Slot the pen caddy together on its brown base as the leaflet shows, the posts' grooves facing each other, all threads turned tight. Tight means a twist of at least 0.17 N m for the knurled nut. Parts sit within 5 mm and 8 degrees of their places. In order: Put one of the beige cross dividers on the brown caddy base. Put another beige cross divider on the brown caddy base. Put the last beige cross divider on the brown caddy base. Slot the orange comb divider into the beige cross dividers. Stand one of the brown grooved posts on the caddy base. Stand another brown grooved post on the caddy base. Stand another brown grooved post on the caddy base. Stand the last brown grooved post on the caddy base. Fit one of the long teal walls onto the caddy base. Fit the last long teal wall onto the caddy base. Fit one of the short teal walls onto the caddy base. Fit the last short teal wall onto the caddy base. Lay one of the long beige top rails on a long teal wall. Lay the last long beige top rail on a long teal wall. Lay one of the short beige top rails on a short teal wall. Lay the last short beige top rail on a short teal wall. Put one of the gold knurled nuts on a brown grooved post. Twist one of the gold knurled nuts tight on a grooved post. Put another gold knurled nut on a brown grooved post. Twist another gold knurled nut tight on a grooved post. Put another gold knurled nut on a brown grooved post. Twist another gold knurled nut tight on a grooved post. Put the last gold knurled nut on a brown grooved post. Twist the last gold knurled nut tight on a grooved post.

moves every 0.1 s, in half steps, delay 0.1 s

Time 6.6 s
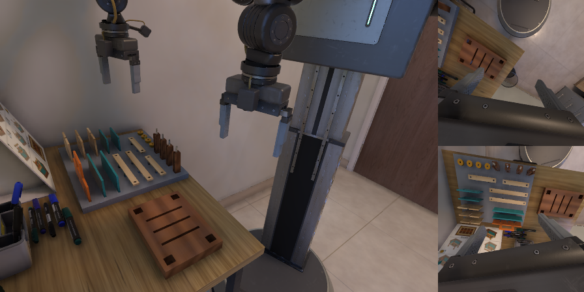C529 R440557425500600500584500445110e434450474 L523563364500600500584500445110e560458330

hold
B498500503
B495500512
B489500525
R504498499 L504498499 B483499538
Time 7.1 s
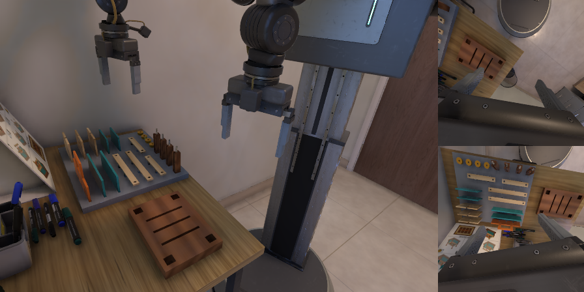C529 R440557423500600500585500447110e434450473 L525564364500600500585500447110e562458331

B478499550
R506496499 L506498501 B474499559
B470498566
L502500502 B467498574
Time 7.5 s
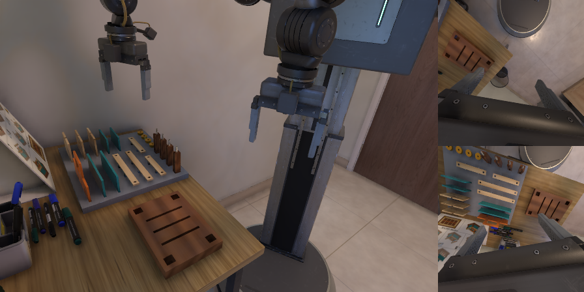C529 R450557409500600500592500461110e435450459 L542563364500600500592500461110e581457336

B466498576
R502500500 B466497577
B465497579
B466497576
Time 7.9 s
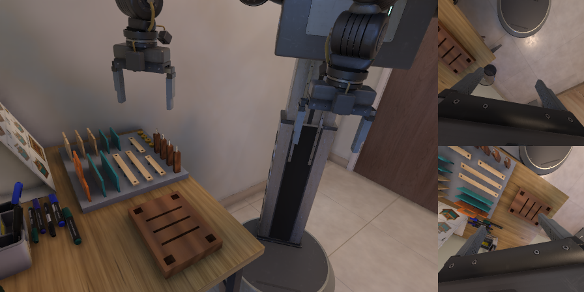C529 R466557392500600500599500483110e440450437 L567563369500600500599500483110e610457350

B468498569
B471498563
R497500503 B474498556
B479499548
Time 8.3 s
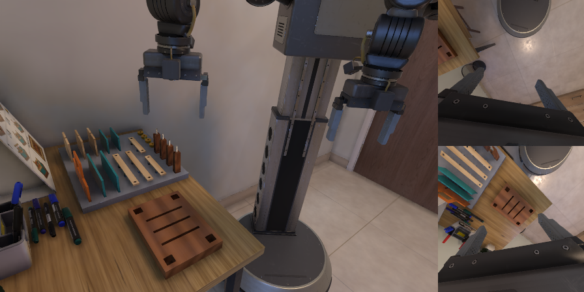C529 R484557381500600500600500503110e450450419 L587563379500600500600500503110e634457369

B484499535
B489499524
R498502498 L497500497 B494499513
R496502501 L496500499 B493499508
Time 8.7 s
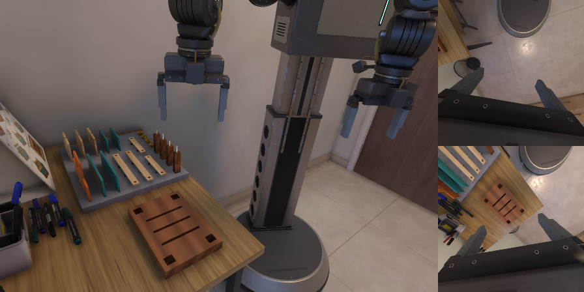C529 R493557377500600500599500512110e457450410 L596563385500600500599500513110e645457382

B481499514
B465499525
B452498532
R505490513 B445498537
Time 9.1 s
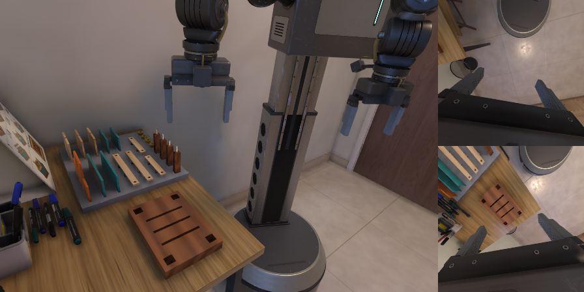C529 R497558380500600501598500518110e459451412 L599564393500600501598500518110e649458392

B446498536
L500500500 B453499531
B464499524
R497508488 B480500514
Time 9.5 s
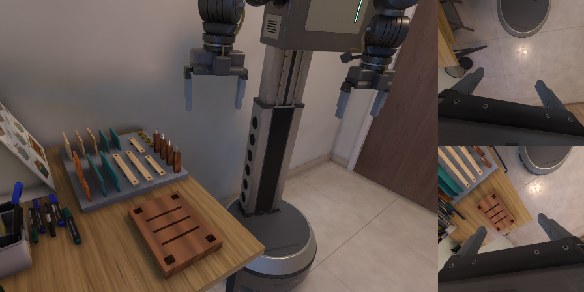C529 R505556394500600499596500528110e463450419 L604563418500600499596500528110e654457420

R499504494
hold
hold
hold
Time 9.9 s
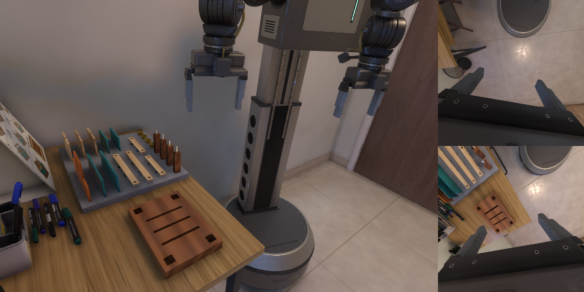C529 R505557395500600500596500529110e463450422 L605564419500600500596500529110e654458426

hold
hold
R500500500
hold
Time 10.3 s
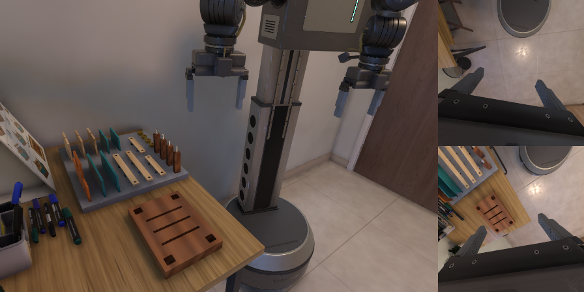C529 R505557395500600500596500529110e464450421 L605563420500600500596500529110e654458426

hold
hold
hold
R500500502 L500500502
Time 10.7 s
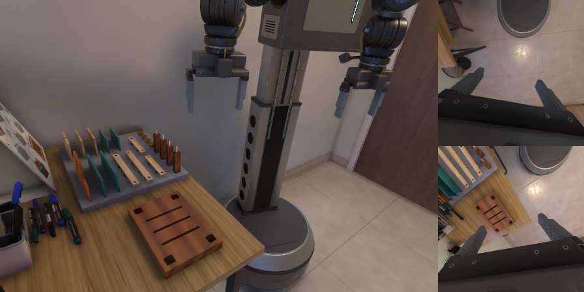C529 R505557394500600500596500529110e464450421 L605564420500600500596500529110e655458426

R500510500e500512500 L500512500e500512500
R500528500e500528500 L500528500e500528500
R500546500e500544498 L500546500e500546500
R500554500e501550496 L500554500e500552498
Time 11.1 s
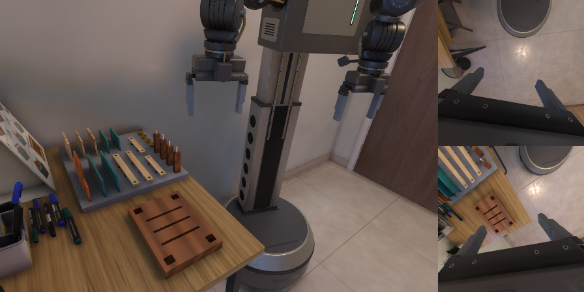C529 R505560395500600500596500529110e464453421 L605567420500600500596500529110e655460426

R500552500e501548496 L500552500e500550498
R500546500e502544498 L500546500e500544500
R500536500e499540504 L500536500e500538502
R500520500e497528507 L500520502e503524503
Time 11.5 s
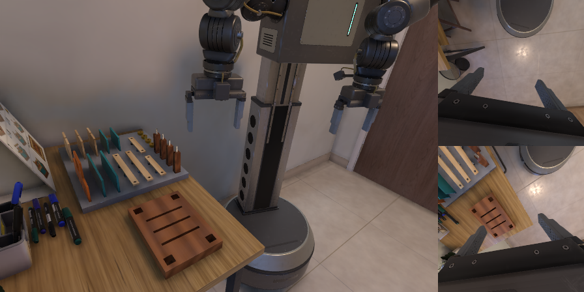C529 R505570394500600500596500529110e464462420 L605577420500600500596500529110e654470426

hold
hold
hold
L502502500
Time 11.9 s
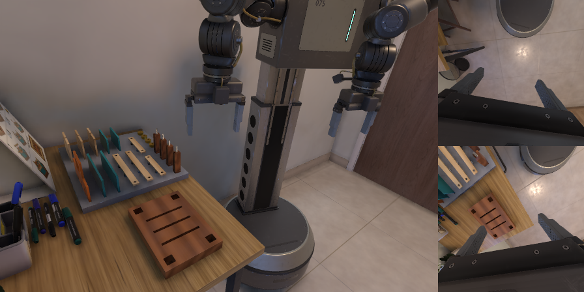C529 R505572394500600500596500529110e464465421 L605578420500600500596500529110e655472426

hold
R495498503
R476490514500498500500
R455490529500496500500
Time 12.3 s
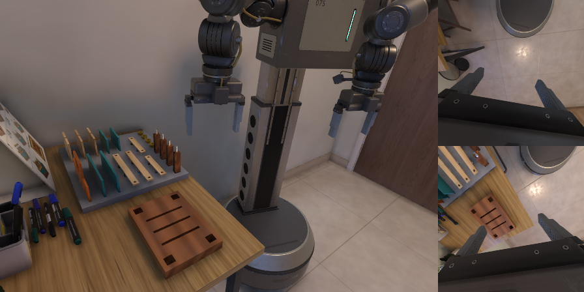C529 R504572395500600500596500529110e463465421 L605579420500600500596500529110e655473426

R432500542500494500500
R417512550500494500460
R415520550500492500460e436550588
R420524547500492502460e456518578
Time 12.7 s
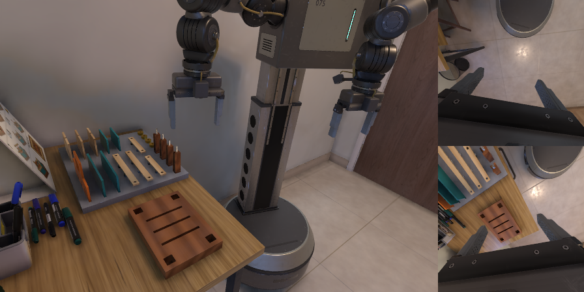C529 R491572403501600500594499533099e451472435 L605579420500600500596500529110e655473426

R420526547500492502460e478476566
R411528553500492502460
R400530557500492502460
R393532563500492502474
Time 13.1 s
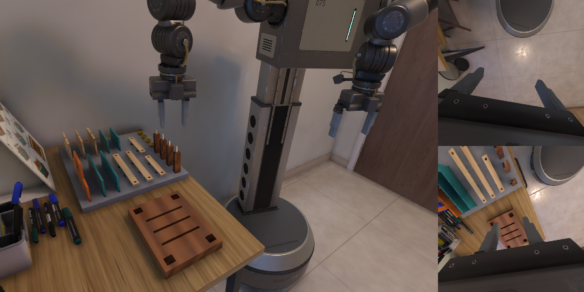C529 R475577412500600500592500539041e445471449 L605579420500600500596500530110e655473426

R393532563500492500500
R395532563500492500500
R395532561500490500500
R397532560500490502500
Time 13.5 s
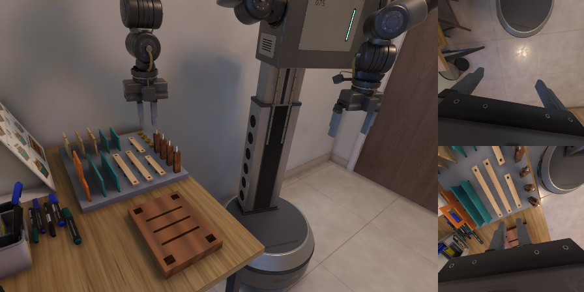C529 R455584423501600500590499544022e445464458 L605579420500600500596500529110e655473426

R397532560500490502500
R397532562500492500500
R397532560500492500500
R397532560500492500500
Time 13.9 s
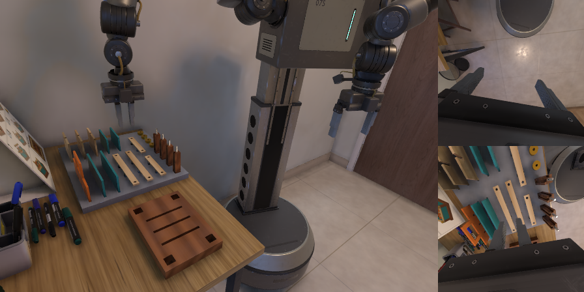C529 R435590435501600500587499549022e444464462 L605579420500600500596500529110e655473426

R399532560500490502500 L500500500
R397532560500490502500
R399534560498490502500
R398536558498492500500
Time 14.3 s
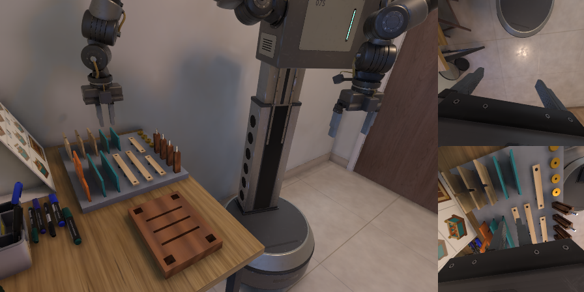C529 R415596447500600501584499555022e442469463 L605579420500600500596500529110e655473426

R408538554500492500500
R428536543
R453530529500496502500
R476518514
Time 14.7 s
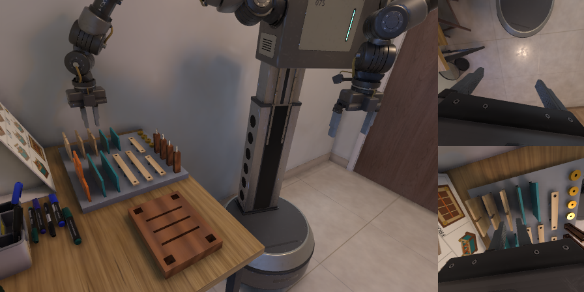C529 R399604456501600500581499559022e439481462 L605579420500600500596500529110e655473426

hold
hold
hold
R500514500
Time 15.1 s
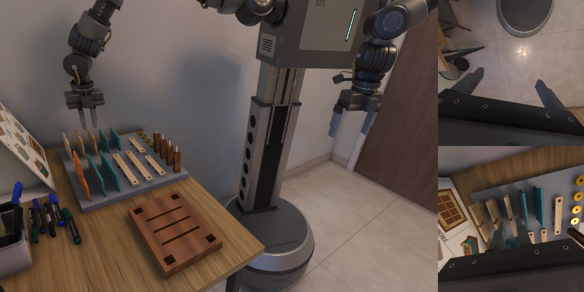C529 R397605457500600500580500559022e439485462 L605579420500600500596500529110e655473426

R500530500
R500542500
R500544500
R500542500
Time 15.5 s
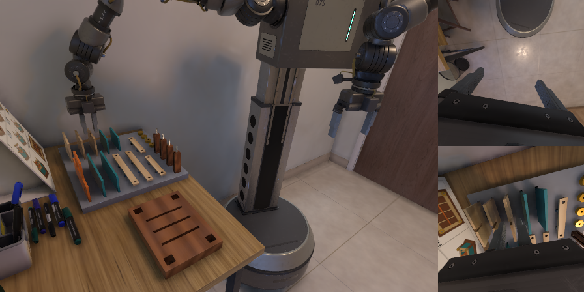C529 R397611457500600500581500559022e438489461 L605579420500600500596500529110e655473426

R502536500
R500522502
hold
R500500500
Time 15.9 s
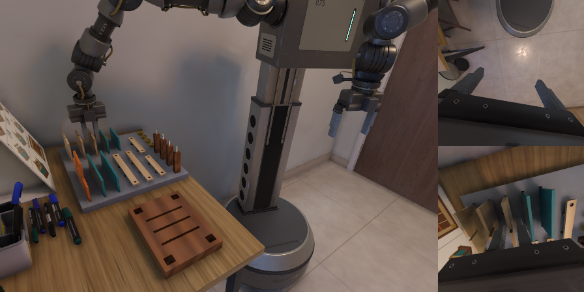C529 R397617457500600500581500559022e438496458 L605579420500600500596500529110e655473426

R502498500500500500478
hold
R500500502
hold
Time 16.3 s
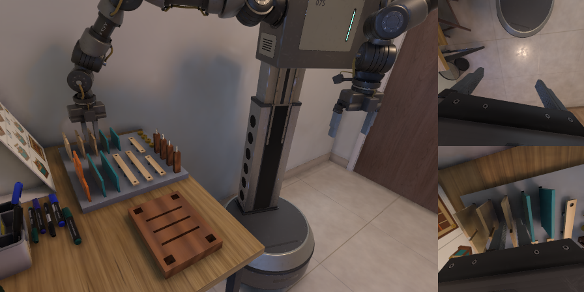C529 R397617457500600500581500559014e438496458 L605579420500600500596500529110e655473426

hold
hold
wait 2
R502476500
R503450497
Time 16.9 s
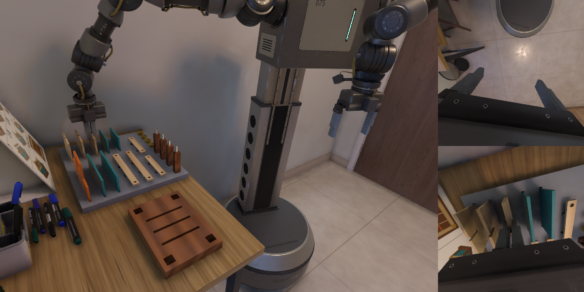C529 R397617457500600500580500559005e438496458 L605579420500600500596500529110e655473426

R513420487500494500500
R532408468500484500500
R555418444500472500500
R573442424500464498500
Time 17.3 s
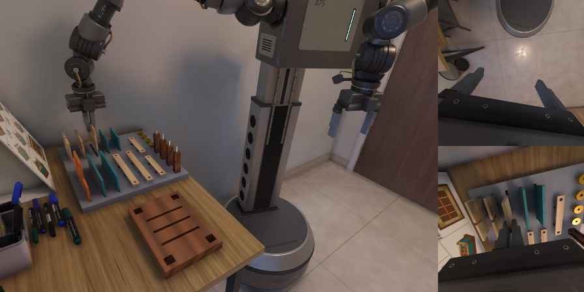C529 R399604455499600500578500563005e439483462 L605579420500600500596500529110e655473426

R583468414500460498500
R584482409500460500500
R585490411500460500500
R586494411500458500500
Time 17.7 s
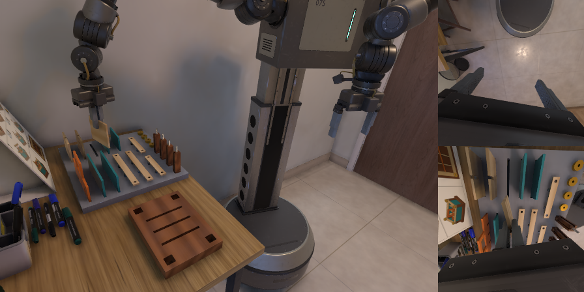C529 R414596439500600500560500580005e442472460 L605579420500600500596500529110e655473426

R586494411500458500500
R586496411500458498500
R586496409500458498500
R588496408500458500500
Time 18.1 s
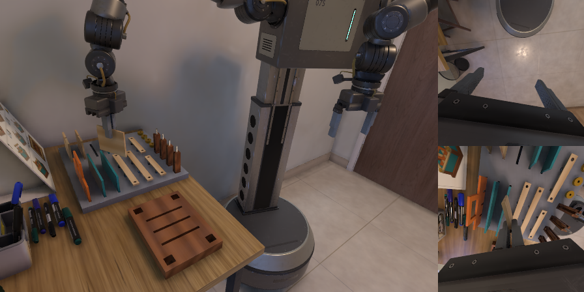C529 R430595422500600500536500593005e443472454 L605579420500600500596500529110e655473426

R586494409500458500500
R586496411500458500500
R586496411500458500500
R583496414500462500500
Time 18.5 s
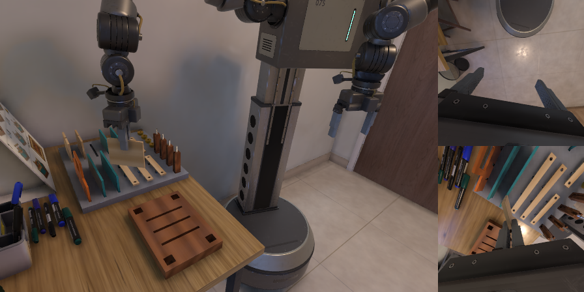C529 R447594404500600500508500600005e443480448 L605579420500600500596500529110e655473426

R566496430500470500500
R548496448500478500500
R537496463500482500500e512594481
R535498465500482500500e517556474
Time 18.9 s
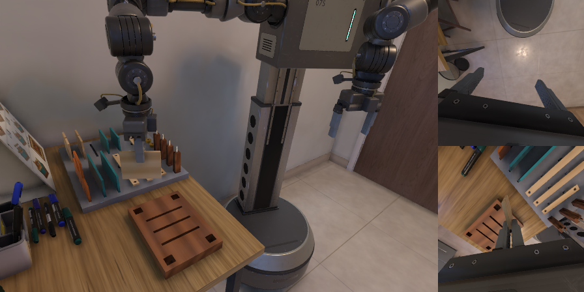C529 R460594390500600500486500599005e443503444 L605579420500600500596500529110e655473426

R537498463498482500500e519528465
R538498461500482500500e523514456
R540498460500482500500e524506453
R542498458500482500500e526498451
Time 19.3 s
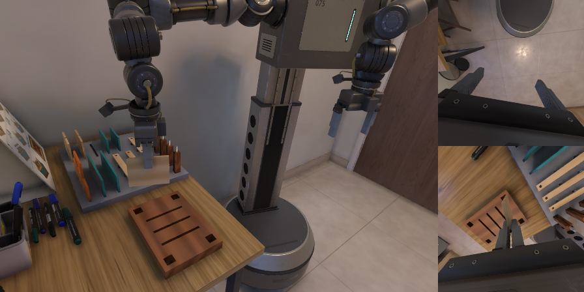C529 R467593384500600500475500597005e446511438 L605578420500600500596500529110e655473426

R542498458498480500500e526498453
R550502448498476500500e536506443
R567512432500468500500e553512426
R577534421500464500500e567516415
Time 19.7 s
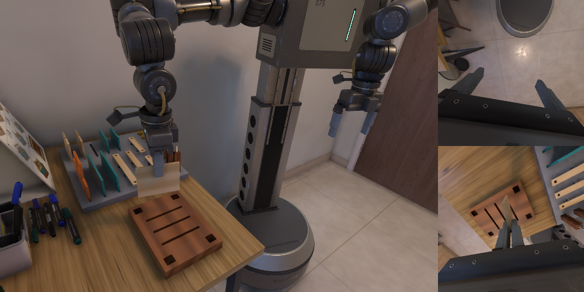C529 R475593375500600500462500592005e452512428 L605579420500600500596500529110e655473426

R571558424500466500500e570516421
R552570447498476500500e558514438
R528568471498486500500e539516465
R510550490
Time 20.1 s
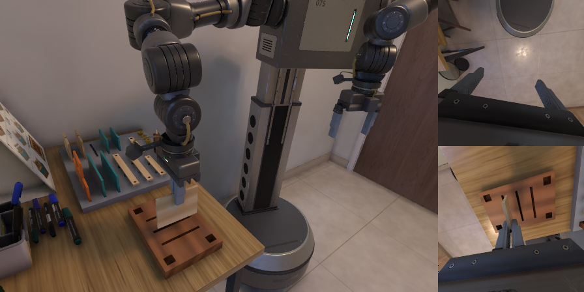C529 R488603361500600501443499582005e465515413 L605579419500600500596500529110e655473426

hold
hold
R500500502
hold
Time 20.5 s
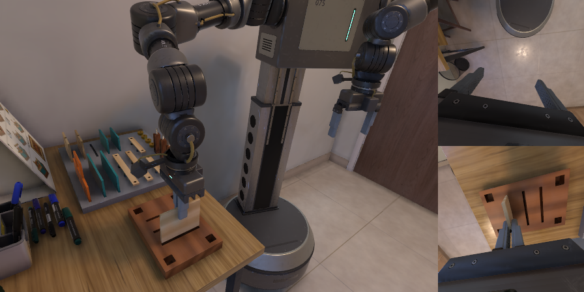C529 R489609360500600500441500581005e467517411 L605579420500600500596500529110e655473426

hold
hold
R500502500
R502506500
R504510499
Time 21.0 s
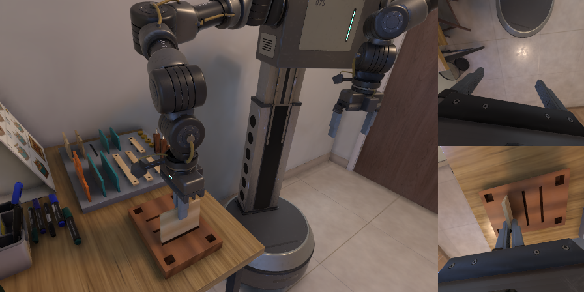C529 R489610360500600500441500581005e467517411 L605579420500600500596500529110e655473426

R502512500
R502512500
R500512502
R500514500
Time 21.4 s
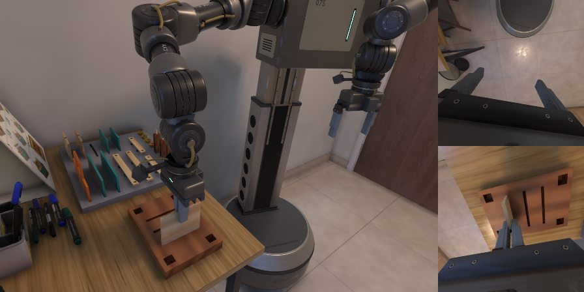C529 R489612360500600500441500581005e468518411 L605579420500600500596500529110e655473426

R500514500
R500512500
R500512500
R500512500
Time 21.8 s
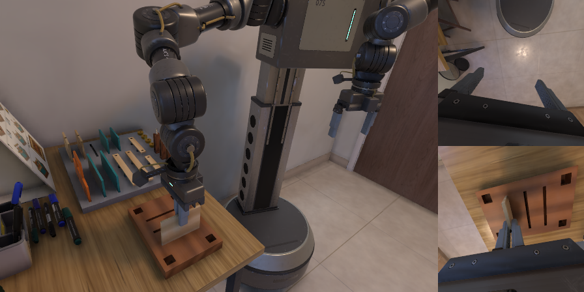C529 R489615360500600500441500581005e469519411 L605579420500600500596500529110e655473426

R500512502
hold
hold
hold
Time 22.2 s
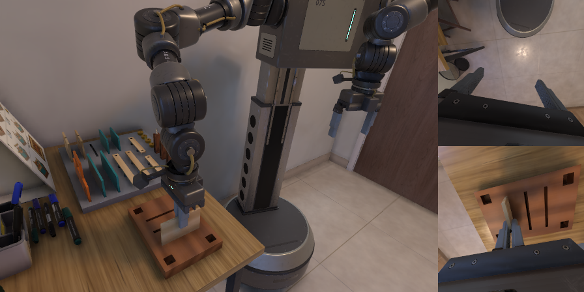C529 R489616360500600500441500581005e469520410 L605579420500600500596500529110e655473426

R500504500500500500517
R500502500
hold
hold
R502500500
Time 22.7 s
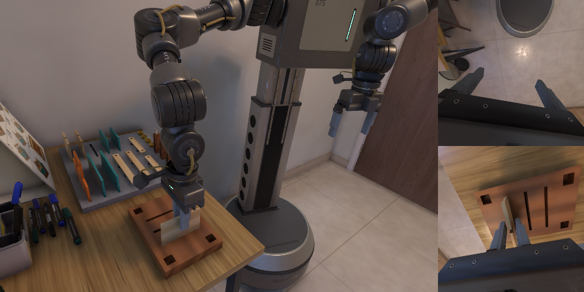C529 R489616360500600500441500581022e469521410 L605579420500600500596500529110e655473426

hold
hold
hold
R500476500
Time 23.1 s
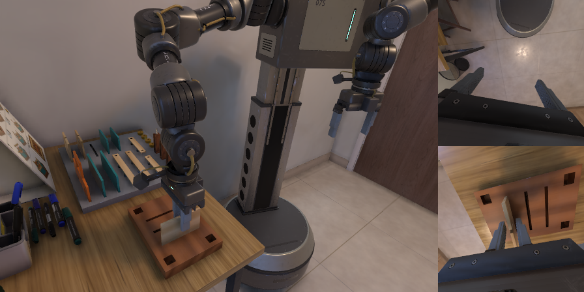C529 R490617360500600500441500581022e469521410 L605579420500600500596500529110e655473426

R498448502
R495414505500502500500
R485398514500506500500e466444520
R461412535500518500500e451442538
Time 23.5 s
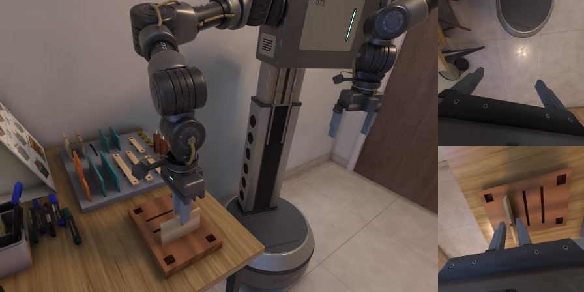C529 R489608360500600499441500581022e466517412 L605579420500600500596500529110e655473426

R438442559502528500500
R419476576502536500500
R409496580502540498500
R408506582500542498500
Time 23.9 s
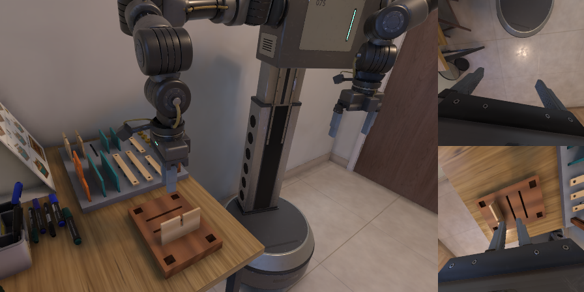C529 R479595370500600500455500589022e456508422 L605579420500600500596500529110e655473426

R410508582500540500500
R410508584500540500500
R410508584502540500500
R408508584500542500500
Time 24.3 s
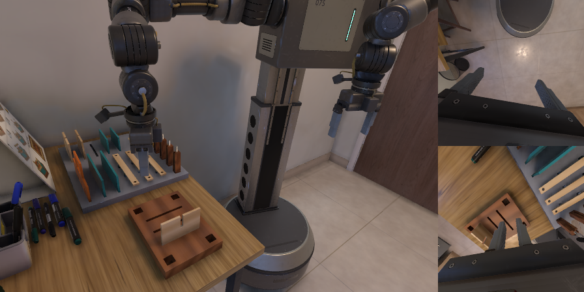C529 R461597385500600499480501598022e445504439 L605579420500600500596500529110e655473426

R408510582500540500500
R408508582500540500500
R410508582500540500500
R410508582500542500500e485476563
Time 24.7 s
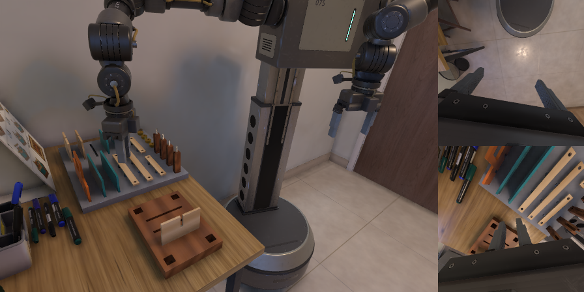C529 R444599401500600500508500600022e439498454 L605579420500600500596500529110e655473426

R410508582500540500500e489480560
R410508582500540500500e492482553
R408508584500540500500e494484546
R410508582500540500500e496488538
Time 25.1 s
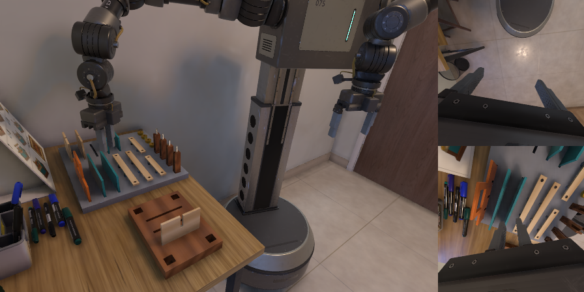C529 R426601417500600500534500594022e437493465 L605579420500600500596500529110e655473426

R410508582500542500500e497492533
R410508582500540502500e498498527
R408508582500540502500e497504525
R410512582500540500500e497514515
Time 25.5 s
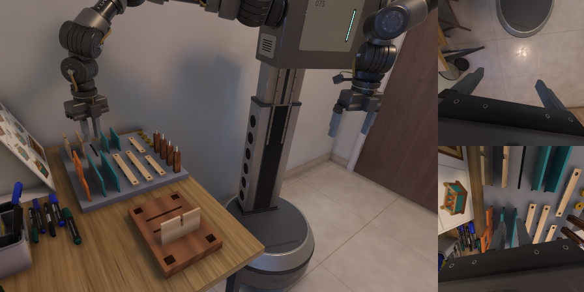C529 R409602433500600500559500581022e437492472 L605579420500600500596500529110e655473426

R413516579500540500500e496524511
R429520565500532500500
R449522546500522502500
R473514525500512502500
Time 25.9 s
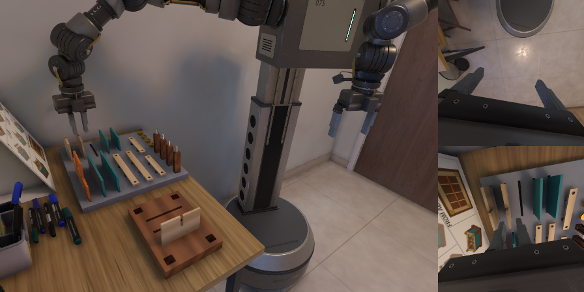C529 R392606448501600500577500564022e436496474 L605579420500600500596500529110e655473426

hold
hold
hold
hold
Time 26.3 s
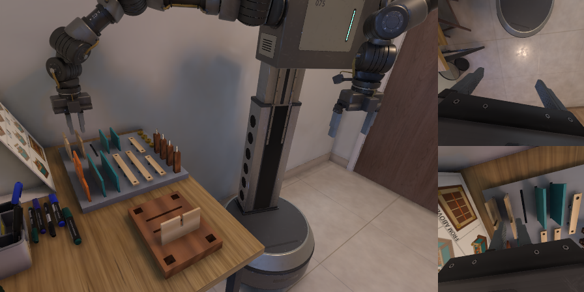C529 R389607451500600500580500559022e436498473 L605579420500600500596500529110e655473426

hold
Re499492494
Re502484483
Re503482477
Re503486477
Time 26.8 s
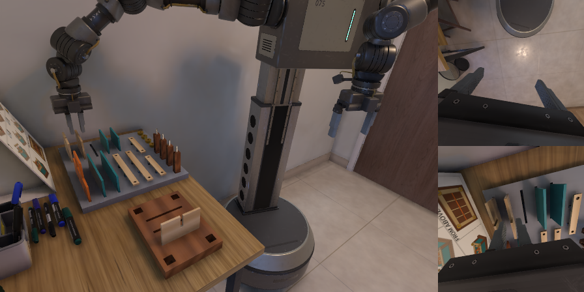C529 R389607451500600500580500559022e436497472 L605579420500600500596500529110e655473426

Re503488477
hold
Re503492477
hold
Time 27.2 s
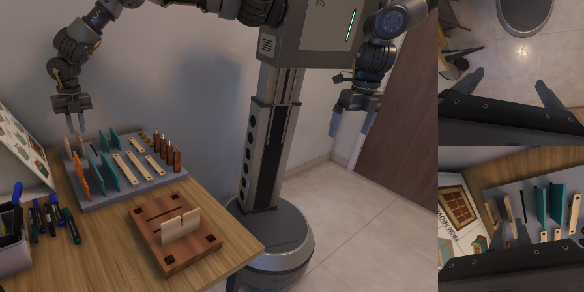C529 R389607451500600500580500560022e437494468 L605579420500600500596500529110e655473426

Re504492474
hold
Re504496474
hold
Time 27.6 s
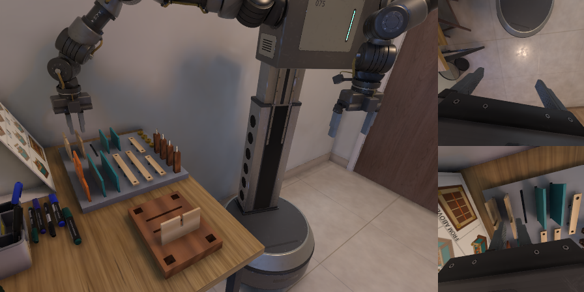C529 R389607451500600500580500560022e438493464 L605579420500600500596500529110e655473426

Re504500474
hold
Re503504479
Re503506479
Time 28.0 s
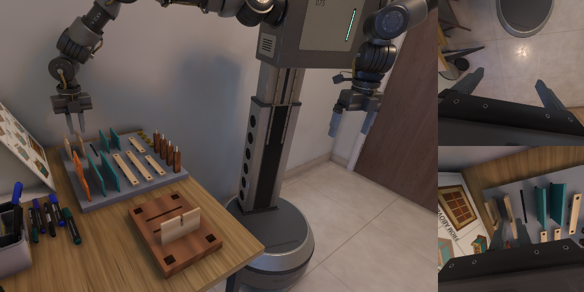C529 R389607451500600500580500560022e438493459 L605579420500600500596500529110e655473426

hold
Re503506485
hold
R500500502e504506483
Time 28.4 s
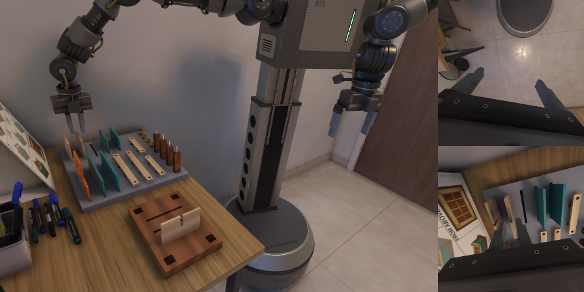C529 R389607451500600500580500560022e439493456 L605579420500600500596500529110e655473426

R500508500e503514485
R500520502
R502532500
R500536500
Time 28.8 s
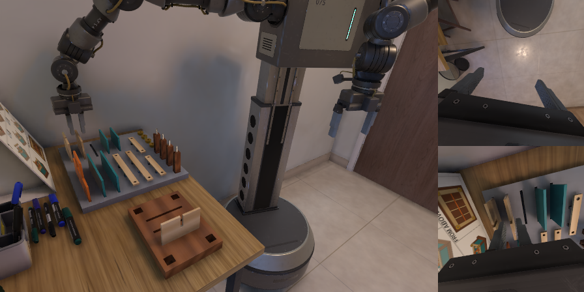C529 R389609451500600500580500559022e439496454 L605578420500600500596500529110e654472426

R500534502
R500530500
R500520500
hold
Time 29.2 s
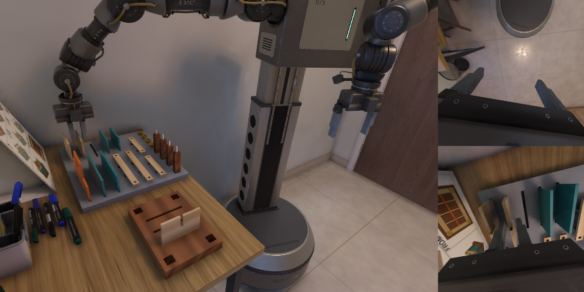C529 R389616451500600500580500560022e440503454 L605579420500600500596500529110e654472426

hold
R500500500500500500478
hold
hold
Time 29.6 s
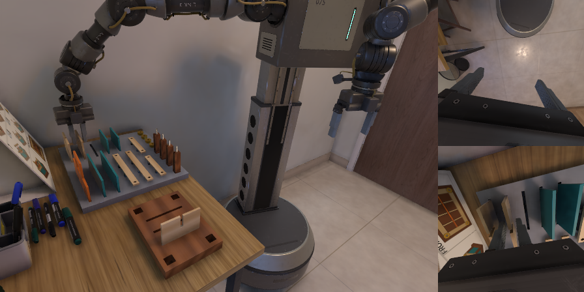C529 R389617451500600500580500559017e440504454 L605579420500600500596500529110e655472426

hold
hold
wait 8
Re500498502
hold
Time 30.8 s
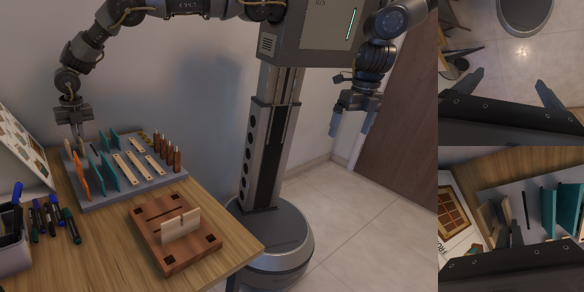C529 R389617451500600500580500560005e440505454 L605579420500600500596500529110e655472426

Re499498504
Re499498506
R500492500e496484517 Le502500500
R500470502
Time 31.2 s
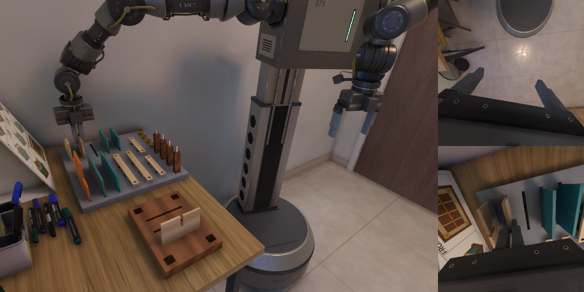C529 R389617451500600500580500560005e439504454 L605579420500600500596500529110e655473426

R502442502
R513412493500494500500
R528398477500488500500
R551404454500476500500
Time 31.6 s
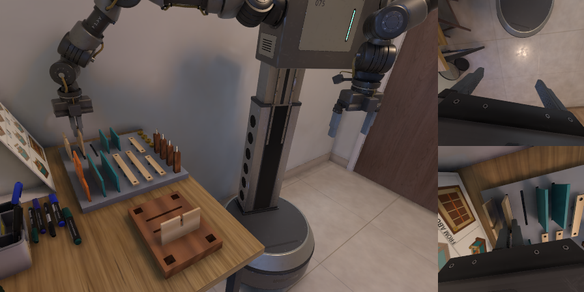C529 R389608451500600500580500560005e438493461 L605579420500600500596500529110e655473426

R571428435500466500500
R589458421502458498500
R594480417502456498500
R598496414500454498500
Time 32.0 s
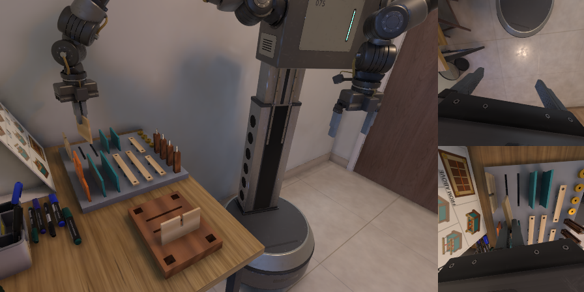C529 R401593441499600500566500575005e441475462 L605579420500600500596500529110e655473426

R596504415500454500500
R596508417500454500500
R598508416500454500500
R596508417500454498500
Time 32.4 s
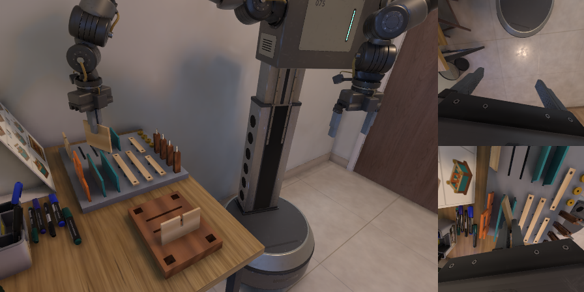C529 R420593424500600500541500591005e443473456 L605579420500600500596500529110e655473426

R598508416500454498500
R598508416500454498500
R598508416500454500500
R598508416500454500500
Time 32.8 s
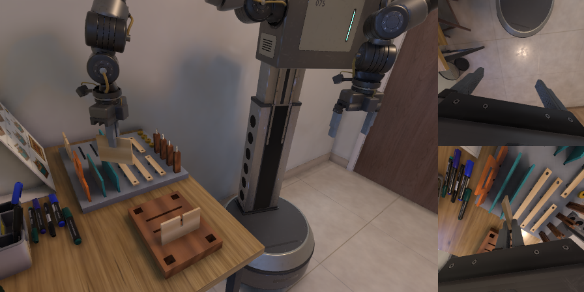C529 R438595408500600500511500599005e443479450 L605579420500600500596500529110e655473426

R596508417498456500500
R594508417498456500500
R591508422500458500500e524672460
R579508433500464500500e535622447
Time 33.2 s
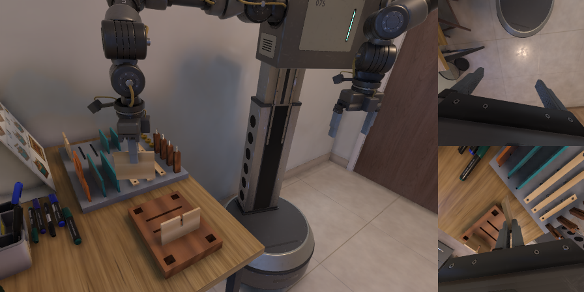C529 R457596392500600500480500598005e443500445 L605579420500600500596500529110e655473426

R567506442500468500500e537554438
R556508450500474500500e534518441
R562516447500472500500e540520440
R572532439498466500500e552530429
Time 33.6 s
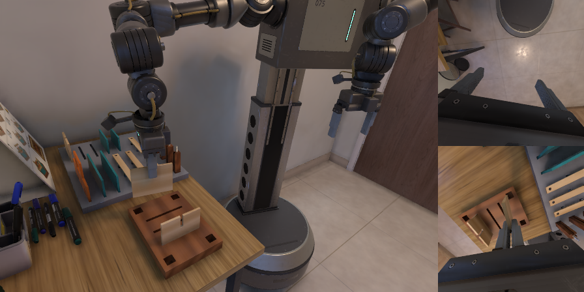C529 R470598380500600500459500591005e449516434 L605579420500600500596500529110e655473426

R567548442498468500500e552530433
R548558458498478500500e542520450
R524548478498488500500e524510472
hold
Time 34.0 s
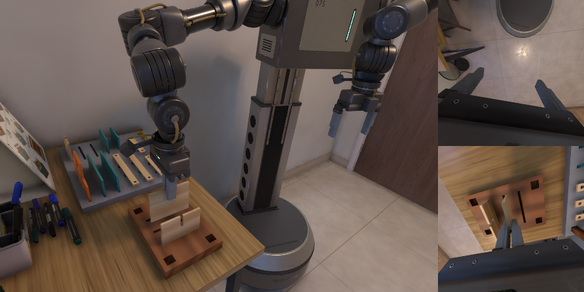C529 R482606370500600500442500582005e458521422 L605579420500600500596500529110e655473426

hold
R500498502500500500500
hold
hold
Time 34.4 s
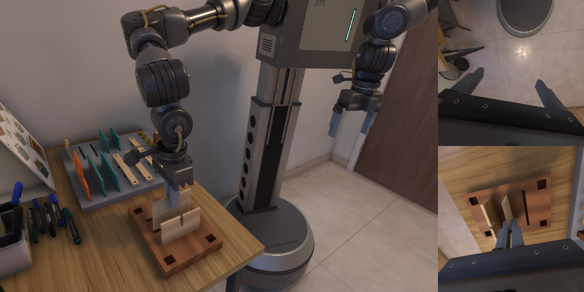C529 R483609369500600500440500580005e459522421 L605578420500600500596500529110e655473426

hold
hold
R500502502
R500506502
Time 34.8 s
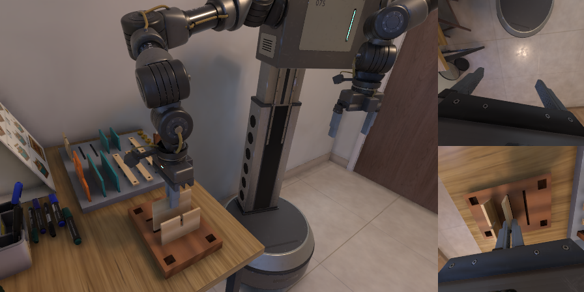C529 R483610369500600500440500580005e460522421 L605579420500600500596500529110e655473426

R500512500
R500512500
R500512500
R500512500
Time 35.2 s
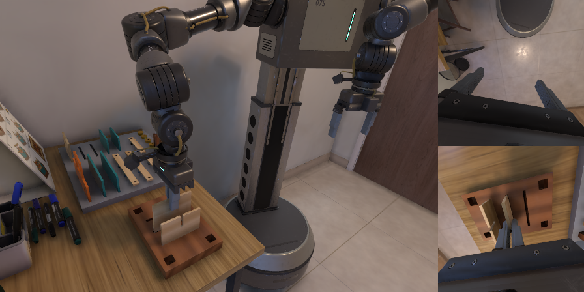C529 R483612369500600500440500580005e460523421 L605579420500600500596500529110e655473426

R500512500
R500512500
R500512500
R500512500
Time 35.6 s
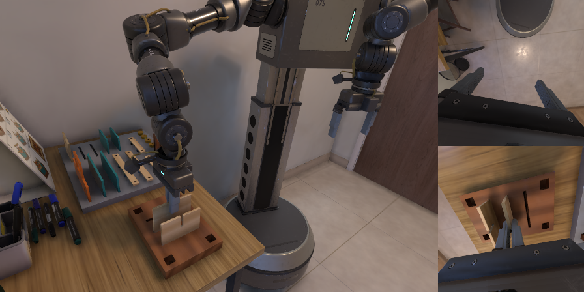C529 R483614369500600500441500580005e461524420 L605579420500600500596500529110e655473426

R500512502
R500512502
hold
hold
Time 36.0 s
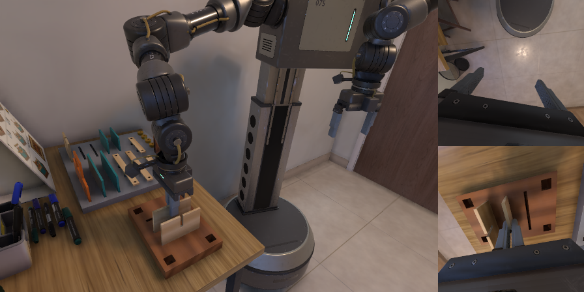C529 R483616369500600500440500580005e461525420 L605579420500600500596500529110e655473426

hold
R500504500500500500517
hold
R502502500
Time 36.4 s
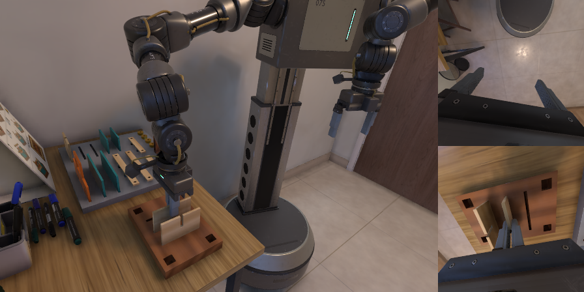C529 R483616369500600500440500580006e461525420 L605579420500600500596500529110e655473426

hold
hold
R500498500
hold
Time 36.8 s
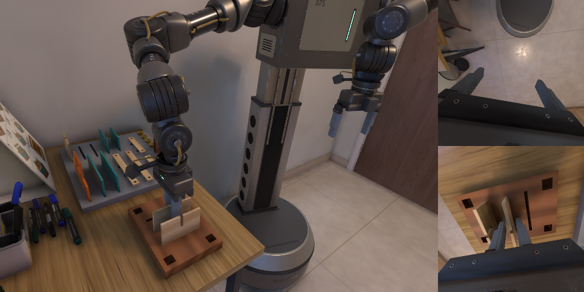C529 R483617369500600500440500580022e461525420 L605579420500600500596500529110e655473426

hold
R500476500
R500450500
R495416503500504500500
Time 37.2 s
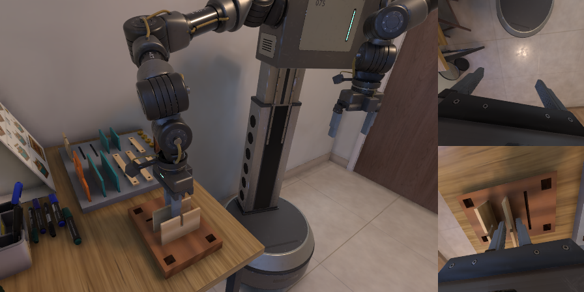C529 R483614369500600500441500580022e461525420 L605579420500600500596500529110e655473426

R485402514500508500500e471446517
R460410530500518500500
R431438550500530500500
R410474565502540500500
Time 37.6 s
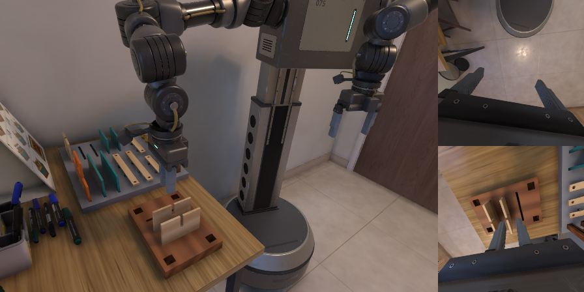C529 R478598372500600499447501585022e455516424 L605579420500600500596500529110e655473426

R403496571502544500500
R402508573502544500500
R403508571500544500500
R403508571500544500500
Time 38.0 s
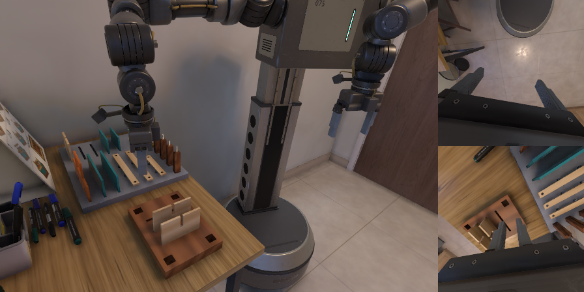C529 R460597386500600500473500596022e446507438 L605579420500600500596500529110e655473426

R401508571500546500500
R402508573500544500500
R401508571500544500500
R401508571500544500500
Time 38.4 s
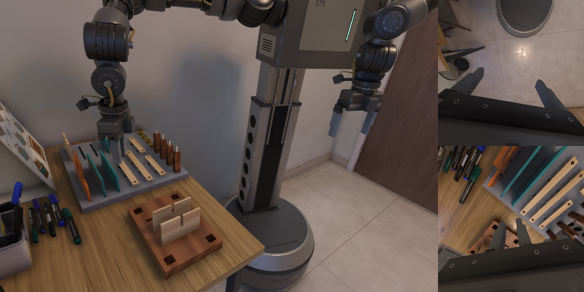C529 R441599400500600500503500600022e441497450 L605579420500600500596500529110e655473426

R401508571500546500500
R401508571500546500500
R403508571500544500500e494484530
R402510573500544500500
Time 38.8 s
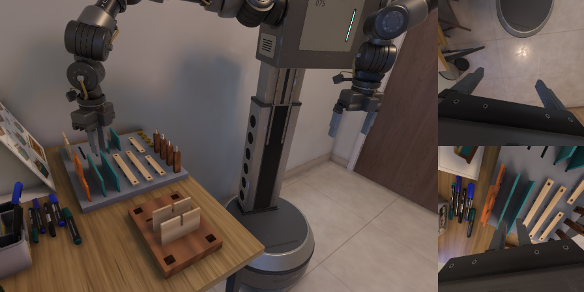C529 R422600413500600500533500594022e439490457 L605579420500600500596500529110e655473426

R401508571498544500500
R401510571500544502500
R403510571500544502500
R403514571500544500500
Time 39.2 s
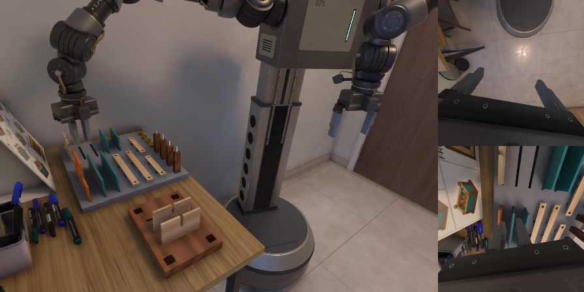C529 R403602427500600500559500581022e438490460 L605579420500600500596500529110e655473426

R407516568500544500500
R424520556500536500500
R444520541500526502500
R470514521
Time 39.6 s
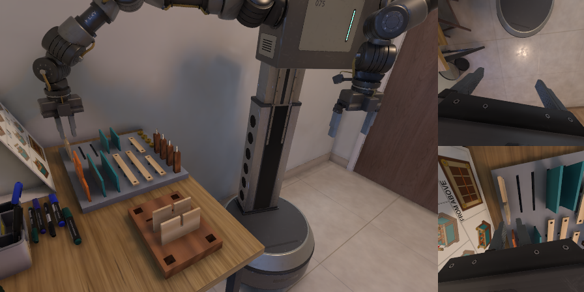C529 R387606439501600500578499562022e438496459 L605579420500600500596500529110e655473426

hold
hold
hold
hold
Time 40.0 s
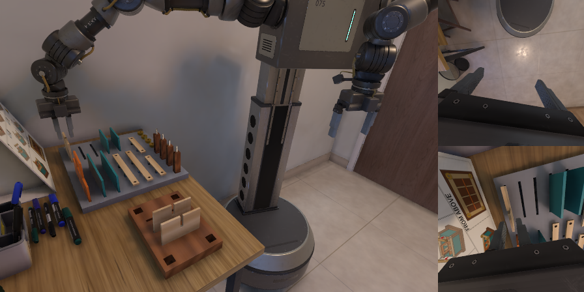C529 R384607441500600500580500560022e438500458 L605579420500600500596500529110e655473426

R500512502
R500524500
R500534498
R495534497498502502500
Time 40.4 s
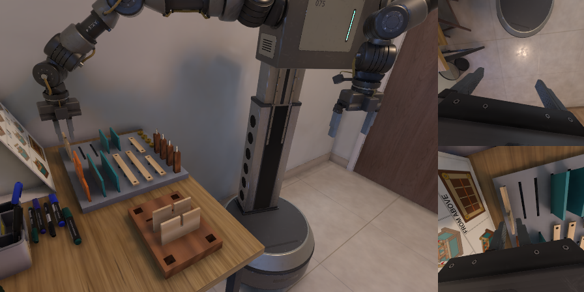C529 R384610441500600500580500560022e439501457 L605579420500600500596500529110e655473426

R492526494499500504500e511546469
R498524498498500502500e511554477
R508522506500500498500e508552492
R512516508
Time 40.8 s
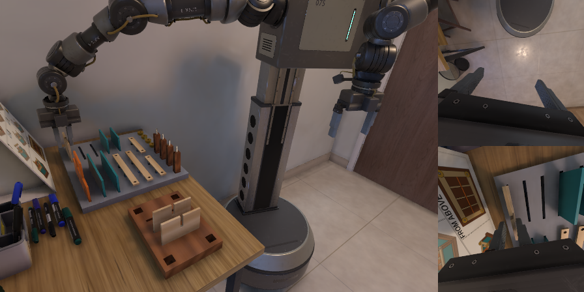C529 R383616440498600500580501560022e441510451 L605579420500600500596500529110e655473426

R507504503500500498500
hold
R500498500500500500478
hold
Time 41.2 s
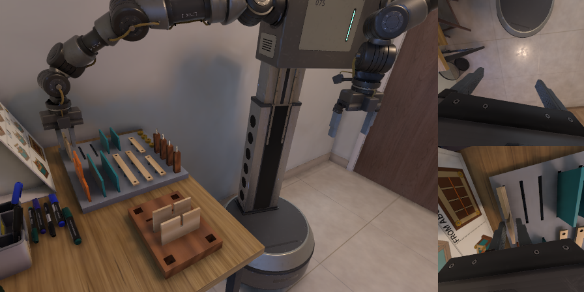C529 R384617441500600500580500559022e441514451 L605579420500600500596500529110e655473426

R500500500
hold
hold
hold
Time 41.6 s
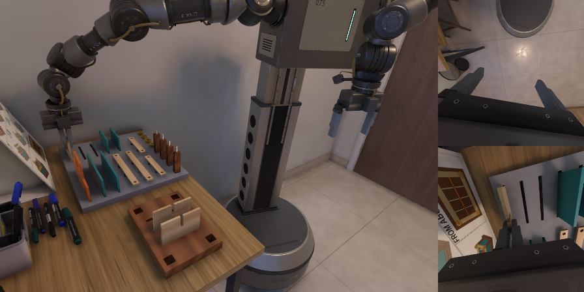C529 R384617441500600500581500559005e441514451 L605579420500600500596500529110e655473426

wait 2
R494488493e497480503
R497478497e491454506
R496472499498500502500e489446515
R494474501e489454523 Le500498500
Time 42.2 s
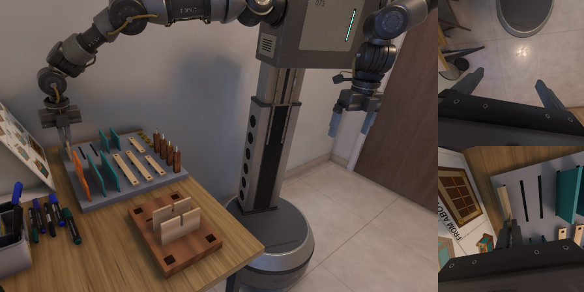C529 R384614440500600500581499559005e441510452 L605579420500600500596500529110e655473426

R500472502500500502500e489462533
R512458499502498498500e487456544
R520442499501496496500e490450547
R520430496502492498500e492450539
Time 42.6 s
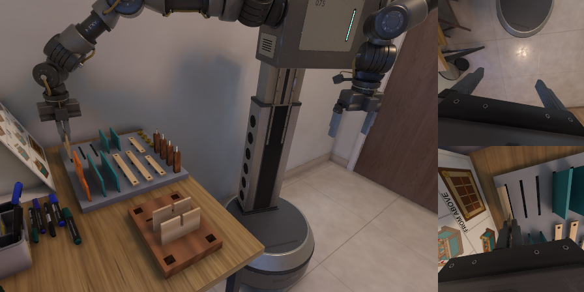C529 R384608440499600499580501560005e439501458 L605579420500600500596500529110e655473426

R539428481502484500500
R563432461500472500500
R582448447500460500500
R593466440500456500500
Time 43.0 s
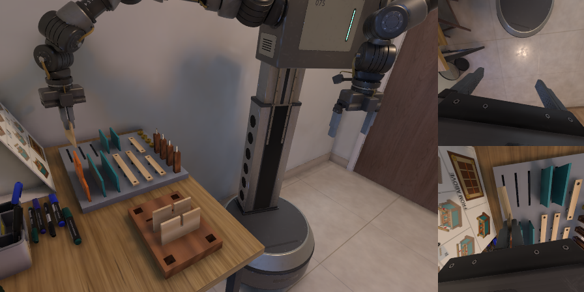C529 R393595436499600500572501570005e437490465 L605579420500600500596500529110e655473426

R599486439502454498500
R600498436500454498500
R600506436500452498500
R603508438500452500500
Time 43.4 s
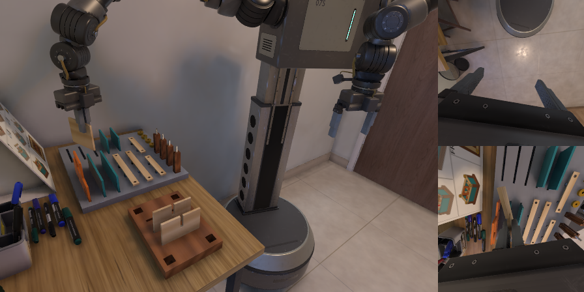C529 R412593424500600500547500588005e438484466 L605579420500600500596500529110e655473426

R603508438500454500500e501522477
R603508438500454500500
R602508436500454500500
R599506439500454500500
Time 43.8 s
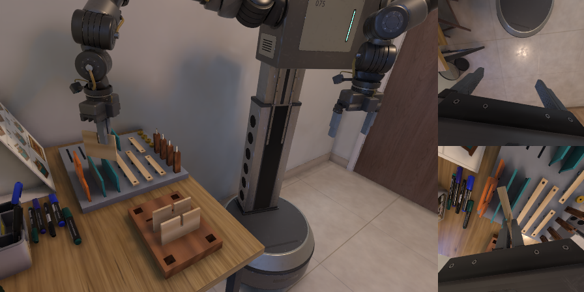C529 R431594412500600500517500599005e438487462 L605579420500600500596500529110e655473426

R601508438500454500500
R601508438500452498500
R601508438500452500500
R601508438500454500500
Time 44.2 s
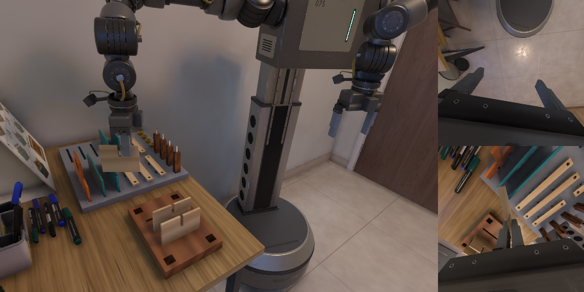C529 R450596400500600500486500599005e440494453 L605579420500600500596500529110e655473426

R601512438500454500500
R601520438500454500500
R595532442500456500500
R587544448500460500500
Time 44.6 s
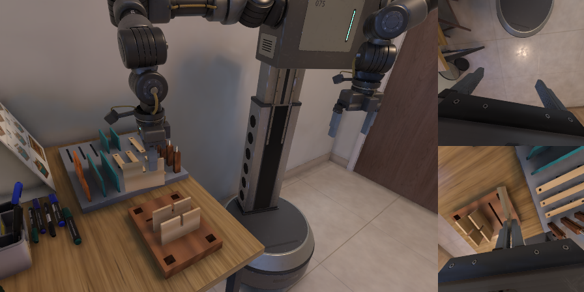C529 R469599388500600500456500590005e445506440 L605579420500600500596500529110e655473426

R563552461500472500500e539544444
R538552477500484500500e527530465
R515536493e514516482
Re505508495
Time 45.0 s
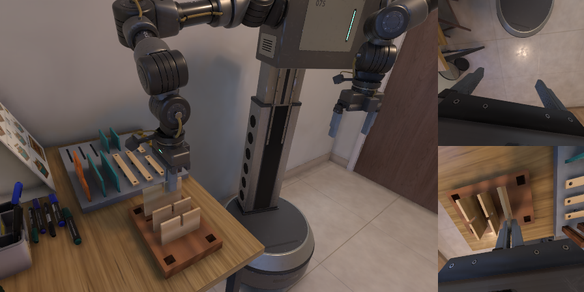C529 R480609381500600500441500581005e452515429 L605579420500600500596500529110e655473426

R500502502498498500500
hold
R500498500500500500500
R500502500
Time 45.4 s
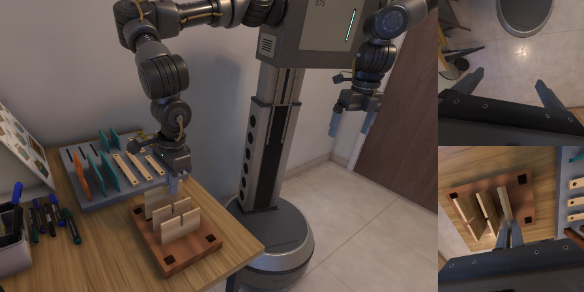C529 R481610381500600500440500580005e452516429 L605579420500600500596500529110e655473426

R502506500500500500500
R502510500
R500512500
R500512502
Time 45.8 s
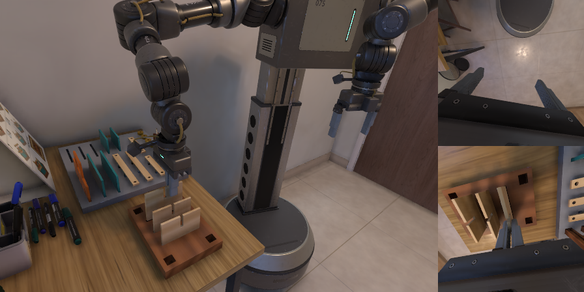C529 R481611381500600500441500580005e453517428 L605579420500600500596500529110e655473426

R500512502
R500512500
R500512500
R500512500
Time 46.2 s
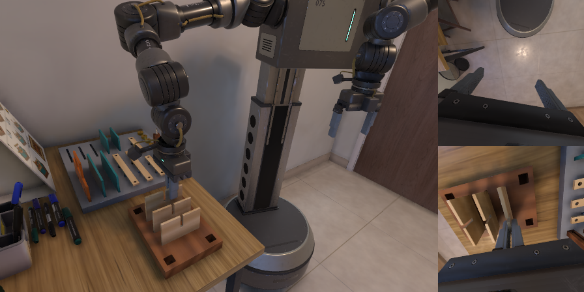C529 R481613381500600500441500580005e453518428 L605579420500600500596500529110e655473426

R500512500
R500512500
R500512502
hold
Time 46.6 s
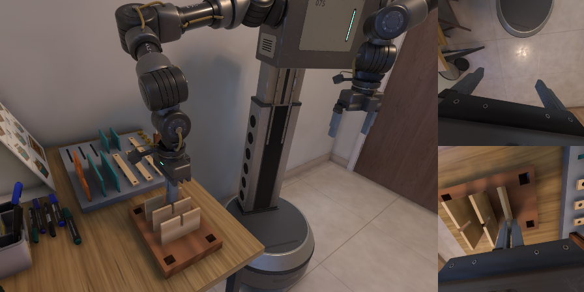C529 R481616381500600500441500580005e454519428 L605579420500600500596500529110e655473426

hold
hold
R502504500500500500517
R502502500
hold
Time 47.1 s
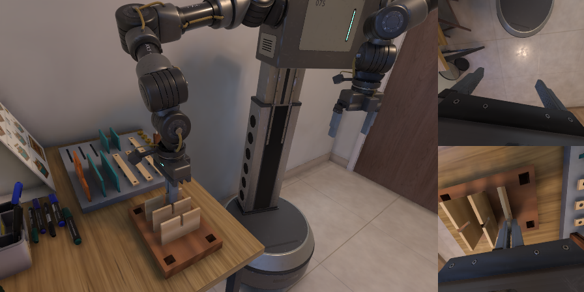C529 R481616381500600500441500581005e454519428 L605579420500600500596500529110e655473426

hold
hold
hold
hold
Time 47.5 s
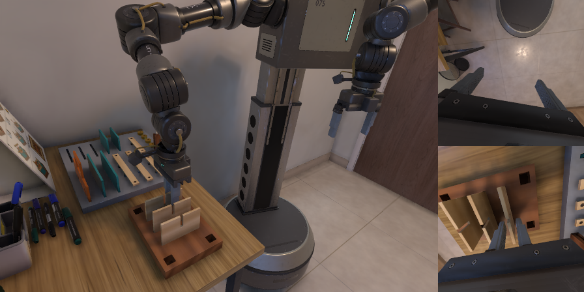C529 R481617381500600500441500580022e454520428 L605579420500600500596500529110e655473426

hold
hold
R500478500
R498454500
R485426505500510500500
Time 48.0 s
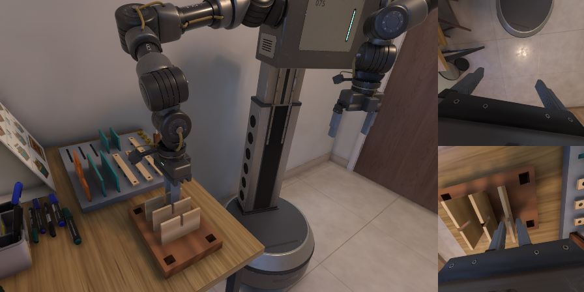C529 R481614381500600500441500580022e454519428 L605579420500600500596500529110e655473426

R466418514500522500500
R437432522500540500500
R412460530502554500500
R397482535502566500500
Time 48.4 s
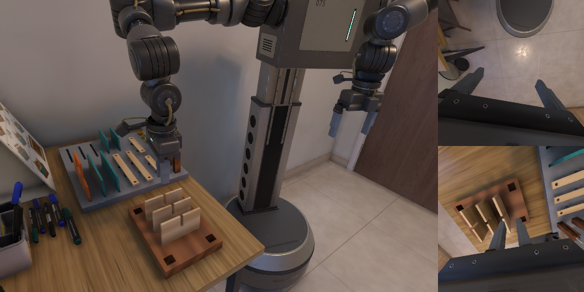C529 R473601384500600499456500590022e449511433 L605579420500600500596500529110e655473426

R391490537500570500500
R391492537500570500500
R392492539500568500500
R394494538500568500500
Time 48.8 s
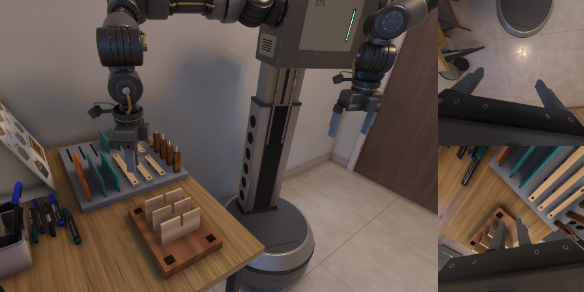C529 R452599391500600500501500600022e443503443 L605579420500600500596500529110e655473426

R394494538500568500500
R393494536500570500500
R389496537500570500500
R391498537500570500500
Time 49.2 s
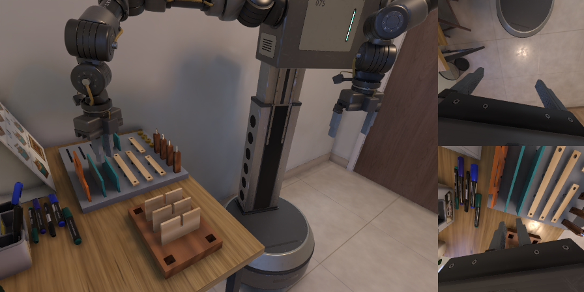C529 R431598398500600500545500589022e441497449 L605579420500600500596500529110e655473426

R397502535500566502500
R418506529500554502500
R441512521500538502500
R468510511500520500500
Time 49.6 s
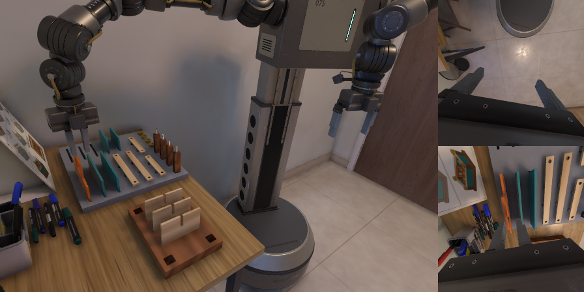C529 R413599404500600500577500564022e440497451 L605579420500600500596500529110e655473426

hold
hold
hold
hold
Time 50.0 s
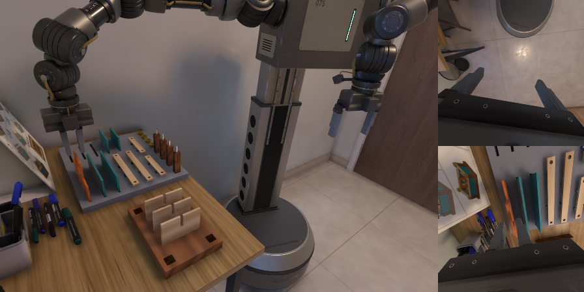C529 R410600405500600500581500559022e441498450 L605579420500600500596500529110e655473426

hold
R500518500
R500536500
R502548500
R500544500
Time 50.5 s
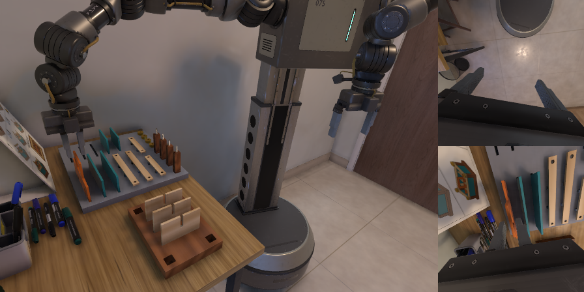C529 R410603405500600500580500559022e441500449 L605579420500600500596500529110e655473426

R500528500
R500512500
hold
R500498502500500500478
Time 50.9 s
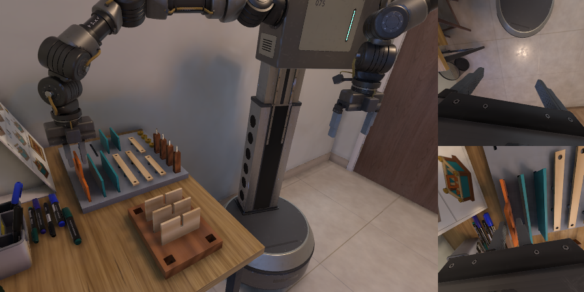C529 R410609405500600500580500559022e442504446 L605579420500600500596500529110e655473426

hold
R500500500
hold
hold
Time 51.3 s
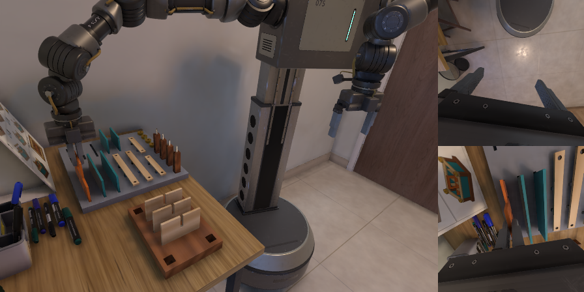C529 R410609405500600500580499559005e442504447 L605579420500600500596500529110e655473426

hold
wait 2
R502480500
R502454500
R508422498
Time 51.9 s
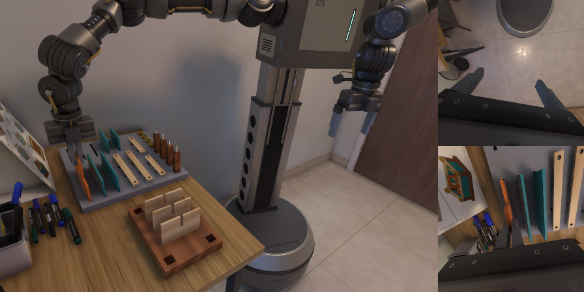C529 R410607405500600500580500559005e442503447 L605579420500600500596500529110e655473426

R519404494
R545410480
R570432466500500500500
R590458455
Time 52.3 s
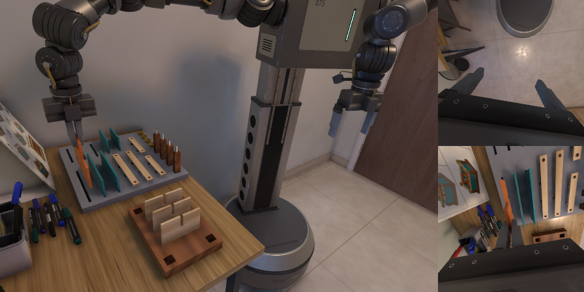C529 R416591403500600500581500559005e440495452 L605578420500600500596500529110e655473426

R600476451
R604486450
R604486450
R604486450
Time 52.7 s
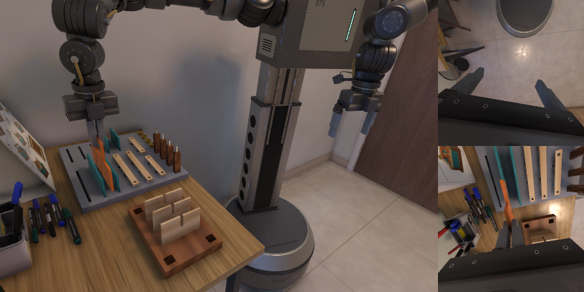C529 R434586393500600500580500559005e441495450 L605579420500600500596500529110e655473426

R600486451
R581490461
R559494472
R545496480e511504475 Le500500502
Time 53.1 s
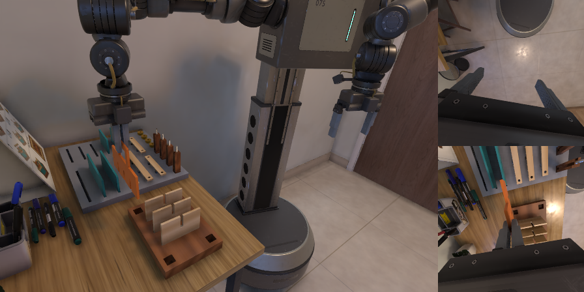C529 R452583385500600500581500559005e443501443 L605579420500600500596500529110e655473426

R541494481e509496475
R546490477e512490471
R572488465e522488454 Le498498500
R590490455e531488440
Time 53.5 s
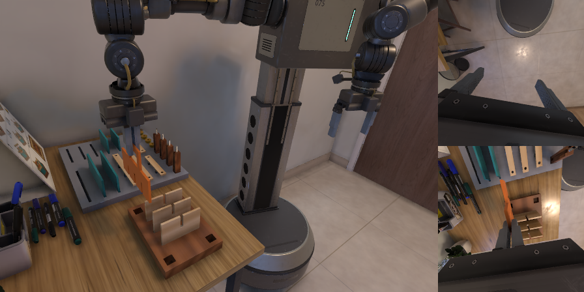C529 R460582381500600500581500559005e445502438 L605578420500600500596500529110e655472426

R601496448e541490429
R598504453e544486431
R578516464e538486442
R552524476e528488459
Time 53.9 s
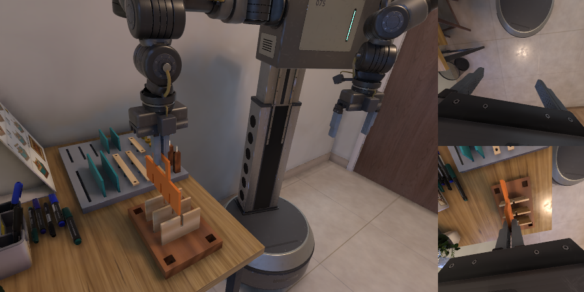C529 R478582371500600500580500559005e453500425 L605579420500600500596500529110e654472426

R526520488
hold
hold
hold
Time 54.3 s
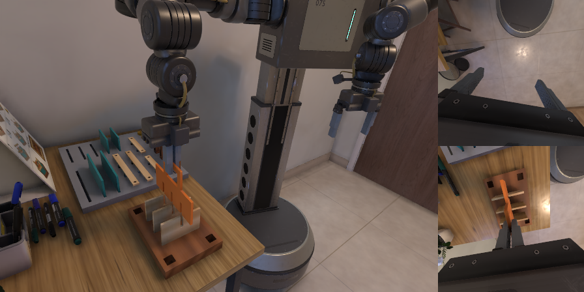C529 R483586369500600500580500559005e457498420 L605579420500600500596500529110e654472426

hold
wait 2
R500504500
R500508500
R500512500
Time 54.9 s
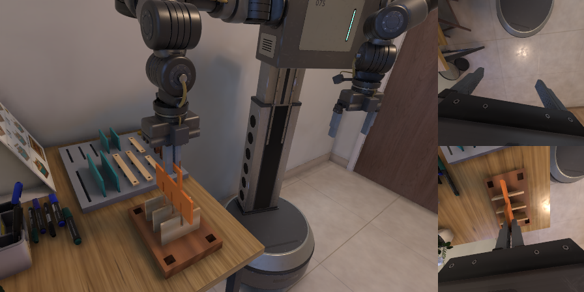C529 R483586369500600500580500559005e457498420 L605579420500600500596500529110e654472426

R500512502
R500512502
R500512502
R500512500
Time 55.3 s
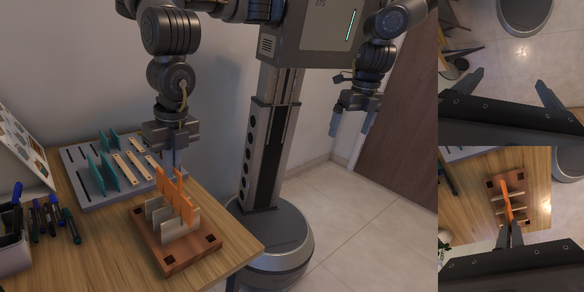C529 R483588369500600500580500559005e457499420 L605579420500600500596500529110e654472426

R500512500
R500512500
R500512500
R500512500
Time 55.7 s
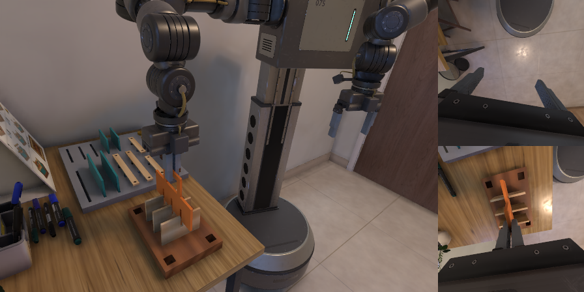C529 R483591369500600500581500559005e457500419 L605579420500600500596500529110e654472426

R502512502
R502512502
R502512502
R500512500
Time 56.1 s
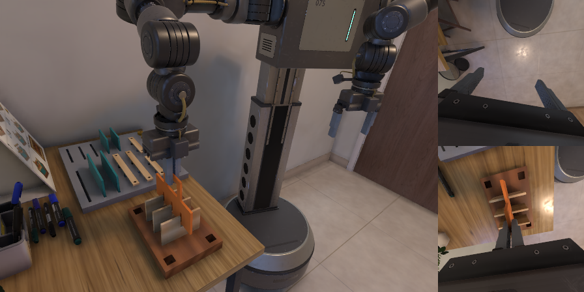C529 R483593369500600500580500559005e458501419 L605579420500600500596500529110e654472426

R500512500
R500510500
R500510500
R500514502
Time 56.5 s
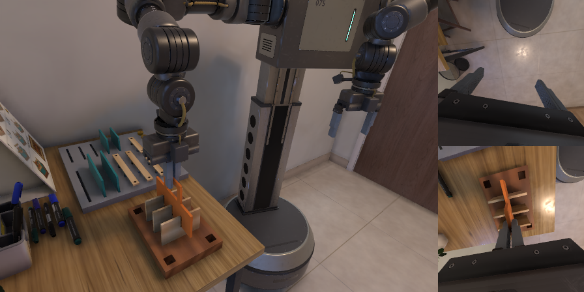C529 R483595369500600500580500559005e458502418 L605579420500600500596500529110e654472426

R500514500
R500502498
hold
hold
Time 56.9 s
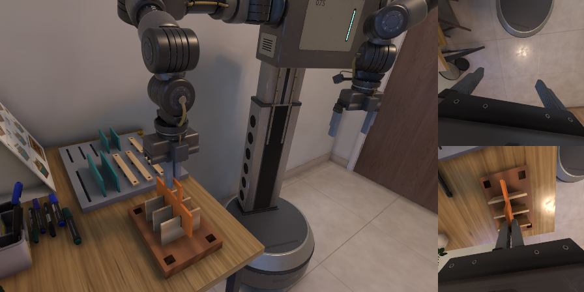C529 R483595369500600499580500559005e458502419 L605578420500600500596500529110e654472426

hold
hold
hold
R500502500
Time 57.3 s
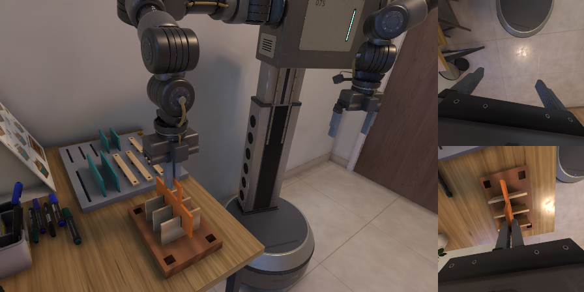C529 R483595369500600500580500559005e458502418 L605579420500600500596500529110e654472426

hold
R500504500
R502508500
R502514500
R500518500
R500524500
R500502498
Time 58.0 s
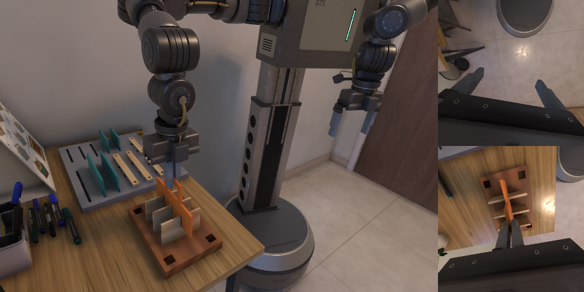C529 R483595369500600499581500559005e458502418 L605578420500600500596500529110e654472426

hold
hold
hold
hold
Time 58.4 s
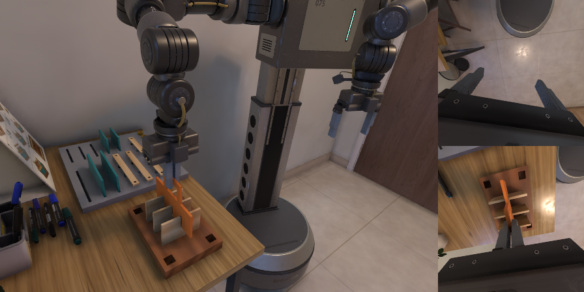C529 R483596369500600501580499560005e458502418 L605579420500600500596500529110e654472426

hold
R502482500
R502462500
R500446500
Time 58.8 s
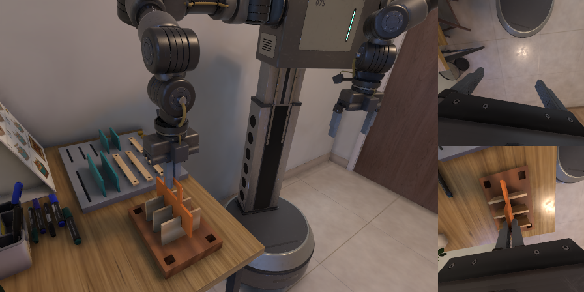C529 R483595369500600500580500559005e458502418 L605579420500600500596500529110e654472426

R500446502
R501464504e497482503 Le502500500
hold
hold
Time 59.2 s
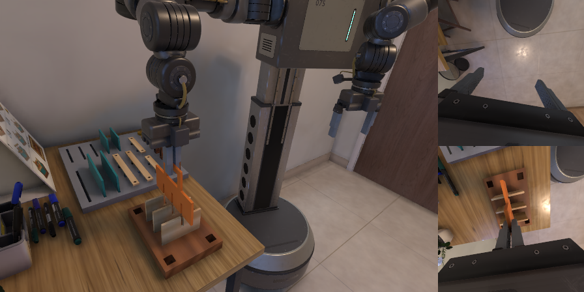C529 R483586369500600500580500559005e457499420 L605578420500600500596500529110e654472426

hold
hold
R500502502500500502500
R500506500
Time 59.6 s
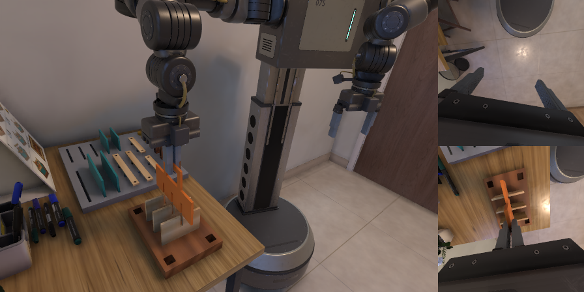C529 R483586369500600500580500559005e457498420 L605579420500600500596500529110e655472426

R498510500
R498512498e505496495 Le498500500
R500512500
R502510500500500500500
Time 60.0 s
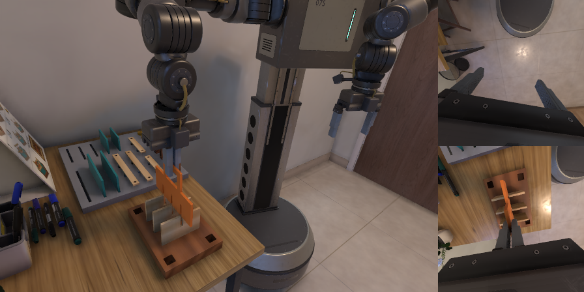C529 R483588369499600501580500559005e457498419 L605579420500600500596500529110e654472426

R500512502
R500512502
R500512500
R500512500
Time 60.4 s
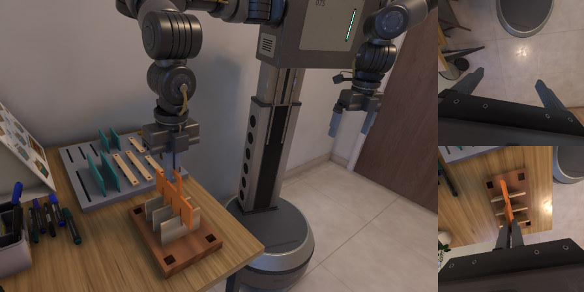C529 R483590369499600501580500559005e458499419 L605579420500600500596500529110e654472426

R500512500
R500512502
R500512502
R500512500
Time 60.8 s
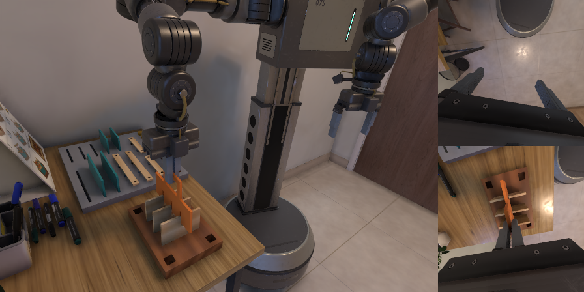C529 R483592369499600501580500559005e458500418 L605579420500600500596500529110e654472426

R500512500
R502512500
R500512500
R500512500
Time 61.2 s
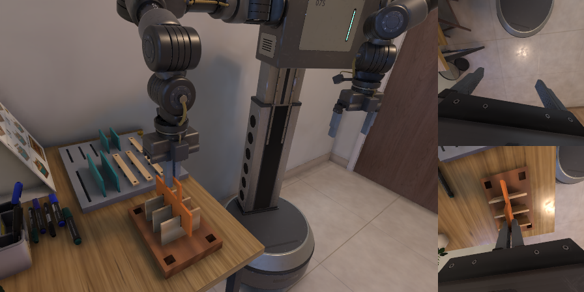C529 R483595369499600501580500559005e459500418 L605579420500600500596500529110e654472426

R500512500
R500508502
R500504502
hold
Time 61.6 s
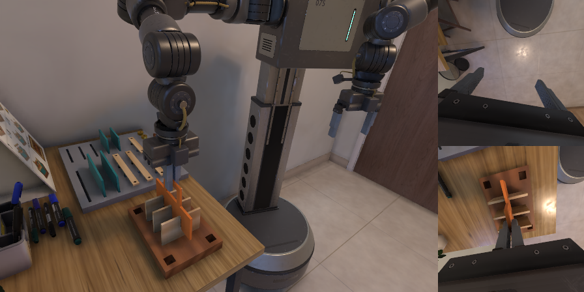C529 R483597369499600501580500559005e459501417 L605579420500600500596500529110e654472426

hold
hold
R500510500
R500520500
R500528500
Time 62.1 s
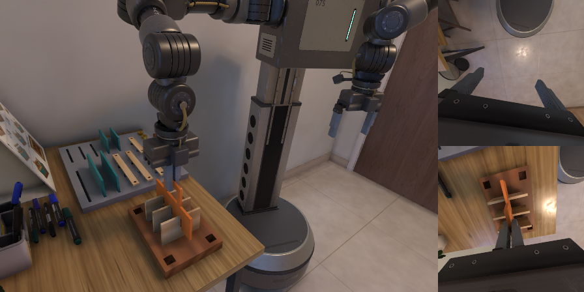C529 R483598369499600501580500559005e459502417 L605579420500600500596500529110e654472426

R502528500
R502520500
R502510500500500500517
hold
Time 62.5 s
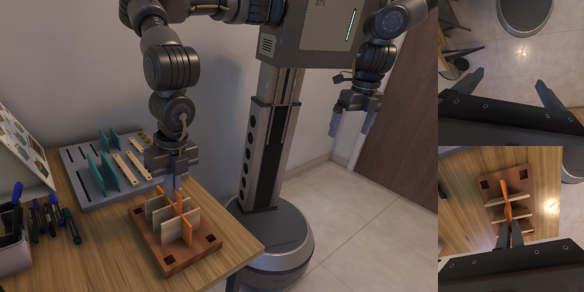C529 R483603369499600501580500559005e460504416 L605579420500600500596500529110e654472426

hold
hold
hold
hold
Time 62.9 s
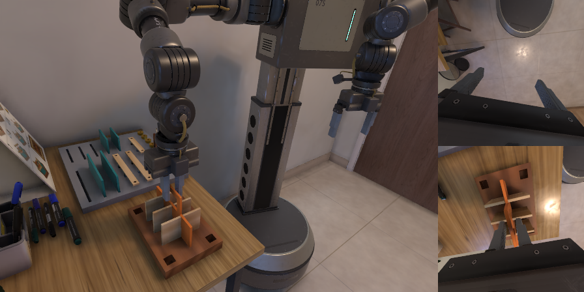C529 R483604369499600501580500559022e460504416 L605579420500600500596500529110e654472426

hold
hold
R500478500e498484498
R498456502
R498430517
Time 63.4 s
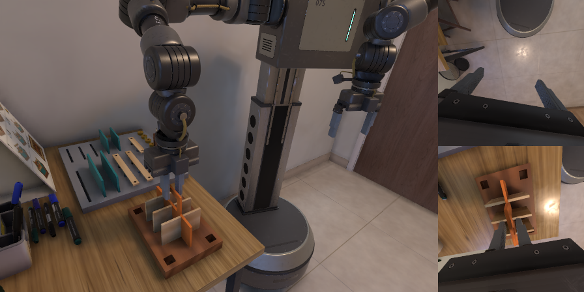C529 R483601369499600501580500559022e460503416 L605579420500600500596500529110e654472426

R497424540500500500513
R493444569
R491478594
R488506609
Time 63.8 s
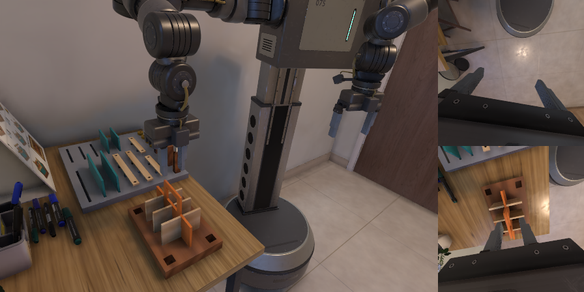C529 R482589378499600500580500559035e454499423 L605579420500600500596500529110e654472426

R489516613
R489518613
R490518611
R490518611500500498500
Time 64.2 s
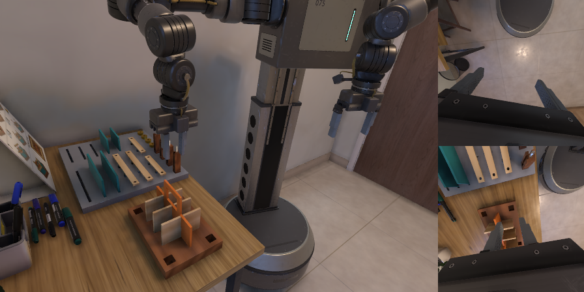C529 R480592399499600500580501559035e445501439 L605579420500600500596500529110e654472426

R490520611
R490522611e476512594
R489524605
R492526582
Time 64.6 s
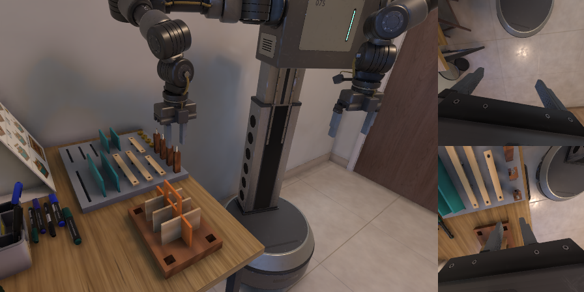C529 R478596421500600500580500559035e439502456 L605579420500600500596500529110e654472426

R493524559
R499516531
hold
hold
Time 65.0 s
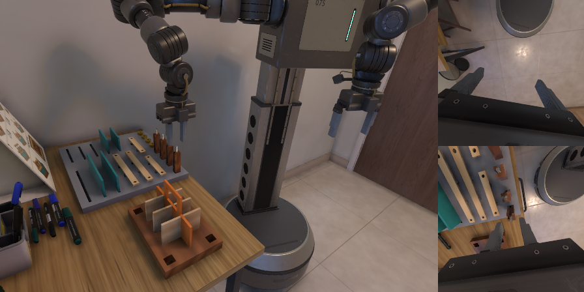C529 R477600431500600500580500559035e437503467 L605579420500600500596500529110e654472426

R500500500
hold
R500506500
R500520500
R500532500
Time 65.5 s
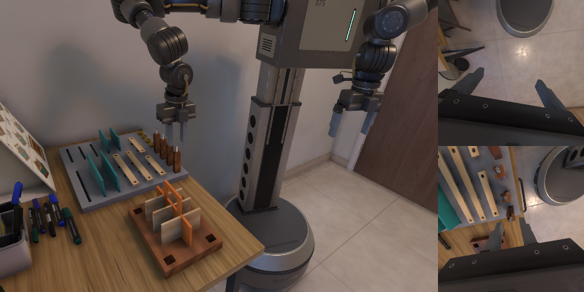C529 R477601431500600500580500559035e437503467 L605579420500600500596500529110e654472426

R500538498
R500542500e505494468
R500544500e506494464
R500542502e508496463
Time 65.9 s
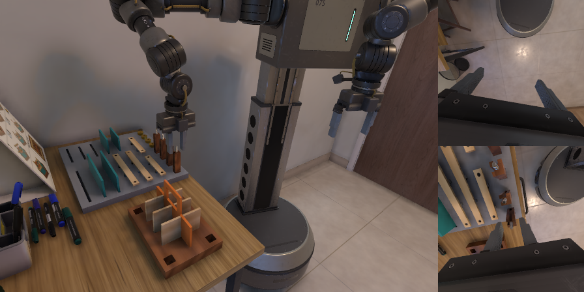C529 R477609431500600500580500559035e438503462 L605579420500600500596500529110e654472426

R500536500e505498468
R500526500e505498476
R502514500
hold
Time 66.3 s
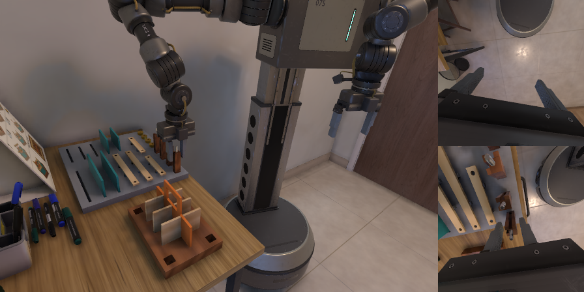C529 R477615431500600500580500559035e439503455 L605579420500600500596500529110e654472426

hold
R500498502500500500465
R500500500
R500500500
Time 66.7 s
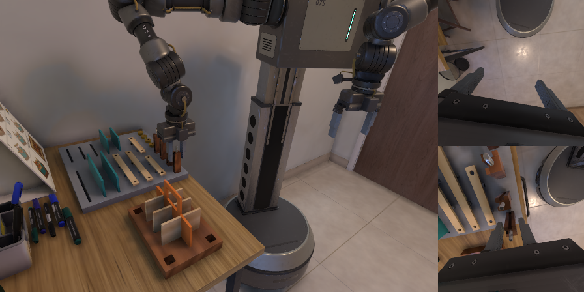C529 R477616431500600500580500559025e439503455 L605579420500600500596500529110e654472426

hold
hold
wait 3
R500476500
R503454493
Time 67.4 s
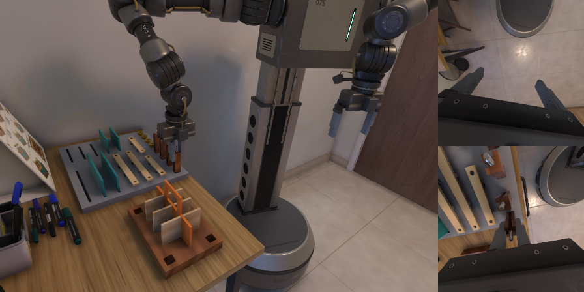C529 R477615431500600500580500559019e439503455 L605579420500600500596500529110e654472426

R517442465
R532446431
R542454404
R546462393
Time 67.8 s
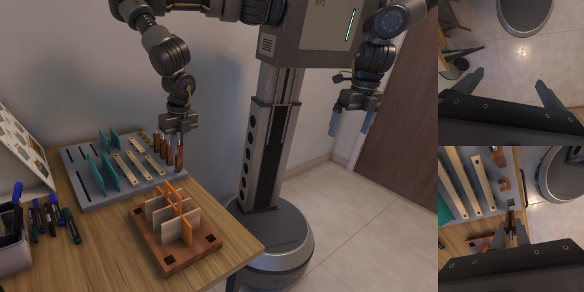C529 R480605422500600500580500559019e439502455 L605578420500600500596500529110e654472426

R547464391
R548464393
R548464393498500500500
R548466395
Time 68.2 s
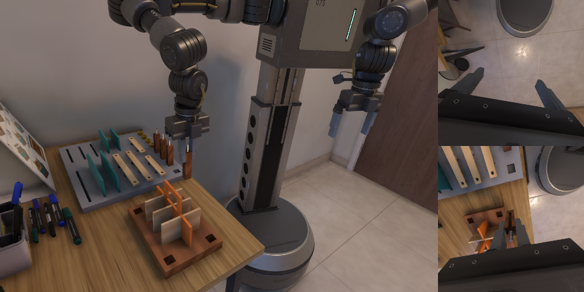C529 R489598402500600501580500559019e446503438 L605579420500600500596500529110e654472426

R548464393e552488414
R548466393
R547464391
R548468395e569478423
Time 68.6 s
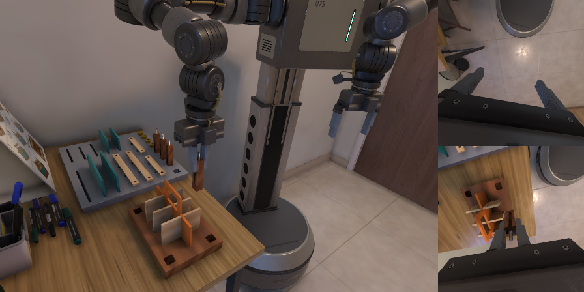C529 R498592381500600500580500559019e456501421 L605579420500600500596500529110e654472426

R545488398e573480424
R540516405e574496430
R528560434e562524447
R514592464
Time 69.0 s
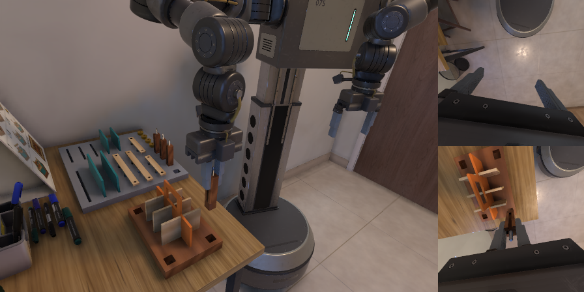C529 R506591362500600500580500559019e470499407 L605579420500600500596500529110e654472426

R504596489
R498576500
R498542502
hold
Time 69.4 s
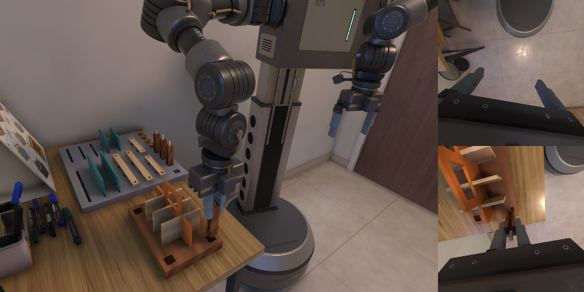C529 R507607359500600500580500559019e477507402 L605579420500600500596500529110e654472426

hold
R500500502
hold
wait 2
R500504500
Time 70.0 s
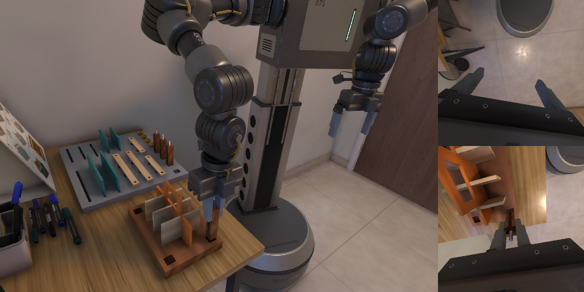C529 R507608359500600500580500559019e477508402 L605579420500600500596500529110e654472426

R500508500
R500512500
R500512500
R500514500
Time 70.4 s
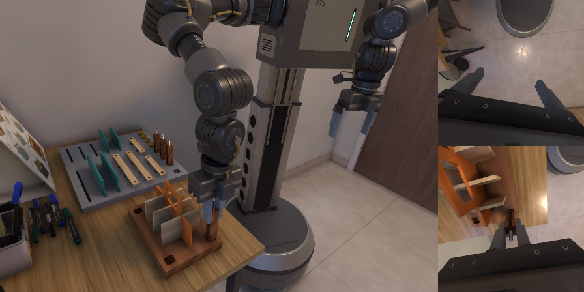C529 R507610359500600500580500559019e477509402 L605579420500600500596500529110e654472426

R500512502
R500514500
R500512500
R500512500
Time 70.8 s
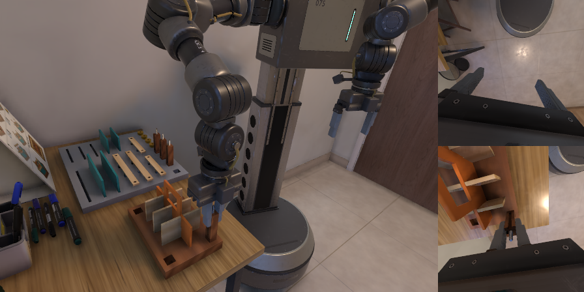C529 R507612359500600500580500560019e478510401 L605579420500600500596500529110e654472426

R500512500
R500512500
R500510500
R500506500
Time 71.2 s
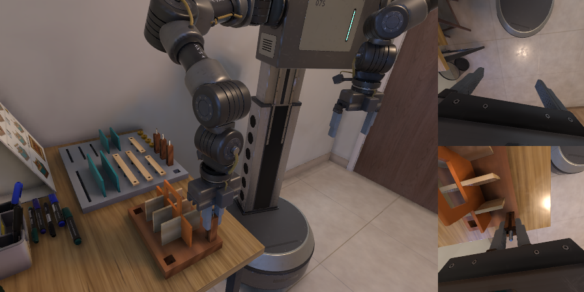C529 R507615359500600500580500559019e478512401 L605579420500600500596500529110e654472426

hold
hold
R500500500
hold
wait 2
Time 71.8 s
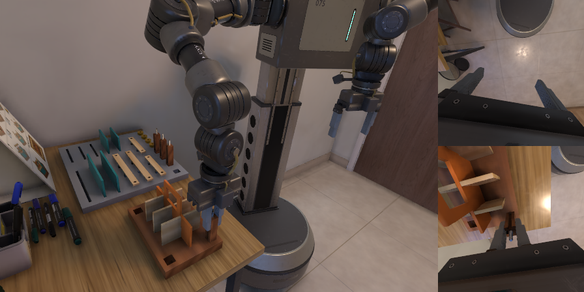C529 R507615359500600500580500559019e478512401 L605579420500600500596500529110e654472426

hold
R500502500500500500516
hold
hold
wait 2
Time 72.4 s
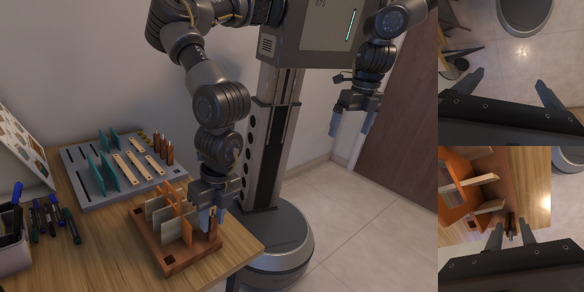C529 R507615359500600500580500559035e479512401 L605579420500600500596500529110e654472426

hold
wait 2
R500478502
R499452504500498500500
R493426516500490500500
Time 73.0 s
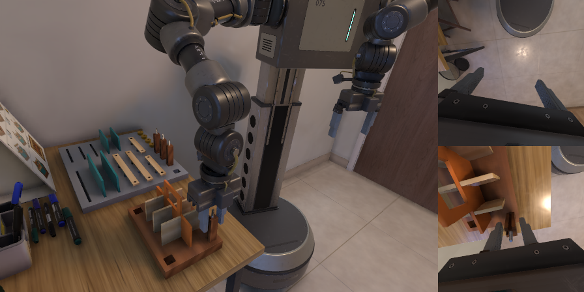C529 R507614359500600500580500560035e478512401 L605579420500600500596500529110e654472426

R484418538500480500500
R468436569500464500500
R457464592502450500500
R450486606502442502500
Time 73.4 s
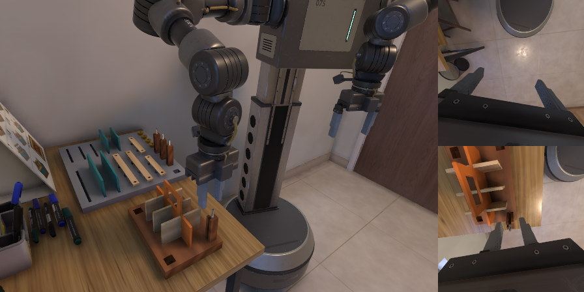C529 R504600365500600499572501569035e469504407 L605579420500600500596500529110e654472426

R449494608502440500500e427488578
R449498610500440500500
R451498609500440500500
R451498609500442500500
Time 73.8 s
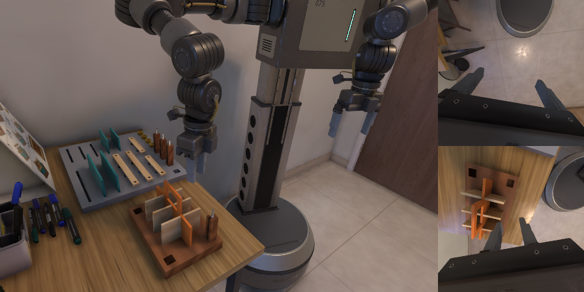C529 R495598386500600500540500592035e455502422 L605579420500600500596500529110e654472426

R451498609502442500500
R449498608502440500500
R450498608502440500500
R450498608500440500500
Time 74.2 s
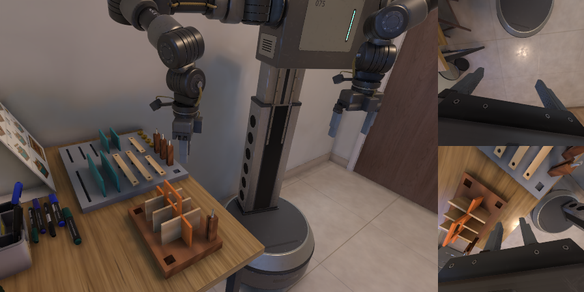C529 R485598407500600500502500600035e444503442 L605579420500600500596500529110e654472426

R451498609500440500500e469500626
R450500608500442500500e478498630
R452504603500444500500e484496631
R462512585500454500500e495496604
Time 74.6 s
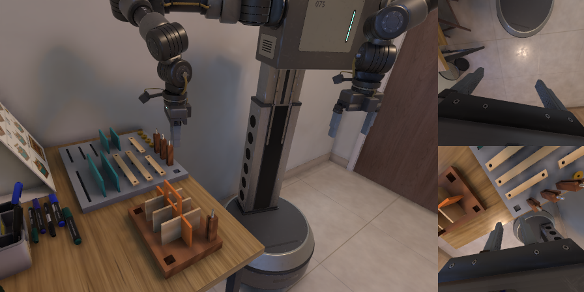C529 R475598428500600500463500593035e437502466 L605579420500600500596500529110e655472426

R473516561500466502500e498500572
R487512532500480502500
hold
hold
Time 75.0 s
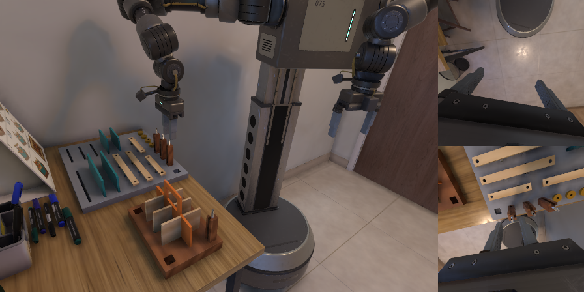C529 R470600441500600499441500581035e436502482 L605578420500600500596500529110e654472426

hold
hold
R498512500
R498526500
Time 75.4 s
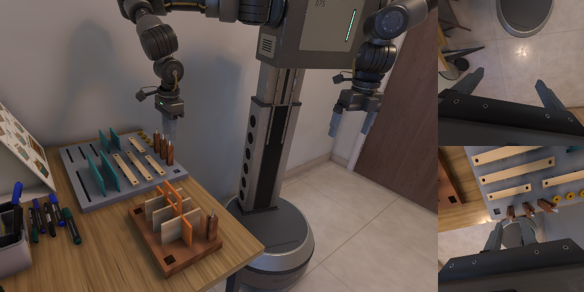C529 R469600441500600500440500580035e436502482 L605579420500600500596500529110e654472426

R500536500
R500540500
R500542500
R500542500
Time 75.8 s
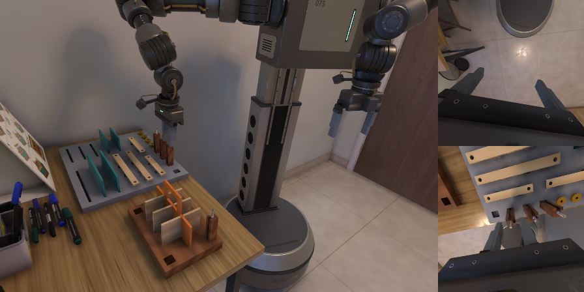C529 R469608441500600500440500580035e436503479 L605579420500600500596500529110e654472426

R500538500500500498500e501496467
R500534500e503488460
R500520502e503492475
hold
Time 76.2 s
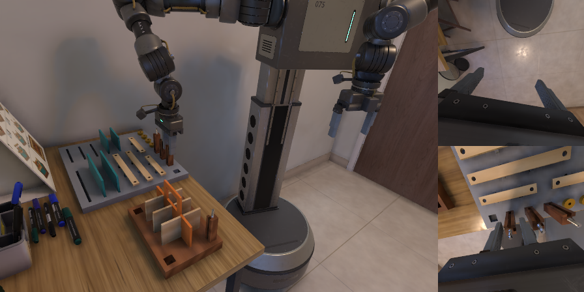C529 R469615441500600500441500580035e436503473 L605578420500600500596500529110e655472427

R500502502
R502498500500500500465
hold
R500500500
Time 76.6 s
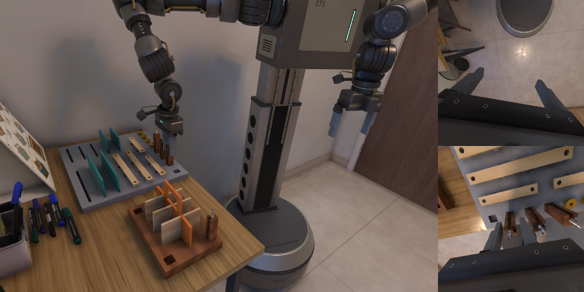C529 R469615441500600500440500580035e436502471 L605578420500600500596500529110e654472426

Re501494494
hold
hold
R502500500
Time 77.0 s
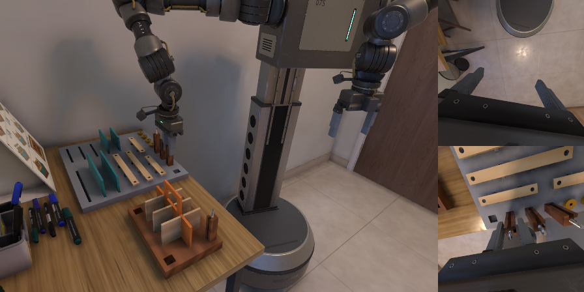C529 R469615441500600500440500580021e436502470 L605579420500600500596500529110e654472426

hold
hold
hold
R500476500
R502450498500502500500
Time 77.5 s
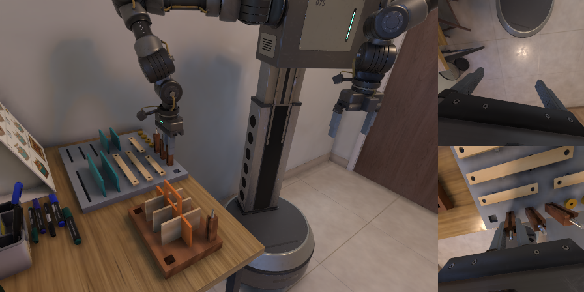C529 R469615441500600500440500580019e436502470 L605579420500600500596500529110e654472426

R502420491500504500500
R504402481500510500500e500482535
R507398457500520500500e501486506
R510410434500530502500e501488467 Le500502500
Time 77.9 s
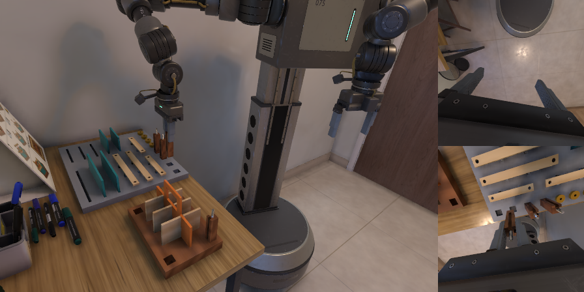C529 R470600438501600499444501583019e436498477 L605579420500600500596500529110e654472426

R515428411502540502500e506486427
R518446398502546500500e512492407
R520460387502552500500e514508398
R521470385500554500500
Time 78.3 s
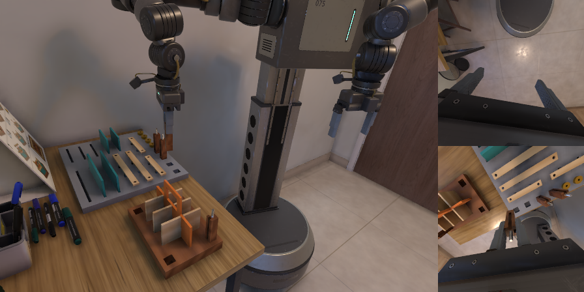C529 R472586421500600500468500595019e437496468 L605579420500600500596500529110e655472426

R521476383500554500500
R520480389500550500500
R517484410500540500500
R514490433498530502500
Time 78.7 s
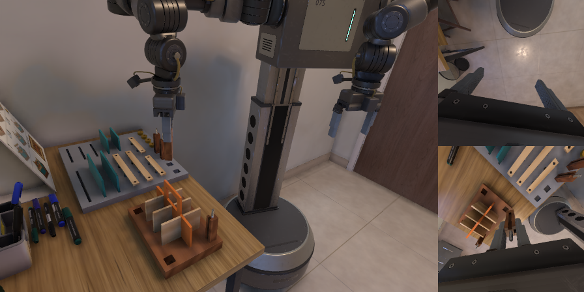C529 R476582399501600500502499600019e441499448 L605579420500600500596500529110e654472426

R509490449498524502500e517502457
R508490455498522502500e519490459 Le500500500
R509488449500524500500e521488458
R513486423500536500500e533482439
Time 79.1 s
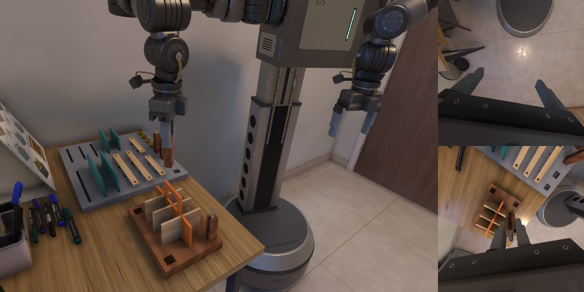C529 R478580390500600500518500598019e445500439 L605579420500600500596500529110e654472426

R518482398500546500500e549474419
R521480385500552500500e563462408
R521478383498552502500e571454408
R519478385498554502500e580454410
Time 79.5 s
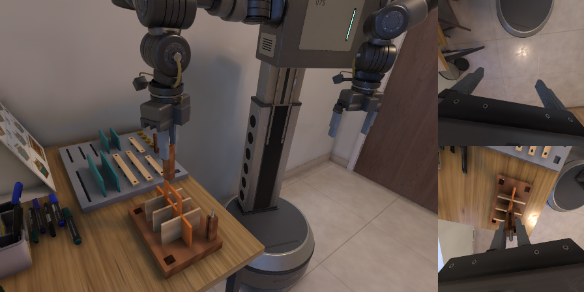C529 R481577370501600501547499588019e454495424 L605579420500600500596500529110e654472426

R518484387498552502500
R517510396498548500500
R517546410498540500500
R511584438498528500500
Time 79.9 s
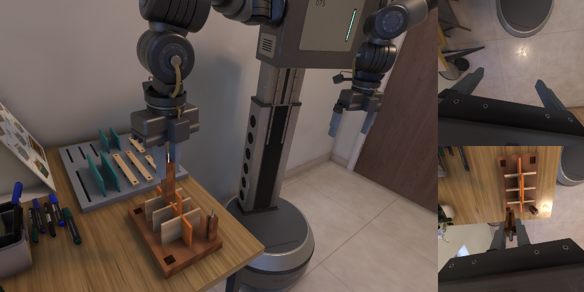C529 R484576349500600500574500568019e470489407 L605578420500600500596500529110e655472426

R506606464500516500500
R501618487
R500616498498502500500
R499600504
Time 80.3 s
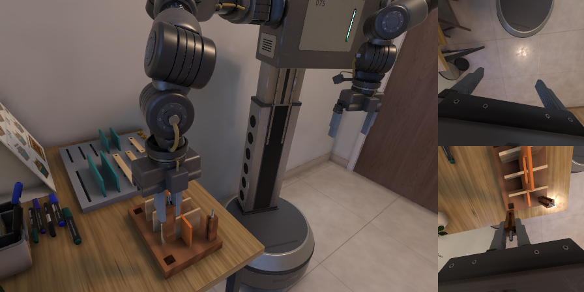C529 R485596342500600501580500560019e481500398 L605579420500600500596500529110e655472426

R501574504
R501540504
hold
hold
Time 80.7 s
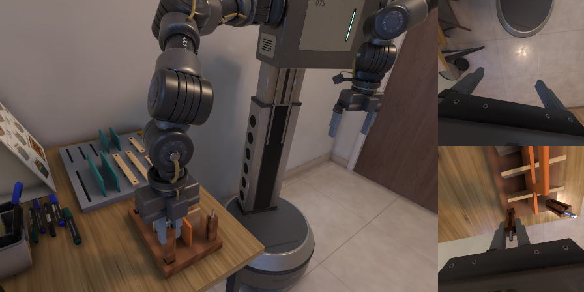C529 R485608342500600500580500560019e484510397 L605579420500600500596500529110e655472426

hold
hold
R500502500
R500508500502500500500
R500512502
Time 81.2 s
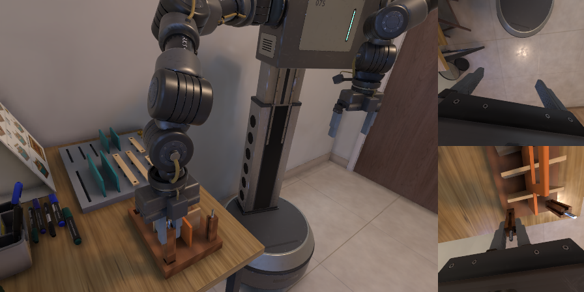C529 R485608342500600500580500560019e484510397 L605579420500600500596500529110e655472426

R500512502
R500512502
R500512500
R500512500
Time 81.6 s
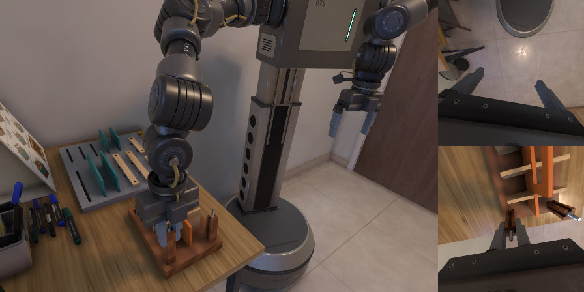C529 R485611343500600501580500560019e485512397 L605579420500600500596500529110e655472426

R500512500
R500512500
R500512500
R500512500
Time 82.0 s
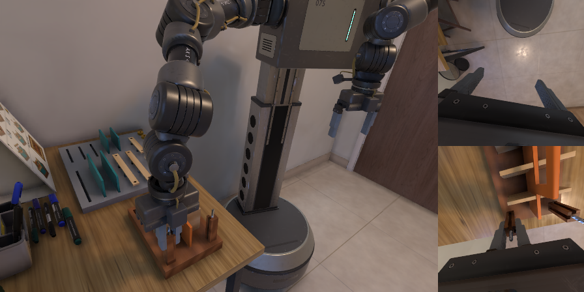C529 R485613343500600501580500560019e486513397 L605579420500600500596500529110e655472426

R500512500
hold
hold
hold
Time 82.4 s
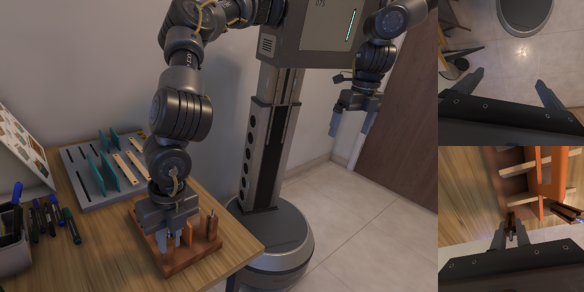C529 R485615342500600501580500560019e487515396 L605579420500600500596500529110e655472426

R500504502500500500516
hold
R502502500
hold
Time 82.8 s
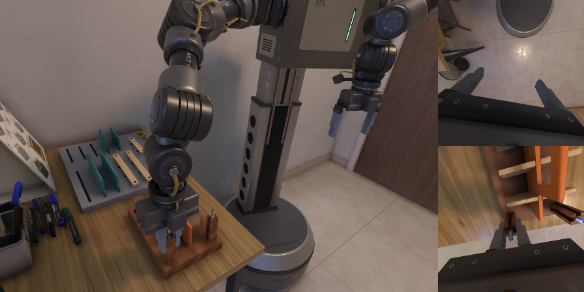C529 R485615343500600500580500560028e487515397 L605579420500600500596500529110e655472426

R500500500
hold
hold
hold
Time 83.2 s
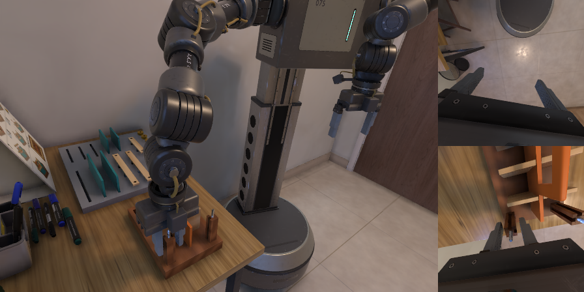C529 R485615342500600500580500560035e487515396 L605579420500600500596500529110e655472426

hold
R500476502
R501450504500498500500
R497416515500494500500
R493400530500488500500
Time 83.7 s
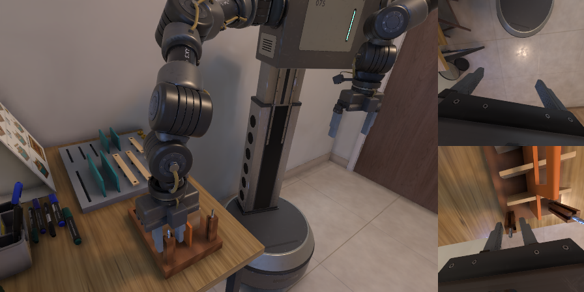C529 R485611343500600500580500560035e485512397 L605579419500600500596500529110e655472426

R488400554500478500500e419428549
R483416578500468500500e410434565
R479442599502460500500
R476466612502454500500
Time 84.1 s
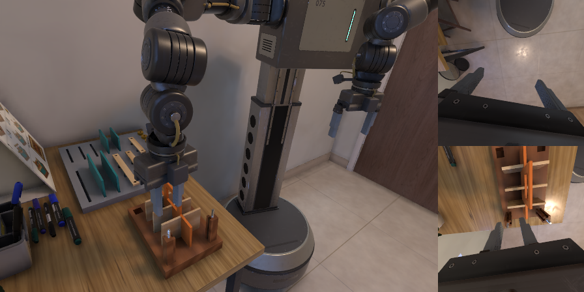C529 R483593352500600500571501570035e470499406 L605579420500600500596500529110e655473426

R473490619502452500500
R474504621502450498500
R473510619502450498500
R474512621500450500500
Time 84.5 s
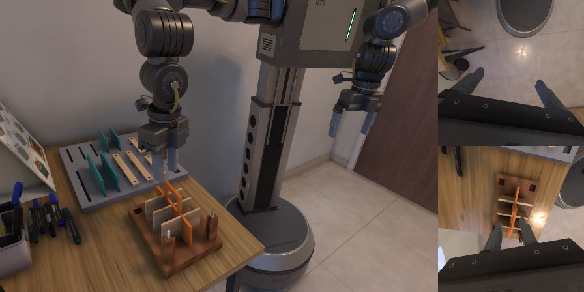C529 R478590373500600500547500588035e454497424 L605579420500600500596500529110e654472426

R476512620500450500500
R476512620502452500500
R475512618502452500500
R475512618502452500500
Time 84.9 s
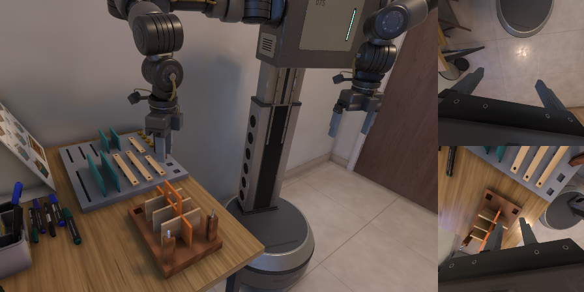C529 R474592397500600500515500599035e443501443 L605579420500600500596500529110e655472426

R474512621500450500500
R473512619500450500500e477494614
R473512619500450500500e483482615
R475512618502452500500e489480615
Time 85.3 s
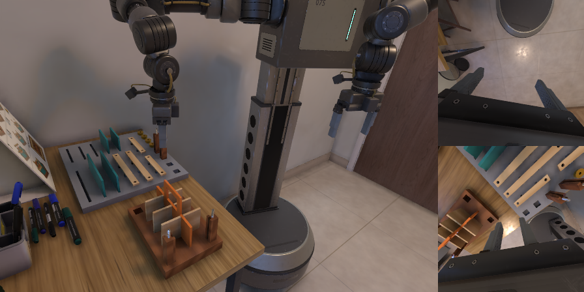C529 R469594419500600500482500598035e437503466 L605579420500600500596500529110e654472426

R475514616500452500500e499490623
R478516610500454500500e506492618
R480522593500462500500e508498601
R487522569502472500500
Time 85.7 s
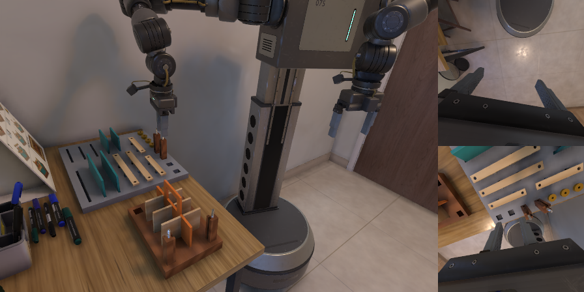C529 R464597441500600500452500588035e436500488 L605579420500600500596500529110e655472426

R494516536502484500500
hold
hold
hold
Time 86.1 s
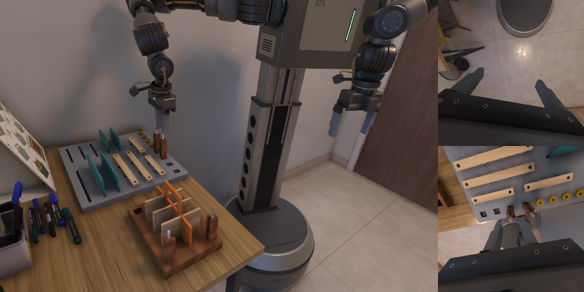C529 R462600451500600500440500580035e438500497 L605579420500600500596500529110e655472426

hold
R500512500
R500526500
R500538500
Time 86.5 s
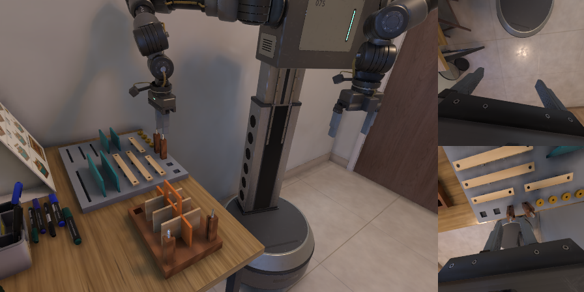C529 R462601451500600500441500580035e438500497 L605579420500600500596500529110e655472426

R500542500
R500542500e499528496
R500542500e499526494
R500538500
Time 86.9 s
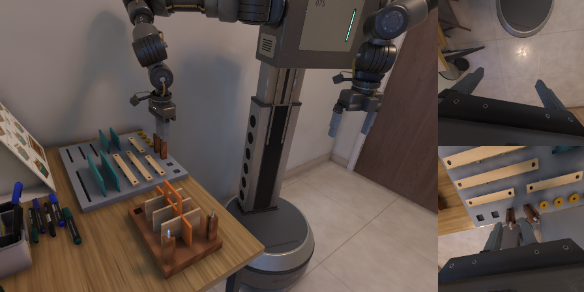C529 R462609451500600501441499580035e437504494 L605579420500600500596500529110e655472426

R500534500
R500520500
R500508500
hold
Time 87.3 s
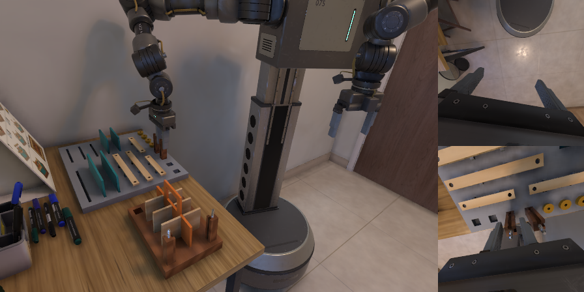C529 R462615451500600501441499580035e437507492 L605579420500600500596500529110e655472426

R502498502498500500465
hold
R500500500
hold
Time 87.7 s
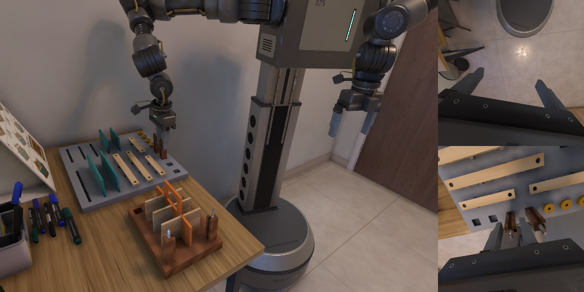C529 R462615451500600500441500580031e437507493 L605579420500600500596500529110e655472426

hold
hold
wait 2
R500478500
R501456496500496500500
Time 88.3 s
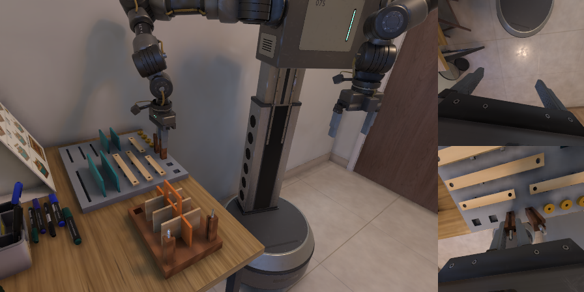C529 R462615451500600500441500580019e437507493 L605579420500600500596500529110e655472426

R510444473500478500500e496476484
R520452444500454500500e494486446
R529468420500436500500e492494412
R531484409502428500500e495500395
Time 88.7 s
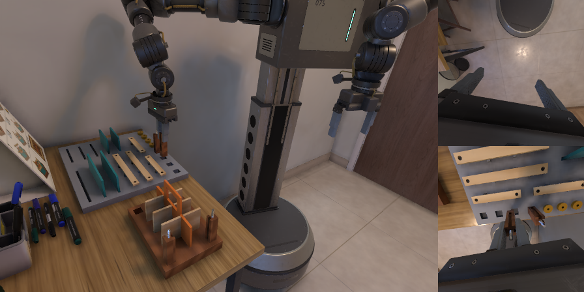C529 R463606446500600499430500571019e437504490 L605578420500600500596500529110e654472426

R532496407500426500500e504504388
R533498409500426500500e508502390
R531500411500428500500
R531500409500426500500
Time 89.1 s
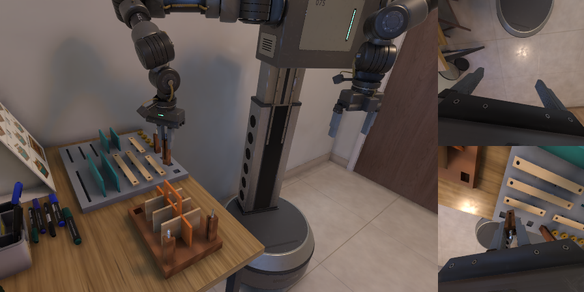C529 R469605428500600500405500530019e437504469 L605579419500600500596500529110e654472426

R533500409498426500500
R532502407498426500500
R533504409500428500500
R530508413500430500500
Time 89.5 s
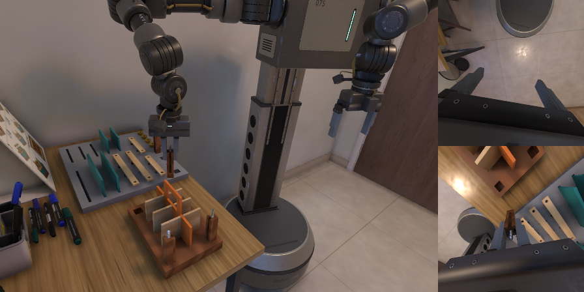C529 R475605411500600500402500481019e441503449 L605579420500600500596500529110e655472426

R525512429500442500500
R519516447498456500500
R510512471498476500500
hold
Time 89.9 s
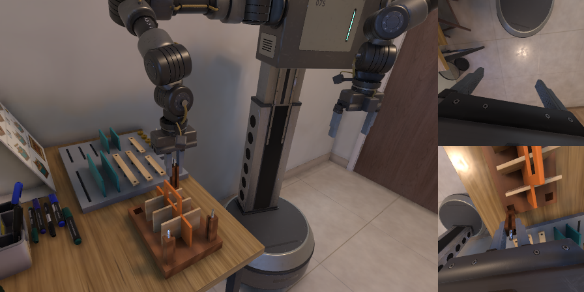C529 R480607396500600500417500444019e447503434 L605579420500600500596500529110e655472426

hold
R500498502500500500500
hold
R500502500
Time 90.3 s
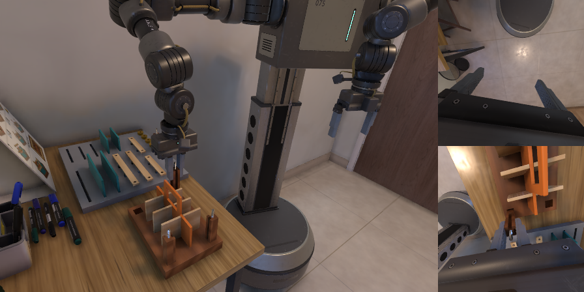C529 R481608395500600500419500441019e448504433 L605579420500600500596500529110e655472426

R500508500
R500510500
R500512500
R500512500
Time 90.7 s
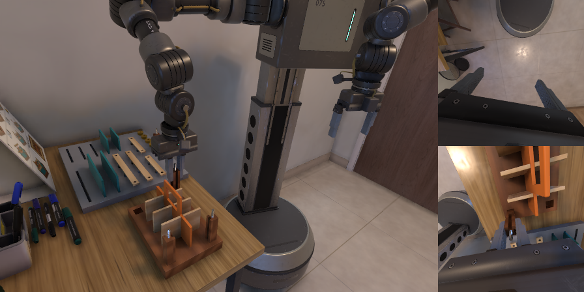C529 R481609395500600500419500441019e448504432 L605579420500600500596500529110e655472426

R500512500
R500512500
R500512500
R500512500
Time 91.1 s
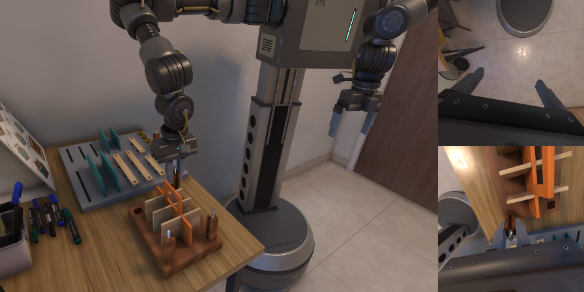C529 R481612395500600500419500441019e449505432 L605579420500600500596500529110e655472426

R500512500
R500512500
R500512500
R500508500
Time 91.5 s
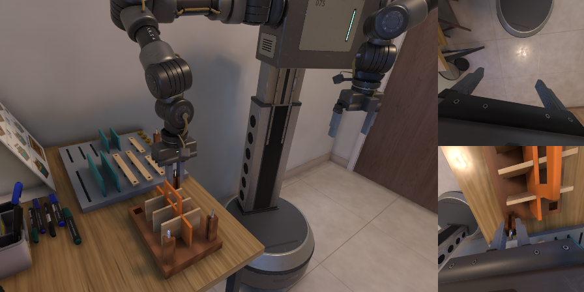C529 R481614395500600500419500441019e450505431 L605579420500600500596500529110e655472426

hold
hold
R500504500500500500516
R500502500
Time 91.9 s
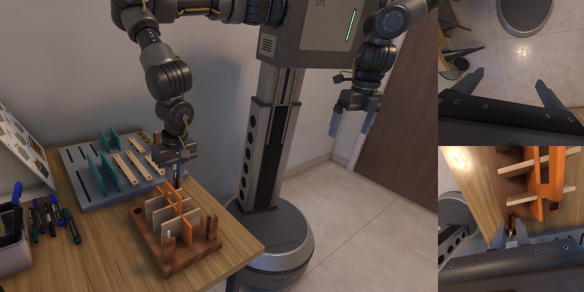C529 R481615395500600500419500441019e450506430 L605579420500600500596500529110e655472426

hold
hold
hold
hold
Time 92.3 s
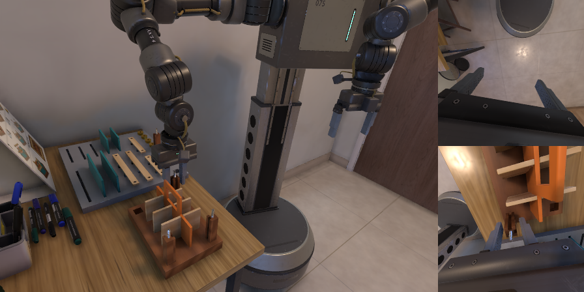C529 R481615395500600500419500441035e450506430 L605579420500600500596500529110e655472426

hold
R500476500
R499450504
R493422522
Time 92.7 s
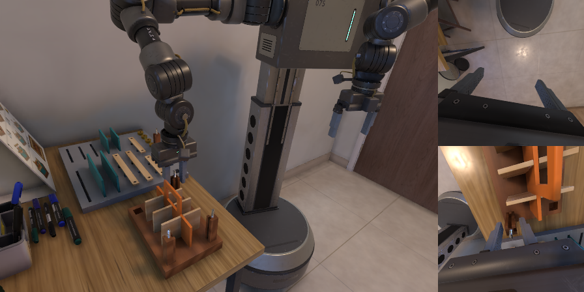C529 R481613395500600500419500441035e450506431 L605579420500600500596500529110e655472426

R483416545
R470436576
R459466599
R454488613
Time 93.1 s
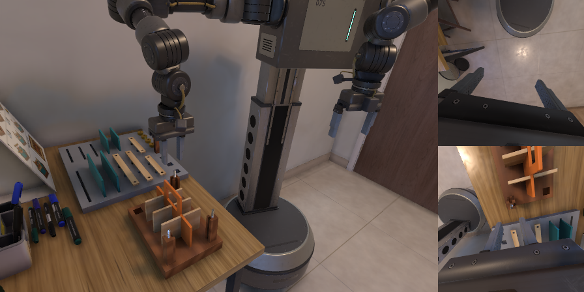C529 R477599405500600499419500441035e443502444 L605579420500600500596500529110e655472426

R455496617e468504632
R455498617e477508636
R457498616
R454496615
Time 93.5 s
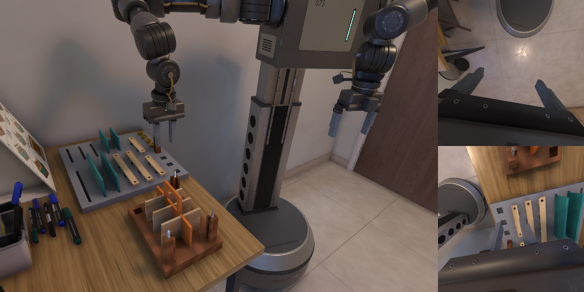C529 R468598427500600500419500441035e437503468 L605579420500600500596500529110e655472426

R454498615e505490642
R454500615e516492644
R458504612e525490636
R464510594e527492609
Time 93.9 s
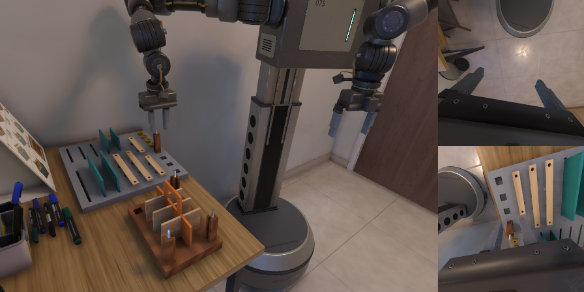C529 R459598449500600500419500441035e437502496 L605578420500600500596500529110e655472426

R474516567e523500573
R485512534
hold
hold
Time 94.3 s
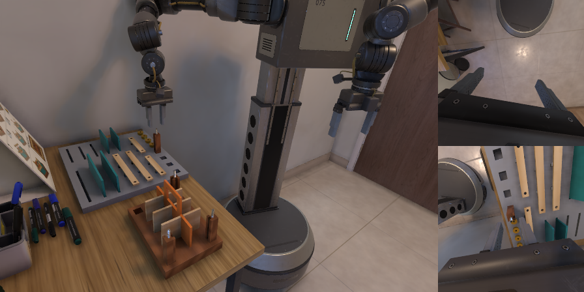C529 R455600461500600500419500441035e442501512 L605578420500600500596500529110e655472426

hold
hold
R500512502
R500526500
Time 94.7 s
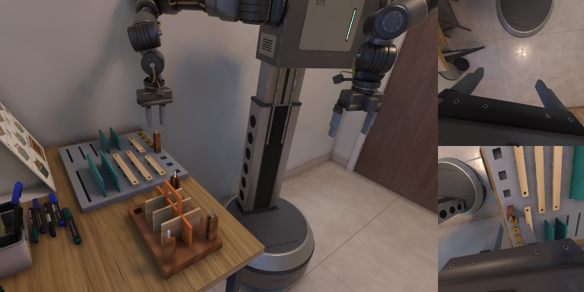C529 R454600461500600500419500441035e442501512 L605579420500600500596500529110e654472426

R502538500
R502542498
R500542500e501532496
R500542500e502534498
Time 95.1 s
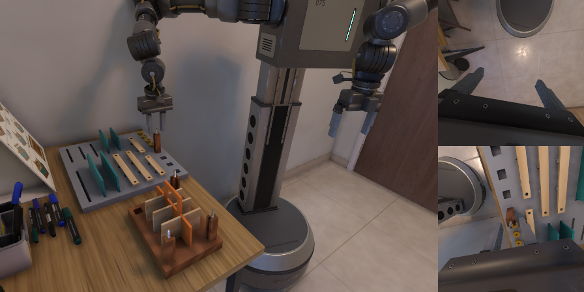C529 R455608461500600500419500441035e442505511 L605579420500600500596500529110e654472426

R500538502
R500534502
R500520500
hold
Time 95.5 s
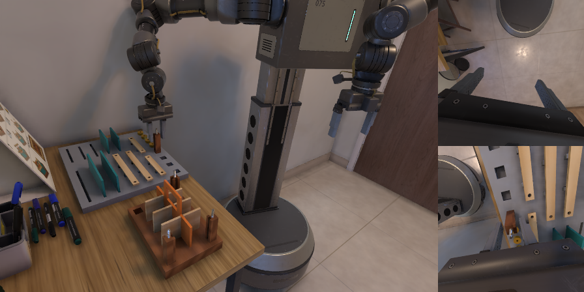C529 R454615461500600500419500441035e442510510 L605579420500600500596500529110e655472426

hold
R502498500500500500465
hold
R500500500
hold
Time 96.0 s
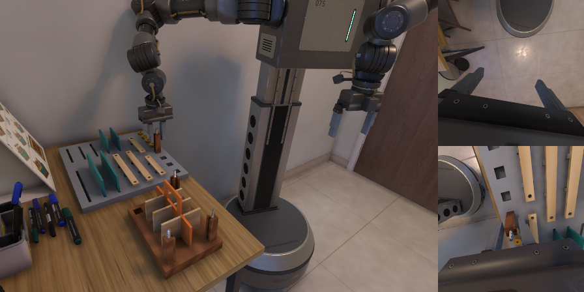C529 R455615461500600500419500441024e442511510 L605579420500600500596500529110e655472426

hold
hold
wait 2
R500478500
R502454498500504500500
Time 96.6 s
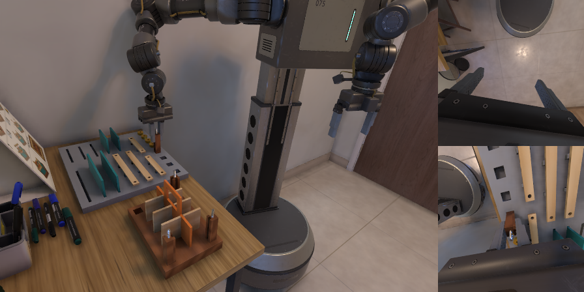C529 R454615461500600500419500441019e442511510 L605579420500600500596500529110e655473426

R501444479500524500500e493470489
R504450456500548500500e488482466
R504468438500566500500e483496444
R503484432500574500500e483502434
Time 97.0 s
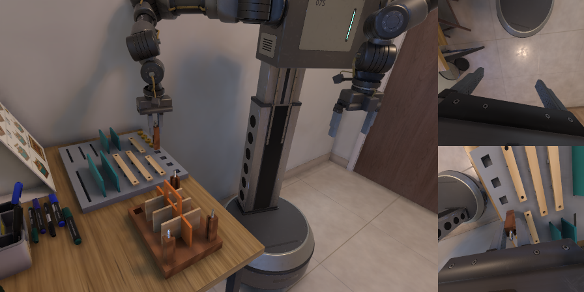C529 R455605456500600500409500458019e441506508 L605578420500600500596500529110e654472426

R502496428500576500500e485510432
R503498430500576500500e488512429
R505500431500576500500e490514430
R505500433500576500500e491494424
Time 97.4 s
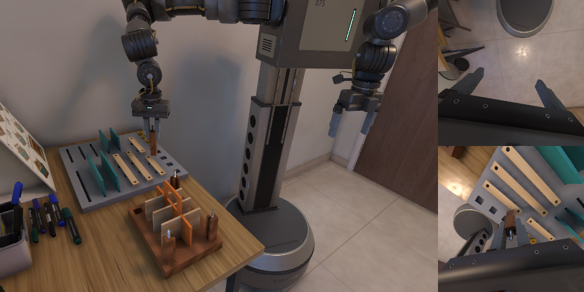C529 R455604442500600500400500507019e438507495 L605579420500600500596500529110e654472426

R505500431500576500500e493486422
R503500434500576500500
R503500430500576500500
R503500432500576502500
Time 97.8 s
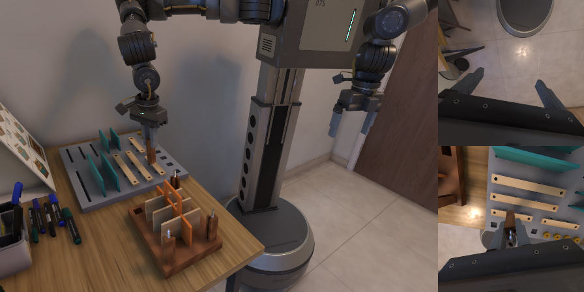C529 R456605429500600500416500555019e436506480 L605579420500600500596500529110e655472426

R505500431500576502500
R505498431500576500500
R505498431498576500500
R503498432498576500500
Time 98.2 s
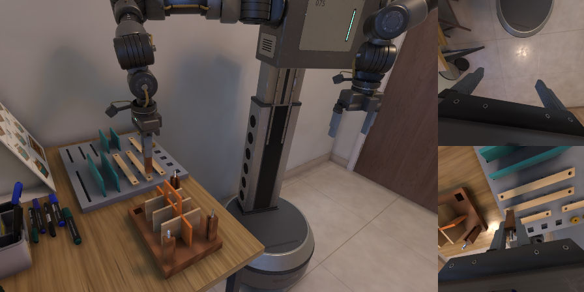C529 R457605415500600500453500589019e437505466 L605579420500600500596500529110e655472426

R505500433500576500500
R505500431500576500500
R505500431500576500500
R503500432500576500500
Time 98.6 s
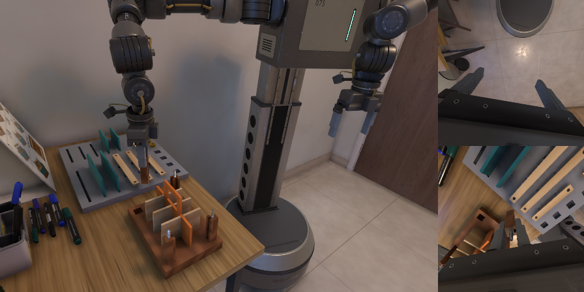C529 R457605402500600500502500600019e440504453 L605579420500600500596500529110e655472426

R503500432500576500500
R503500434500576500500
R505502431500576502500
R505506433500572502500
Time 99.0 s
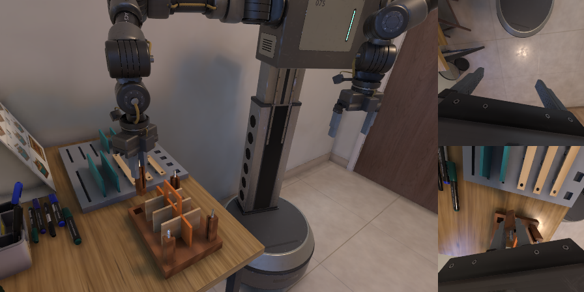C529 R458605389500600500551500586019e444502440 L605579420500600500596500529110e655472426

R504514446500560500500
R503516460498546500500
R501512477498526500500
R500504492
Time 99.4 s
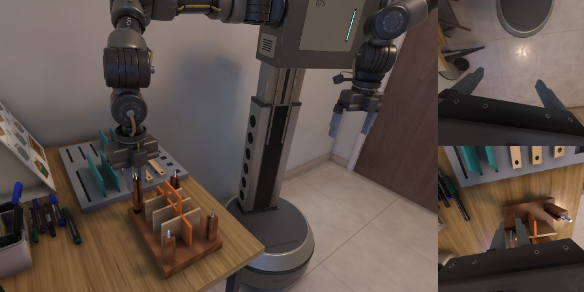C529 R459608379500600500579500561019e450503430 L605579420500600500596500529110e655472426

hold
hold
R500498500500500500500
R500502500
R500506500
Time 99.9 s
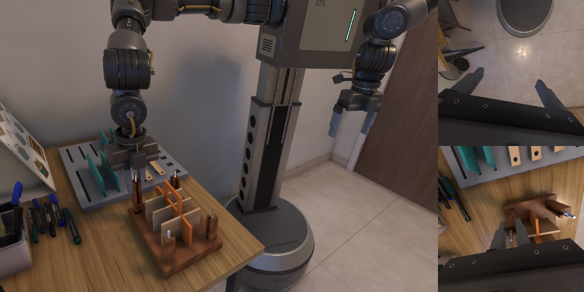C529 R458608379500600500580500560019e450503429 L605579420500600500596500529110e655472426

R500510502
R500512502
R500512500
R500512500
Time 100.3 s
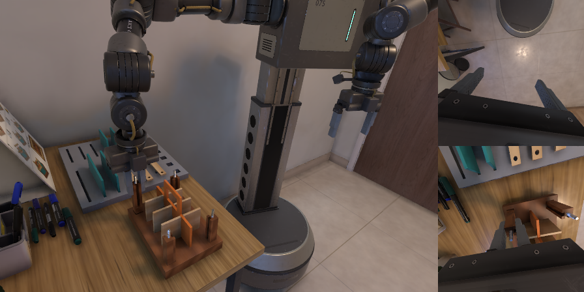C529 R459610379500600500580500560019e451504428 L605579420500600500596500529110e655472426

R500512500
R502512500
R502512500
R502512500
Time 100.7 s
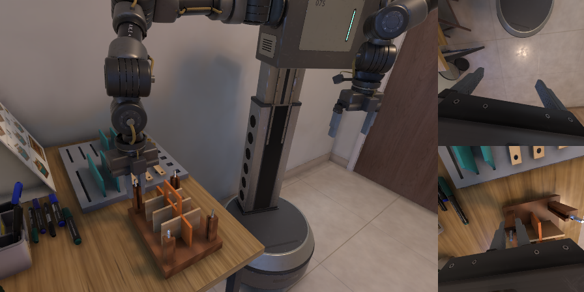C529 R458612379500600500580500560019e452505427 L605579420500600500596500529110e655472426

R500512500
R500512500
R500510500
hold
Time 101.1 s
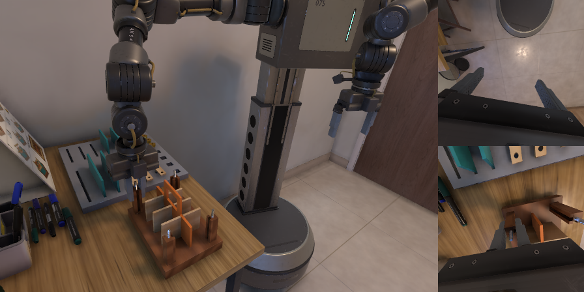C529 R458614379500600500580500560019e452506426 L605579420500600500596500529110e655472426

hold
hold
R500500500
hold
hold
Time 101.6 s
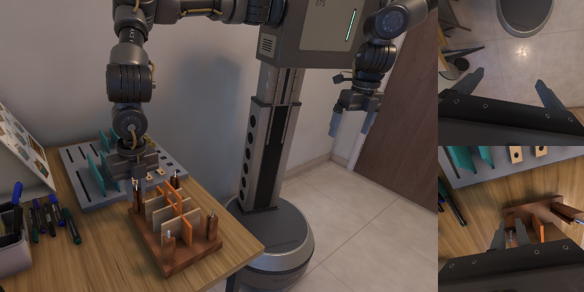C529 R458615379500600500580500560019e452506426 L605579420500600500596500529110e655472426

hold
R500500500500500500516
hold
R502502500
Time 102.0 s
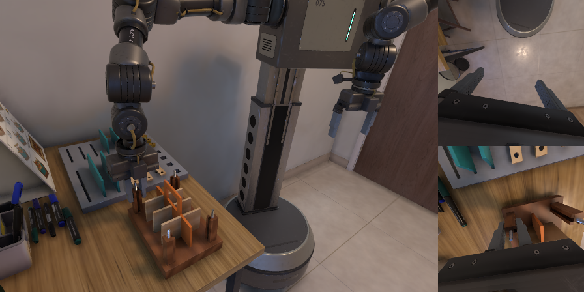C529 R458615379500600500580500560030e452506426 L605579420500600500596500529110e655472426

hold
hold
hold
R500476500
R497452503
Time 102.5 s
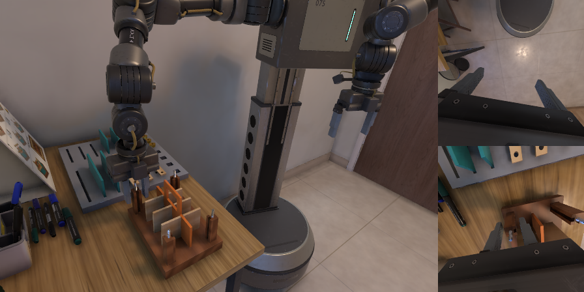C529 R459615379500600500580500560035e453506426 L605579420500600500596500529110e655472426

R487428517
R471422537500502500487
R452448560
R434482579
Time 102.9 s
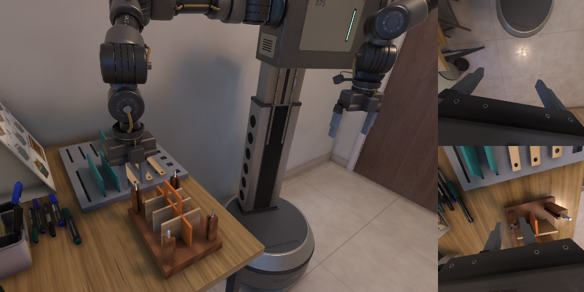C529 R456604382500600500580500559035e448503434 L605579420500600500596500529110e655472426

R424510591
R422518591
R424520591
R426520590e481504580
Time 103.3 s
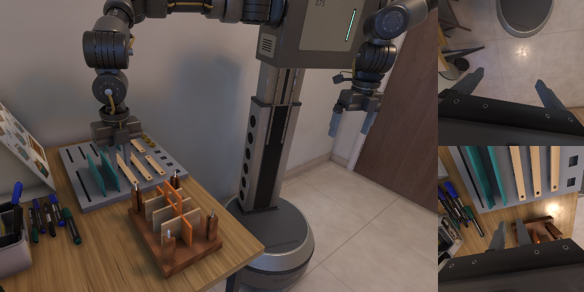C529 R443603397500600500581500559022e441503450 L605579420500600500596500529110e655472426

R426522589e484504575
R431524583e488506566
R442528570
R458526549
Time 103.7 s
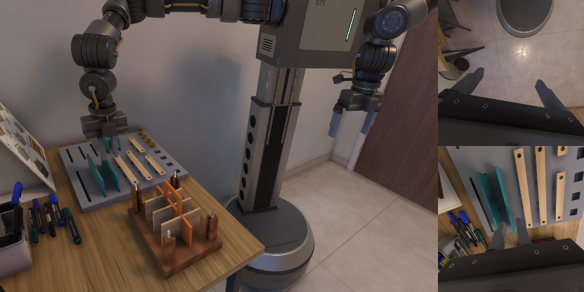C529 R429607414500600500581500559022e437503464 L605579420500600500596500529110e655473426

R478518528
hold
hold
hold
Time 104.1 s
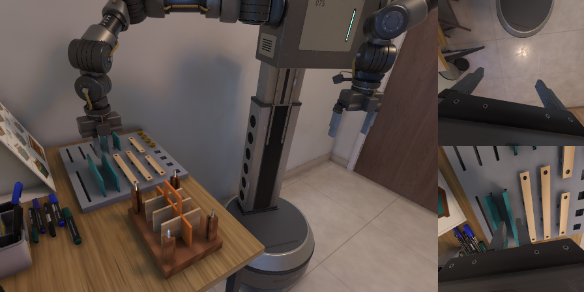C529 R423611421500600500581500559022e437503468 L605579420500600500596500529110e655472426

hold
R502510500
R502522500
R502532500500498500500
R500534500e506496472
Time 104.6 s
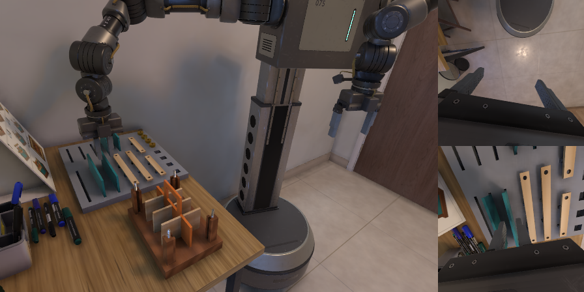C529 R423613421500600500581500559022e437504467 L605579420500600500596500529110e655472426

R500534500e504498464
R500530502e506498470
R502518502
R500506500
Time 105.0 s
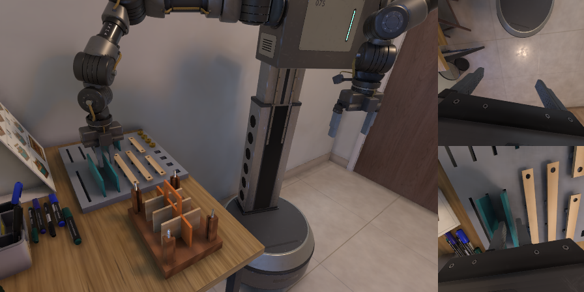C529 R423619421500600500580500560022e438504461 L605579420500600500596500529110e655473426

hold
R500498500500500500478
R500498500
R500500500
hold
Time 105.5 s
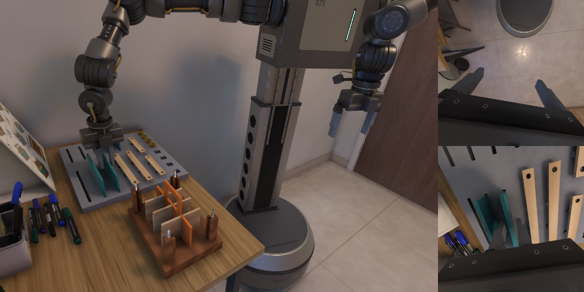C529 R423620421500600500580500560022e438504460 L605579420500600500596500529110e655472426

hold
hold
hold
hold
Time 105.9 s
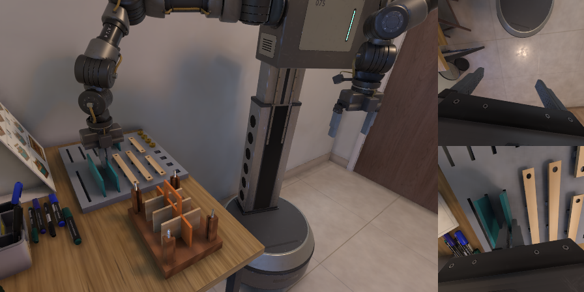C529 R423620421500600500580500560005e438504460 L605579420500600500596500529110e655472426

hold
hold
R500476502e495488513
R502448500e493478530
R506414499
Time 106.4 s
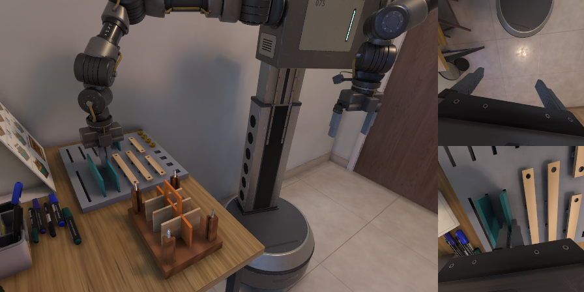C529 R423618421500600500580500560005e438503460 L605579420500600500596500529110e655472426

R515394493
R529388485
R547394473
R567412460
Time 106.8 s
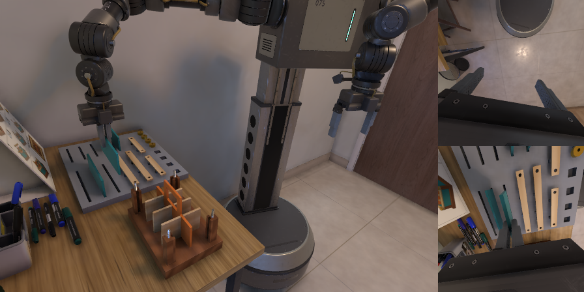C529 R427598419500600500580500560005e436498470 L605578420500600500596500529110e655472426

R583428450e503486477
R598450443e504490456
R605468439
R609480437
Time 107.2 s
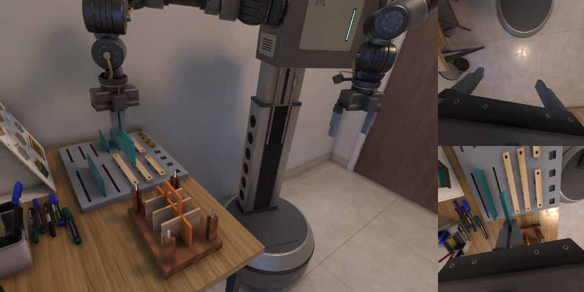C529 R443586410500600500580500560005e437495468 L605579420500600500596500529110e654472426

R607484437
R607486439
R605486439
R598490445
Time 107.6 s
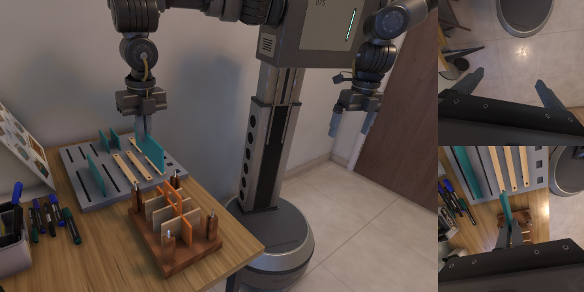C529 R463583398500600500580500560005e440498453 L605579420500600500596500529110e654472426

R591494449
R587502450e537506420 Le500502500
R590516447e544502412
R581528451e546500420
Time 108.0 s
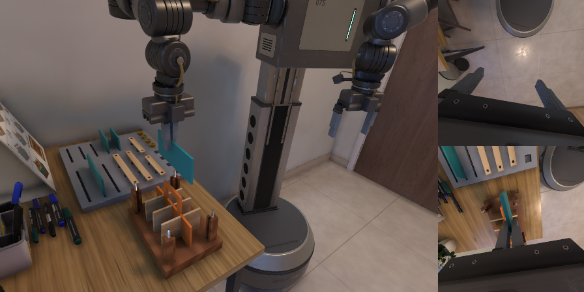C529 R481582387500600500580500560005e446501437 L605579420500600500596500529110e654472426

R558544468
R531542483
R509528496
hold
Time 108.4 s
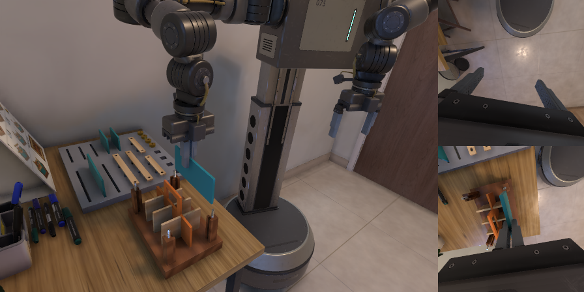C529 R491590381500600500580500560005e453502425 L605579420500600500596500529110e655473426

hold
hold
R502498500
hold
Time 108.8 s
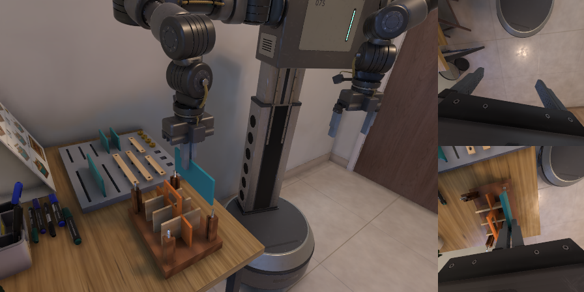C529 R491590382500600500580500560005e453502424 L605579420500600500596500529110e655473426

hold
R502498500
hold
R502498500
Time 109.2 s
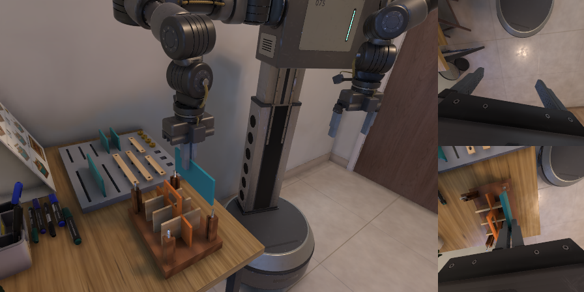C529 R491590381500600500580500560005e454502424 L605579420500600500596500529110e655473426

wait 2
R500500500
R500506500
R500510500498502502500
R500512502
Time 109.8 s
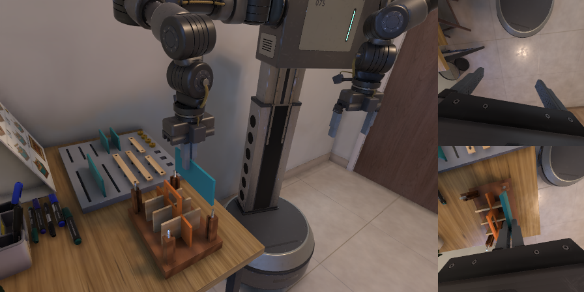C529 R491590381500600500580500560005e454503424 L605579420500600500596500529110e655473426

R500512502
R500512502
R500512500
R502512500
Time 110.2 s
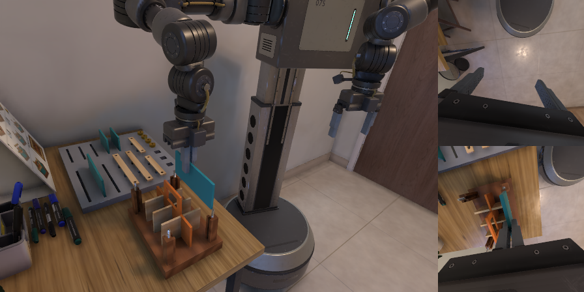C529 R491593381499600500581501559005e454503424 L605579420500600500596500529110e655473426

R502512500
R500512500
R500512500
R500512502
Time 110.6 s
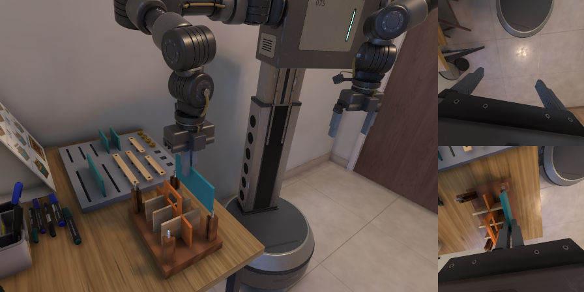C529 R491595381499600500581501559005e454504423 L605579420500600500596500529110e655473426

R500512502
R500512500
R500512500
R500512500
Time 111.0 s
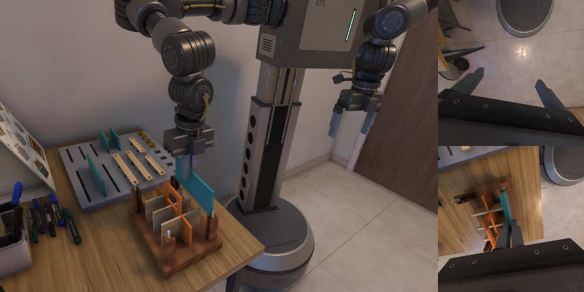C529 R491598381499600500581501559005e455505423 L605579420500600500596500529110e655473426

R500512500
hold
hold
hold
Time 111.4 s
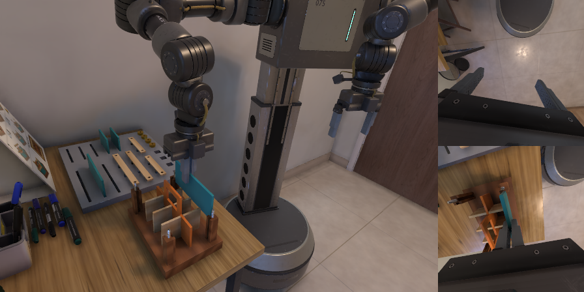C529 R491600381499600500581501559005e455506423 L605579420500600500596500529110e655473426

R500514502
R500532502
R500548502
R500554500
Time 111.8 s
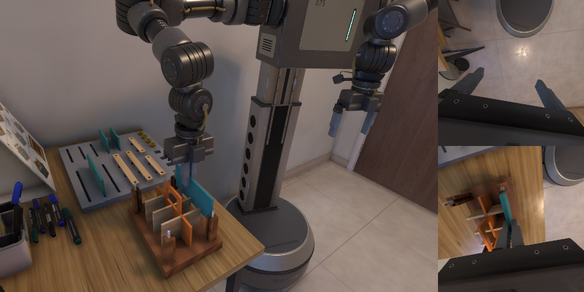C529 R491604382499600500581501559005e455507422 L605579420500600500596500529110e655473426

R502552500
R500544500
R500526500
R500512500500498500517
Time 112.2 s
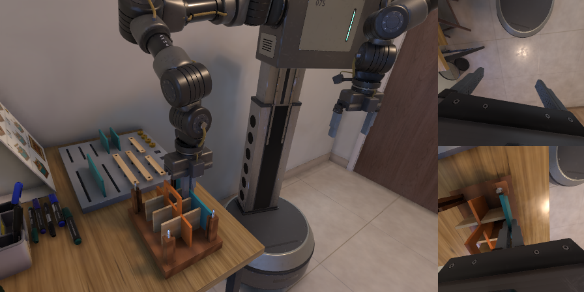C529 R491614381499600500581501559005e457511420 L605579420500600500596500529110e655473426

hold
hold
hold
hold
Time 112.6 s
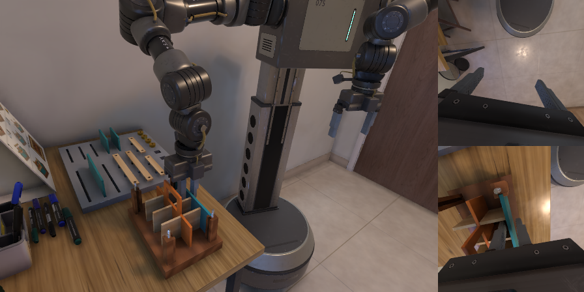C529 R491614381499600500580501560022e458512420 L605579420500600500596500529110e655473426

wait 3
R500500502
hold
hold
R500478500
R498452500
R494420501
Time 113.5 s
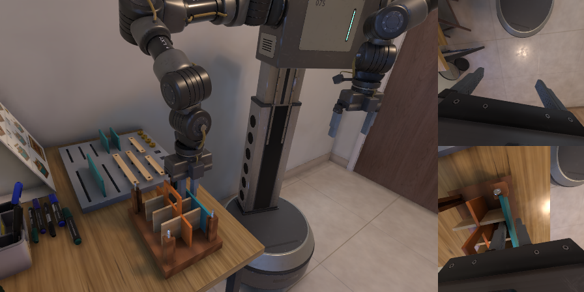C529 R491614382499600500580501560022e458511420 L605579420500600500596500529110e655473426

R485406507
R457416520
R427444533
R405482544
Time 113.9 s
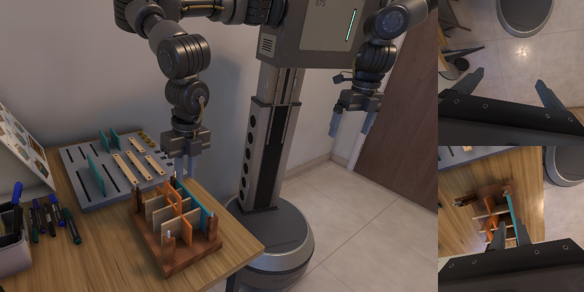C529 R488598383499600499580501560022e453505426 L605579420500600500596500529110e655473426

R396506546
R392520549
R392522549
R394520549
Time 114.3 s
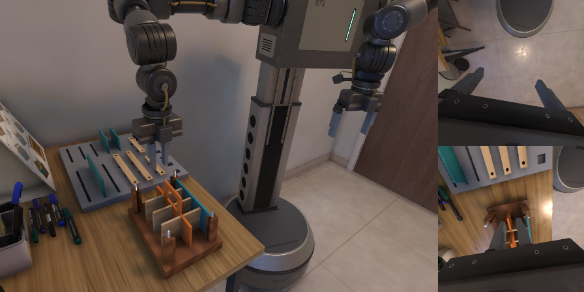C529 R469597391500600500580501560022e444503441 L605579420500600500596500529110e655473426

R394520549
R394520549e482494557 Le500500500
R394520547
R394522547
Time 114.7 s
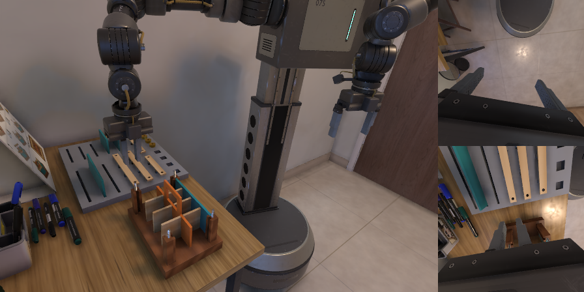C529 R448601401499600500580500560022e440500452 L605579420500600500596500529110e655473426

R394522549500500500500
R396524548
R399526545
R418528537
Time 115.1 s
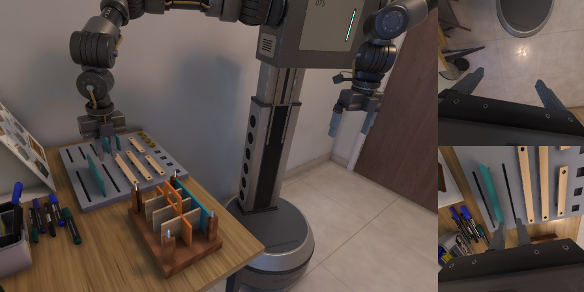C529 R428605410500600500580500560022e438500459 L605579420500600500596500529110e655473426

R442526525
R470518513
hold
hold
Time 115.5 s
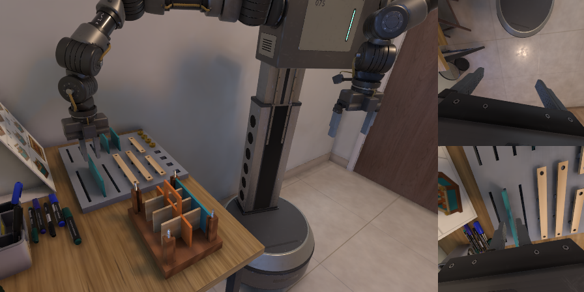C529 R415610415500600500580500560022e439500458 L605579420500600500596500529110e655473426

hold
hold
R500510500
R500522500
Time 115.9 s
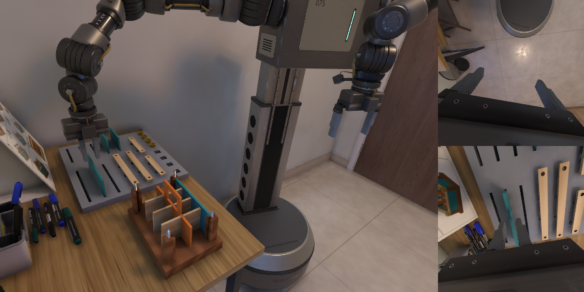C529 R415610415500600500580500560022e439500458 L605579420500600500596500529110e655473426

R500532500
R502536500
R500534500
R502528500
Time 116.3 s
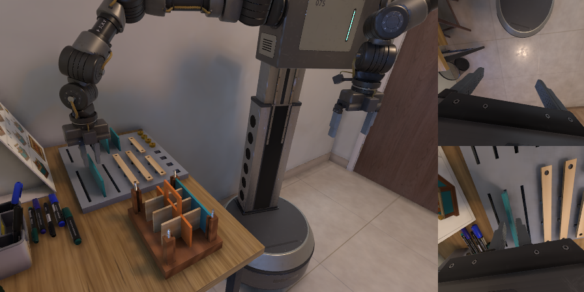C529 R415616415500600500580500560022e439502454 L605579420500600500596500529110e655473426

R500516502
hold
hold
R500500500500500500478
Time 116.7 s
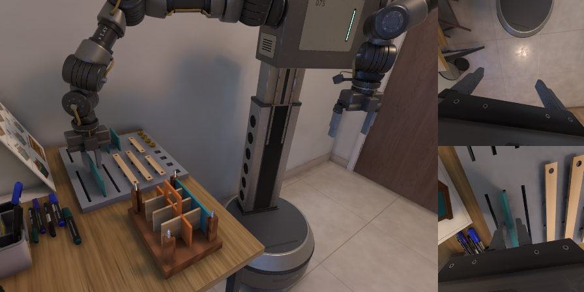C529 R415620415500600500580500560022e440504451 L605579420500600500596500529110e655473426

hold
hold
hold
hold
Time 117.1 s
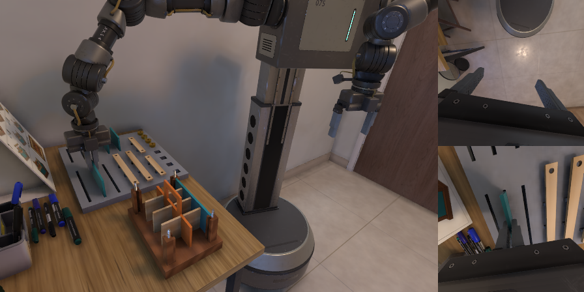C529 R415620415500600500580500560005e440504451 L605579420500600500596500529110e655473426

hold
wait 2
R500478500
R505456497
R524438478
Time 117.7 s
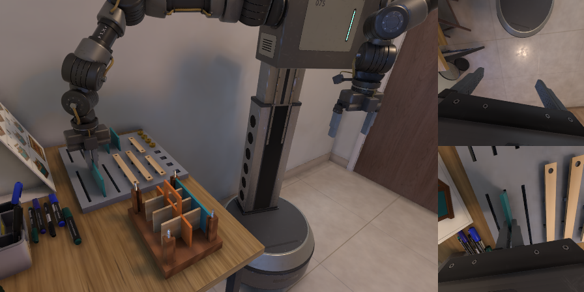C529 R415618415500600500580500560005e440503452 L605579420500600500596500529110e655473426

R550436456
R568440438
R576446429
R578450427
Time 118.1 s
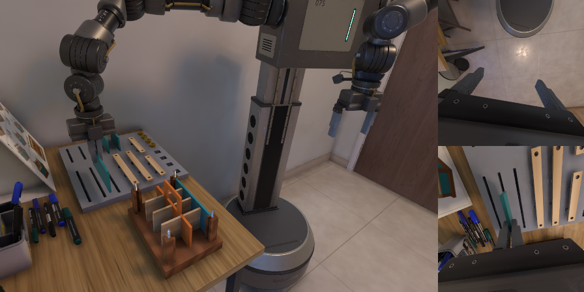C529 R424606407499600500580501560005e439500455 L605579420500600500596500529110e655473426

R580450427
R580450427
R580452427
R580452427
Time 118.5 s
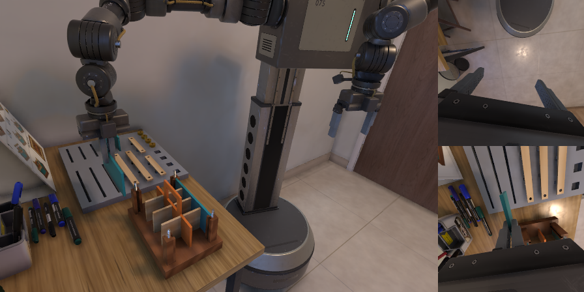C529 R439596393500600500580500560005e441501449 L605579420500600500596500529110e655473426

R578452427
R580454427
R582460426e537496426
R582474426e544496420
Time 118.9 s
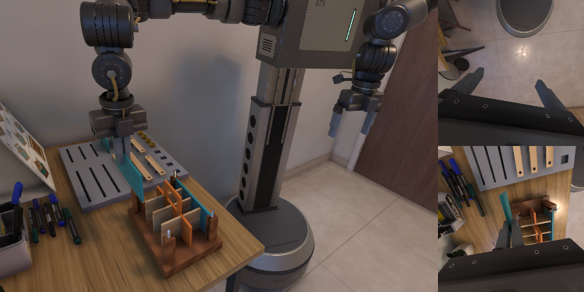C529 R455588378500600500580500560005e446502437 L605579420500600500596500529110e655473426

R578490427e548490423
R559514446e542498439
R535530465
R514528489
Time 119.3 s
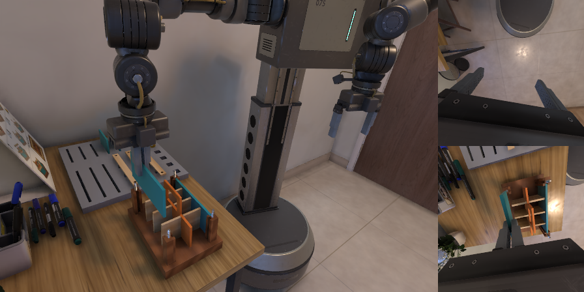C529 R468587366499600500580500560005e455501423 L605579420500600500596500529110e655473426

hold
hold
hold
hold
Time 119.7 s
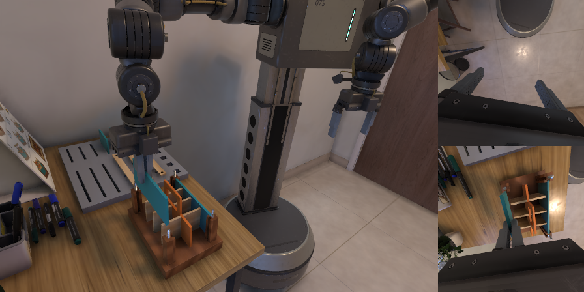C529 R468590365500600500580500560005e456502421 L605578420500600500596500529110e655473426

hold
R500500500
R500504500
R500508500
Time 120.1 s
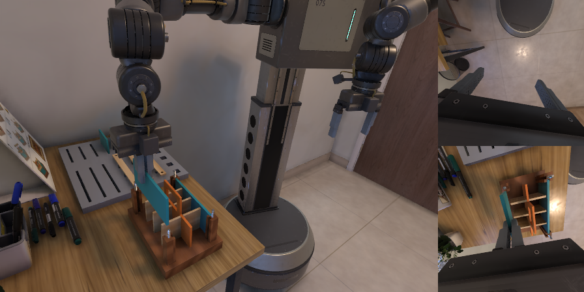C529 R469590365500600500580500560005e456502421 L605579420500600500596500529110e655473426

R500512500
R500512500
R500512500
R500512500
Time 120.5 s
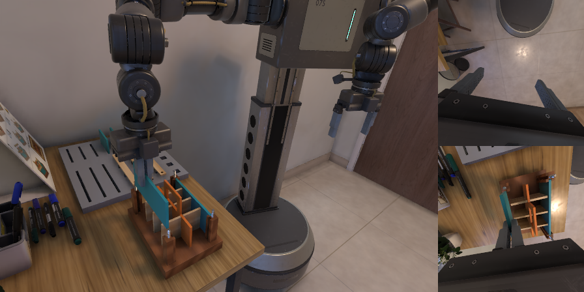C529 R469592365500600500580500560005e456503420 L605579420500600500596500529110e655473426

R500512502
R500512502
R500512500
R500512500
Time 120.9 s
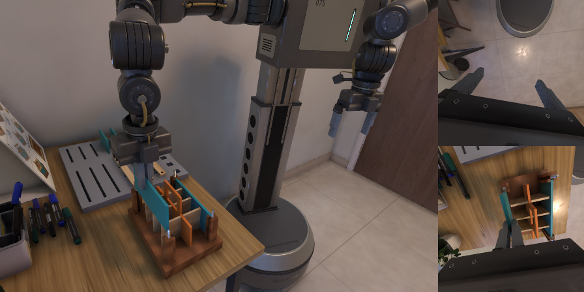C529 R469595365500600500580500560005e457504420 L605579420500600500596500529110e655473426

R500512500
R500512500
R500512500
R502512500
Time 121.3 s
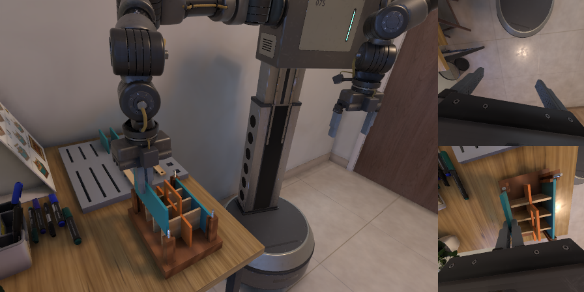C529 R468597365500600500580500560005e457505420 L605579420500600500596500529110e655473426

R502512502
R502512502
hold
R500502500
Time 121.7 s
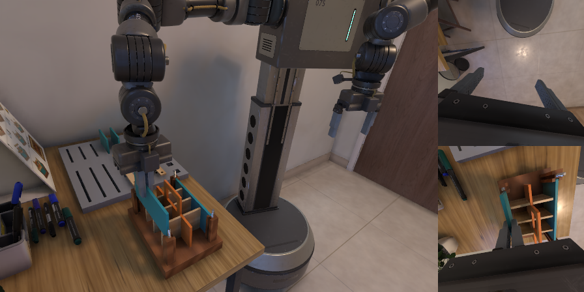C529 R469600365500600500580500560005e458506419 L605579420500600500596500529110e655473426

hold
hold
R500516500
R500532500
R500548500
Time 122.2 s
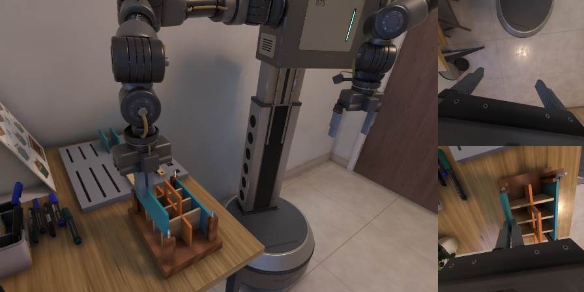C529 R469601365500600500580500560005e458506419 L605579420500600500596500529110e655473426

R500552500
R500552502
R500544502
R502526500
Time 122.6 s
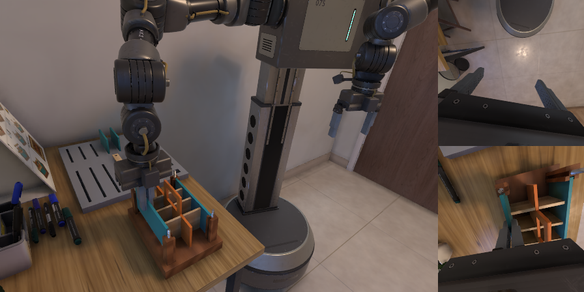C529 R468610365500600500580500560005e460511417 L605579420500600500596500529110e655473426

R500512500498500500517
hold
hold
hold
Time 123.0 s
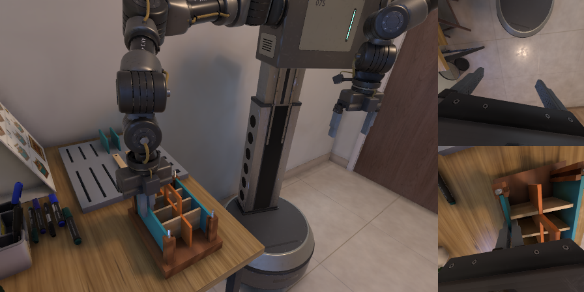C529 R468614365499600500580501560005e461513417 L605579420500600500596500529110e655473426

hold
hold
hold
hold
R500478502
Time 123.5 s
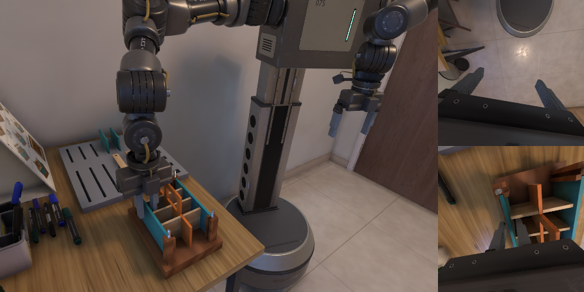C529 R469614365500600500580501560022e461512417 L605579420500600500596500529110e655473426

R497452507
R488424521
R479414542
R464424568
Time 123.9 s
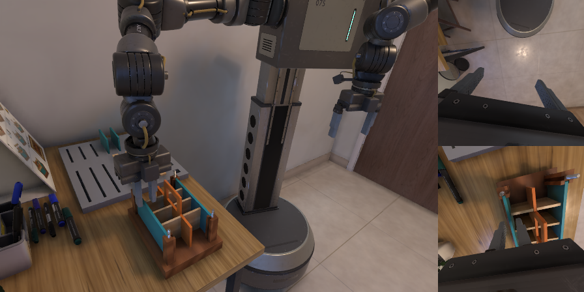C529 R467604367499600499580501560022e457509420 L605579419500600500596500529110e655473426

R454448586
R447476600
R446494605
R446508605
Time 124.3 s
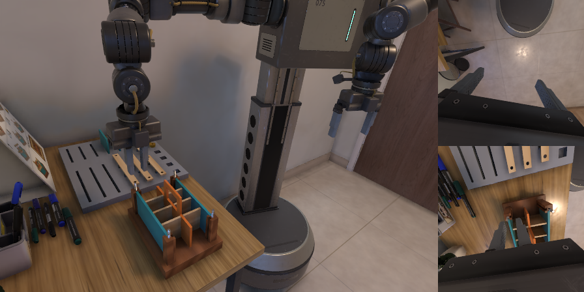C529 R458595384499600499580501560022e446503436 L605579420500600500596500529110e655473426

R446514606
R446516605502500498500e470490595 Le498500500
R446516605e475492596
R447516602e480492595
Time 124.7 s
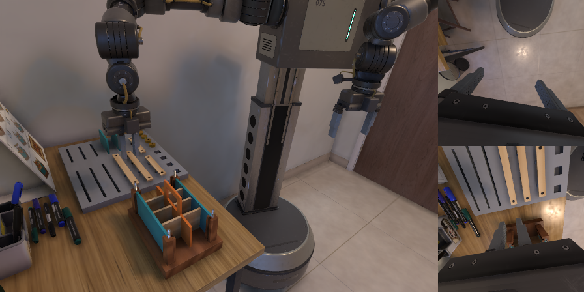C529 R448598404500600500580500560022e439500455 L605579420500600500596500529110e655473426

R446516605e486486591
R446516605e491482588
R446516605e495486587
R446516605
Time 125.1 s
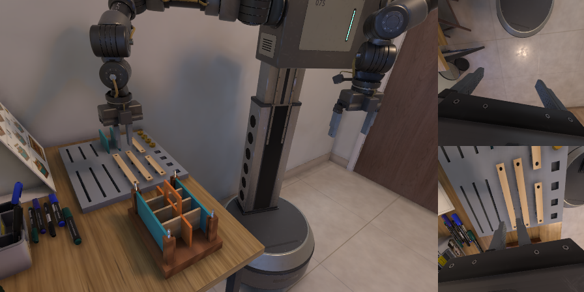C529 R437601424500600500580500560022e436498473 L605579420500600500596500529110e655472426

R446516605
R446516605
R446516605e508490570
R445518603e509496568
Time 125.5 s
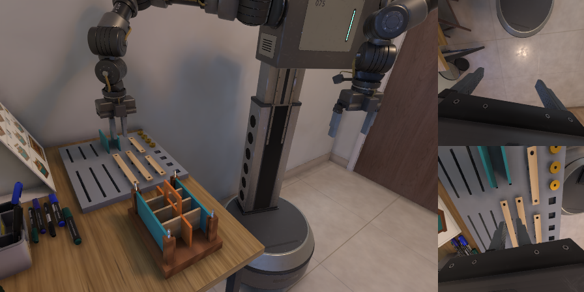C529 R427605444500600500580500560022e437495488 L605579420500600500596500529110e655473426

R448522598
R459526581
R470526560
R484516530
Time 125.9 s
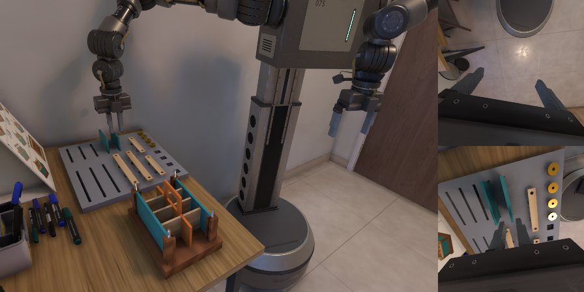C529 R418609462500600500580500560022e438494499 L605578420500600500596500529110e655473426

hold
hold
hold
R500500500
R500502500
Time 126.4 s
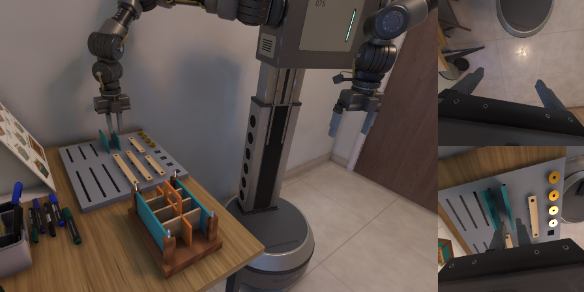C529 R417611464500600500580500560022e438495500 L605579420500600500596500529110e655473426

R500512500
R502522500
R500530500
R500534500
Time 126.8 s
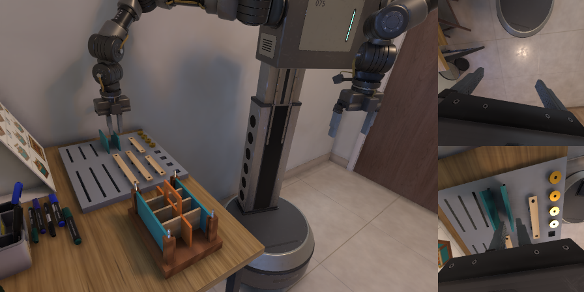C529 R417613464500600500580500560022e438497499 L605579420500600500596500529110e655473426

R500534500
R502528500
R500518500
hold
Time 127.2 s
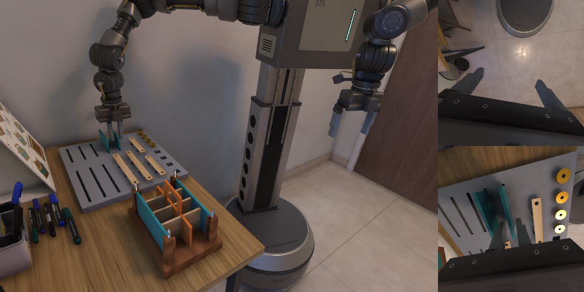C529 R416619464500600500580500560022e438501497 L605579420500600500596500529110e655473426

hold
R500498500500500500478
hold
R500500500
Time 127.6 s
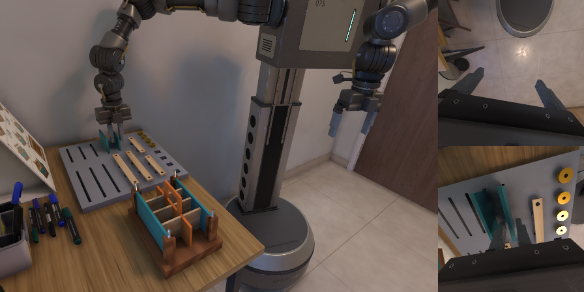C529 R416620464500600500580500560019e438502497 L605579420500600500596500529110e655473426

hold
hold
hold
R502476500
R505450497
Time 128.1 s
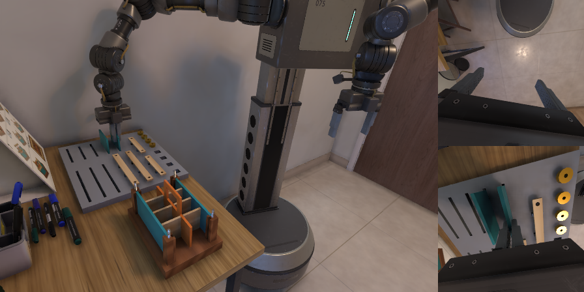C529 R416620464500600500580500560005e438502497 L605579420500600500596500529110e655473426

R522432472500490500500e502454510
R545432445500476500500e500458490
R565442418500466500500e496468472
R571454408500462500500e494480454
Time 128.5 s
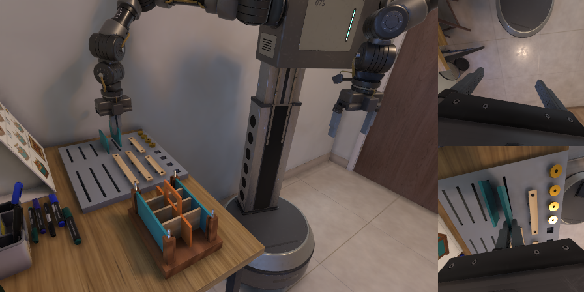C529 R420609459500600500576500565005e438494498 L605578420500600500596500529110e655472426

R576464401500460500500e493490440
R576468403500460500500e493498434
R576468403500460500500e494502430
R577466405500460500500e497512425
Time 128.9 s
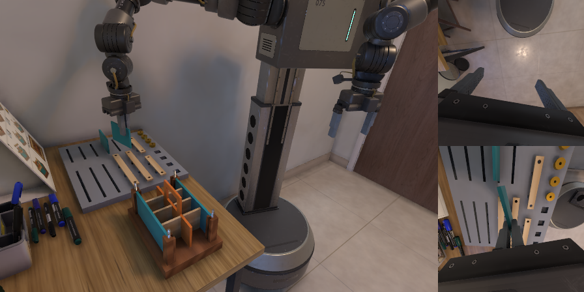C529 R434601441500600500557500582005e437491488 L605579420500600500596500529110e655473426

R576466403500460500500
R575468403500460500500
R575468403500460500500
R576468403502460500500
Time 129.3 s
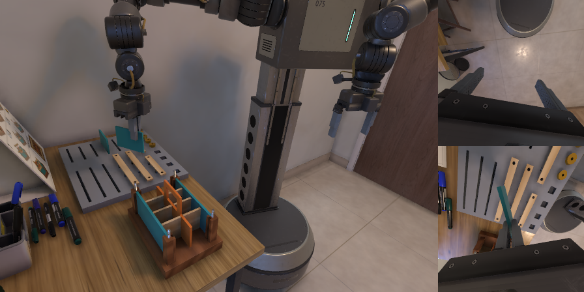C529 R449595422500600500533501594005e436494473 L605579420500600500596500529110e655473426

R576468403500462500500
R576468403500460500500
R576468403500460500500
R575468405500460500500
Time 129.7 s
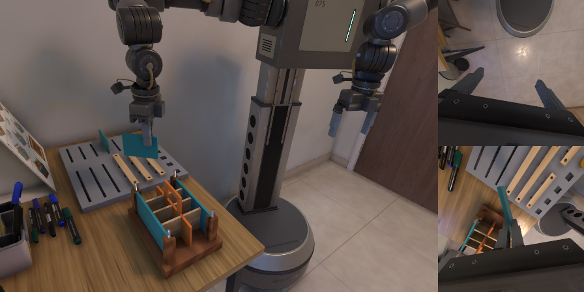C529 R463589404500600500507500600005e439498455 L605579420500600500596500529110e655473426

R572470410500464500500
R565474418500466500500e543504408 Le500498500
R565474418500466500500e547486409
R568468411498464500500e558470405 Le498498500
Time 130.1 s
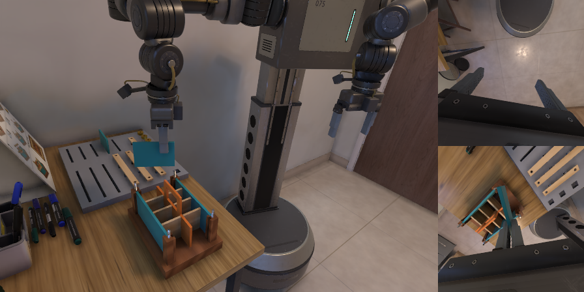C529 R477583386500600500482500598005e446502436 L605579420500600500596500529110e655473426

R573472408500462500500e568464403 Le498500500
R576480403498460502500e580460402
R575500403498460500500e588458406
R568528411498464500500e591472414
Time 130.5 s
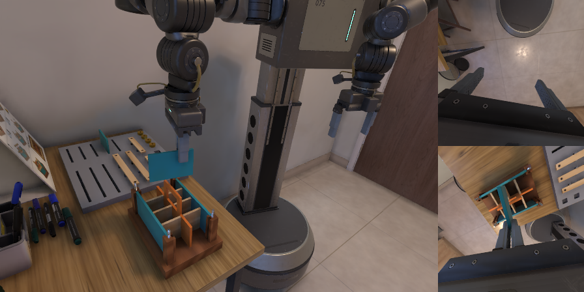C529 R490578368500600500458500591005e459496417 L605579420500600500596500529110e654472426

R552550431498472500500
R532564460498484500500
R513556485
R502530498500498498500
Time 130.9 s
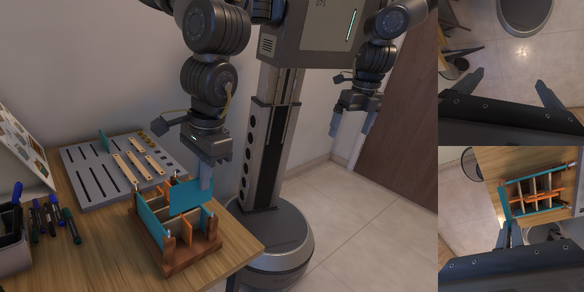C529 R501586354499600500441499581005e474494403 L605579420500600500596500529110e654472426

R500508502
R501500504500500500500
hold
hold
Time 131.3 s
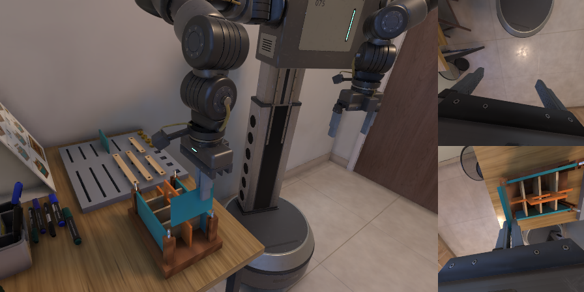C529 R501590354500600500440500580005e474496403 L605579420500600500596500529110e654472426

hold
R498504500
R498510500
R500512500
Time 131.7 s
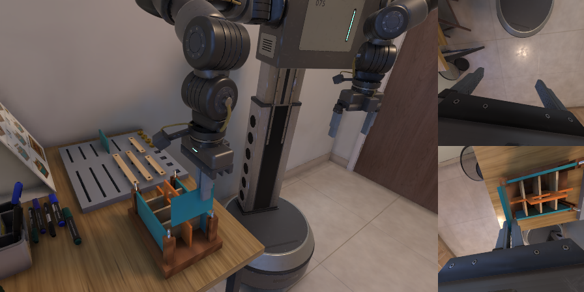C529 R501590354500600500441500581005e475496403 L605579420500600500596500529110e654472426

R502512500
R502512500
R500512500
R498512500
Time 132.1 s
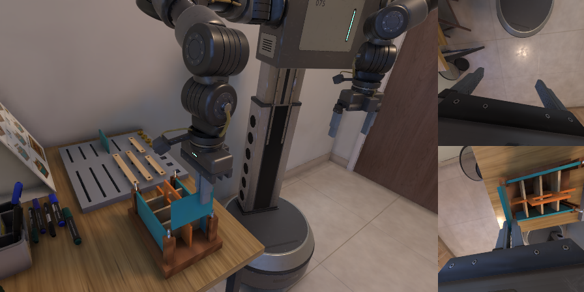C529 R501593354500600500441500581005e475497402 L605579420500600500596500529110e654472426

R500512500
R500512502
R500512500
R500512500
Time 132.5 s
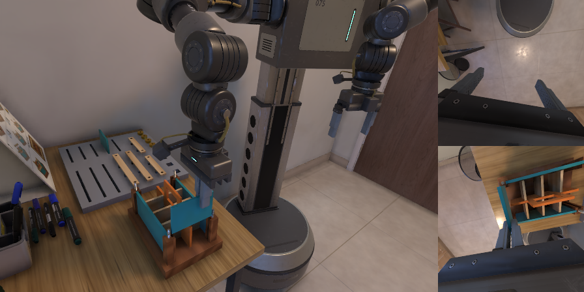C529 R501595354500600500441500580005e475499402 L605579420500600500596500529110e654472426

R500512500
R500512502
R500512502
R500512500
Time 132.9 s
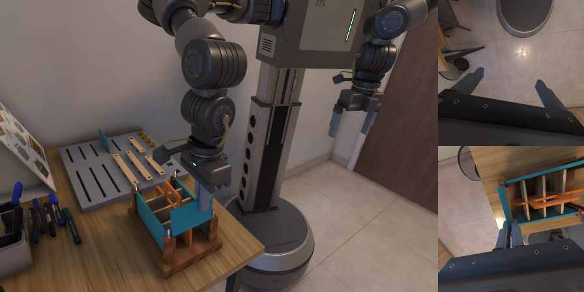C529 R501598354500600500441500581005e476500402 L605579420500600500596500529110e654472426

R500512500
R500510500
hold
hold
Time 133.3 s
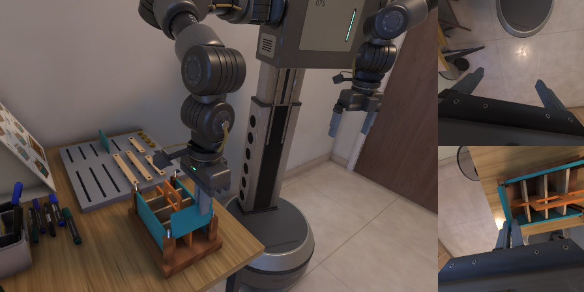C529 R501600354500600500441500581005e476501402 L605579420500600500596500529110e654472426

hold
R502516500
R502532500
R500548500
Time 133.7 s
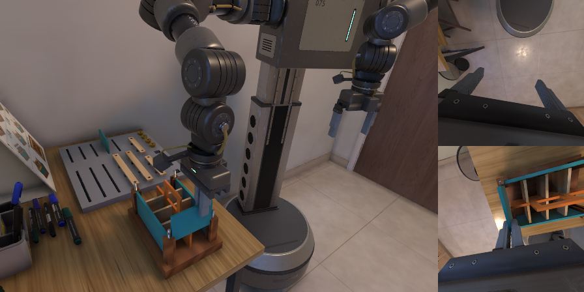C529 R501602354500600500441500581005e477502401 L605579420500600500596500529110e654472426

R500554500
R500552502
R500544502
R500526500
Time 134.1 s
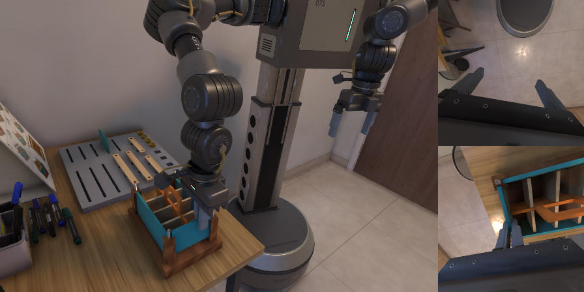C529 R501612354500600500441500581005e479507400 L605579420500600500596500529110e654472426

R500512500500500500517
R502502500
hold
hold
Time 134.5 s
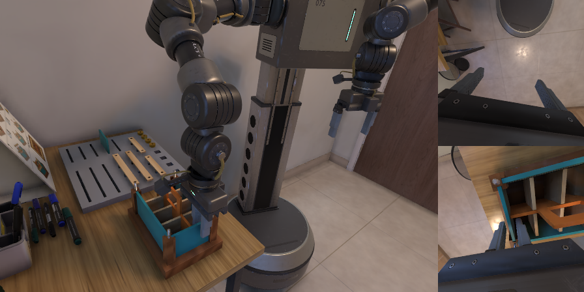C529 R501614354500600500441500581022e480510400 L605579420500600500596500529110e654472426

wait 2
R500476500
R500448500e488466503
R498414500e479446507
R494396508500502500500e471438517 Le498500500
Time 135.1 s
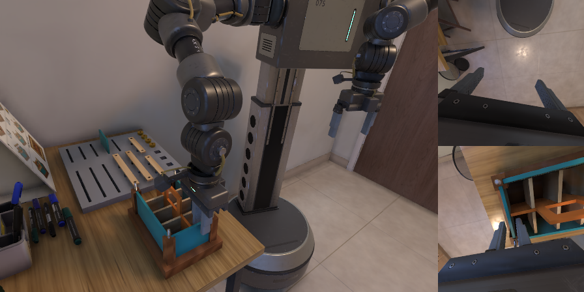C529 R501610354500600500441500581022e479507400 L605579420500600500596500529110e654472426

R481392523500510500500
R466404540502518500500
R445442564502526500500
R428482580502534500500
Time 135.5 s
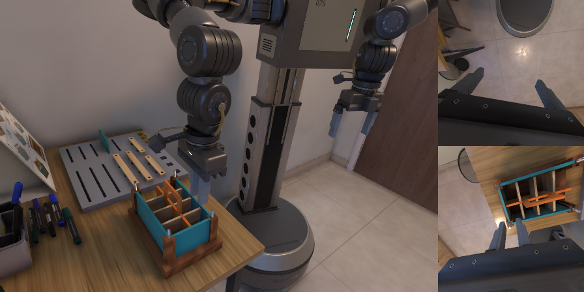C529 R498591358500600500445500584022e471496406 L605579420500600500596500529110e654472426

R418510590500538500500
R418518592500540500500
R420518592500540500500
R420518592502540500500
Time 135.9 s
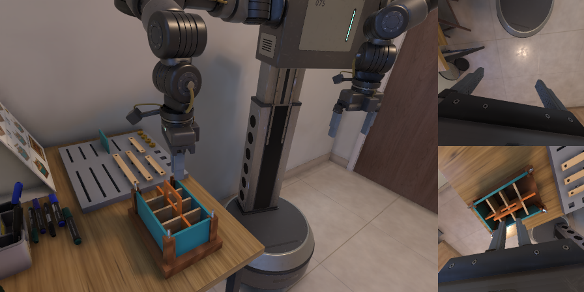C529 R484590374500600499467501594022e455498422 L605579420500600500596500529110e654472426

R420518590502538500500
R420520590500538500500
R420520590500538500500
R420518592500540500500
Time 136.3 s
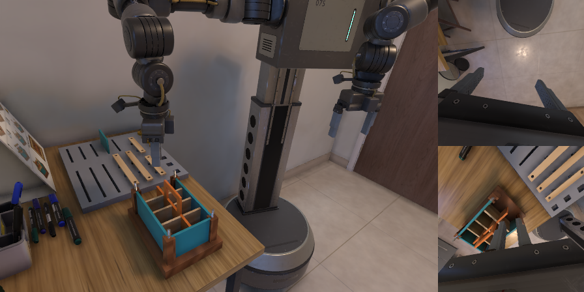C529 R468594391500600500492500600022e444501441 L605579420500600500596500529110e654472426

R422518591500540500500e471518607
R422518591500538502500e476514604
R422520589500538500500e483508596
R418518590502538500500e489500595
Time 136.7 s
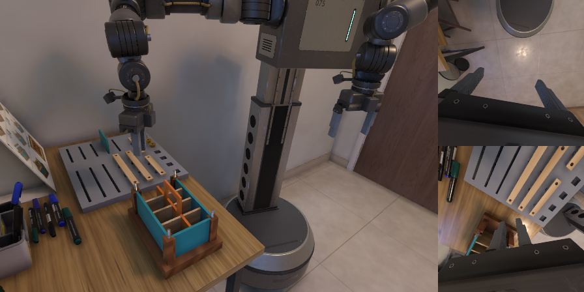C529 R453597408500600499518501598022e438504462 L605579420500600500596500529110e654472426

R418518590500540500500e493500594
R420518590500540500500e498506591
R420518592500540502500e500506582
R422518589500538500500e505506577
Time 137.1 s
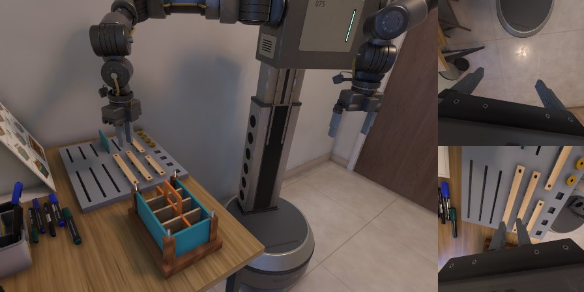C529 R437601426500600500543500590022e436504480 L605579420500600500596500529110e654472427

R420520592500538502500e508506572
R421520587500538500500e510506563
R422524589500538500500e507508550
R423524585500538500500e507514541
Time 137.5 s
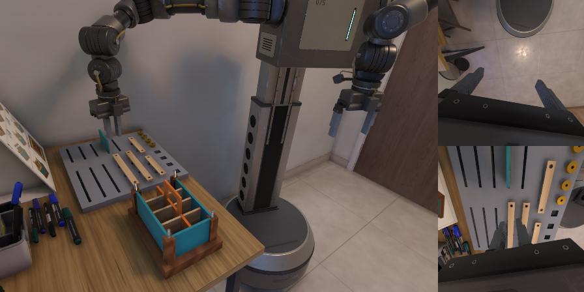C529 R422605443500600500565500576022e437506494 L605578420500600500596500529110e654472426

R438526569500530502500
R456526551500522502500
R478518528
hold
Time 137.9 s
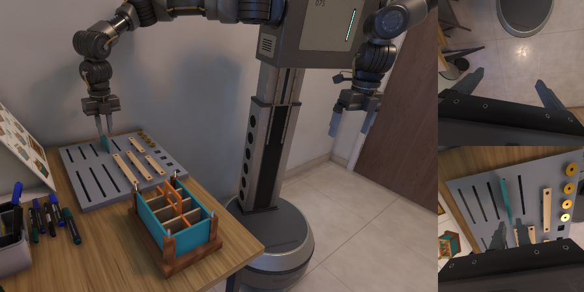C529 R410610457500600500579500561022e439508500 L605578420500600500596500529110e654472426

hold
hold
R500500500
R500510500
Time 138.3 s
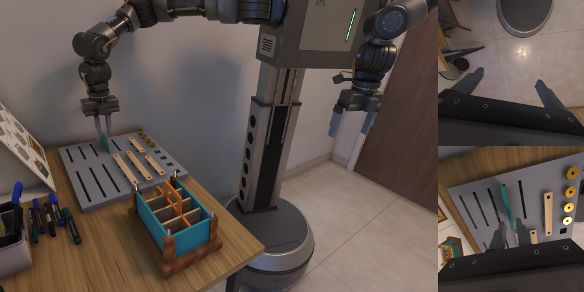C529 R409611458500600500580500560022e439509500 L605579420500600500596500529110e654472426

R500526500
R500540500
R500546500
R500538500
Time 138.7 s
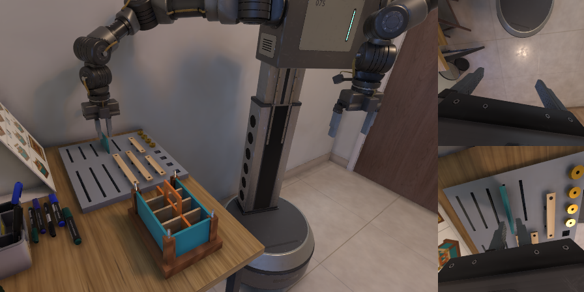C529 R408615458500600500580500560022e439511499 L605579420500600500596500529110e654472426

R500520500
hold
hold
R500500502500502500478
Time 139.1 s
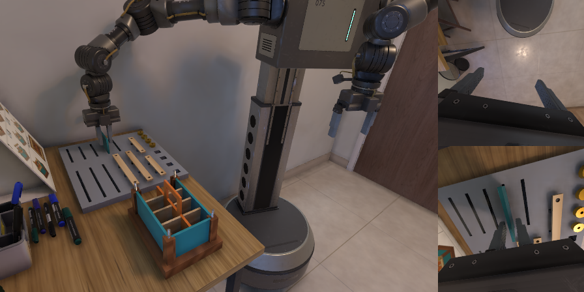C529 R408620458500600500580500560022e439514497 L605579420500600500596500529110e654472426

hold
hold
hold
hold
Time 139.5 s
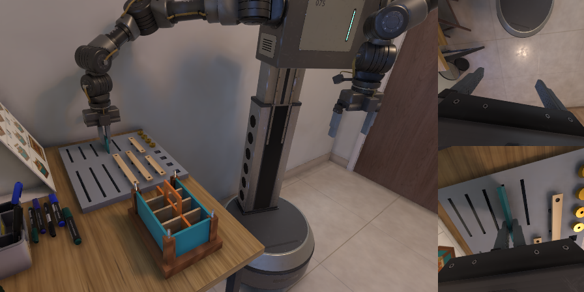C529 R408620458500600500581500559006e439514497 L605579420500600500596500529110e654472426

hold
hold
hold
R502476500
R505452495500496500500
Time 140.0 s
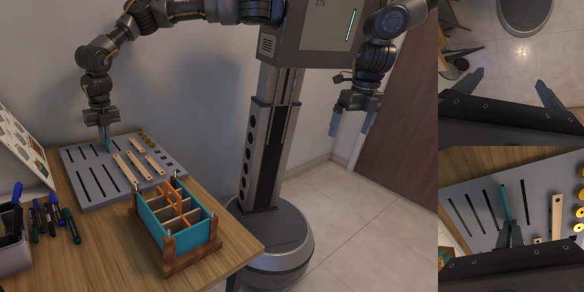C529 R408620458500600500581500559005e439514497 L605579420500600500596500529110e654472426

R525434476500484500500
R549434452500468500500
R569444431500454500500e495472485
R578458421500446500500
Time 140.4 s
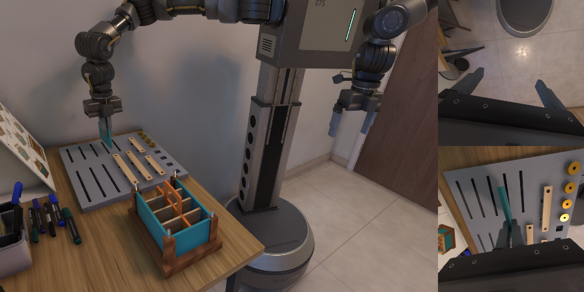C529 R414608452500600500572500570005e438507498 L605578420500600500596500529110e654472426

R581468414500444500500
R583472414500444498500
R583472416500444498500
R585472413500442500500e493494426
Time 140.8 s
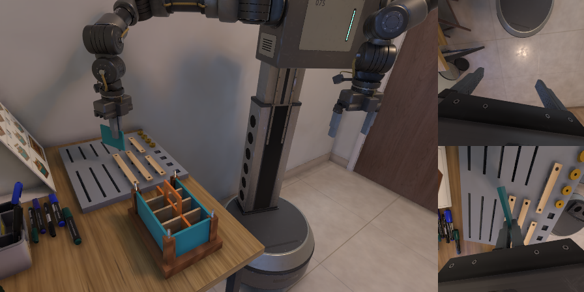C529 R430602436500600500542500591005e437503491 L605579420500600500596500529110e654472426

R585472415500442500500e497496423
R583474416500444500500e501504414
R583472416502444500500
R583472414500444500500
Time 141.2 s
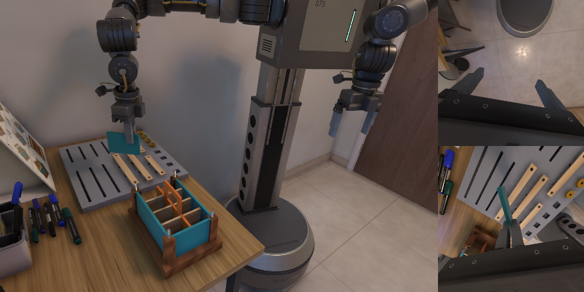C529 R446597420500600500505500600005e436502476 L605578420500600500596500529110e654472427

R585474415500444500500
R583474416500444498500
R585476415500442500500
R582480418500446500500
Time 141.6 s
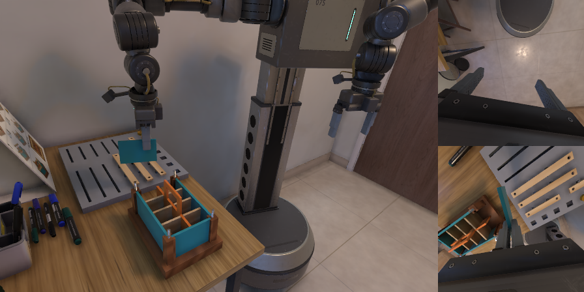C529 R462592403500600500467500594005e439501457 L605579420500600500596500529110e654472426

R569490431500454500500
R550500448500466500500
R527504473500482500500
R510502490
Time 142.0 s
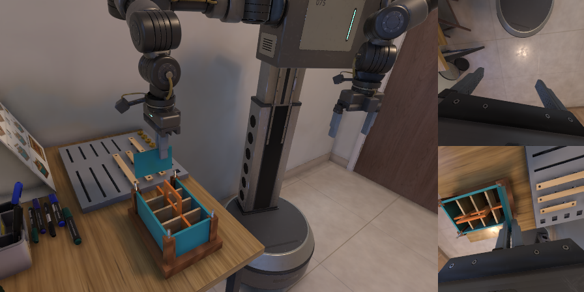C529 R474590391500600500442500581005e444501440 L605579420500600500596500529110e654472426

R502498500
hold
hold
R500502500
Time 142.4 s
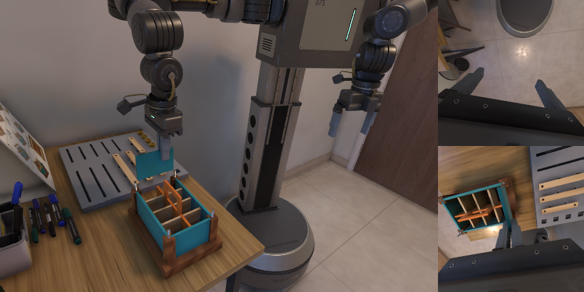C529 R474590390500600500441500581005e445501438 L605579420500600500596500529110e654472426

R500506500
R498510500500498498500
R500512500
R498514502500500500500
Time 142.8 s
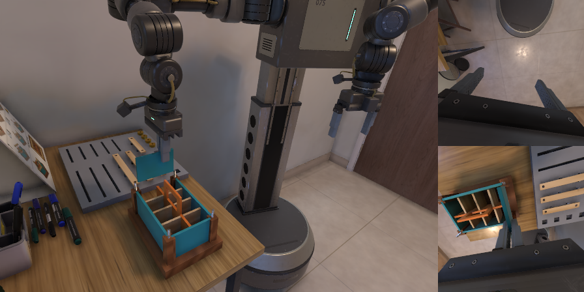C529 R474592390500600500441500580005e445501438 L605579420500600500596500529110e654472426

R500514502
R500512500
R500510500
R500512500
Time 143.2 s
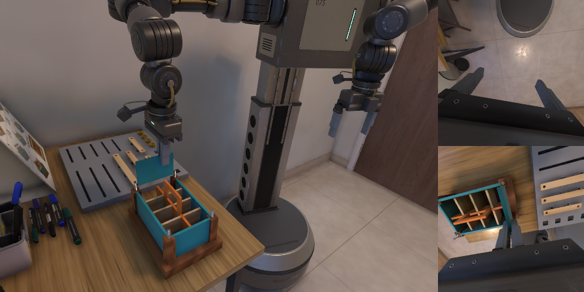C529 R474594390500600500441500581005e446501438 L605579420500600500596500529110e654472426

R500512500
R500512500
R500512500
R502512502
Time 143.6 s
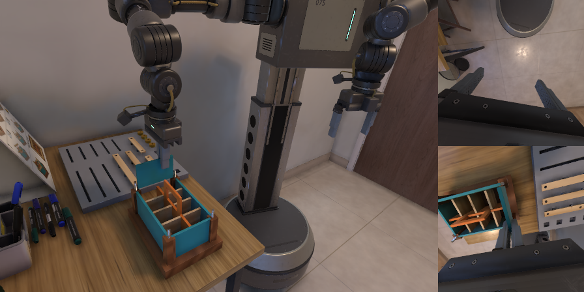C529 R474597390500600500441500581005e446502437 L605579420500600500596500529110e654472426

R502512502
R500512502
R500512500
R500510500
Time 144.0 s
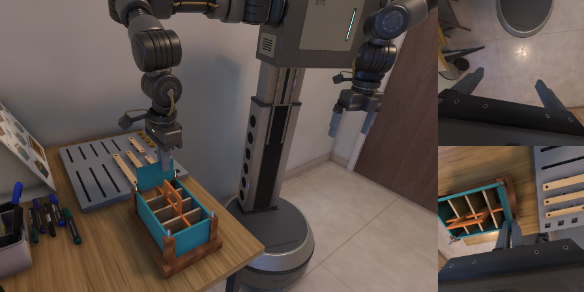C529 R474599390500600500441500581005e446503437 L605579420500600500596500529110e654472426

hold
hold
hold
R502514500
R502532500
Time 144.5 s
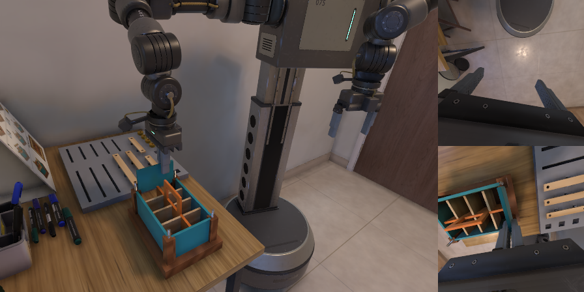C529 R474600390500600500441500581005e446503436 L605579420500600500596500529110e654472426

R500548500
R498554500
R500552500
R500544500
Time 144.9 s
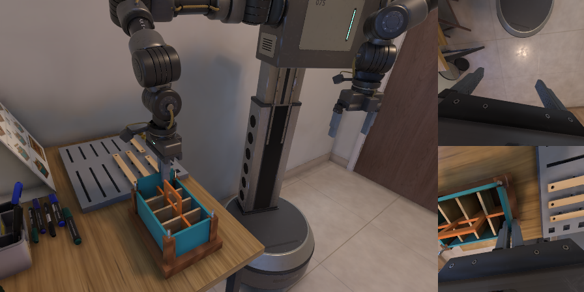C529 R474608390500600500441500581005e448505433 L605579420500600500596500529110e654472426

R500526500
R500512500500500500517
hold
hold
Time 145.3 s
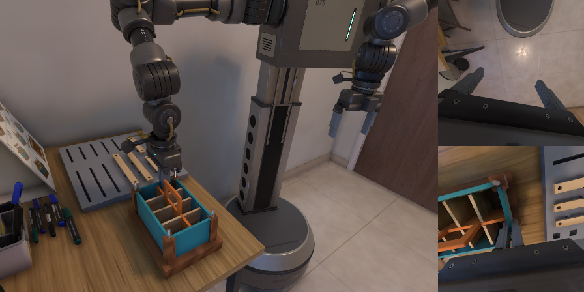C529 R474615390500600500441500581005e449507431 L605579420500600500596500529110e654472426

hold
hold
hold
hold
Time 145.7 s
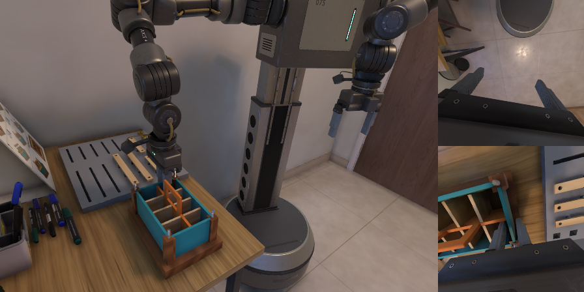C529 R474615390500600500441500581022e449507431 L605579420500600500596500529110e654472426

R502478502
R500452502
R497422505500504500500
R492406512500512500500
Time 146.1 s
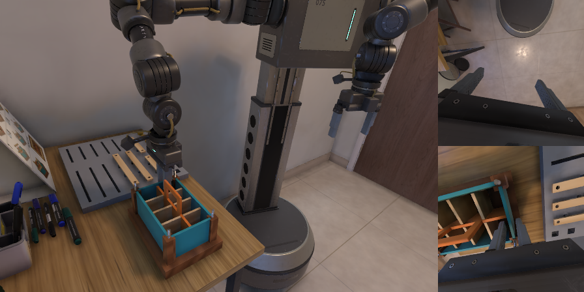C529 R474611390500600500441500581022e448506433 L605579420500600500596500529110e654472426

R478426532500532500500
R463460553500552500513
R452502568500566500500
R448526571500570500500e477500571
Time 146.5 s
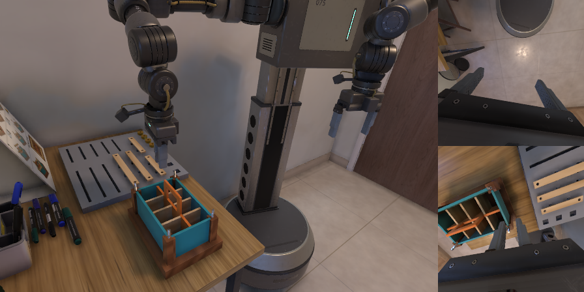C529 R471597396500600500457500590024e443502443 L605579420500600500596500529110e654472426

R449540573502572500500e478504566 Le500502500
R451540573502572500500e482504566
R451540573500572500500
R449542575500572500500
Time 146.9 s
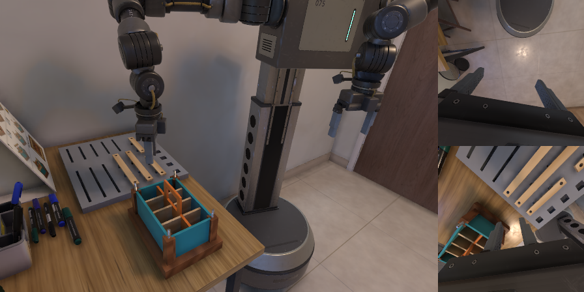C529 R461603409500600500503500600035e439502456 L605578420500600500596500529110e654472426

R447542574500572500500
R448540571500572500500
R448544571500572500500e495502550
R452546568500568500500e496508546
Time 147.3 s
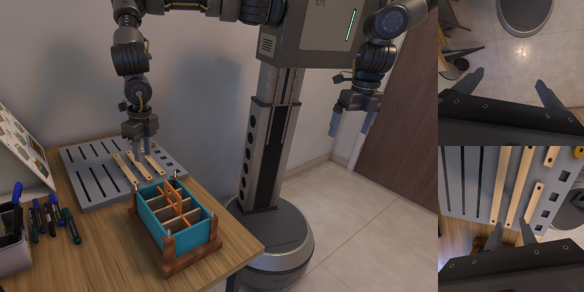C529 R451611423500600500549500587035e437501467 L605579420500600500596500529110e654472426

R461544556500554500500
R472536541500540500500
R484522522500522500500e500496498
hold
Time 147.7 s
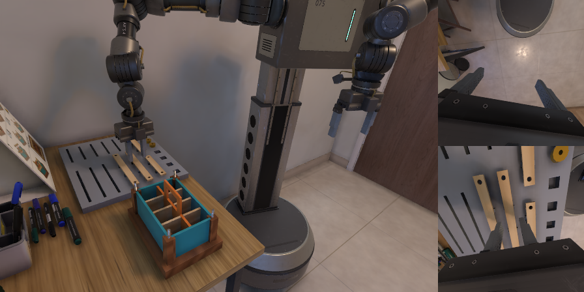C529 R443620434500600500578500562035e436502473 L605578420500600500596500529110e654472426

hold
hold
hold
R500510500
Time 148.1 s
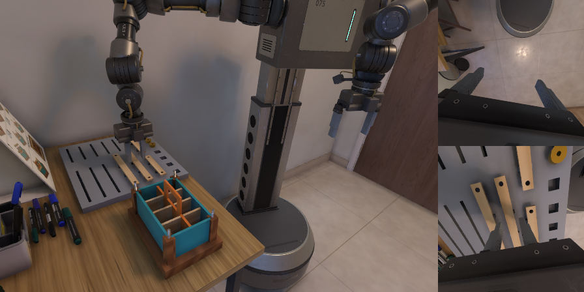C529 R442621435500600500581500559035e436502472 L605579420500600500596500529110e654472426

R500518500
R502524498e503500469
R502520500e503496469
R500514500
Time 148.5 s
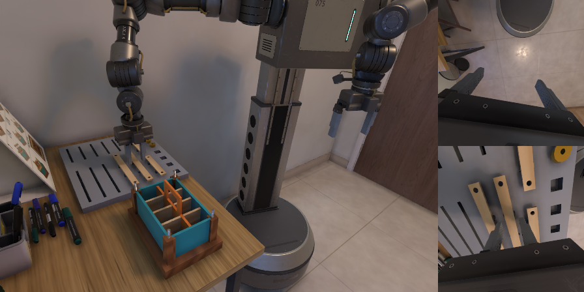C529 R442624435500600500581500559035e437502469 L605579420500600500596500529110e654472426

hold
hold
R502498502500500500465
R502500502
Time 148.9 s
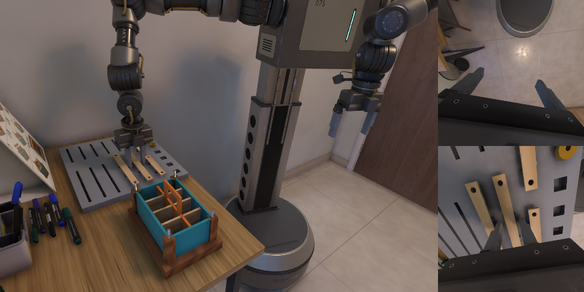C529 R442626435500600500580500559035e437502466 L605579420500600500596500529110e654472426

hold
Re500494492
hold
hold
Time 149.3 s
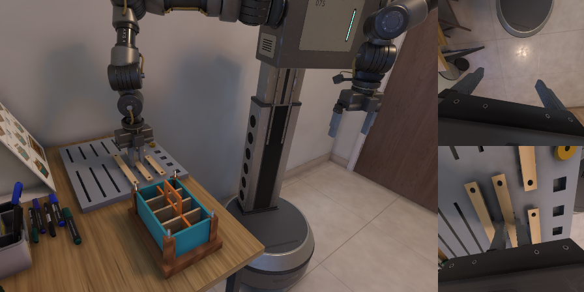C529 R442626435500600500580500559019e437502466 L605579420500600500596500529110e654472426

hold
hold
R500476500
R502450498e496476536 Le500500500
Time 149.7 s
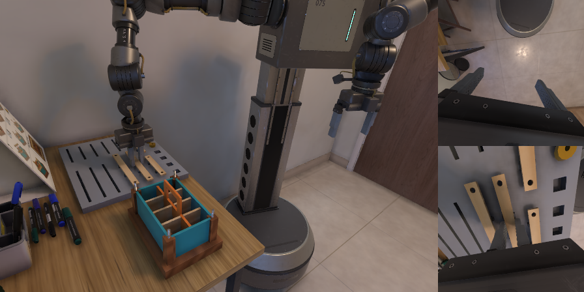C529 R442626435500600500580500559019e437501465 L605579420500600500596500529110e654472426

R508416492
R517398484
R533394464
R547408446
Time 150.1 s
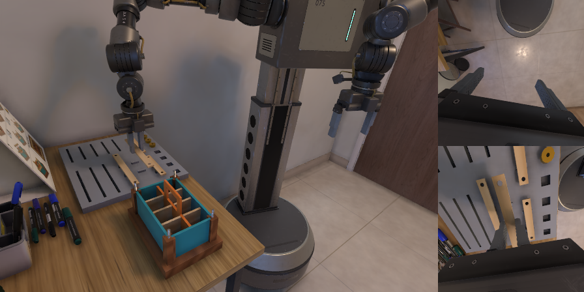C529 R444610433500600500580500559019e436496474 L605579420500600500596500529110e654472426

R564434428
R573456416
R580478410
R584492407
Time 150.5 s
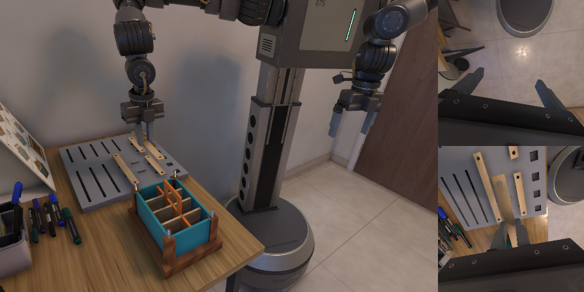C529 R456597419500600500580500559019e437495469 L605579420500600500596500529110e654472426

R586500407
R586500407
R584502407
R582504410
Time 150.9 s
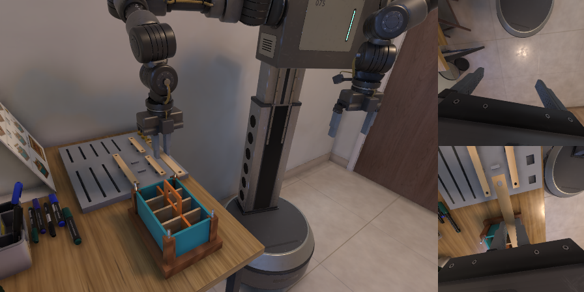C529 R472597402500600500580499559019e441501449 L605579420500600500596500529110e654472426

R582506410e553518392
R579508413e559516398
R565512426
R548518448
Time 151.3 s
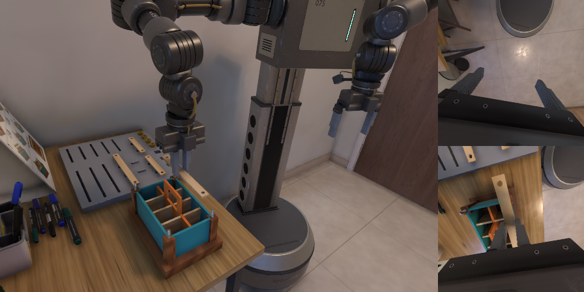C529 R487599384500600501580499559019e451505429 L605579420500600500596500529110e654472426

R527512473498500500500
R510504490
R502500500
hold
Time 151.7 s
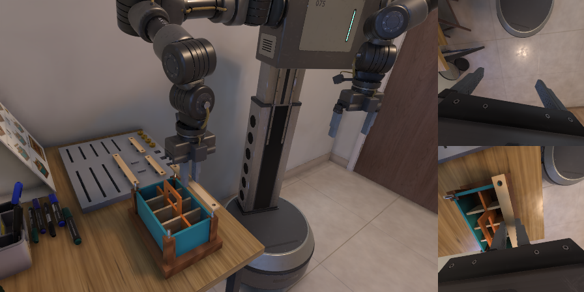C529 R492601379500600500580500559019e456507421 L605579420500600500596500529110e654472426

hold
R500502500
R500506502
R500510502
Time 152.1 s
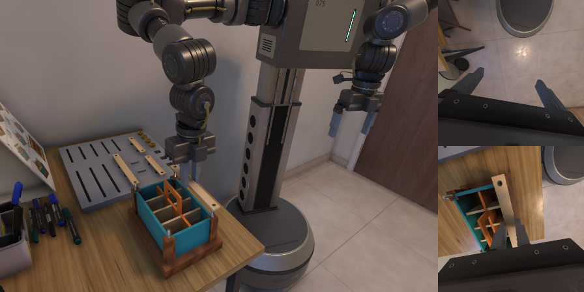C529 R492601379500600500580500559019e456507421 L605579420500600500596500529110e654472426

R500512502
R500512500
R500512500
R500512500
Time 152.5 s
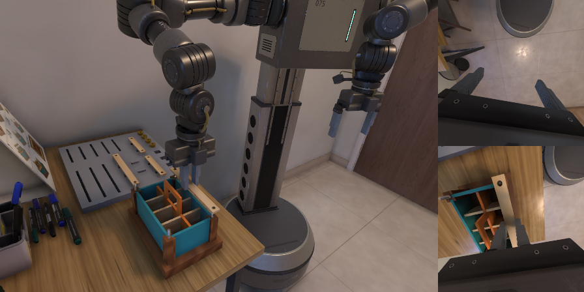C529 R492603379500600500580500559019e457508421 L605579420500600500596500529110e654472426

R500512502
R500512502
R500512500
R500512500
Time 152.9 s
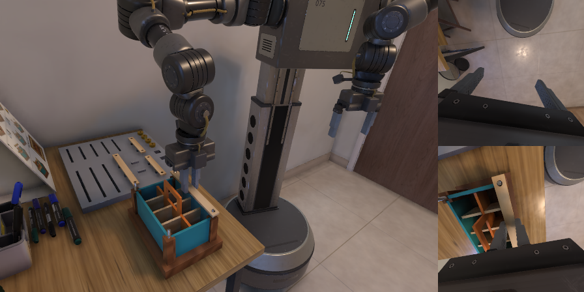C529 R492606379500600500580500559019e457509420 L605579420500600500596500529110e654472426

R500512500
R500512502
R500508500
R502504500
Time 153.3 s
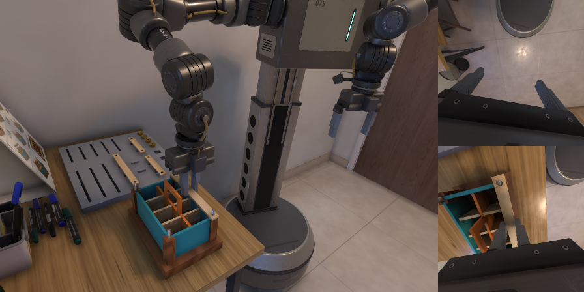C529 R492608379500600500580500559019e457510420 L605579420500600500596500529110e654472426

hold
hold
R500502500500500500516
hold
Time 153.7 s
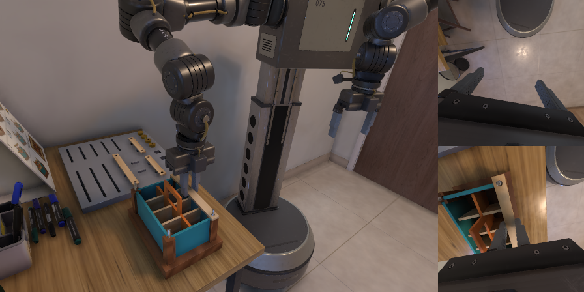C529 R492608379500600500580500559019e458510420 L605579420500600500596500529110e654472426

hold
hold
hold
hold
R498476502
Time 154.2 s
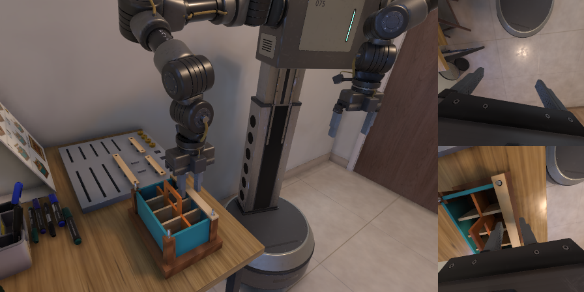C529 R492609379500600500580500559035e458510420 L605579420500600500596500529110e654472426

R490454508
R467440526
R443444548
R423462567
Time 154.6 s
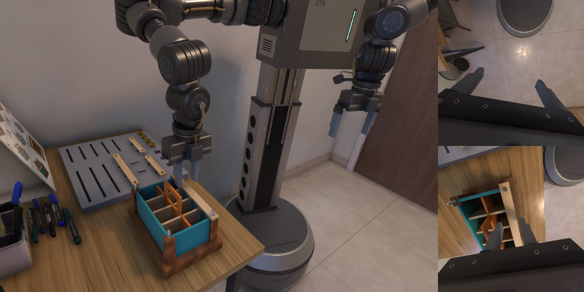C529 R489600382500600500580500559035e455507423 L605579420500600500596500529110e654472426

R412488575
R408510576
R410520574
R412524573
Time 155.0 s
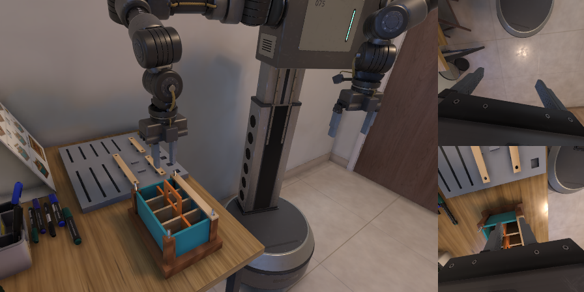C529 R472599396500600500580500559035e444503440 L605579420500600500596500529110e654472426

R412526575
R410526576
R410526576e480482574
R410530576e484488567
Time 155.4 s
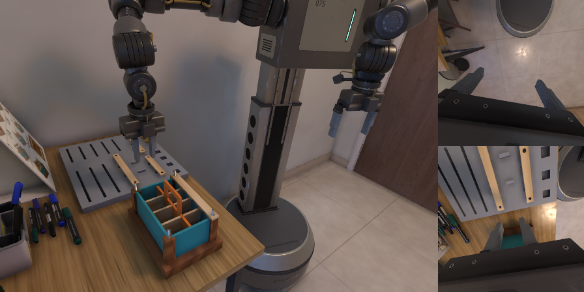C529 R455604411500600500580500559035e439499456 L605579420500600500596500529110e655472426

R413538571
R419550568
R428560561
R450562542
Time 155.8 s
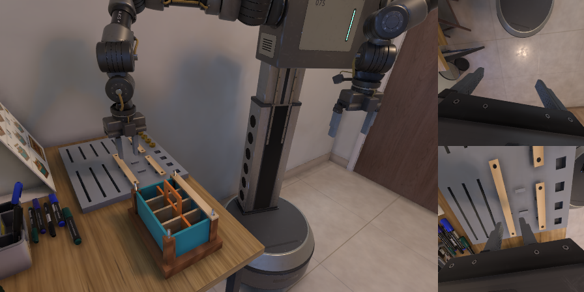C529 R439612424500600500580500559035e437497466 L605579420500600500596500529110e654472426

R470554523
R490534508
hold
hold
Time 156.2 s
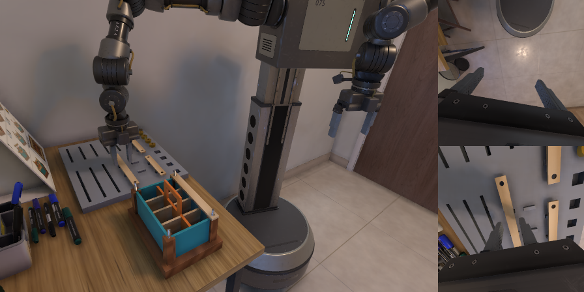C529 R433621429500600500580500560035e437499463 L605579420500600500596500529110e654472426

hold
R500500500
R500502500
R500510500
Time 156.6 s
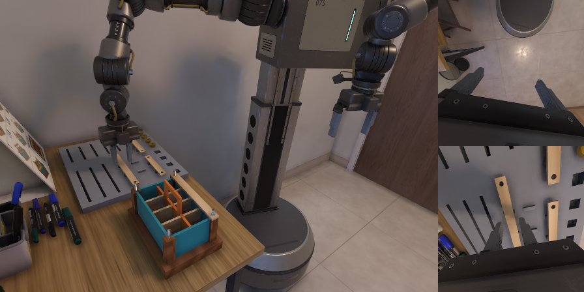C529 R433621429500600500580500559035e437499463 L605579420500600500596500529110e654472426

R502516500
R502522502
R500520502
R500514502
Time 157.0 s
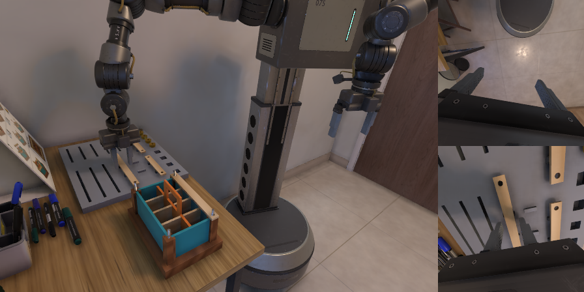C529 R433624429500600500580500559035e438500460 L605579420500600500596500529110e654472426

hold
hold
R500500500500500500465
hold
hold
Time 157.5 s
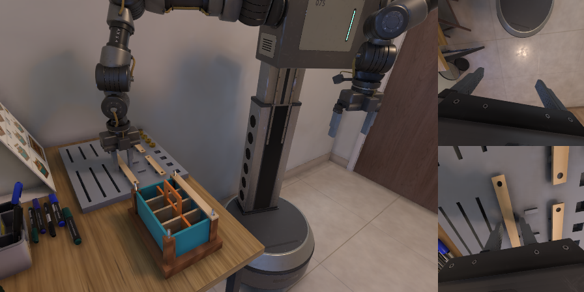C529 R433626429500600500580500559035e438501459 L605579420500600500596500529110e654472426

hold
hold
hold
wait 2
R502476500
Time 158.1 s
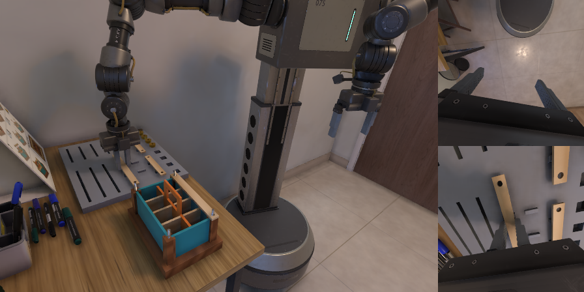C529 R433626429500600500580500559019e438501458 L605579420500600500596500529110e654472426

R503450497
R507420486
R518406471
R531408448
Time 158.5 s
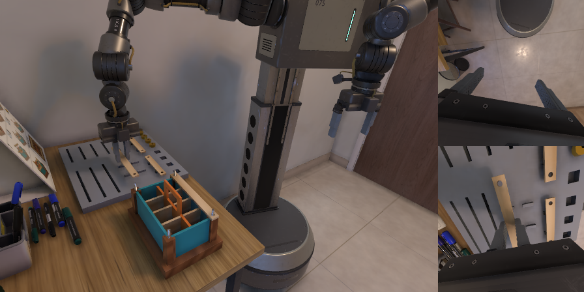C529 R434615427500600500580500559019e437498465 L605579420500600500596500529110e654472426

R543422427
R553446408
R557462399
R560476394
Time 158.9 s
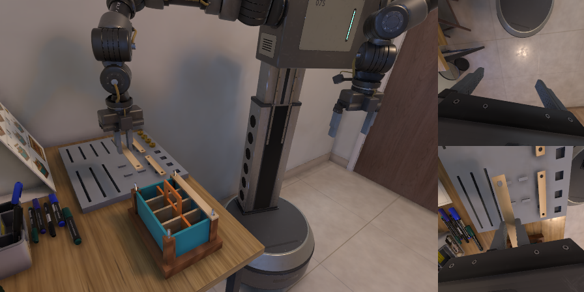C529 R442602413500600500580500559019e437496464 L605579420500600500596500529110e654472426

R560482394
R560486394
R560488394
R561490396
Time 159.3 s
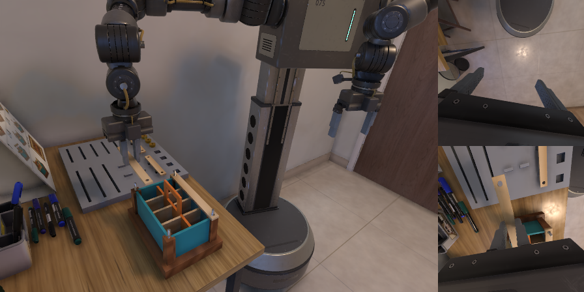C529 R453598393500600500580500559019e441501448 L605579420500600500596500529110e654472426

R561490396
R561496396
R558504401
R547516420e556516422
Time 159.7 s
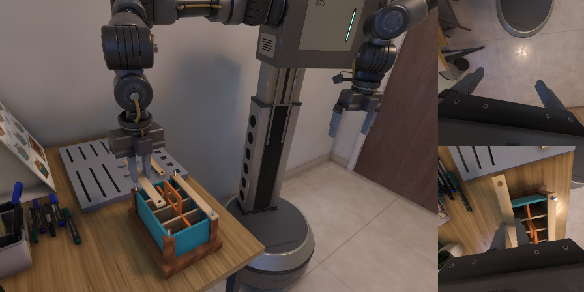C529 R465597373501600500580499559019e450506430 L605579420500600500596500529110e654472426

R531524446
R514520472
hold
hold
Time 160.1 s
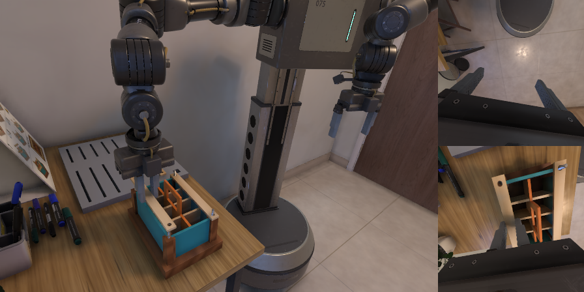C529 R470601363500600500580500559019e459509418 L605579420500600500596500529110e654472426

hold
hold
R500502500
R500508502
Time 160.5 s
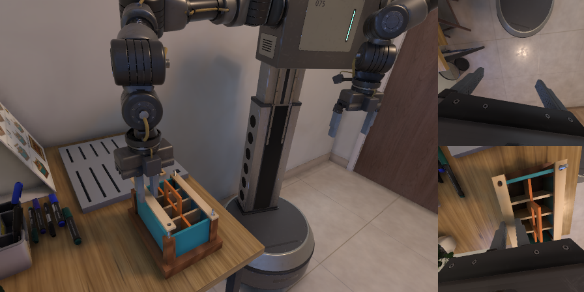C529 R470601363500600500580500559019e459509418 L605579420500600500596500529110e654472426

R500512502
R500512502
R500512500498500500500
R502512500
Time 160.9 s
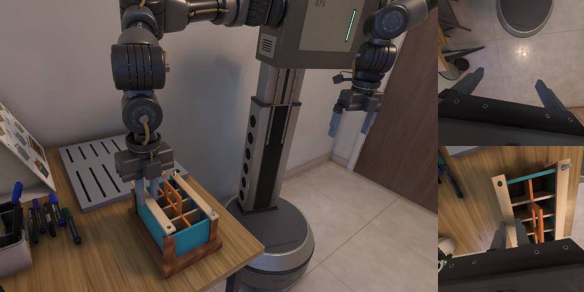C529 R470603363500600500580500559019e459510418 L605579420500600500596500529110e654472426

R500512500
R500512500
R500512500
R502512500
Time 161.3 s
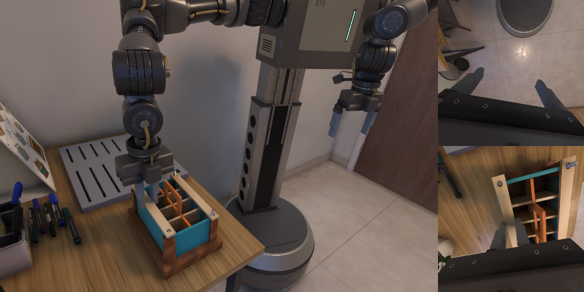C529 R470605363500600499580500559019e459511418 L605579420500600500596500529110e654472426

R500512500
R500512502
R500510502
R500506500
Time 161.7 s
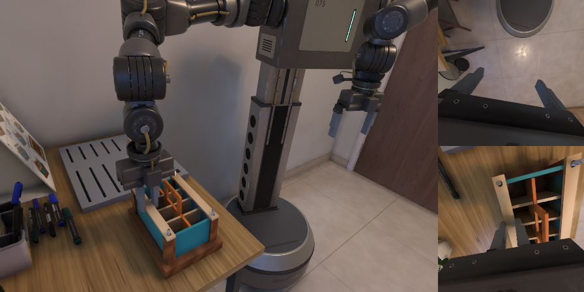C529 R470608363500600499580500559019e460512417 L605579420500600500596500529110e654472426

R500502500
hold
hold
R500502500500500500516
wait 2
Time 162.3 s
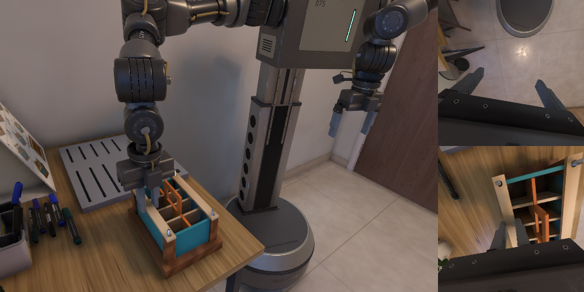C529 R470608363500600500580500559019e460513417 L605579420500600500596500529110e654472426

R500500500
hold
hold
hold
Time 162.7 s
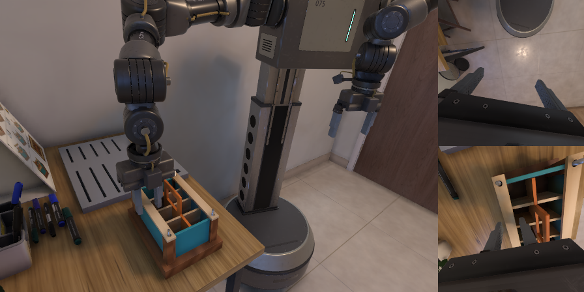C529 R470608363500600500580500559035e460513417 L605579420500600500596500529110e654472426

hold
R500496500
R500476500
R500450502
R498418509
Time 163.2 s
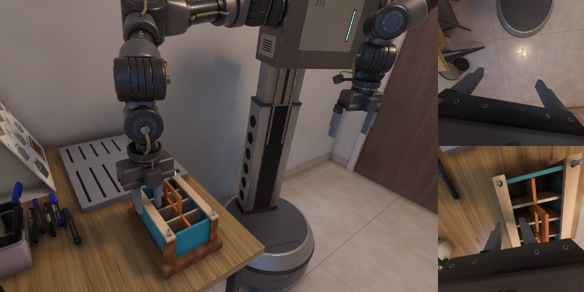C529 R470607363500600500580500559035e460512417 L605579420500600500596500529110e654472426

R497402523
R490430558
R485476589
R480522611
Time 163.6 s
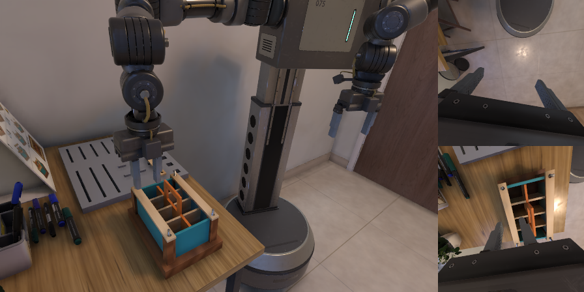C529 R469591367500600499580501559035e454506424 L605579420500600500596500529110e654472426

R479542615
R481550615
R482550613
R482550613
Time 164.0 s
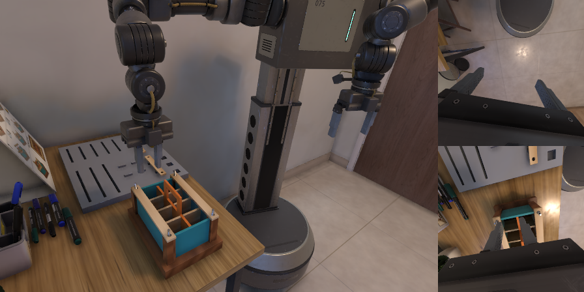C529 R465598389499600499580501559035e445504440 L605579420500600500596500529110e654472426

R482550613
R480550613
R480552613
R481552609e486484546
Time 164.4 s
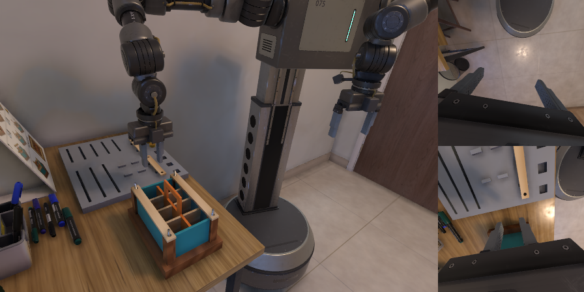C529 R462608410499600500580501559035e440500453 L605579420500600500596500529110e655472426

R483554606e490490537
R486548585e494498520
R489542562e499500504
R493526532e498504500
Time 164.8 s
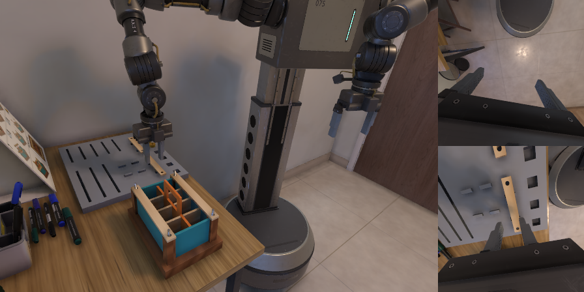C529 R459618430500600500580500559035e438497460 L605578420500600500596500529110e654472426

hold
hold
hold
R502508500
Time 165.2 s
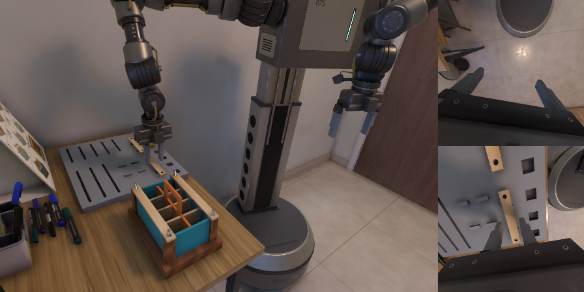C529 R458621434500600500580500559035e438498460 L605579420500600500596500529110e654472426

R502518500
R502524500
R500522500
R500514500
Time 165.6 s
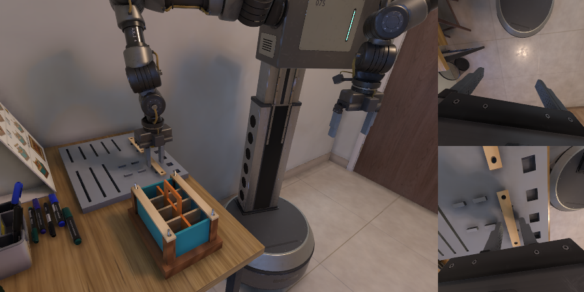C529 R458624434500600500580500559035e439499457 L605579420500600500596500529110e654472426

hold
hold
R500500502500500500465
hold
hold
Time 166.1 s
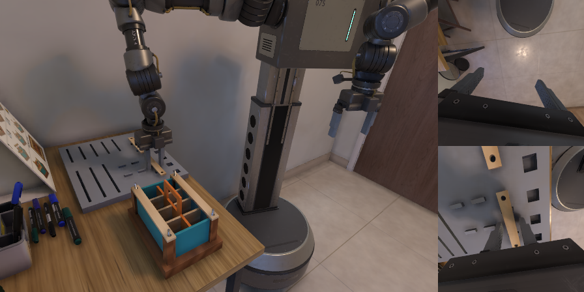C529 R458626434500600500580500559035e439500456 L605579420500600500596500529110e654472426

hold
hold
hold
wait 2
R502476500
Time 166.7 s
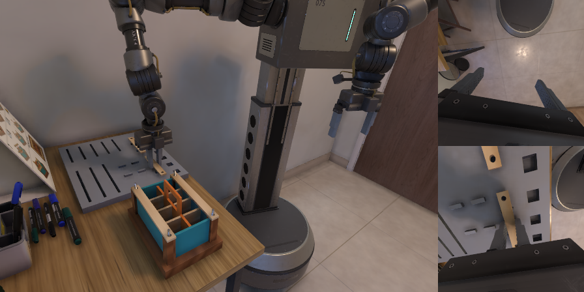C529 R458626434500600500580500559019e439500456 L605579420500600500596500529110e654472426

R503452495500498500500
R510426479500488500500
R521416458500476500500
R532420433502464500500
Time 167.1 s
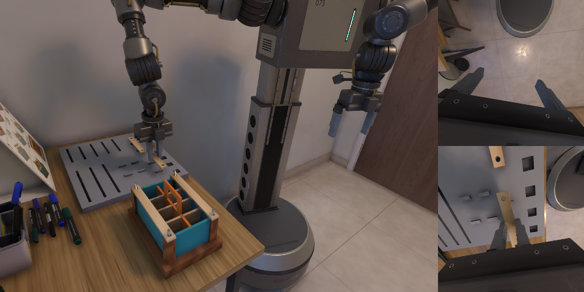C529 R459616432500600499578500563019e438497461 L605579420500600500596500529110e654472426

R540432413502456500500
R543448402502448502500
R547458397500444502500
R548464397500444500500
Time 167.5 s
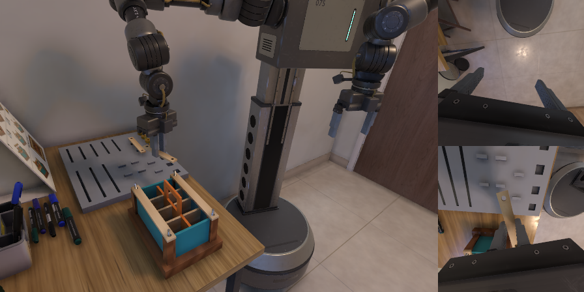C529 R466604416500600500555500583019e438497458 L605579420500600500596500529110e654472426

R550466394500444500500
R550468396500444500500
R550468394500444500500
R550468394500444500500
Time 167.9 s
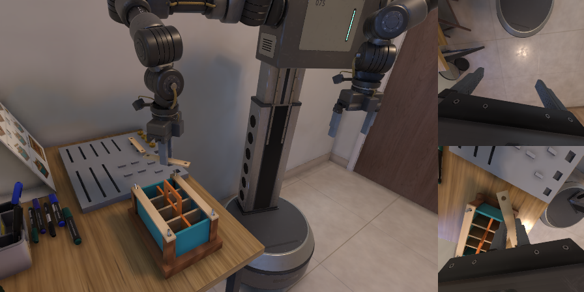C529 R476597396500600500521500598019e443503443 L605579420500600500596500529110e654472426

R548468397498444502500e550510411
R548470397498444500500e554500414
R548470397498444500500e562486410
R550480396500444500500e571478408
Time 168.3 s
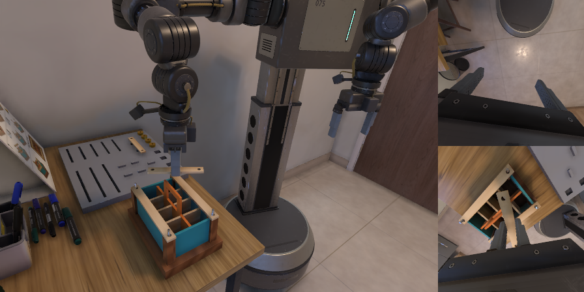C529 R485591375501600500483500599019e453505426 L605579420500600500596500529110e654472426

R550492396500444502500e582472410
R545518402498446502500e585480413
R538544415498454500500
R525558445498470500500
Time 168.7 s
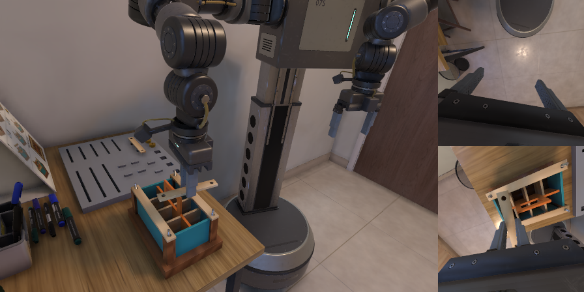C529 R494591356500600501449499586019e468501408 L605579420500600500596500529110e654472426

R511558475498486500500
R501540494
hold
hold
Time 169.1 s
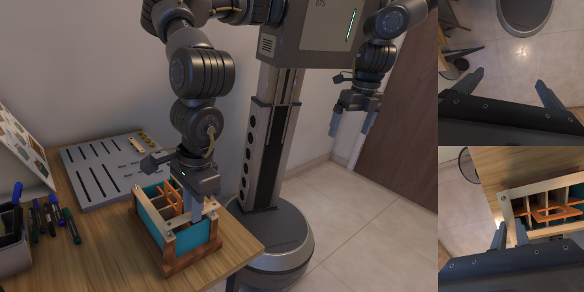C529 R496601350500600500441500580019e476505402 L605579420500600500596500529110e654472426

hold
hold
R500504500
R500508500
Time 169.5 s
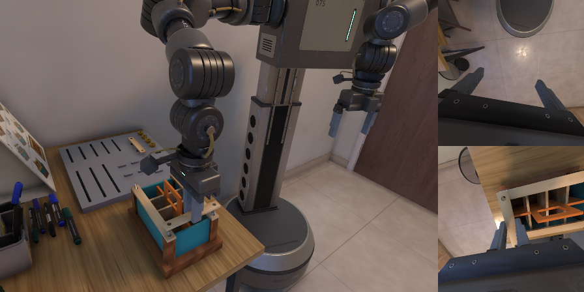C529 R496601351500600500441500581019e476506402 L605579420500600500596500529110e654472426

R500512500
R502512500
R502512500
R500512502
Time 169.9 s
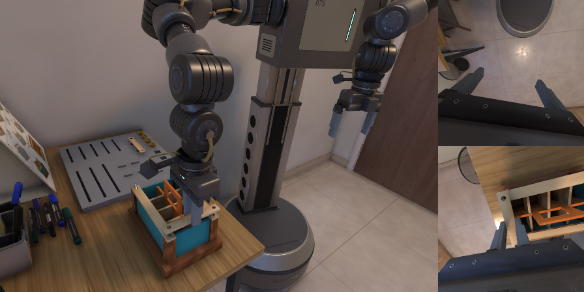C529 R496603350500600500441500581019e477507402 L605579420500600500596500529110e654472426

R500512502
R500512500
R500512500
R500512500
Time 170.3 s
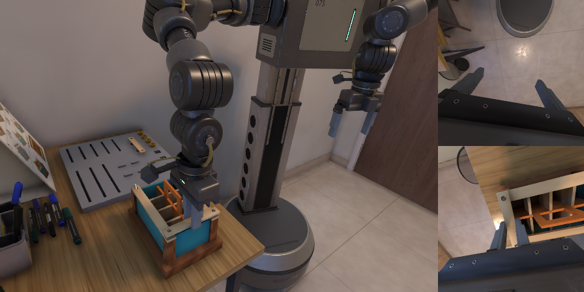C529 R496605350500600500441500581019e477508401 L605579420500600500596500529110e654472426

R500510500
R500506500
hold
hold
R500502500500498500516
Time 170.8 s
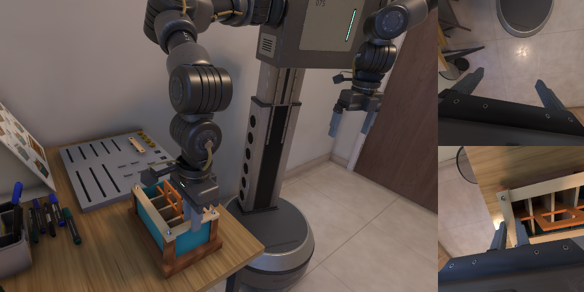C529 R496607350500600500441500581019e478509401 L605579420500600500596500529110e654472426

hold
R500502500500500500500
hold
hold
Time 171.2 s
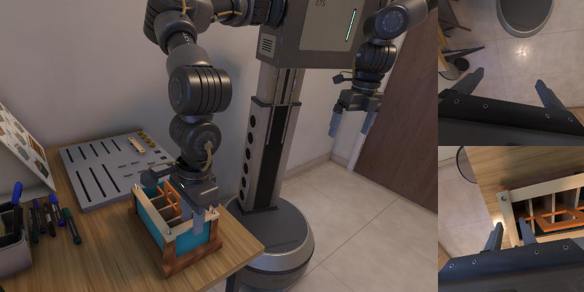C529 R496607350500600500440500580035e478509401 L605579420500600500596500529110e654472426

hold
R500474502
R500448502
R497414507500498500500
R490400519500492500500e466438520
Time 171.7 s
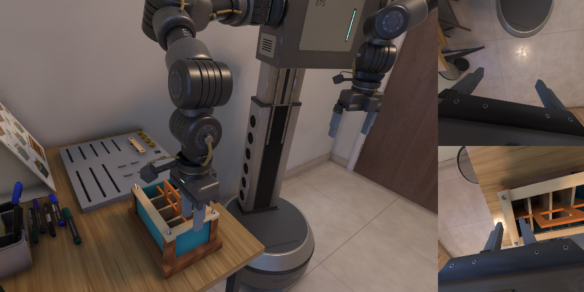C529 R496603350500600500441500580035e476507402 L605579420500600500596500529110e654472426

R474420549500480500500e444442541
R456458580500470500500e424462564
R445498601502462500500
R442518605502460500500
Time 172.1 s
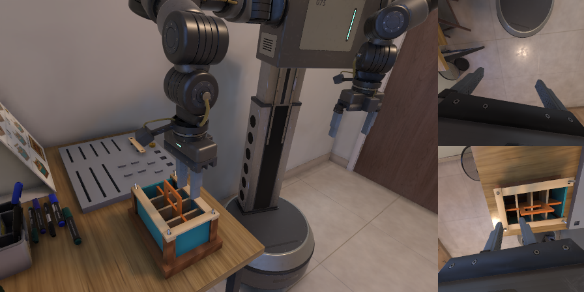C529 R492588358500600499432500573035e467497409 L605579420500600500596500529110e654472426

R444528605502460500500
R444530607500460500500
R446530606500460500500
R444530607500460500500
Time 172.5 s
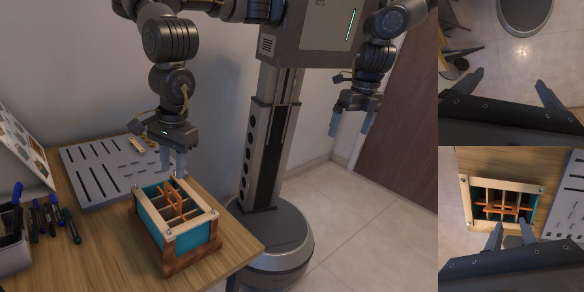C529 R481593378500600500415500553035e452499426 L605579420500600500596500529110e654472426

R444530605500460500500
R442530605502460500500
R444530605502460500500
R444530605500458500500
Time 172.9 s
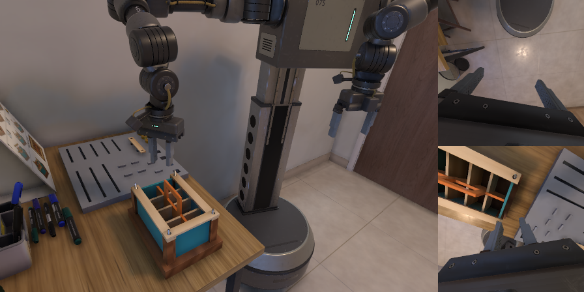C529 R470599399500600500404500528035e442502445 L605579420500600500596500529110e654472426

R444528605500458500500e475508608
R442528607500460500500
R446530605500460500500
R444530607500460500500
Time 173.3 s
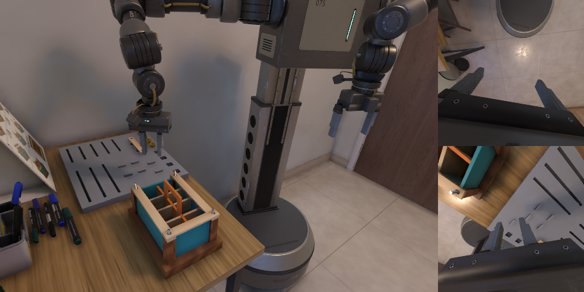C529 R459604419500600500400500501035e437503466 L605579420500600500596500529110e654472426

R443530603500460500500e497490597
R444528605500460500500e503492596
R444530605500460500500e506490591
R444530605500460500500e506486583
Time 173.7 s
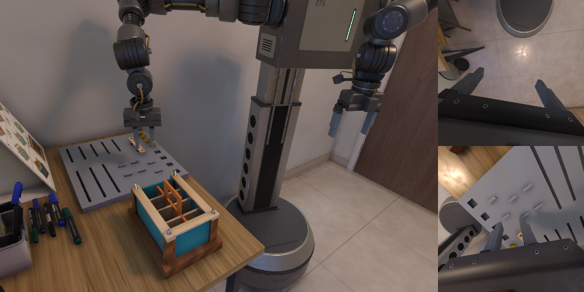C529 R448610439500600500403500474035e436501485 L605579420500600500596500529110e654472426

R444534605500460500500e511494575 Le500500500
R446534598500460500500e514506573 Le500502500
R456534580500468500500e512510555
R470532558500476500500e507512533 Le500500500
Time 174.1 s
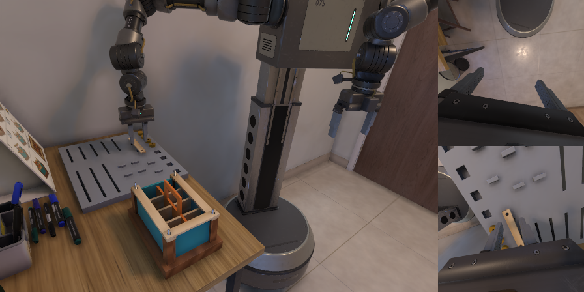C529 R438617459500600500414500450035e438500499 L605579420500600500596500529110e654472426

R484522530
R494508512
hold
R500498500
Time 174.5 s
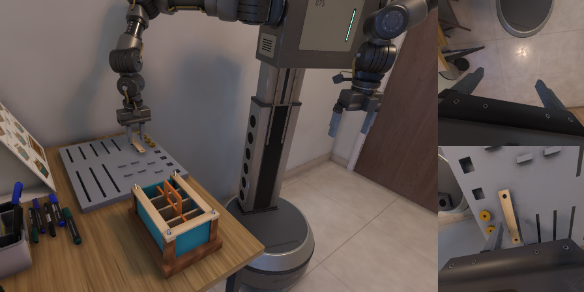C529 R434621467500600500419500441035e439502504 L605579420500600500596500529110e654472426

hold
R500504500
R500512500
R500520498
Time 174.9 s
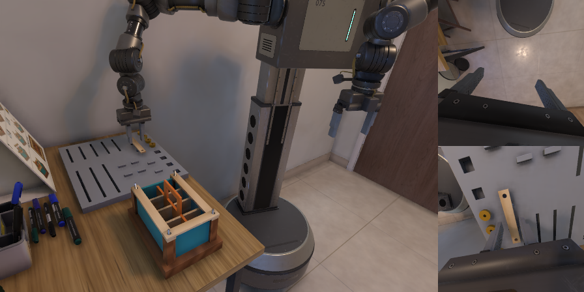C529 R434621467500600500419500441035e439502504 L605579420500600500596500529110e654472426

R500522498
R502518498
R502510500500498500500
R500502500
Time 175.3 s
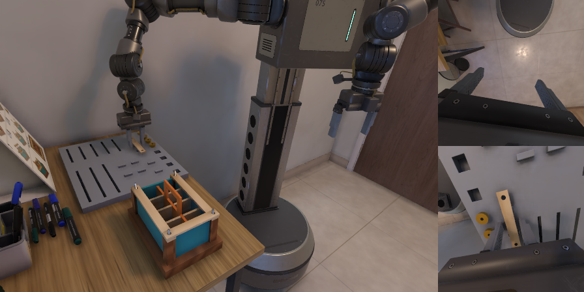C529 R433625467500600500419500441035e439505502 L605579420500600500596500529110e654472426

hold
R500498502500500500465
R502500500
hold
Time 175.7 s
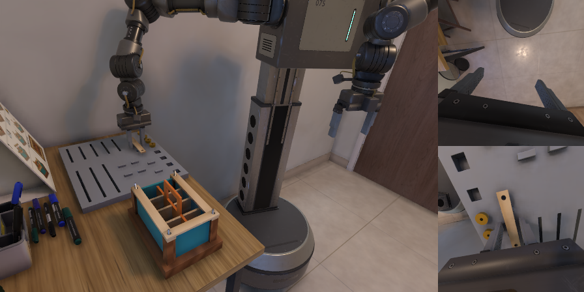C529 R433626467500600500420500440035e439505502 L605579420500600500596500529110e654472426

hold
R500500500
hold
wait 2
R501478496500504500500
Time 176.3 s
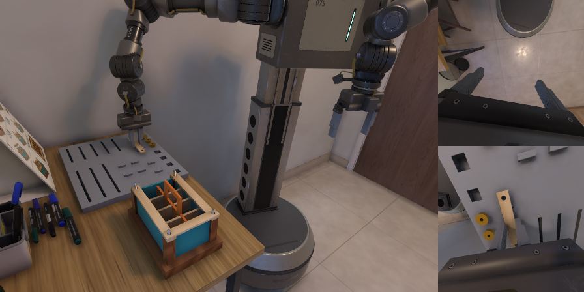C529 R434626467500600500420500440019e439505502 L605579420500600500596500529110e654472426

R507454486500510500500
R522444454500526500500e497474495
R538448422500544500500e493496471
R548456395500558500500e489510443
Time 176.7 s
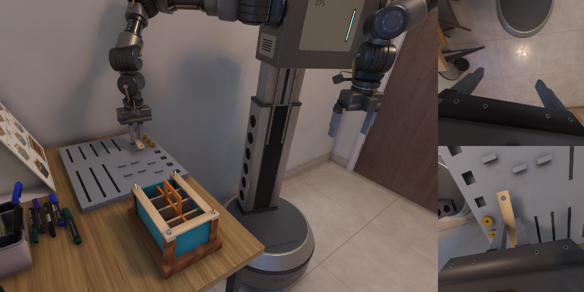C529 R436618462500600500414500450019e439501502 L605579420500600500596500529110e654472426

R549464389500562500500e488512427
R549470389500562500500e489512414
R551472388500562500500e491512408
R553472388500562500500e496514400
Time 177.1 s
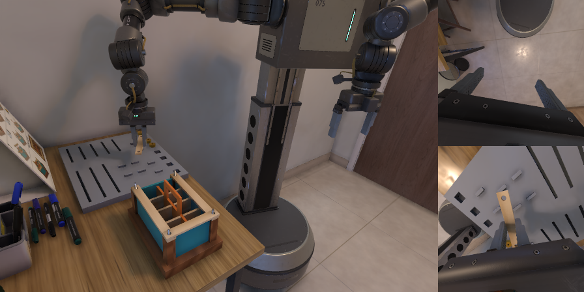C529 R445611441500600500401500488019e437503490 L605579420500600500596500529110e654472426

R553472388500564500500e501510395
R551472388500564500500e506502392
R551472388500562500500e513498386
R553472388500562500500e519496385
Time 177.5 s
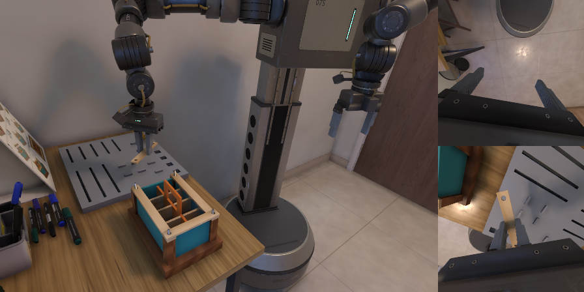C529 R455606419500600500404500530019e437504470 L605579420500600500596500529110e654472426

R551472388500564500500
R551472390500564500500
R550476394500562500500
R542490413500550500500
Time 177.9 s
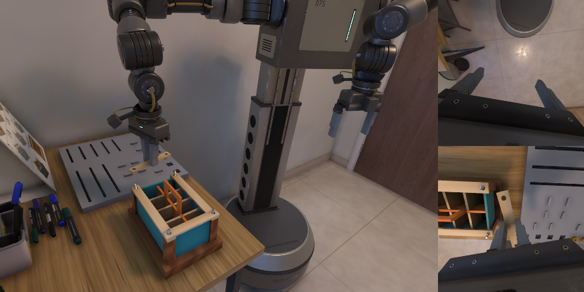C529 R465600397500600500425500566019e441503449 L605579420500600500596500529110e654472426

R530506440500534500500
R513508468500518500500
R504504489
hold
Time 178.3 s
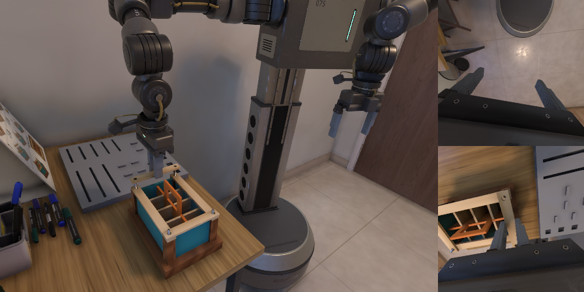C529 R470601387500600500440500580019e447502435 L605579420500600500596500529110e654472426

hold
hold
R500502500
R500506500
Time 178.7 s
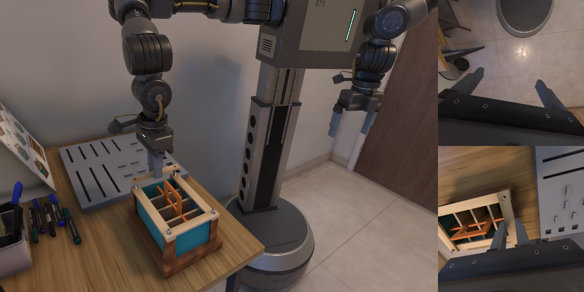C529 R470601387500600500440500580019e447502435 L605579420500600500596500529110e654472426

R500510502
R500512502
R500512500
R500512500
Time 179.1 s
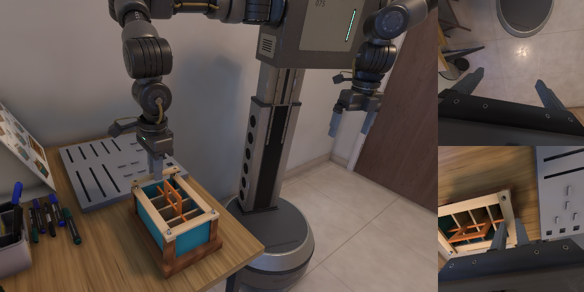C529 R469603387500600500440500580019e447502434 L605579420500600500596500529110e654472426

R502512500
R502512502
R500512502
R498512500e503496493
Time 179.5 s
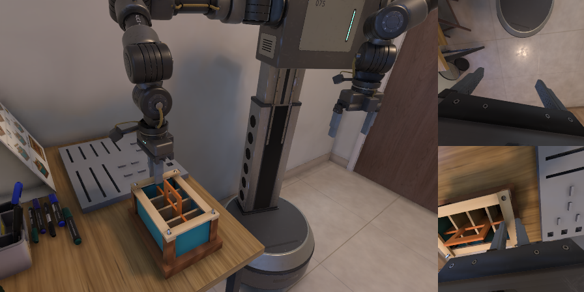C529 R470605387500600500440500580019e448503433 L605579420500600500596500529110e654472426

R500510500
hold
hold
hold
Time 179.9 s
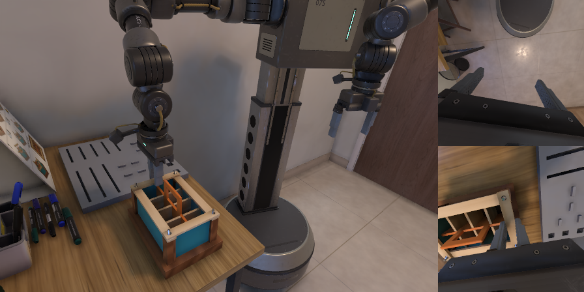C529 R470607387500600500440500580019e448502432 L605579420500600500596500529110e654472426

R500502500500500500516
hold
hold
hold
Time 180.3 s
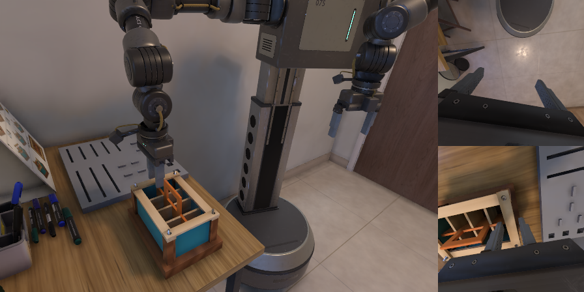C529 R470607387500600500440500580035e448502432 L605579420500600500596500529110e654472426

hold
hold
R500474502
R498452509500496500500
R489450541500482500500
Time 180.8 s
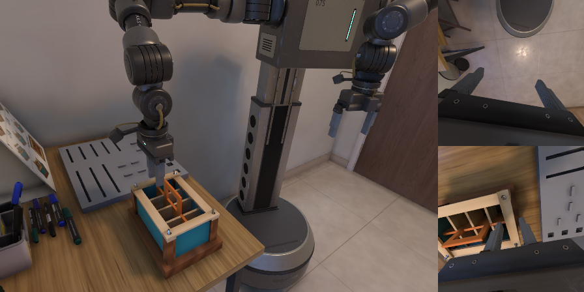C529 R470604387500600500440500580035e448502433 L605579420500600500596500529110e654472426

R479468581500464500503
R472496611500452500500
R469518618500448500500
R467530618500448500500e471514609
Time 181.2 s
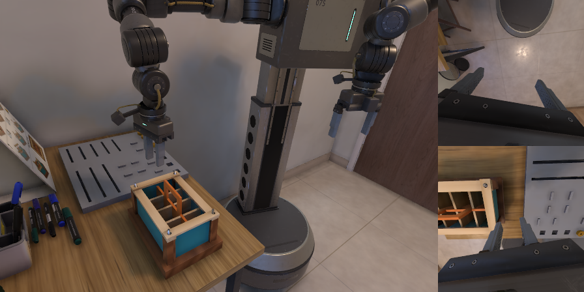C529 R466600402500600499423500564038e441502448 L605579420500600500596500529110e654472426

R469532618500446500500e477514614
R471532617500448500500e484514612
R472532619502446500500e489508613
R470532620502446500500e496504610
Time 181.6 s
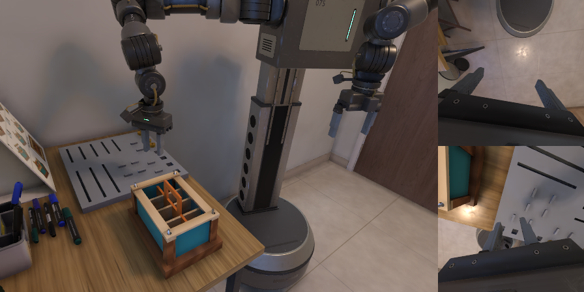C529 R460606425500600500406500533038e437505469 L605579420500600500596500529110e654472426

R469532618500446500500e502496608
R469532618500448500500e506490609
R469532618500448500500e514496608
R471534615500448500500
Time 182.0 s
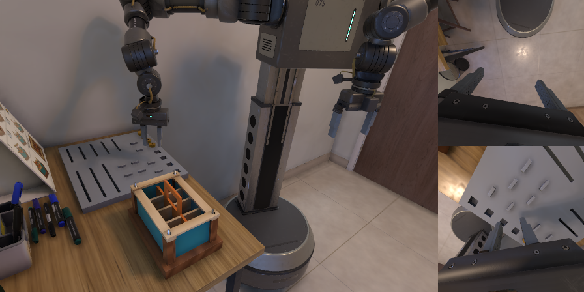C529 R454612447500600500400500498038e437505490 L605578420500600500596500529110e654472426

R470536611500450500500
R477536589500458500500
R482534566500470500500e515508550
R491522535500482500500
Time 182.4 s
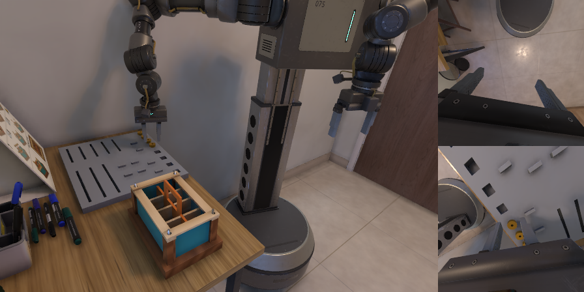C529 R449619467500600500405500468038e440504507 L605578420500600500596500529110e655472427

hold
R500502502
hold
hold
R500508500
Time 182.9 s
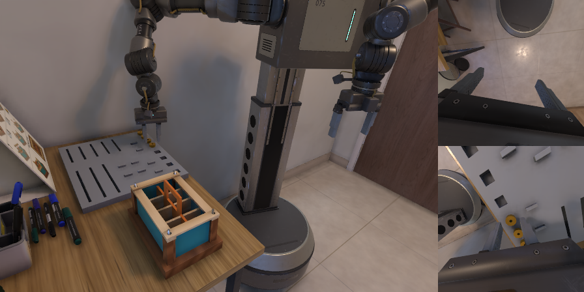C529 R448622470500600500407500463038e441505510 L605579420500600500596500529110e654472426

R500518498
R500526498
R502526500
hold
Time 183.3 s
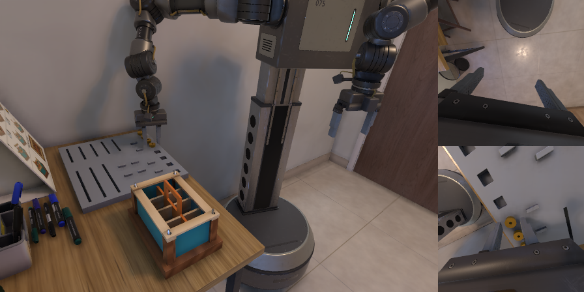C529 R448624470500600500407500463038e441507509 L605579420500600500596500529110e654472426

R500506500
hold
R500500502500500500462
hold
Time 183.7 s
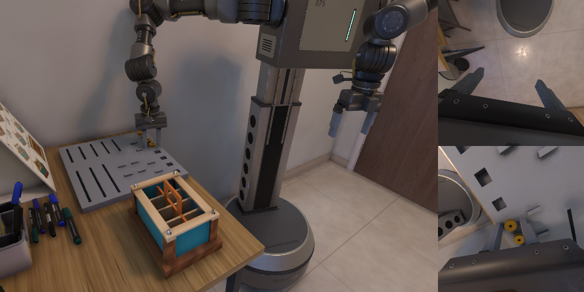C529 R448627470500600500407500463038e441509509 L605579420500600500596500529110e654472426

hold
hold
hold
hold
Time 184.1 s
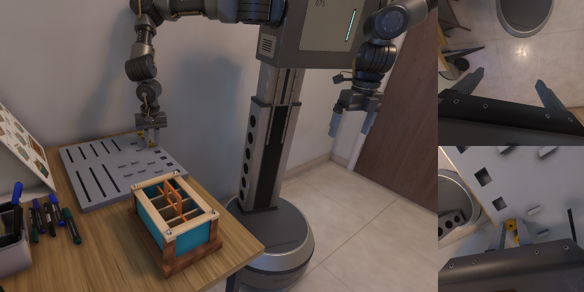C529 R448627470500600500407500463023e441509509 L605579420500600500596500529110e654472426

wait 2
R501478496500498500500
R505456487500496500500e498472498
R515444456500490500500
R524446423500484500500
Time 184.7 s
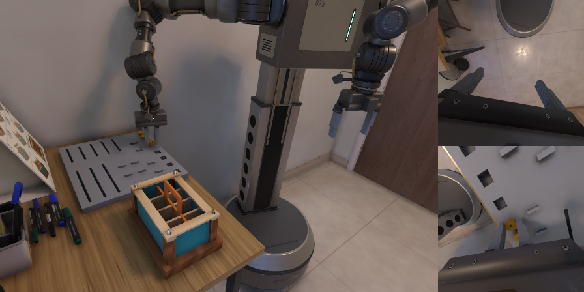C529 R448623469500600500407500462023e441506509 L605579420500600500596500529110e654472426

R530452399500478500500
R533460390500476500500e480490402
R532466388500476500500e486504403
R532466388500476500500
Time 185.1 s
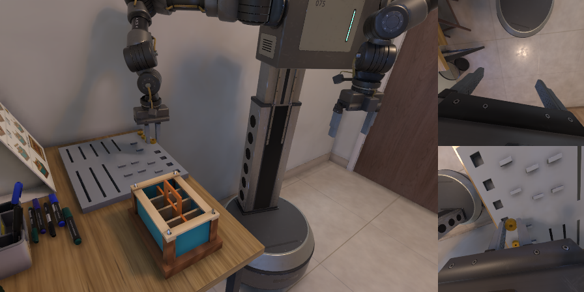C529 R453614452500600500413500451023e437502495 L605579420500600500596500529110e654472426

R535466390500474500500
R535468390500474500500
R534468388500474500500e508508398
R532468388500476500500
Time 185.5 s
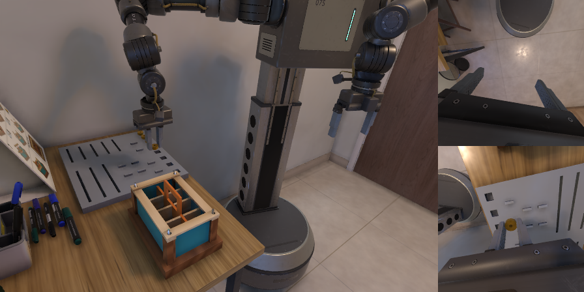C529 R459607431500600500423500437023e436502475 L605579420500600500596500529110e654472426

R533468390500476500500
R533468390500476500500
R535468390500476500500
R535468390500476500500
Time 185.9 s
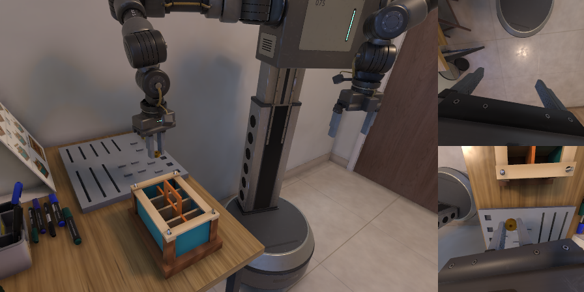C529 R465601409500600500434500425023e439502455 L605579420500600500596500529110e654472426

R535468390498474500500
R533468390498474500500
R533468390500476502500
R535466390500476502500e554484404
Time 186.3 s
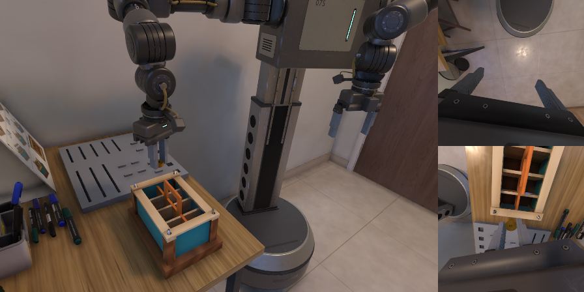C529 R472595388500600500448500415023e446501437 L605579420500600500596500529110e654472426

R534468388498476500500
R532470388498476500500
R532478388500474500500
R535490390500474502500
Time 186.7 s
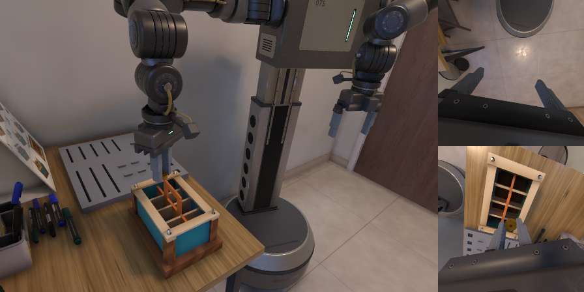C529 R478589366500600500462500407023e457499419 L605579420500600500596500529110e654472426

R532518396498476502500
R529546409498480500500
R517562441498488500500
R507558470498494500500
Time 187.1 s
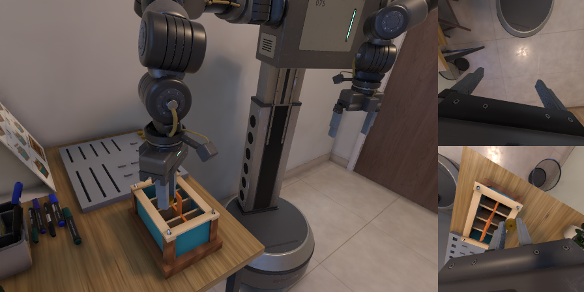C529 R484591346500600501477501403023e475500402 L605579420500600500596500529110e654472426

R498540492
hold
R498502502
hold
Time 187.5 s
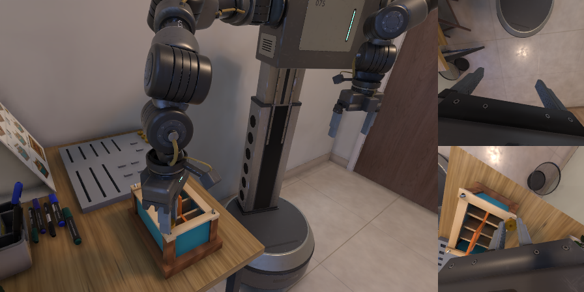C529 R485600342500600500480500402023e481505399 L605579420500600500596500529110e654472426

hold
R500502500
R500506500
R500510500
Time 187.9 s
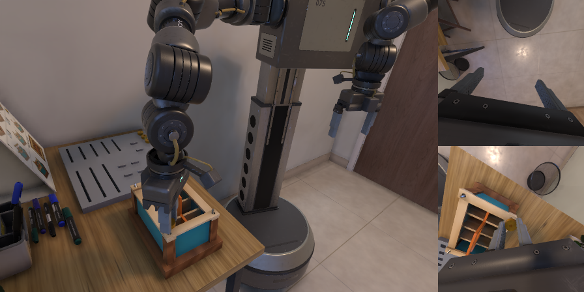C529 R485600342500600500480500402023e481505399 L605579420500600500596500529110e654472426

R500512500
R502512500
R502512502
R500512502
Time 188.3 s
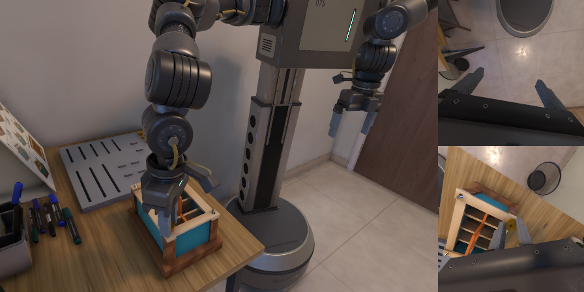C529 R485602342500600500480500402023e482507398 L605579420500600500596500529110e654472426

R500508502
hold
R500500500
hold
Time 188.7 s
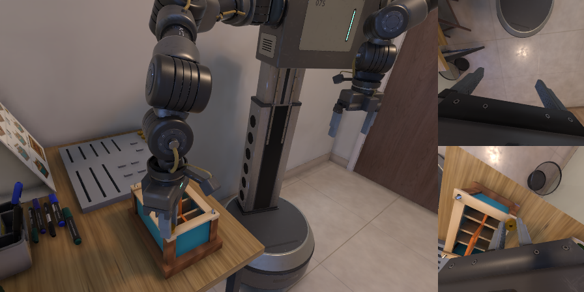C529 R485603343500600500480500402023e482508398 L605578420500600500596500529110e654472426

hold
hold
hold
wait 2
R500500500500504500500
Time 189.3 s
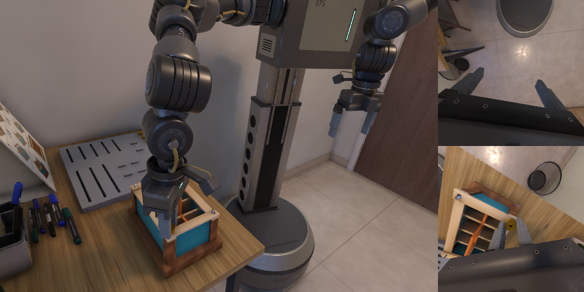C529 R485603343500600500480500402023e482508398 L605579420500600500596500529110e654472426

R500502500500528500500
R502502500500558500500
R502502500500588500500
R500502500500606500500
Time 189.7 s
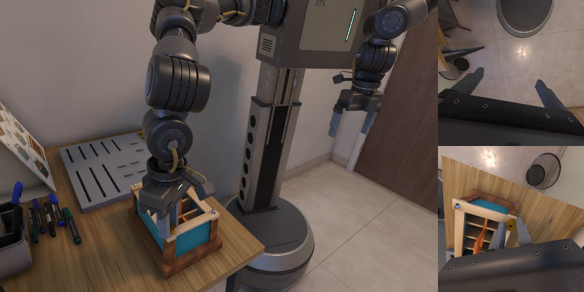C529 R485603343500600500457500410023e482508398 L605579420500600500596500529110e654472426

R500502500500616500500
R500500500500618500500
R500500500500618500500
R500500500500620500500
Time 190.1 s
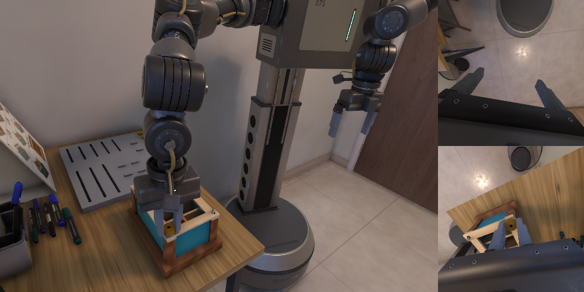C529 R485603343500600500407500464023e482511399 L605579420500600500596500529110e654472426

R502500500500618500500
R502500500498618500500e498504498
R502500500498618500500
R500500500500620500500e500496500
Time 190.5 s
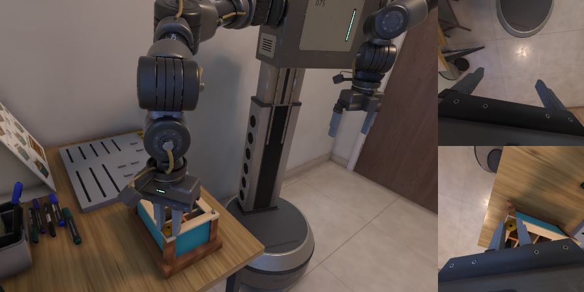C529 R485603343500600500409500541023e482514399 L605578420500600500596500529110e654472426

R500500500500618500500
R500500500500618500500e500496498
R500500500500618500500
R500500500500618500500e500498500
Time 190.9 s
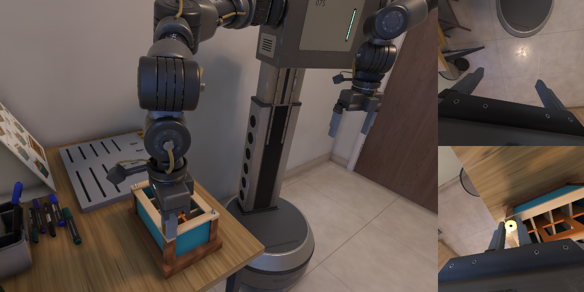C529 R485603343500600500465500594023e482514399 L605579420500600500596500529110e654472426

R500500500500618500500
R500500500500618500500e500496500
R500500500500618500500
R502500500500618500500e500496500
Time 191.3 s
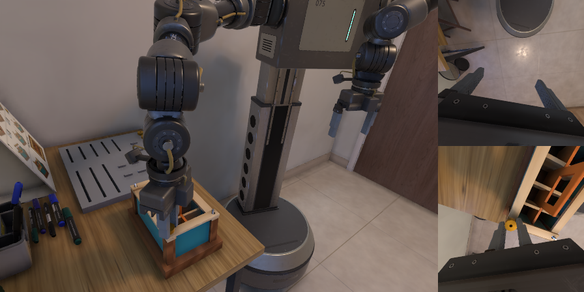C529 R485603342500600500542500591023e482514399 L605578420500600500596500529110e654472426

R502500500500618500500
R500500500500618500500e498496502
R500500500500618500500
R500500500500618500500e500496500
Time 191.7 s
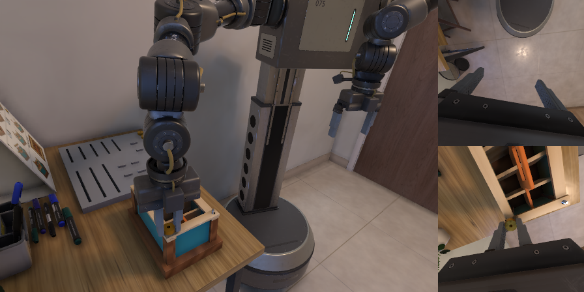C529 R485603342500600500594500535023e482514399 L605578420500600500596500529110e654472426

R500500500500620500500
R500500500498616500500e494500501
R502500500498604500500
R502500500500584500511
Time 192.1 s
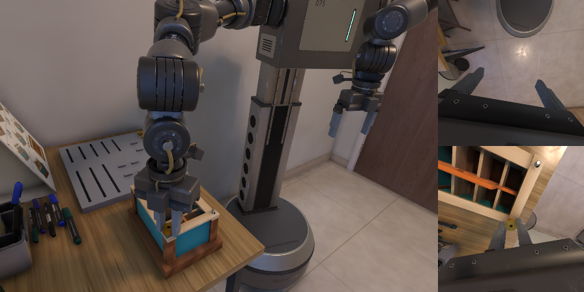C529 R485603342500600500591500459023e482514399 L605579420500600500596500529110e654472426

R500500500500552500500
R500502500500520500500
R500502502500476500500
R500500502500442500500
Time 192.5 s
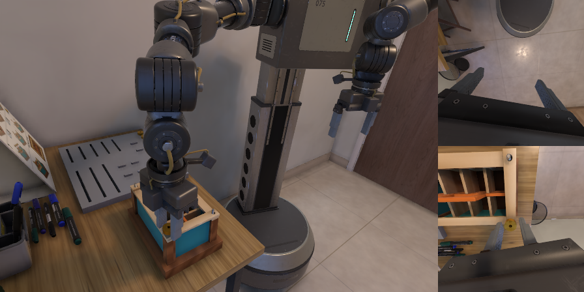C529 R485604342500600500575500434034e482515399 L605579420500600500596500529110e654472426

R500498500500410500500
R500498500500390500500
R502500500500380500500
R500500500500380500500e500480498
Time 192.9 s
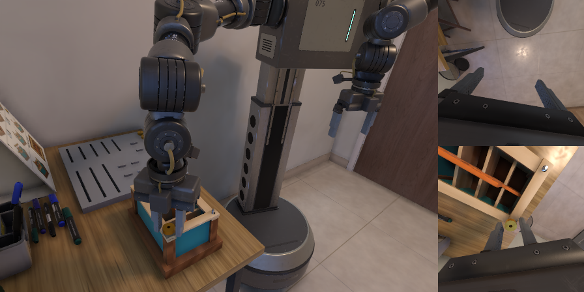C529 R485604342500600500599500489034e482514399 L605579420500600500596500529110e654472426

R500500500500380500500
R500498500500378500500
R502498500500378500500
R500498500500380500500
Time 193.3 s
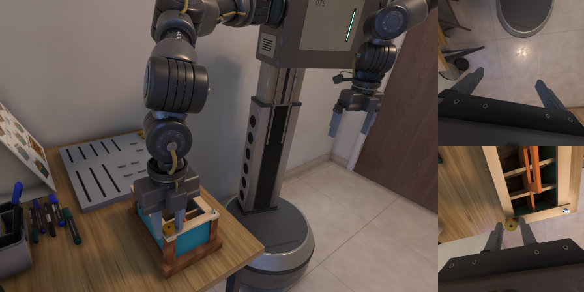C529 R485604342500600500576500564034e482510398 L605579420500600500596500529110e654472426

R500500500500380500500
R500500502500378500500e503478493
R502500500500378500500
R500498500500380500500
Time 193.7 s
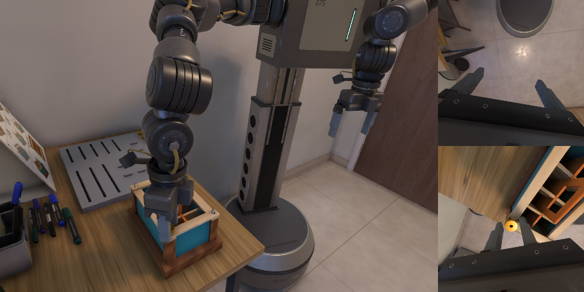C529 R485604342500600500506500600034e483507398 L605578420500600500596500529110e654472426

R500500502500380500500e500490498
R500498500500378500500e498496502
R498500500500378500500
R498498500500378500500e500498498
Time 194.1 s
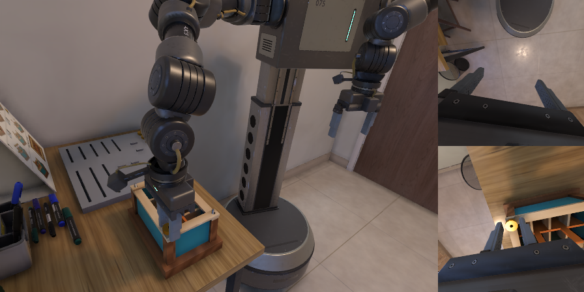C529 R485604342500600500432500573034e483505397 L605579420500600500596500529110e654472426

R500500500500380500500e500504500
R500500502500380500500
R500500500500380500500e500502500
R500498500500378500500
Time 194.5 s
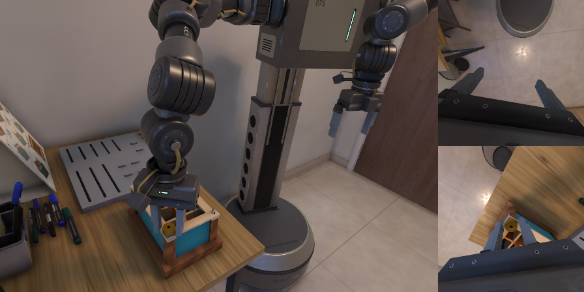C529 R485604342500600500400500502034e483505397 L605579420500600500596500529110e654472426

R500500500500378500500e500504498
R502498500500378500500e500502498
R500500502500378500500
R500498500500380500500e500498498
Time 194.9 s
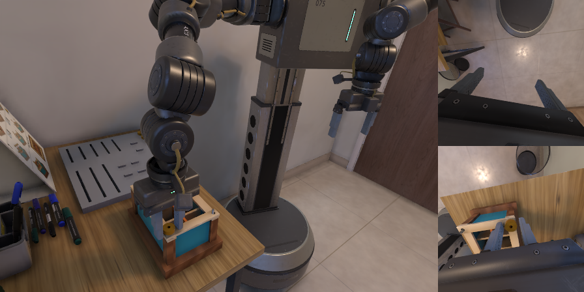C529 R485604342500600500429500429034e483505397 L605579420500600500596500529110e654472426

R500500500500394500500
R500500502500414500466
R500500502500448500500
R502498500500476500500
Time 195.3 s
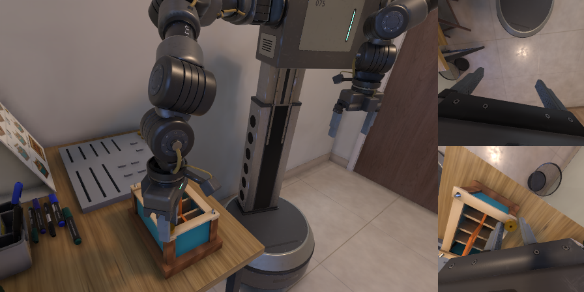C529 R485604342500600500488500401034e483503397 L605579420500600500596500529110e654472426

hold
hold
hold
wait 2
R500498500500528500500
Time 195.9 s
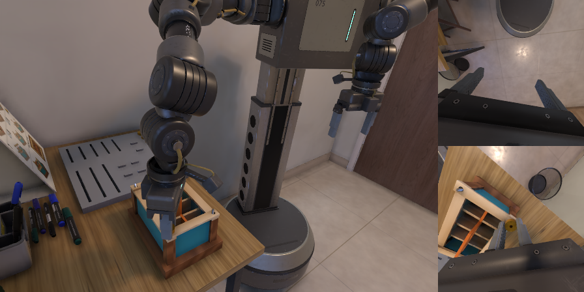C529 R485604342500600500493500400023e484503397 L605579420500600500596500529110e654472426

R500500500500560500500
R500500500500592500500
R500500500498608500500
R500498500498616500500
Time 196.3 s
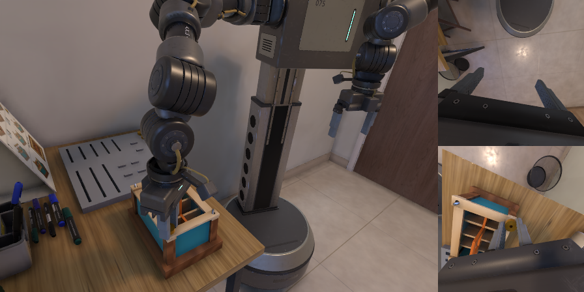C529 R485604342500600501461500408023e484505397 L605579420500600500596500529110e654472426

R500498500498618500500
R500498500500618500500
R502500500500618500500
R502500500498618500500
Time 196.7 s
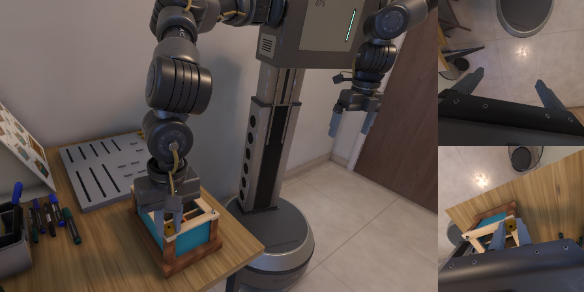C529 R485604342500600501408500462023e483508398 L605579420500600500596500529110e654472426

R502500500498620500500
R500498500498620500500
R500498500500618500500
R500498500500618500500
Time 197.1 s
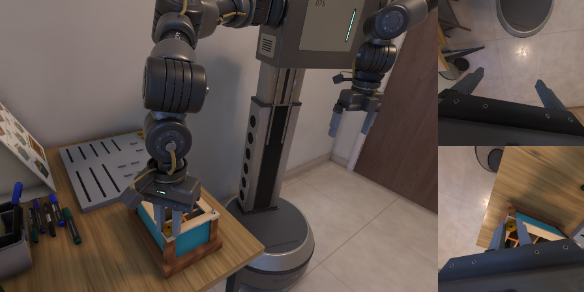C529 R485604342500600500408500539023e482512399 L605579420500600500596500529110e654472426

R502500500500616500500e501508504
R502500500498618500500
R502500500498618500500e498500498
R500498500498620500500
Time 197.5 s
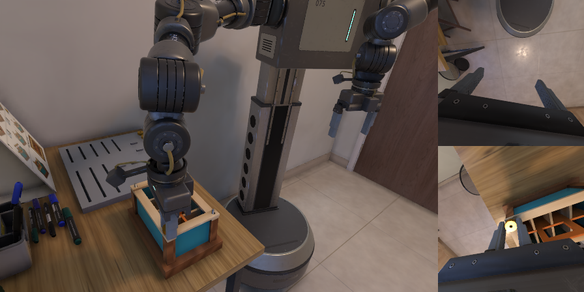C529 R485604342500600500462500592023e482514399 L605579420500600500596500529110e654472426

R500498500500620500500e500494500
R500498500500620500500
R502498500500618500500e500496502
R502498500498618500500
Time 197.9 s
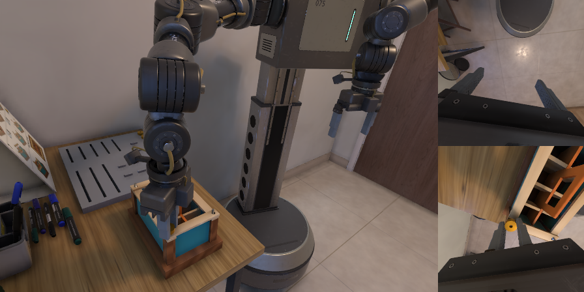C529 R485604342500600501539500592023e482514399 L605579420500600500596500529110e654472426

R500498500498618500500e496500501
R500498500500618500500e500498502
R500498500500618500500
R500498500500620500500e500498500
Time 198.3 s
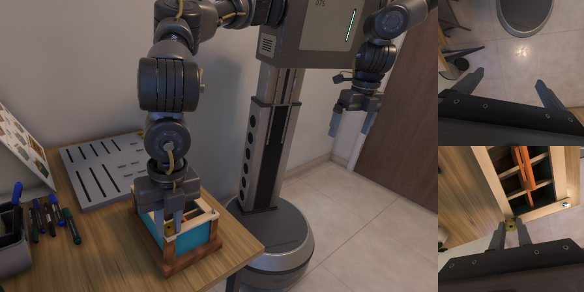C529 R485604342500600500593500538023e482514399 L605579420500600500596500529110e654472426

R500498500500618500500
R500498500498604500500e496496501
R502500500498584500511
R500500500500552500500
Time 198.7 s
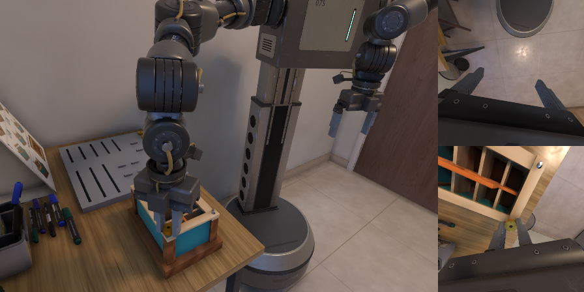C529 R485604342500600500593500463023e483514399 L605579420500600500596500529110e654472426

R500500500500520500500
R502500500500476500500
R500500502500442500500
R500500502500410500500
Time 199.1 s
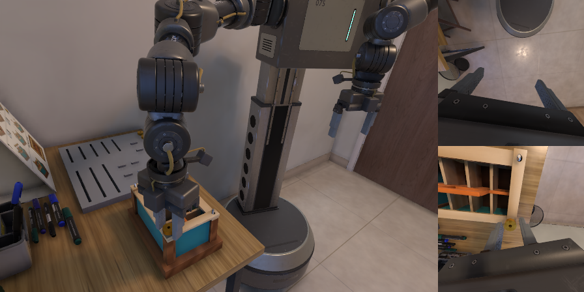C529 R485604342500600500585500447034e483514399 L605579420500600500596500529110e654472426

R500500500500390500500e500480498
R500500500500380500500
R500498500500378500500
R500498500500378500500
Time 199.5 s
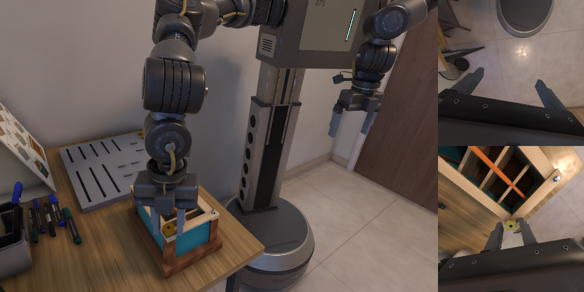C529 R485604342500600500599500512034e482511398 L605579420500600500596500529110e654472426

R500500502500380500500
R502500500500378500500
R500500500500380500500e503478497
R502498500500378500500
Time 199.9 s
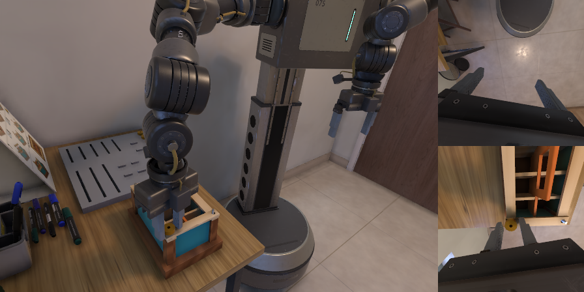C529 R485604342500600500560500580034e482509398 L605579420500600500596500529110e654472426

R500498502500378500500
R500498502500380500500
R498500500500380500500e500496502
R500500500500378500500
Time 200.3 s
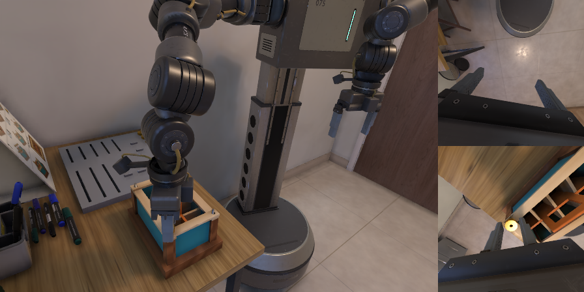C529 R485604342500600500484500599034e483505397 L605579420500600500596500529110e654472426

R500500500500378500500e500502498
R500498500500378500500e500500498
R500500500500378500500
R500500500500378500500e502500498
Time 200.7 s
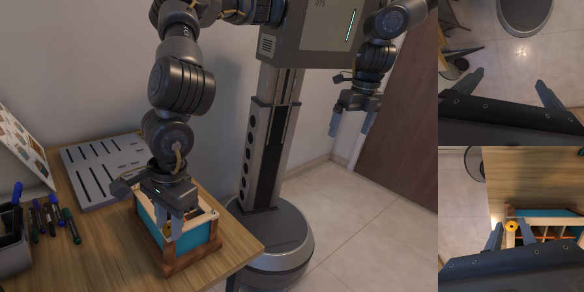C529 R485604342500600500417500556034e483505397 L605579420500600500596500529110e654472426

R502498500500378500500e500504500
R500500502500378500500
R500500500500380500500e500502498
R500500500500380500500
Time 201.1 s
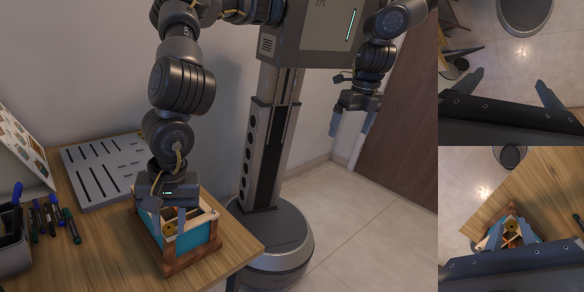C529 R485604342500600500402500479034e483505397 L605579420500600500596500529110e654472426

R500498500500378500500e498502500
R500498500500378500500
R500500502500380500500e497504503
R500498500500394500500
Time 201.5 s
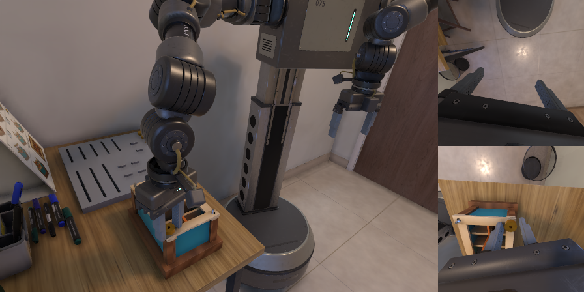C529 R485604342500600500448500415034e483504397 L605579420500600500596500529110e654472426

R500500502500414500466
R500498500500448500500
R500500500500476500500
R500500500
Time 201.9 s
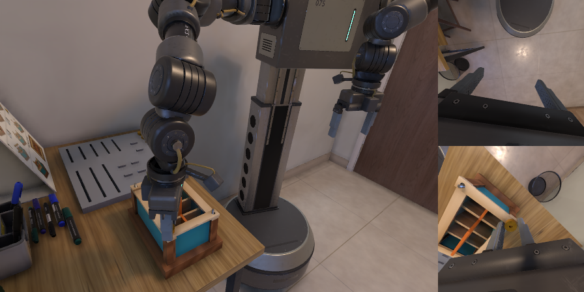C529 R485604342500600500503500400024e483503397 L605579420500600500596500529110e654472426

hold
hold
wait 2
R500500500500528500500
R500500500500560500500
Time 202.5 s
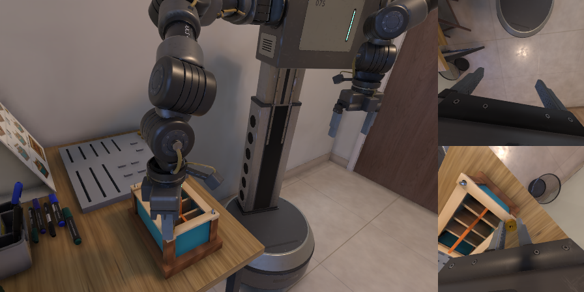C529 R485604342500600500505500400023e483503397 L605579420500600500596500529110e654472426

R500500500500592500500
R500500500500610500500
R500500500500620500500
R500500500500620500500
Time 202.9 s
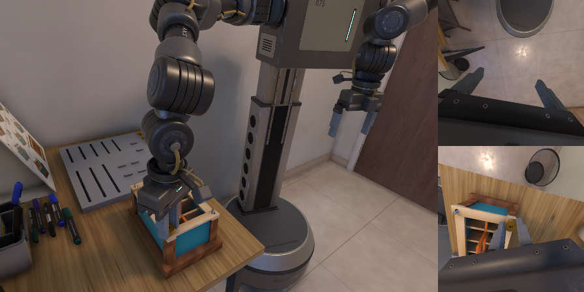C529 R485604342500600500446500416023e483506397 L605579420500600500596500529110e654472426

R500500500500622500500
R500500500500620500500
R502500502500622500500
R502500502498622500500
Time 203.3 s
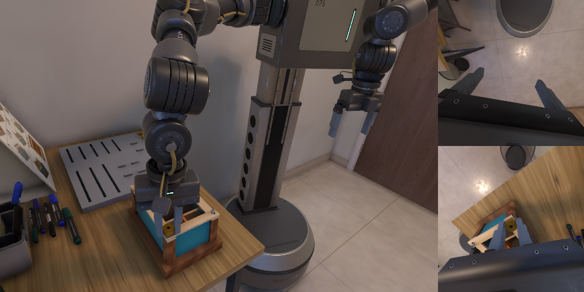C529 R485604342500600500402500481023e483510398 L605579420500600500596500529110e654472426

R502498500500622500500
R500498500500620500500
R502500500500622500500
R502500500498622500500e496504501
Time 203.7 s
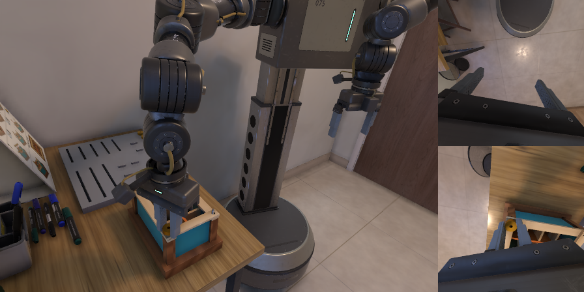C529 R485604342500600500419499558023e483513399 L605579420500600500596500529110e654472426

R502500500498620500500
R502498500500620500500e500498502
R502498500500622498500
R502498500500622498500e498498500
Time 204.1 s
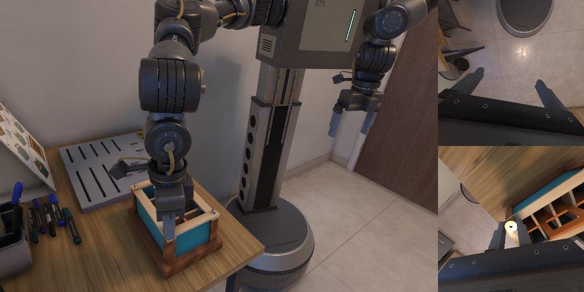C529 R485604342499600500485500599023e482514399 L605579420500600500596500529110e654472426

R500498500498622500500
R500498500500620500500e502496500
R500500500500622500500e502498500
R500498500500622500500
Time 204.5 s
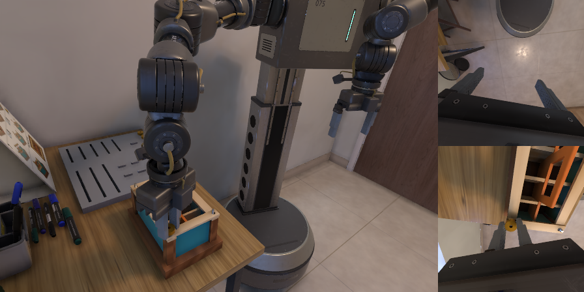C529 R485604342500600500562500579023e482515399 L605579420500600500596500529110e654472426

R502498500500620500500e498500502
R500498500500622500500
R500498502500622500500e498496500
R500498502500620500500
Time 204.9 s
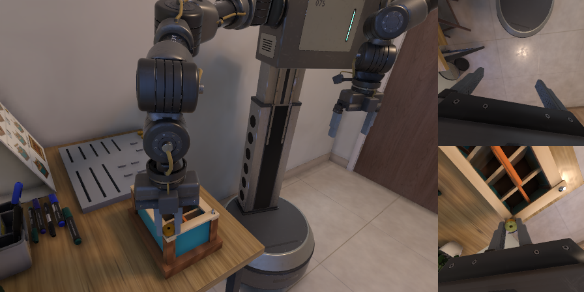C529 R485604342500600500599500510023e483515399 L605579420500600500596500529110e654472426

R500498502500606500500e497492503
R502500500500586500511
R502500500500554500500
R502500500500520500500
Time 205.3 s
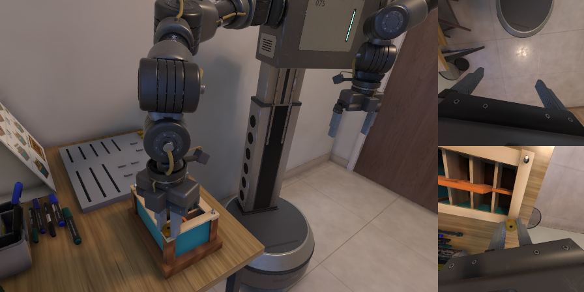C529 R485604342500600500585500447029e482514399 L605579420500600500596500529110e654472426

R500500502500476500500
R500500502500442500500
R500500500500410500500
R500500500500392500500
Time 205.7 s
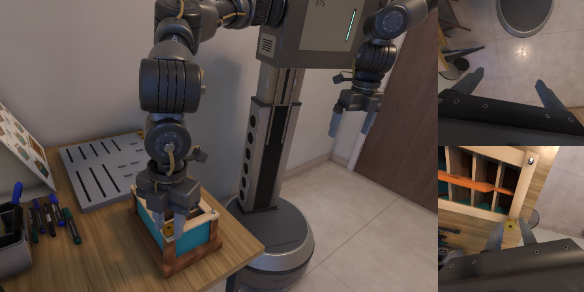C529 R485604342500600500593500464034e482514399 L605579420500600500596500529110e654472426

R500500500500380500500
R500498502500380500500
R500498500500378500500e500478498
R498500500500378500500
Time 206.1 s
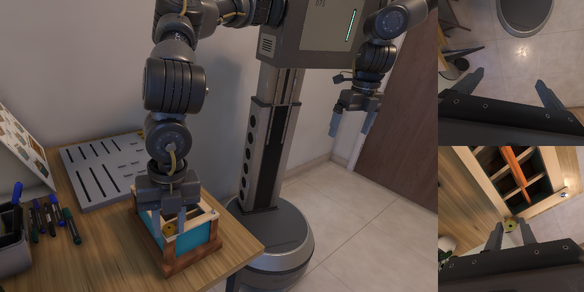C529 R485604342500600500592500540034e482512399 L605579420500600500596500529110e654472426

R500500500500378500500
R500500502500380500500
R502498500500378500500
R500498500500378500500
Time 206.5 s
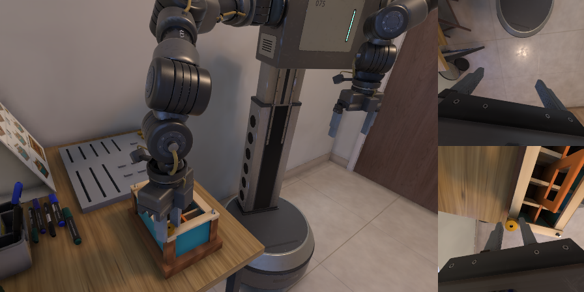C529 R485604342500600500534500594034e482508398 L605579420500600500596500529110e654472426

R500498500500378500500
R500500502500378500500
R500500500500378500500e503492497
R500500500500378500500
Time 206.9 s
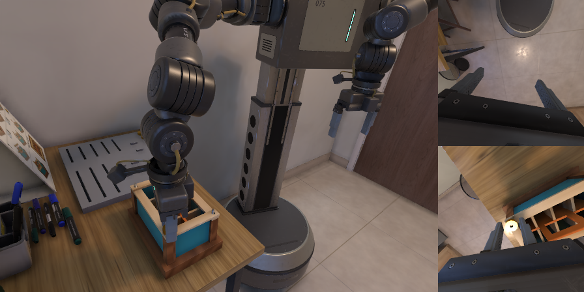C529 R485604342500600500455500589034e483505397 L605579420500600500596500529110e654472426

R500500500500378500500e500502502
R500498500500380500500
R500500502500380500500e497506503
R500498500500380500500
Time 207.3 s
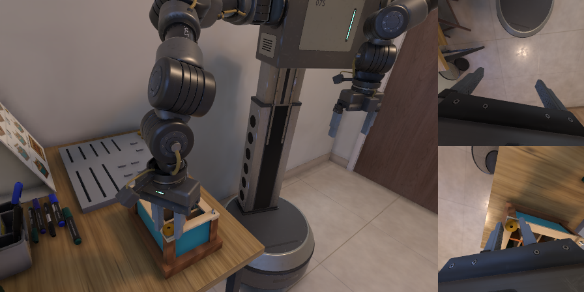C529 R485604342500600500404500529034e484505397 L605579420500600500596500529110e654472426

R500500502500380500500e498502498
R500498500500378500500e498502502
R500500500500378500500
R500500500500378500500e500500500
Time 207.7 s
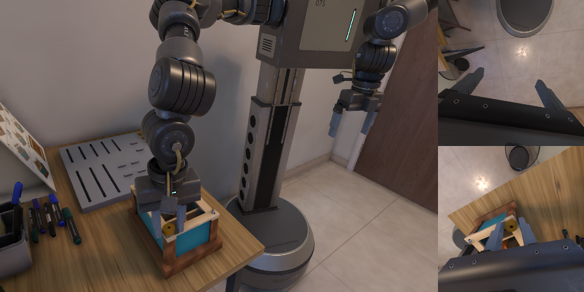C529 R485604342500600500413500451034e483505397 L605579420500600500596500529110e654472426

R500500500500378500500
R500498500500380500500e500494500
R500498500500394500500
R502500502502414500466
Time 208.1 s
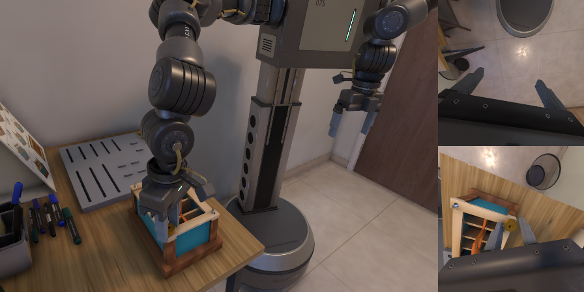C529 R485604342499600500474500404034e483504397 L605579420500600500596500529110e654472426

R500500502502446500500
hold
hold
hold
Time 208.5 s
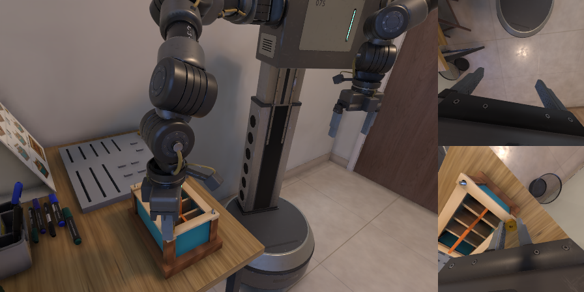C529 R485604342500600500506500400023e484503397 L605579420500600500596500529110e654472426

hold
hold
R502498500500528500500
R502498500500560500500
R502498500498592500500
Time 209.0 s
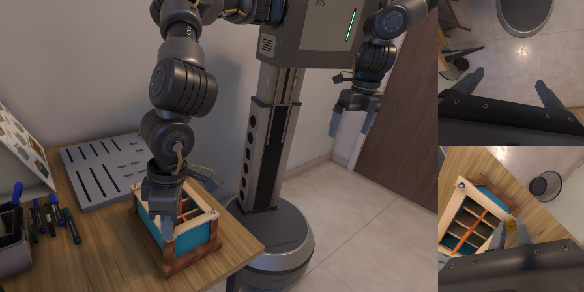C529 R485604342500600501495501400023e484503397 L605579420500600500596500529110e654472426

R500500500498608500500
R500500500498618500500
R500500500500622500500
R500498500500622500500
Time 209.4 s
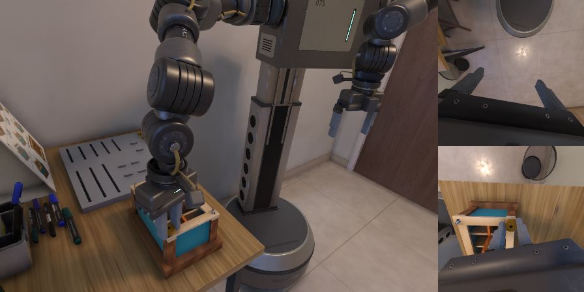C529 R485604342500600500430500428023e483506397 L605579420500600500596500529110e654472426

R500498500500620500500
R500498500500620500500
R500498502500620500500
R500498502500622500500
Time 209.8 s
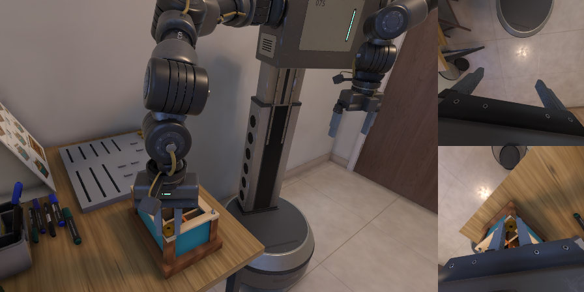C529 R485604342500600500400500500023e483510398 L605579420500600500596500529110e654472426

R502500502500622500500
R502500500500620500500
R502500500500620500500
R502498500500620500500e500506502
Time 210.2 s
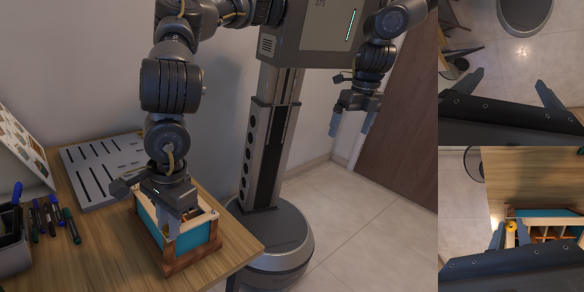C529 R485604342500600500431500573023e482513399 L605579420500600500596500529110e654472426

R502498500500620500500
R502498500500622500500e500494500
R502498500498622500500
R500498500498620500500e494496501
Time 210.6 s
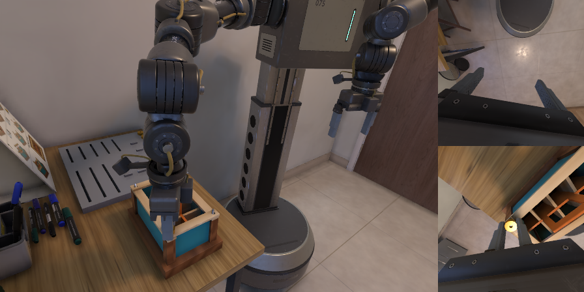C529 R485604342500600501505499600023e483515399 L605579420500600500596500529110e654472426

R500498500500622500500
R500498500500622500500e500498502
R500500500500620500500
R500498500500622500500e498498502
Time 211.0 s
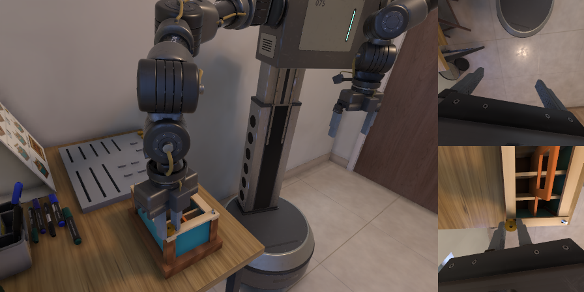C529 R485604342500600500575500566023e483515399 L605579420500600500596500529110e654472426

R500498500500622500500e500496500
R500498502500620500500
R502498502500618500500e498498500
R502498502500606500500
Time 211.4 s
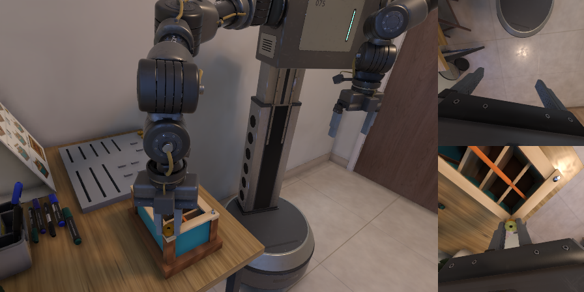C529 R485604342500600500600500492023e483515399 L605579420500600500596500529110e654472426

R502498500500586500511
R502500500500554500500
R500500500500520500500
R498502502500476500500
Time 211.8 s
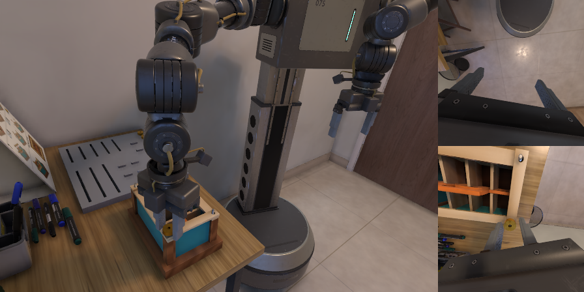C529 R485604342500600500583500445034e483515399 L605579420500600500596500529110e654472426

R500500502500440500500
R500500500500410500500
R500500500500390500500
R500500500500380500500e498480500
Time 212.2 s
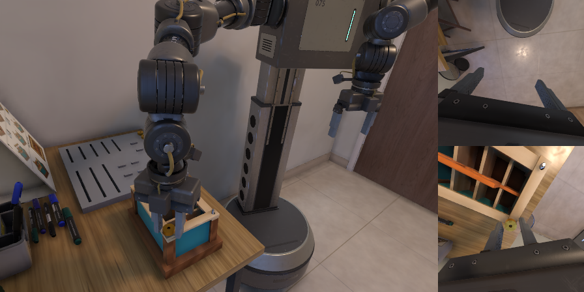C529 R485604342500600500599500483034e483515399 L605579420500600500596500529110e654472426

R500498500500378500500
R500498502500380500500
R500500502500378500500
R500500500500378500500
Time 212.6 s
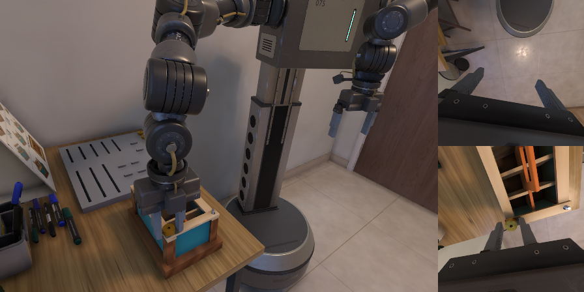C529 R485604342500600500580500560034e482511399 L605579420500600500596500529110e654472426

R500500500500378500500
R502498500500380500500e503478495
R502498500500380500500
R500498500500378500500
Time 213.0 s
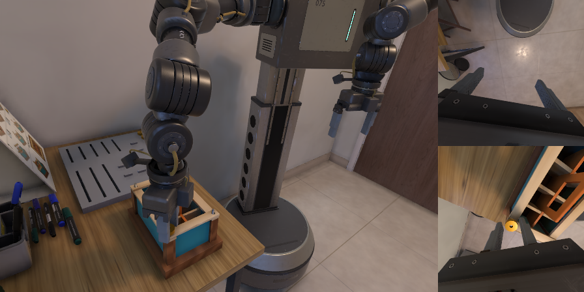C529 R485604342500600500513500599034e482508398 L605579420500600500596500529110e654472426

R500500500500378500500
R500500502500378500500
R500498500500380500500e500496502
R498498500500380500500
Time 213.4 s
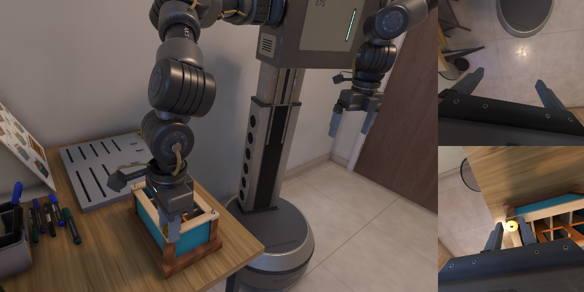C529 R485604342500600500436500577034e483505397 L605579420500600500596500529110e654472426

R500500500500380500500e500504500
R500500500500378500500e500504500
R500500502500378500500
R500500500500378500500e500500502
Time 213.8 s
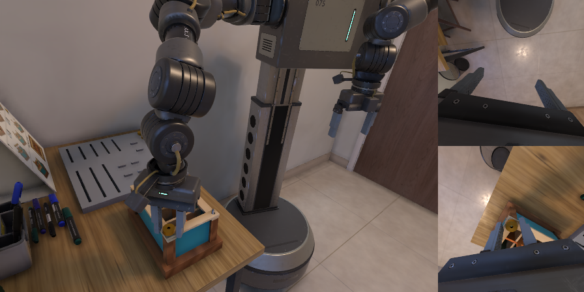C529 R485604342500600500400500507034e484505397 L605579420500600500596500529110e654472426

R500498500500380500500
R500498500500378500500e498504502
R500498500500380500500
R500500502500378500500e496506501
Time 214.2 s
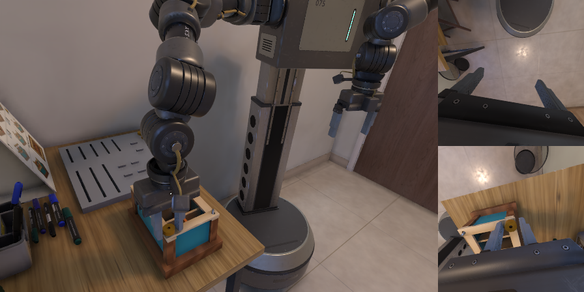C529 R485604342500600500426500433034e484504397 L605579420500600500596500529110e654472426

R500500500500382500500
R500500502500394500500
R500500500500414500466
R502498500500448500500
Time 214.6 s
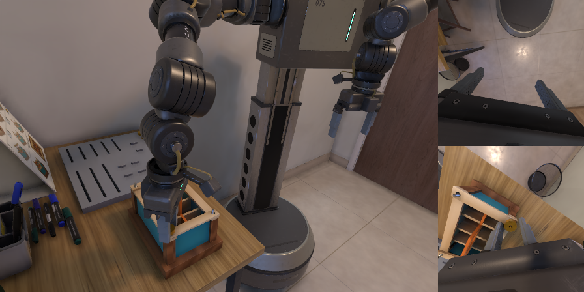C529 R485604342500600500491500400034e483504397 L605579420500600500596500529110e654472426

R500500500500476500500
hold
hold
hold
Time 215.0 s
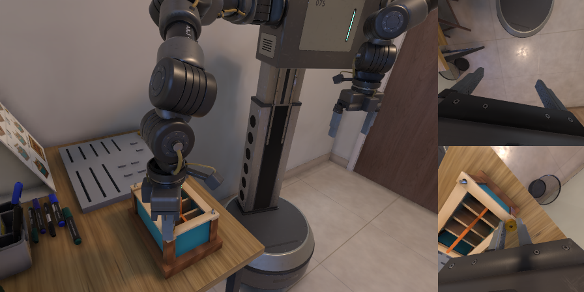C529 R485604342500600500508500400023e484503397 L605579420500600500596500529110e654472426

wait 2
R500500500500530500500
R500500500500562500500
R500500500500592500500
R500500500500610500500
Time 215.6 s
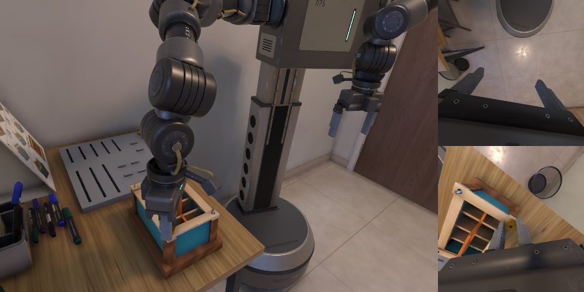C529 R485604342500600500483500402023e484504397 L605579420500600500596500529110e654472426

R500500502500618500500
R500500502500622500500
R500500502500622500500
R500500500500622500500
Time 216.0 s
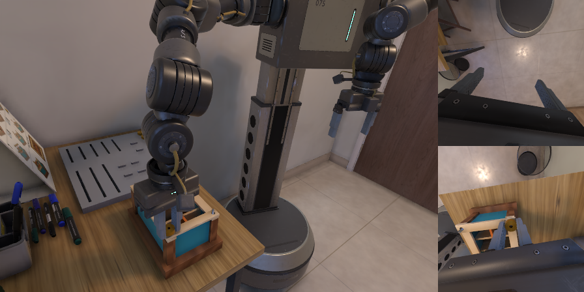C529 R485604342500600500418500442023e483508398 L605579420500600500596500529110e654472426

R502500500500622500500
R502500500500622500500
R502500500500622500500
R502500500500620500500
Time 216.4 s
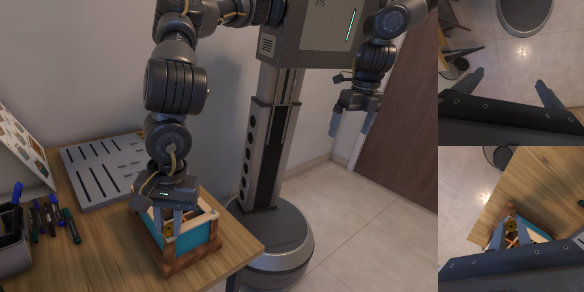C529 R485604342500600500402499520023e483511398 L605579420500600500596500529110e654472426

R502500500498620500500
R502498500498622500500
R500498500498622498500e494504501
R500498500500622498500
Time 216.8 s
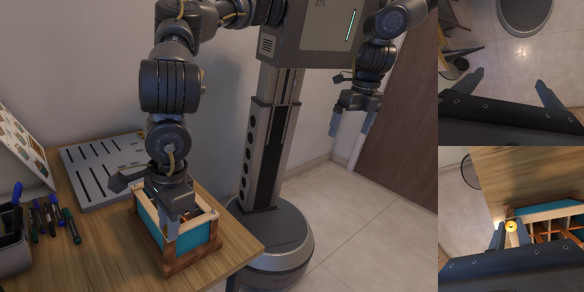C529 R485604342499600500447499585023e483515399 L605579420500600500596500529110e654472426

R502500500500622500500e500498502
R502500500500622500500e500498502
R502498500498622500500
R500498500498622500500e495498503
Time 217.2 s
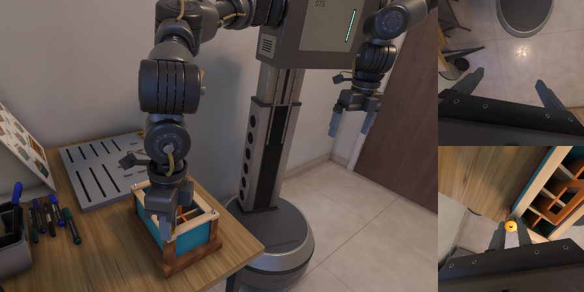C529 R485604343500600500525500597023e483515399 L605578420500600500596500529110e654472426

R500498500500622500500
R500498500500620500500e500498502
R502498500500622500500e500498502
R500500500498622500500
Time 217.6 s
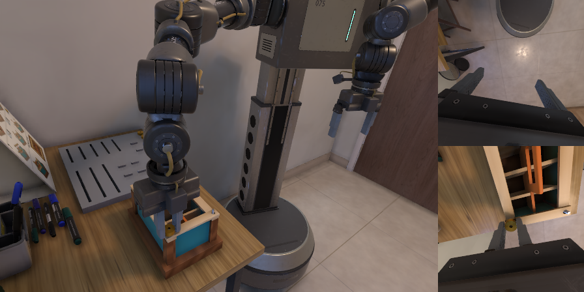C529 R485604342500600500587500549023e483515399 L605579420500600500596500529110e654472426

R500500500500622500500e500498502
R500498500500620500500
R500498500500606500500e500494498
R502498500500588500500
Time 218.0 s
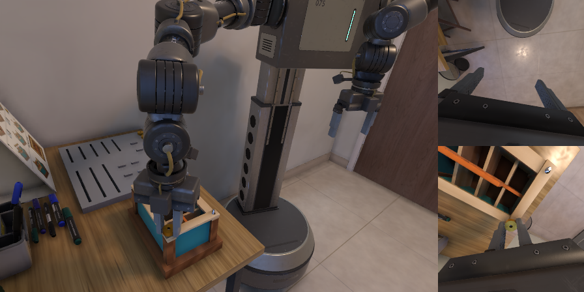C529 R485604342500600500596500473023e483515399 L605579420500600500596500529110e654472426

R500500500500494500500
hold
hold
hold
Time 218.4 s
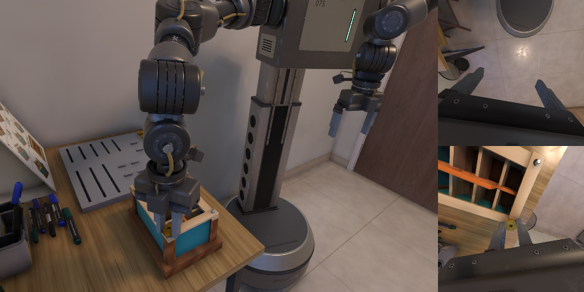C529 R485604342500600500595500468023e483514399 L605579420500600500596500529110e654472426

hold
R500498502500504500500
R500498502500510500515
hold
hold
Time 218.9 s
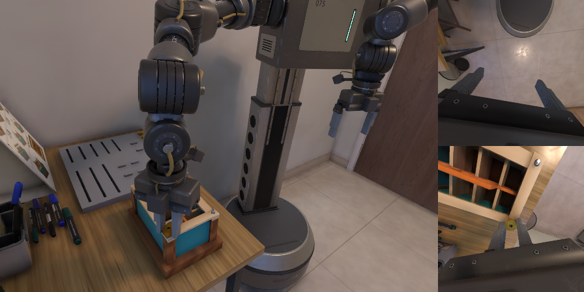C529 R485604342500600500594500465024e482514399 L605579420500600500596500529110e654472426

hold
hold
hold
R500476502500498500500
R496450511500490500500e472456512
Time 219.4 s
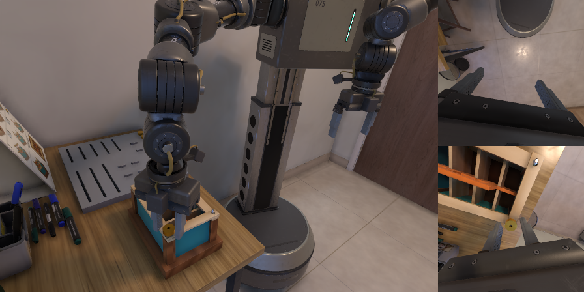C529 R485604343500600500593500464038e482514399 L605579420500600500596500529110e654472426

R488432536500470500500e442430532
R480432564500450500500e419424551
R475454588500434500500e411440567
R472480594500426500500
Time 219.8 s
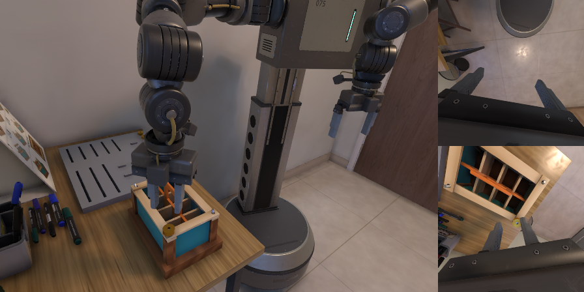C529 R483592350500600500599500486038e473504404 L605579420500600500596500529110e654472426

R468502595502424500500
R470512593502422500500
R470514593502422500500
R472514593502424500500
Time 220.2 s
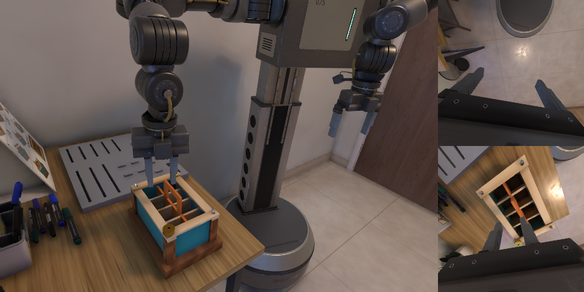C529 R477592368499600500593501536038e458500418 L605579420500600500596500529110e654472426

R470514595502424500500
R472514594502424500500
R470514593500424500500
R470514593500422500500
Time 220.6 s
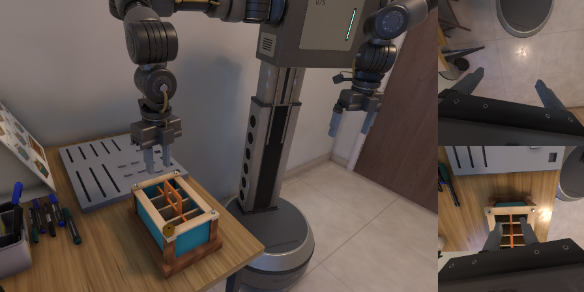C529 R471595386499600500564500577038e448501433 L605579420500600500596500529110e654472426

R470514593500422500500
R472514594502424500500e471510589
R472514594502424500500
R472516593502424498500
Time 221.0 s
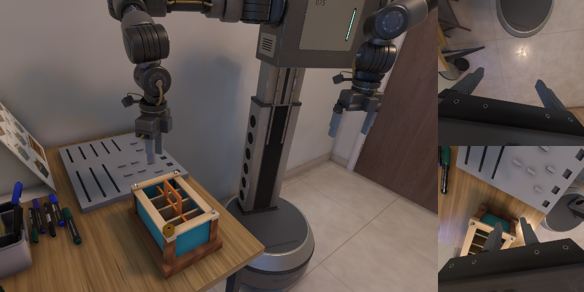C529 R466598404499600500518500598038e441502450 L605579420500600500596500529110e654472426

R470516593500422500500
R470516595500422500500e486502593
R472514594500424500500
R472514593500424500500
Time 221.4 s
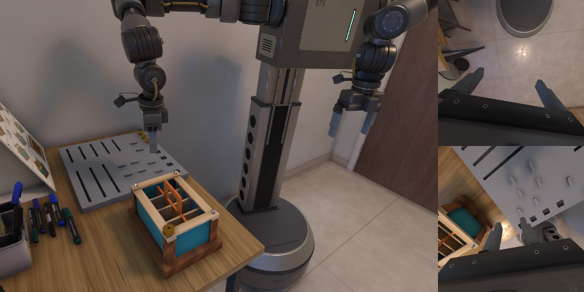C529 R460601422500600500467500594038e437502467 L605579420500600500596500529110e654472426

R470514593500422500500
R470514593500422500500e503488594
R472514594500422500500e507490593 Le500500500
R472514593500424500500e510488590
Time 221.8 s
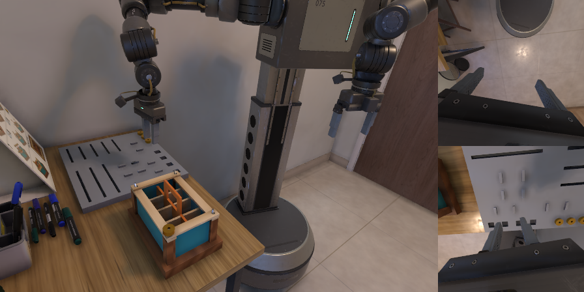C529 R454604440500600500425500566038e436500485 L605579420500600500596500529110e654472426

R470514593500422500500e513484585
R470516595500422500500e517486584
R472518594500422500500e520486580
R472524593500424500500e521492573
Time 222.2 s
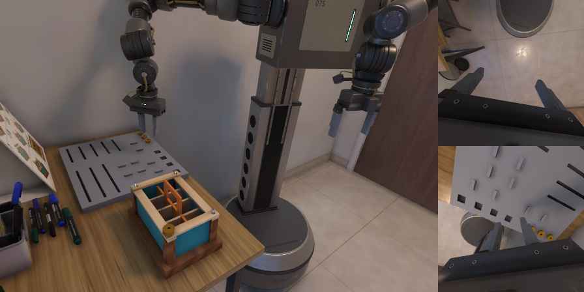C529 R449607458500600500402500520038e439498502 L605578420500600500596500529110e655472426

R471536591500424500500e525508574
R472552586500430500500e523524567
R481560562500448500500e517536541
R500500500500500500500 L500500500
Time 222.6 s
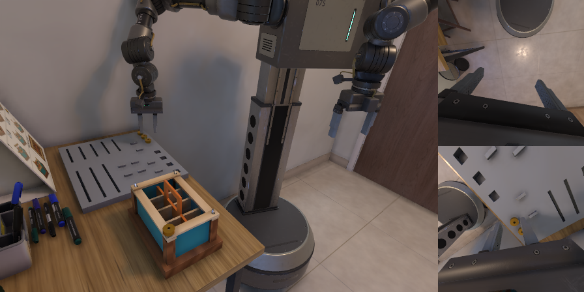C529 R444613472500600500402500480038e443499515 L605578420500600500596500530110e654472426

hold
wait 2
R500498500
hold
R500492500e500494500 L500492502e500492500
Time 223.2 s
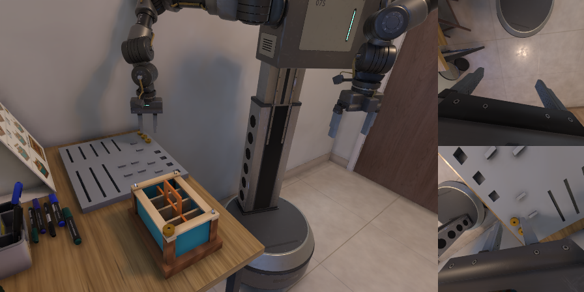C529 R444613473500600500402500479038e443499515 L605579420500600500596500529110e654473426

R500478500e500480500 L500478502e500478500
R500462500e500462500 L500460500e500462500
R500454502e500452500 L500452500e500454500
R500456502e500456500 L500456502e500456500
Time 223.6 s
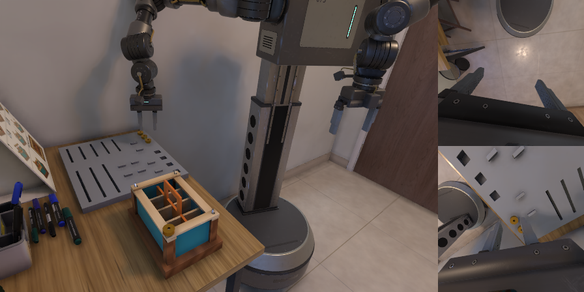C529 R444609473500600500402500479038e443495515 L605575420500600500596500529110e654469426

R500470500e500470500 L500470502e500470500
hold
hold
hold
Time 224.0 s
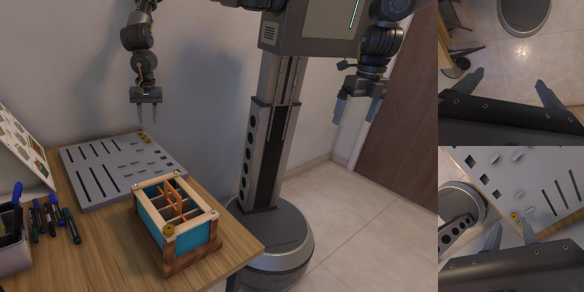C529 R444603473500600500402500479038e443489515 L605569420500600500596500529110e654462426

B503500500
B514500500
B530500500
B544500499
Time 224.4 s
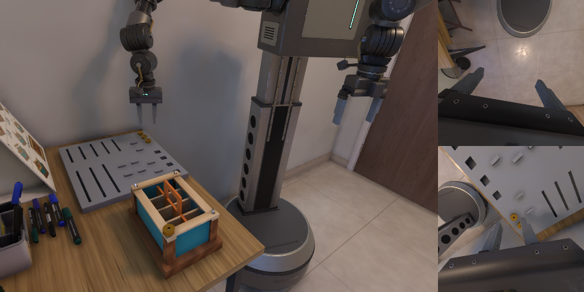C529 R445603471500600500402500479038e444489513 L606568419500600500595500530110e655463424

B553500498
B555500498
B552500498
B543500498
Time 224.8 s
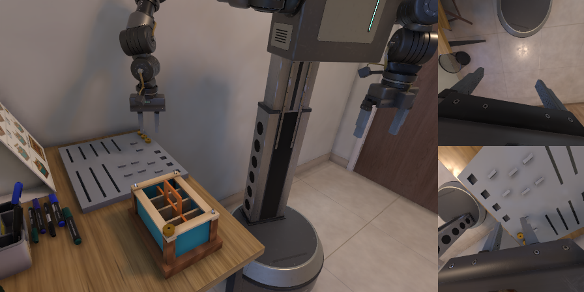C529 R451603449500600501402500479038e450489493 L612569397500600500595500530110e662462405

B530500499
B514500499
B506500491
B508499478
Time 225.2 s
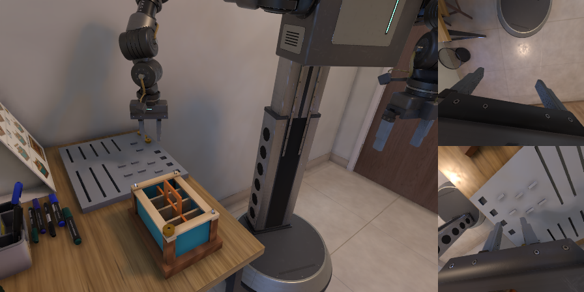C529 R455603438500600501402500480038e454489481 L616569384500600501596500529110e665462392

R499500506 L497498505 B514499461
R500500500 B519499447
B524498436
L499502496 B526498430
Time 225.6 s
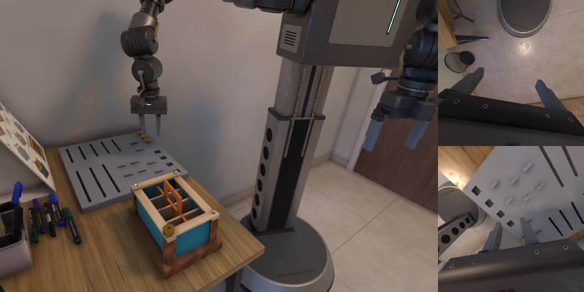C529 R452603449500600500401500490038e456489491 L607568380500600500598500519110e657463380

R498500502 B525498430
B523498437
B520498446
L502500500 B514499461
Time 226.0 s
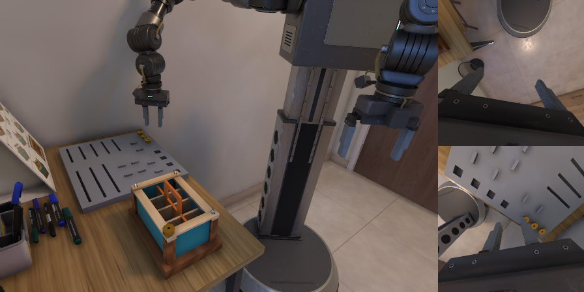C529 R451603469500600500400500510038e463489509 L588569369500600500600500499110e637463360

B508499478
R502498498
L505498503
R502500500
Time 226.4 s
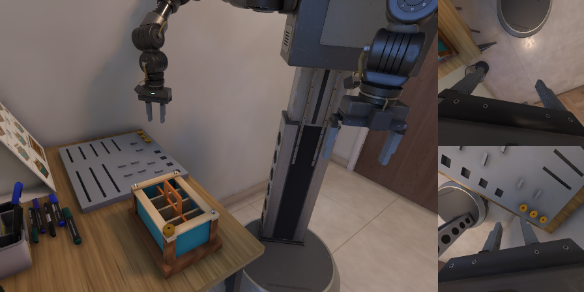C529 R451603476500600500402500518038e467489516 L580569366500600500600500491110e629463354

hold
L500500498
hold
hold
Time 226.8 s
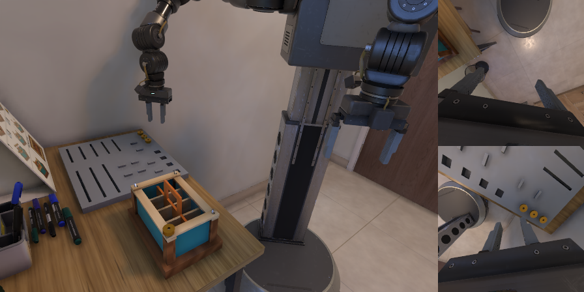C529 R452603476500600500402500517038e467489515 L581569366500600500600500492110e629463354

hold
R494496501500490500500
R488498503500480500500
R477520505500464500500
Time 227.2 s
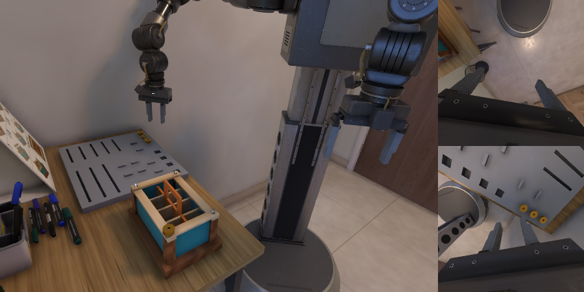C529 R451603476500600500401500516038e466489515 L581569366500600500600500492110e629463354

R469548507500450500500
R465568508500442500500e477544472
R465574508500442500500
R473568506500454500500
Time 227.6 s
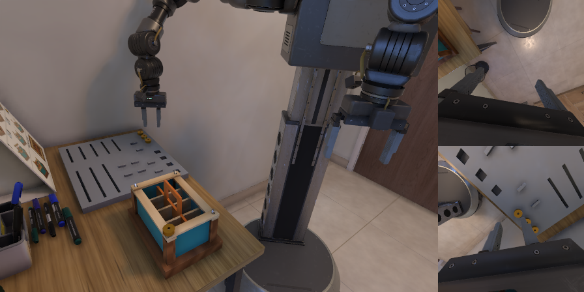C529 R446610477500600500401500486038e463492511 L581569366500600500600500492110e629462354

R483552506500470500500e495544489
R492528502e507536503
R500510500498496500500e508518506
Re503500503
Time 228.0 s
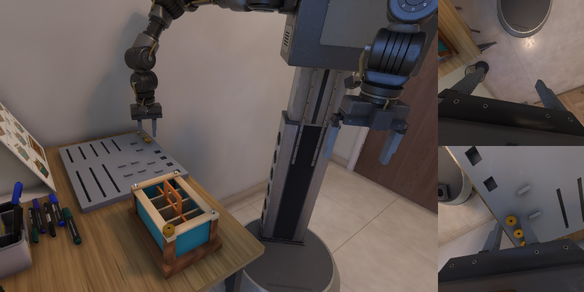C529 R442621478500600500407500464038e461501508 L581569366500600500600500492110e629463354

R502500502500500500500
hold
R498504500e505512503
R500514502e515530511
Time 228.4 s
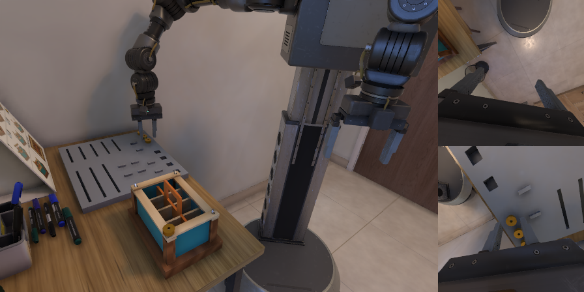C529 R442621478500600500407500463038e461501508 L581569366500600500600500492110e629463354

R500522502e524546517
R500524500e526550517
R500520500500502500500e519538510
Re509520504
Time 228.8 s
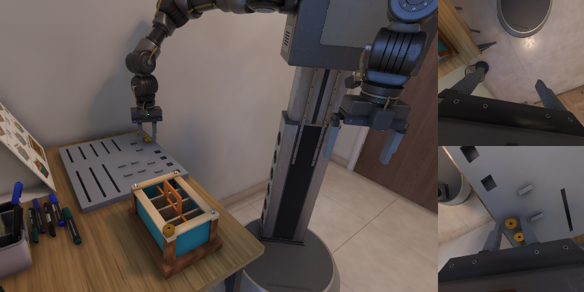C529 R442625478500600500407500464038e465508511 L581569366500600500600500492110e629463354

hold
hold
R502500500500500502462
hold
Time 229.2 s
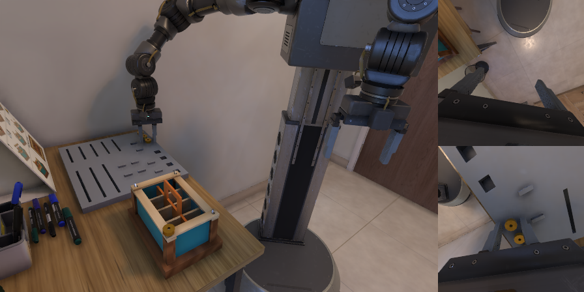C529 R442626478500600500407500464038e466511512 L581569366500600500600500492110e629463354

R500500500500500500500
R500500500
hold
hold
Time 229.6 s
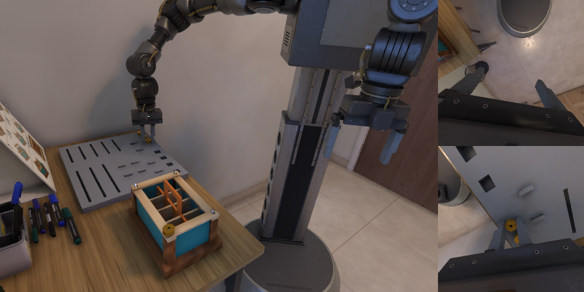C529 R442626478500600500407500464023e466511511 L581569366500600500600500492110e629463354

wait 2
R503478495500498500500
R508458488500496500500
R522446460500484500500
R539450430500474500500e478470483
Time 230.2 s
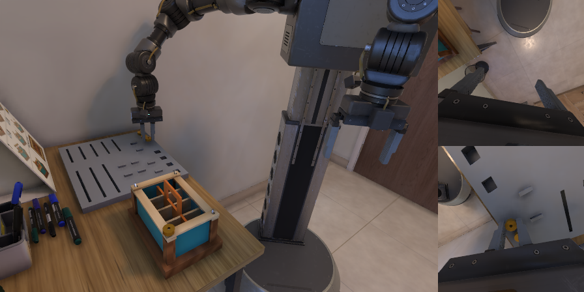C529 R442623477500600500407500463023e466508512 L581569366500600500600500492110e629463354

R551458407500466500500e468484466
R555466399500462500500e460492452
R555472399500462498500e455500438
R557472399500462498500e450500425
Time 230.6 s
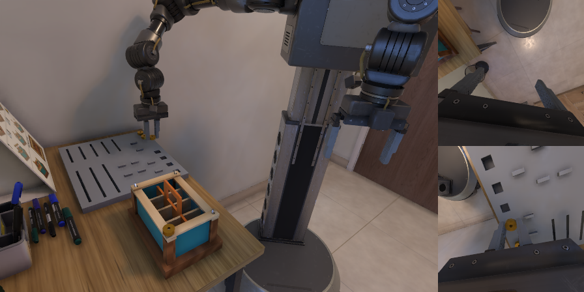C529 R451614462499600500416499445023e460503507 L581569366500600500600500492110e629463354

R557474399500462500500e447502411
R557474399500462500500e445498393
R555472397500462500500e441482368
R555472397500462500500e441462339
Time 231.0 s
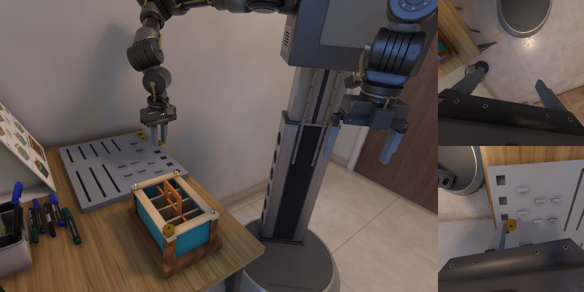C529 R462609442499600500433499426023e450503490 L581569366500600500600500492110e629463354

R555474397502460500500e445452322
R559474397502460498500
R559474398500462498500e488476339
R557474399500462498500e499496361 Le500502500
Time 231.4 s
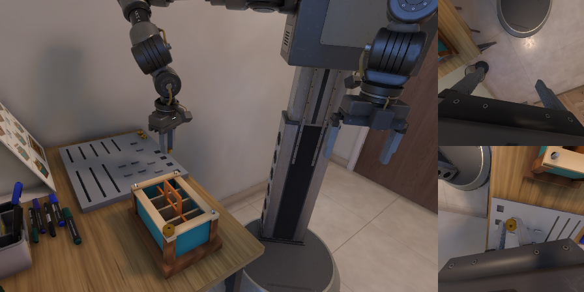C529 R472604422499600501454500411023e440496458 L581569366500600500600500492110e629462354

R557474399500462500500e510510373
R559474398500462498500e518514381
R559476398500462500500e524510380
R557474397500462500500e530498380
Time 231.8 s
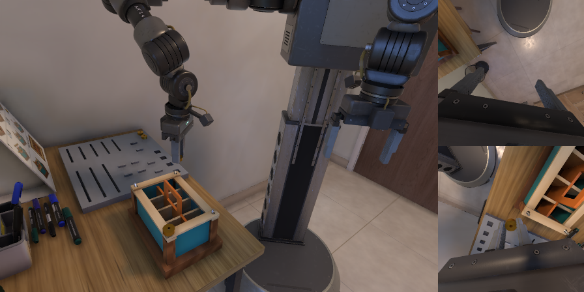C529 R483600403500600500478500402023e441496432 L581569366500600500600500492110e629463354

R557474397500462500500
R557474397500462500500
R557478399500462500500
R557484399500462500500
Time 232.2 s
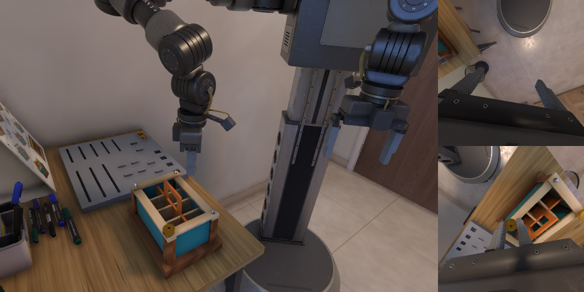C529 R494595383500600501504501400023e448495410 L581569366500600500600500492110e629463354

R555498399498462500500
R552514404498464500500
R539532430498474500500
R524540460500484500500
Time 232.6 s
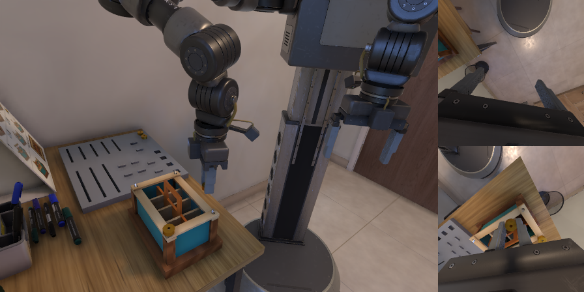C529 R504594364500600500529500404023e459495391 L581569366500600500600500492110e629463354

R507530486
R501514496
hold
hold
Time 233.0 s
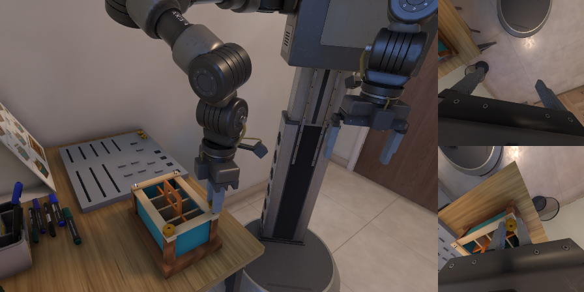C529 R507600358500600500535501406023e464499386 L581569366500600500600500492110e629463354

hold
R500502502
R500506502
R500510502
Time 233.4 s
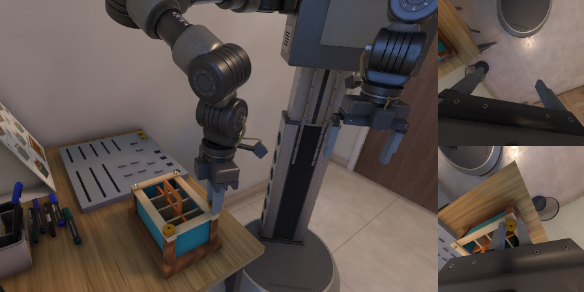C529 R507600358500600500535500406023e464499386 L581569366500600500600500492110e629463354

R500512502
R500512502e500504500
R500512500e503504497
R500510500e503502497
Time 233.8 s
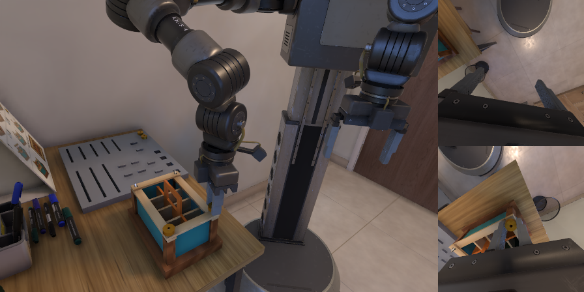C529 R507602359500600500535500406023e464500386 L581569366500600500600500492110e629463354

hold
R500500500 B500500500
hold
hold
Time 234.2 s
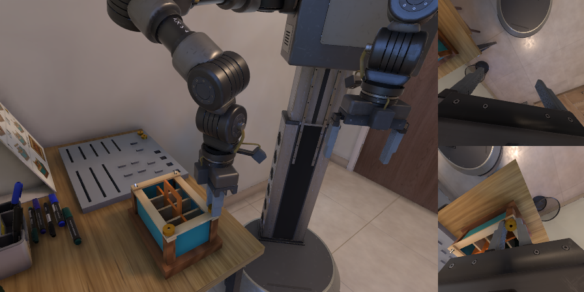C529 R507603359500600500535500406023e465500386 L581569367500600500600500492110e629463354

hold
hold
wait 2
R502502500500504500500
R502502500500528500500
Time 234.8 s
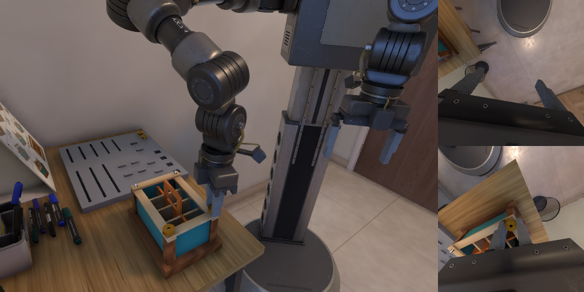C529 R507603359500600500535500406023e465500386 L581569366500600500600500492110e629463354

R502502500500558500500
R500502500500588498500
R500502500500608498500
R500502500500618500500
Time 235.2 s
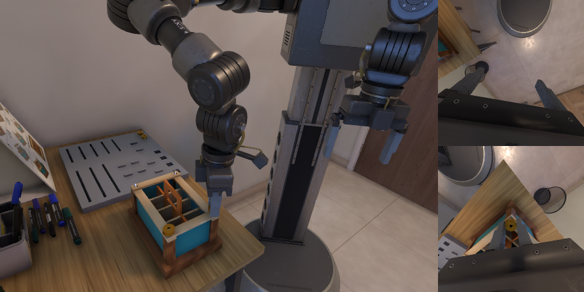C529 R507603359500600500504500400023e464502387 L581569366500600500600500492110e629463354

R500502500500620500500
R500502500500620500500
R500502500500620500500e497510505
R500502500500620500500
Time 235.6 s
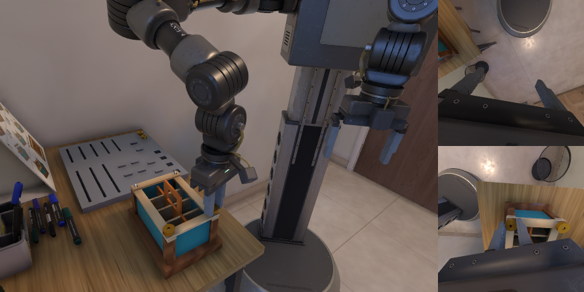C529 R507603359500600500432500426023e463505388 L581569366500600500600500492110e629463354

R502500500500620500500
R502500500500622500500
R502502500500620500500
R502500500500620500500e495508507
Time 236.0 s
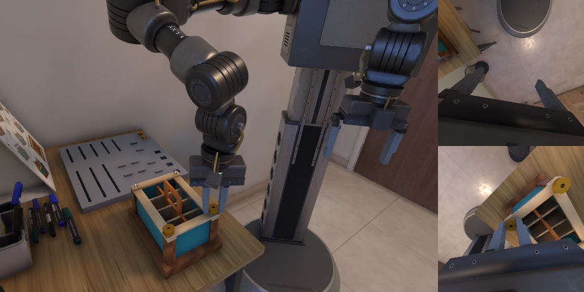C529 R507603359500600500400500496023e463507389 L581569366500600500600500492110e629463354

R502500500500620500500
R502500500500618500500
R502500500498618498500
R502500500498618498500e494508510
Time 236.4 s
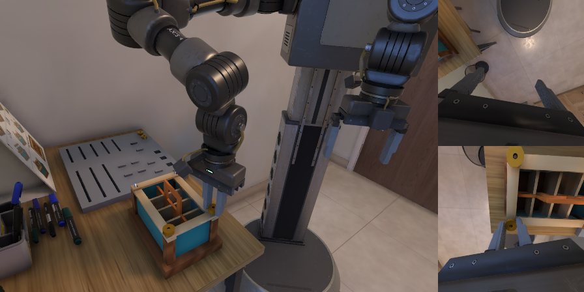C529 R507603359499600501427499569023e463509390 L581569366500600500600500492110e629463354

R502500500498620498500
R502500500500620500500
R502500500500618500500e500494498
R500500500500618500500
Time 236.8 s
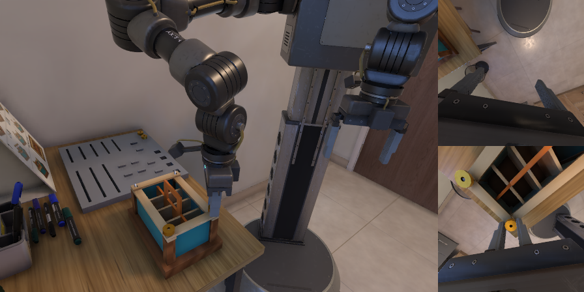C529 R507603359500600500498500600023e463511391 L581569367500600500600500492110e629463354

R500500500500618500500e498496500
R500500500500620498500
R500500500500618498500e498500502
R502500500500618500500e500494498
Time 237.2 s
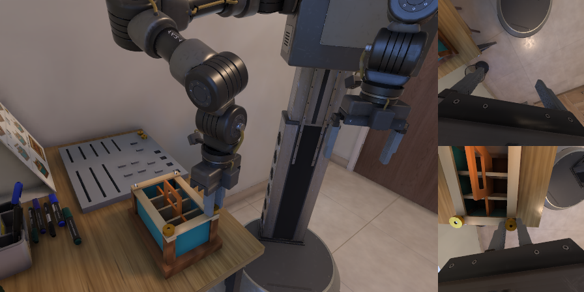C529 R507603359500600500569500572023e463510391 L581569366500600500600500492110e629463354

R502500500500616500500
R502500500500604500500e500500500
R502500500500586500511
R502500500500554500500
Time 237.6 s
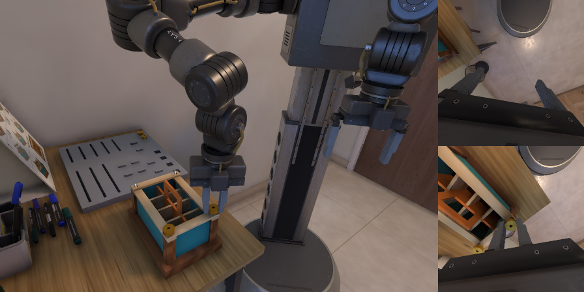C529 R507603359500600500600500505023e463510391 L581569366500600500600500492110e629463354

R500502500500520500500
R500502500500476498500
R500500500500440498500
R500500502500410500500
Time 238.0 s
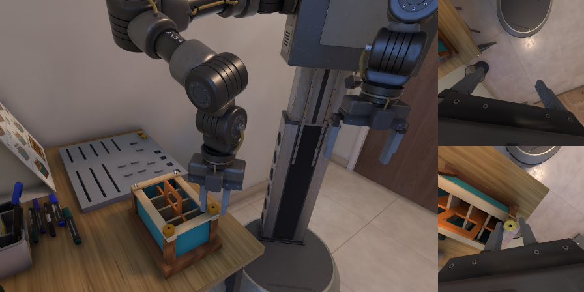C529 R507603359500600500599500487034e463511391 L581569366500600500600500492110e629463354

R500500500500390500500e501486494
R500500500500380500500
R500498500500380500500
R502498502500378500500
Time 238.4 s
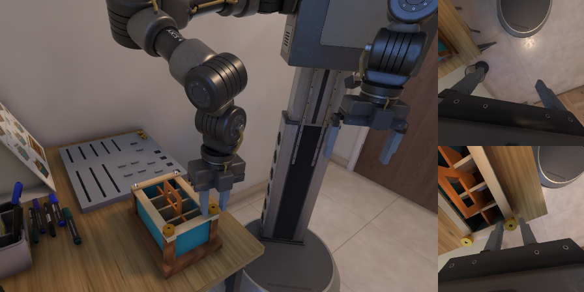C529 R507604359500600500586500551034e463509390 L581569366500600500600500492110e629463354

R500500500500378500500
R500500500500378500500e501484494
R500500500500380500500
R502498500500380500500
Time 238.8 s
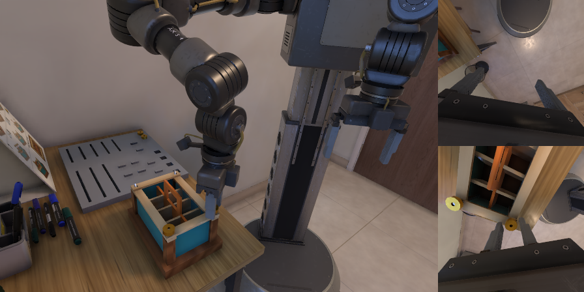C529 R507604359500600500521500598034e463507389 L581569366500600500600500492110e629463354

R500500502500378500500
R500500500500378498500e501486496
R500500500500378498500
R500500500500380500500
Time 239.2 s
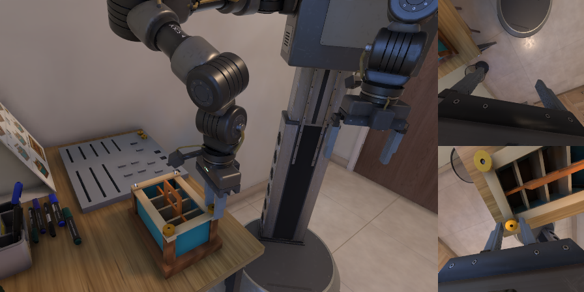C529 R508604359500600500444500583034e463505388 L581569366500600500600500492110e629463354

R500500500498380500500
R500498500500378500500e503484493
R500498500500378500500
R500498500500378500500
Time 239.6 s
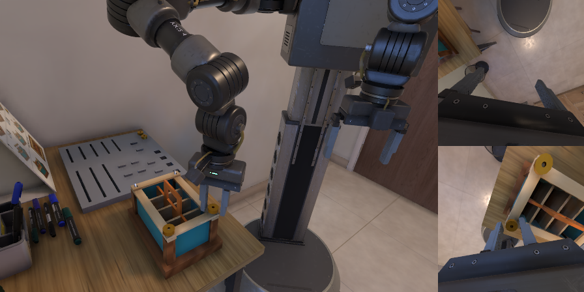C529 R507604359500600500402500518034e464502387 L581569366500600500600500492110e629463354

R500500500500378500500e505488493
R500500502500378500500
R502500500500378498500
R500500500500378500500e506480490
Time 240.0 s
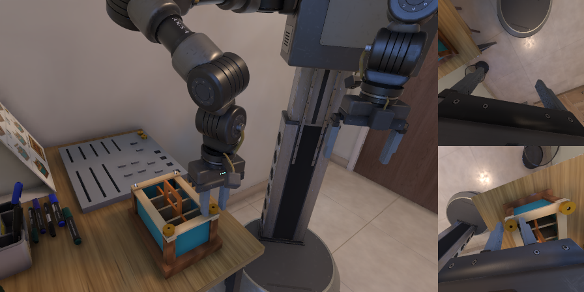C529 R507603359500600500419500441034e465500385 L581569366500600500600500492110e629463354

R500500500500378500500
R500498500500378500500
R500500502500382500500
R500500500500396500500
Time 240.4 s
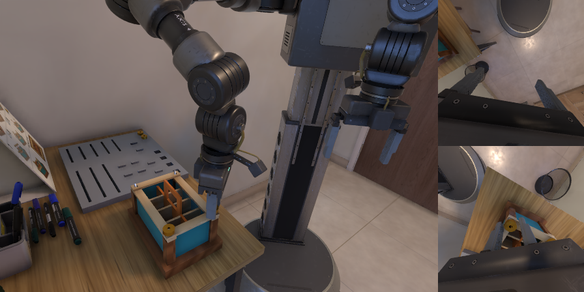C529 R507604359500600500488500401034e466496384 L581569366500600500600500492110e629463354

R500500500500414500466
R502498500500446500500
R500498500500476500500
R500500500500494500500
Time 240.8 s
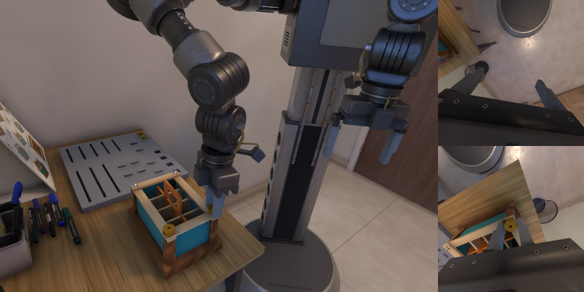C529 R507603359500600500544500410024e467495383 L581569366500600500600500492110e629463354

hold
hold
hold
hold
R500500500500530500500
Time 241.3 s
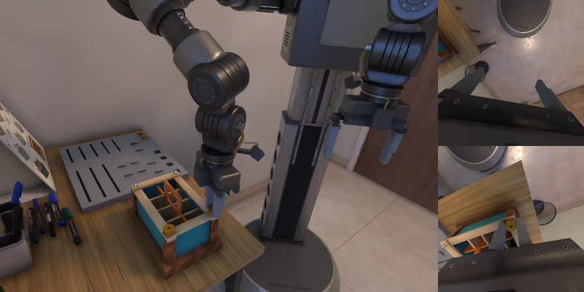C529 R507603359500600500547500412023e467495383 L581569366500600500600500492110e629463354

R500500500500560500500e502504500
R500500500500592500500
R502500500500608500500
R502500500500618500500
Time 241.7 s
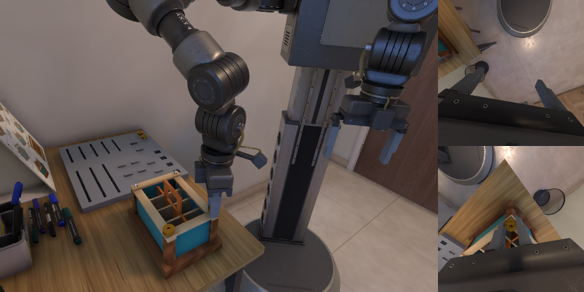C529 R507603359500600500506500400023e466496383 L581569366500600500600500492110e629463354

R502500500500620500500
R500500502500622500500e494510508
R500500502500622500500
R502500500500620500500
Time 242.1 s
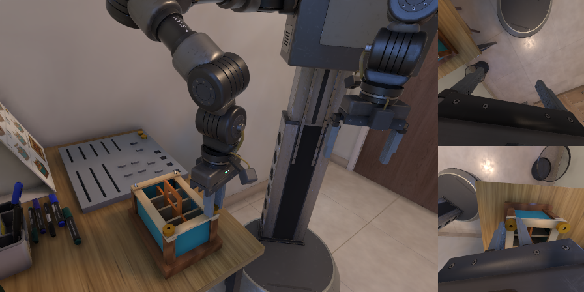C529 R507604359500600500432500427023e465499385 L581569366500600500600500492110e629463354

R502500500500620500500
R502498500500620498500
R502498500500622498500e495510507
R502500500500622498500
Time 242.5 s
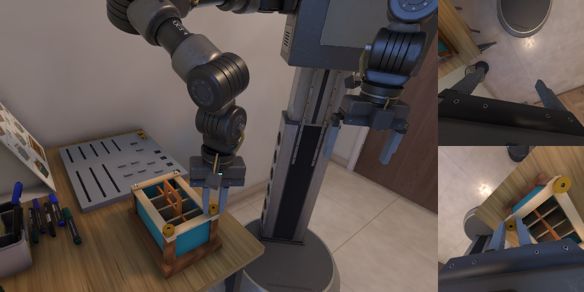C529 R507604359500600500400500497023e464502386 L581569366500600500600500492110e629463354

R502500500500622500500
R502498500500622500500
R502498500500622500500e495510507
R502498500500622498500
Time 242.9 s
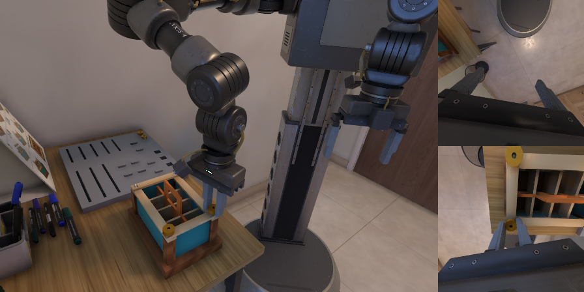C529 R507604359500600500429499570023e464504387 L581569366500600500600500492110e629463354

R502500500498622500500
R502500500498620500500e495510507
R502498500498620500500
R500498500500622498500
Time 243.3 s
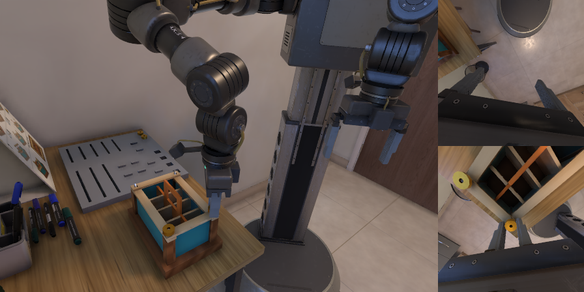C529 R507604359500600500501500600023e463506389 L581569366500600500600500492110e629463354

R500498500500620498500
R500498500500620500500e499508504
R502500500500620500500
R502500500500620500500
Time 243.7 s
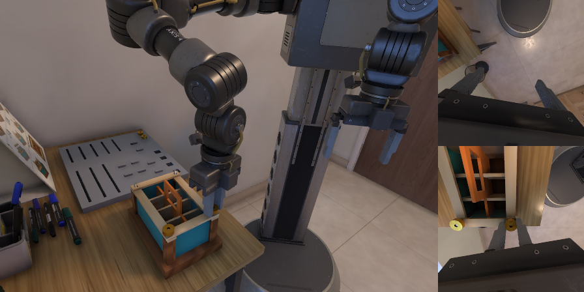C529 R507604359500600500573500569023e463508390 L581569366500600500600500492110e629463354

R502498500500618500500
R500498502500604500500e499508504
R500498502500586500511
R502500502500554500500
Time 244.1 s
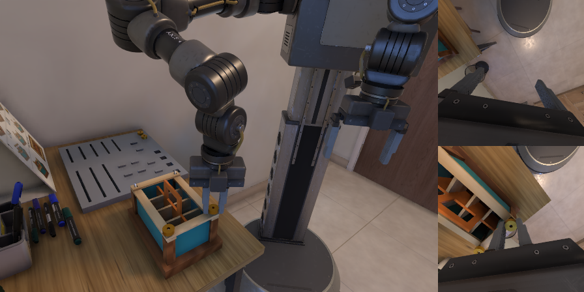C529 R507604359500600500600500502023e463511391 L581569366500600500600500492110e629463354

R502500500500520500500
R500500500500478500500
R500500500500442500500
R500500502500410500500e499488496
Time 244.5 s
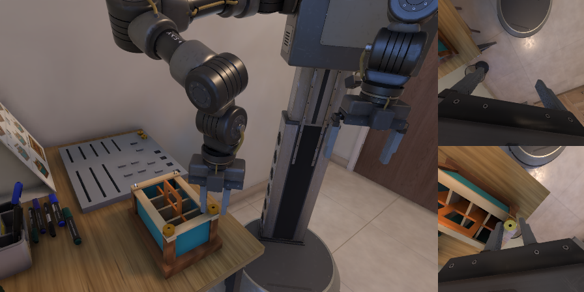C529 R507604359500600500600500495034e463511391 L581569366500600500600500492110e629463354

R500500502500390498500
R500500500500380498500
R500500500500378500500
R500500500500380500500e504486491
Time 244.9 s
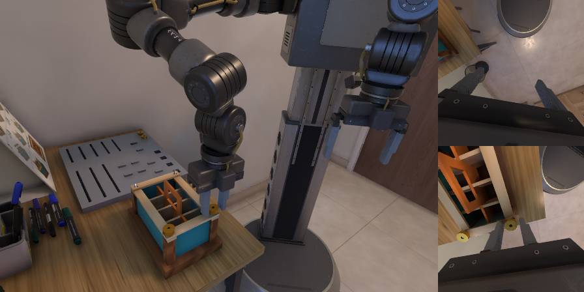C529 R507604359500600500578500562034e463509391 L581569366500600500600500492110e629463354

R500500500500378500500
R500498500500378500500
R502500500500378500500
R502498500500378500500e504484491
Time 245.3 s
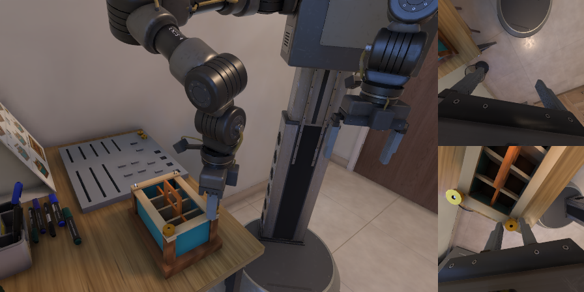C529 R507604359500600500509500600034e463507389 L581569366500600500600500492110e629463354

R500500500500380500500
R500500500500378500500
R500500500500380500500
R500500502500378500500e503484493
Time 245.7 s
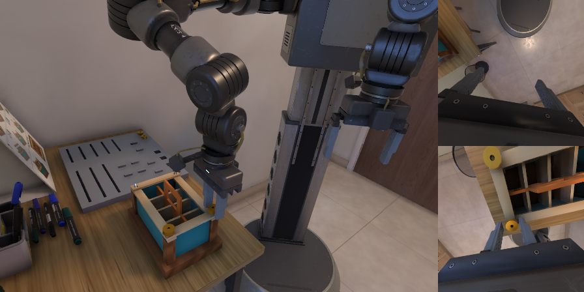C529 R508604359500600500434500575034e464505388 L581569366500600500600500492110e629463354

R500498502500378498500
R500498500500378498500
R500500500500378500500
R500500500498378500500e505488493
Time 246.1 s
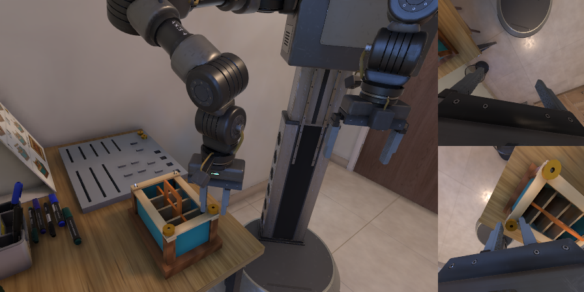C529 R507604359500600501400500504034e464502387 L581569366500600500600500492110e629463354

R500500500498380500500
R500500500500378500500
R500498500500378500500e508484490
R502498500500378500500
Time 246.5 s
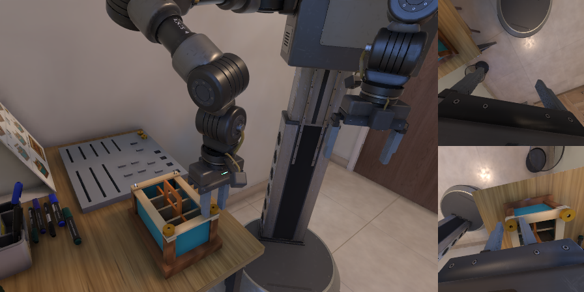C529 R507604359500600500428500431034e465500385 L581569366500600500600500492110e629463354

R500500500500380500500
R500500502502380500500
R500500500502380500500e508484490
R500500500500394500500
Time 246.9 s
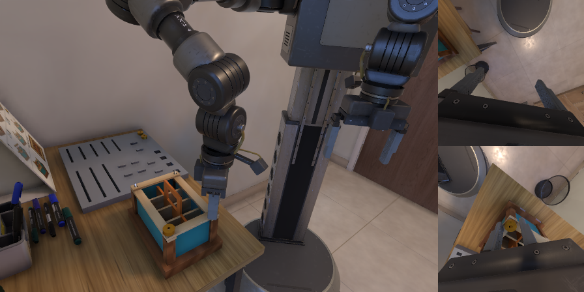C529 R507604359500600500500500400034e466497384 L581569366500600500600500492110e629463354

R500498500500414500466
R500500502500448500500
R500498500500476500500
hold
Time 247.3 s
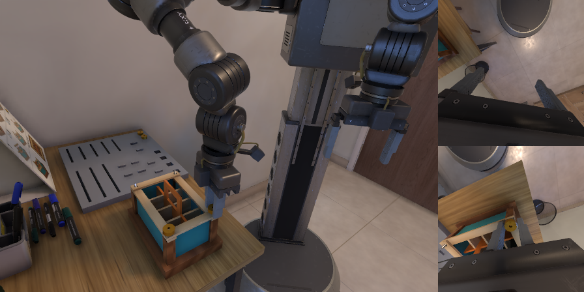C529 R507604359500600500548500412024e467495383 L581569366500600500600500492110e629463354

hold
hold
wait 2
R502500500500530500500
R502500500500560500500
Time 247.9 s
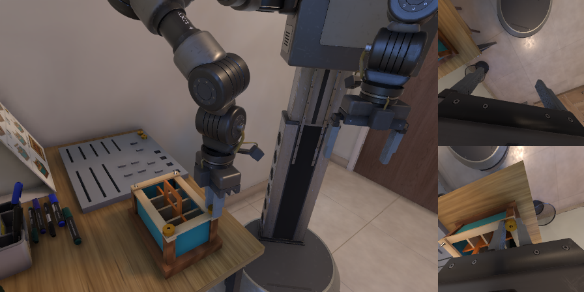C529 R507604359500600500548500412023e467495383 L581569366500600500600500492110e629463354

R500500500500592500500
R500500500500608498500e495512507
R500500500498618500500
R502500500498622500500
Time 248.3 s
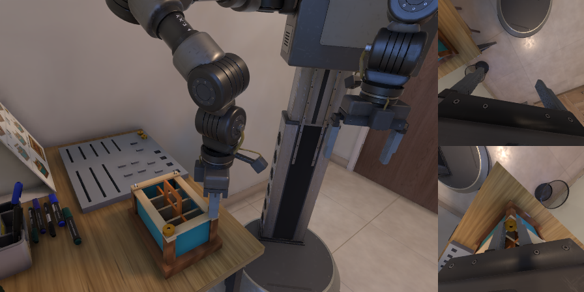C529 R507604359500600500489500401023e466497384 L581569366500600500600500492110e629463354

R502500500500622500500
R500500500500622500500e495514507
R500500500500622500500
R500500502500622500500
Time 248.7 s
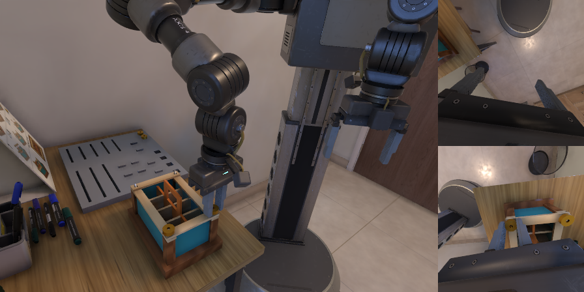C529 R507604359500600500420500439023e465499385 L581569366500600500600500492110e629463354

R500500502500622500500e495512507
R502500502500622500500
R502498500500620500500
R502498500500620500500
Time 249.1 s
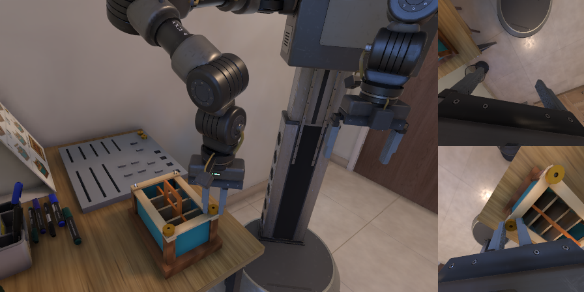C529 R507604359500600500401500516023e464502386 L581569366500600500600500492110e629463354

R502498500500620500500e495510507
R502500500500622500500
R502500500500622498500
R502500500500622498500e495508507
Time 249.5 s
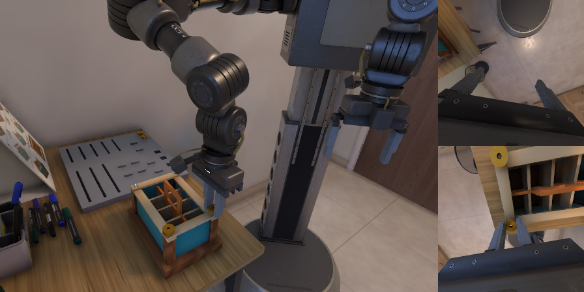C529 R507604359499600501443499582023e464504388 L581569366500600500600500492110e629463354

R500498500498622500500
R502498500500622500500
R502498500500622500500
R500498500500622500500
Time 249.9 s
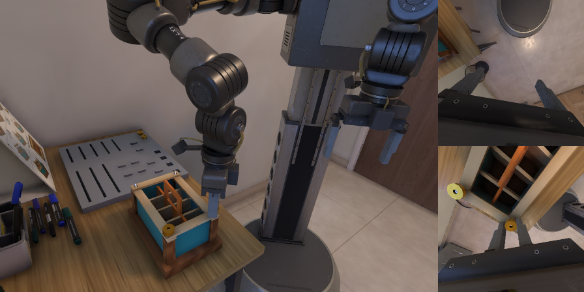C529 R507604359500600501520499598023e463506389 L581569366500600500600500492110e629463354

R500498500498622500500e499508504
R500500500500620500500
R502500500500622500500
R502500500500620500500
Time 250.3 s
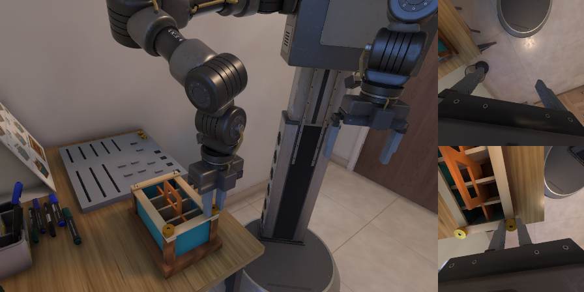C529 R507604359500600500585500553023e463509390 L581569366500600500600500492110e629463354

R502498500500606500500
R500498502500586500511
R500500502500554500500e498502502
R500500502500520500500
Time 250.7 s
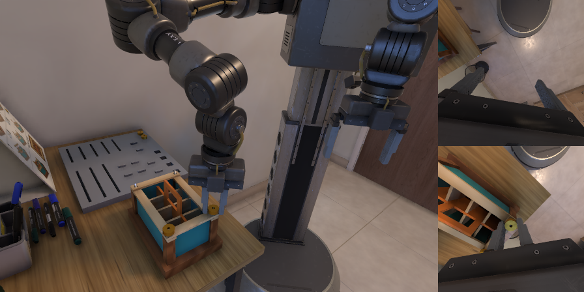C529 R507604359500600500600500490033e463511391 L581569366500600500600500492110e629463354

R500502500500476500500
R502500500500442498500
R500500500500410498500
R500500500500392500500e501486494
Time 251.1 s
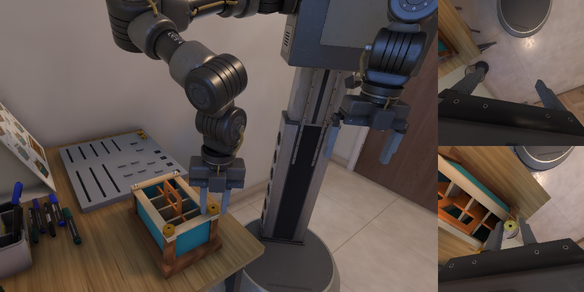C529 R508604359500600500600500510034e463511391 L581569366500600500600500492110e629463354

R500500500500380500500
R502498500500378500500
R502498502500378500500
R500500500500378500500e503486493
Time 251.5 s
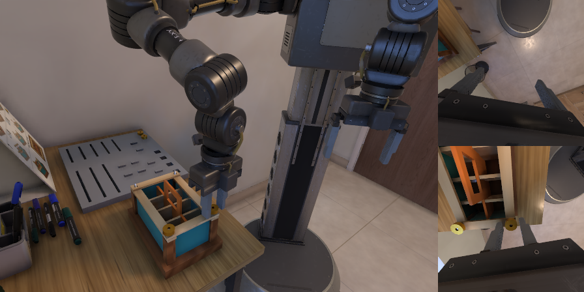C529 R508604359500600500564500577034e463509390 L581569366500600500600500492110e629463354

R498500500500378500500
R500500500500378500500
R502500500500378500500
R502500500500378500500e503488493
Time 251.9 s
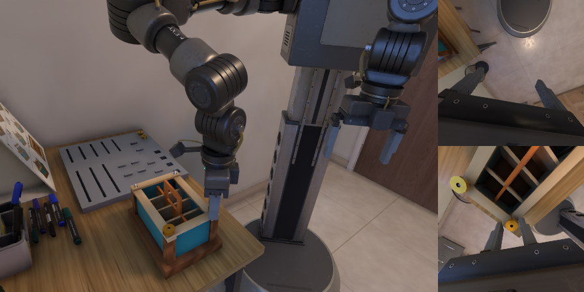C529 R507604359500600500488500599034e463506389 L581569366500600500600500492110e629463354

R500500500500380500500
R500498500500380500500e501482494
R500498502500380500500
R500500502500378498500
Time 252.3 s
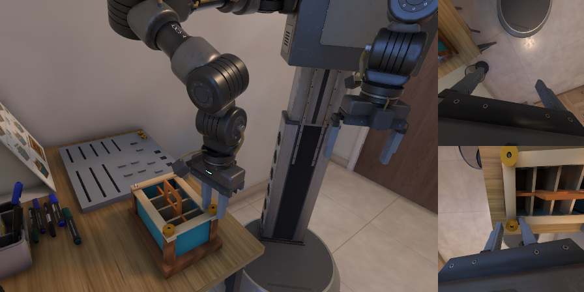C529 R507604359500600500420500560034e464504387 L581569366500600500600500492110e629463354

R500500500500378498500e503482493
R500500500500378500500
R500498500500380500500
R500500500500380500500
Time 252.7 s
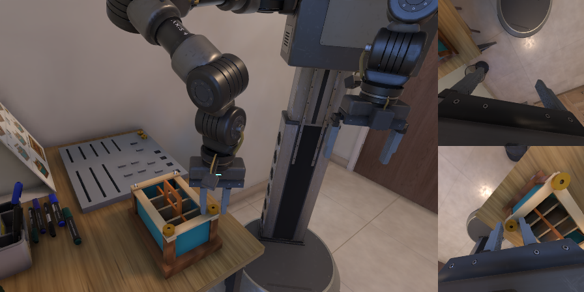C529 R507604359500600500401500484034e465501386 L581569366500600500600500492110e629463354

R500500500500378500500
R500500500500378500500
R500498500500378500500e505484493
R500498500500378498500
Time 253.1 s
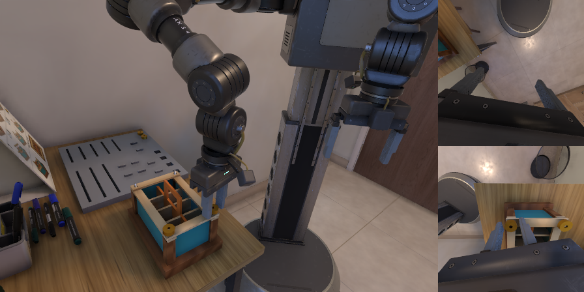C529 R507604359500600500443500418034e465499385 L581569366500600500600500492110e629463354

R500498500500378500500
R502500502500382500500e508484490
R500500502500394500500
R500500500500412500466
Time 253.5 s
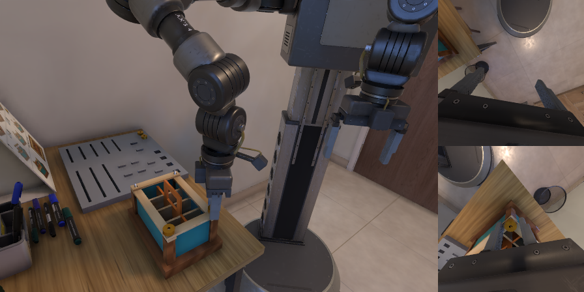C529 R507604359500600500519500402034e466496383 L581569366500600500600500492110e629463354

R500500500500446500500
hold
hold
R500500500500500500500
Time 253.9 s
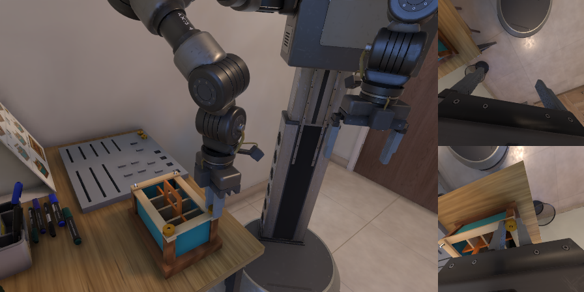C529 R507604359500600500550500413023e467495383 L581569366500600500600500492110e629463354

hold
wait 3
R500498500500530500500
R500498500500560500500
R502500500500592500500
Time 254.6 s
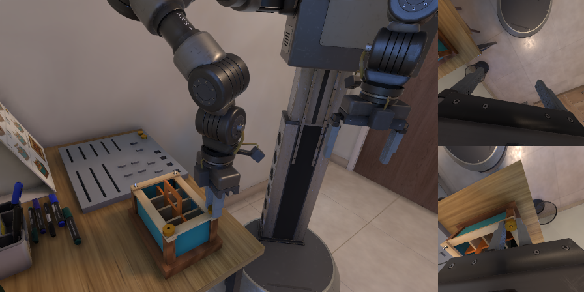C529 R507604359500600500539500408023e467495383 L581569366500600500600500492110e629463354

R502500500500608500500e497512505
R502500500500618500500
R500498500500620500500
R500498500500622500500e492512510
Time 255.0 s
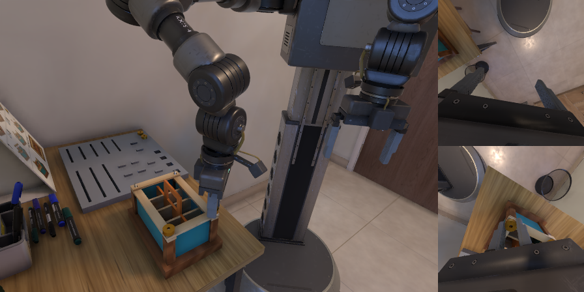C529 R507604359500600500470500405023e466497384 L581569366500600500600500492110e629463354

R500500500500624500500
R502500502498622500500
R502500502498622500500e494510508
R502498500500622500500
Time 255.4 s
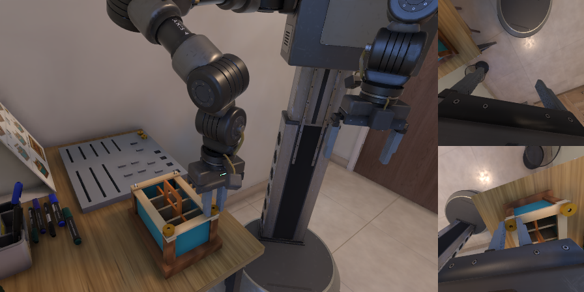C529 R507604359499600500410499456023e465500385 L581569366500600500600500492110e629463354

R502498500500622498500
R502498500500622498500
R502498502500622500500
R502498500500622500500e497508505
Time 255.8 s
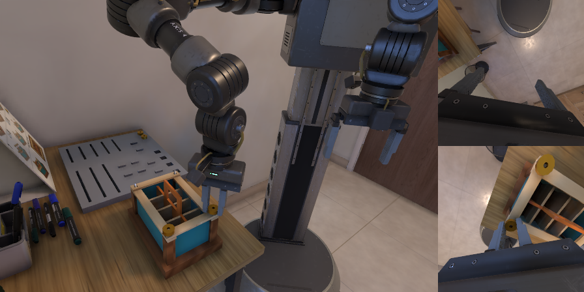C529 R507604359500600500406500535023e464503387 L581569366500600500600500492110e629463354

R502500500500620500500
R502500500500620498500
R502500500500622498500
R500498500498622500500e495508507
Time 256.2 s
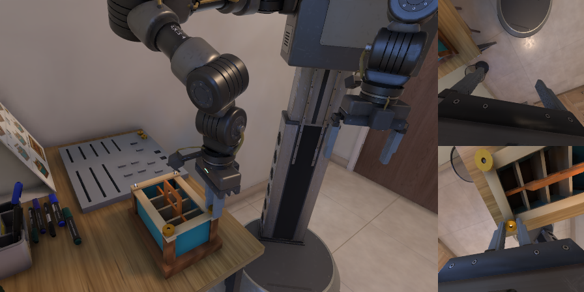C529 R507604359500600500460500592023e464505388 L581569366500600500600500492110e629463354

R500498500500622500500
R502498500500620500500
R502500500500622500500
R502500500500622500500
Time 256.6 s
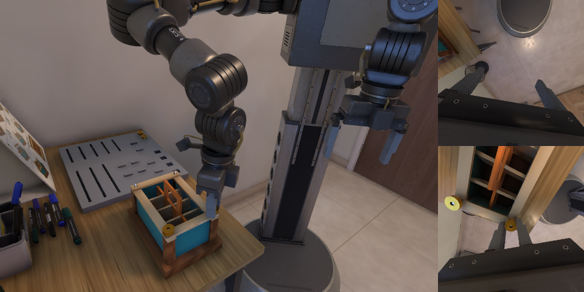C529 R507604359500600500539500592023e463507389 L581569366500600500600500492110e629463354

R500500500500622500500e495508507
R500498500500620500500
R502498500500620500500
R502498502500606500500
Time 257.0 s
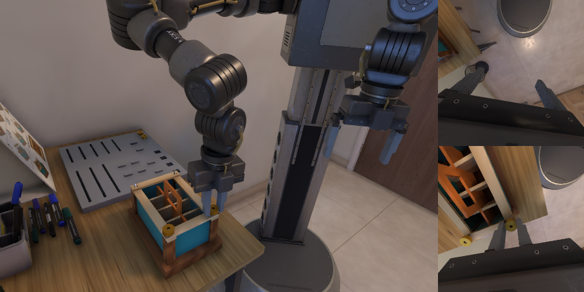C529 R507604359500600500593500536023e463510390 L581569366500600500600500492110e629463354

R502498502498586500511
R502500502500552500500e500500500
R502500500500520498500
R500500500500478498500
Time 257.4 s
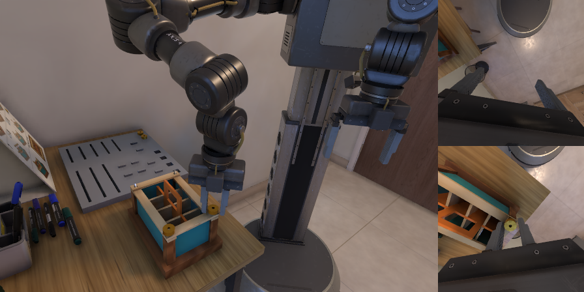C529 R508604359500600500599500486034e463511391 L581569366500600500600500492110e629463354

R500500500500442500500
R500500500500410500500
R500500500500390500500
R500500500500382500500e499488496
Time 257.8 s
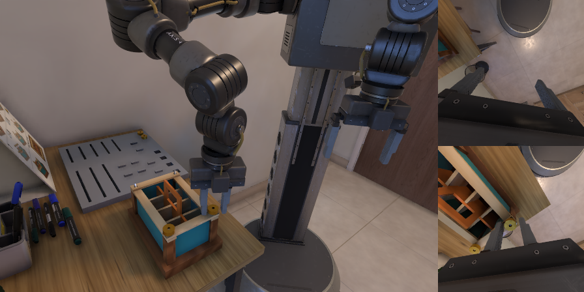C529 R508604359500600500596500528034e463511391 L581569366500600500600500492110e629463354

R500500502500378500500
R500500500500378500500
R500500500500378500500e504484491
R500498500500380500500
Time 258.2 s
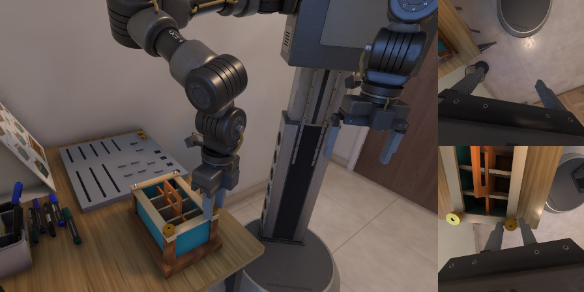C529 R507604359500600500547500588034e463509390 L581569366500600500600500492110e629463354

R502498500500378500500
R500500500500378500500
R500500500500378500500
R500500500500380500500e503486493
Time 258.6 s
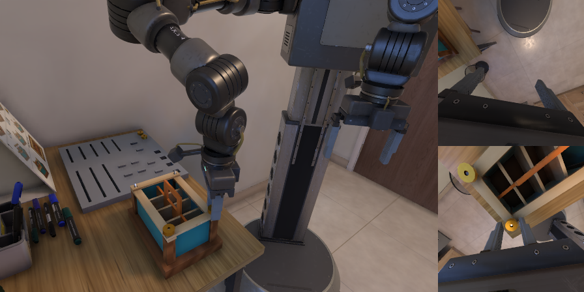C529 R507604359500600500468500595034e463506388 L581569366500600500600500492110e629463354

R500500500500378500500
R500498500500378500500
R500498502500378500500e503484493
R500498502500380500500
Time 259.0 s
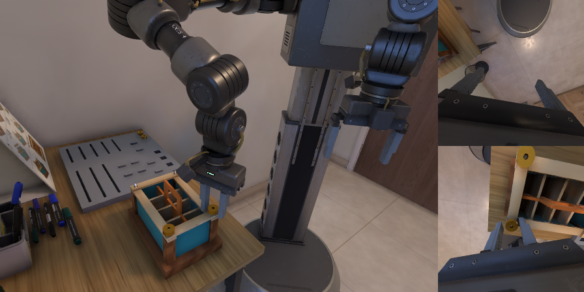C529 R507604359500600500409500542034e464504387 L581569366500600500600500492110e629463354

R500500500500380500500
R502500500500380498500
R500500500500378500500e505486493
R500500500500378500500
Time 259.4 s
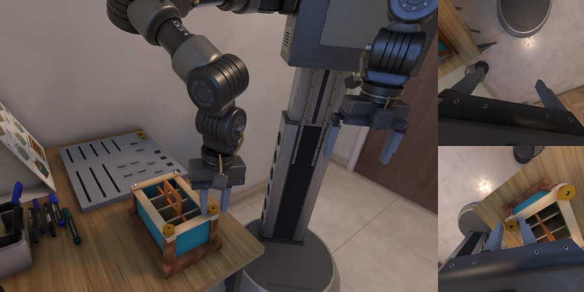C529 R507604359500600500407500464034e465501386 L581569366500600500600500492110e629463354

R500500500500378500500
R500500500500378500500e505484493
R500500500500378500500
R500498500500380500500
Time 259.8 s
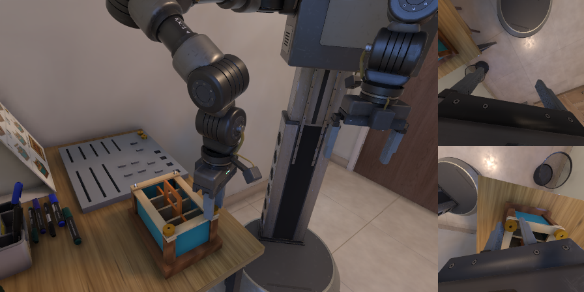C529 R507604359500600500462500408034e466499385 L581569366500600500600500492110e629463354

R500500502502380500500
R502498500500394500500e508482490
R502500500500414500466
R500500500500446500500
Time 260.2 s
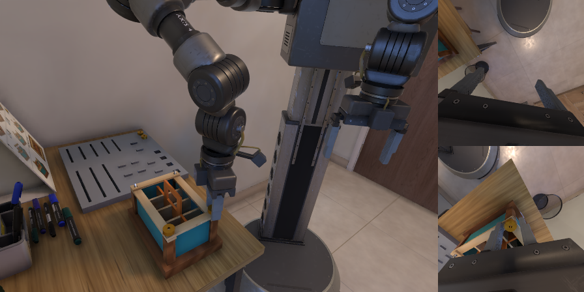C529 R507604359500600500535500406034e467496383 L581569366500600500600500492110e629463354

R500500500
hold
R500498500500500500500
hold
hold
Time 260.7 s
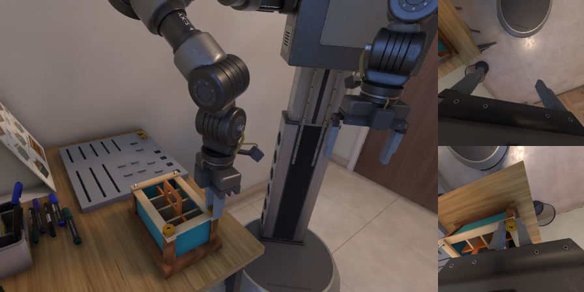C529 R507604359500600500550500413023e467495382 L581569366500600500600500492110e629463354

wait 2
R500500500500530500500
R500500500500560500500
R500500500500592500500
R500498502500608500500
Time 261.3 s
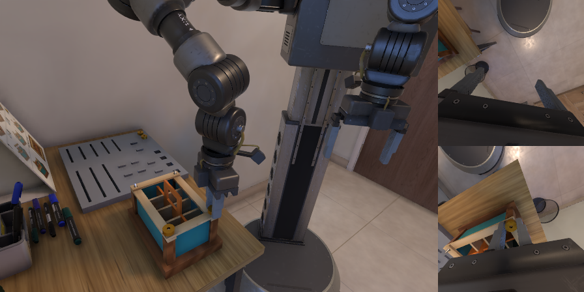C529 R507604359500600500534500406023e467495383 L581569366500600500600500492110e629463354

R500498502500618500500
R500498500500622500500e494510508
R500500500500622500500
R502500500500622500500
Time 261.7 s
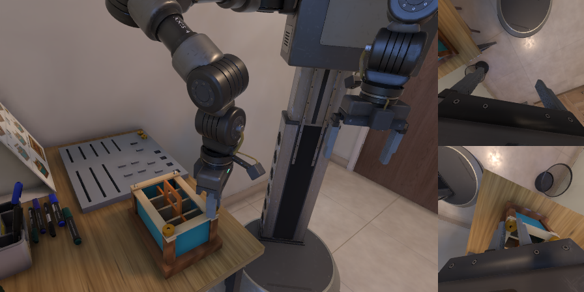C529 R507604359500600500460500408023e466498385 L581569366500600500600500492110e629463354

R502500502500622500500
R502500502500622500500e497510505
R500498502500622500500
R502498500500620500500
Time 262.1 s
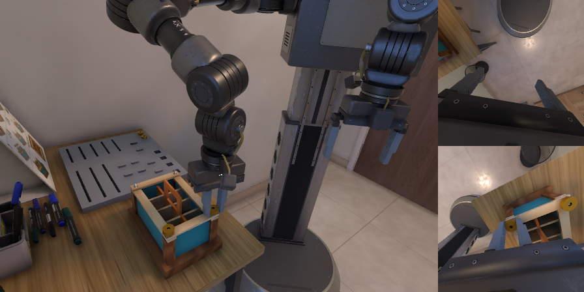C529 R507604359500600500406500466023e465501386 L581569366500600500600500492110e629463354

R502498500500622500500
R502498500500622500500
R502498500500622498500e495508507
R502498502500622498500
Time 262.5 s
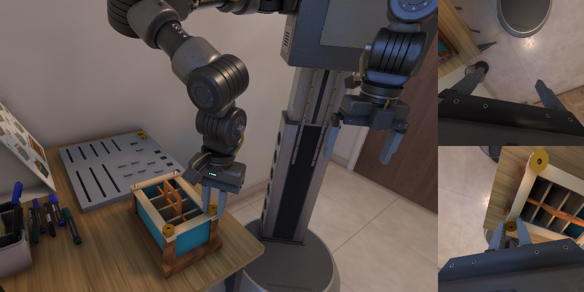C529 R507604359499600500410499544023e464504387 L581569366500600500600500492110e629463354

R502498500500622498500
R502498500500622500500
R502498500500622500500
R502498500500622500500e499510504
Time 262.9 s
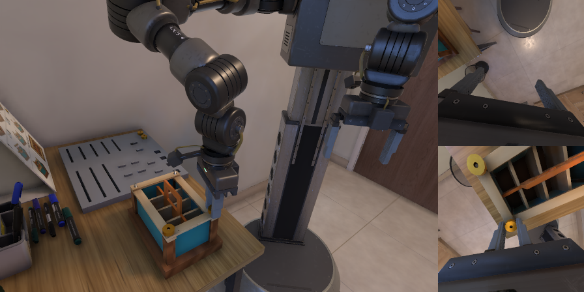C529 R507604359500600500470500595023e463506388 L581569366500600500600500492110e629463354

R502498500500622500500
R502498500498622500500
R502498500498622500500
R502498500498622500500e495508507
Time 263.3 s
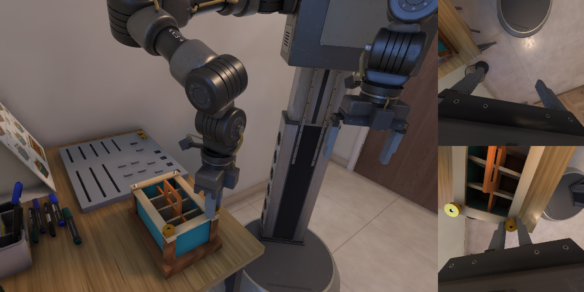C529 R507604359500600501548500587023e463508389 L581569366500600500600500492110e629463354

R502498500500622500500
R502498500500616500500
R500498500500586500500
R500500500500500500500
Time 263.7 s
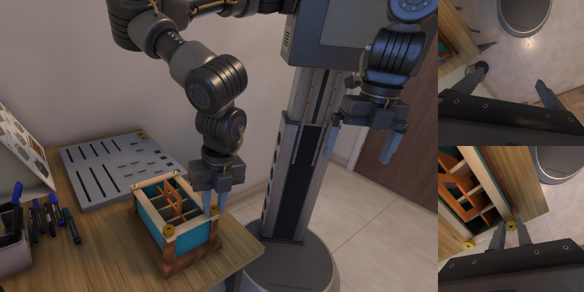C529 R507604359500600500596500527023e463510390 L581569366500600500600500492110e629463354

hold
hold
hold
hold
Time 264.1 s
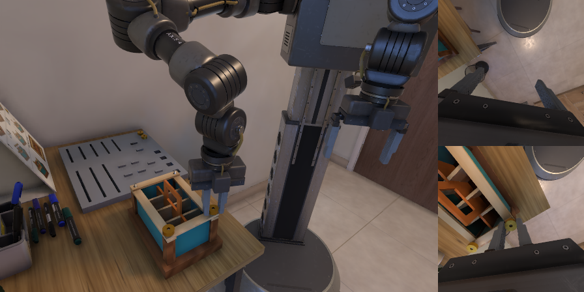C529 R507604359500600500596500527023e463511391 L581569366500600500600500492110e629463354

R502500502500500500500
R502500502500504500500
R502498502500510500515
hold
hold
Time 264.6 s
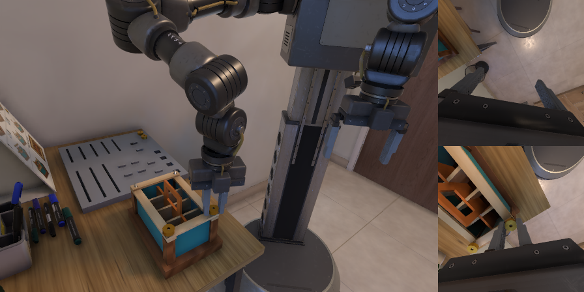C529 R507604359500600500597500524023e463511391 L581569366500600500600500492110e629463354

R500498500
R500498500500502500500
hold
R500500500
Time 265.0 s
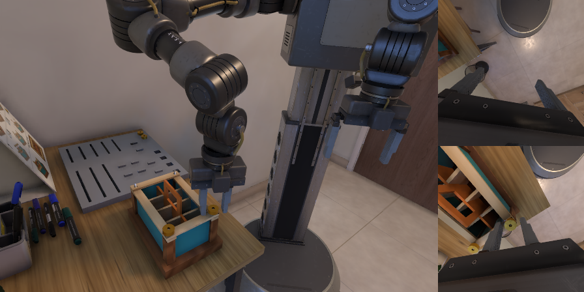C529 R508604359500600500597500522038e463511391 L581569366500600500600500492110e629463354

hold
hold
hold
R497476505500498500500e495474497
R493452514500492500500e488452501
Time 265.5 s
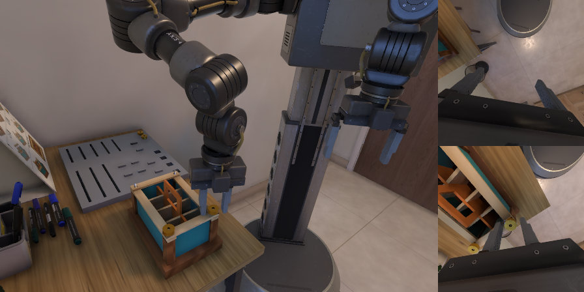C529 R508604359500600500598500522038e463511391 L581569366500600500600500492110e629463354

R476438540500474500500
R461442570500456500500
R448466596500442500500
R442490605500436500500
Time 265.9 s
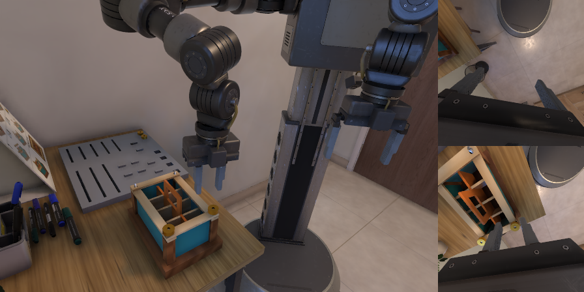C529 R502593368500600500591500541038e457502396 L581569366500600500600500492110e629463354

R438512608502434500500
R438520608502432500500
R440524608502432500500
R442524607500434500500
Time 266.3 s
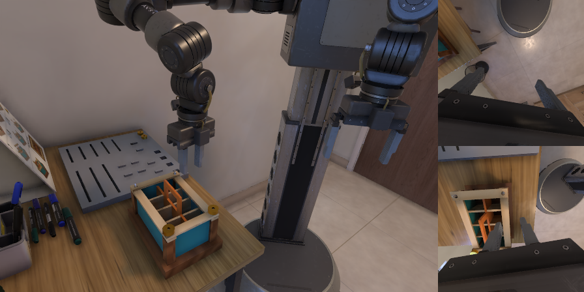C529 R491595388500600500565500576038e446501416 L581569366500600500600500492110e629463354

R440524608500434500500
R438524608500432500500
R440524608500432500500
R440526606500432500500
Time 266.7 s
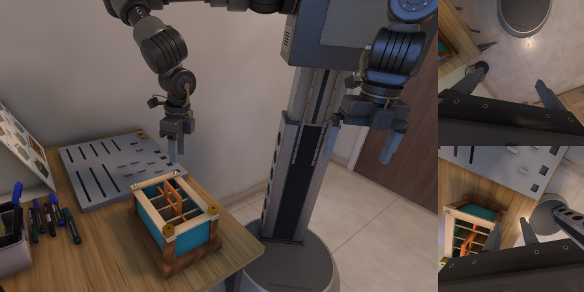C529 R479600409500600500526500597038e440498440 L581569366500600500600500492110e629463354

R440526608500432500500
R440524608500432500500
R440524608500432500500e511458594
R440524606500432500500
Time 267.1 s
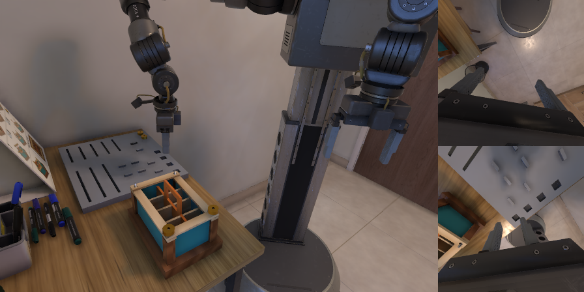C529 R468605429500600501482499598038e440491460 L581569366500600500600500492110e629463354

R440524606498432498500
R440524608500432498500
R440524608500432500500
R440524606500432500500e505482511
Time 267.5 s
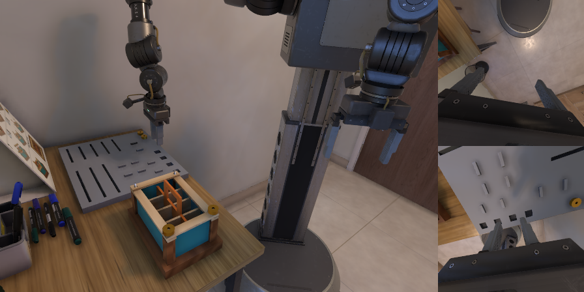C529 R456610450500600500441500581038e443484473 L581569367500600500600500492110e629463354

R442524605498434500500e496486484
R440526606498432500500e489500459
R440528606500432500500e486524446
R442530599500436500500e487548441 Le502500500
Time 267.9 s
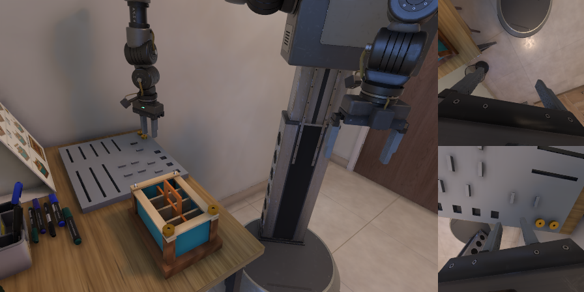C529 R445615471500600500412500547038e443482472 L581569366500600500600500492110e629463354

R455532582500448502500e489562451
R469530560498462500500
R482520531498480500500
hold
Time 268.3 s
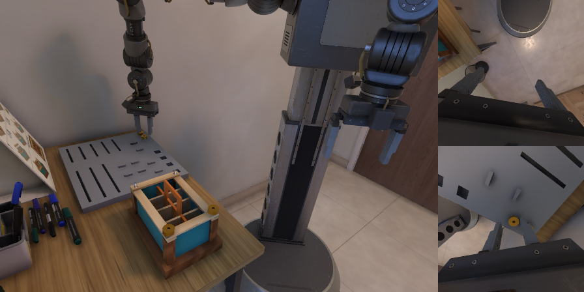C529 R436621485501600500401501516038e441492462 L581569366500600500600500492110e629463354

hold
R502498500
hold
hold
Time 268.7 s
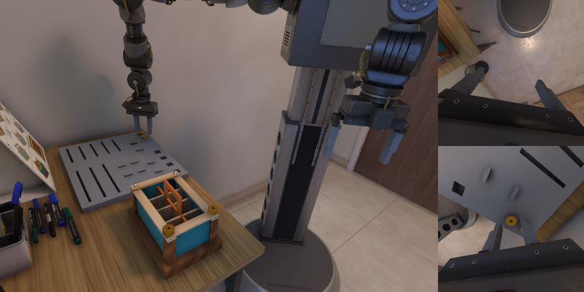C529 R436621486500600500401500515038e441494461 L581569366500600500600500492110e629463354

R500510500
R500520500
R500526500
R500524500
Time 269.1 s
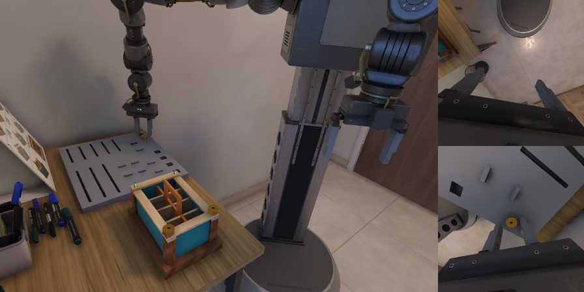C529 R436624486500600500401500515038e441496461 L581569366500600500600500492110e629463354

R500516500
hold
hold
R502498500500500502462
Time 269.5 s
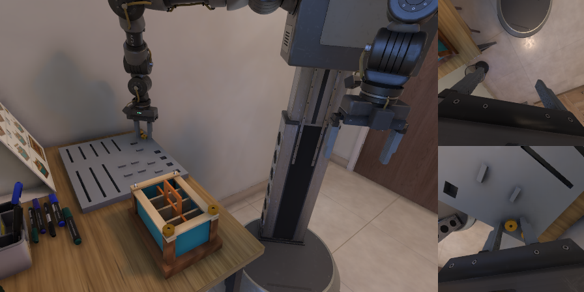C529 R436627486500600500401500515038e441500459 L581569366500600500600500492110e629463354

R500500500
hold
hold
hold
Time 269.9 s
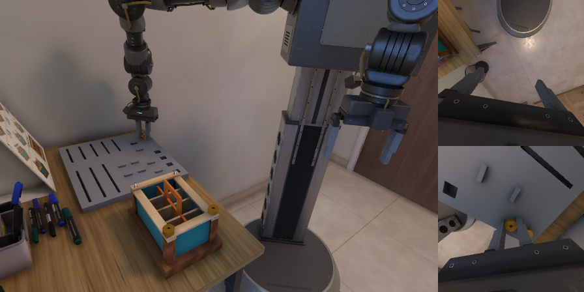C529 R436627486500600500401500515023e441500459 L581569366500600500600500492110e629463354

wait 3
R502478498500498500500
R505456487500494500500
R512444452500482500500e499416523 Le500500500
R520450416500468498500
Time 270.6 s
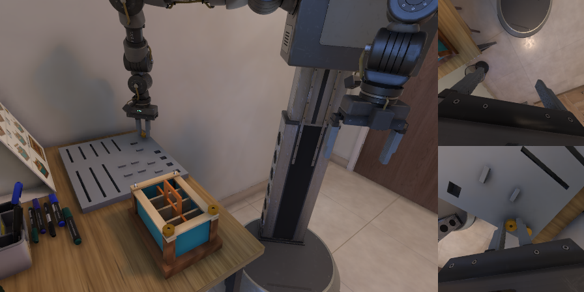C529 R436623485499600500401499514023e441495461 L581569366500600500600500492110e629463354

R523458392500458498500
R525466384500456500500
R525472382500454500500
R525476384502454500500
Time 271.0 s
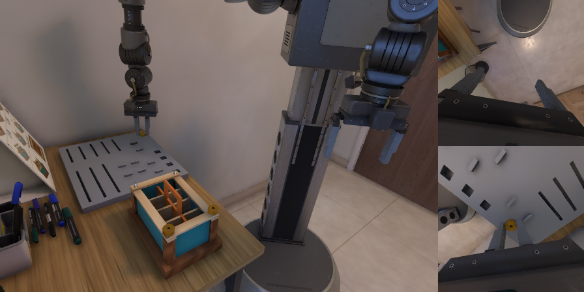C529 R440615467500600500401500489023e441482464 L581569366500600500600500492110e629463354

R525476384500454500500
R527476381500454500500
R525476384500454500500
R527478381500454500500
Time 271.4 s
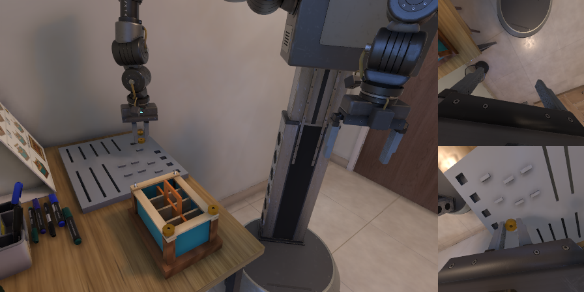C529 R445610445500600500408499460023e441480463 L581569366500600500600500492110e629463354

R527478383500454500500
R525476384500454500500
R525476384500454500500
R525476384502454500500
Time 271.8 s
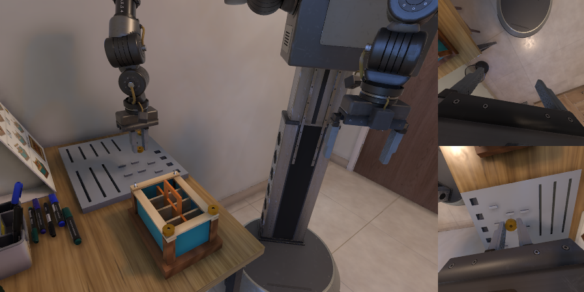C529 R450605422500600499425499433023e440486458 L581569366500600500600500492110e629463354

R527478381502454500500
R527478383500456500500
R527480383500454500500
R526484388500456500500e512552417
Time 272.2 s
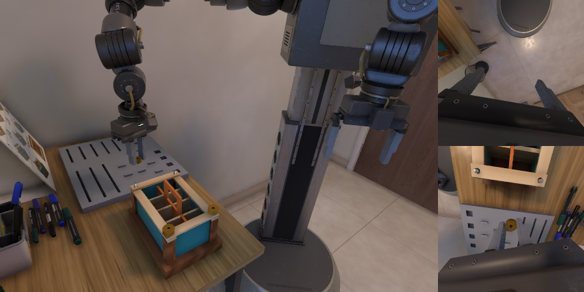C529 R454601399500600500449500414023e440497448 L581569366500600500600500492110e629463354

R522494405500464500500e514538419
R515502429500474502500e514528435
R510504463500484502500
R503502487
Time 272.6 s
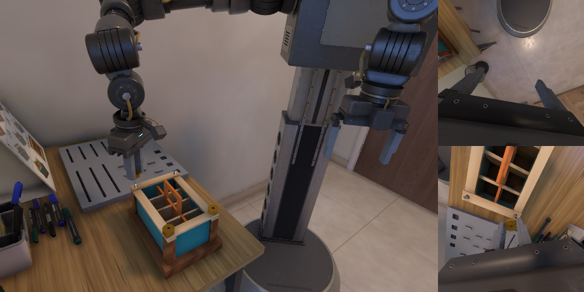C529 R458599380500600500472500404023e442506433 L581569366500600500600500492110e629463354

hold
hold
hold
R502502500
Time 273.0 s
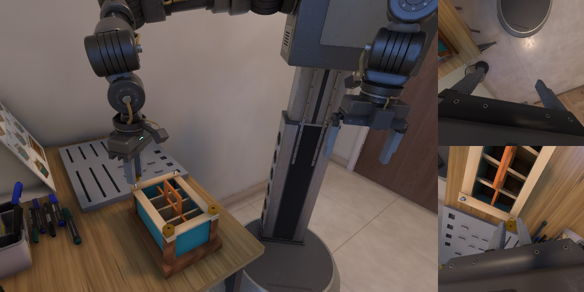C529 R459600379500600500475500403023e443507431 L581569367500600500600500492110e629463354

R500508500
R500512500
R498512502
R500512502
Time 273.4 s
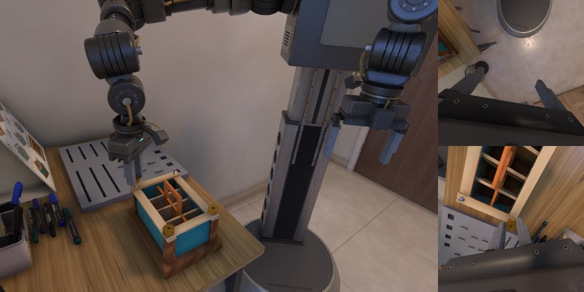C529 R459601379500600500475500403023e443507431 L581569366500600500600500492110e629463354

R500512502
R502512500
hold
R500500500
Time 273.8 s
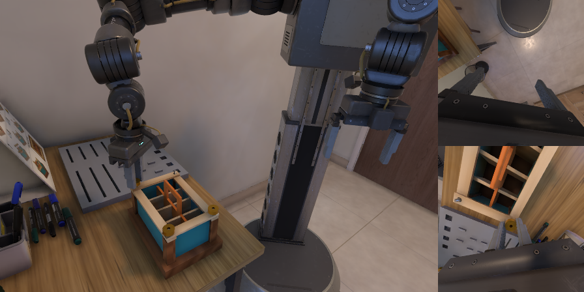C529 R459603379500600500475500403023e443508431 L581569366500600500600500492110e629463354

hold
R500500500
hold
hold
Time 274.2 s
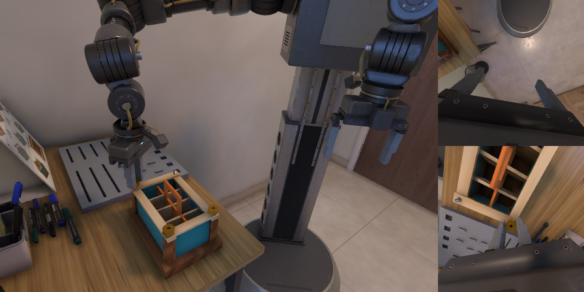C529 R459603379500600500475500403023e443508431 L581569366500600500600500492110e629463354

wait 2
R502502500500504500500
R502502500500528500500
R500502500500558500500
R500502500500590500500
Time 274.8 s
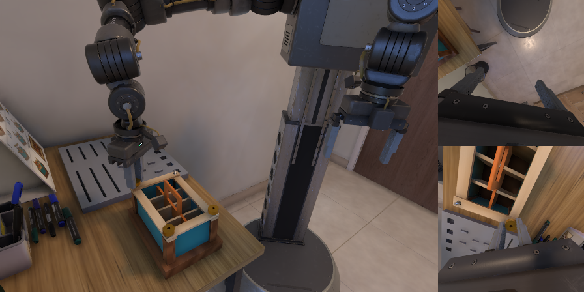C529 R459603379500600500465500407023e443508431 L581569366500600500600500492110e629463354

R500502500500610500500
R500502500500618500500
R500502502500620500500
R502502502500620500500
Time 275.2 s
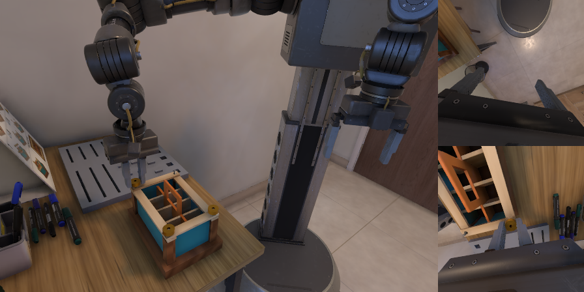C529 R459603379500600500412500452023e443509431 L581569366500600500600500492110e629463354

R502500502500622500500
R502500500500622500500
R502500500500622500500
R502500500500620500500
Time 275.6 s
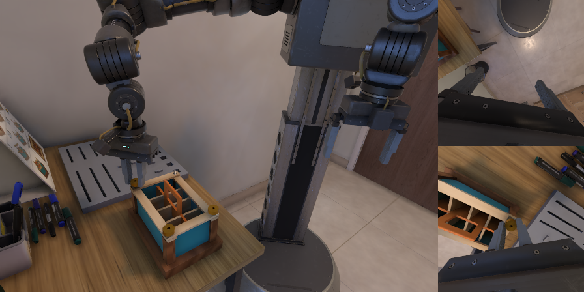C529 R458603379500600500405500530023e444510432 L581569366500600500600500492110e629463354

R502500500500620500500
R502500500500620500500
R502500500498620500500
R502500500498622500500e498496502
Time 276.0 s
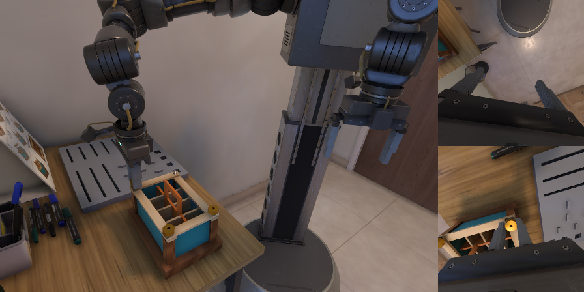C529 R458603379499600501454499589023e444511432 L581569366500600500600500492110e629463354

R502500500498622498500
R502500500500620498500
R502500500500620498500
R502500500500620500500
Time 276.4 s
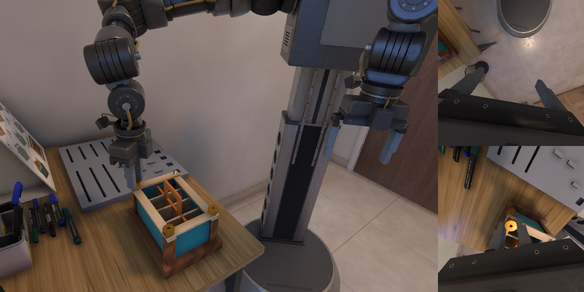C529 R459603379500600500532500595023e444511432 L581569366500600500600500492110e629463354

R502500500500620500500
R502500500500620500500
R500500500500620500500
R500500500500620500500
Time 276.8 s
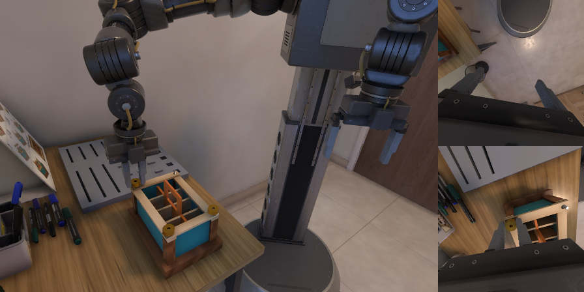C529 R459603379500600500590500543023e444513432 L581569366500600500600500492110e629463354

R500500500500620500500
R500500500498620500500
R500500500498618500500
R500500500500606500500
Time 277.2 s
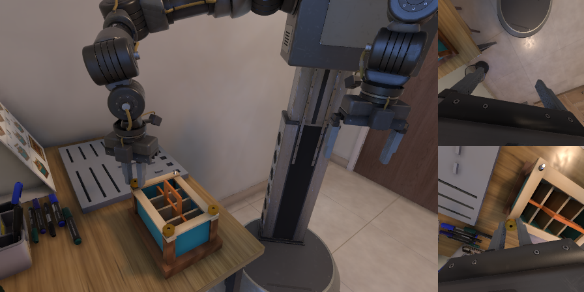C529 R459603379500600500594501465023e444514433 L581569366500600500600500492110e629463354

R502500500500584500511
R502500500500552500500
R502502500500518500500
R500502502500478500500
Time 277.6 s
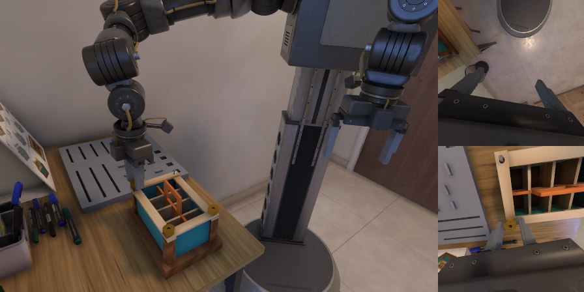C529 R459603379500600500566500425034e444515433 L581569366500600500600500492110e629463354

R500500502500442500500
R500498500500410500500
R500498500500390498500
R500500500500380500500e497488497
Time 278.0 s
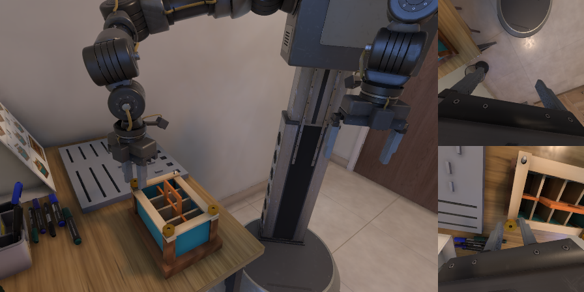C529 R459603379500600500591500458034e444515433 L581569366500600500600500492110e629463354

R500500500500378500500
R500500500500378500500
R500500502500378500500
R500500500500378500500
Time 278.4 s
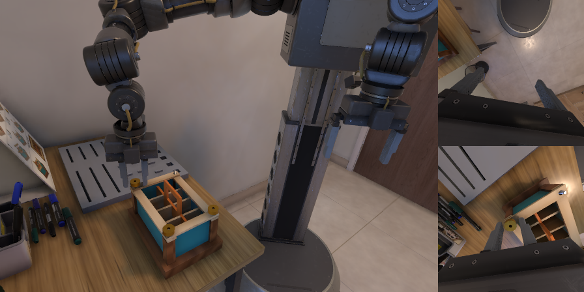C529 R459604379500600500593500537034e444513433 L581569366500600500600500492110e629463354

R502498500500380500500
R502498500500378500500
R500500500500378500500
R500500500500380500500
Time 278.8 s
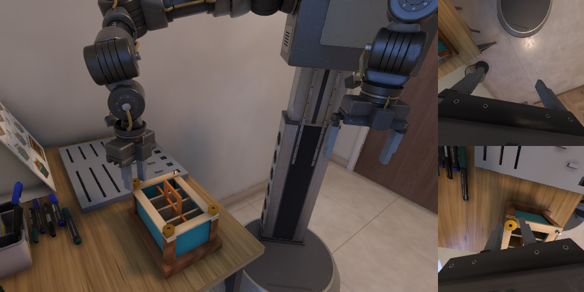C529 R459603379500600500537500593034e444512432 L581569366500600500600500492110e629463354

R500500500500378500500
R500498500500378500500
R500500500500378500500
R500500500500378500500
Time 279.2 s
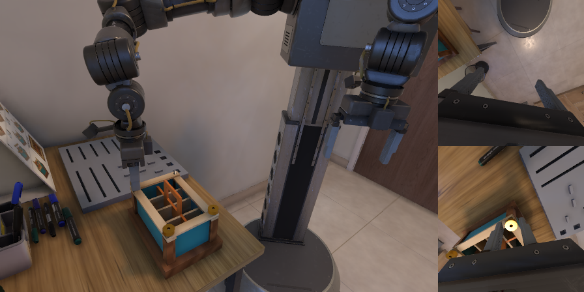C529 R459603379500600500459500591034e444511432 L581569366500600500600500492110e629463354

R502500500500378500500
R500498500500380500500
R500500502500378500500e499488494
R500500502500378500500
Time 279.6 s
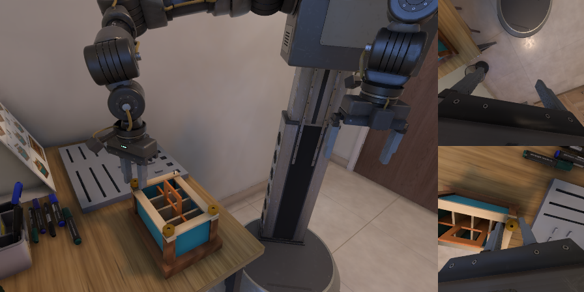C529 R459603379500600500406500534034e444511432 L581569366500600500600500492110e629463354

R500498500500378500500
R500498500500380500500
R500500500500378500500
R500500500500378500500
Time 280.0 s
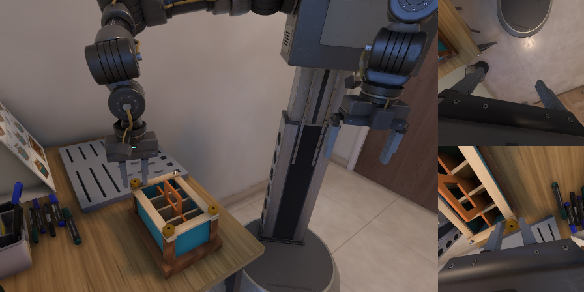C529 R459603379500600500411500455034e443509431 L581569366500600500600500492110e629463354

R500500500500380500500
R500500500500394500500
R502500500500414500466
R502498500500446500500
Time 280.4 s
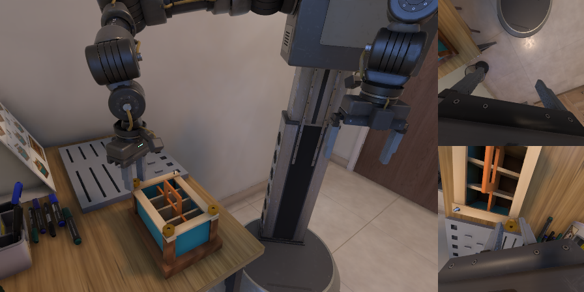C529 R459604379500600500465500406034e443509431 L581569366500600500600500492110e629463354

hold
hold
hold
hold
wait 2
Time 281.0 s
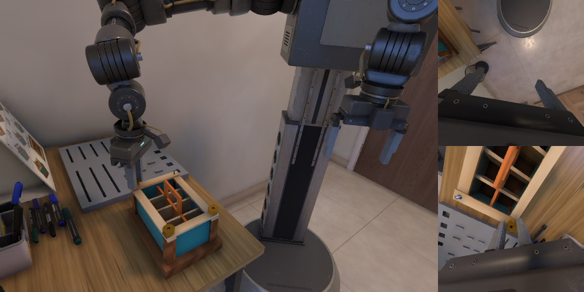C529 R459603379500600500481500402023e443508431 L581569366500600500600500492110e629463354

R500500500500528500500
R500500500500560500500
R500500500500592500500
R500500502500608500500
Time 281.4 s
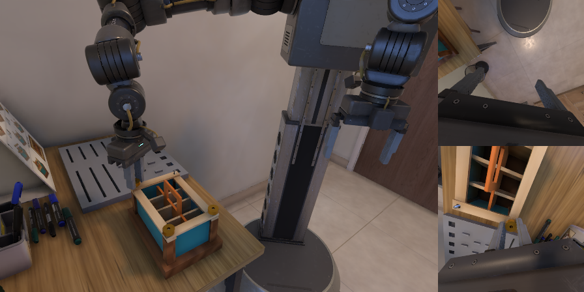C529 R459603379500600500457500410023e443509431 L581569366500600500600500492110e629463354

R500500502500618500500
R500500502500622500500
R500500502500622500500
R500500502500620500500
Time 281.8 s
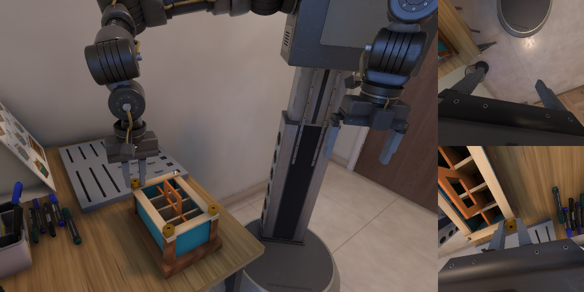C529 R459603379500600500406500466023e443510432 L581569366500600500600500492110e629463354

R502500502500622500500
R502500502500622500500
R502500502500622498500e500498498
R502500502500620498500
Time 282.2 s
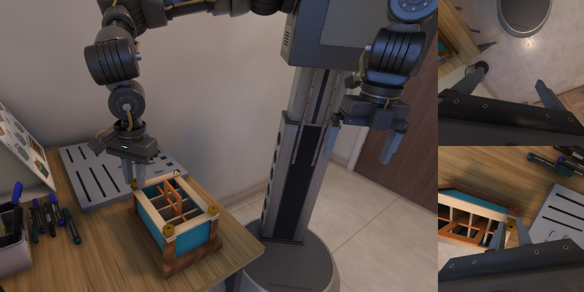C529 R458603379499600500410499544023e444511432 L581569366500600500600500492110e629463354

R502500502500620500500
R502500500500622500500
R502500500500622500500
R502500500500622498500
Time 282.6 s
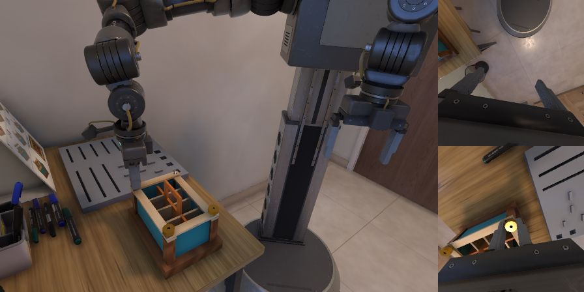C529 R458604379500600500469500595023e444511432 L581569366500600500600500492110e629463354

R502500500500622500500
R502498500500622500500
R502498500500622500500
R502498500500620500500
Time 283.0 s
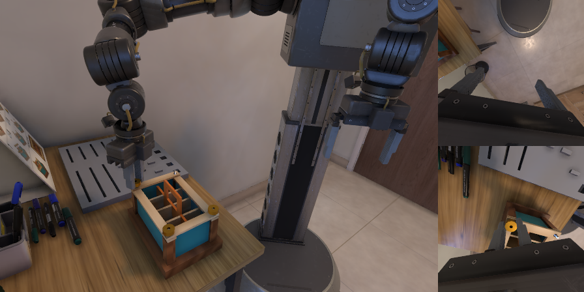C529 R458604379500600500548500588023e444512432 L581569366500600500600500492110e629463354

R502500500500620500500
R502500500500622500500
R502498500498622500500
R502498500498622500500
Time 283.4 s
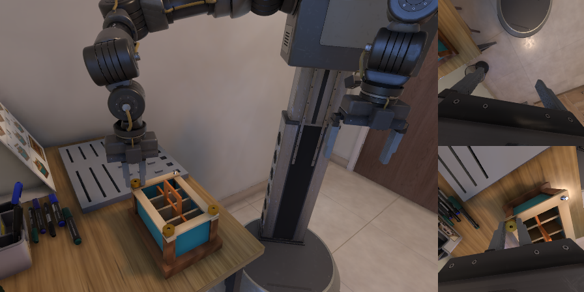C529 R459604379500600500597500526023e444513433 L581569366500600500600500492110e629463354

R500498500500620500500
R500498500500618498500e500498500
R500498500500606500500
R502498500500588500511
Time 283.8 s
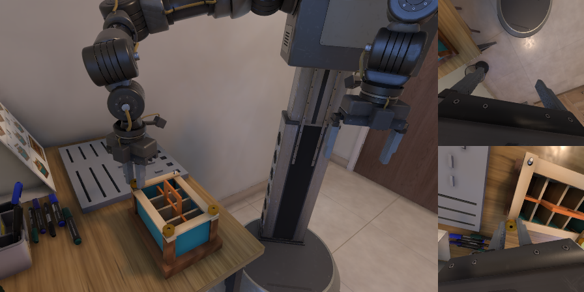C529 R459604379500600500586500449023e444514433 L581569366500600500600500492110e629463354

R502500500500554500500
R500500500498520500500
R500502502500476500500
R500500500500440500500
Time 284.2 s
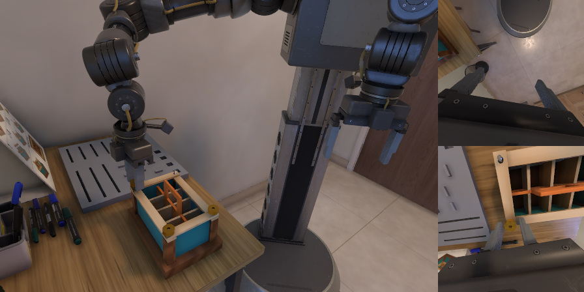C529 R459604379500600500567500426034e444514433 L581569366500600500600500492110e629463354

R500500500500410500500
R500498500500392500500
R500500502500380500500
R502500500500378500500
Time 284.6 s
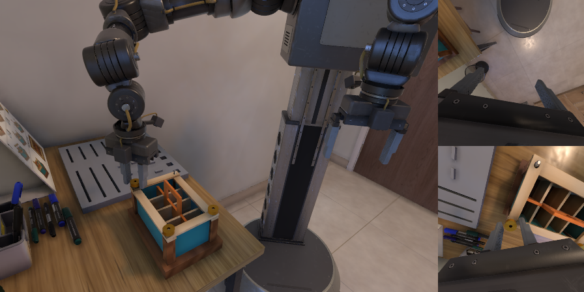C529 R459604379500600500597500477034e444514433 L581569366500600500600500492110e629463354

R500500500500378500500
R500498500500378500500
R500500500500378500500
R502500500500380500500
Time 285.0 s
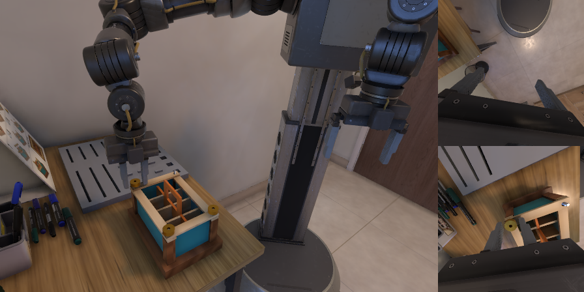C529 R459604379500600500583500555034e444513433 L581569366500600500600500492110e629463354

R500500500500378500500
R500498500500378500500
R500498500500378500500
R502500500500378500500e499490494
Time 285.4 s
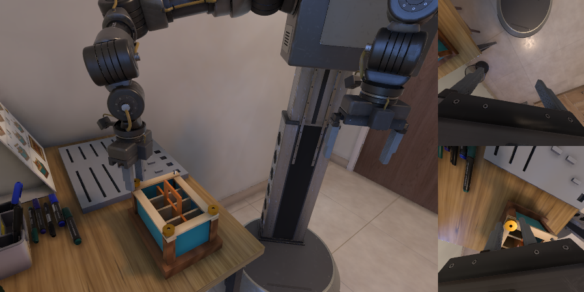C529 R458604379500600500518500598034e444512433 L581569366500600500600500492110e629463354

R502500502500380500500
R500500500500380500500
R500500500500380500500
R500500500500378500500
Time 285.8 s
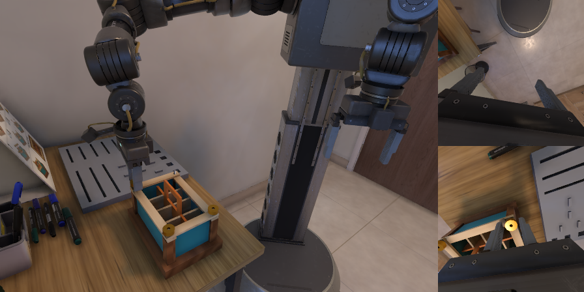C529 R459604379500600500441500581034e444511432 L581569366500600500600500492110e629463354

R500498500500378500500
R500498500500378500500
R500498500500378500500
R500500500500378500500
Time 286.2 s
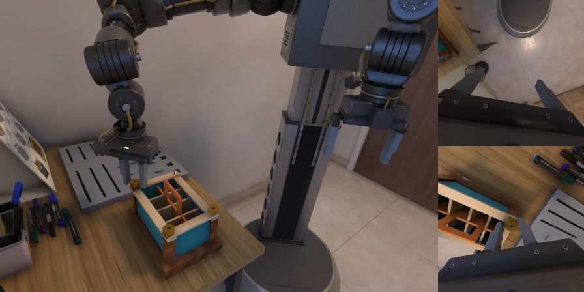C529 R459604379500600500401500513034e444510431 L581569366500600500600500492110e629463354

R500500500500380500500
R500500500500380500500
R500498500500378500500
R500500500500380500500
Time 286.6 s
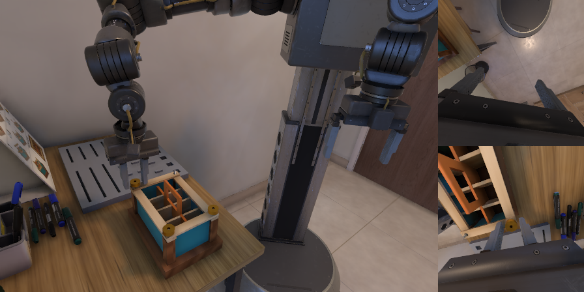C529 R459604379500600500422500438034e444510431 L581569366500600500600500492110e629463354

R500500502500394500500
R500500502500414500466
R500498500500448500500
R502500500500476500500
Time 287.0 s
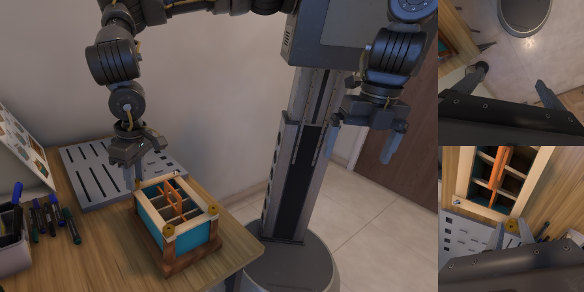C529 R459604379500600500476500403024e443509431 L581569366500600500600500492110e629463354

hold
hold
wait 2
R500500500500528498500
R500500500500560498500
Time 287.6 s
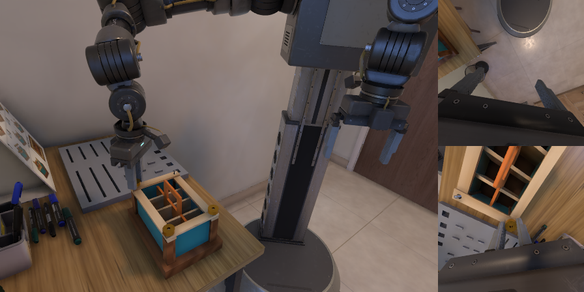C529 R459604379499600500482500402023e443509431 L581569366500600500600500492110e629463354

R500500500500592500500
R502500500500610500500e500498498
R502500500500618500500
R500500500500620500500
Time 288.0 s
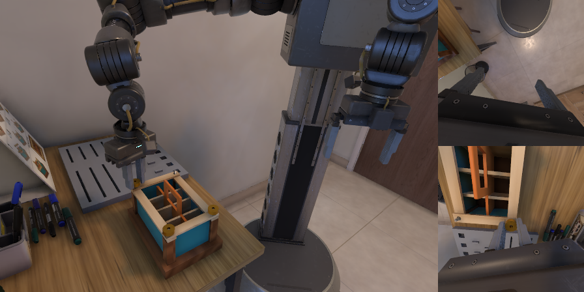C529 R459604379500600500435500424023e443509431 L581569366500600500600500492110e629463354

R500500500500622500500
R502498500500622500500
R502498502500622500500
R502498502500622500500
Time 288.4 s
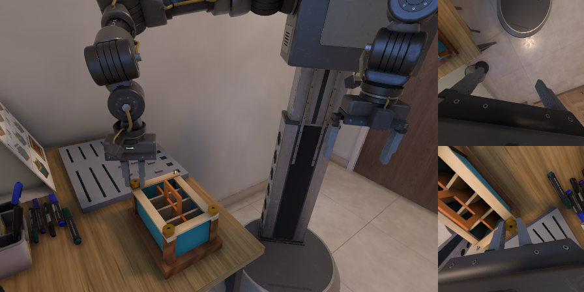C529 R458604379500600500400500495023e444510431 L581569366500600500600500492110e629463354

R502500502500622500500
R502498500500622500500
R502498500500622500500
R502498500500622500500
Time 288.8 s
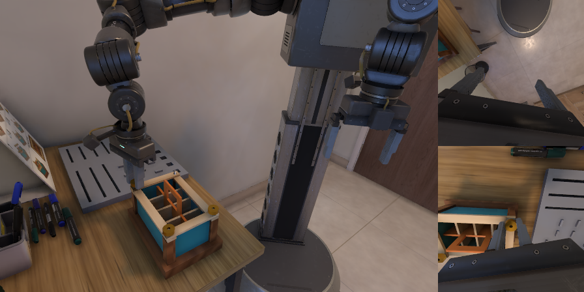C529 R458604379500600500427500568023e444511432 L581569366500600500600500492110e629463354

R502500500500622500500
R502500500500622500500
R502498500498622500500
R502498500498622500500e498496502
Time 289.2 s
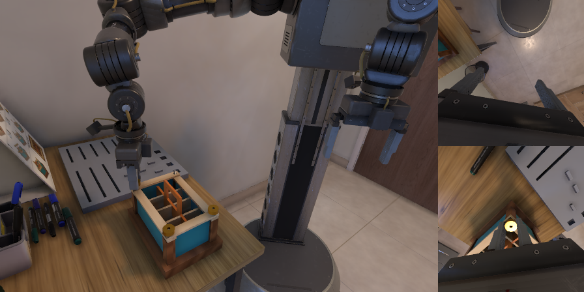C529 R458604379500600501500499600023e444512432 L581569366500600500600500492110e629463354

R502498500498622498500
R502498500500622498500
R502498500500622500500
R502498500500622500500
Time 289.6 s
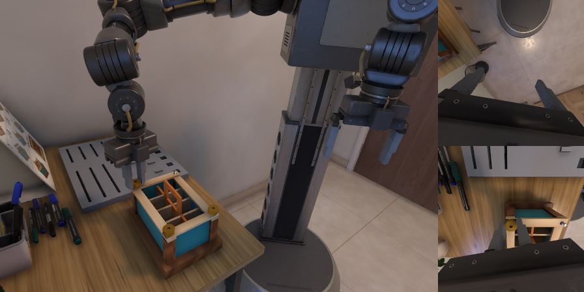C529 R459604379500600500572500569023e444512433 L581569366500600500600500492110e629463354

R500498500500622500500
R500498502500622500500
R500498502500622500500
R500498502500618500500
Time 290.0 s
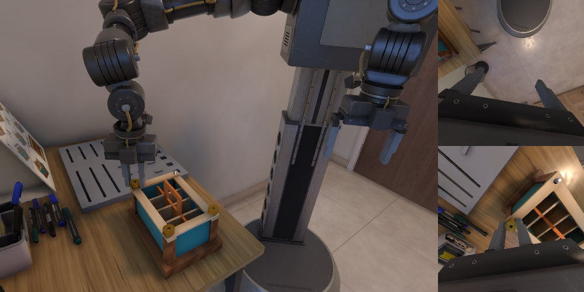C529 R459604379500600500600500495023e444514433 L581569366500600500600500492110e629463354

R502498500500606500500
R502498500500588500511
R502500500500554500500
R500500500500520498500
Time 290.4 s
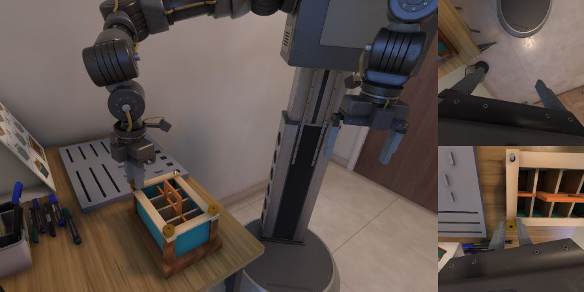C529 R459604379500600500573501432023e444515433 L581569366500600500600500492110e629463354

R500500500500476500500
R500500500500442500500
R502500502500410500500
R500500502500390500500
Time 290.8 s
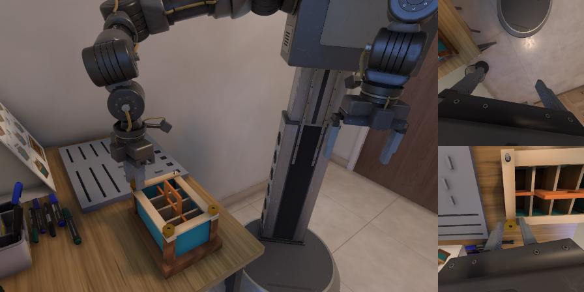C529 R459604379500600500578500437034e444515433 L581569366500600500600500492110e629463354

R500500500500380500500
R500500500500378500500
R500500500500378500500e498488498
R500498500500378500500
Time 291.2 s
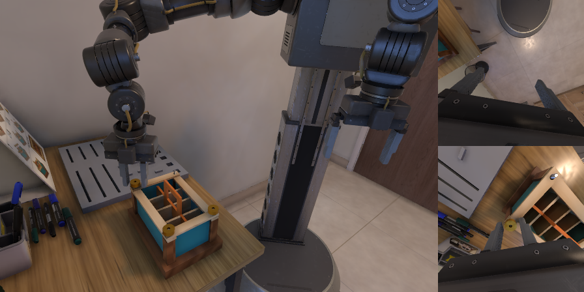C529 R459604379500600500600500507034e444514433 L581569366500600500600500492110e629463354

R500498500500380500500
R502500500500380500500
R502500500500378500500
R500500500500378500500
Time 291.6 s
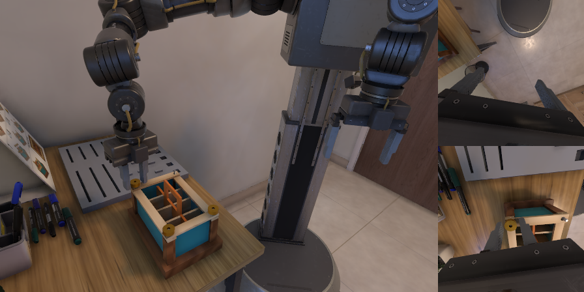C529 R459604379500600500564500577034e444512432 L581569366500600500600500492110e629463354

R500500502500378500500
R500498500500378500500
R502498500500378500500
R500500500500378500500
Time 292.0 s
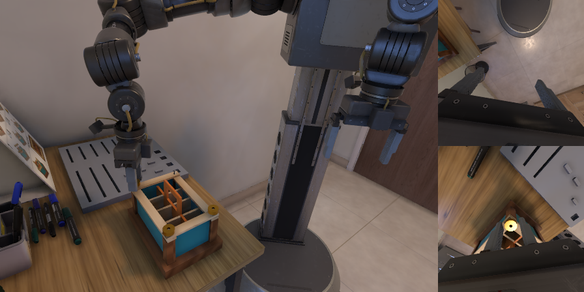C529 R459604379500600500488500599034e444512432 L581569366500600500600500492110e629463354

R500500502500378500500
R500500500500378500500
R500498500500380500500
R500500500500380500500
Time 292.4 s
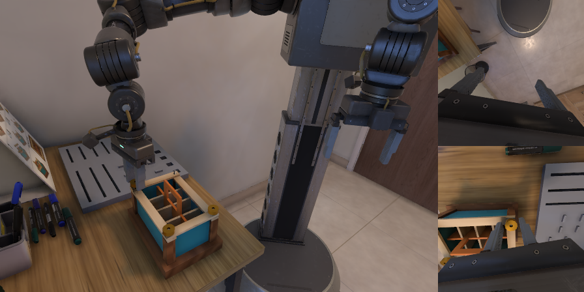C529 R459604379500600500420500560034e444511432 L581569366500600500600500492110e629463354

R500500500500380500500
R502500500500378500500e499490494
R502498500500378500500
R500498500500378500500
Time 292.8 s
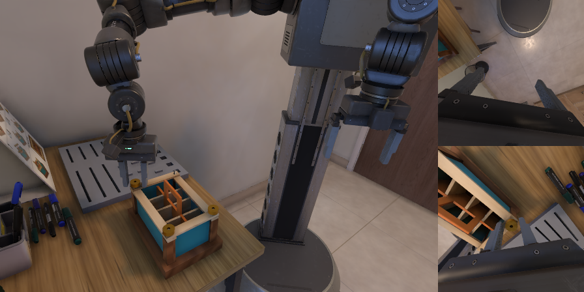C529 R459604379500600500401500484034e444510431 L581569366500600500600500492110e629463354

R500500502500380500500
R500500500500382500500
R500500500500394500500
R500498500500414500466
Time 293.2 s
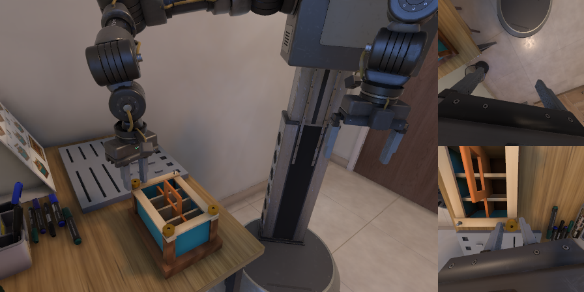C529 R459604379500600500443500418034e443509431 L581569366500600500600500492110e629463354

R500500500500446500500
R500500500500476500500
hold
hold
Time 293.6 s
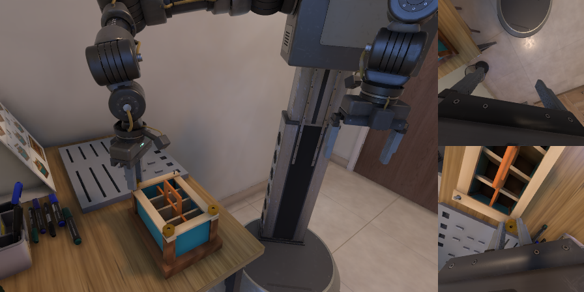C529 R459604379500600500481500402024e443509431 L581569366500600500600500492110e629463354

hold
hold
R500500500500528500500
R500500500500560500500
R500500500500592500500
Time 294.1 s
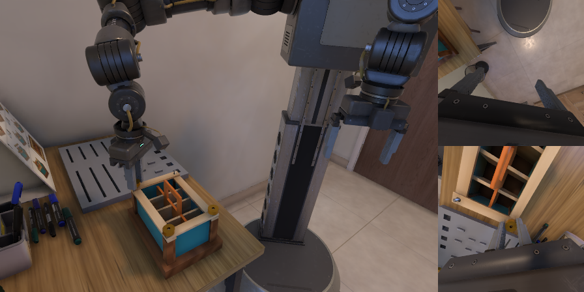C529 R459604379500600500471500404023e443509431 L581569366500600500600500492110e629463354

R500500502500610500500
R500500502500618500500
R500500502500622500500
R500500502500622500500
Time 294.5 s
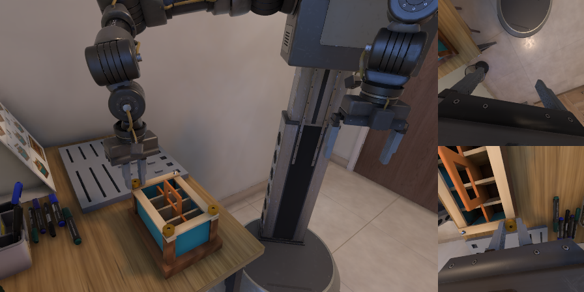C529 R459604379500600500415500448023e443510431 L581569366500600500600500492110e629463354

R502500502500622500500
R502500502500620500500
R502500502500620498500
R502500500500620498500e500500500
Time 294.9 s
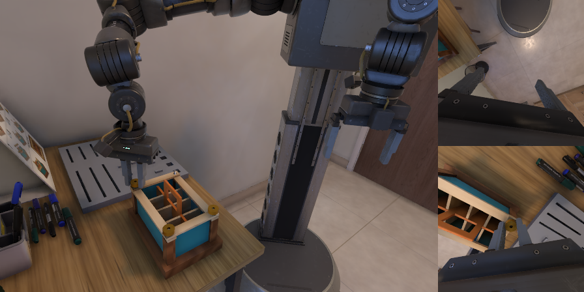C529 R458604379499600500403499526023e444511432 L581569366500600500600500492110e629463354

R502500500500622500500
R502500500500622500500
R502500500500622500500
R502500500500620500500
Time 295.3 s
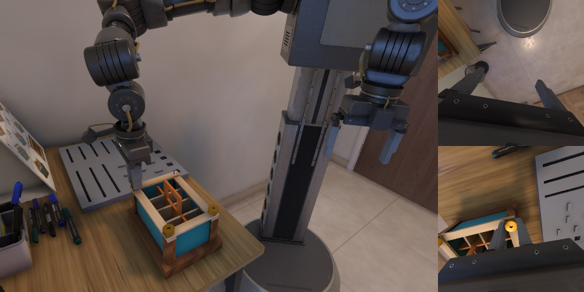C529 R458604379499600500452500588023e444511432 L581569366500600500600500492110e629463354

R502498500500620500500
R502498500500622500500
R502498500498622498500
R502498500498622500500
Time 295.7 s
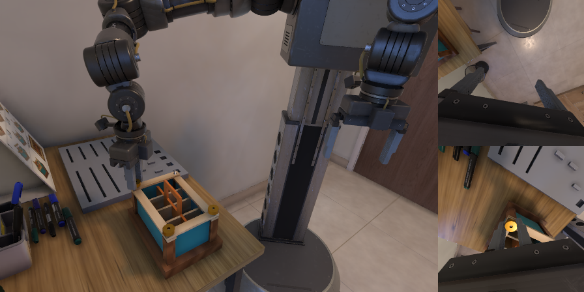C529 R458604379500600501530500595023e444512432 L581569366500600500600500492110e629463354

R502498500500622500500
R502498500500622500500e500500500
R502500500500622500500
R502500500500622500500
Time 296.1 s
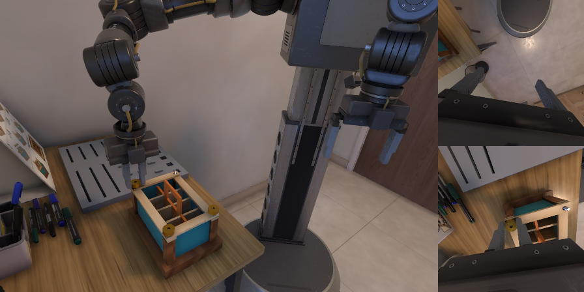C529 R459604379500600500590500544023e444513432 L581569366500600500600500492110e629463354

R500498500500622500500
R500498500498622500500
R500498500498618500500
R500498500500606500500
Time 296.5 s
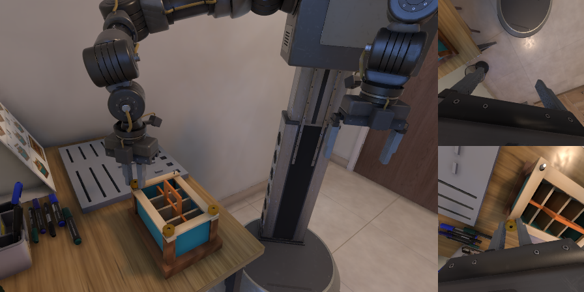C529 R459604379500600500594500466023e444514433 L581569366500600500600500492110e629463354

R500498500500588500511
R502500500500554500500
R502500500500520500500
R502500500500476500500
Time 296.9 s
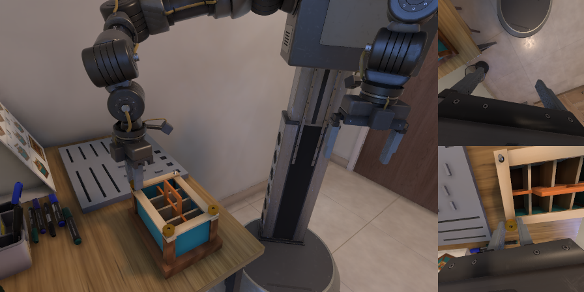C529 R459604379500600500566500425033e445515433 L581569366500600500600500492110e629463354

R500500502500442500500
R500500502500410500500
R500500500500390500500
R500500500500380498500
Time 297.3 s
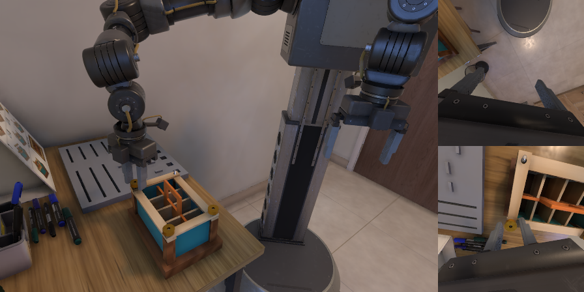C529 R459604379500600500591500458034e445515433 L581569366500600500600500492110e629463354

R500500500500380498500e497488497
R500500500500380500500
R500498500500378500500
R500498500500378500500
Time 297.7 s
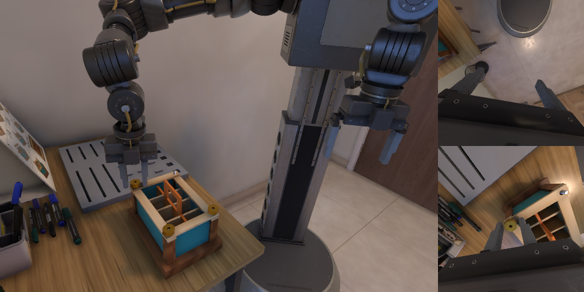C529 R459604379500600500593500536034e444513433 L581569366500600500600500492110e629463354

R500498500500378500500
R502500500500378500500
R502500502500380500500
R502500500500380500500
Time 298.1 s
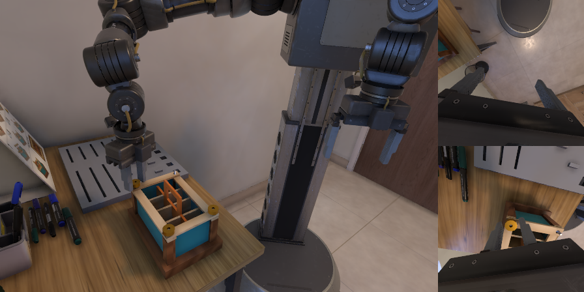C529 R459604379500600500538500593034e444512432 L581569366500600500600500492110e629463354

R500500500500378500500
R500500500500378500500
R500500502500378500500
R500498500500378500500
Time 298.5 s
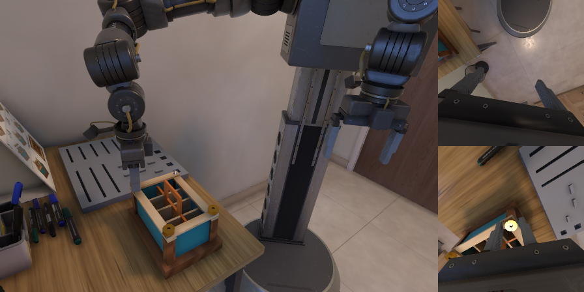C529 R459604379500600500460500591034e444512432 L581569366500600500600500492110e629463354

R500498500500378500500
R500500500500378500500
R500500500500380498500
R500500500500378498500e498488498
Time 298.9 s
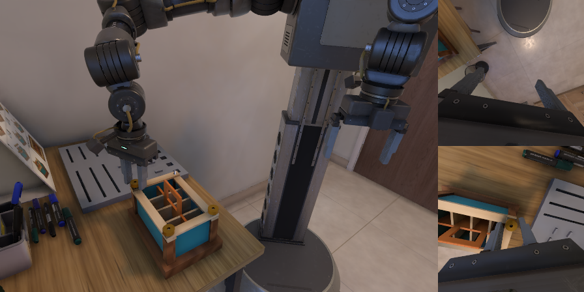C529 R459604379500600500406500534034e444511432 L581569366500600500600500492110e629463354

R500500500500378500500
R500498500500378500500
R502498500500378500500
R500500500500380500500
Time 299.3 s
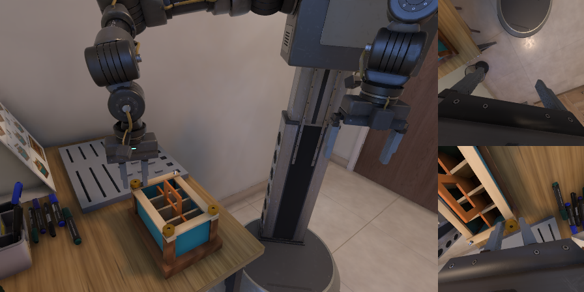C529 R459604379500600500411500455034e444510431 L581569366500600500600500492110e629463354

R500500500500382500500
R500500500500394500500
R500498500500414500466
R500500502500446500500
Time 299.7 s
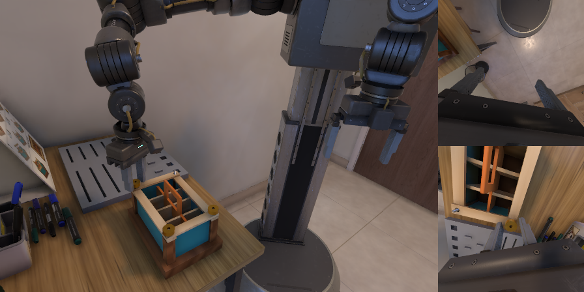C529 R459604379500600500465500406034e443509431 L581569366500600500600500492110e629463354

R500500502500476500500
hold
hold
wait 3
R500500500500528500500
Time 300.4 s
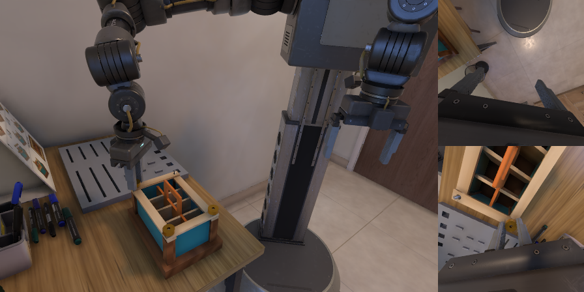C529 R459604379500600500481500402023e443509431 L581569366500600500600500492110e629463354

R500500500500560500500
R500500500500592500500
R502500500500610500500
R502500500500618500500
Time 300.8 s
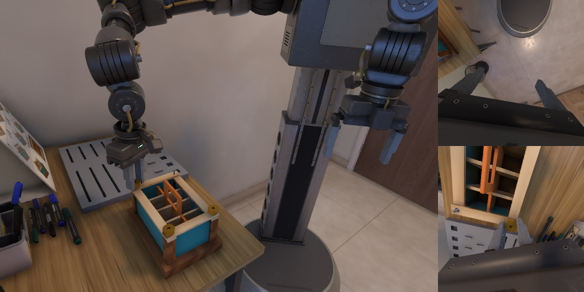C529 R459604379500600500450500414023e443509431 L581569366500600500600500492110e629463354

R502500500500622500500
R502500500500622500500
R502500502500622500500
R502500502500622500500e500498500
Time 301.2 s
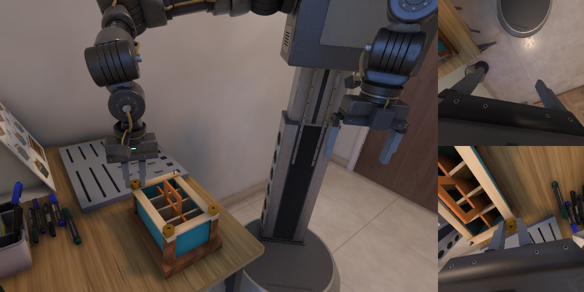C529 R458604379499600500403500476023e444510431 L581569366500600500600500492110e629463354

R502498502500620500500
R502498500500622498500
R502498500500622498500
R502498500500620500500
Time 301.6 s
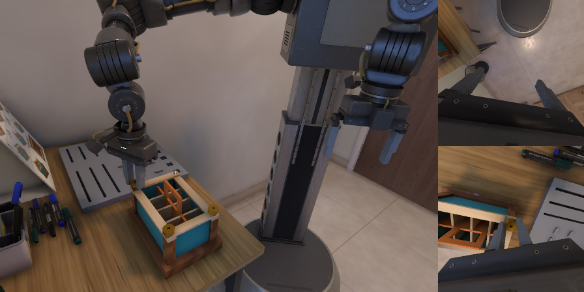C529 R458604379500600500416500554023e444510432 L581569366500600500600500492110e629463354

R502498500500620500500
R502498500500622500500
R502498500498622500500
R502498500498622500500
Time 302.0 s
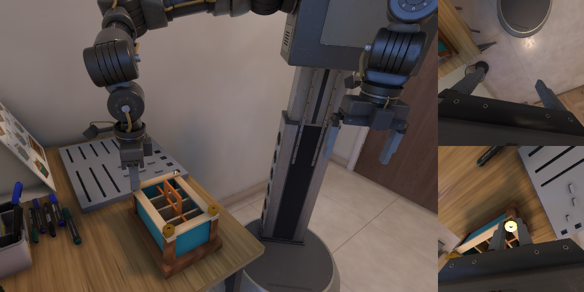C529 R458604379500600500480500598023e444512432 L581569366500600500600500492110e629463354

R502498500498622500500
R502498500500622500500
R502498500500622500500
R502498500500622500500
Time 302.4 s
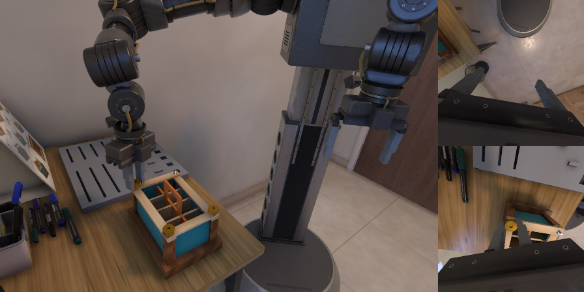C529 R458604379500600500557500582023e444513433 L581569366500600500600500492110e629463354

R502500500500622500500e498498502
R500500500500620500500
R500500500500622500500
R500498502500622500500
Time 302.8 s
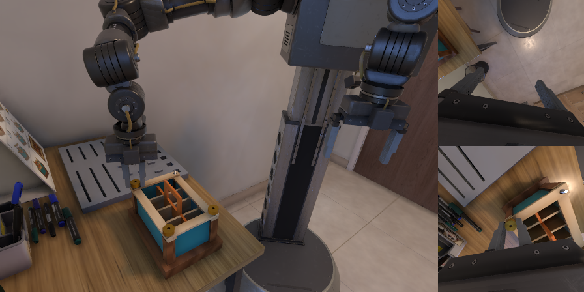C529 R459604379500600500599500515023e444513433 L581569366500600500600500492110e629463354

R500498502500618500500
R502498502500588500500
R500500500500462500500
hold
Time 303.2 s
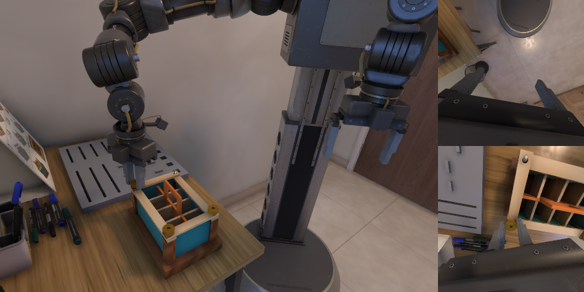C529 R459604379500600500584500446024e444514433 L581569366500600500600500492110e629463354

hold
hold
hold
R500498500500504500500
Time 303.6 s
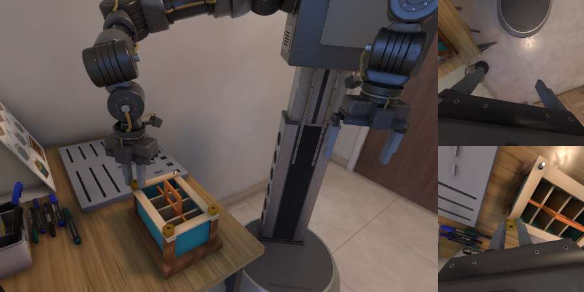C529 R459604379500600500596500473023e444514433 L581569366500600500600500492110e629463354

R500498500500508500515
R500498500500508500500
hold
hold
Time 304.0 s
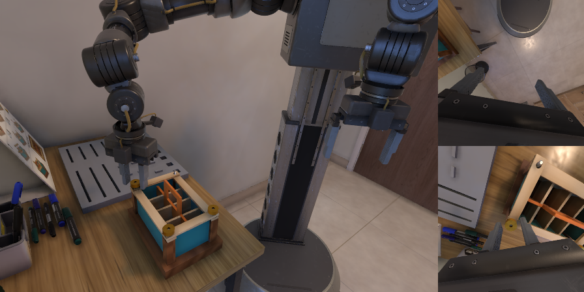C529 R458604379500600500595500469038e444514433 L581569366500600500600500492110e629463354

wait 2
R499478506500496500500
R498458517500486500500
R490462545500464500500
R484486573500440500500
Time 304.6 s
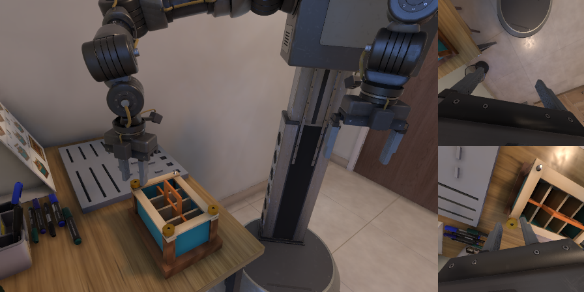C529 R458600380500600500596500473038e443511435 L581569366500600500600500492110e629463354

R478506593500426500500
R476512596500422500500
R476516596500422500500
R478516593500422500500
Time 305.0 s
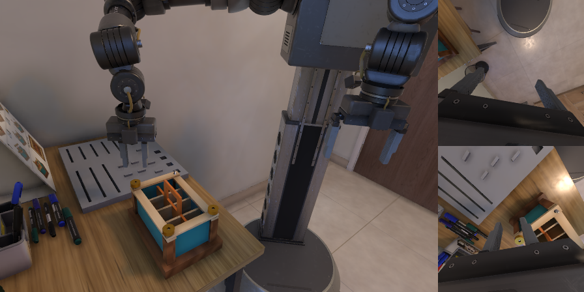C529 R454600396500600500599500516038e440500446 L581569367500600500600500492110e629463354

R478516595500422500500
R478516595500422500500
R476516596500422500500
R476518594500422498500
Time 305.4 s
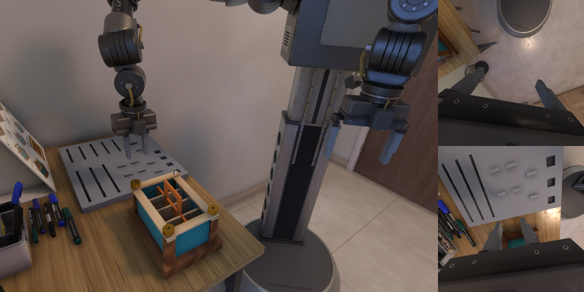C529 R450603414499600500577501563038e440488454 L581569366500600500600500492110e629463354

R476516594500422498500
R476516596500422500500
R478516595500420500500
R478516595500422500500
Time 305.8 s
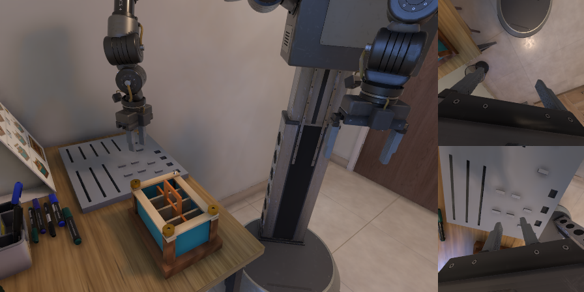C529 R445607432500600500536500593038e440480457 L581569366500600500600500492110e629463354

R476518596500420500500
R476518594500422502500
R476518594500422500500
R476516596500422500500
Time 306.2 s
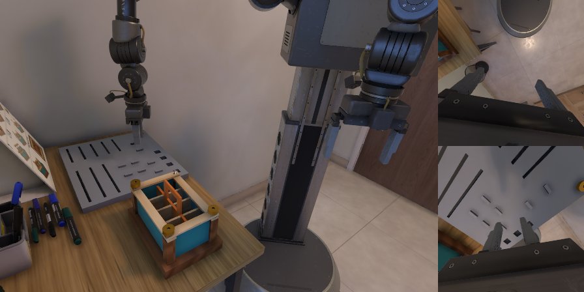C529 R441610450500600500484500599038e441478458 L581569366500600500600500492110e629463354

R476516596500422500500
R478518595500422500500
R478518595500422500500
R476518596500420500500
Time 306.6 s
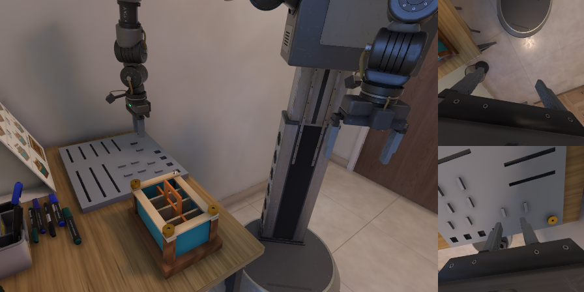C529 R437613468500600500437500578038e440482458 L581569366500600500600500492110e629463354

R478520593500422500500
R479524591500424500500
R482526576500436502500
R486528556498452502500
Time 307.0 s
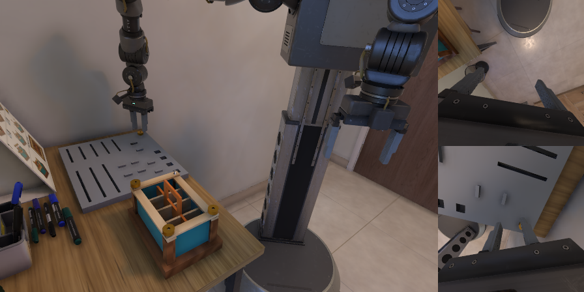C529 R432617486500600500407500536038e440491460 L581569366500600500600500492110e629463354

R493518530498474500500
R499508515500490500500
R500500502
hold
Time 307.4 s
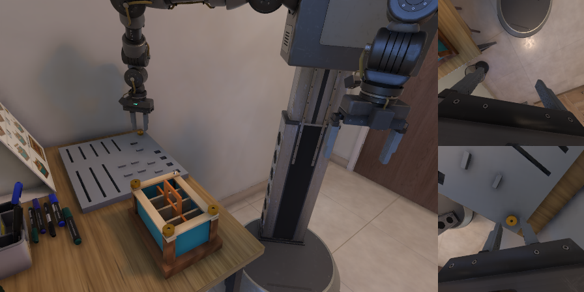C529 R430621494500600500401500515038e441499462 L581569367500600500600500492110e629463354

hold
R500510498
R498520498
R498528498
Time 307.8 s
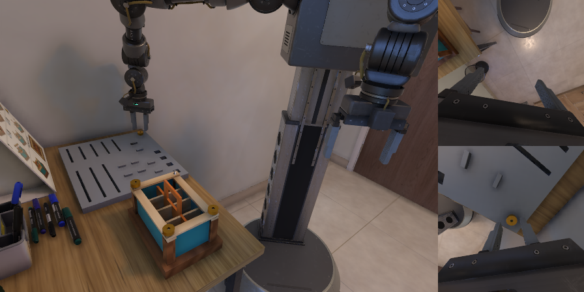C529 R430622494500600500401500515038e441499462 L581569366500600500600500492110e629463354

R498524500
R500516500
hold
hold
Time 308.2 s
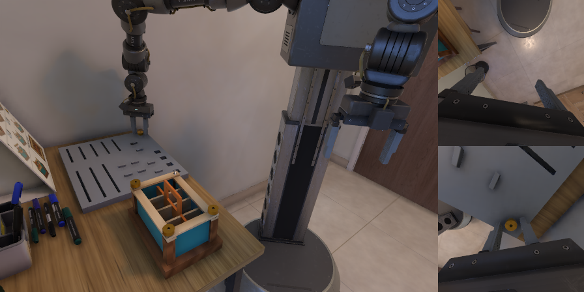C529 R430626494500600500401500515038e442503463 L581569366500600500600500492110e629463354

R502500500500500500462
R500500500
hold
hold
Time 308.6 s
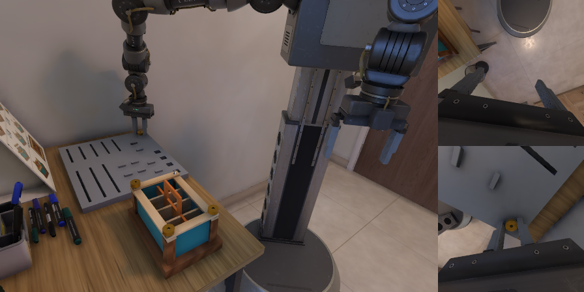C529 R430627494500600500401500515024e442503463 L581569366500600500600500492110e629463354

hold
hold
R503478497500498500500
R509456486500492500500
R523444456500478500500
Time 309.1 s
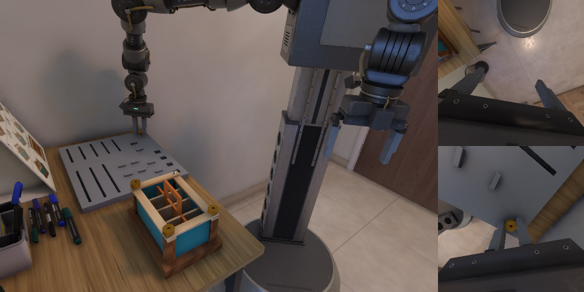C529 R430624494500600500401500514023e442503463 L581569366500600500600500492110e629463354

R542450423500462500500
R553460400500452500500
R556466393500448500500e500430492
R555472391500446498500e503442493
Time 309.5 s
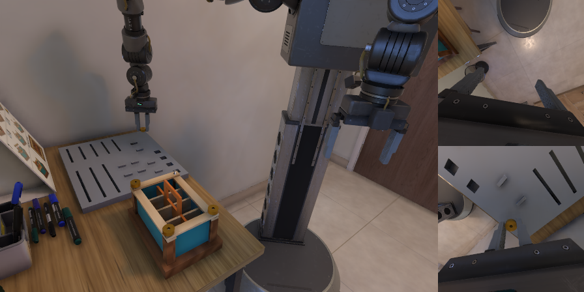C529 R438615479499600500401499489023e440488459 L581569366500600500600500492110e629463354

R555474391500446498500e503456497
R558476393502446498500
R556474393502446500500
R556478393500446500500
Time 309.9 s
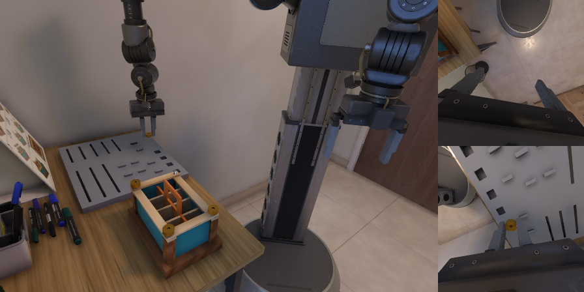C529 R449610458500600500411500455023e441478458 L581569366500600500600500492110e629463354

R555476391500446500500
R555476391500448500500
R557476391500448500500
R558478393500448500500
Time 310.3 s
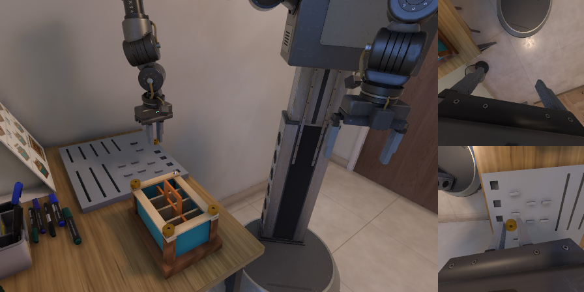C529 R459606437499600500433500426023e441478457 L581569366500600500600500492110e629463354

R558478393502446500500
R556478393502446500500
R553478392500446500500
R554480394500446500500
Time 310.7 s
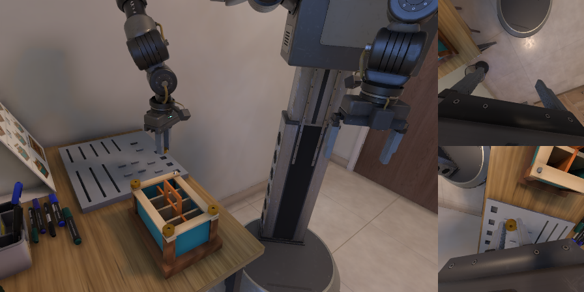C529 R470602416500600500463500407023e440489453 L581569366500600500600500492110e629463354

R553484398500448500500
R546494414500458502500e519592430
R535502437500470502500e518562436
R519504465500482502500e511528459
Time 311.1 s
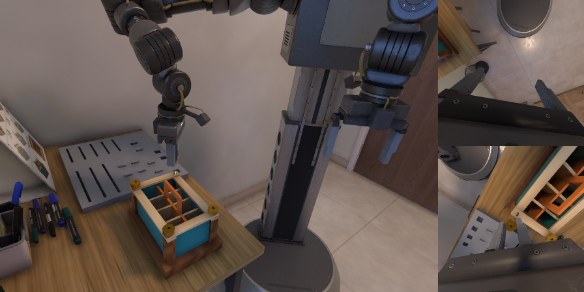C529 R479599398500600500494500400023e442509443 L581569366500600500600500492110e629463354

R508502488e505512485
Re502502498
hold
hold
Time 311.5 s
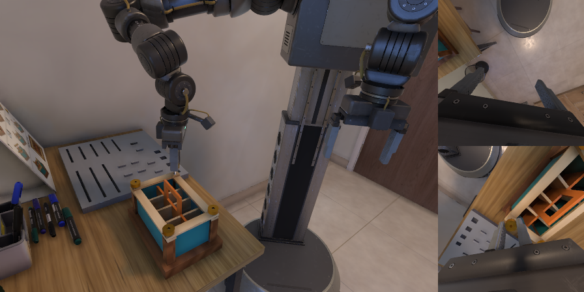C529 R481600395499600500499500400023e443513437 L581569366500600500600500492110e629463354

R500504500
R500508500
R500512500
R500512502e500498498
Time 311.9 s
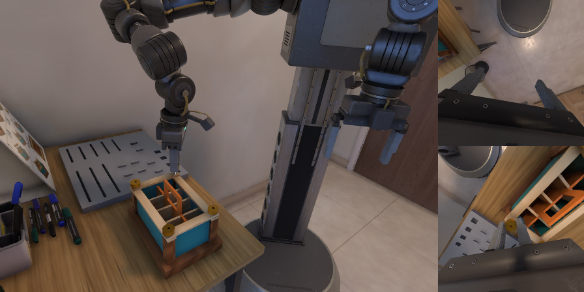C529 R481601395499600500499500400023e443513438 L581569366500600500600500492110e629463354

R500512502e499496496
R500510500
R500510498
R500506500
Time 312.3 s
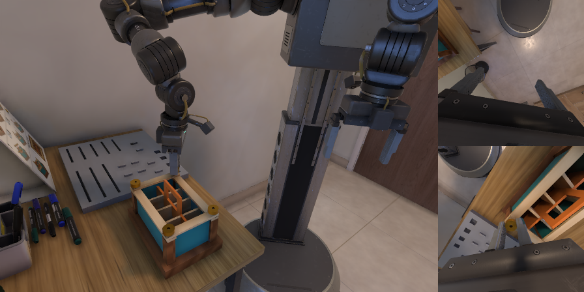C529 R481603395499600500499500400023e443513437 L581569366500600500600500492110e629463354

R500500500
hold
hold
hold
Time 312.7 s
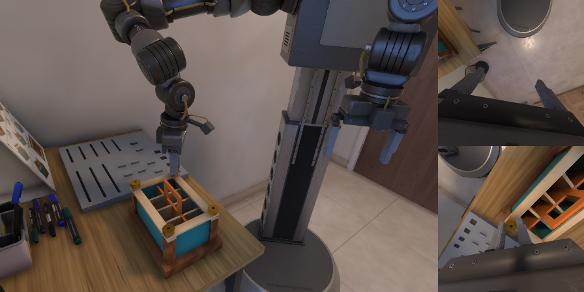C529 R481603395500600500499500400023e443513437 L581569366500600500600500492110e629463354

hold
hold
R502500500
R502502500500506500500
R502502500500528500500
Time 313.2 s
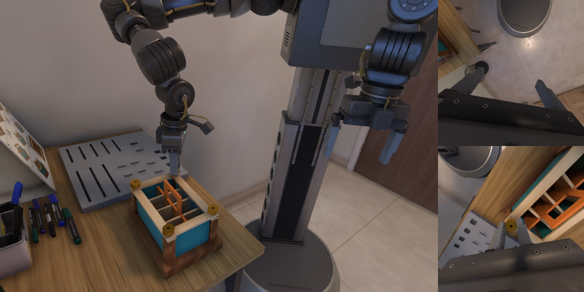C529 R481603395500600500499500400023e443513437 L581569366500600500600500492110e629463354

R500502500500558500500
R500502500500586500500
R500502500500606500500
R500502500500616500500
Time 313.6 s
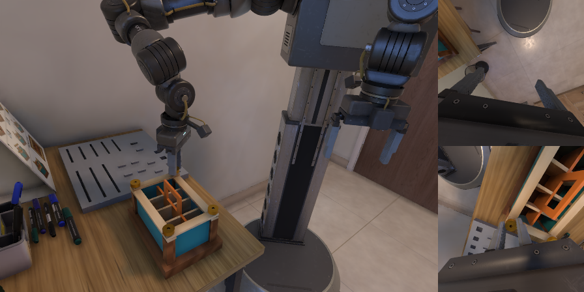C529 R481603395499600500467500405023e443514437 L581569366500600500600500492110e629463354

R502502500500620500500
R502502500500618500500
R502502500498620500500
R502500500498620498500
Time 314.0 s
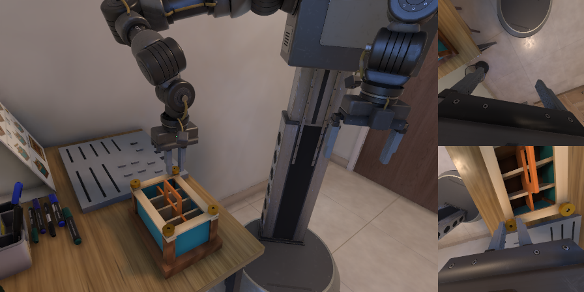C529 R481603395499600500411499455023e444514437 L581569366500600500600500492110e629463354

R502500500498620498500
R502500500500618498500
R502500500500618500500
R502500500500616498500
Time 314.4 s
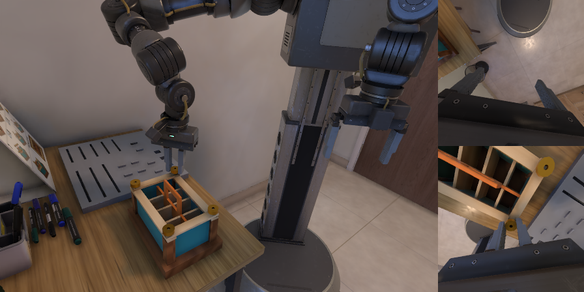C529 R481603395499600500405499532023e444514437 L581569366500600500600500492110e629463354

R502500500500616498500
R502500500500618498500
R502500500500620500500
R502500500500618500500
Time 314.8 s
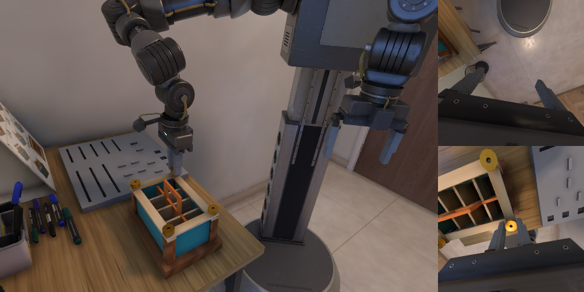C529 R481603395500600500455500589023e444515438 L581569366500600500600500492110e629463354

R502500500498618500500
R502500500498618500500
R502500500498618498500
R502500498500618498500e499490494
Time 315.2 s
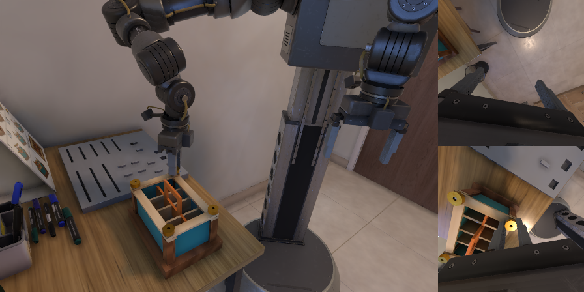C529 R481603395499600500531500595023e444515438 L581569366500600500600500492110e629463354

R502500498500620498500
R502500498500618500500
R502500500498620500500
R502500500498618500500e498494500
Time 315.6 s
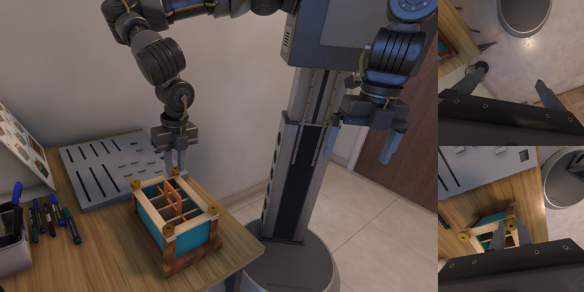C529 R481603395500600500589500545023e444514437 L581569367500600500600500492110e629463354

R502500500498616500500
R502500498500602498500
R502500498500584498511
R502500498500552498500
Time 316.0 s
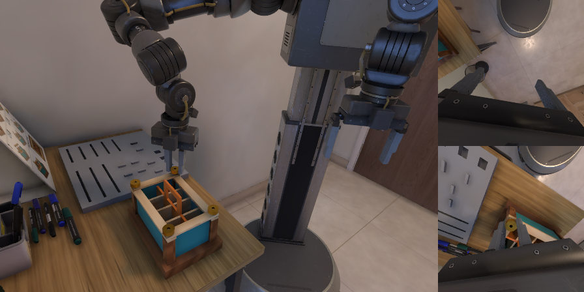C529 R481603395499600500596501472023e444514437 L581569366500600500600500492110e629463354

R502502500500518500500
R500502502500476500500
R500500502500442500500
R500498500500410500500
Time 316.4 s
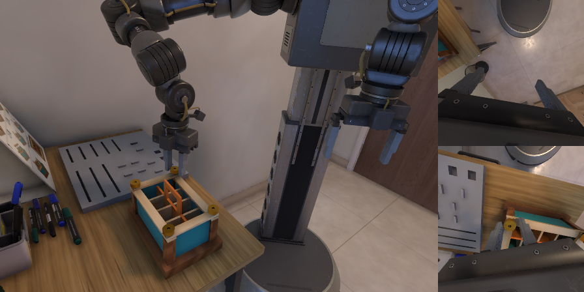C529 R481604395500600500590501456034e444514437 L581569366500600500600500492110e629463354

R500500500500390500500
R500500500500380500500
R500500500500378500500
R500500500500380500500
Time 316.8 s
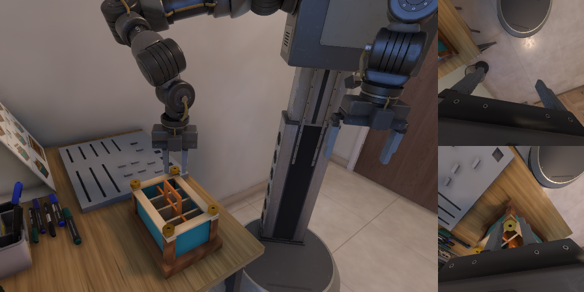C529 R481604395500600500598500521034e444514437 L581569366500600500600500492110e629463354

R500500500500380500500
R500500500500380500500
R500498500500378500500
R500498500500378500500
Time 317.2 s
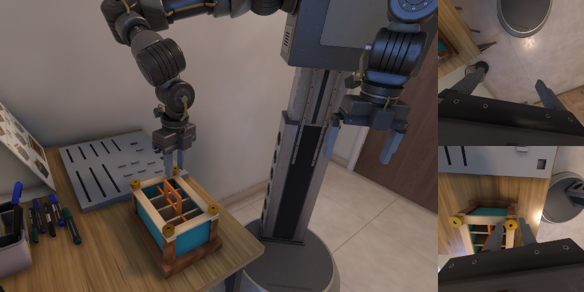C529 R481604395500600500553500585034e444514437 L581569366500600500600500492110e629463354

R500500502500378500500
R500500502500378500500
R500500500500376500500
R500500500500378500500
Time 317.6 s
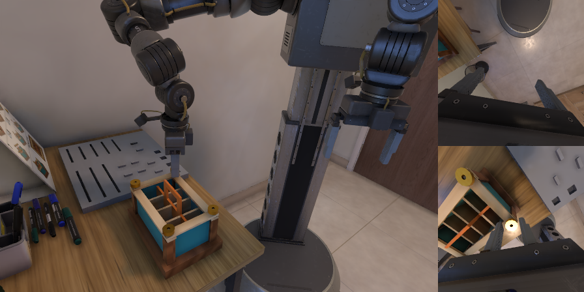C529 R481603395500600500475500597034e443514437 L581569366500600500600500492110e629463354

R502500500500380500500e499492494
R502500500500378500500
R500498500500378500500
R500500500500378500500
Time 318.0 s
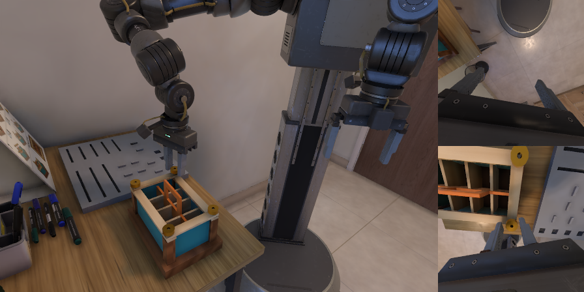C529 R481603395500600500413500549034e443513437 L581569366500600500600500492110e629463354

R500500502500378500500
R502500500500378500500
R502500500500378500500
R500500500500378500500
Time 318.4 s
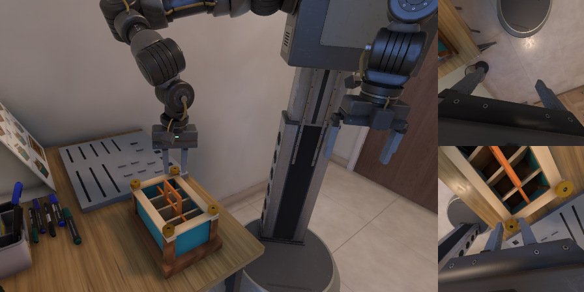C529 R481603395500600500405500470034e443513437 L581569366500600500600500492110e629463354

R500500500500380500500
R500498500500380500500
R500498500500382500500
R500500500500394500500
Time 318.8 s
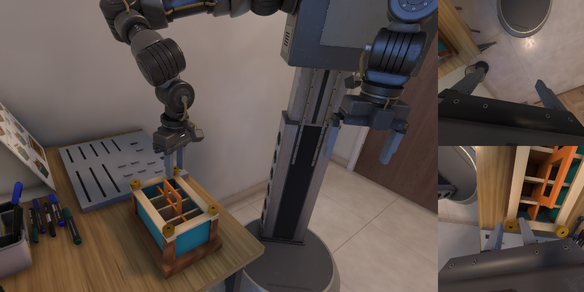C529 R481604395500600500455500411034e443513436 L581569366500600500600500492110e629463354

R500500500500412500466
R502500500500446500500
R502500500500476500500
R500500500
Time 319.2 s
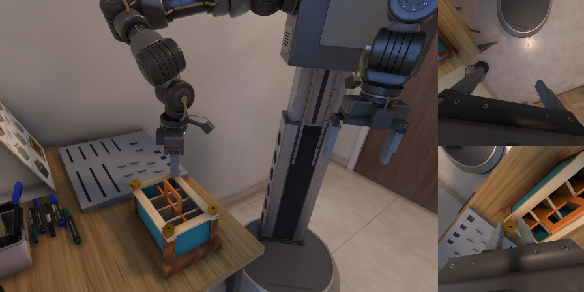C529 R481603395500600500513500401024e443512437 L581569366500600500600500492110e629463354

hold
R500500500500500500500
hold
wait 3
R500500500500530500500
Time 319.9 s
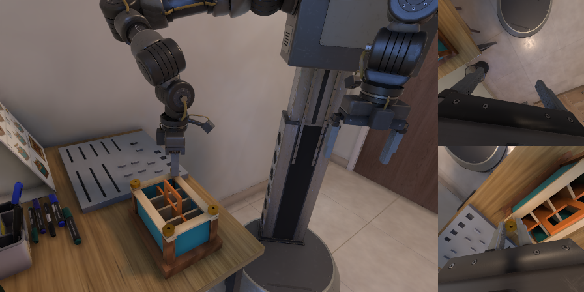C529 R481603395500600500515500401023e443512437 L581569366500600500600500492110e629463354

R500500500500560500500
R502500500500592500500
R502500500500608500500
R502500500500620500500
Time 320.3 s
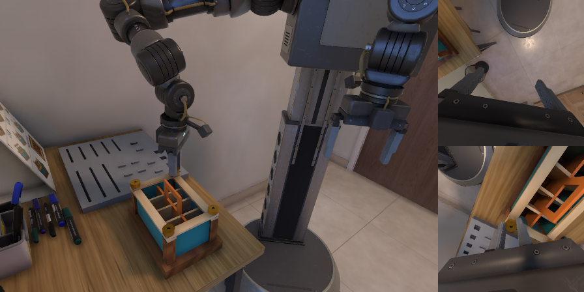C529 R481603395500600500473500404023e443513437 L581569366500600500600500492110e629463354

R502500500500622500500
R500500502500622500500
R500500502500620500500
R502500502500620500500
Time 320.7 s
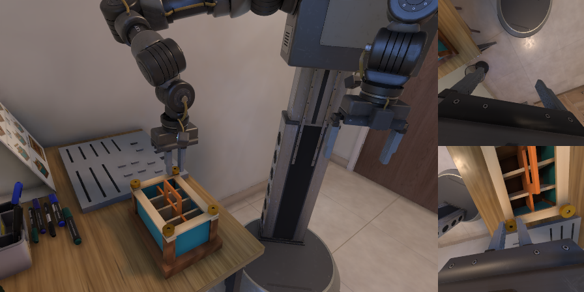C529 R481604395499600500412499453023e443513437 L581569366500600500600500492110e629463354

R502500502500622500500e499496496
R502500500500622498500
R502498500500622498500
R502498500500622498500
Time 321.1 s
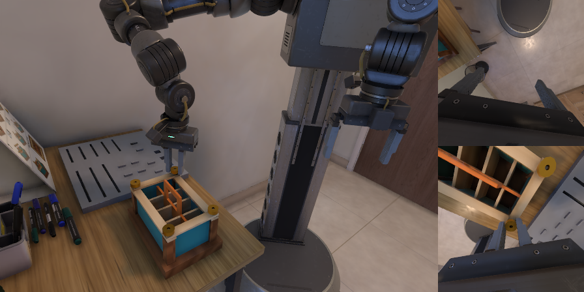C529 R481604395499600500405499531023e443513436 L581569366500600500600500492110e629463354

R502498500500622500500
R502498500500622500500
R502498500498622500500
R502498500498622500500
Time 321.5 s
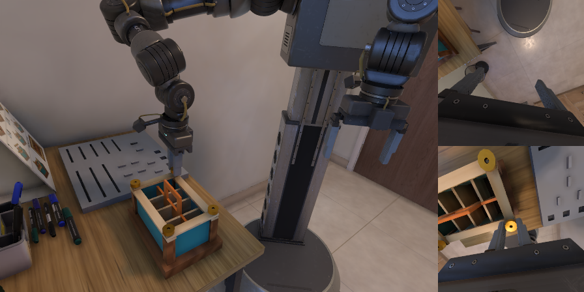C529 R481604395499600500457499590023e443513437 L581569366500600500600500492110e629463354

R502498500498622500500
R502498500500622498500
R502498500500622498500
R502498498498622500500
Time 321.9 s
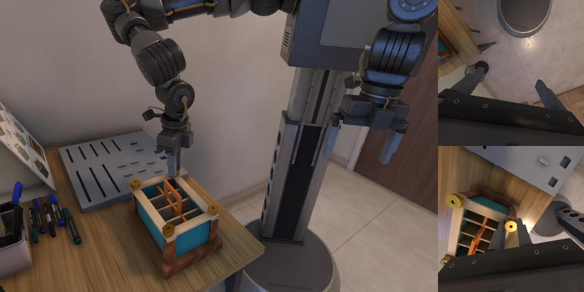C529 R481604395500600500536500593023e444514437 L581569366500600500600500492110e629463354

R502498500498622500500
R502498498498622500500
R502498498500622500500
R502498498500622500500
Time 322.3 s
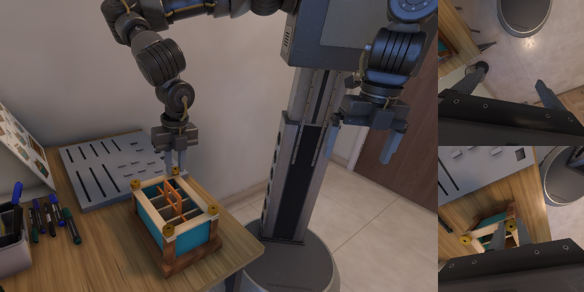C529 R481604395499600500592500539023e444514437 L581569366500600500600500492110e629463354

R502498498498618500500
R502498500498606500500
R502498500498586500511
R502500500500554500500
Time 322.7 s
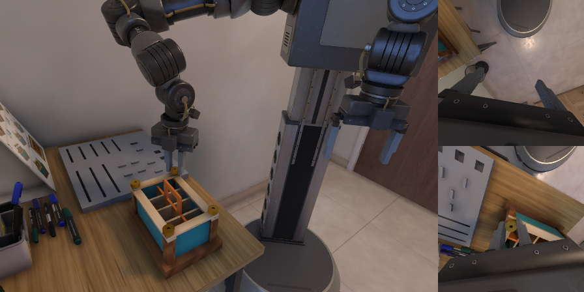C529 R481604395499600500594501465023e444515437 L581569366500600500600500492110e629463354

R502500500500520500500
R500500500500476500500e498492498
R500500500500440500500
R498500500500410500500
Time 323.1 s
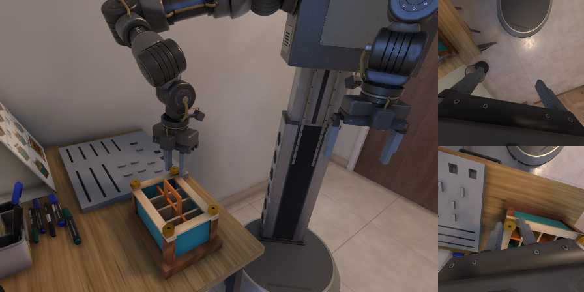C529 R481604395499600500592501460034e444515437 L581569366500600500600500492110e629463354

R500500500500392500500
R500500500500380500500
R500500500500378500500
R500500502502380500500
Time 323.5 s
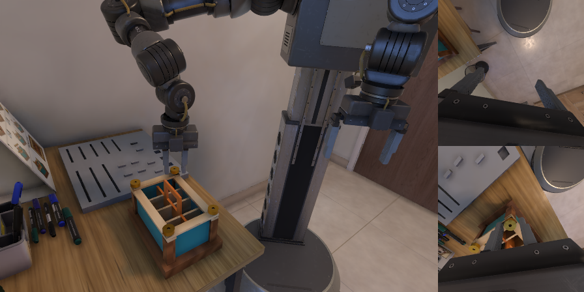C529 R481604395499600500595501531034e444514437 L581569366500600500600500492110e629463354

R500500502502380500500
R500498500500378500500
R500498500500378500500
R500500500500378500500
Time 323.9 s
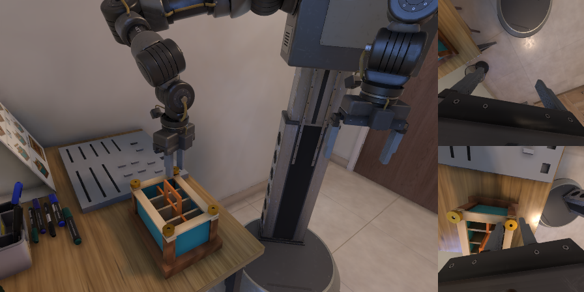C529 R481604395500600500544500590034e444514437 L581569366500600500600500492110e629463354

R502500500500378500500
R500500500500378500500
R500500500500378500500
R500500500500378500500
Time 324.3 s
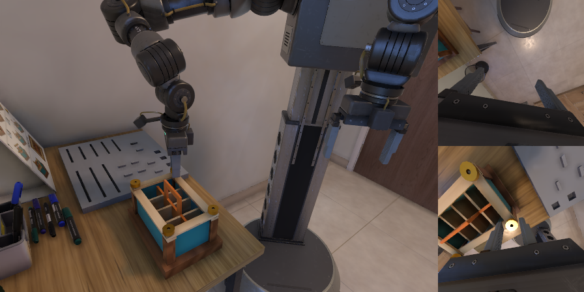C529 R481604395500600500465500594034e444514437 L581569366500600500600500492110e629463354

R500498500500380500500
R500498502500378500500
R500500502500378500500e499492496
R502500500500378500500
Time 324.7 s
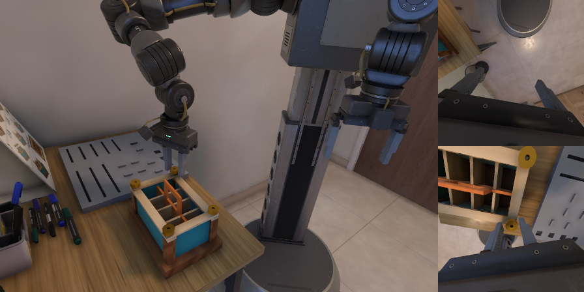C529 R481604395500600500408500540034e443514437 L581569366500600500600500492110e629463354

R502500498500378500500
R502500500500380500500
R500500502500380500500
R500500502500378500500
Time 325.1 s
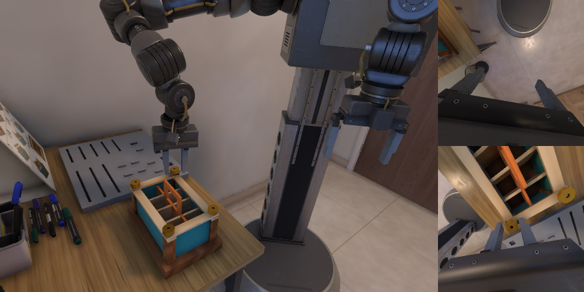C529 R481604395500600500408500461034e443513436 L581569366500600500600500492110e629463354

R500500500500378500500
R500500500500378500500
R500498500502380500500
R500498500502394500500
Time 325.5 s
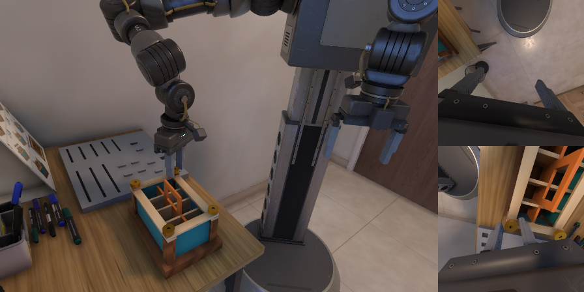C529 R481604395500600500464500407034e443513437 L581569366500600500600500492110e629463354

R502500500500414500466
R502500500500446500500
R500500500500476500500
hold
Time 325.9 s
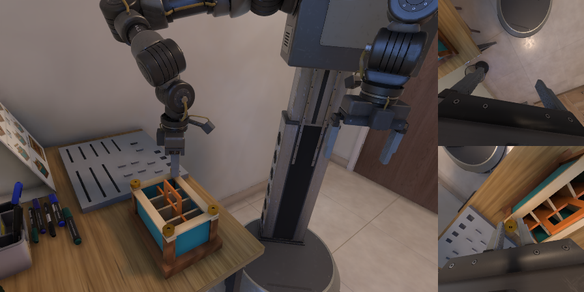C529 R481604395500600500514500401024e443513436 L581569366500600500600500492110e629463354

hold
hold
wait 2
R500500500500528500500
R500500500500560500500
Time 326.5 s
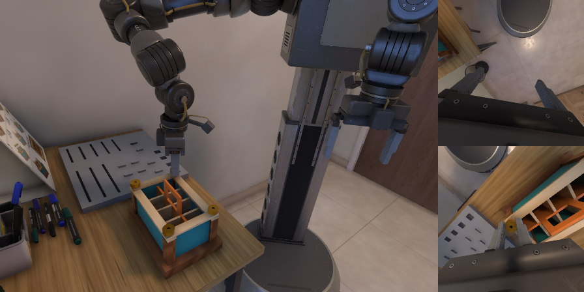C529 R481604395500600500514500401023e443513436 L581569366500600500600500492110e629463354

R500500500500592500500
R500500500500610502500
R500500502500620502500
R500498502498620500500
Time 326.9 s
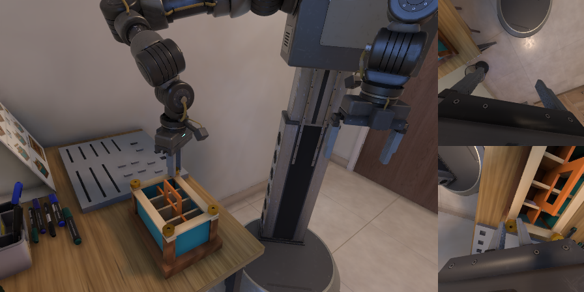C529 R481604395500600500454500411023e443513436 L581569366500600500600500492110e629463354

R500498502498622500500
R502498500500622500500
R502498500500622500500e501496494
R502498500500622500500
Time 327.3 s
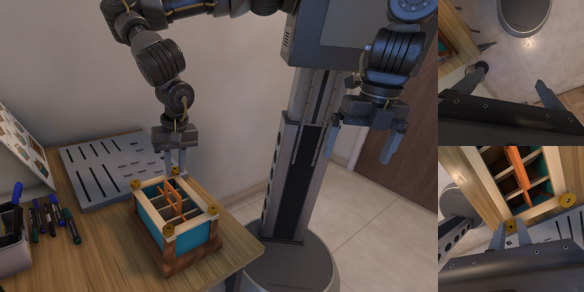C529 R481604395500600500404500472023e443513437 L581569366500600500600500492110e629463354

R502498502500622500500
R502498502500622500500
R502498502500622500500
R502498502500620498500
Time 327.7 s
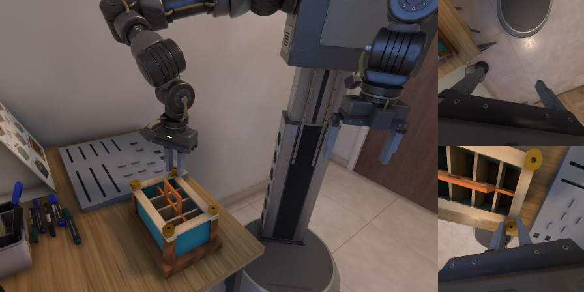C529 R481604395499600500413499550023e443513436 L581569366500600500600500492110e629463354

R502498500500622498500
R504498499500622500500
R504498499500622500500
R504498499498620500500
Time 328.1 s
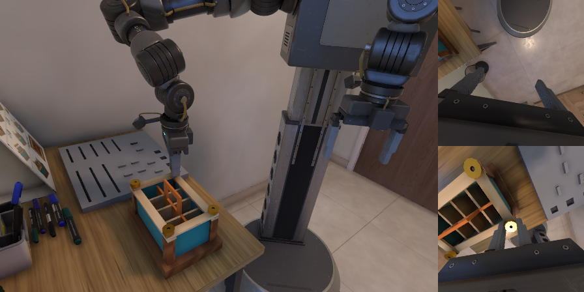C529 R481604395499600500476499597023e444514437 L581569367500600500600500492110e629463354

R502498500498622500500
R502498500498622500500
R502498498500622500500
R502498498500622500500
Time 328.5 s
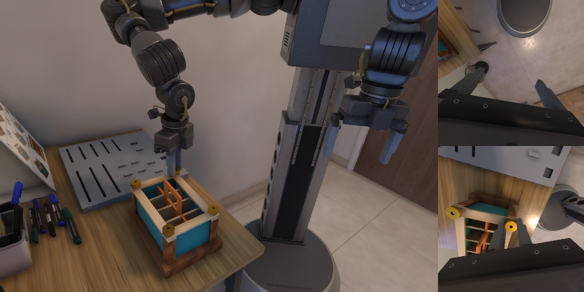C529 R481604395499600500554500584023e444514437 L581569366500600500600500492110e629463354

R502498498500622500500
R502498498498622500500
R502498498498622500500
R502498498498620500500
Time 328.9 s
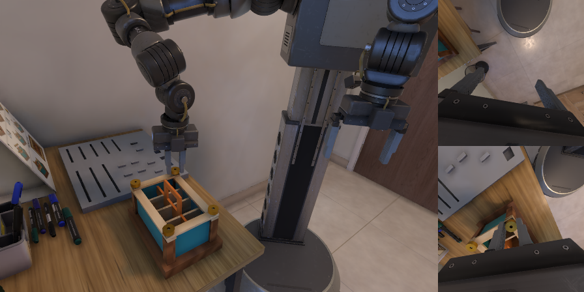C529 R481604395499600501598500519023e444515437 L581569366500600500600500492110e629463354

R500498498498606500500
R500498498498586500511e498492498
R500498498498554500500
R500500498500520500500
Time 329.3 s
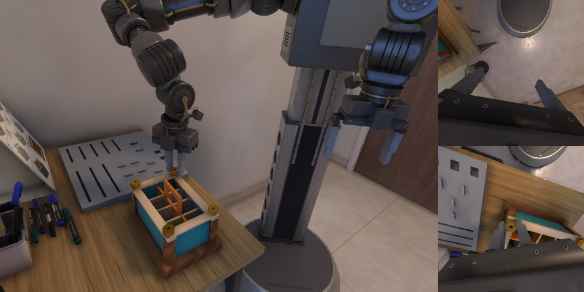C529 R481604395499600500589501455023e444515437 L581569366500600500600500492110e629463354

R500500498500476500500
R500500500500442500500
R500500502500410500500
R500500502500390500500
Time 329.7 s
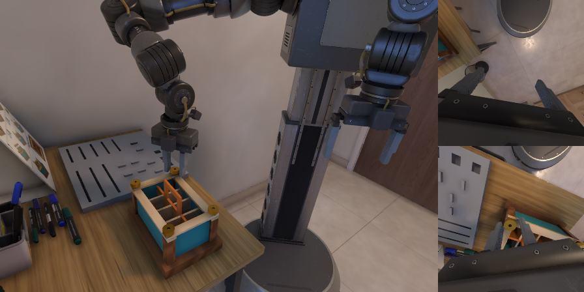C529 R481604395500600500596500473034e444514437 L581569366500600500600500492110e629463354

R500500500500380500500
R500500500500378500500
R500500500500380500500
R500500500500380500500
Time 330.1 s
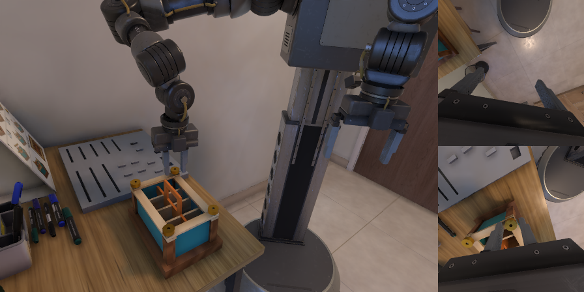C529 R481604395500600500587500549034e444514437 L581569366500600500600500492110e629463354

R500498500500378500500
R502498500500378500500
R502500500500378500500
R502500502500378500500
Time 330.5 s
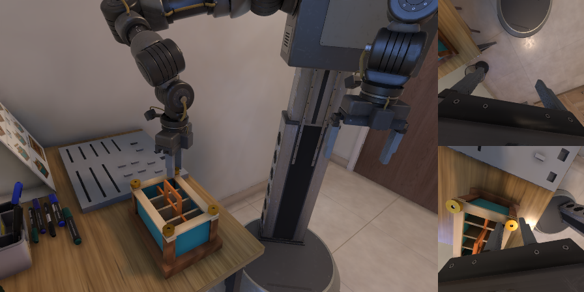C529 R481604395500600500525500597034e443514437 L581569366500600500600500492110e629463354

R500500500500380502500
R500500500500378502500
R500500500500378500500
R500500500500380500500
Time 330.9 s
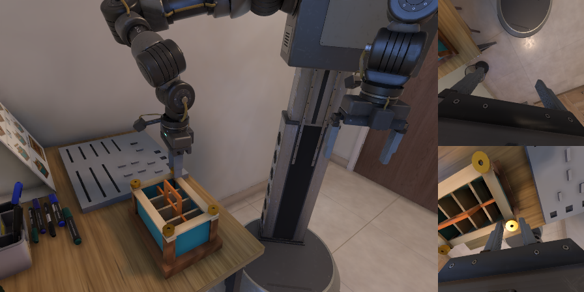C529 R481604395500600500447500585034e444514437 L581569366500600500600500492110e629463354

R500498500500380500500
R500498500500378500500
R500500502500378500500e499490496
R500500502500378500500
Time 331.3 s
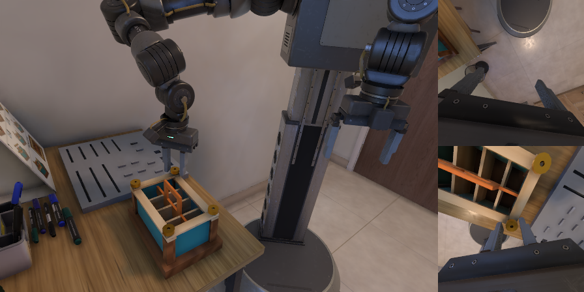C529 R481604395500600500402500521034e443514437 L581569366500600500600500492110e629463354

R500500500500378500500
R500500500500378500500
R502500500500378500500
R502500500500378500500
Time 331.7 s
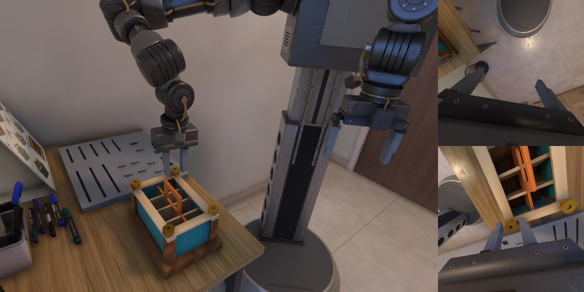C529 R481604395500600500418500443034e443512437 L581569366500600500600500492110e629463354

R502498500500380500500
R500498500500380500500
R500500500500394500500
R500500500500414500466
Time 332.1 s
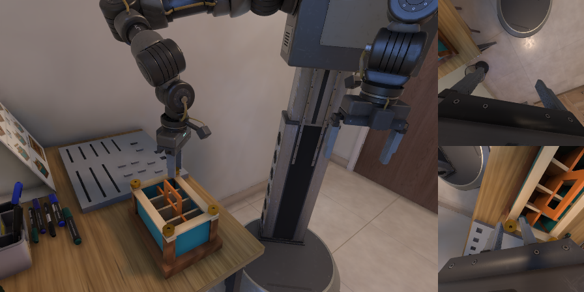C529 R481604395500600500483500401034e443512437 L581569366500600500600500492110e629463354

R500500500500448500500
R500500500500476500500
hold
hold
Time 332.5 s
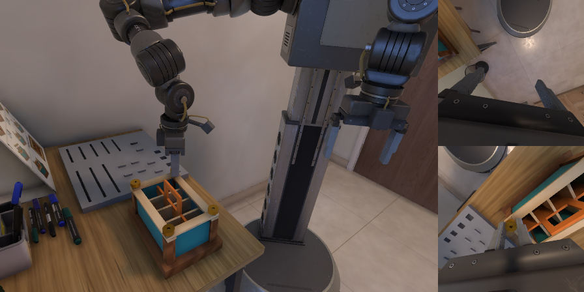C529 R481604395500600500515500401023e443512437 L581569366500600500600500492110e629463354

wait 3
R500500500500528502500
R500500500500560502500
R500500500500592500500
R500500500500610500500
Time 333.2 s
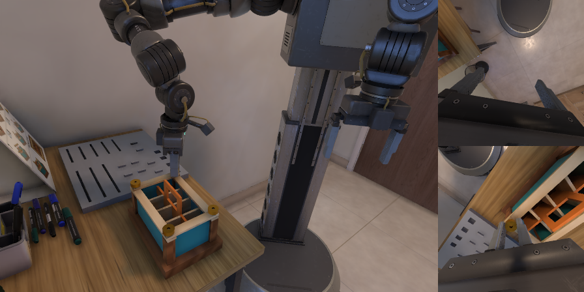C529 R481604395499600500497500400023e443513436 L581569366500600500600500492110e629463354

R502500500500620500500
R502498500500622500500
R502498502498622500500
R500498502498620500500
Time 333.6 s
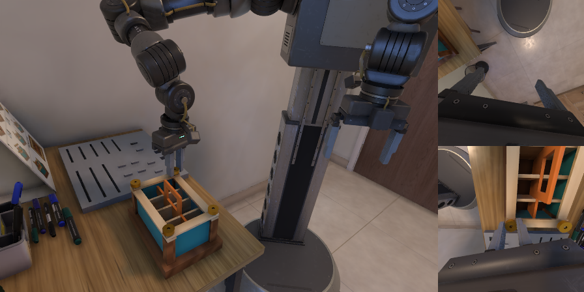C529 R481604395500600500429500429023e444513436 L581569366500600500600500492110e629463354

R500498500500620500500
R500498500500622500500
R502498500500622500500
R502498500500622500500
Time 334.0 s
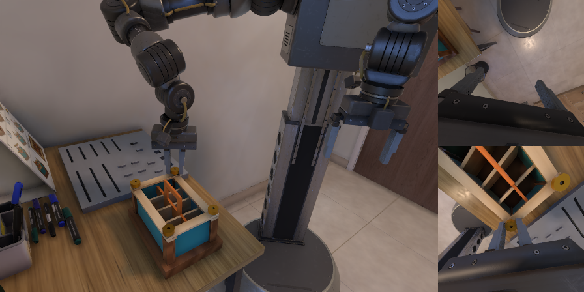C529 R481604395500600500400500502023e444514437 L581569366500600500600500492110e629463354

R502498500500622500500e498494498
R502498500498622500500
R502498500498622500500
R502498500498622500500
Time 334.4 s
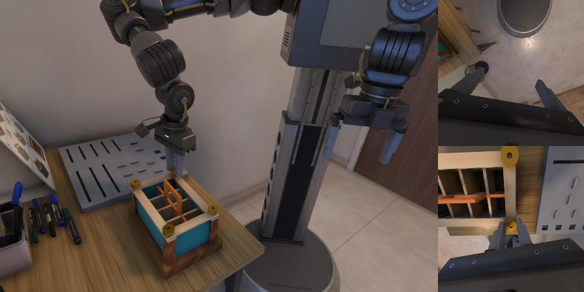C529 R481604395499600500433499574023e444513436 L581569366500600500600500492110e629463354

R502498500500622498500
R502498500500620498500
R502498500498622500500
R502498500498622500500
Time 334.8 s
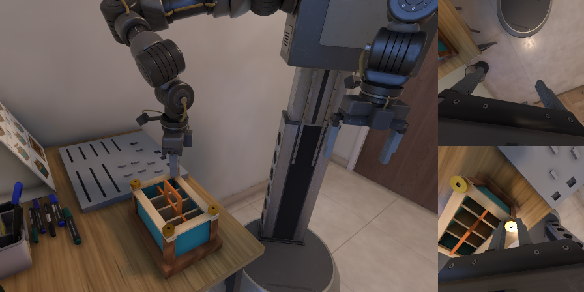C529 R481604395500600500507500600023e444514437 L581569366500600500600500492110e629463354

R502498500500622500500
R502498498500622500500
R502498498500622500500
R502498498498620500500
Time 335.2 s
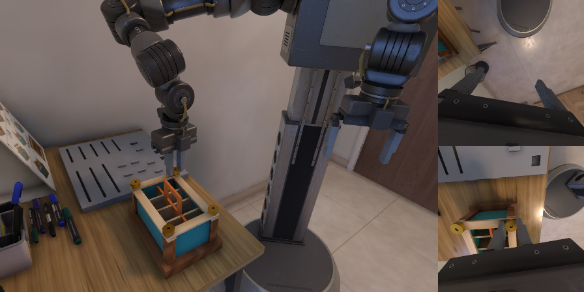C529 R481604395500600500577500564023e444514437 L581569366500600500600500492110e629463354

R502498498498620500500
R502498498498620500500
R502498498498608500500
R502498498498588500511
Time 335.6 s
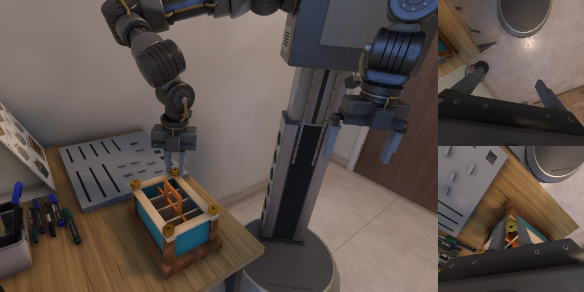C529 R481604395500600500599501489023e444515437 L581569366500600500600500492110e629463354

R500498498500552500500
R500500498500518500500
R500500500500476500500
R502502502500442500500
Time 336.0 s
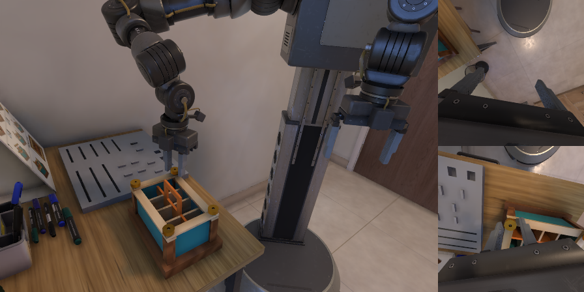C529 R481604395499600500587501451034e444515437 L581569366500600500600500492110e629463354

R500500502500410498500
R500500502500390498500e498488498
R500498500500382500500
R500498500500378500500
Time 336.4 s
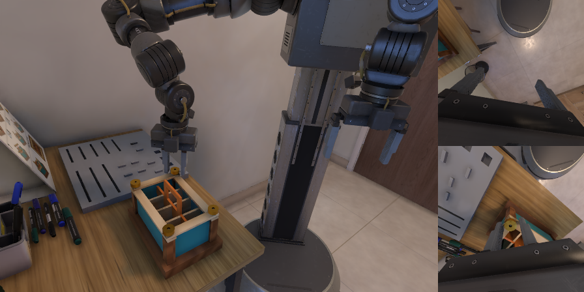C529 R481604395500600500600500500034e444515437 L581569366500600500600500492110e629463354

R500500500500378500500
R500500500500378500500
R500500500500380500500
R500500500500380500500
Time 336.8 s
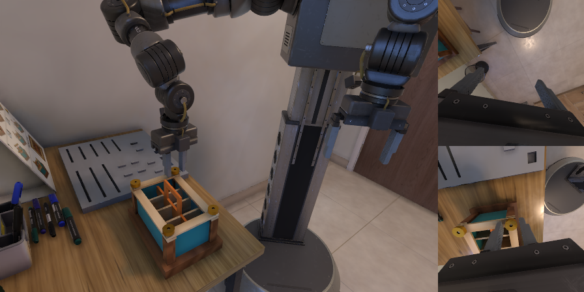C529 R481604395500600500569500572034e444514437 L581569366500600500600500492110e629463354

R500500500500378500500
R502500500500378500500
R502498500500378500500
R500498502500378500500
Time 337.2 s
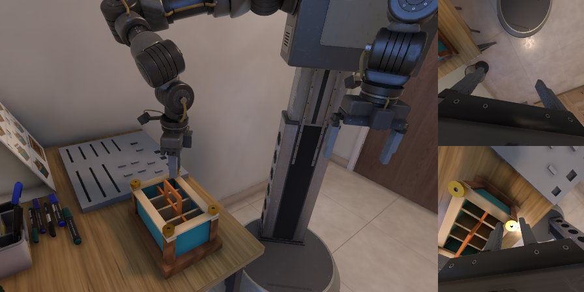C529 R481604395500600500496500600034e444514437 L581569366500600500600500492110e629463354

R500500502500378500500
R500500502500378500500
R500500500500380500500
R500500500500380500500
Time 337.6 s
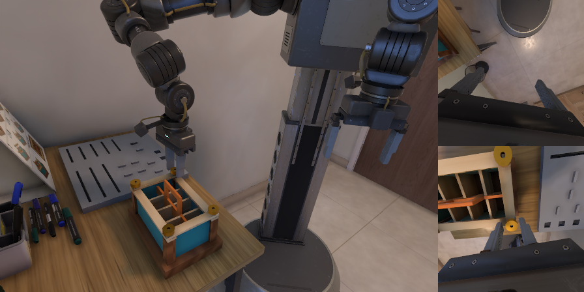C529 R481604395500600500424500566034e444514437 L581569366500600500600500492110e629463354

R500500500500378500500
R500500500500378500500
R500498500500380500500
R500500500500380500500
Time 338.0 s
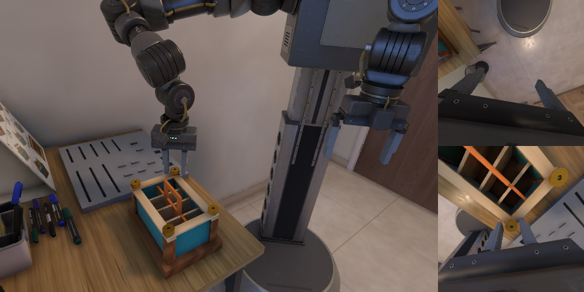C529 R481604395500600500400500490034e444514437 L581569366500600500600500492110e629463354

R502500500500378500500
R502500500500378500500e499494496
R500498500500380500500
R500498500500382500500
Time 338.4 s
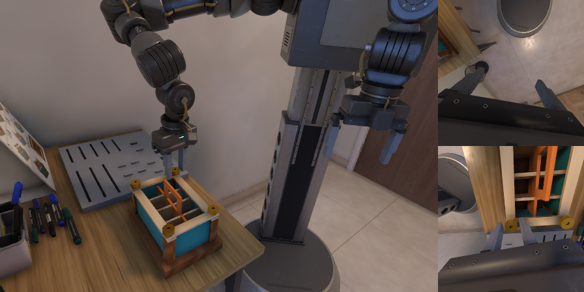C529 R481604395500600500438500422034e444513436 L581569366500600500600500492110e629463354

R500500500500394500500
R500500500500412500466
R500500500500446500500
R500500500502476500500
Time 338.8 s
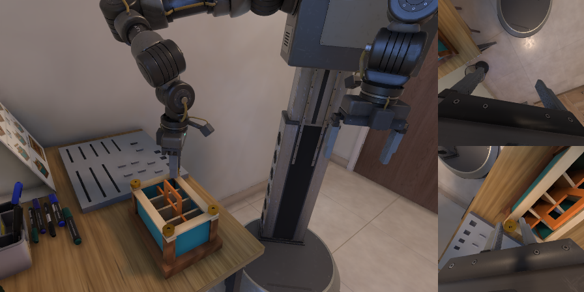C529 R481604395500600500504500400034e443513436 L581569366500600500600500492110e629463354

hold
hold
hold
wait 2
R502500500500528500500
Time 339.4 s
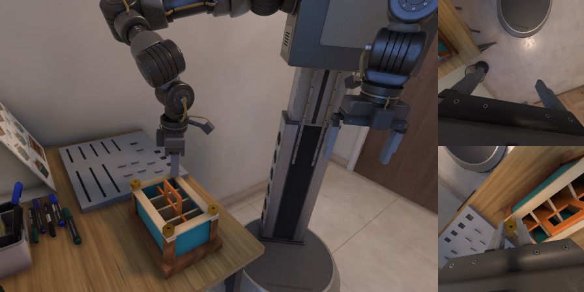C529 R481604395500600500514500401023e443513436 L581569366500600500600500492110e629463354

R502500500500560500500
R502500500500592500500
R500500500500610500500
R500500500498618500500
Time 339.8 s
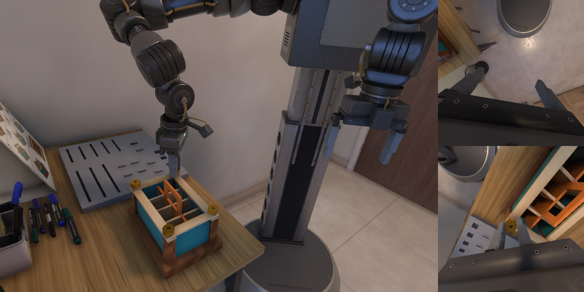C529 R481604395500600500481500402023e443513436 L581569366500600500600500492110e629463354

R502500502498622500500
R502500502500622500500
R500500500500622500500
R500500500500620500500
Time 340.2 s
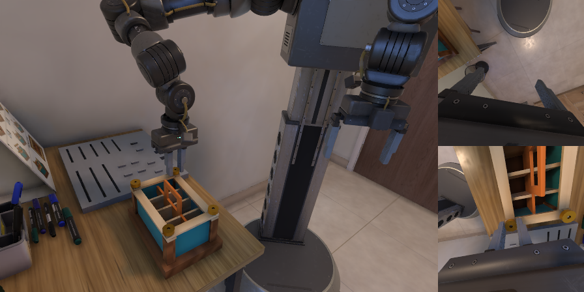C529 R481604395499600500416499445023e443513437 L581569366500600500600500492110e629463354

R500498500500622500500
R502498500500622500500
R502498500500622500500e499496496
R502498500498622500500
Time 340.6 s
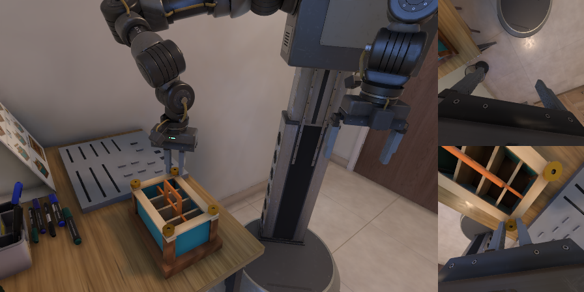C529 R481604395499600500402499522023e444514437 L581569366500600500600500492110e629463354

R502498500498622500500
R502498500498622498500
R502498500500622498500
R502498500500622498500
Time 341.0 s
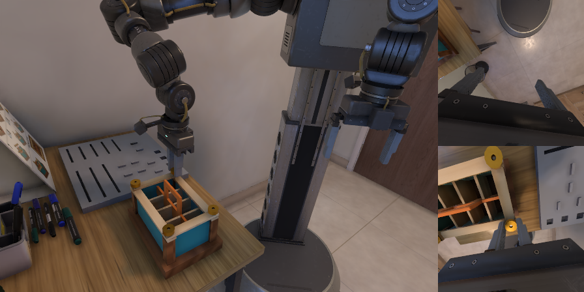C529 R481604395499600500449500586023e444514437 L581569366500600500600500492110e629463354

R502498500500622500500
R502498500498622500500
R502498500500622500500
R502498500500622500500
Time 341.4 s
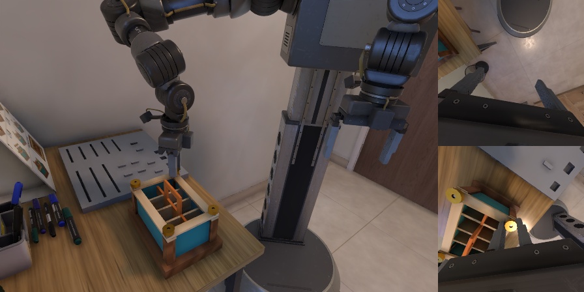C529 R481604395500600500526500596023e444514437 L581569366500600500600500492110e629463354

R502498500500622500500
R500498500498622500500
R500498500498622500500
R500498500500622500500
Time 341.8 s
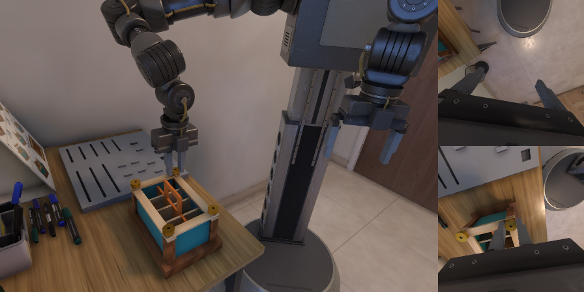C529 R481604395500600500588500548023e444515437 L581569366500600500600500492110e629463354

R500498500500618500500
R502498500500590500500
R500500500500492500500
hold
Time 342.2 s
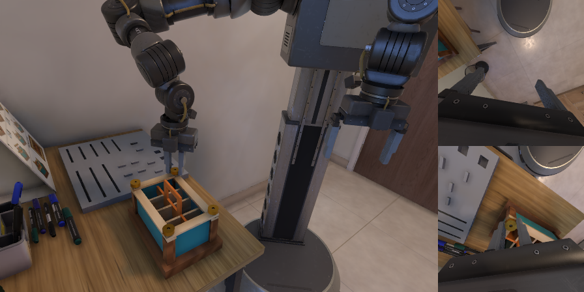C529 R481604395500600500597500477024e444515437 L581569366500600500600500492110e629463354

hold
hold
hold
R500500502500504500500
R500500502500508500515
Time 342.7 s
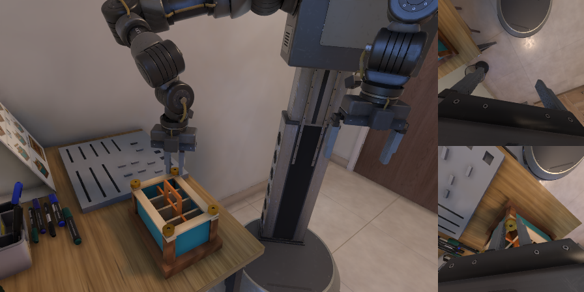C529 R481604395500600500600500493023e444515438 L581569366500600500600500492110e629463354

R500498502500510500500
hold
hold
hold
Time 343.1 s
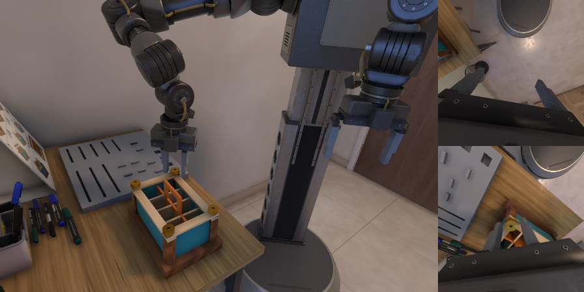C529 R481604395500600500599500489038e444515438 L581569366500600500600500492110e629463354

hold
R500476500
R502450500500498500500e492466494
R506418501500492500500e488442490
R511402504500486500500e490438490
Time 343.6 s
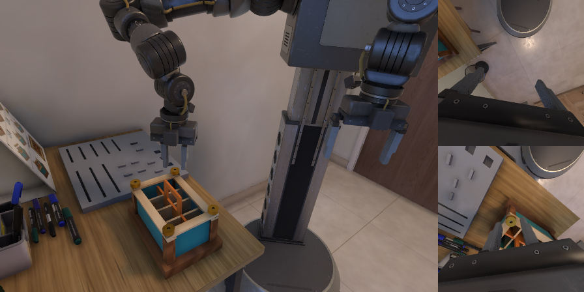C529 R481598395500600500599500490038e443512438 L581569366500600500600500492110e629463354

R516410509500478500500e493444489
R519430512502470500500e495450487
R522444514502466500540e498454482
R521452512502468500540e498454482
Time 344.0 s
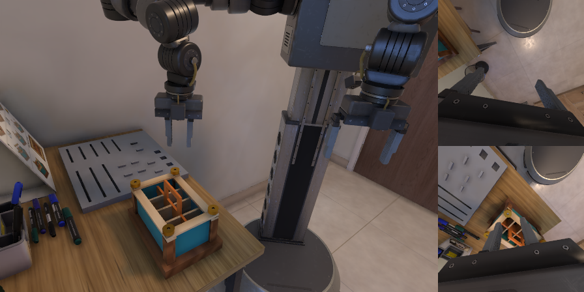C529 R484582397500600500600500506038e441501436 L581569366500600500600500492110e629463354

R519462512500468500540e501464485
R514474509500476500532e501474487
hold
R502496502
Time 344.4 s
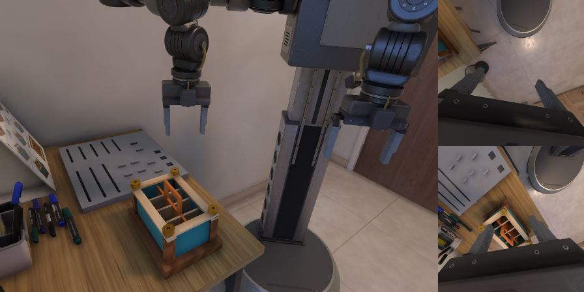C529 R487576399500600500597500524080e441494433 L581569366500600500600500492110e629463354

hold
R500500498500500500500
hold
hold
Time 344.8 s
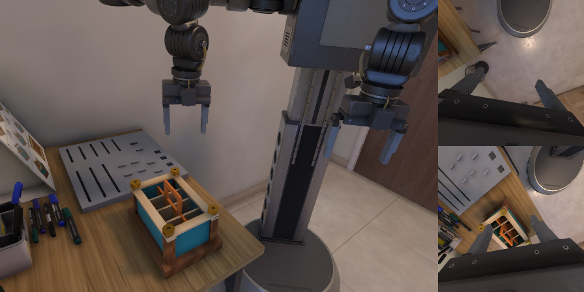C529 R487575399500600500597500524080e441493433 L581569366500600500600500492110e629463354

hold
hold
hold
R502500500
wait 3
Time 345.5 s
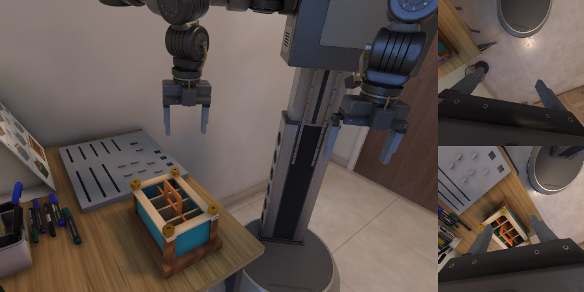C529 R487575398500600500597500524080e441493433 L581569366500600500600500492110e629463354

hold
hold
hold
hold
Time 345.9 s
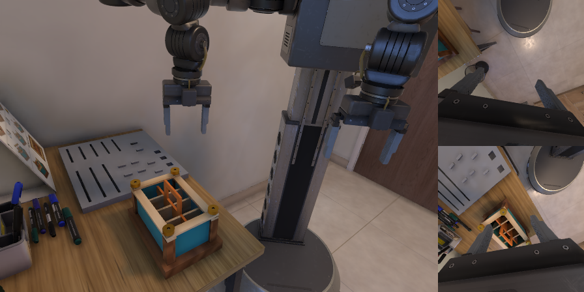C529 R487575398500600500597500524080e441493433 L581569366500600500600500492110e629463354

hold
hold
hold
hold
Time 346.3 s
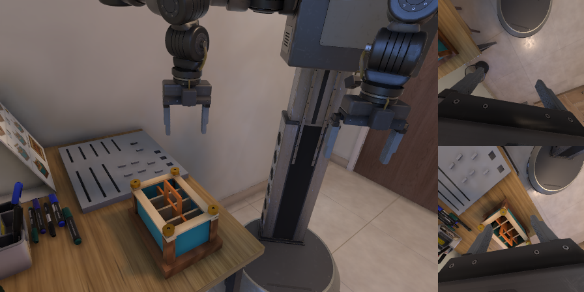C529 R487575398500600500597500524080e441493433 L581569366500600500600500492110e629463354

done
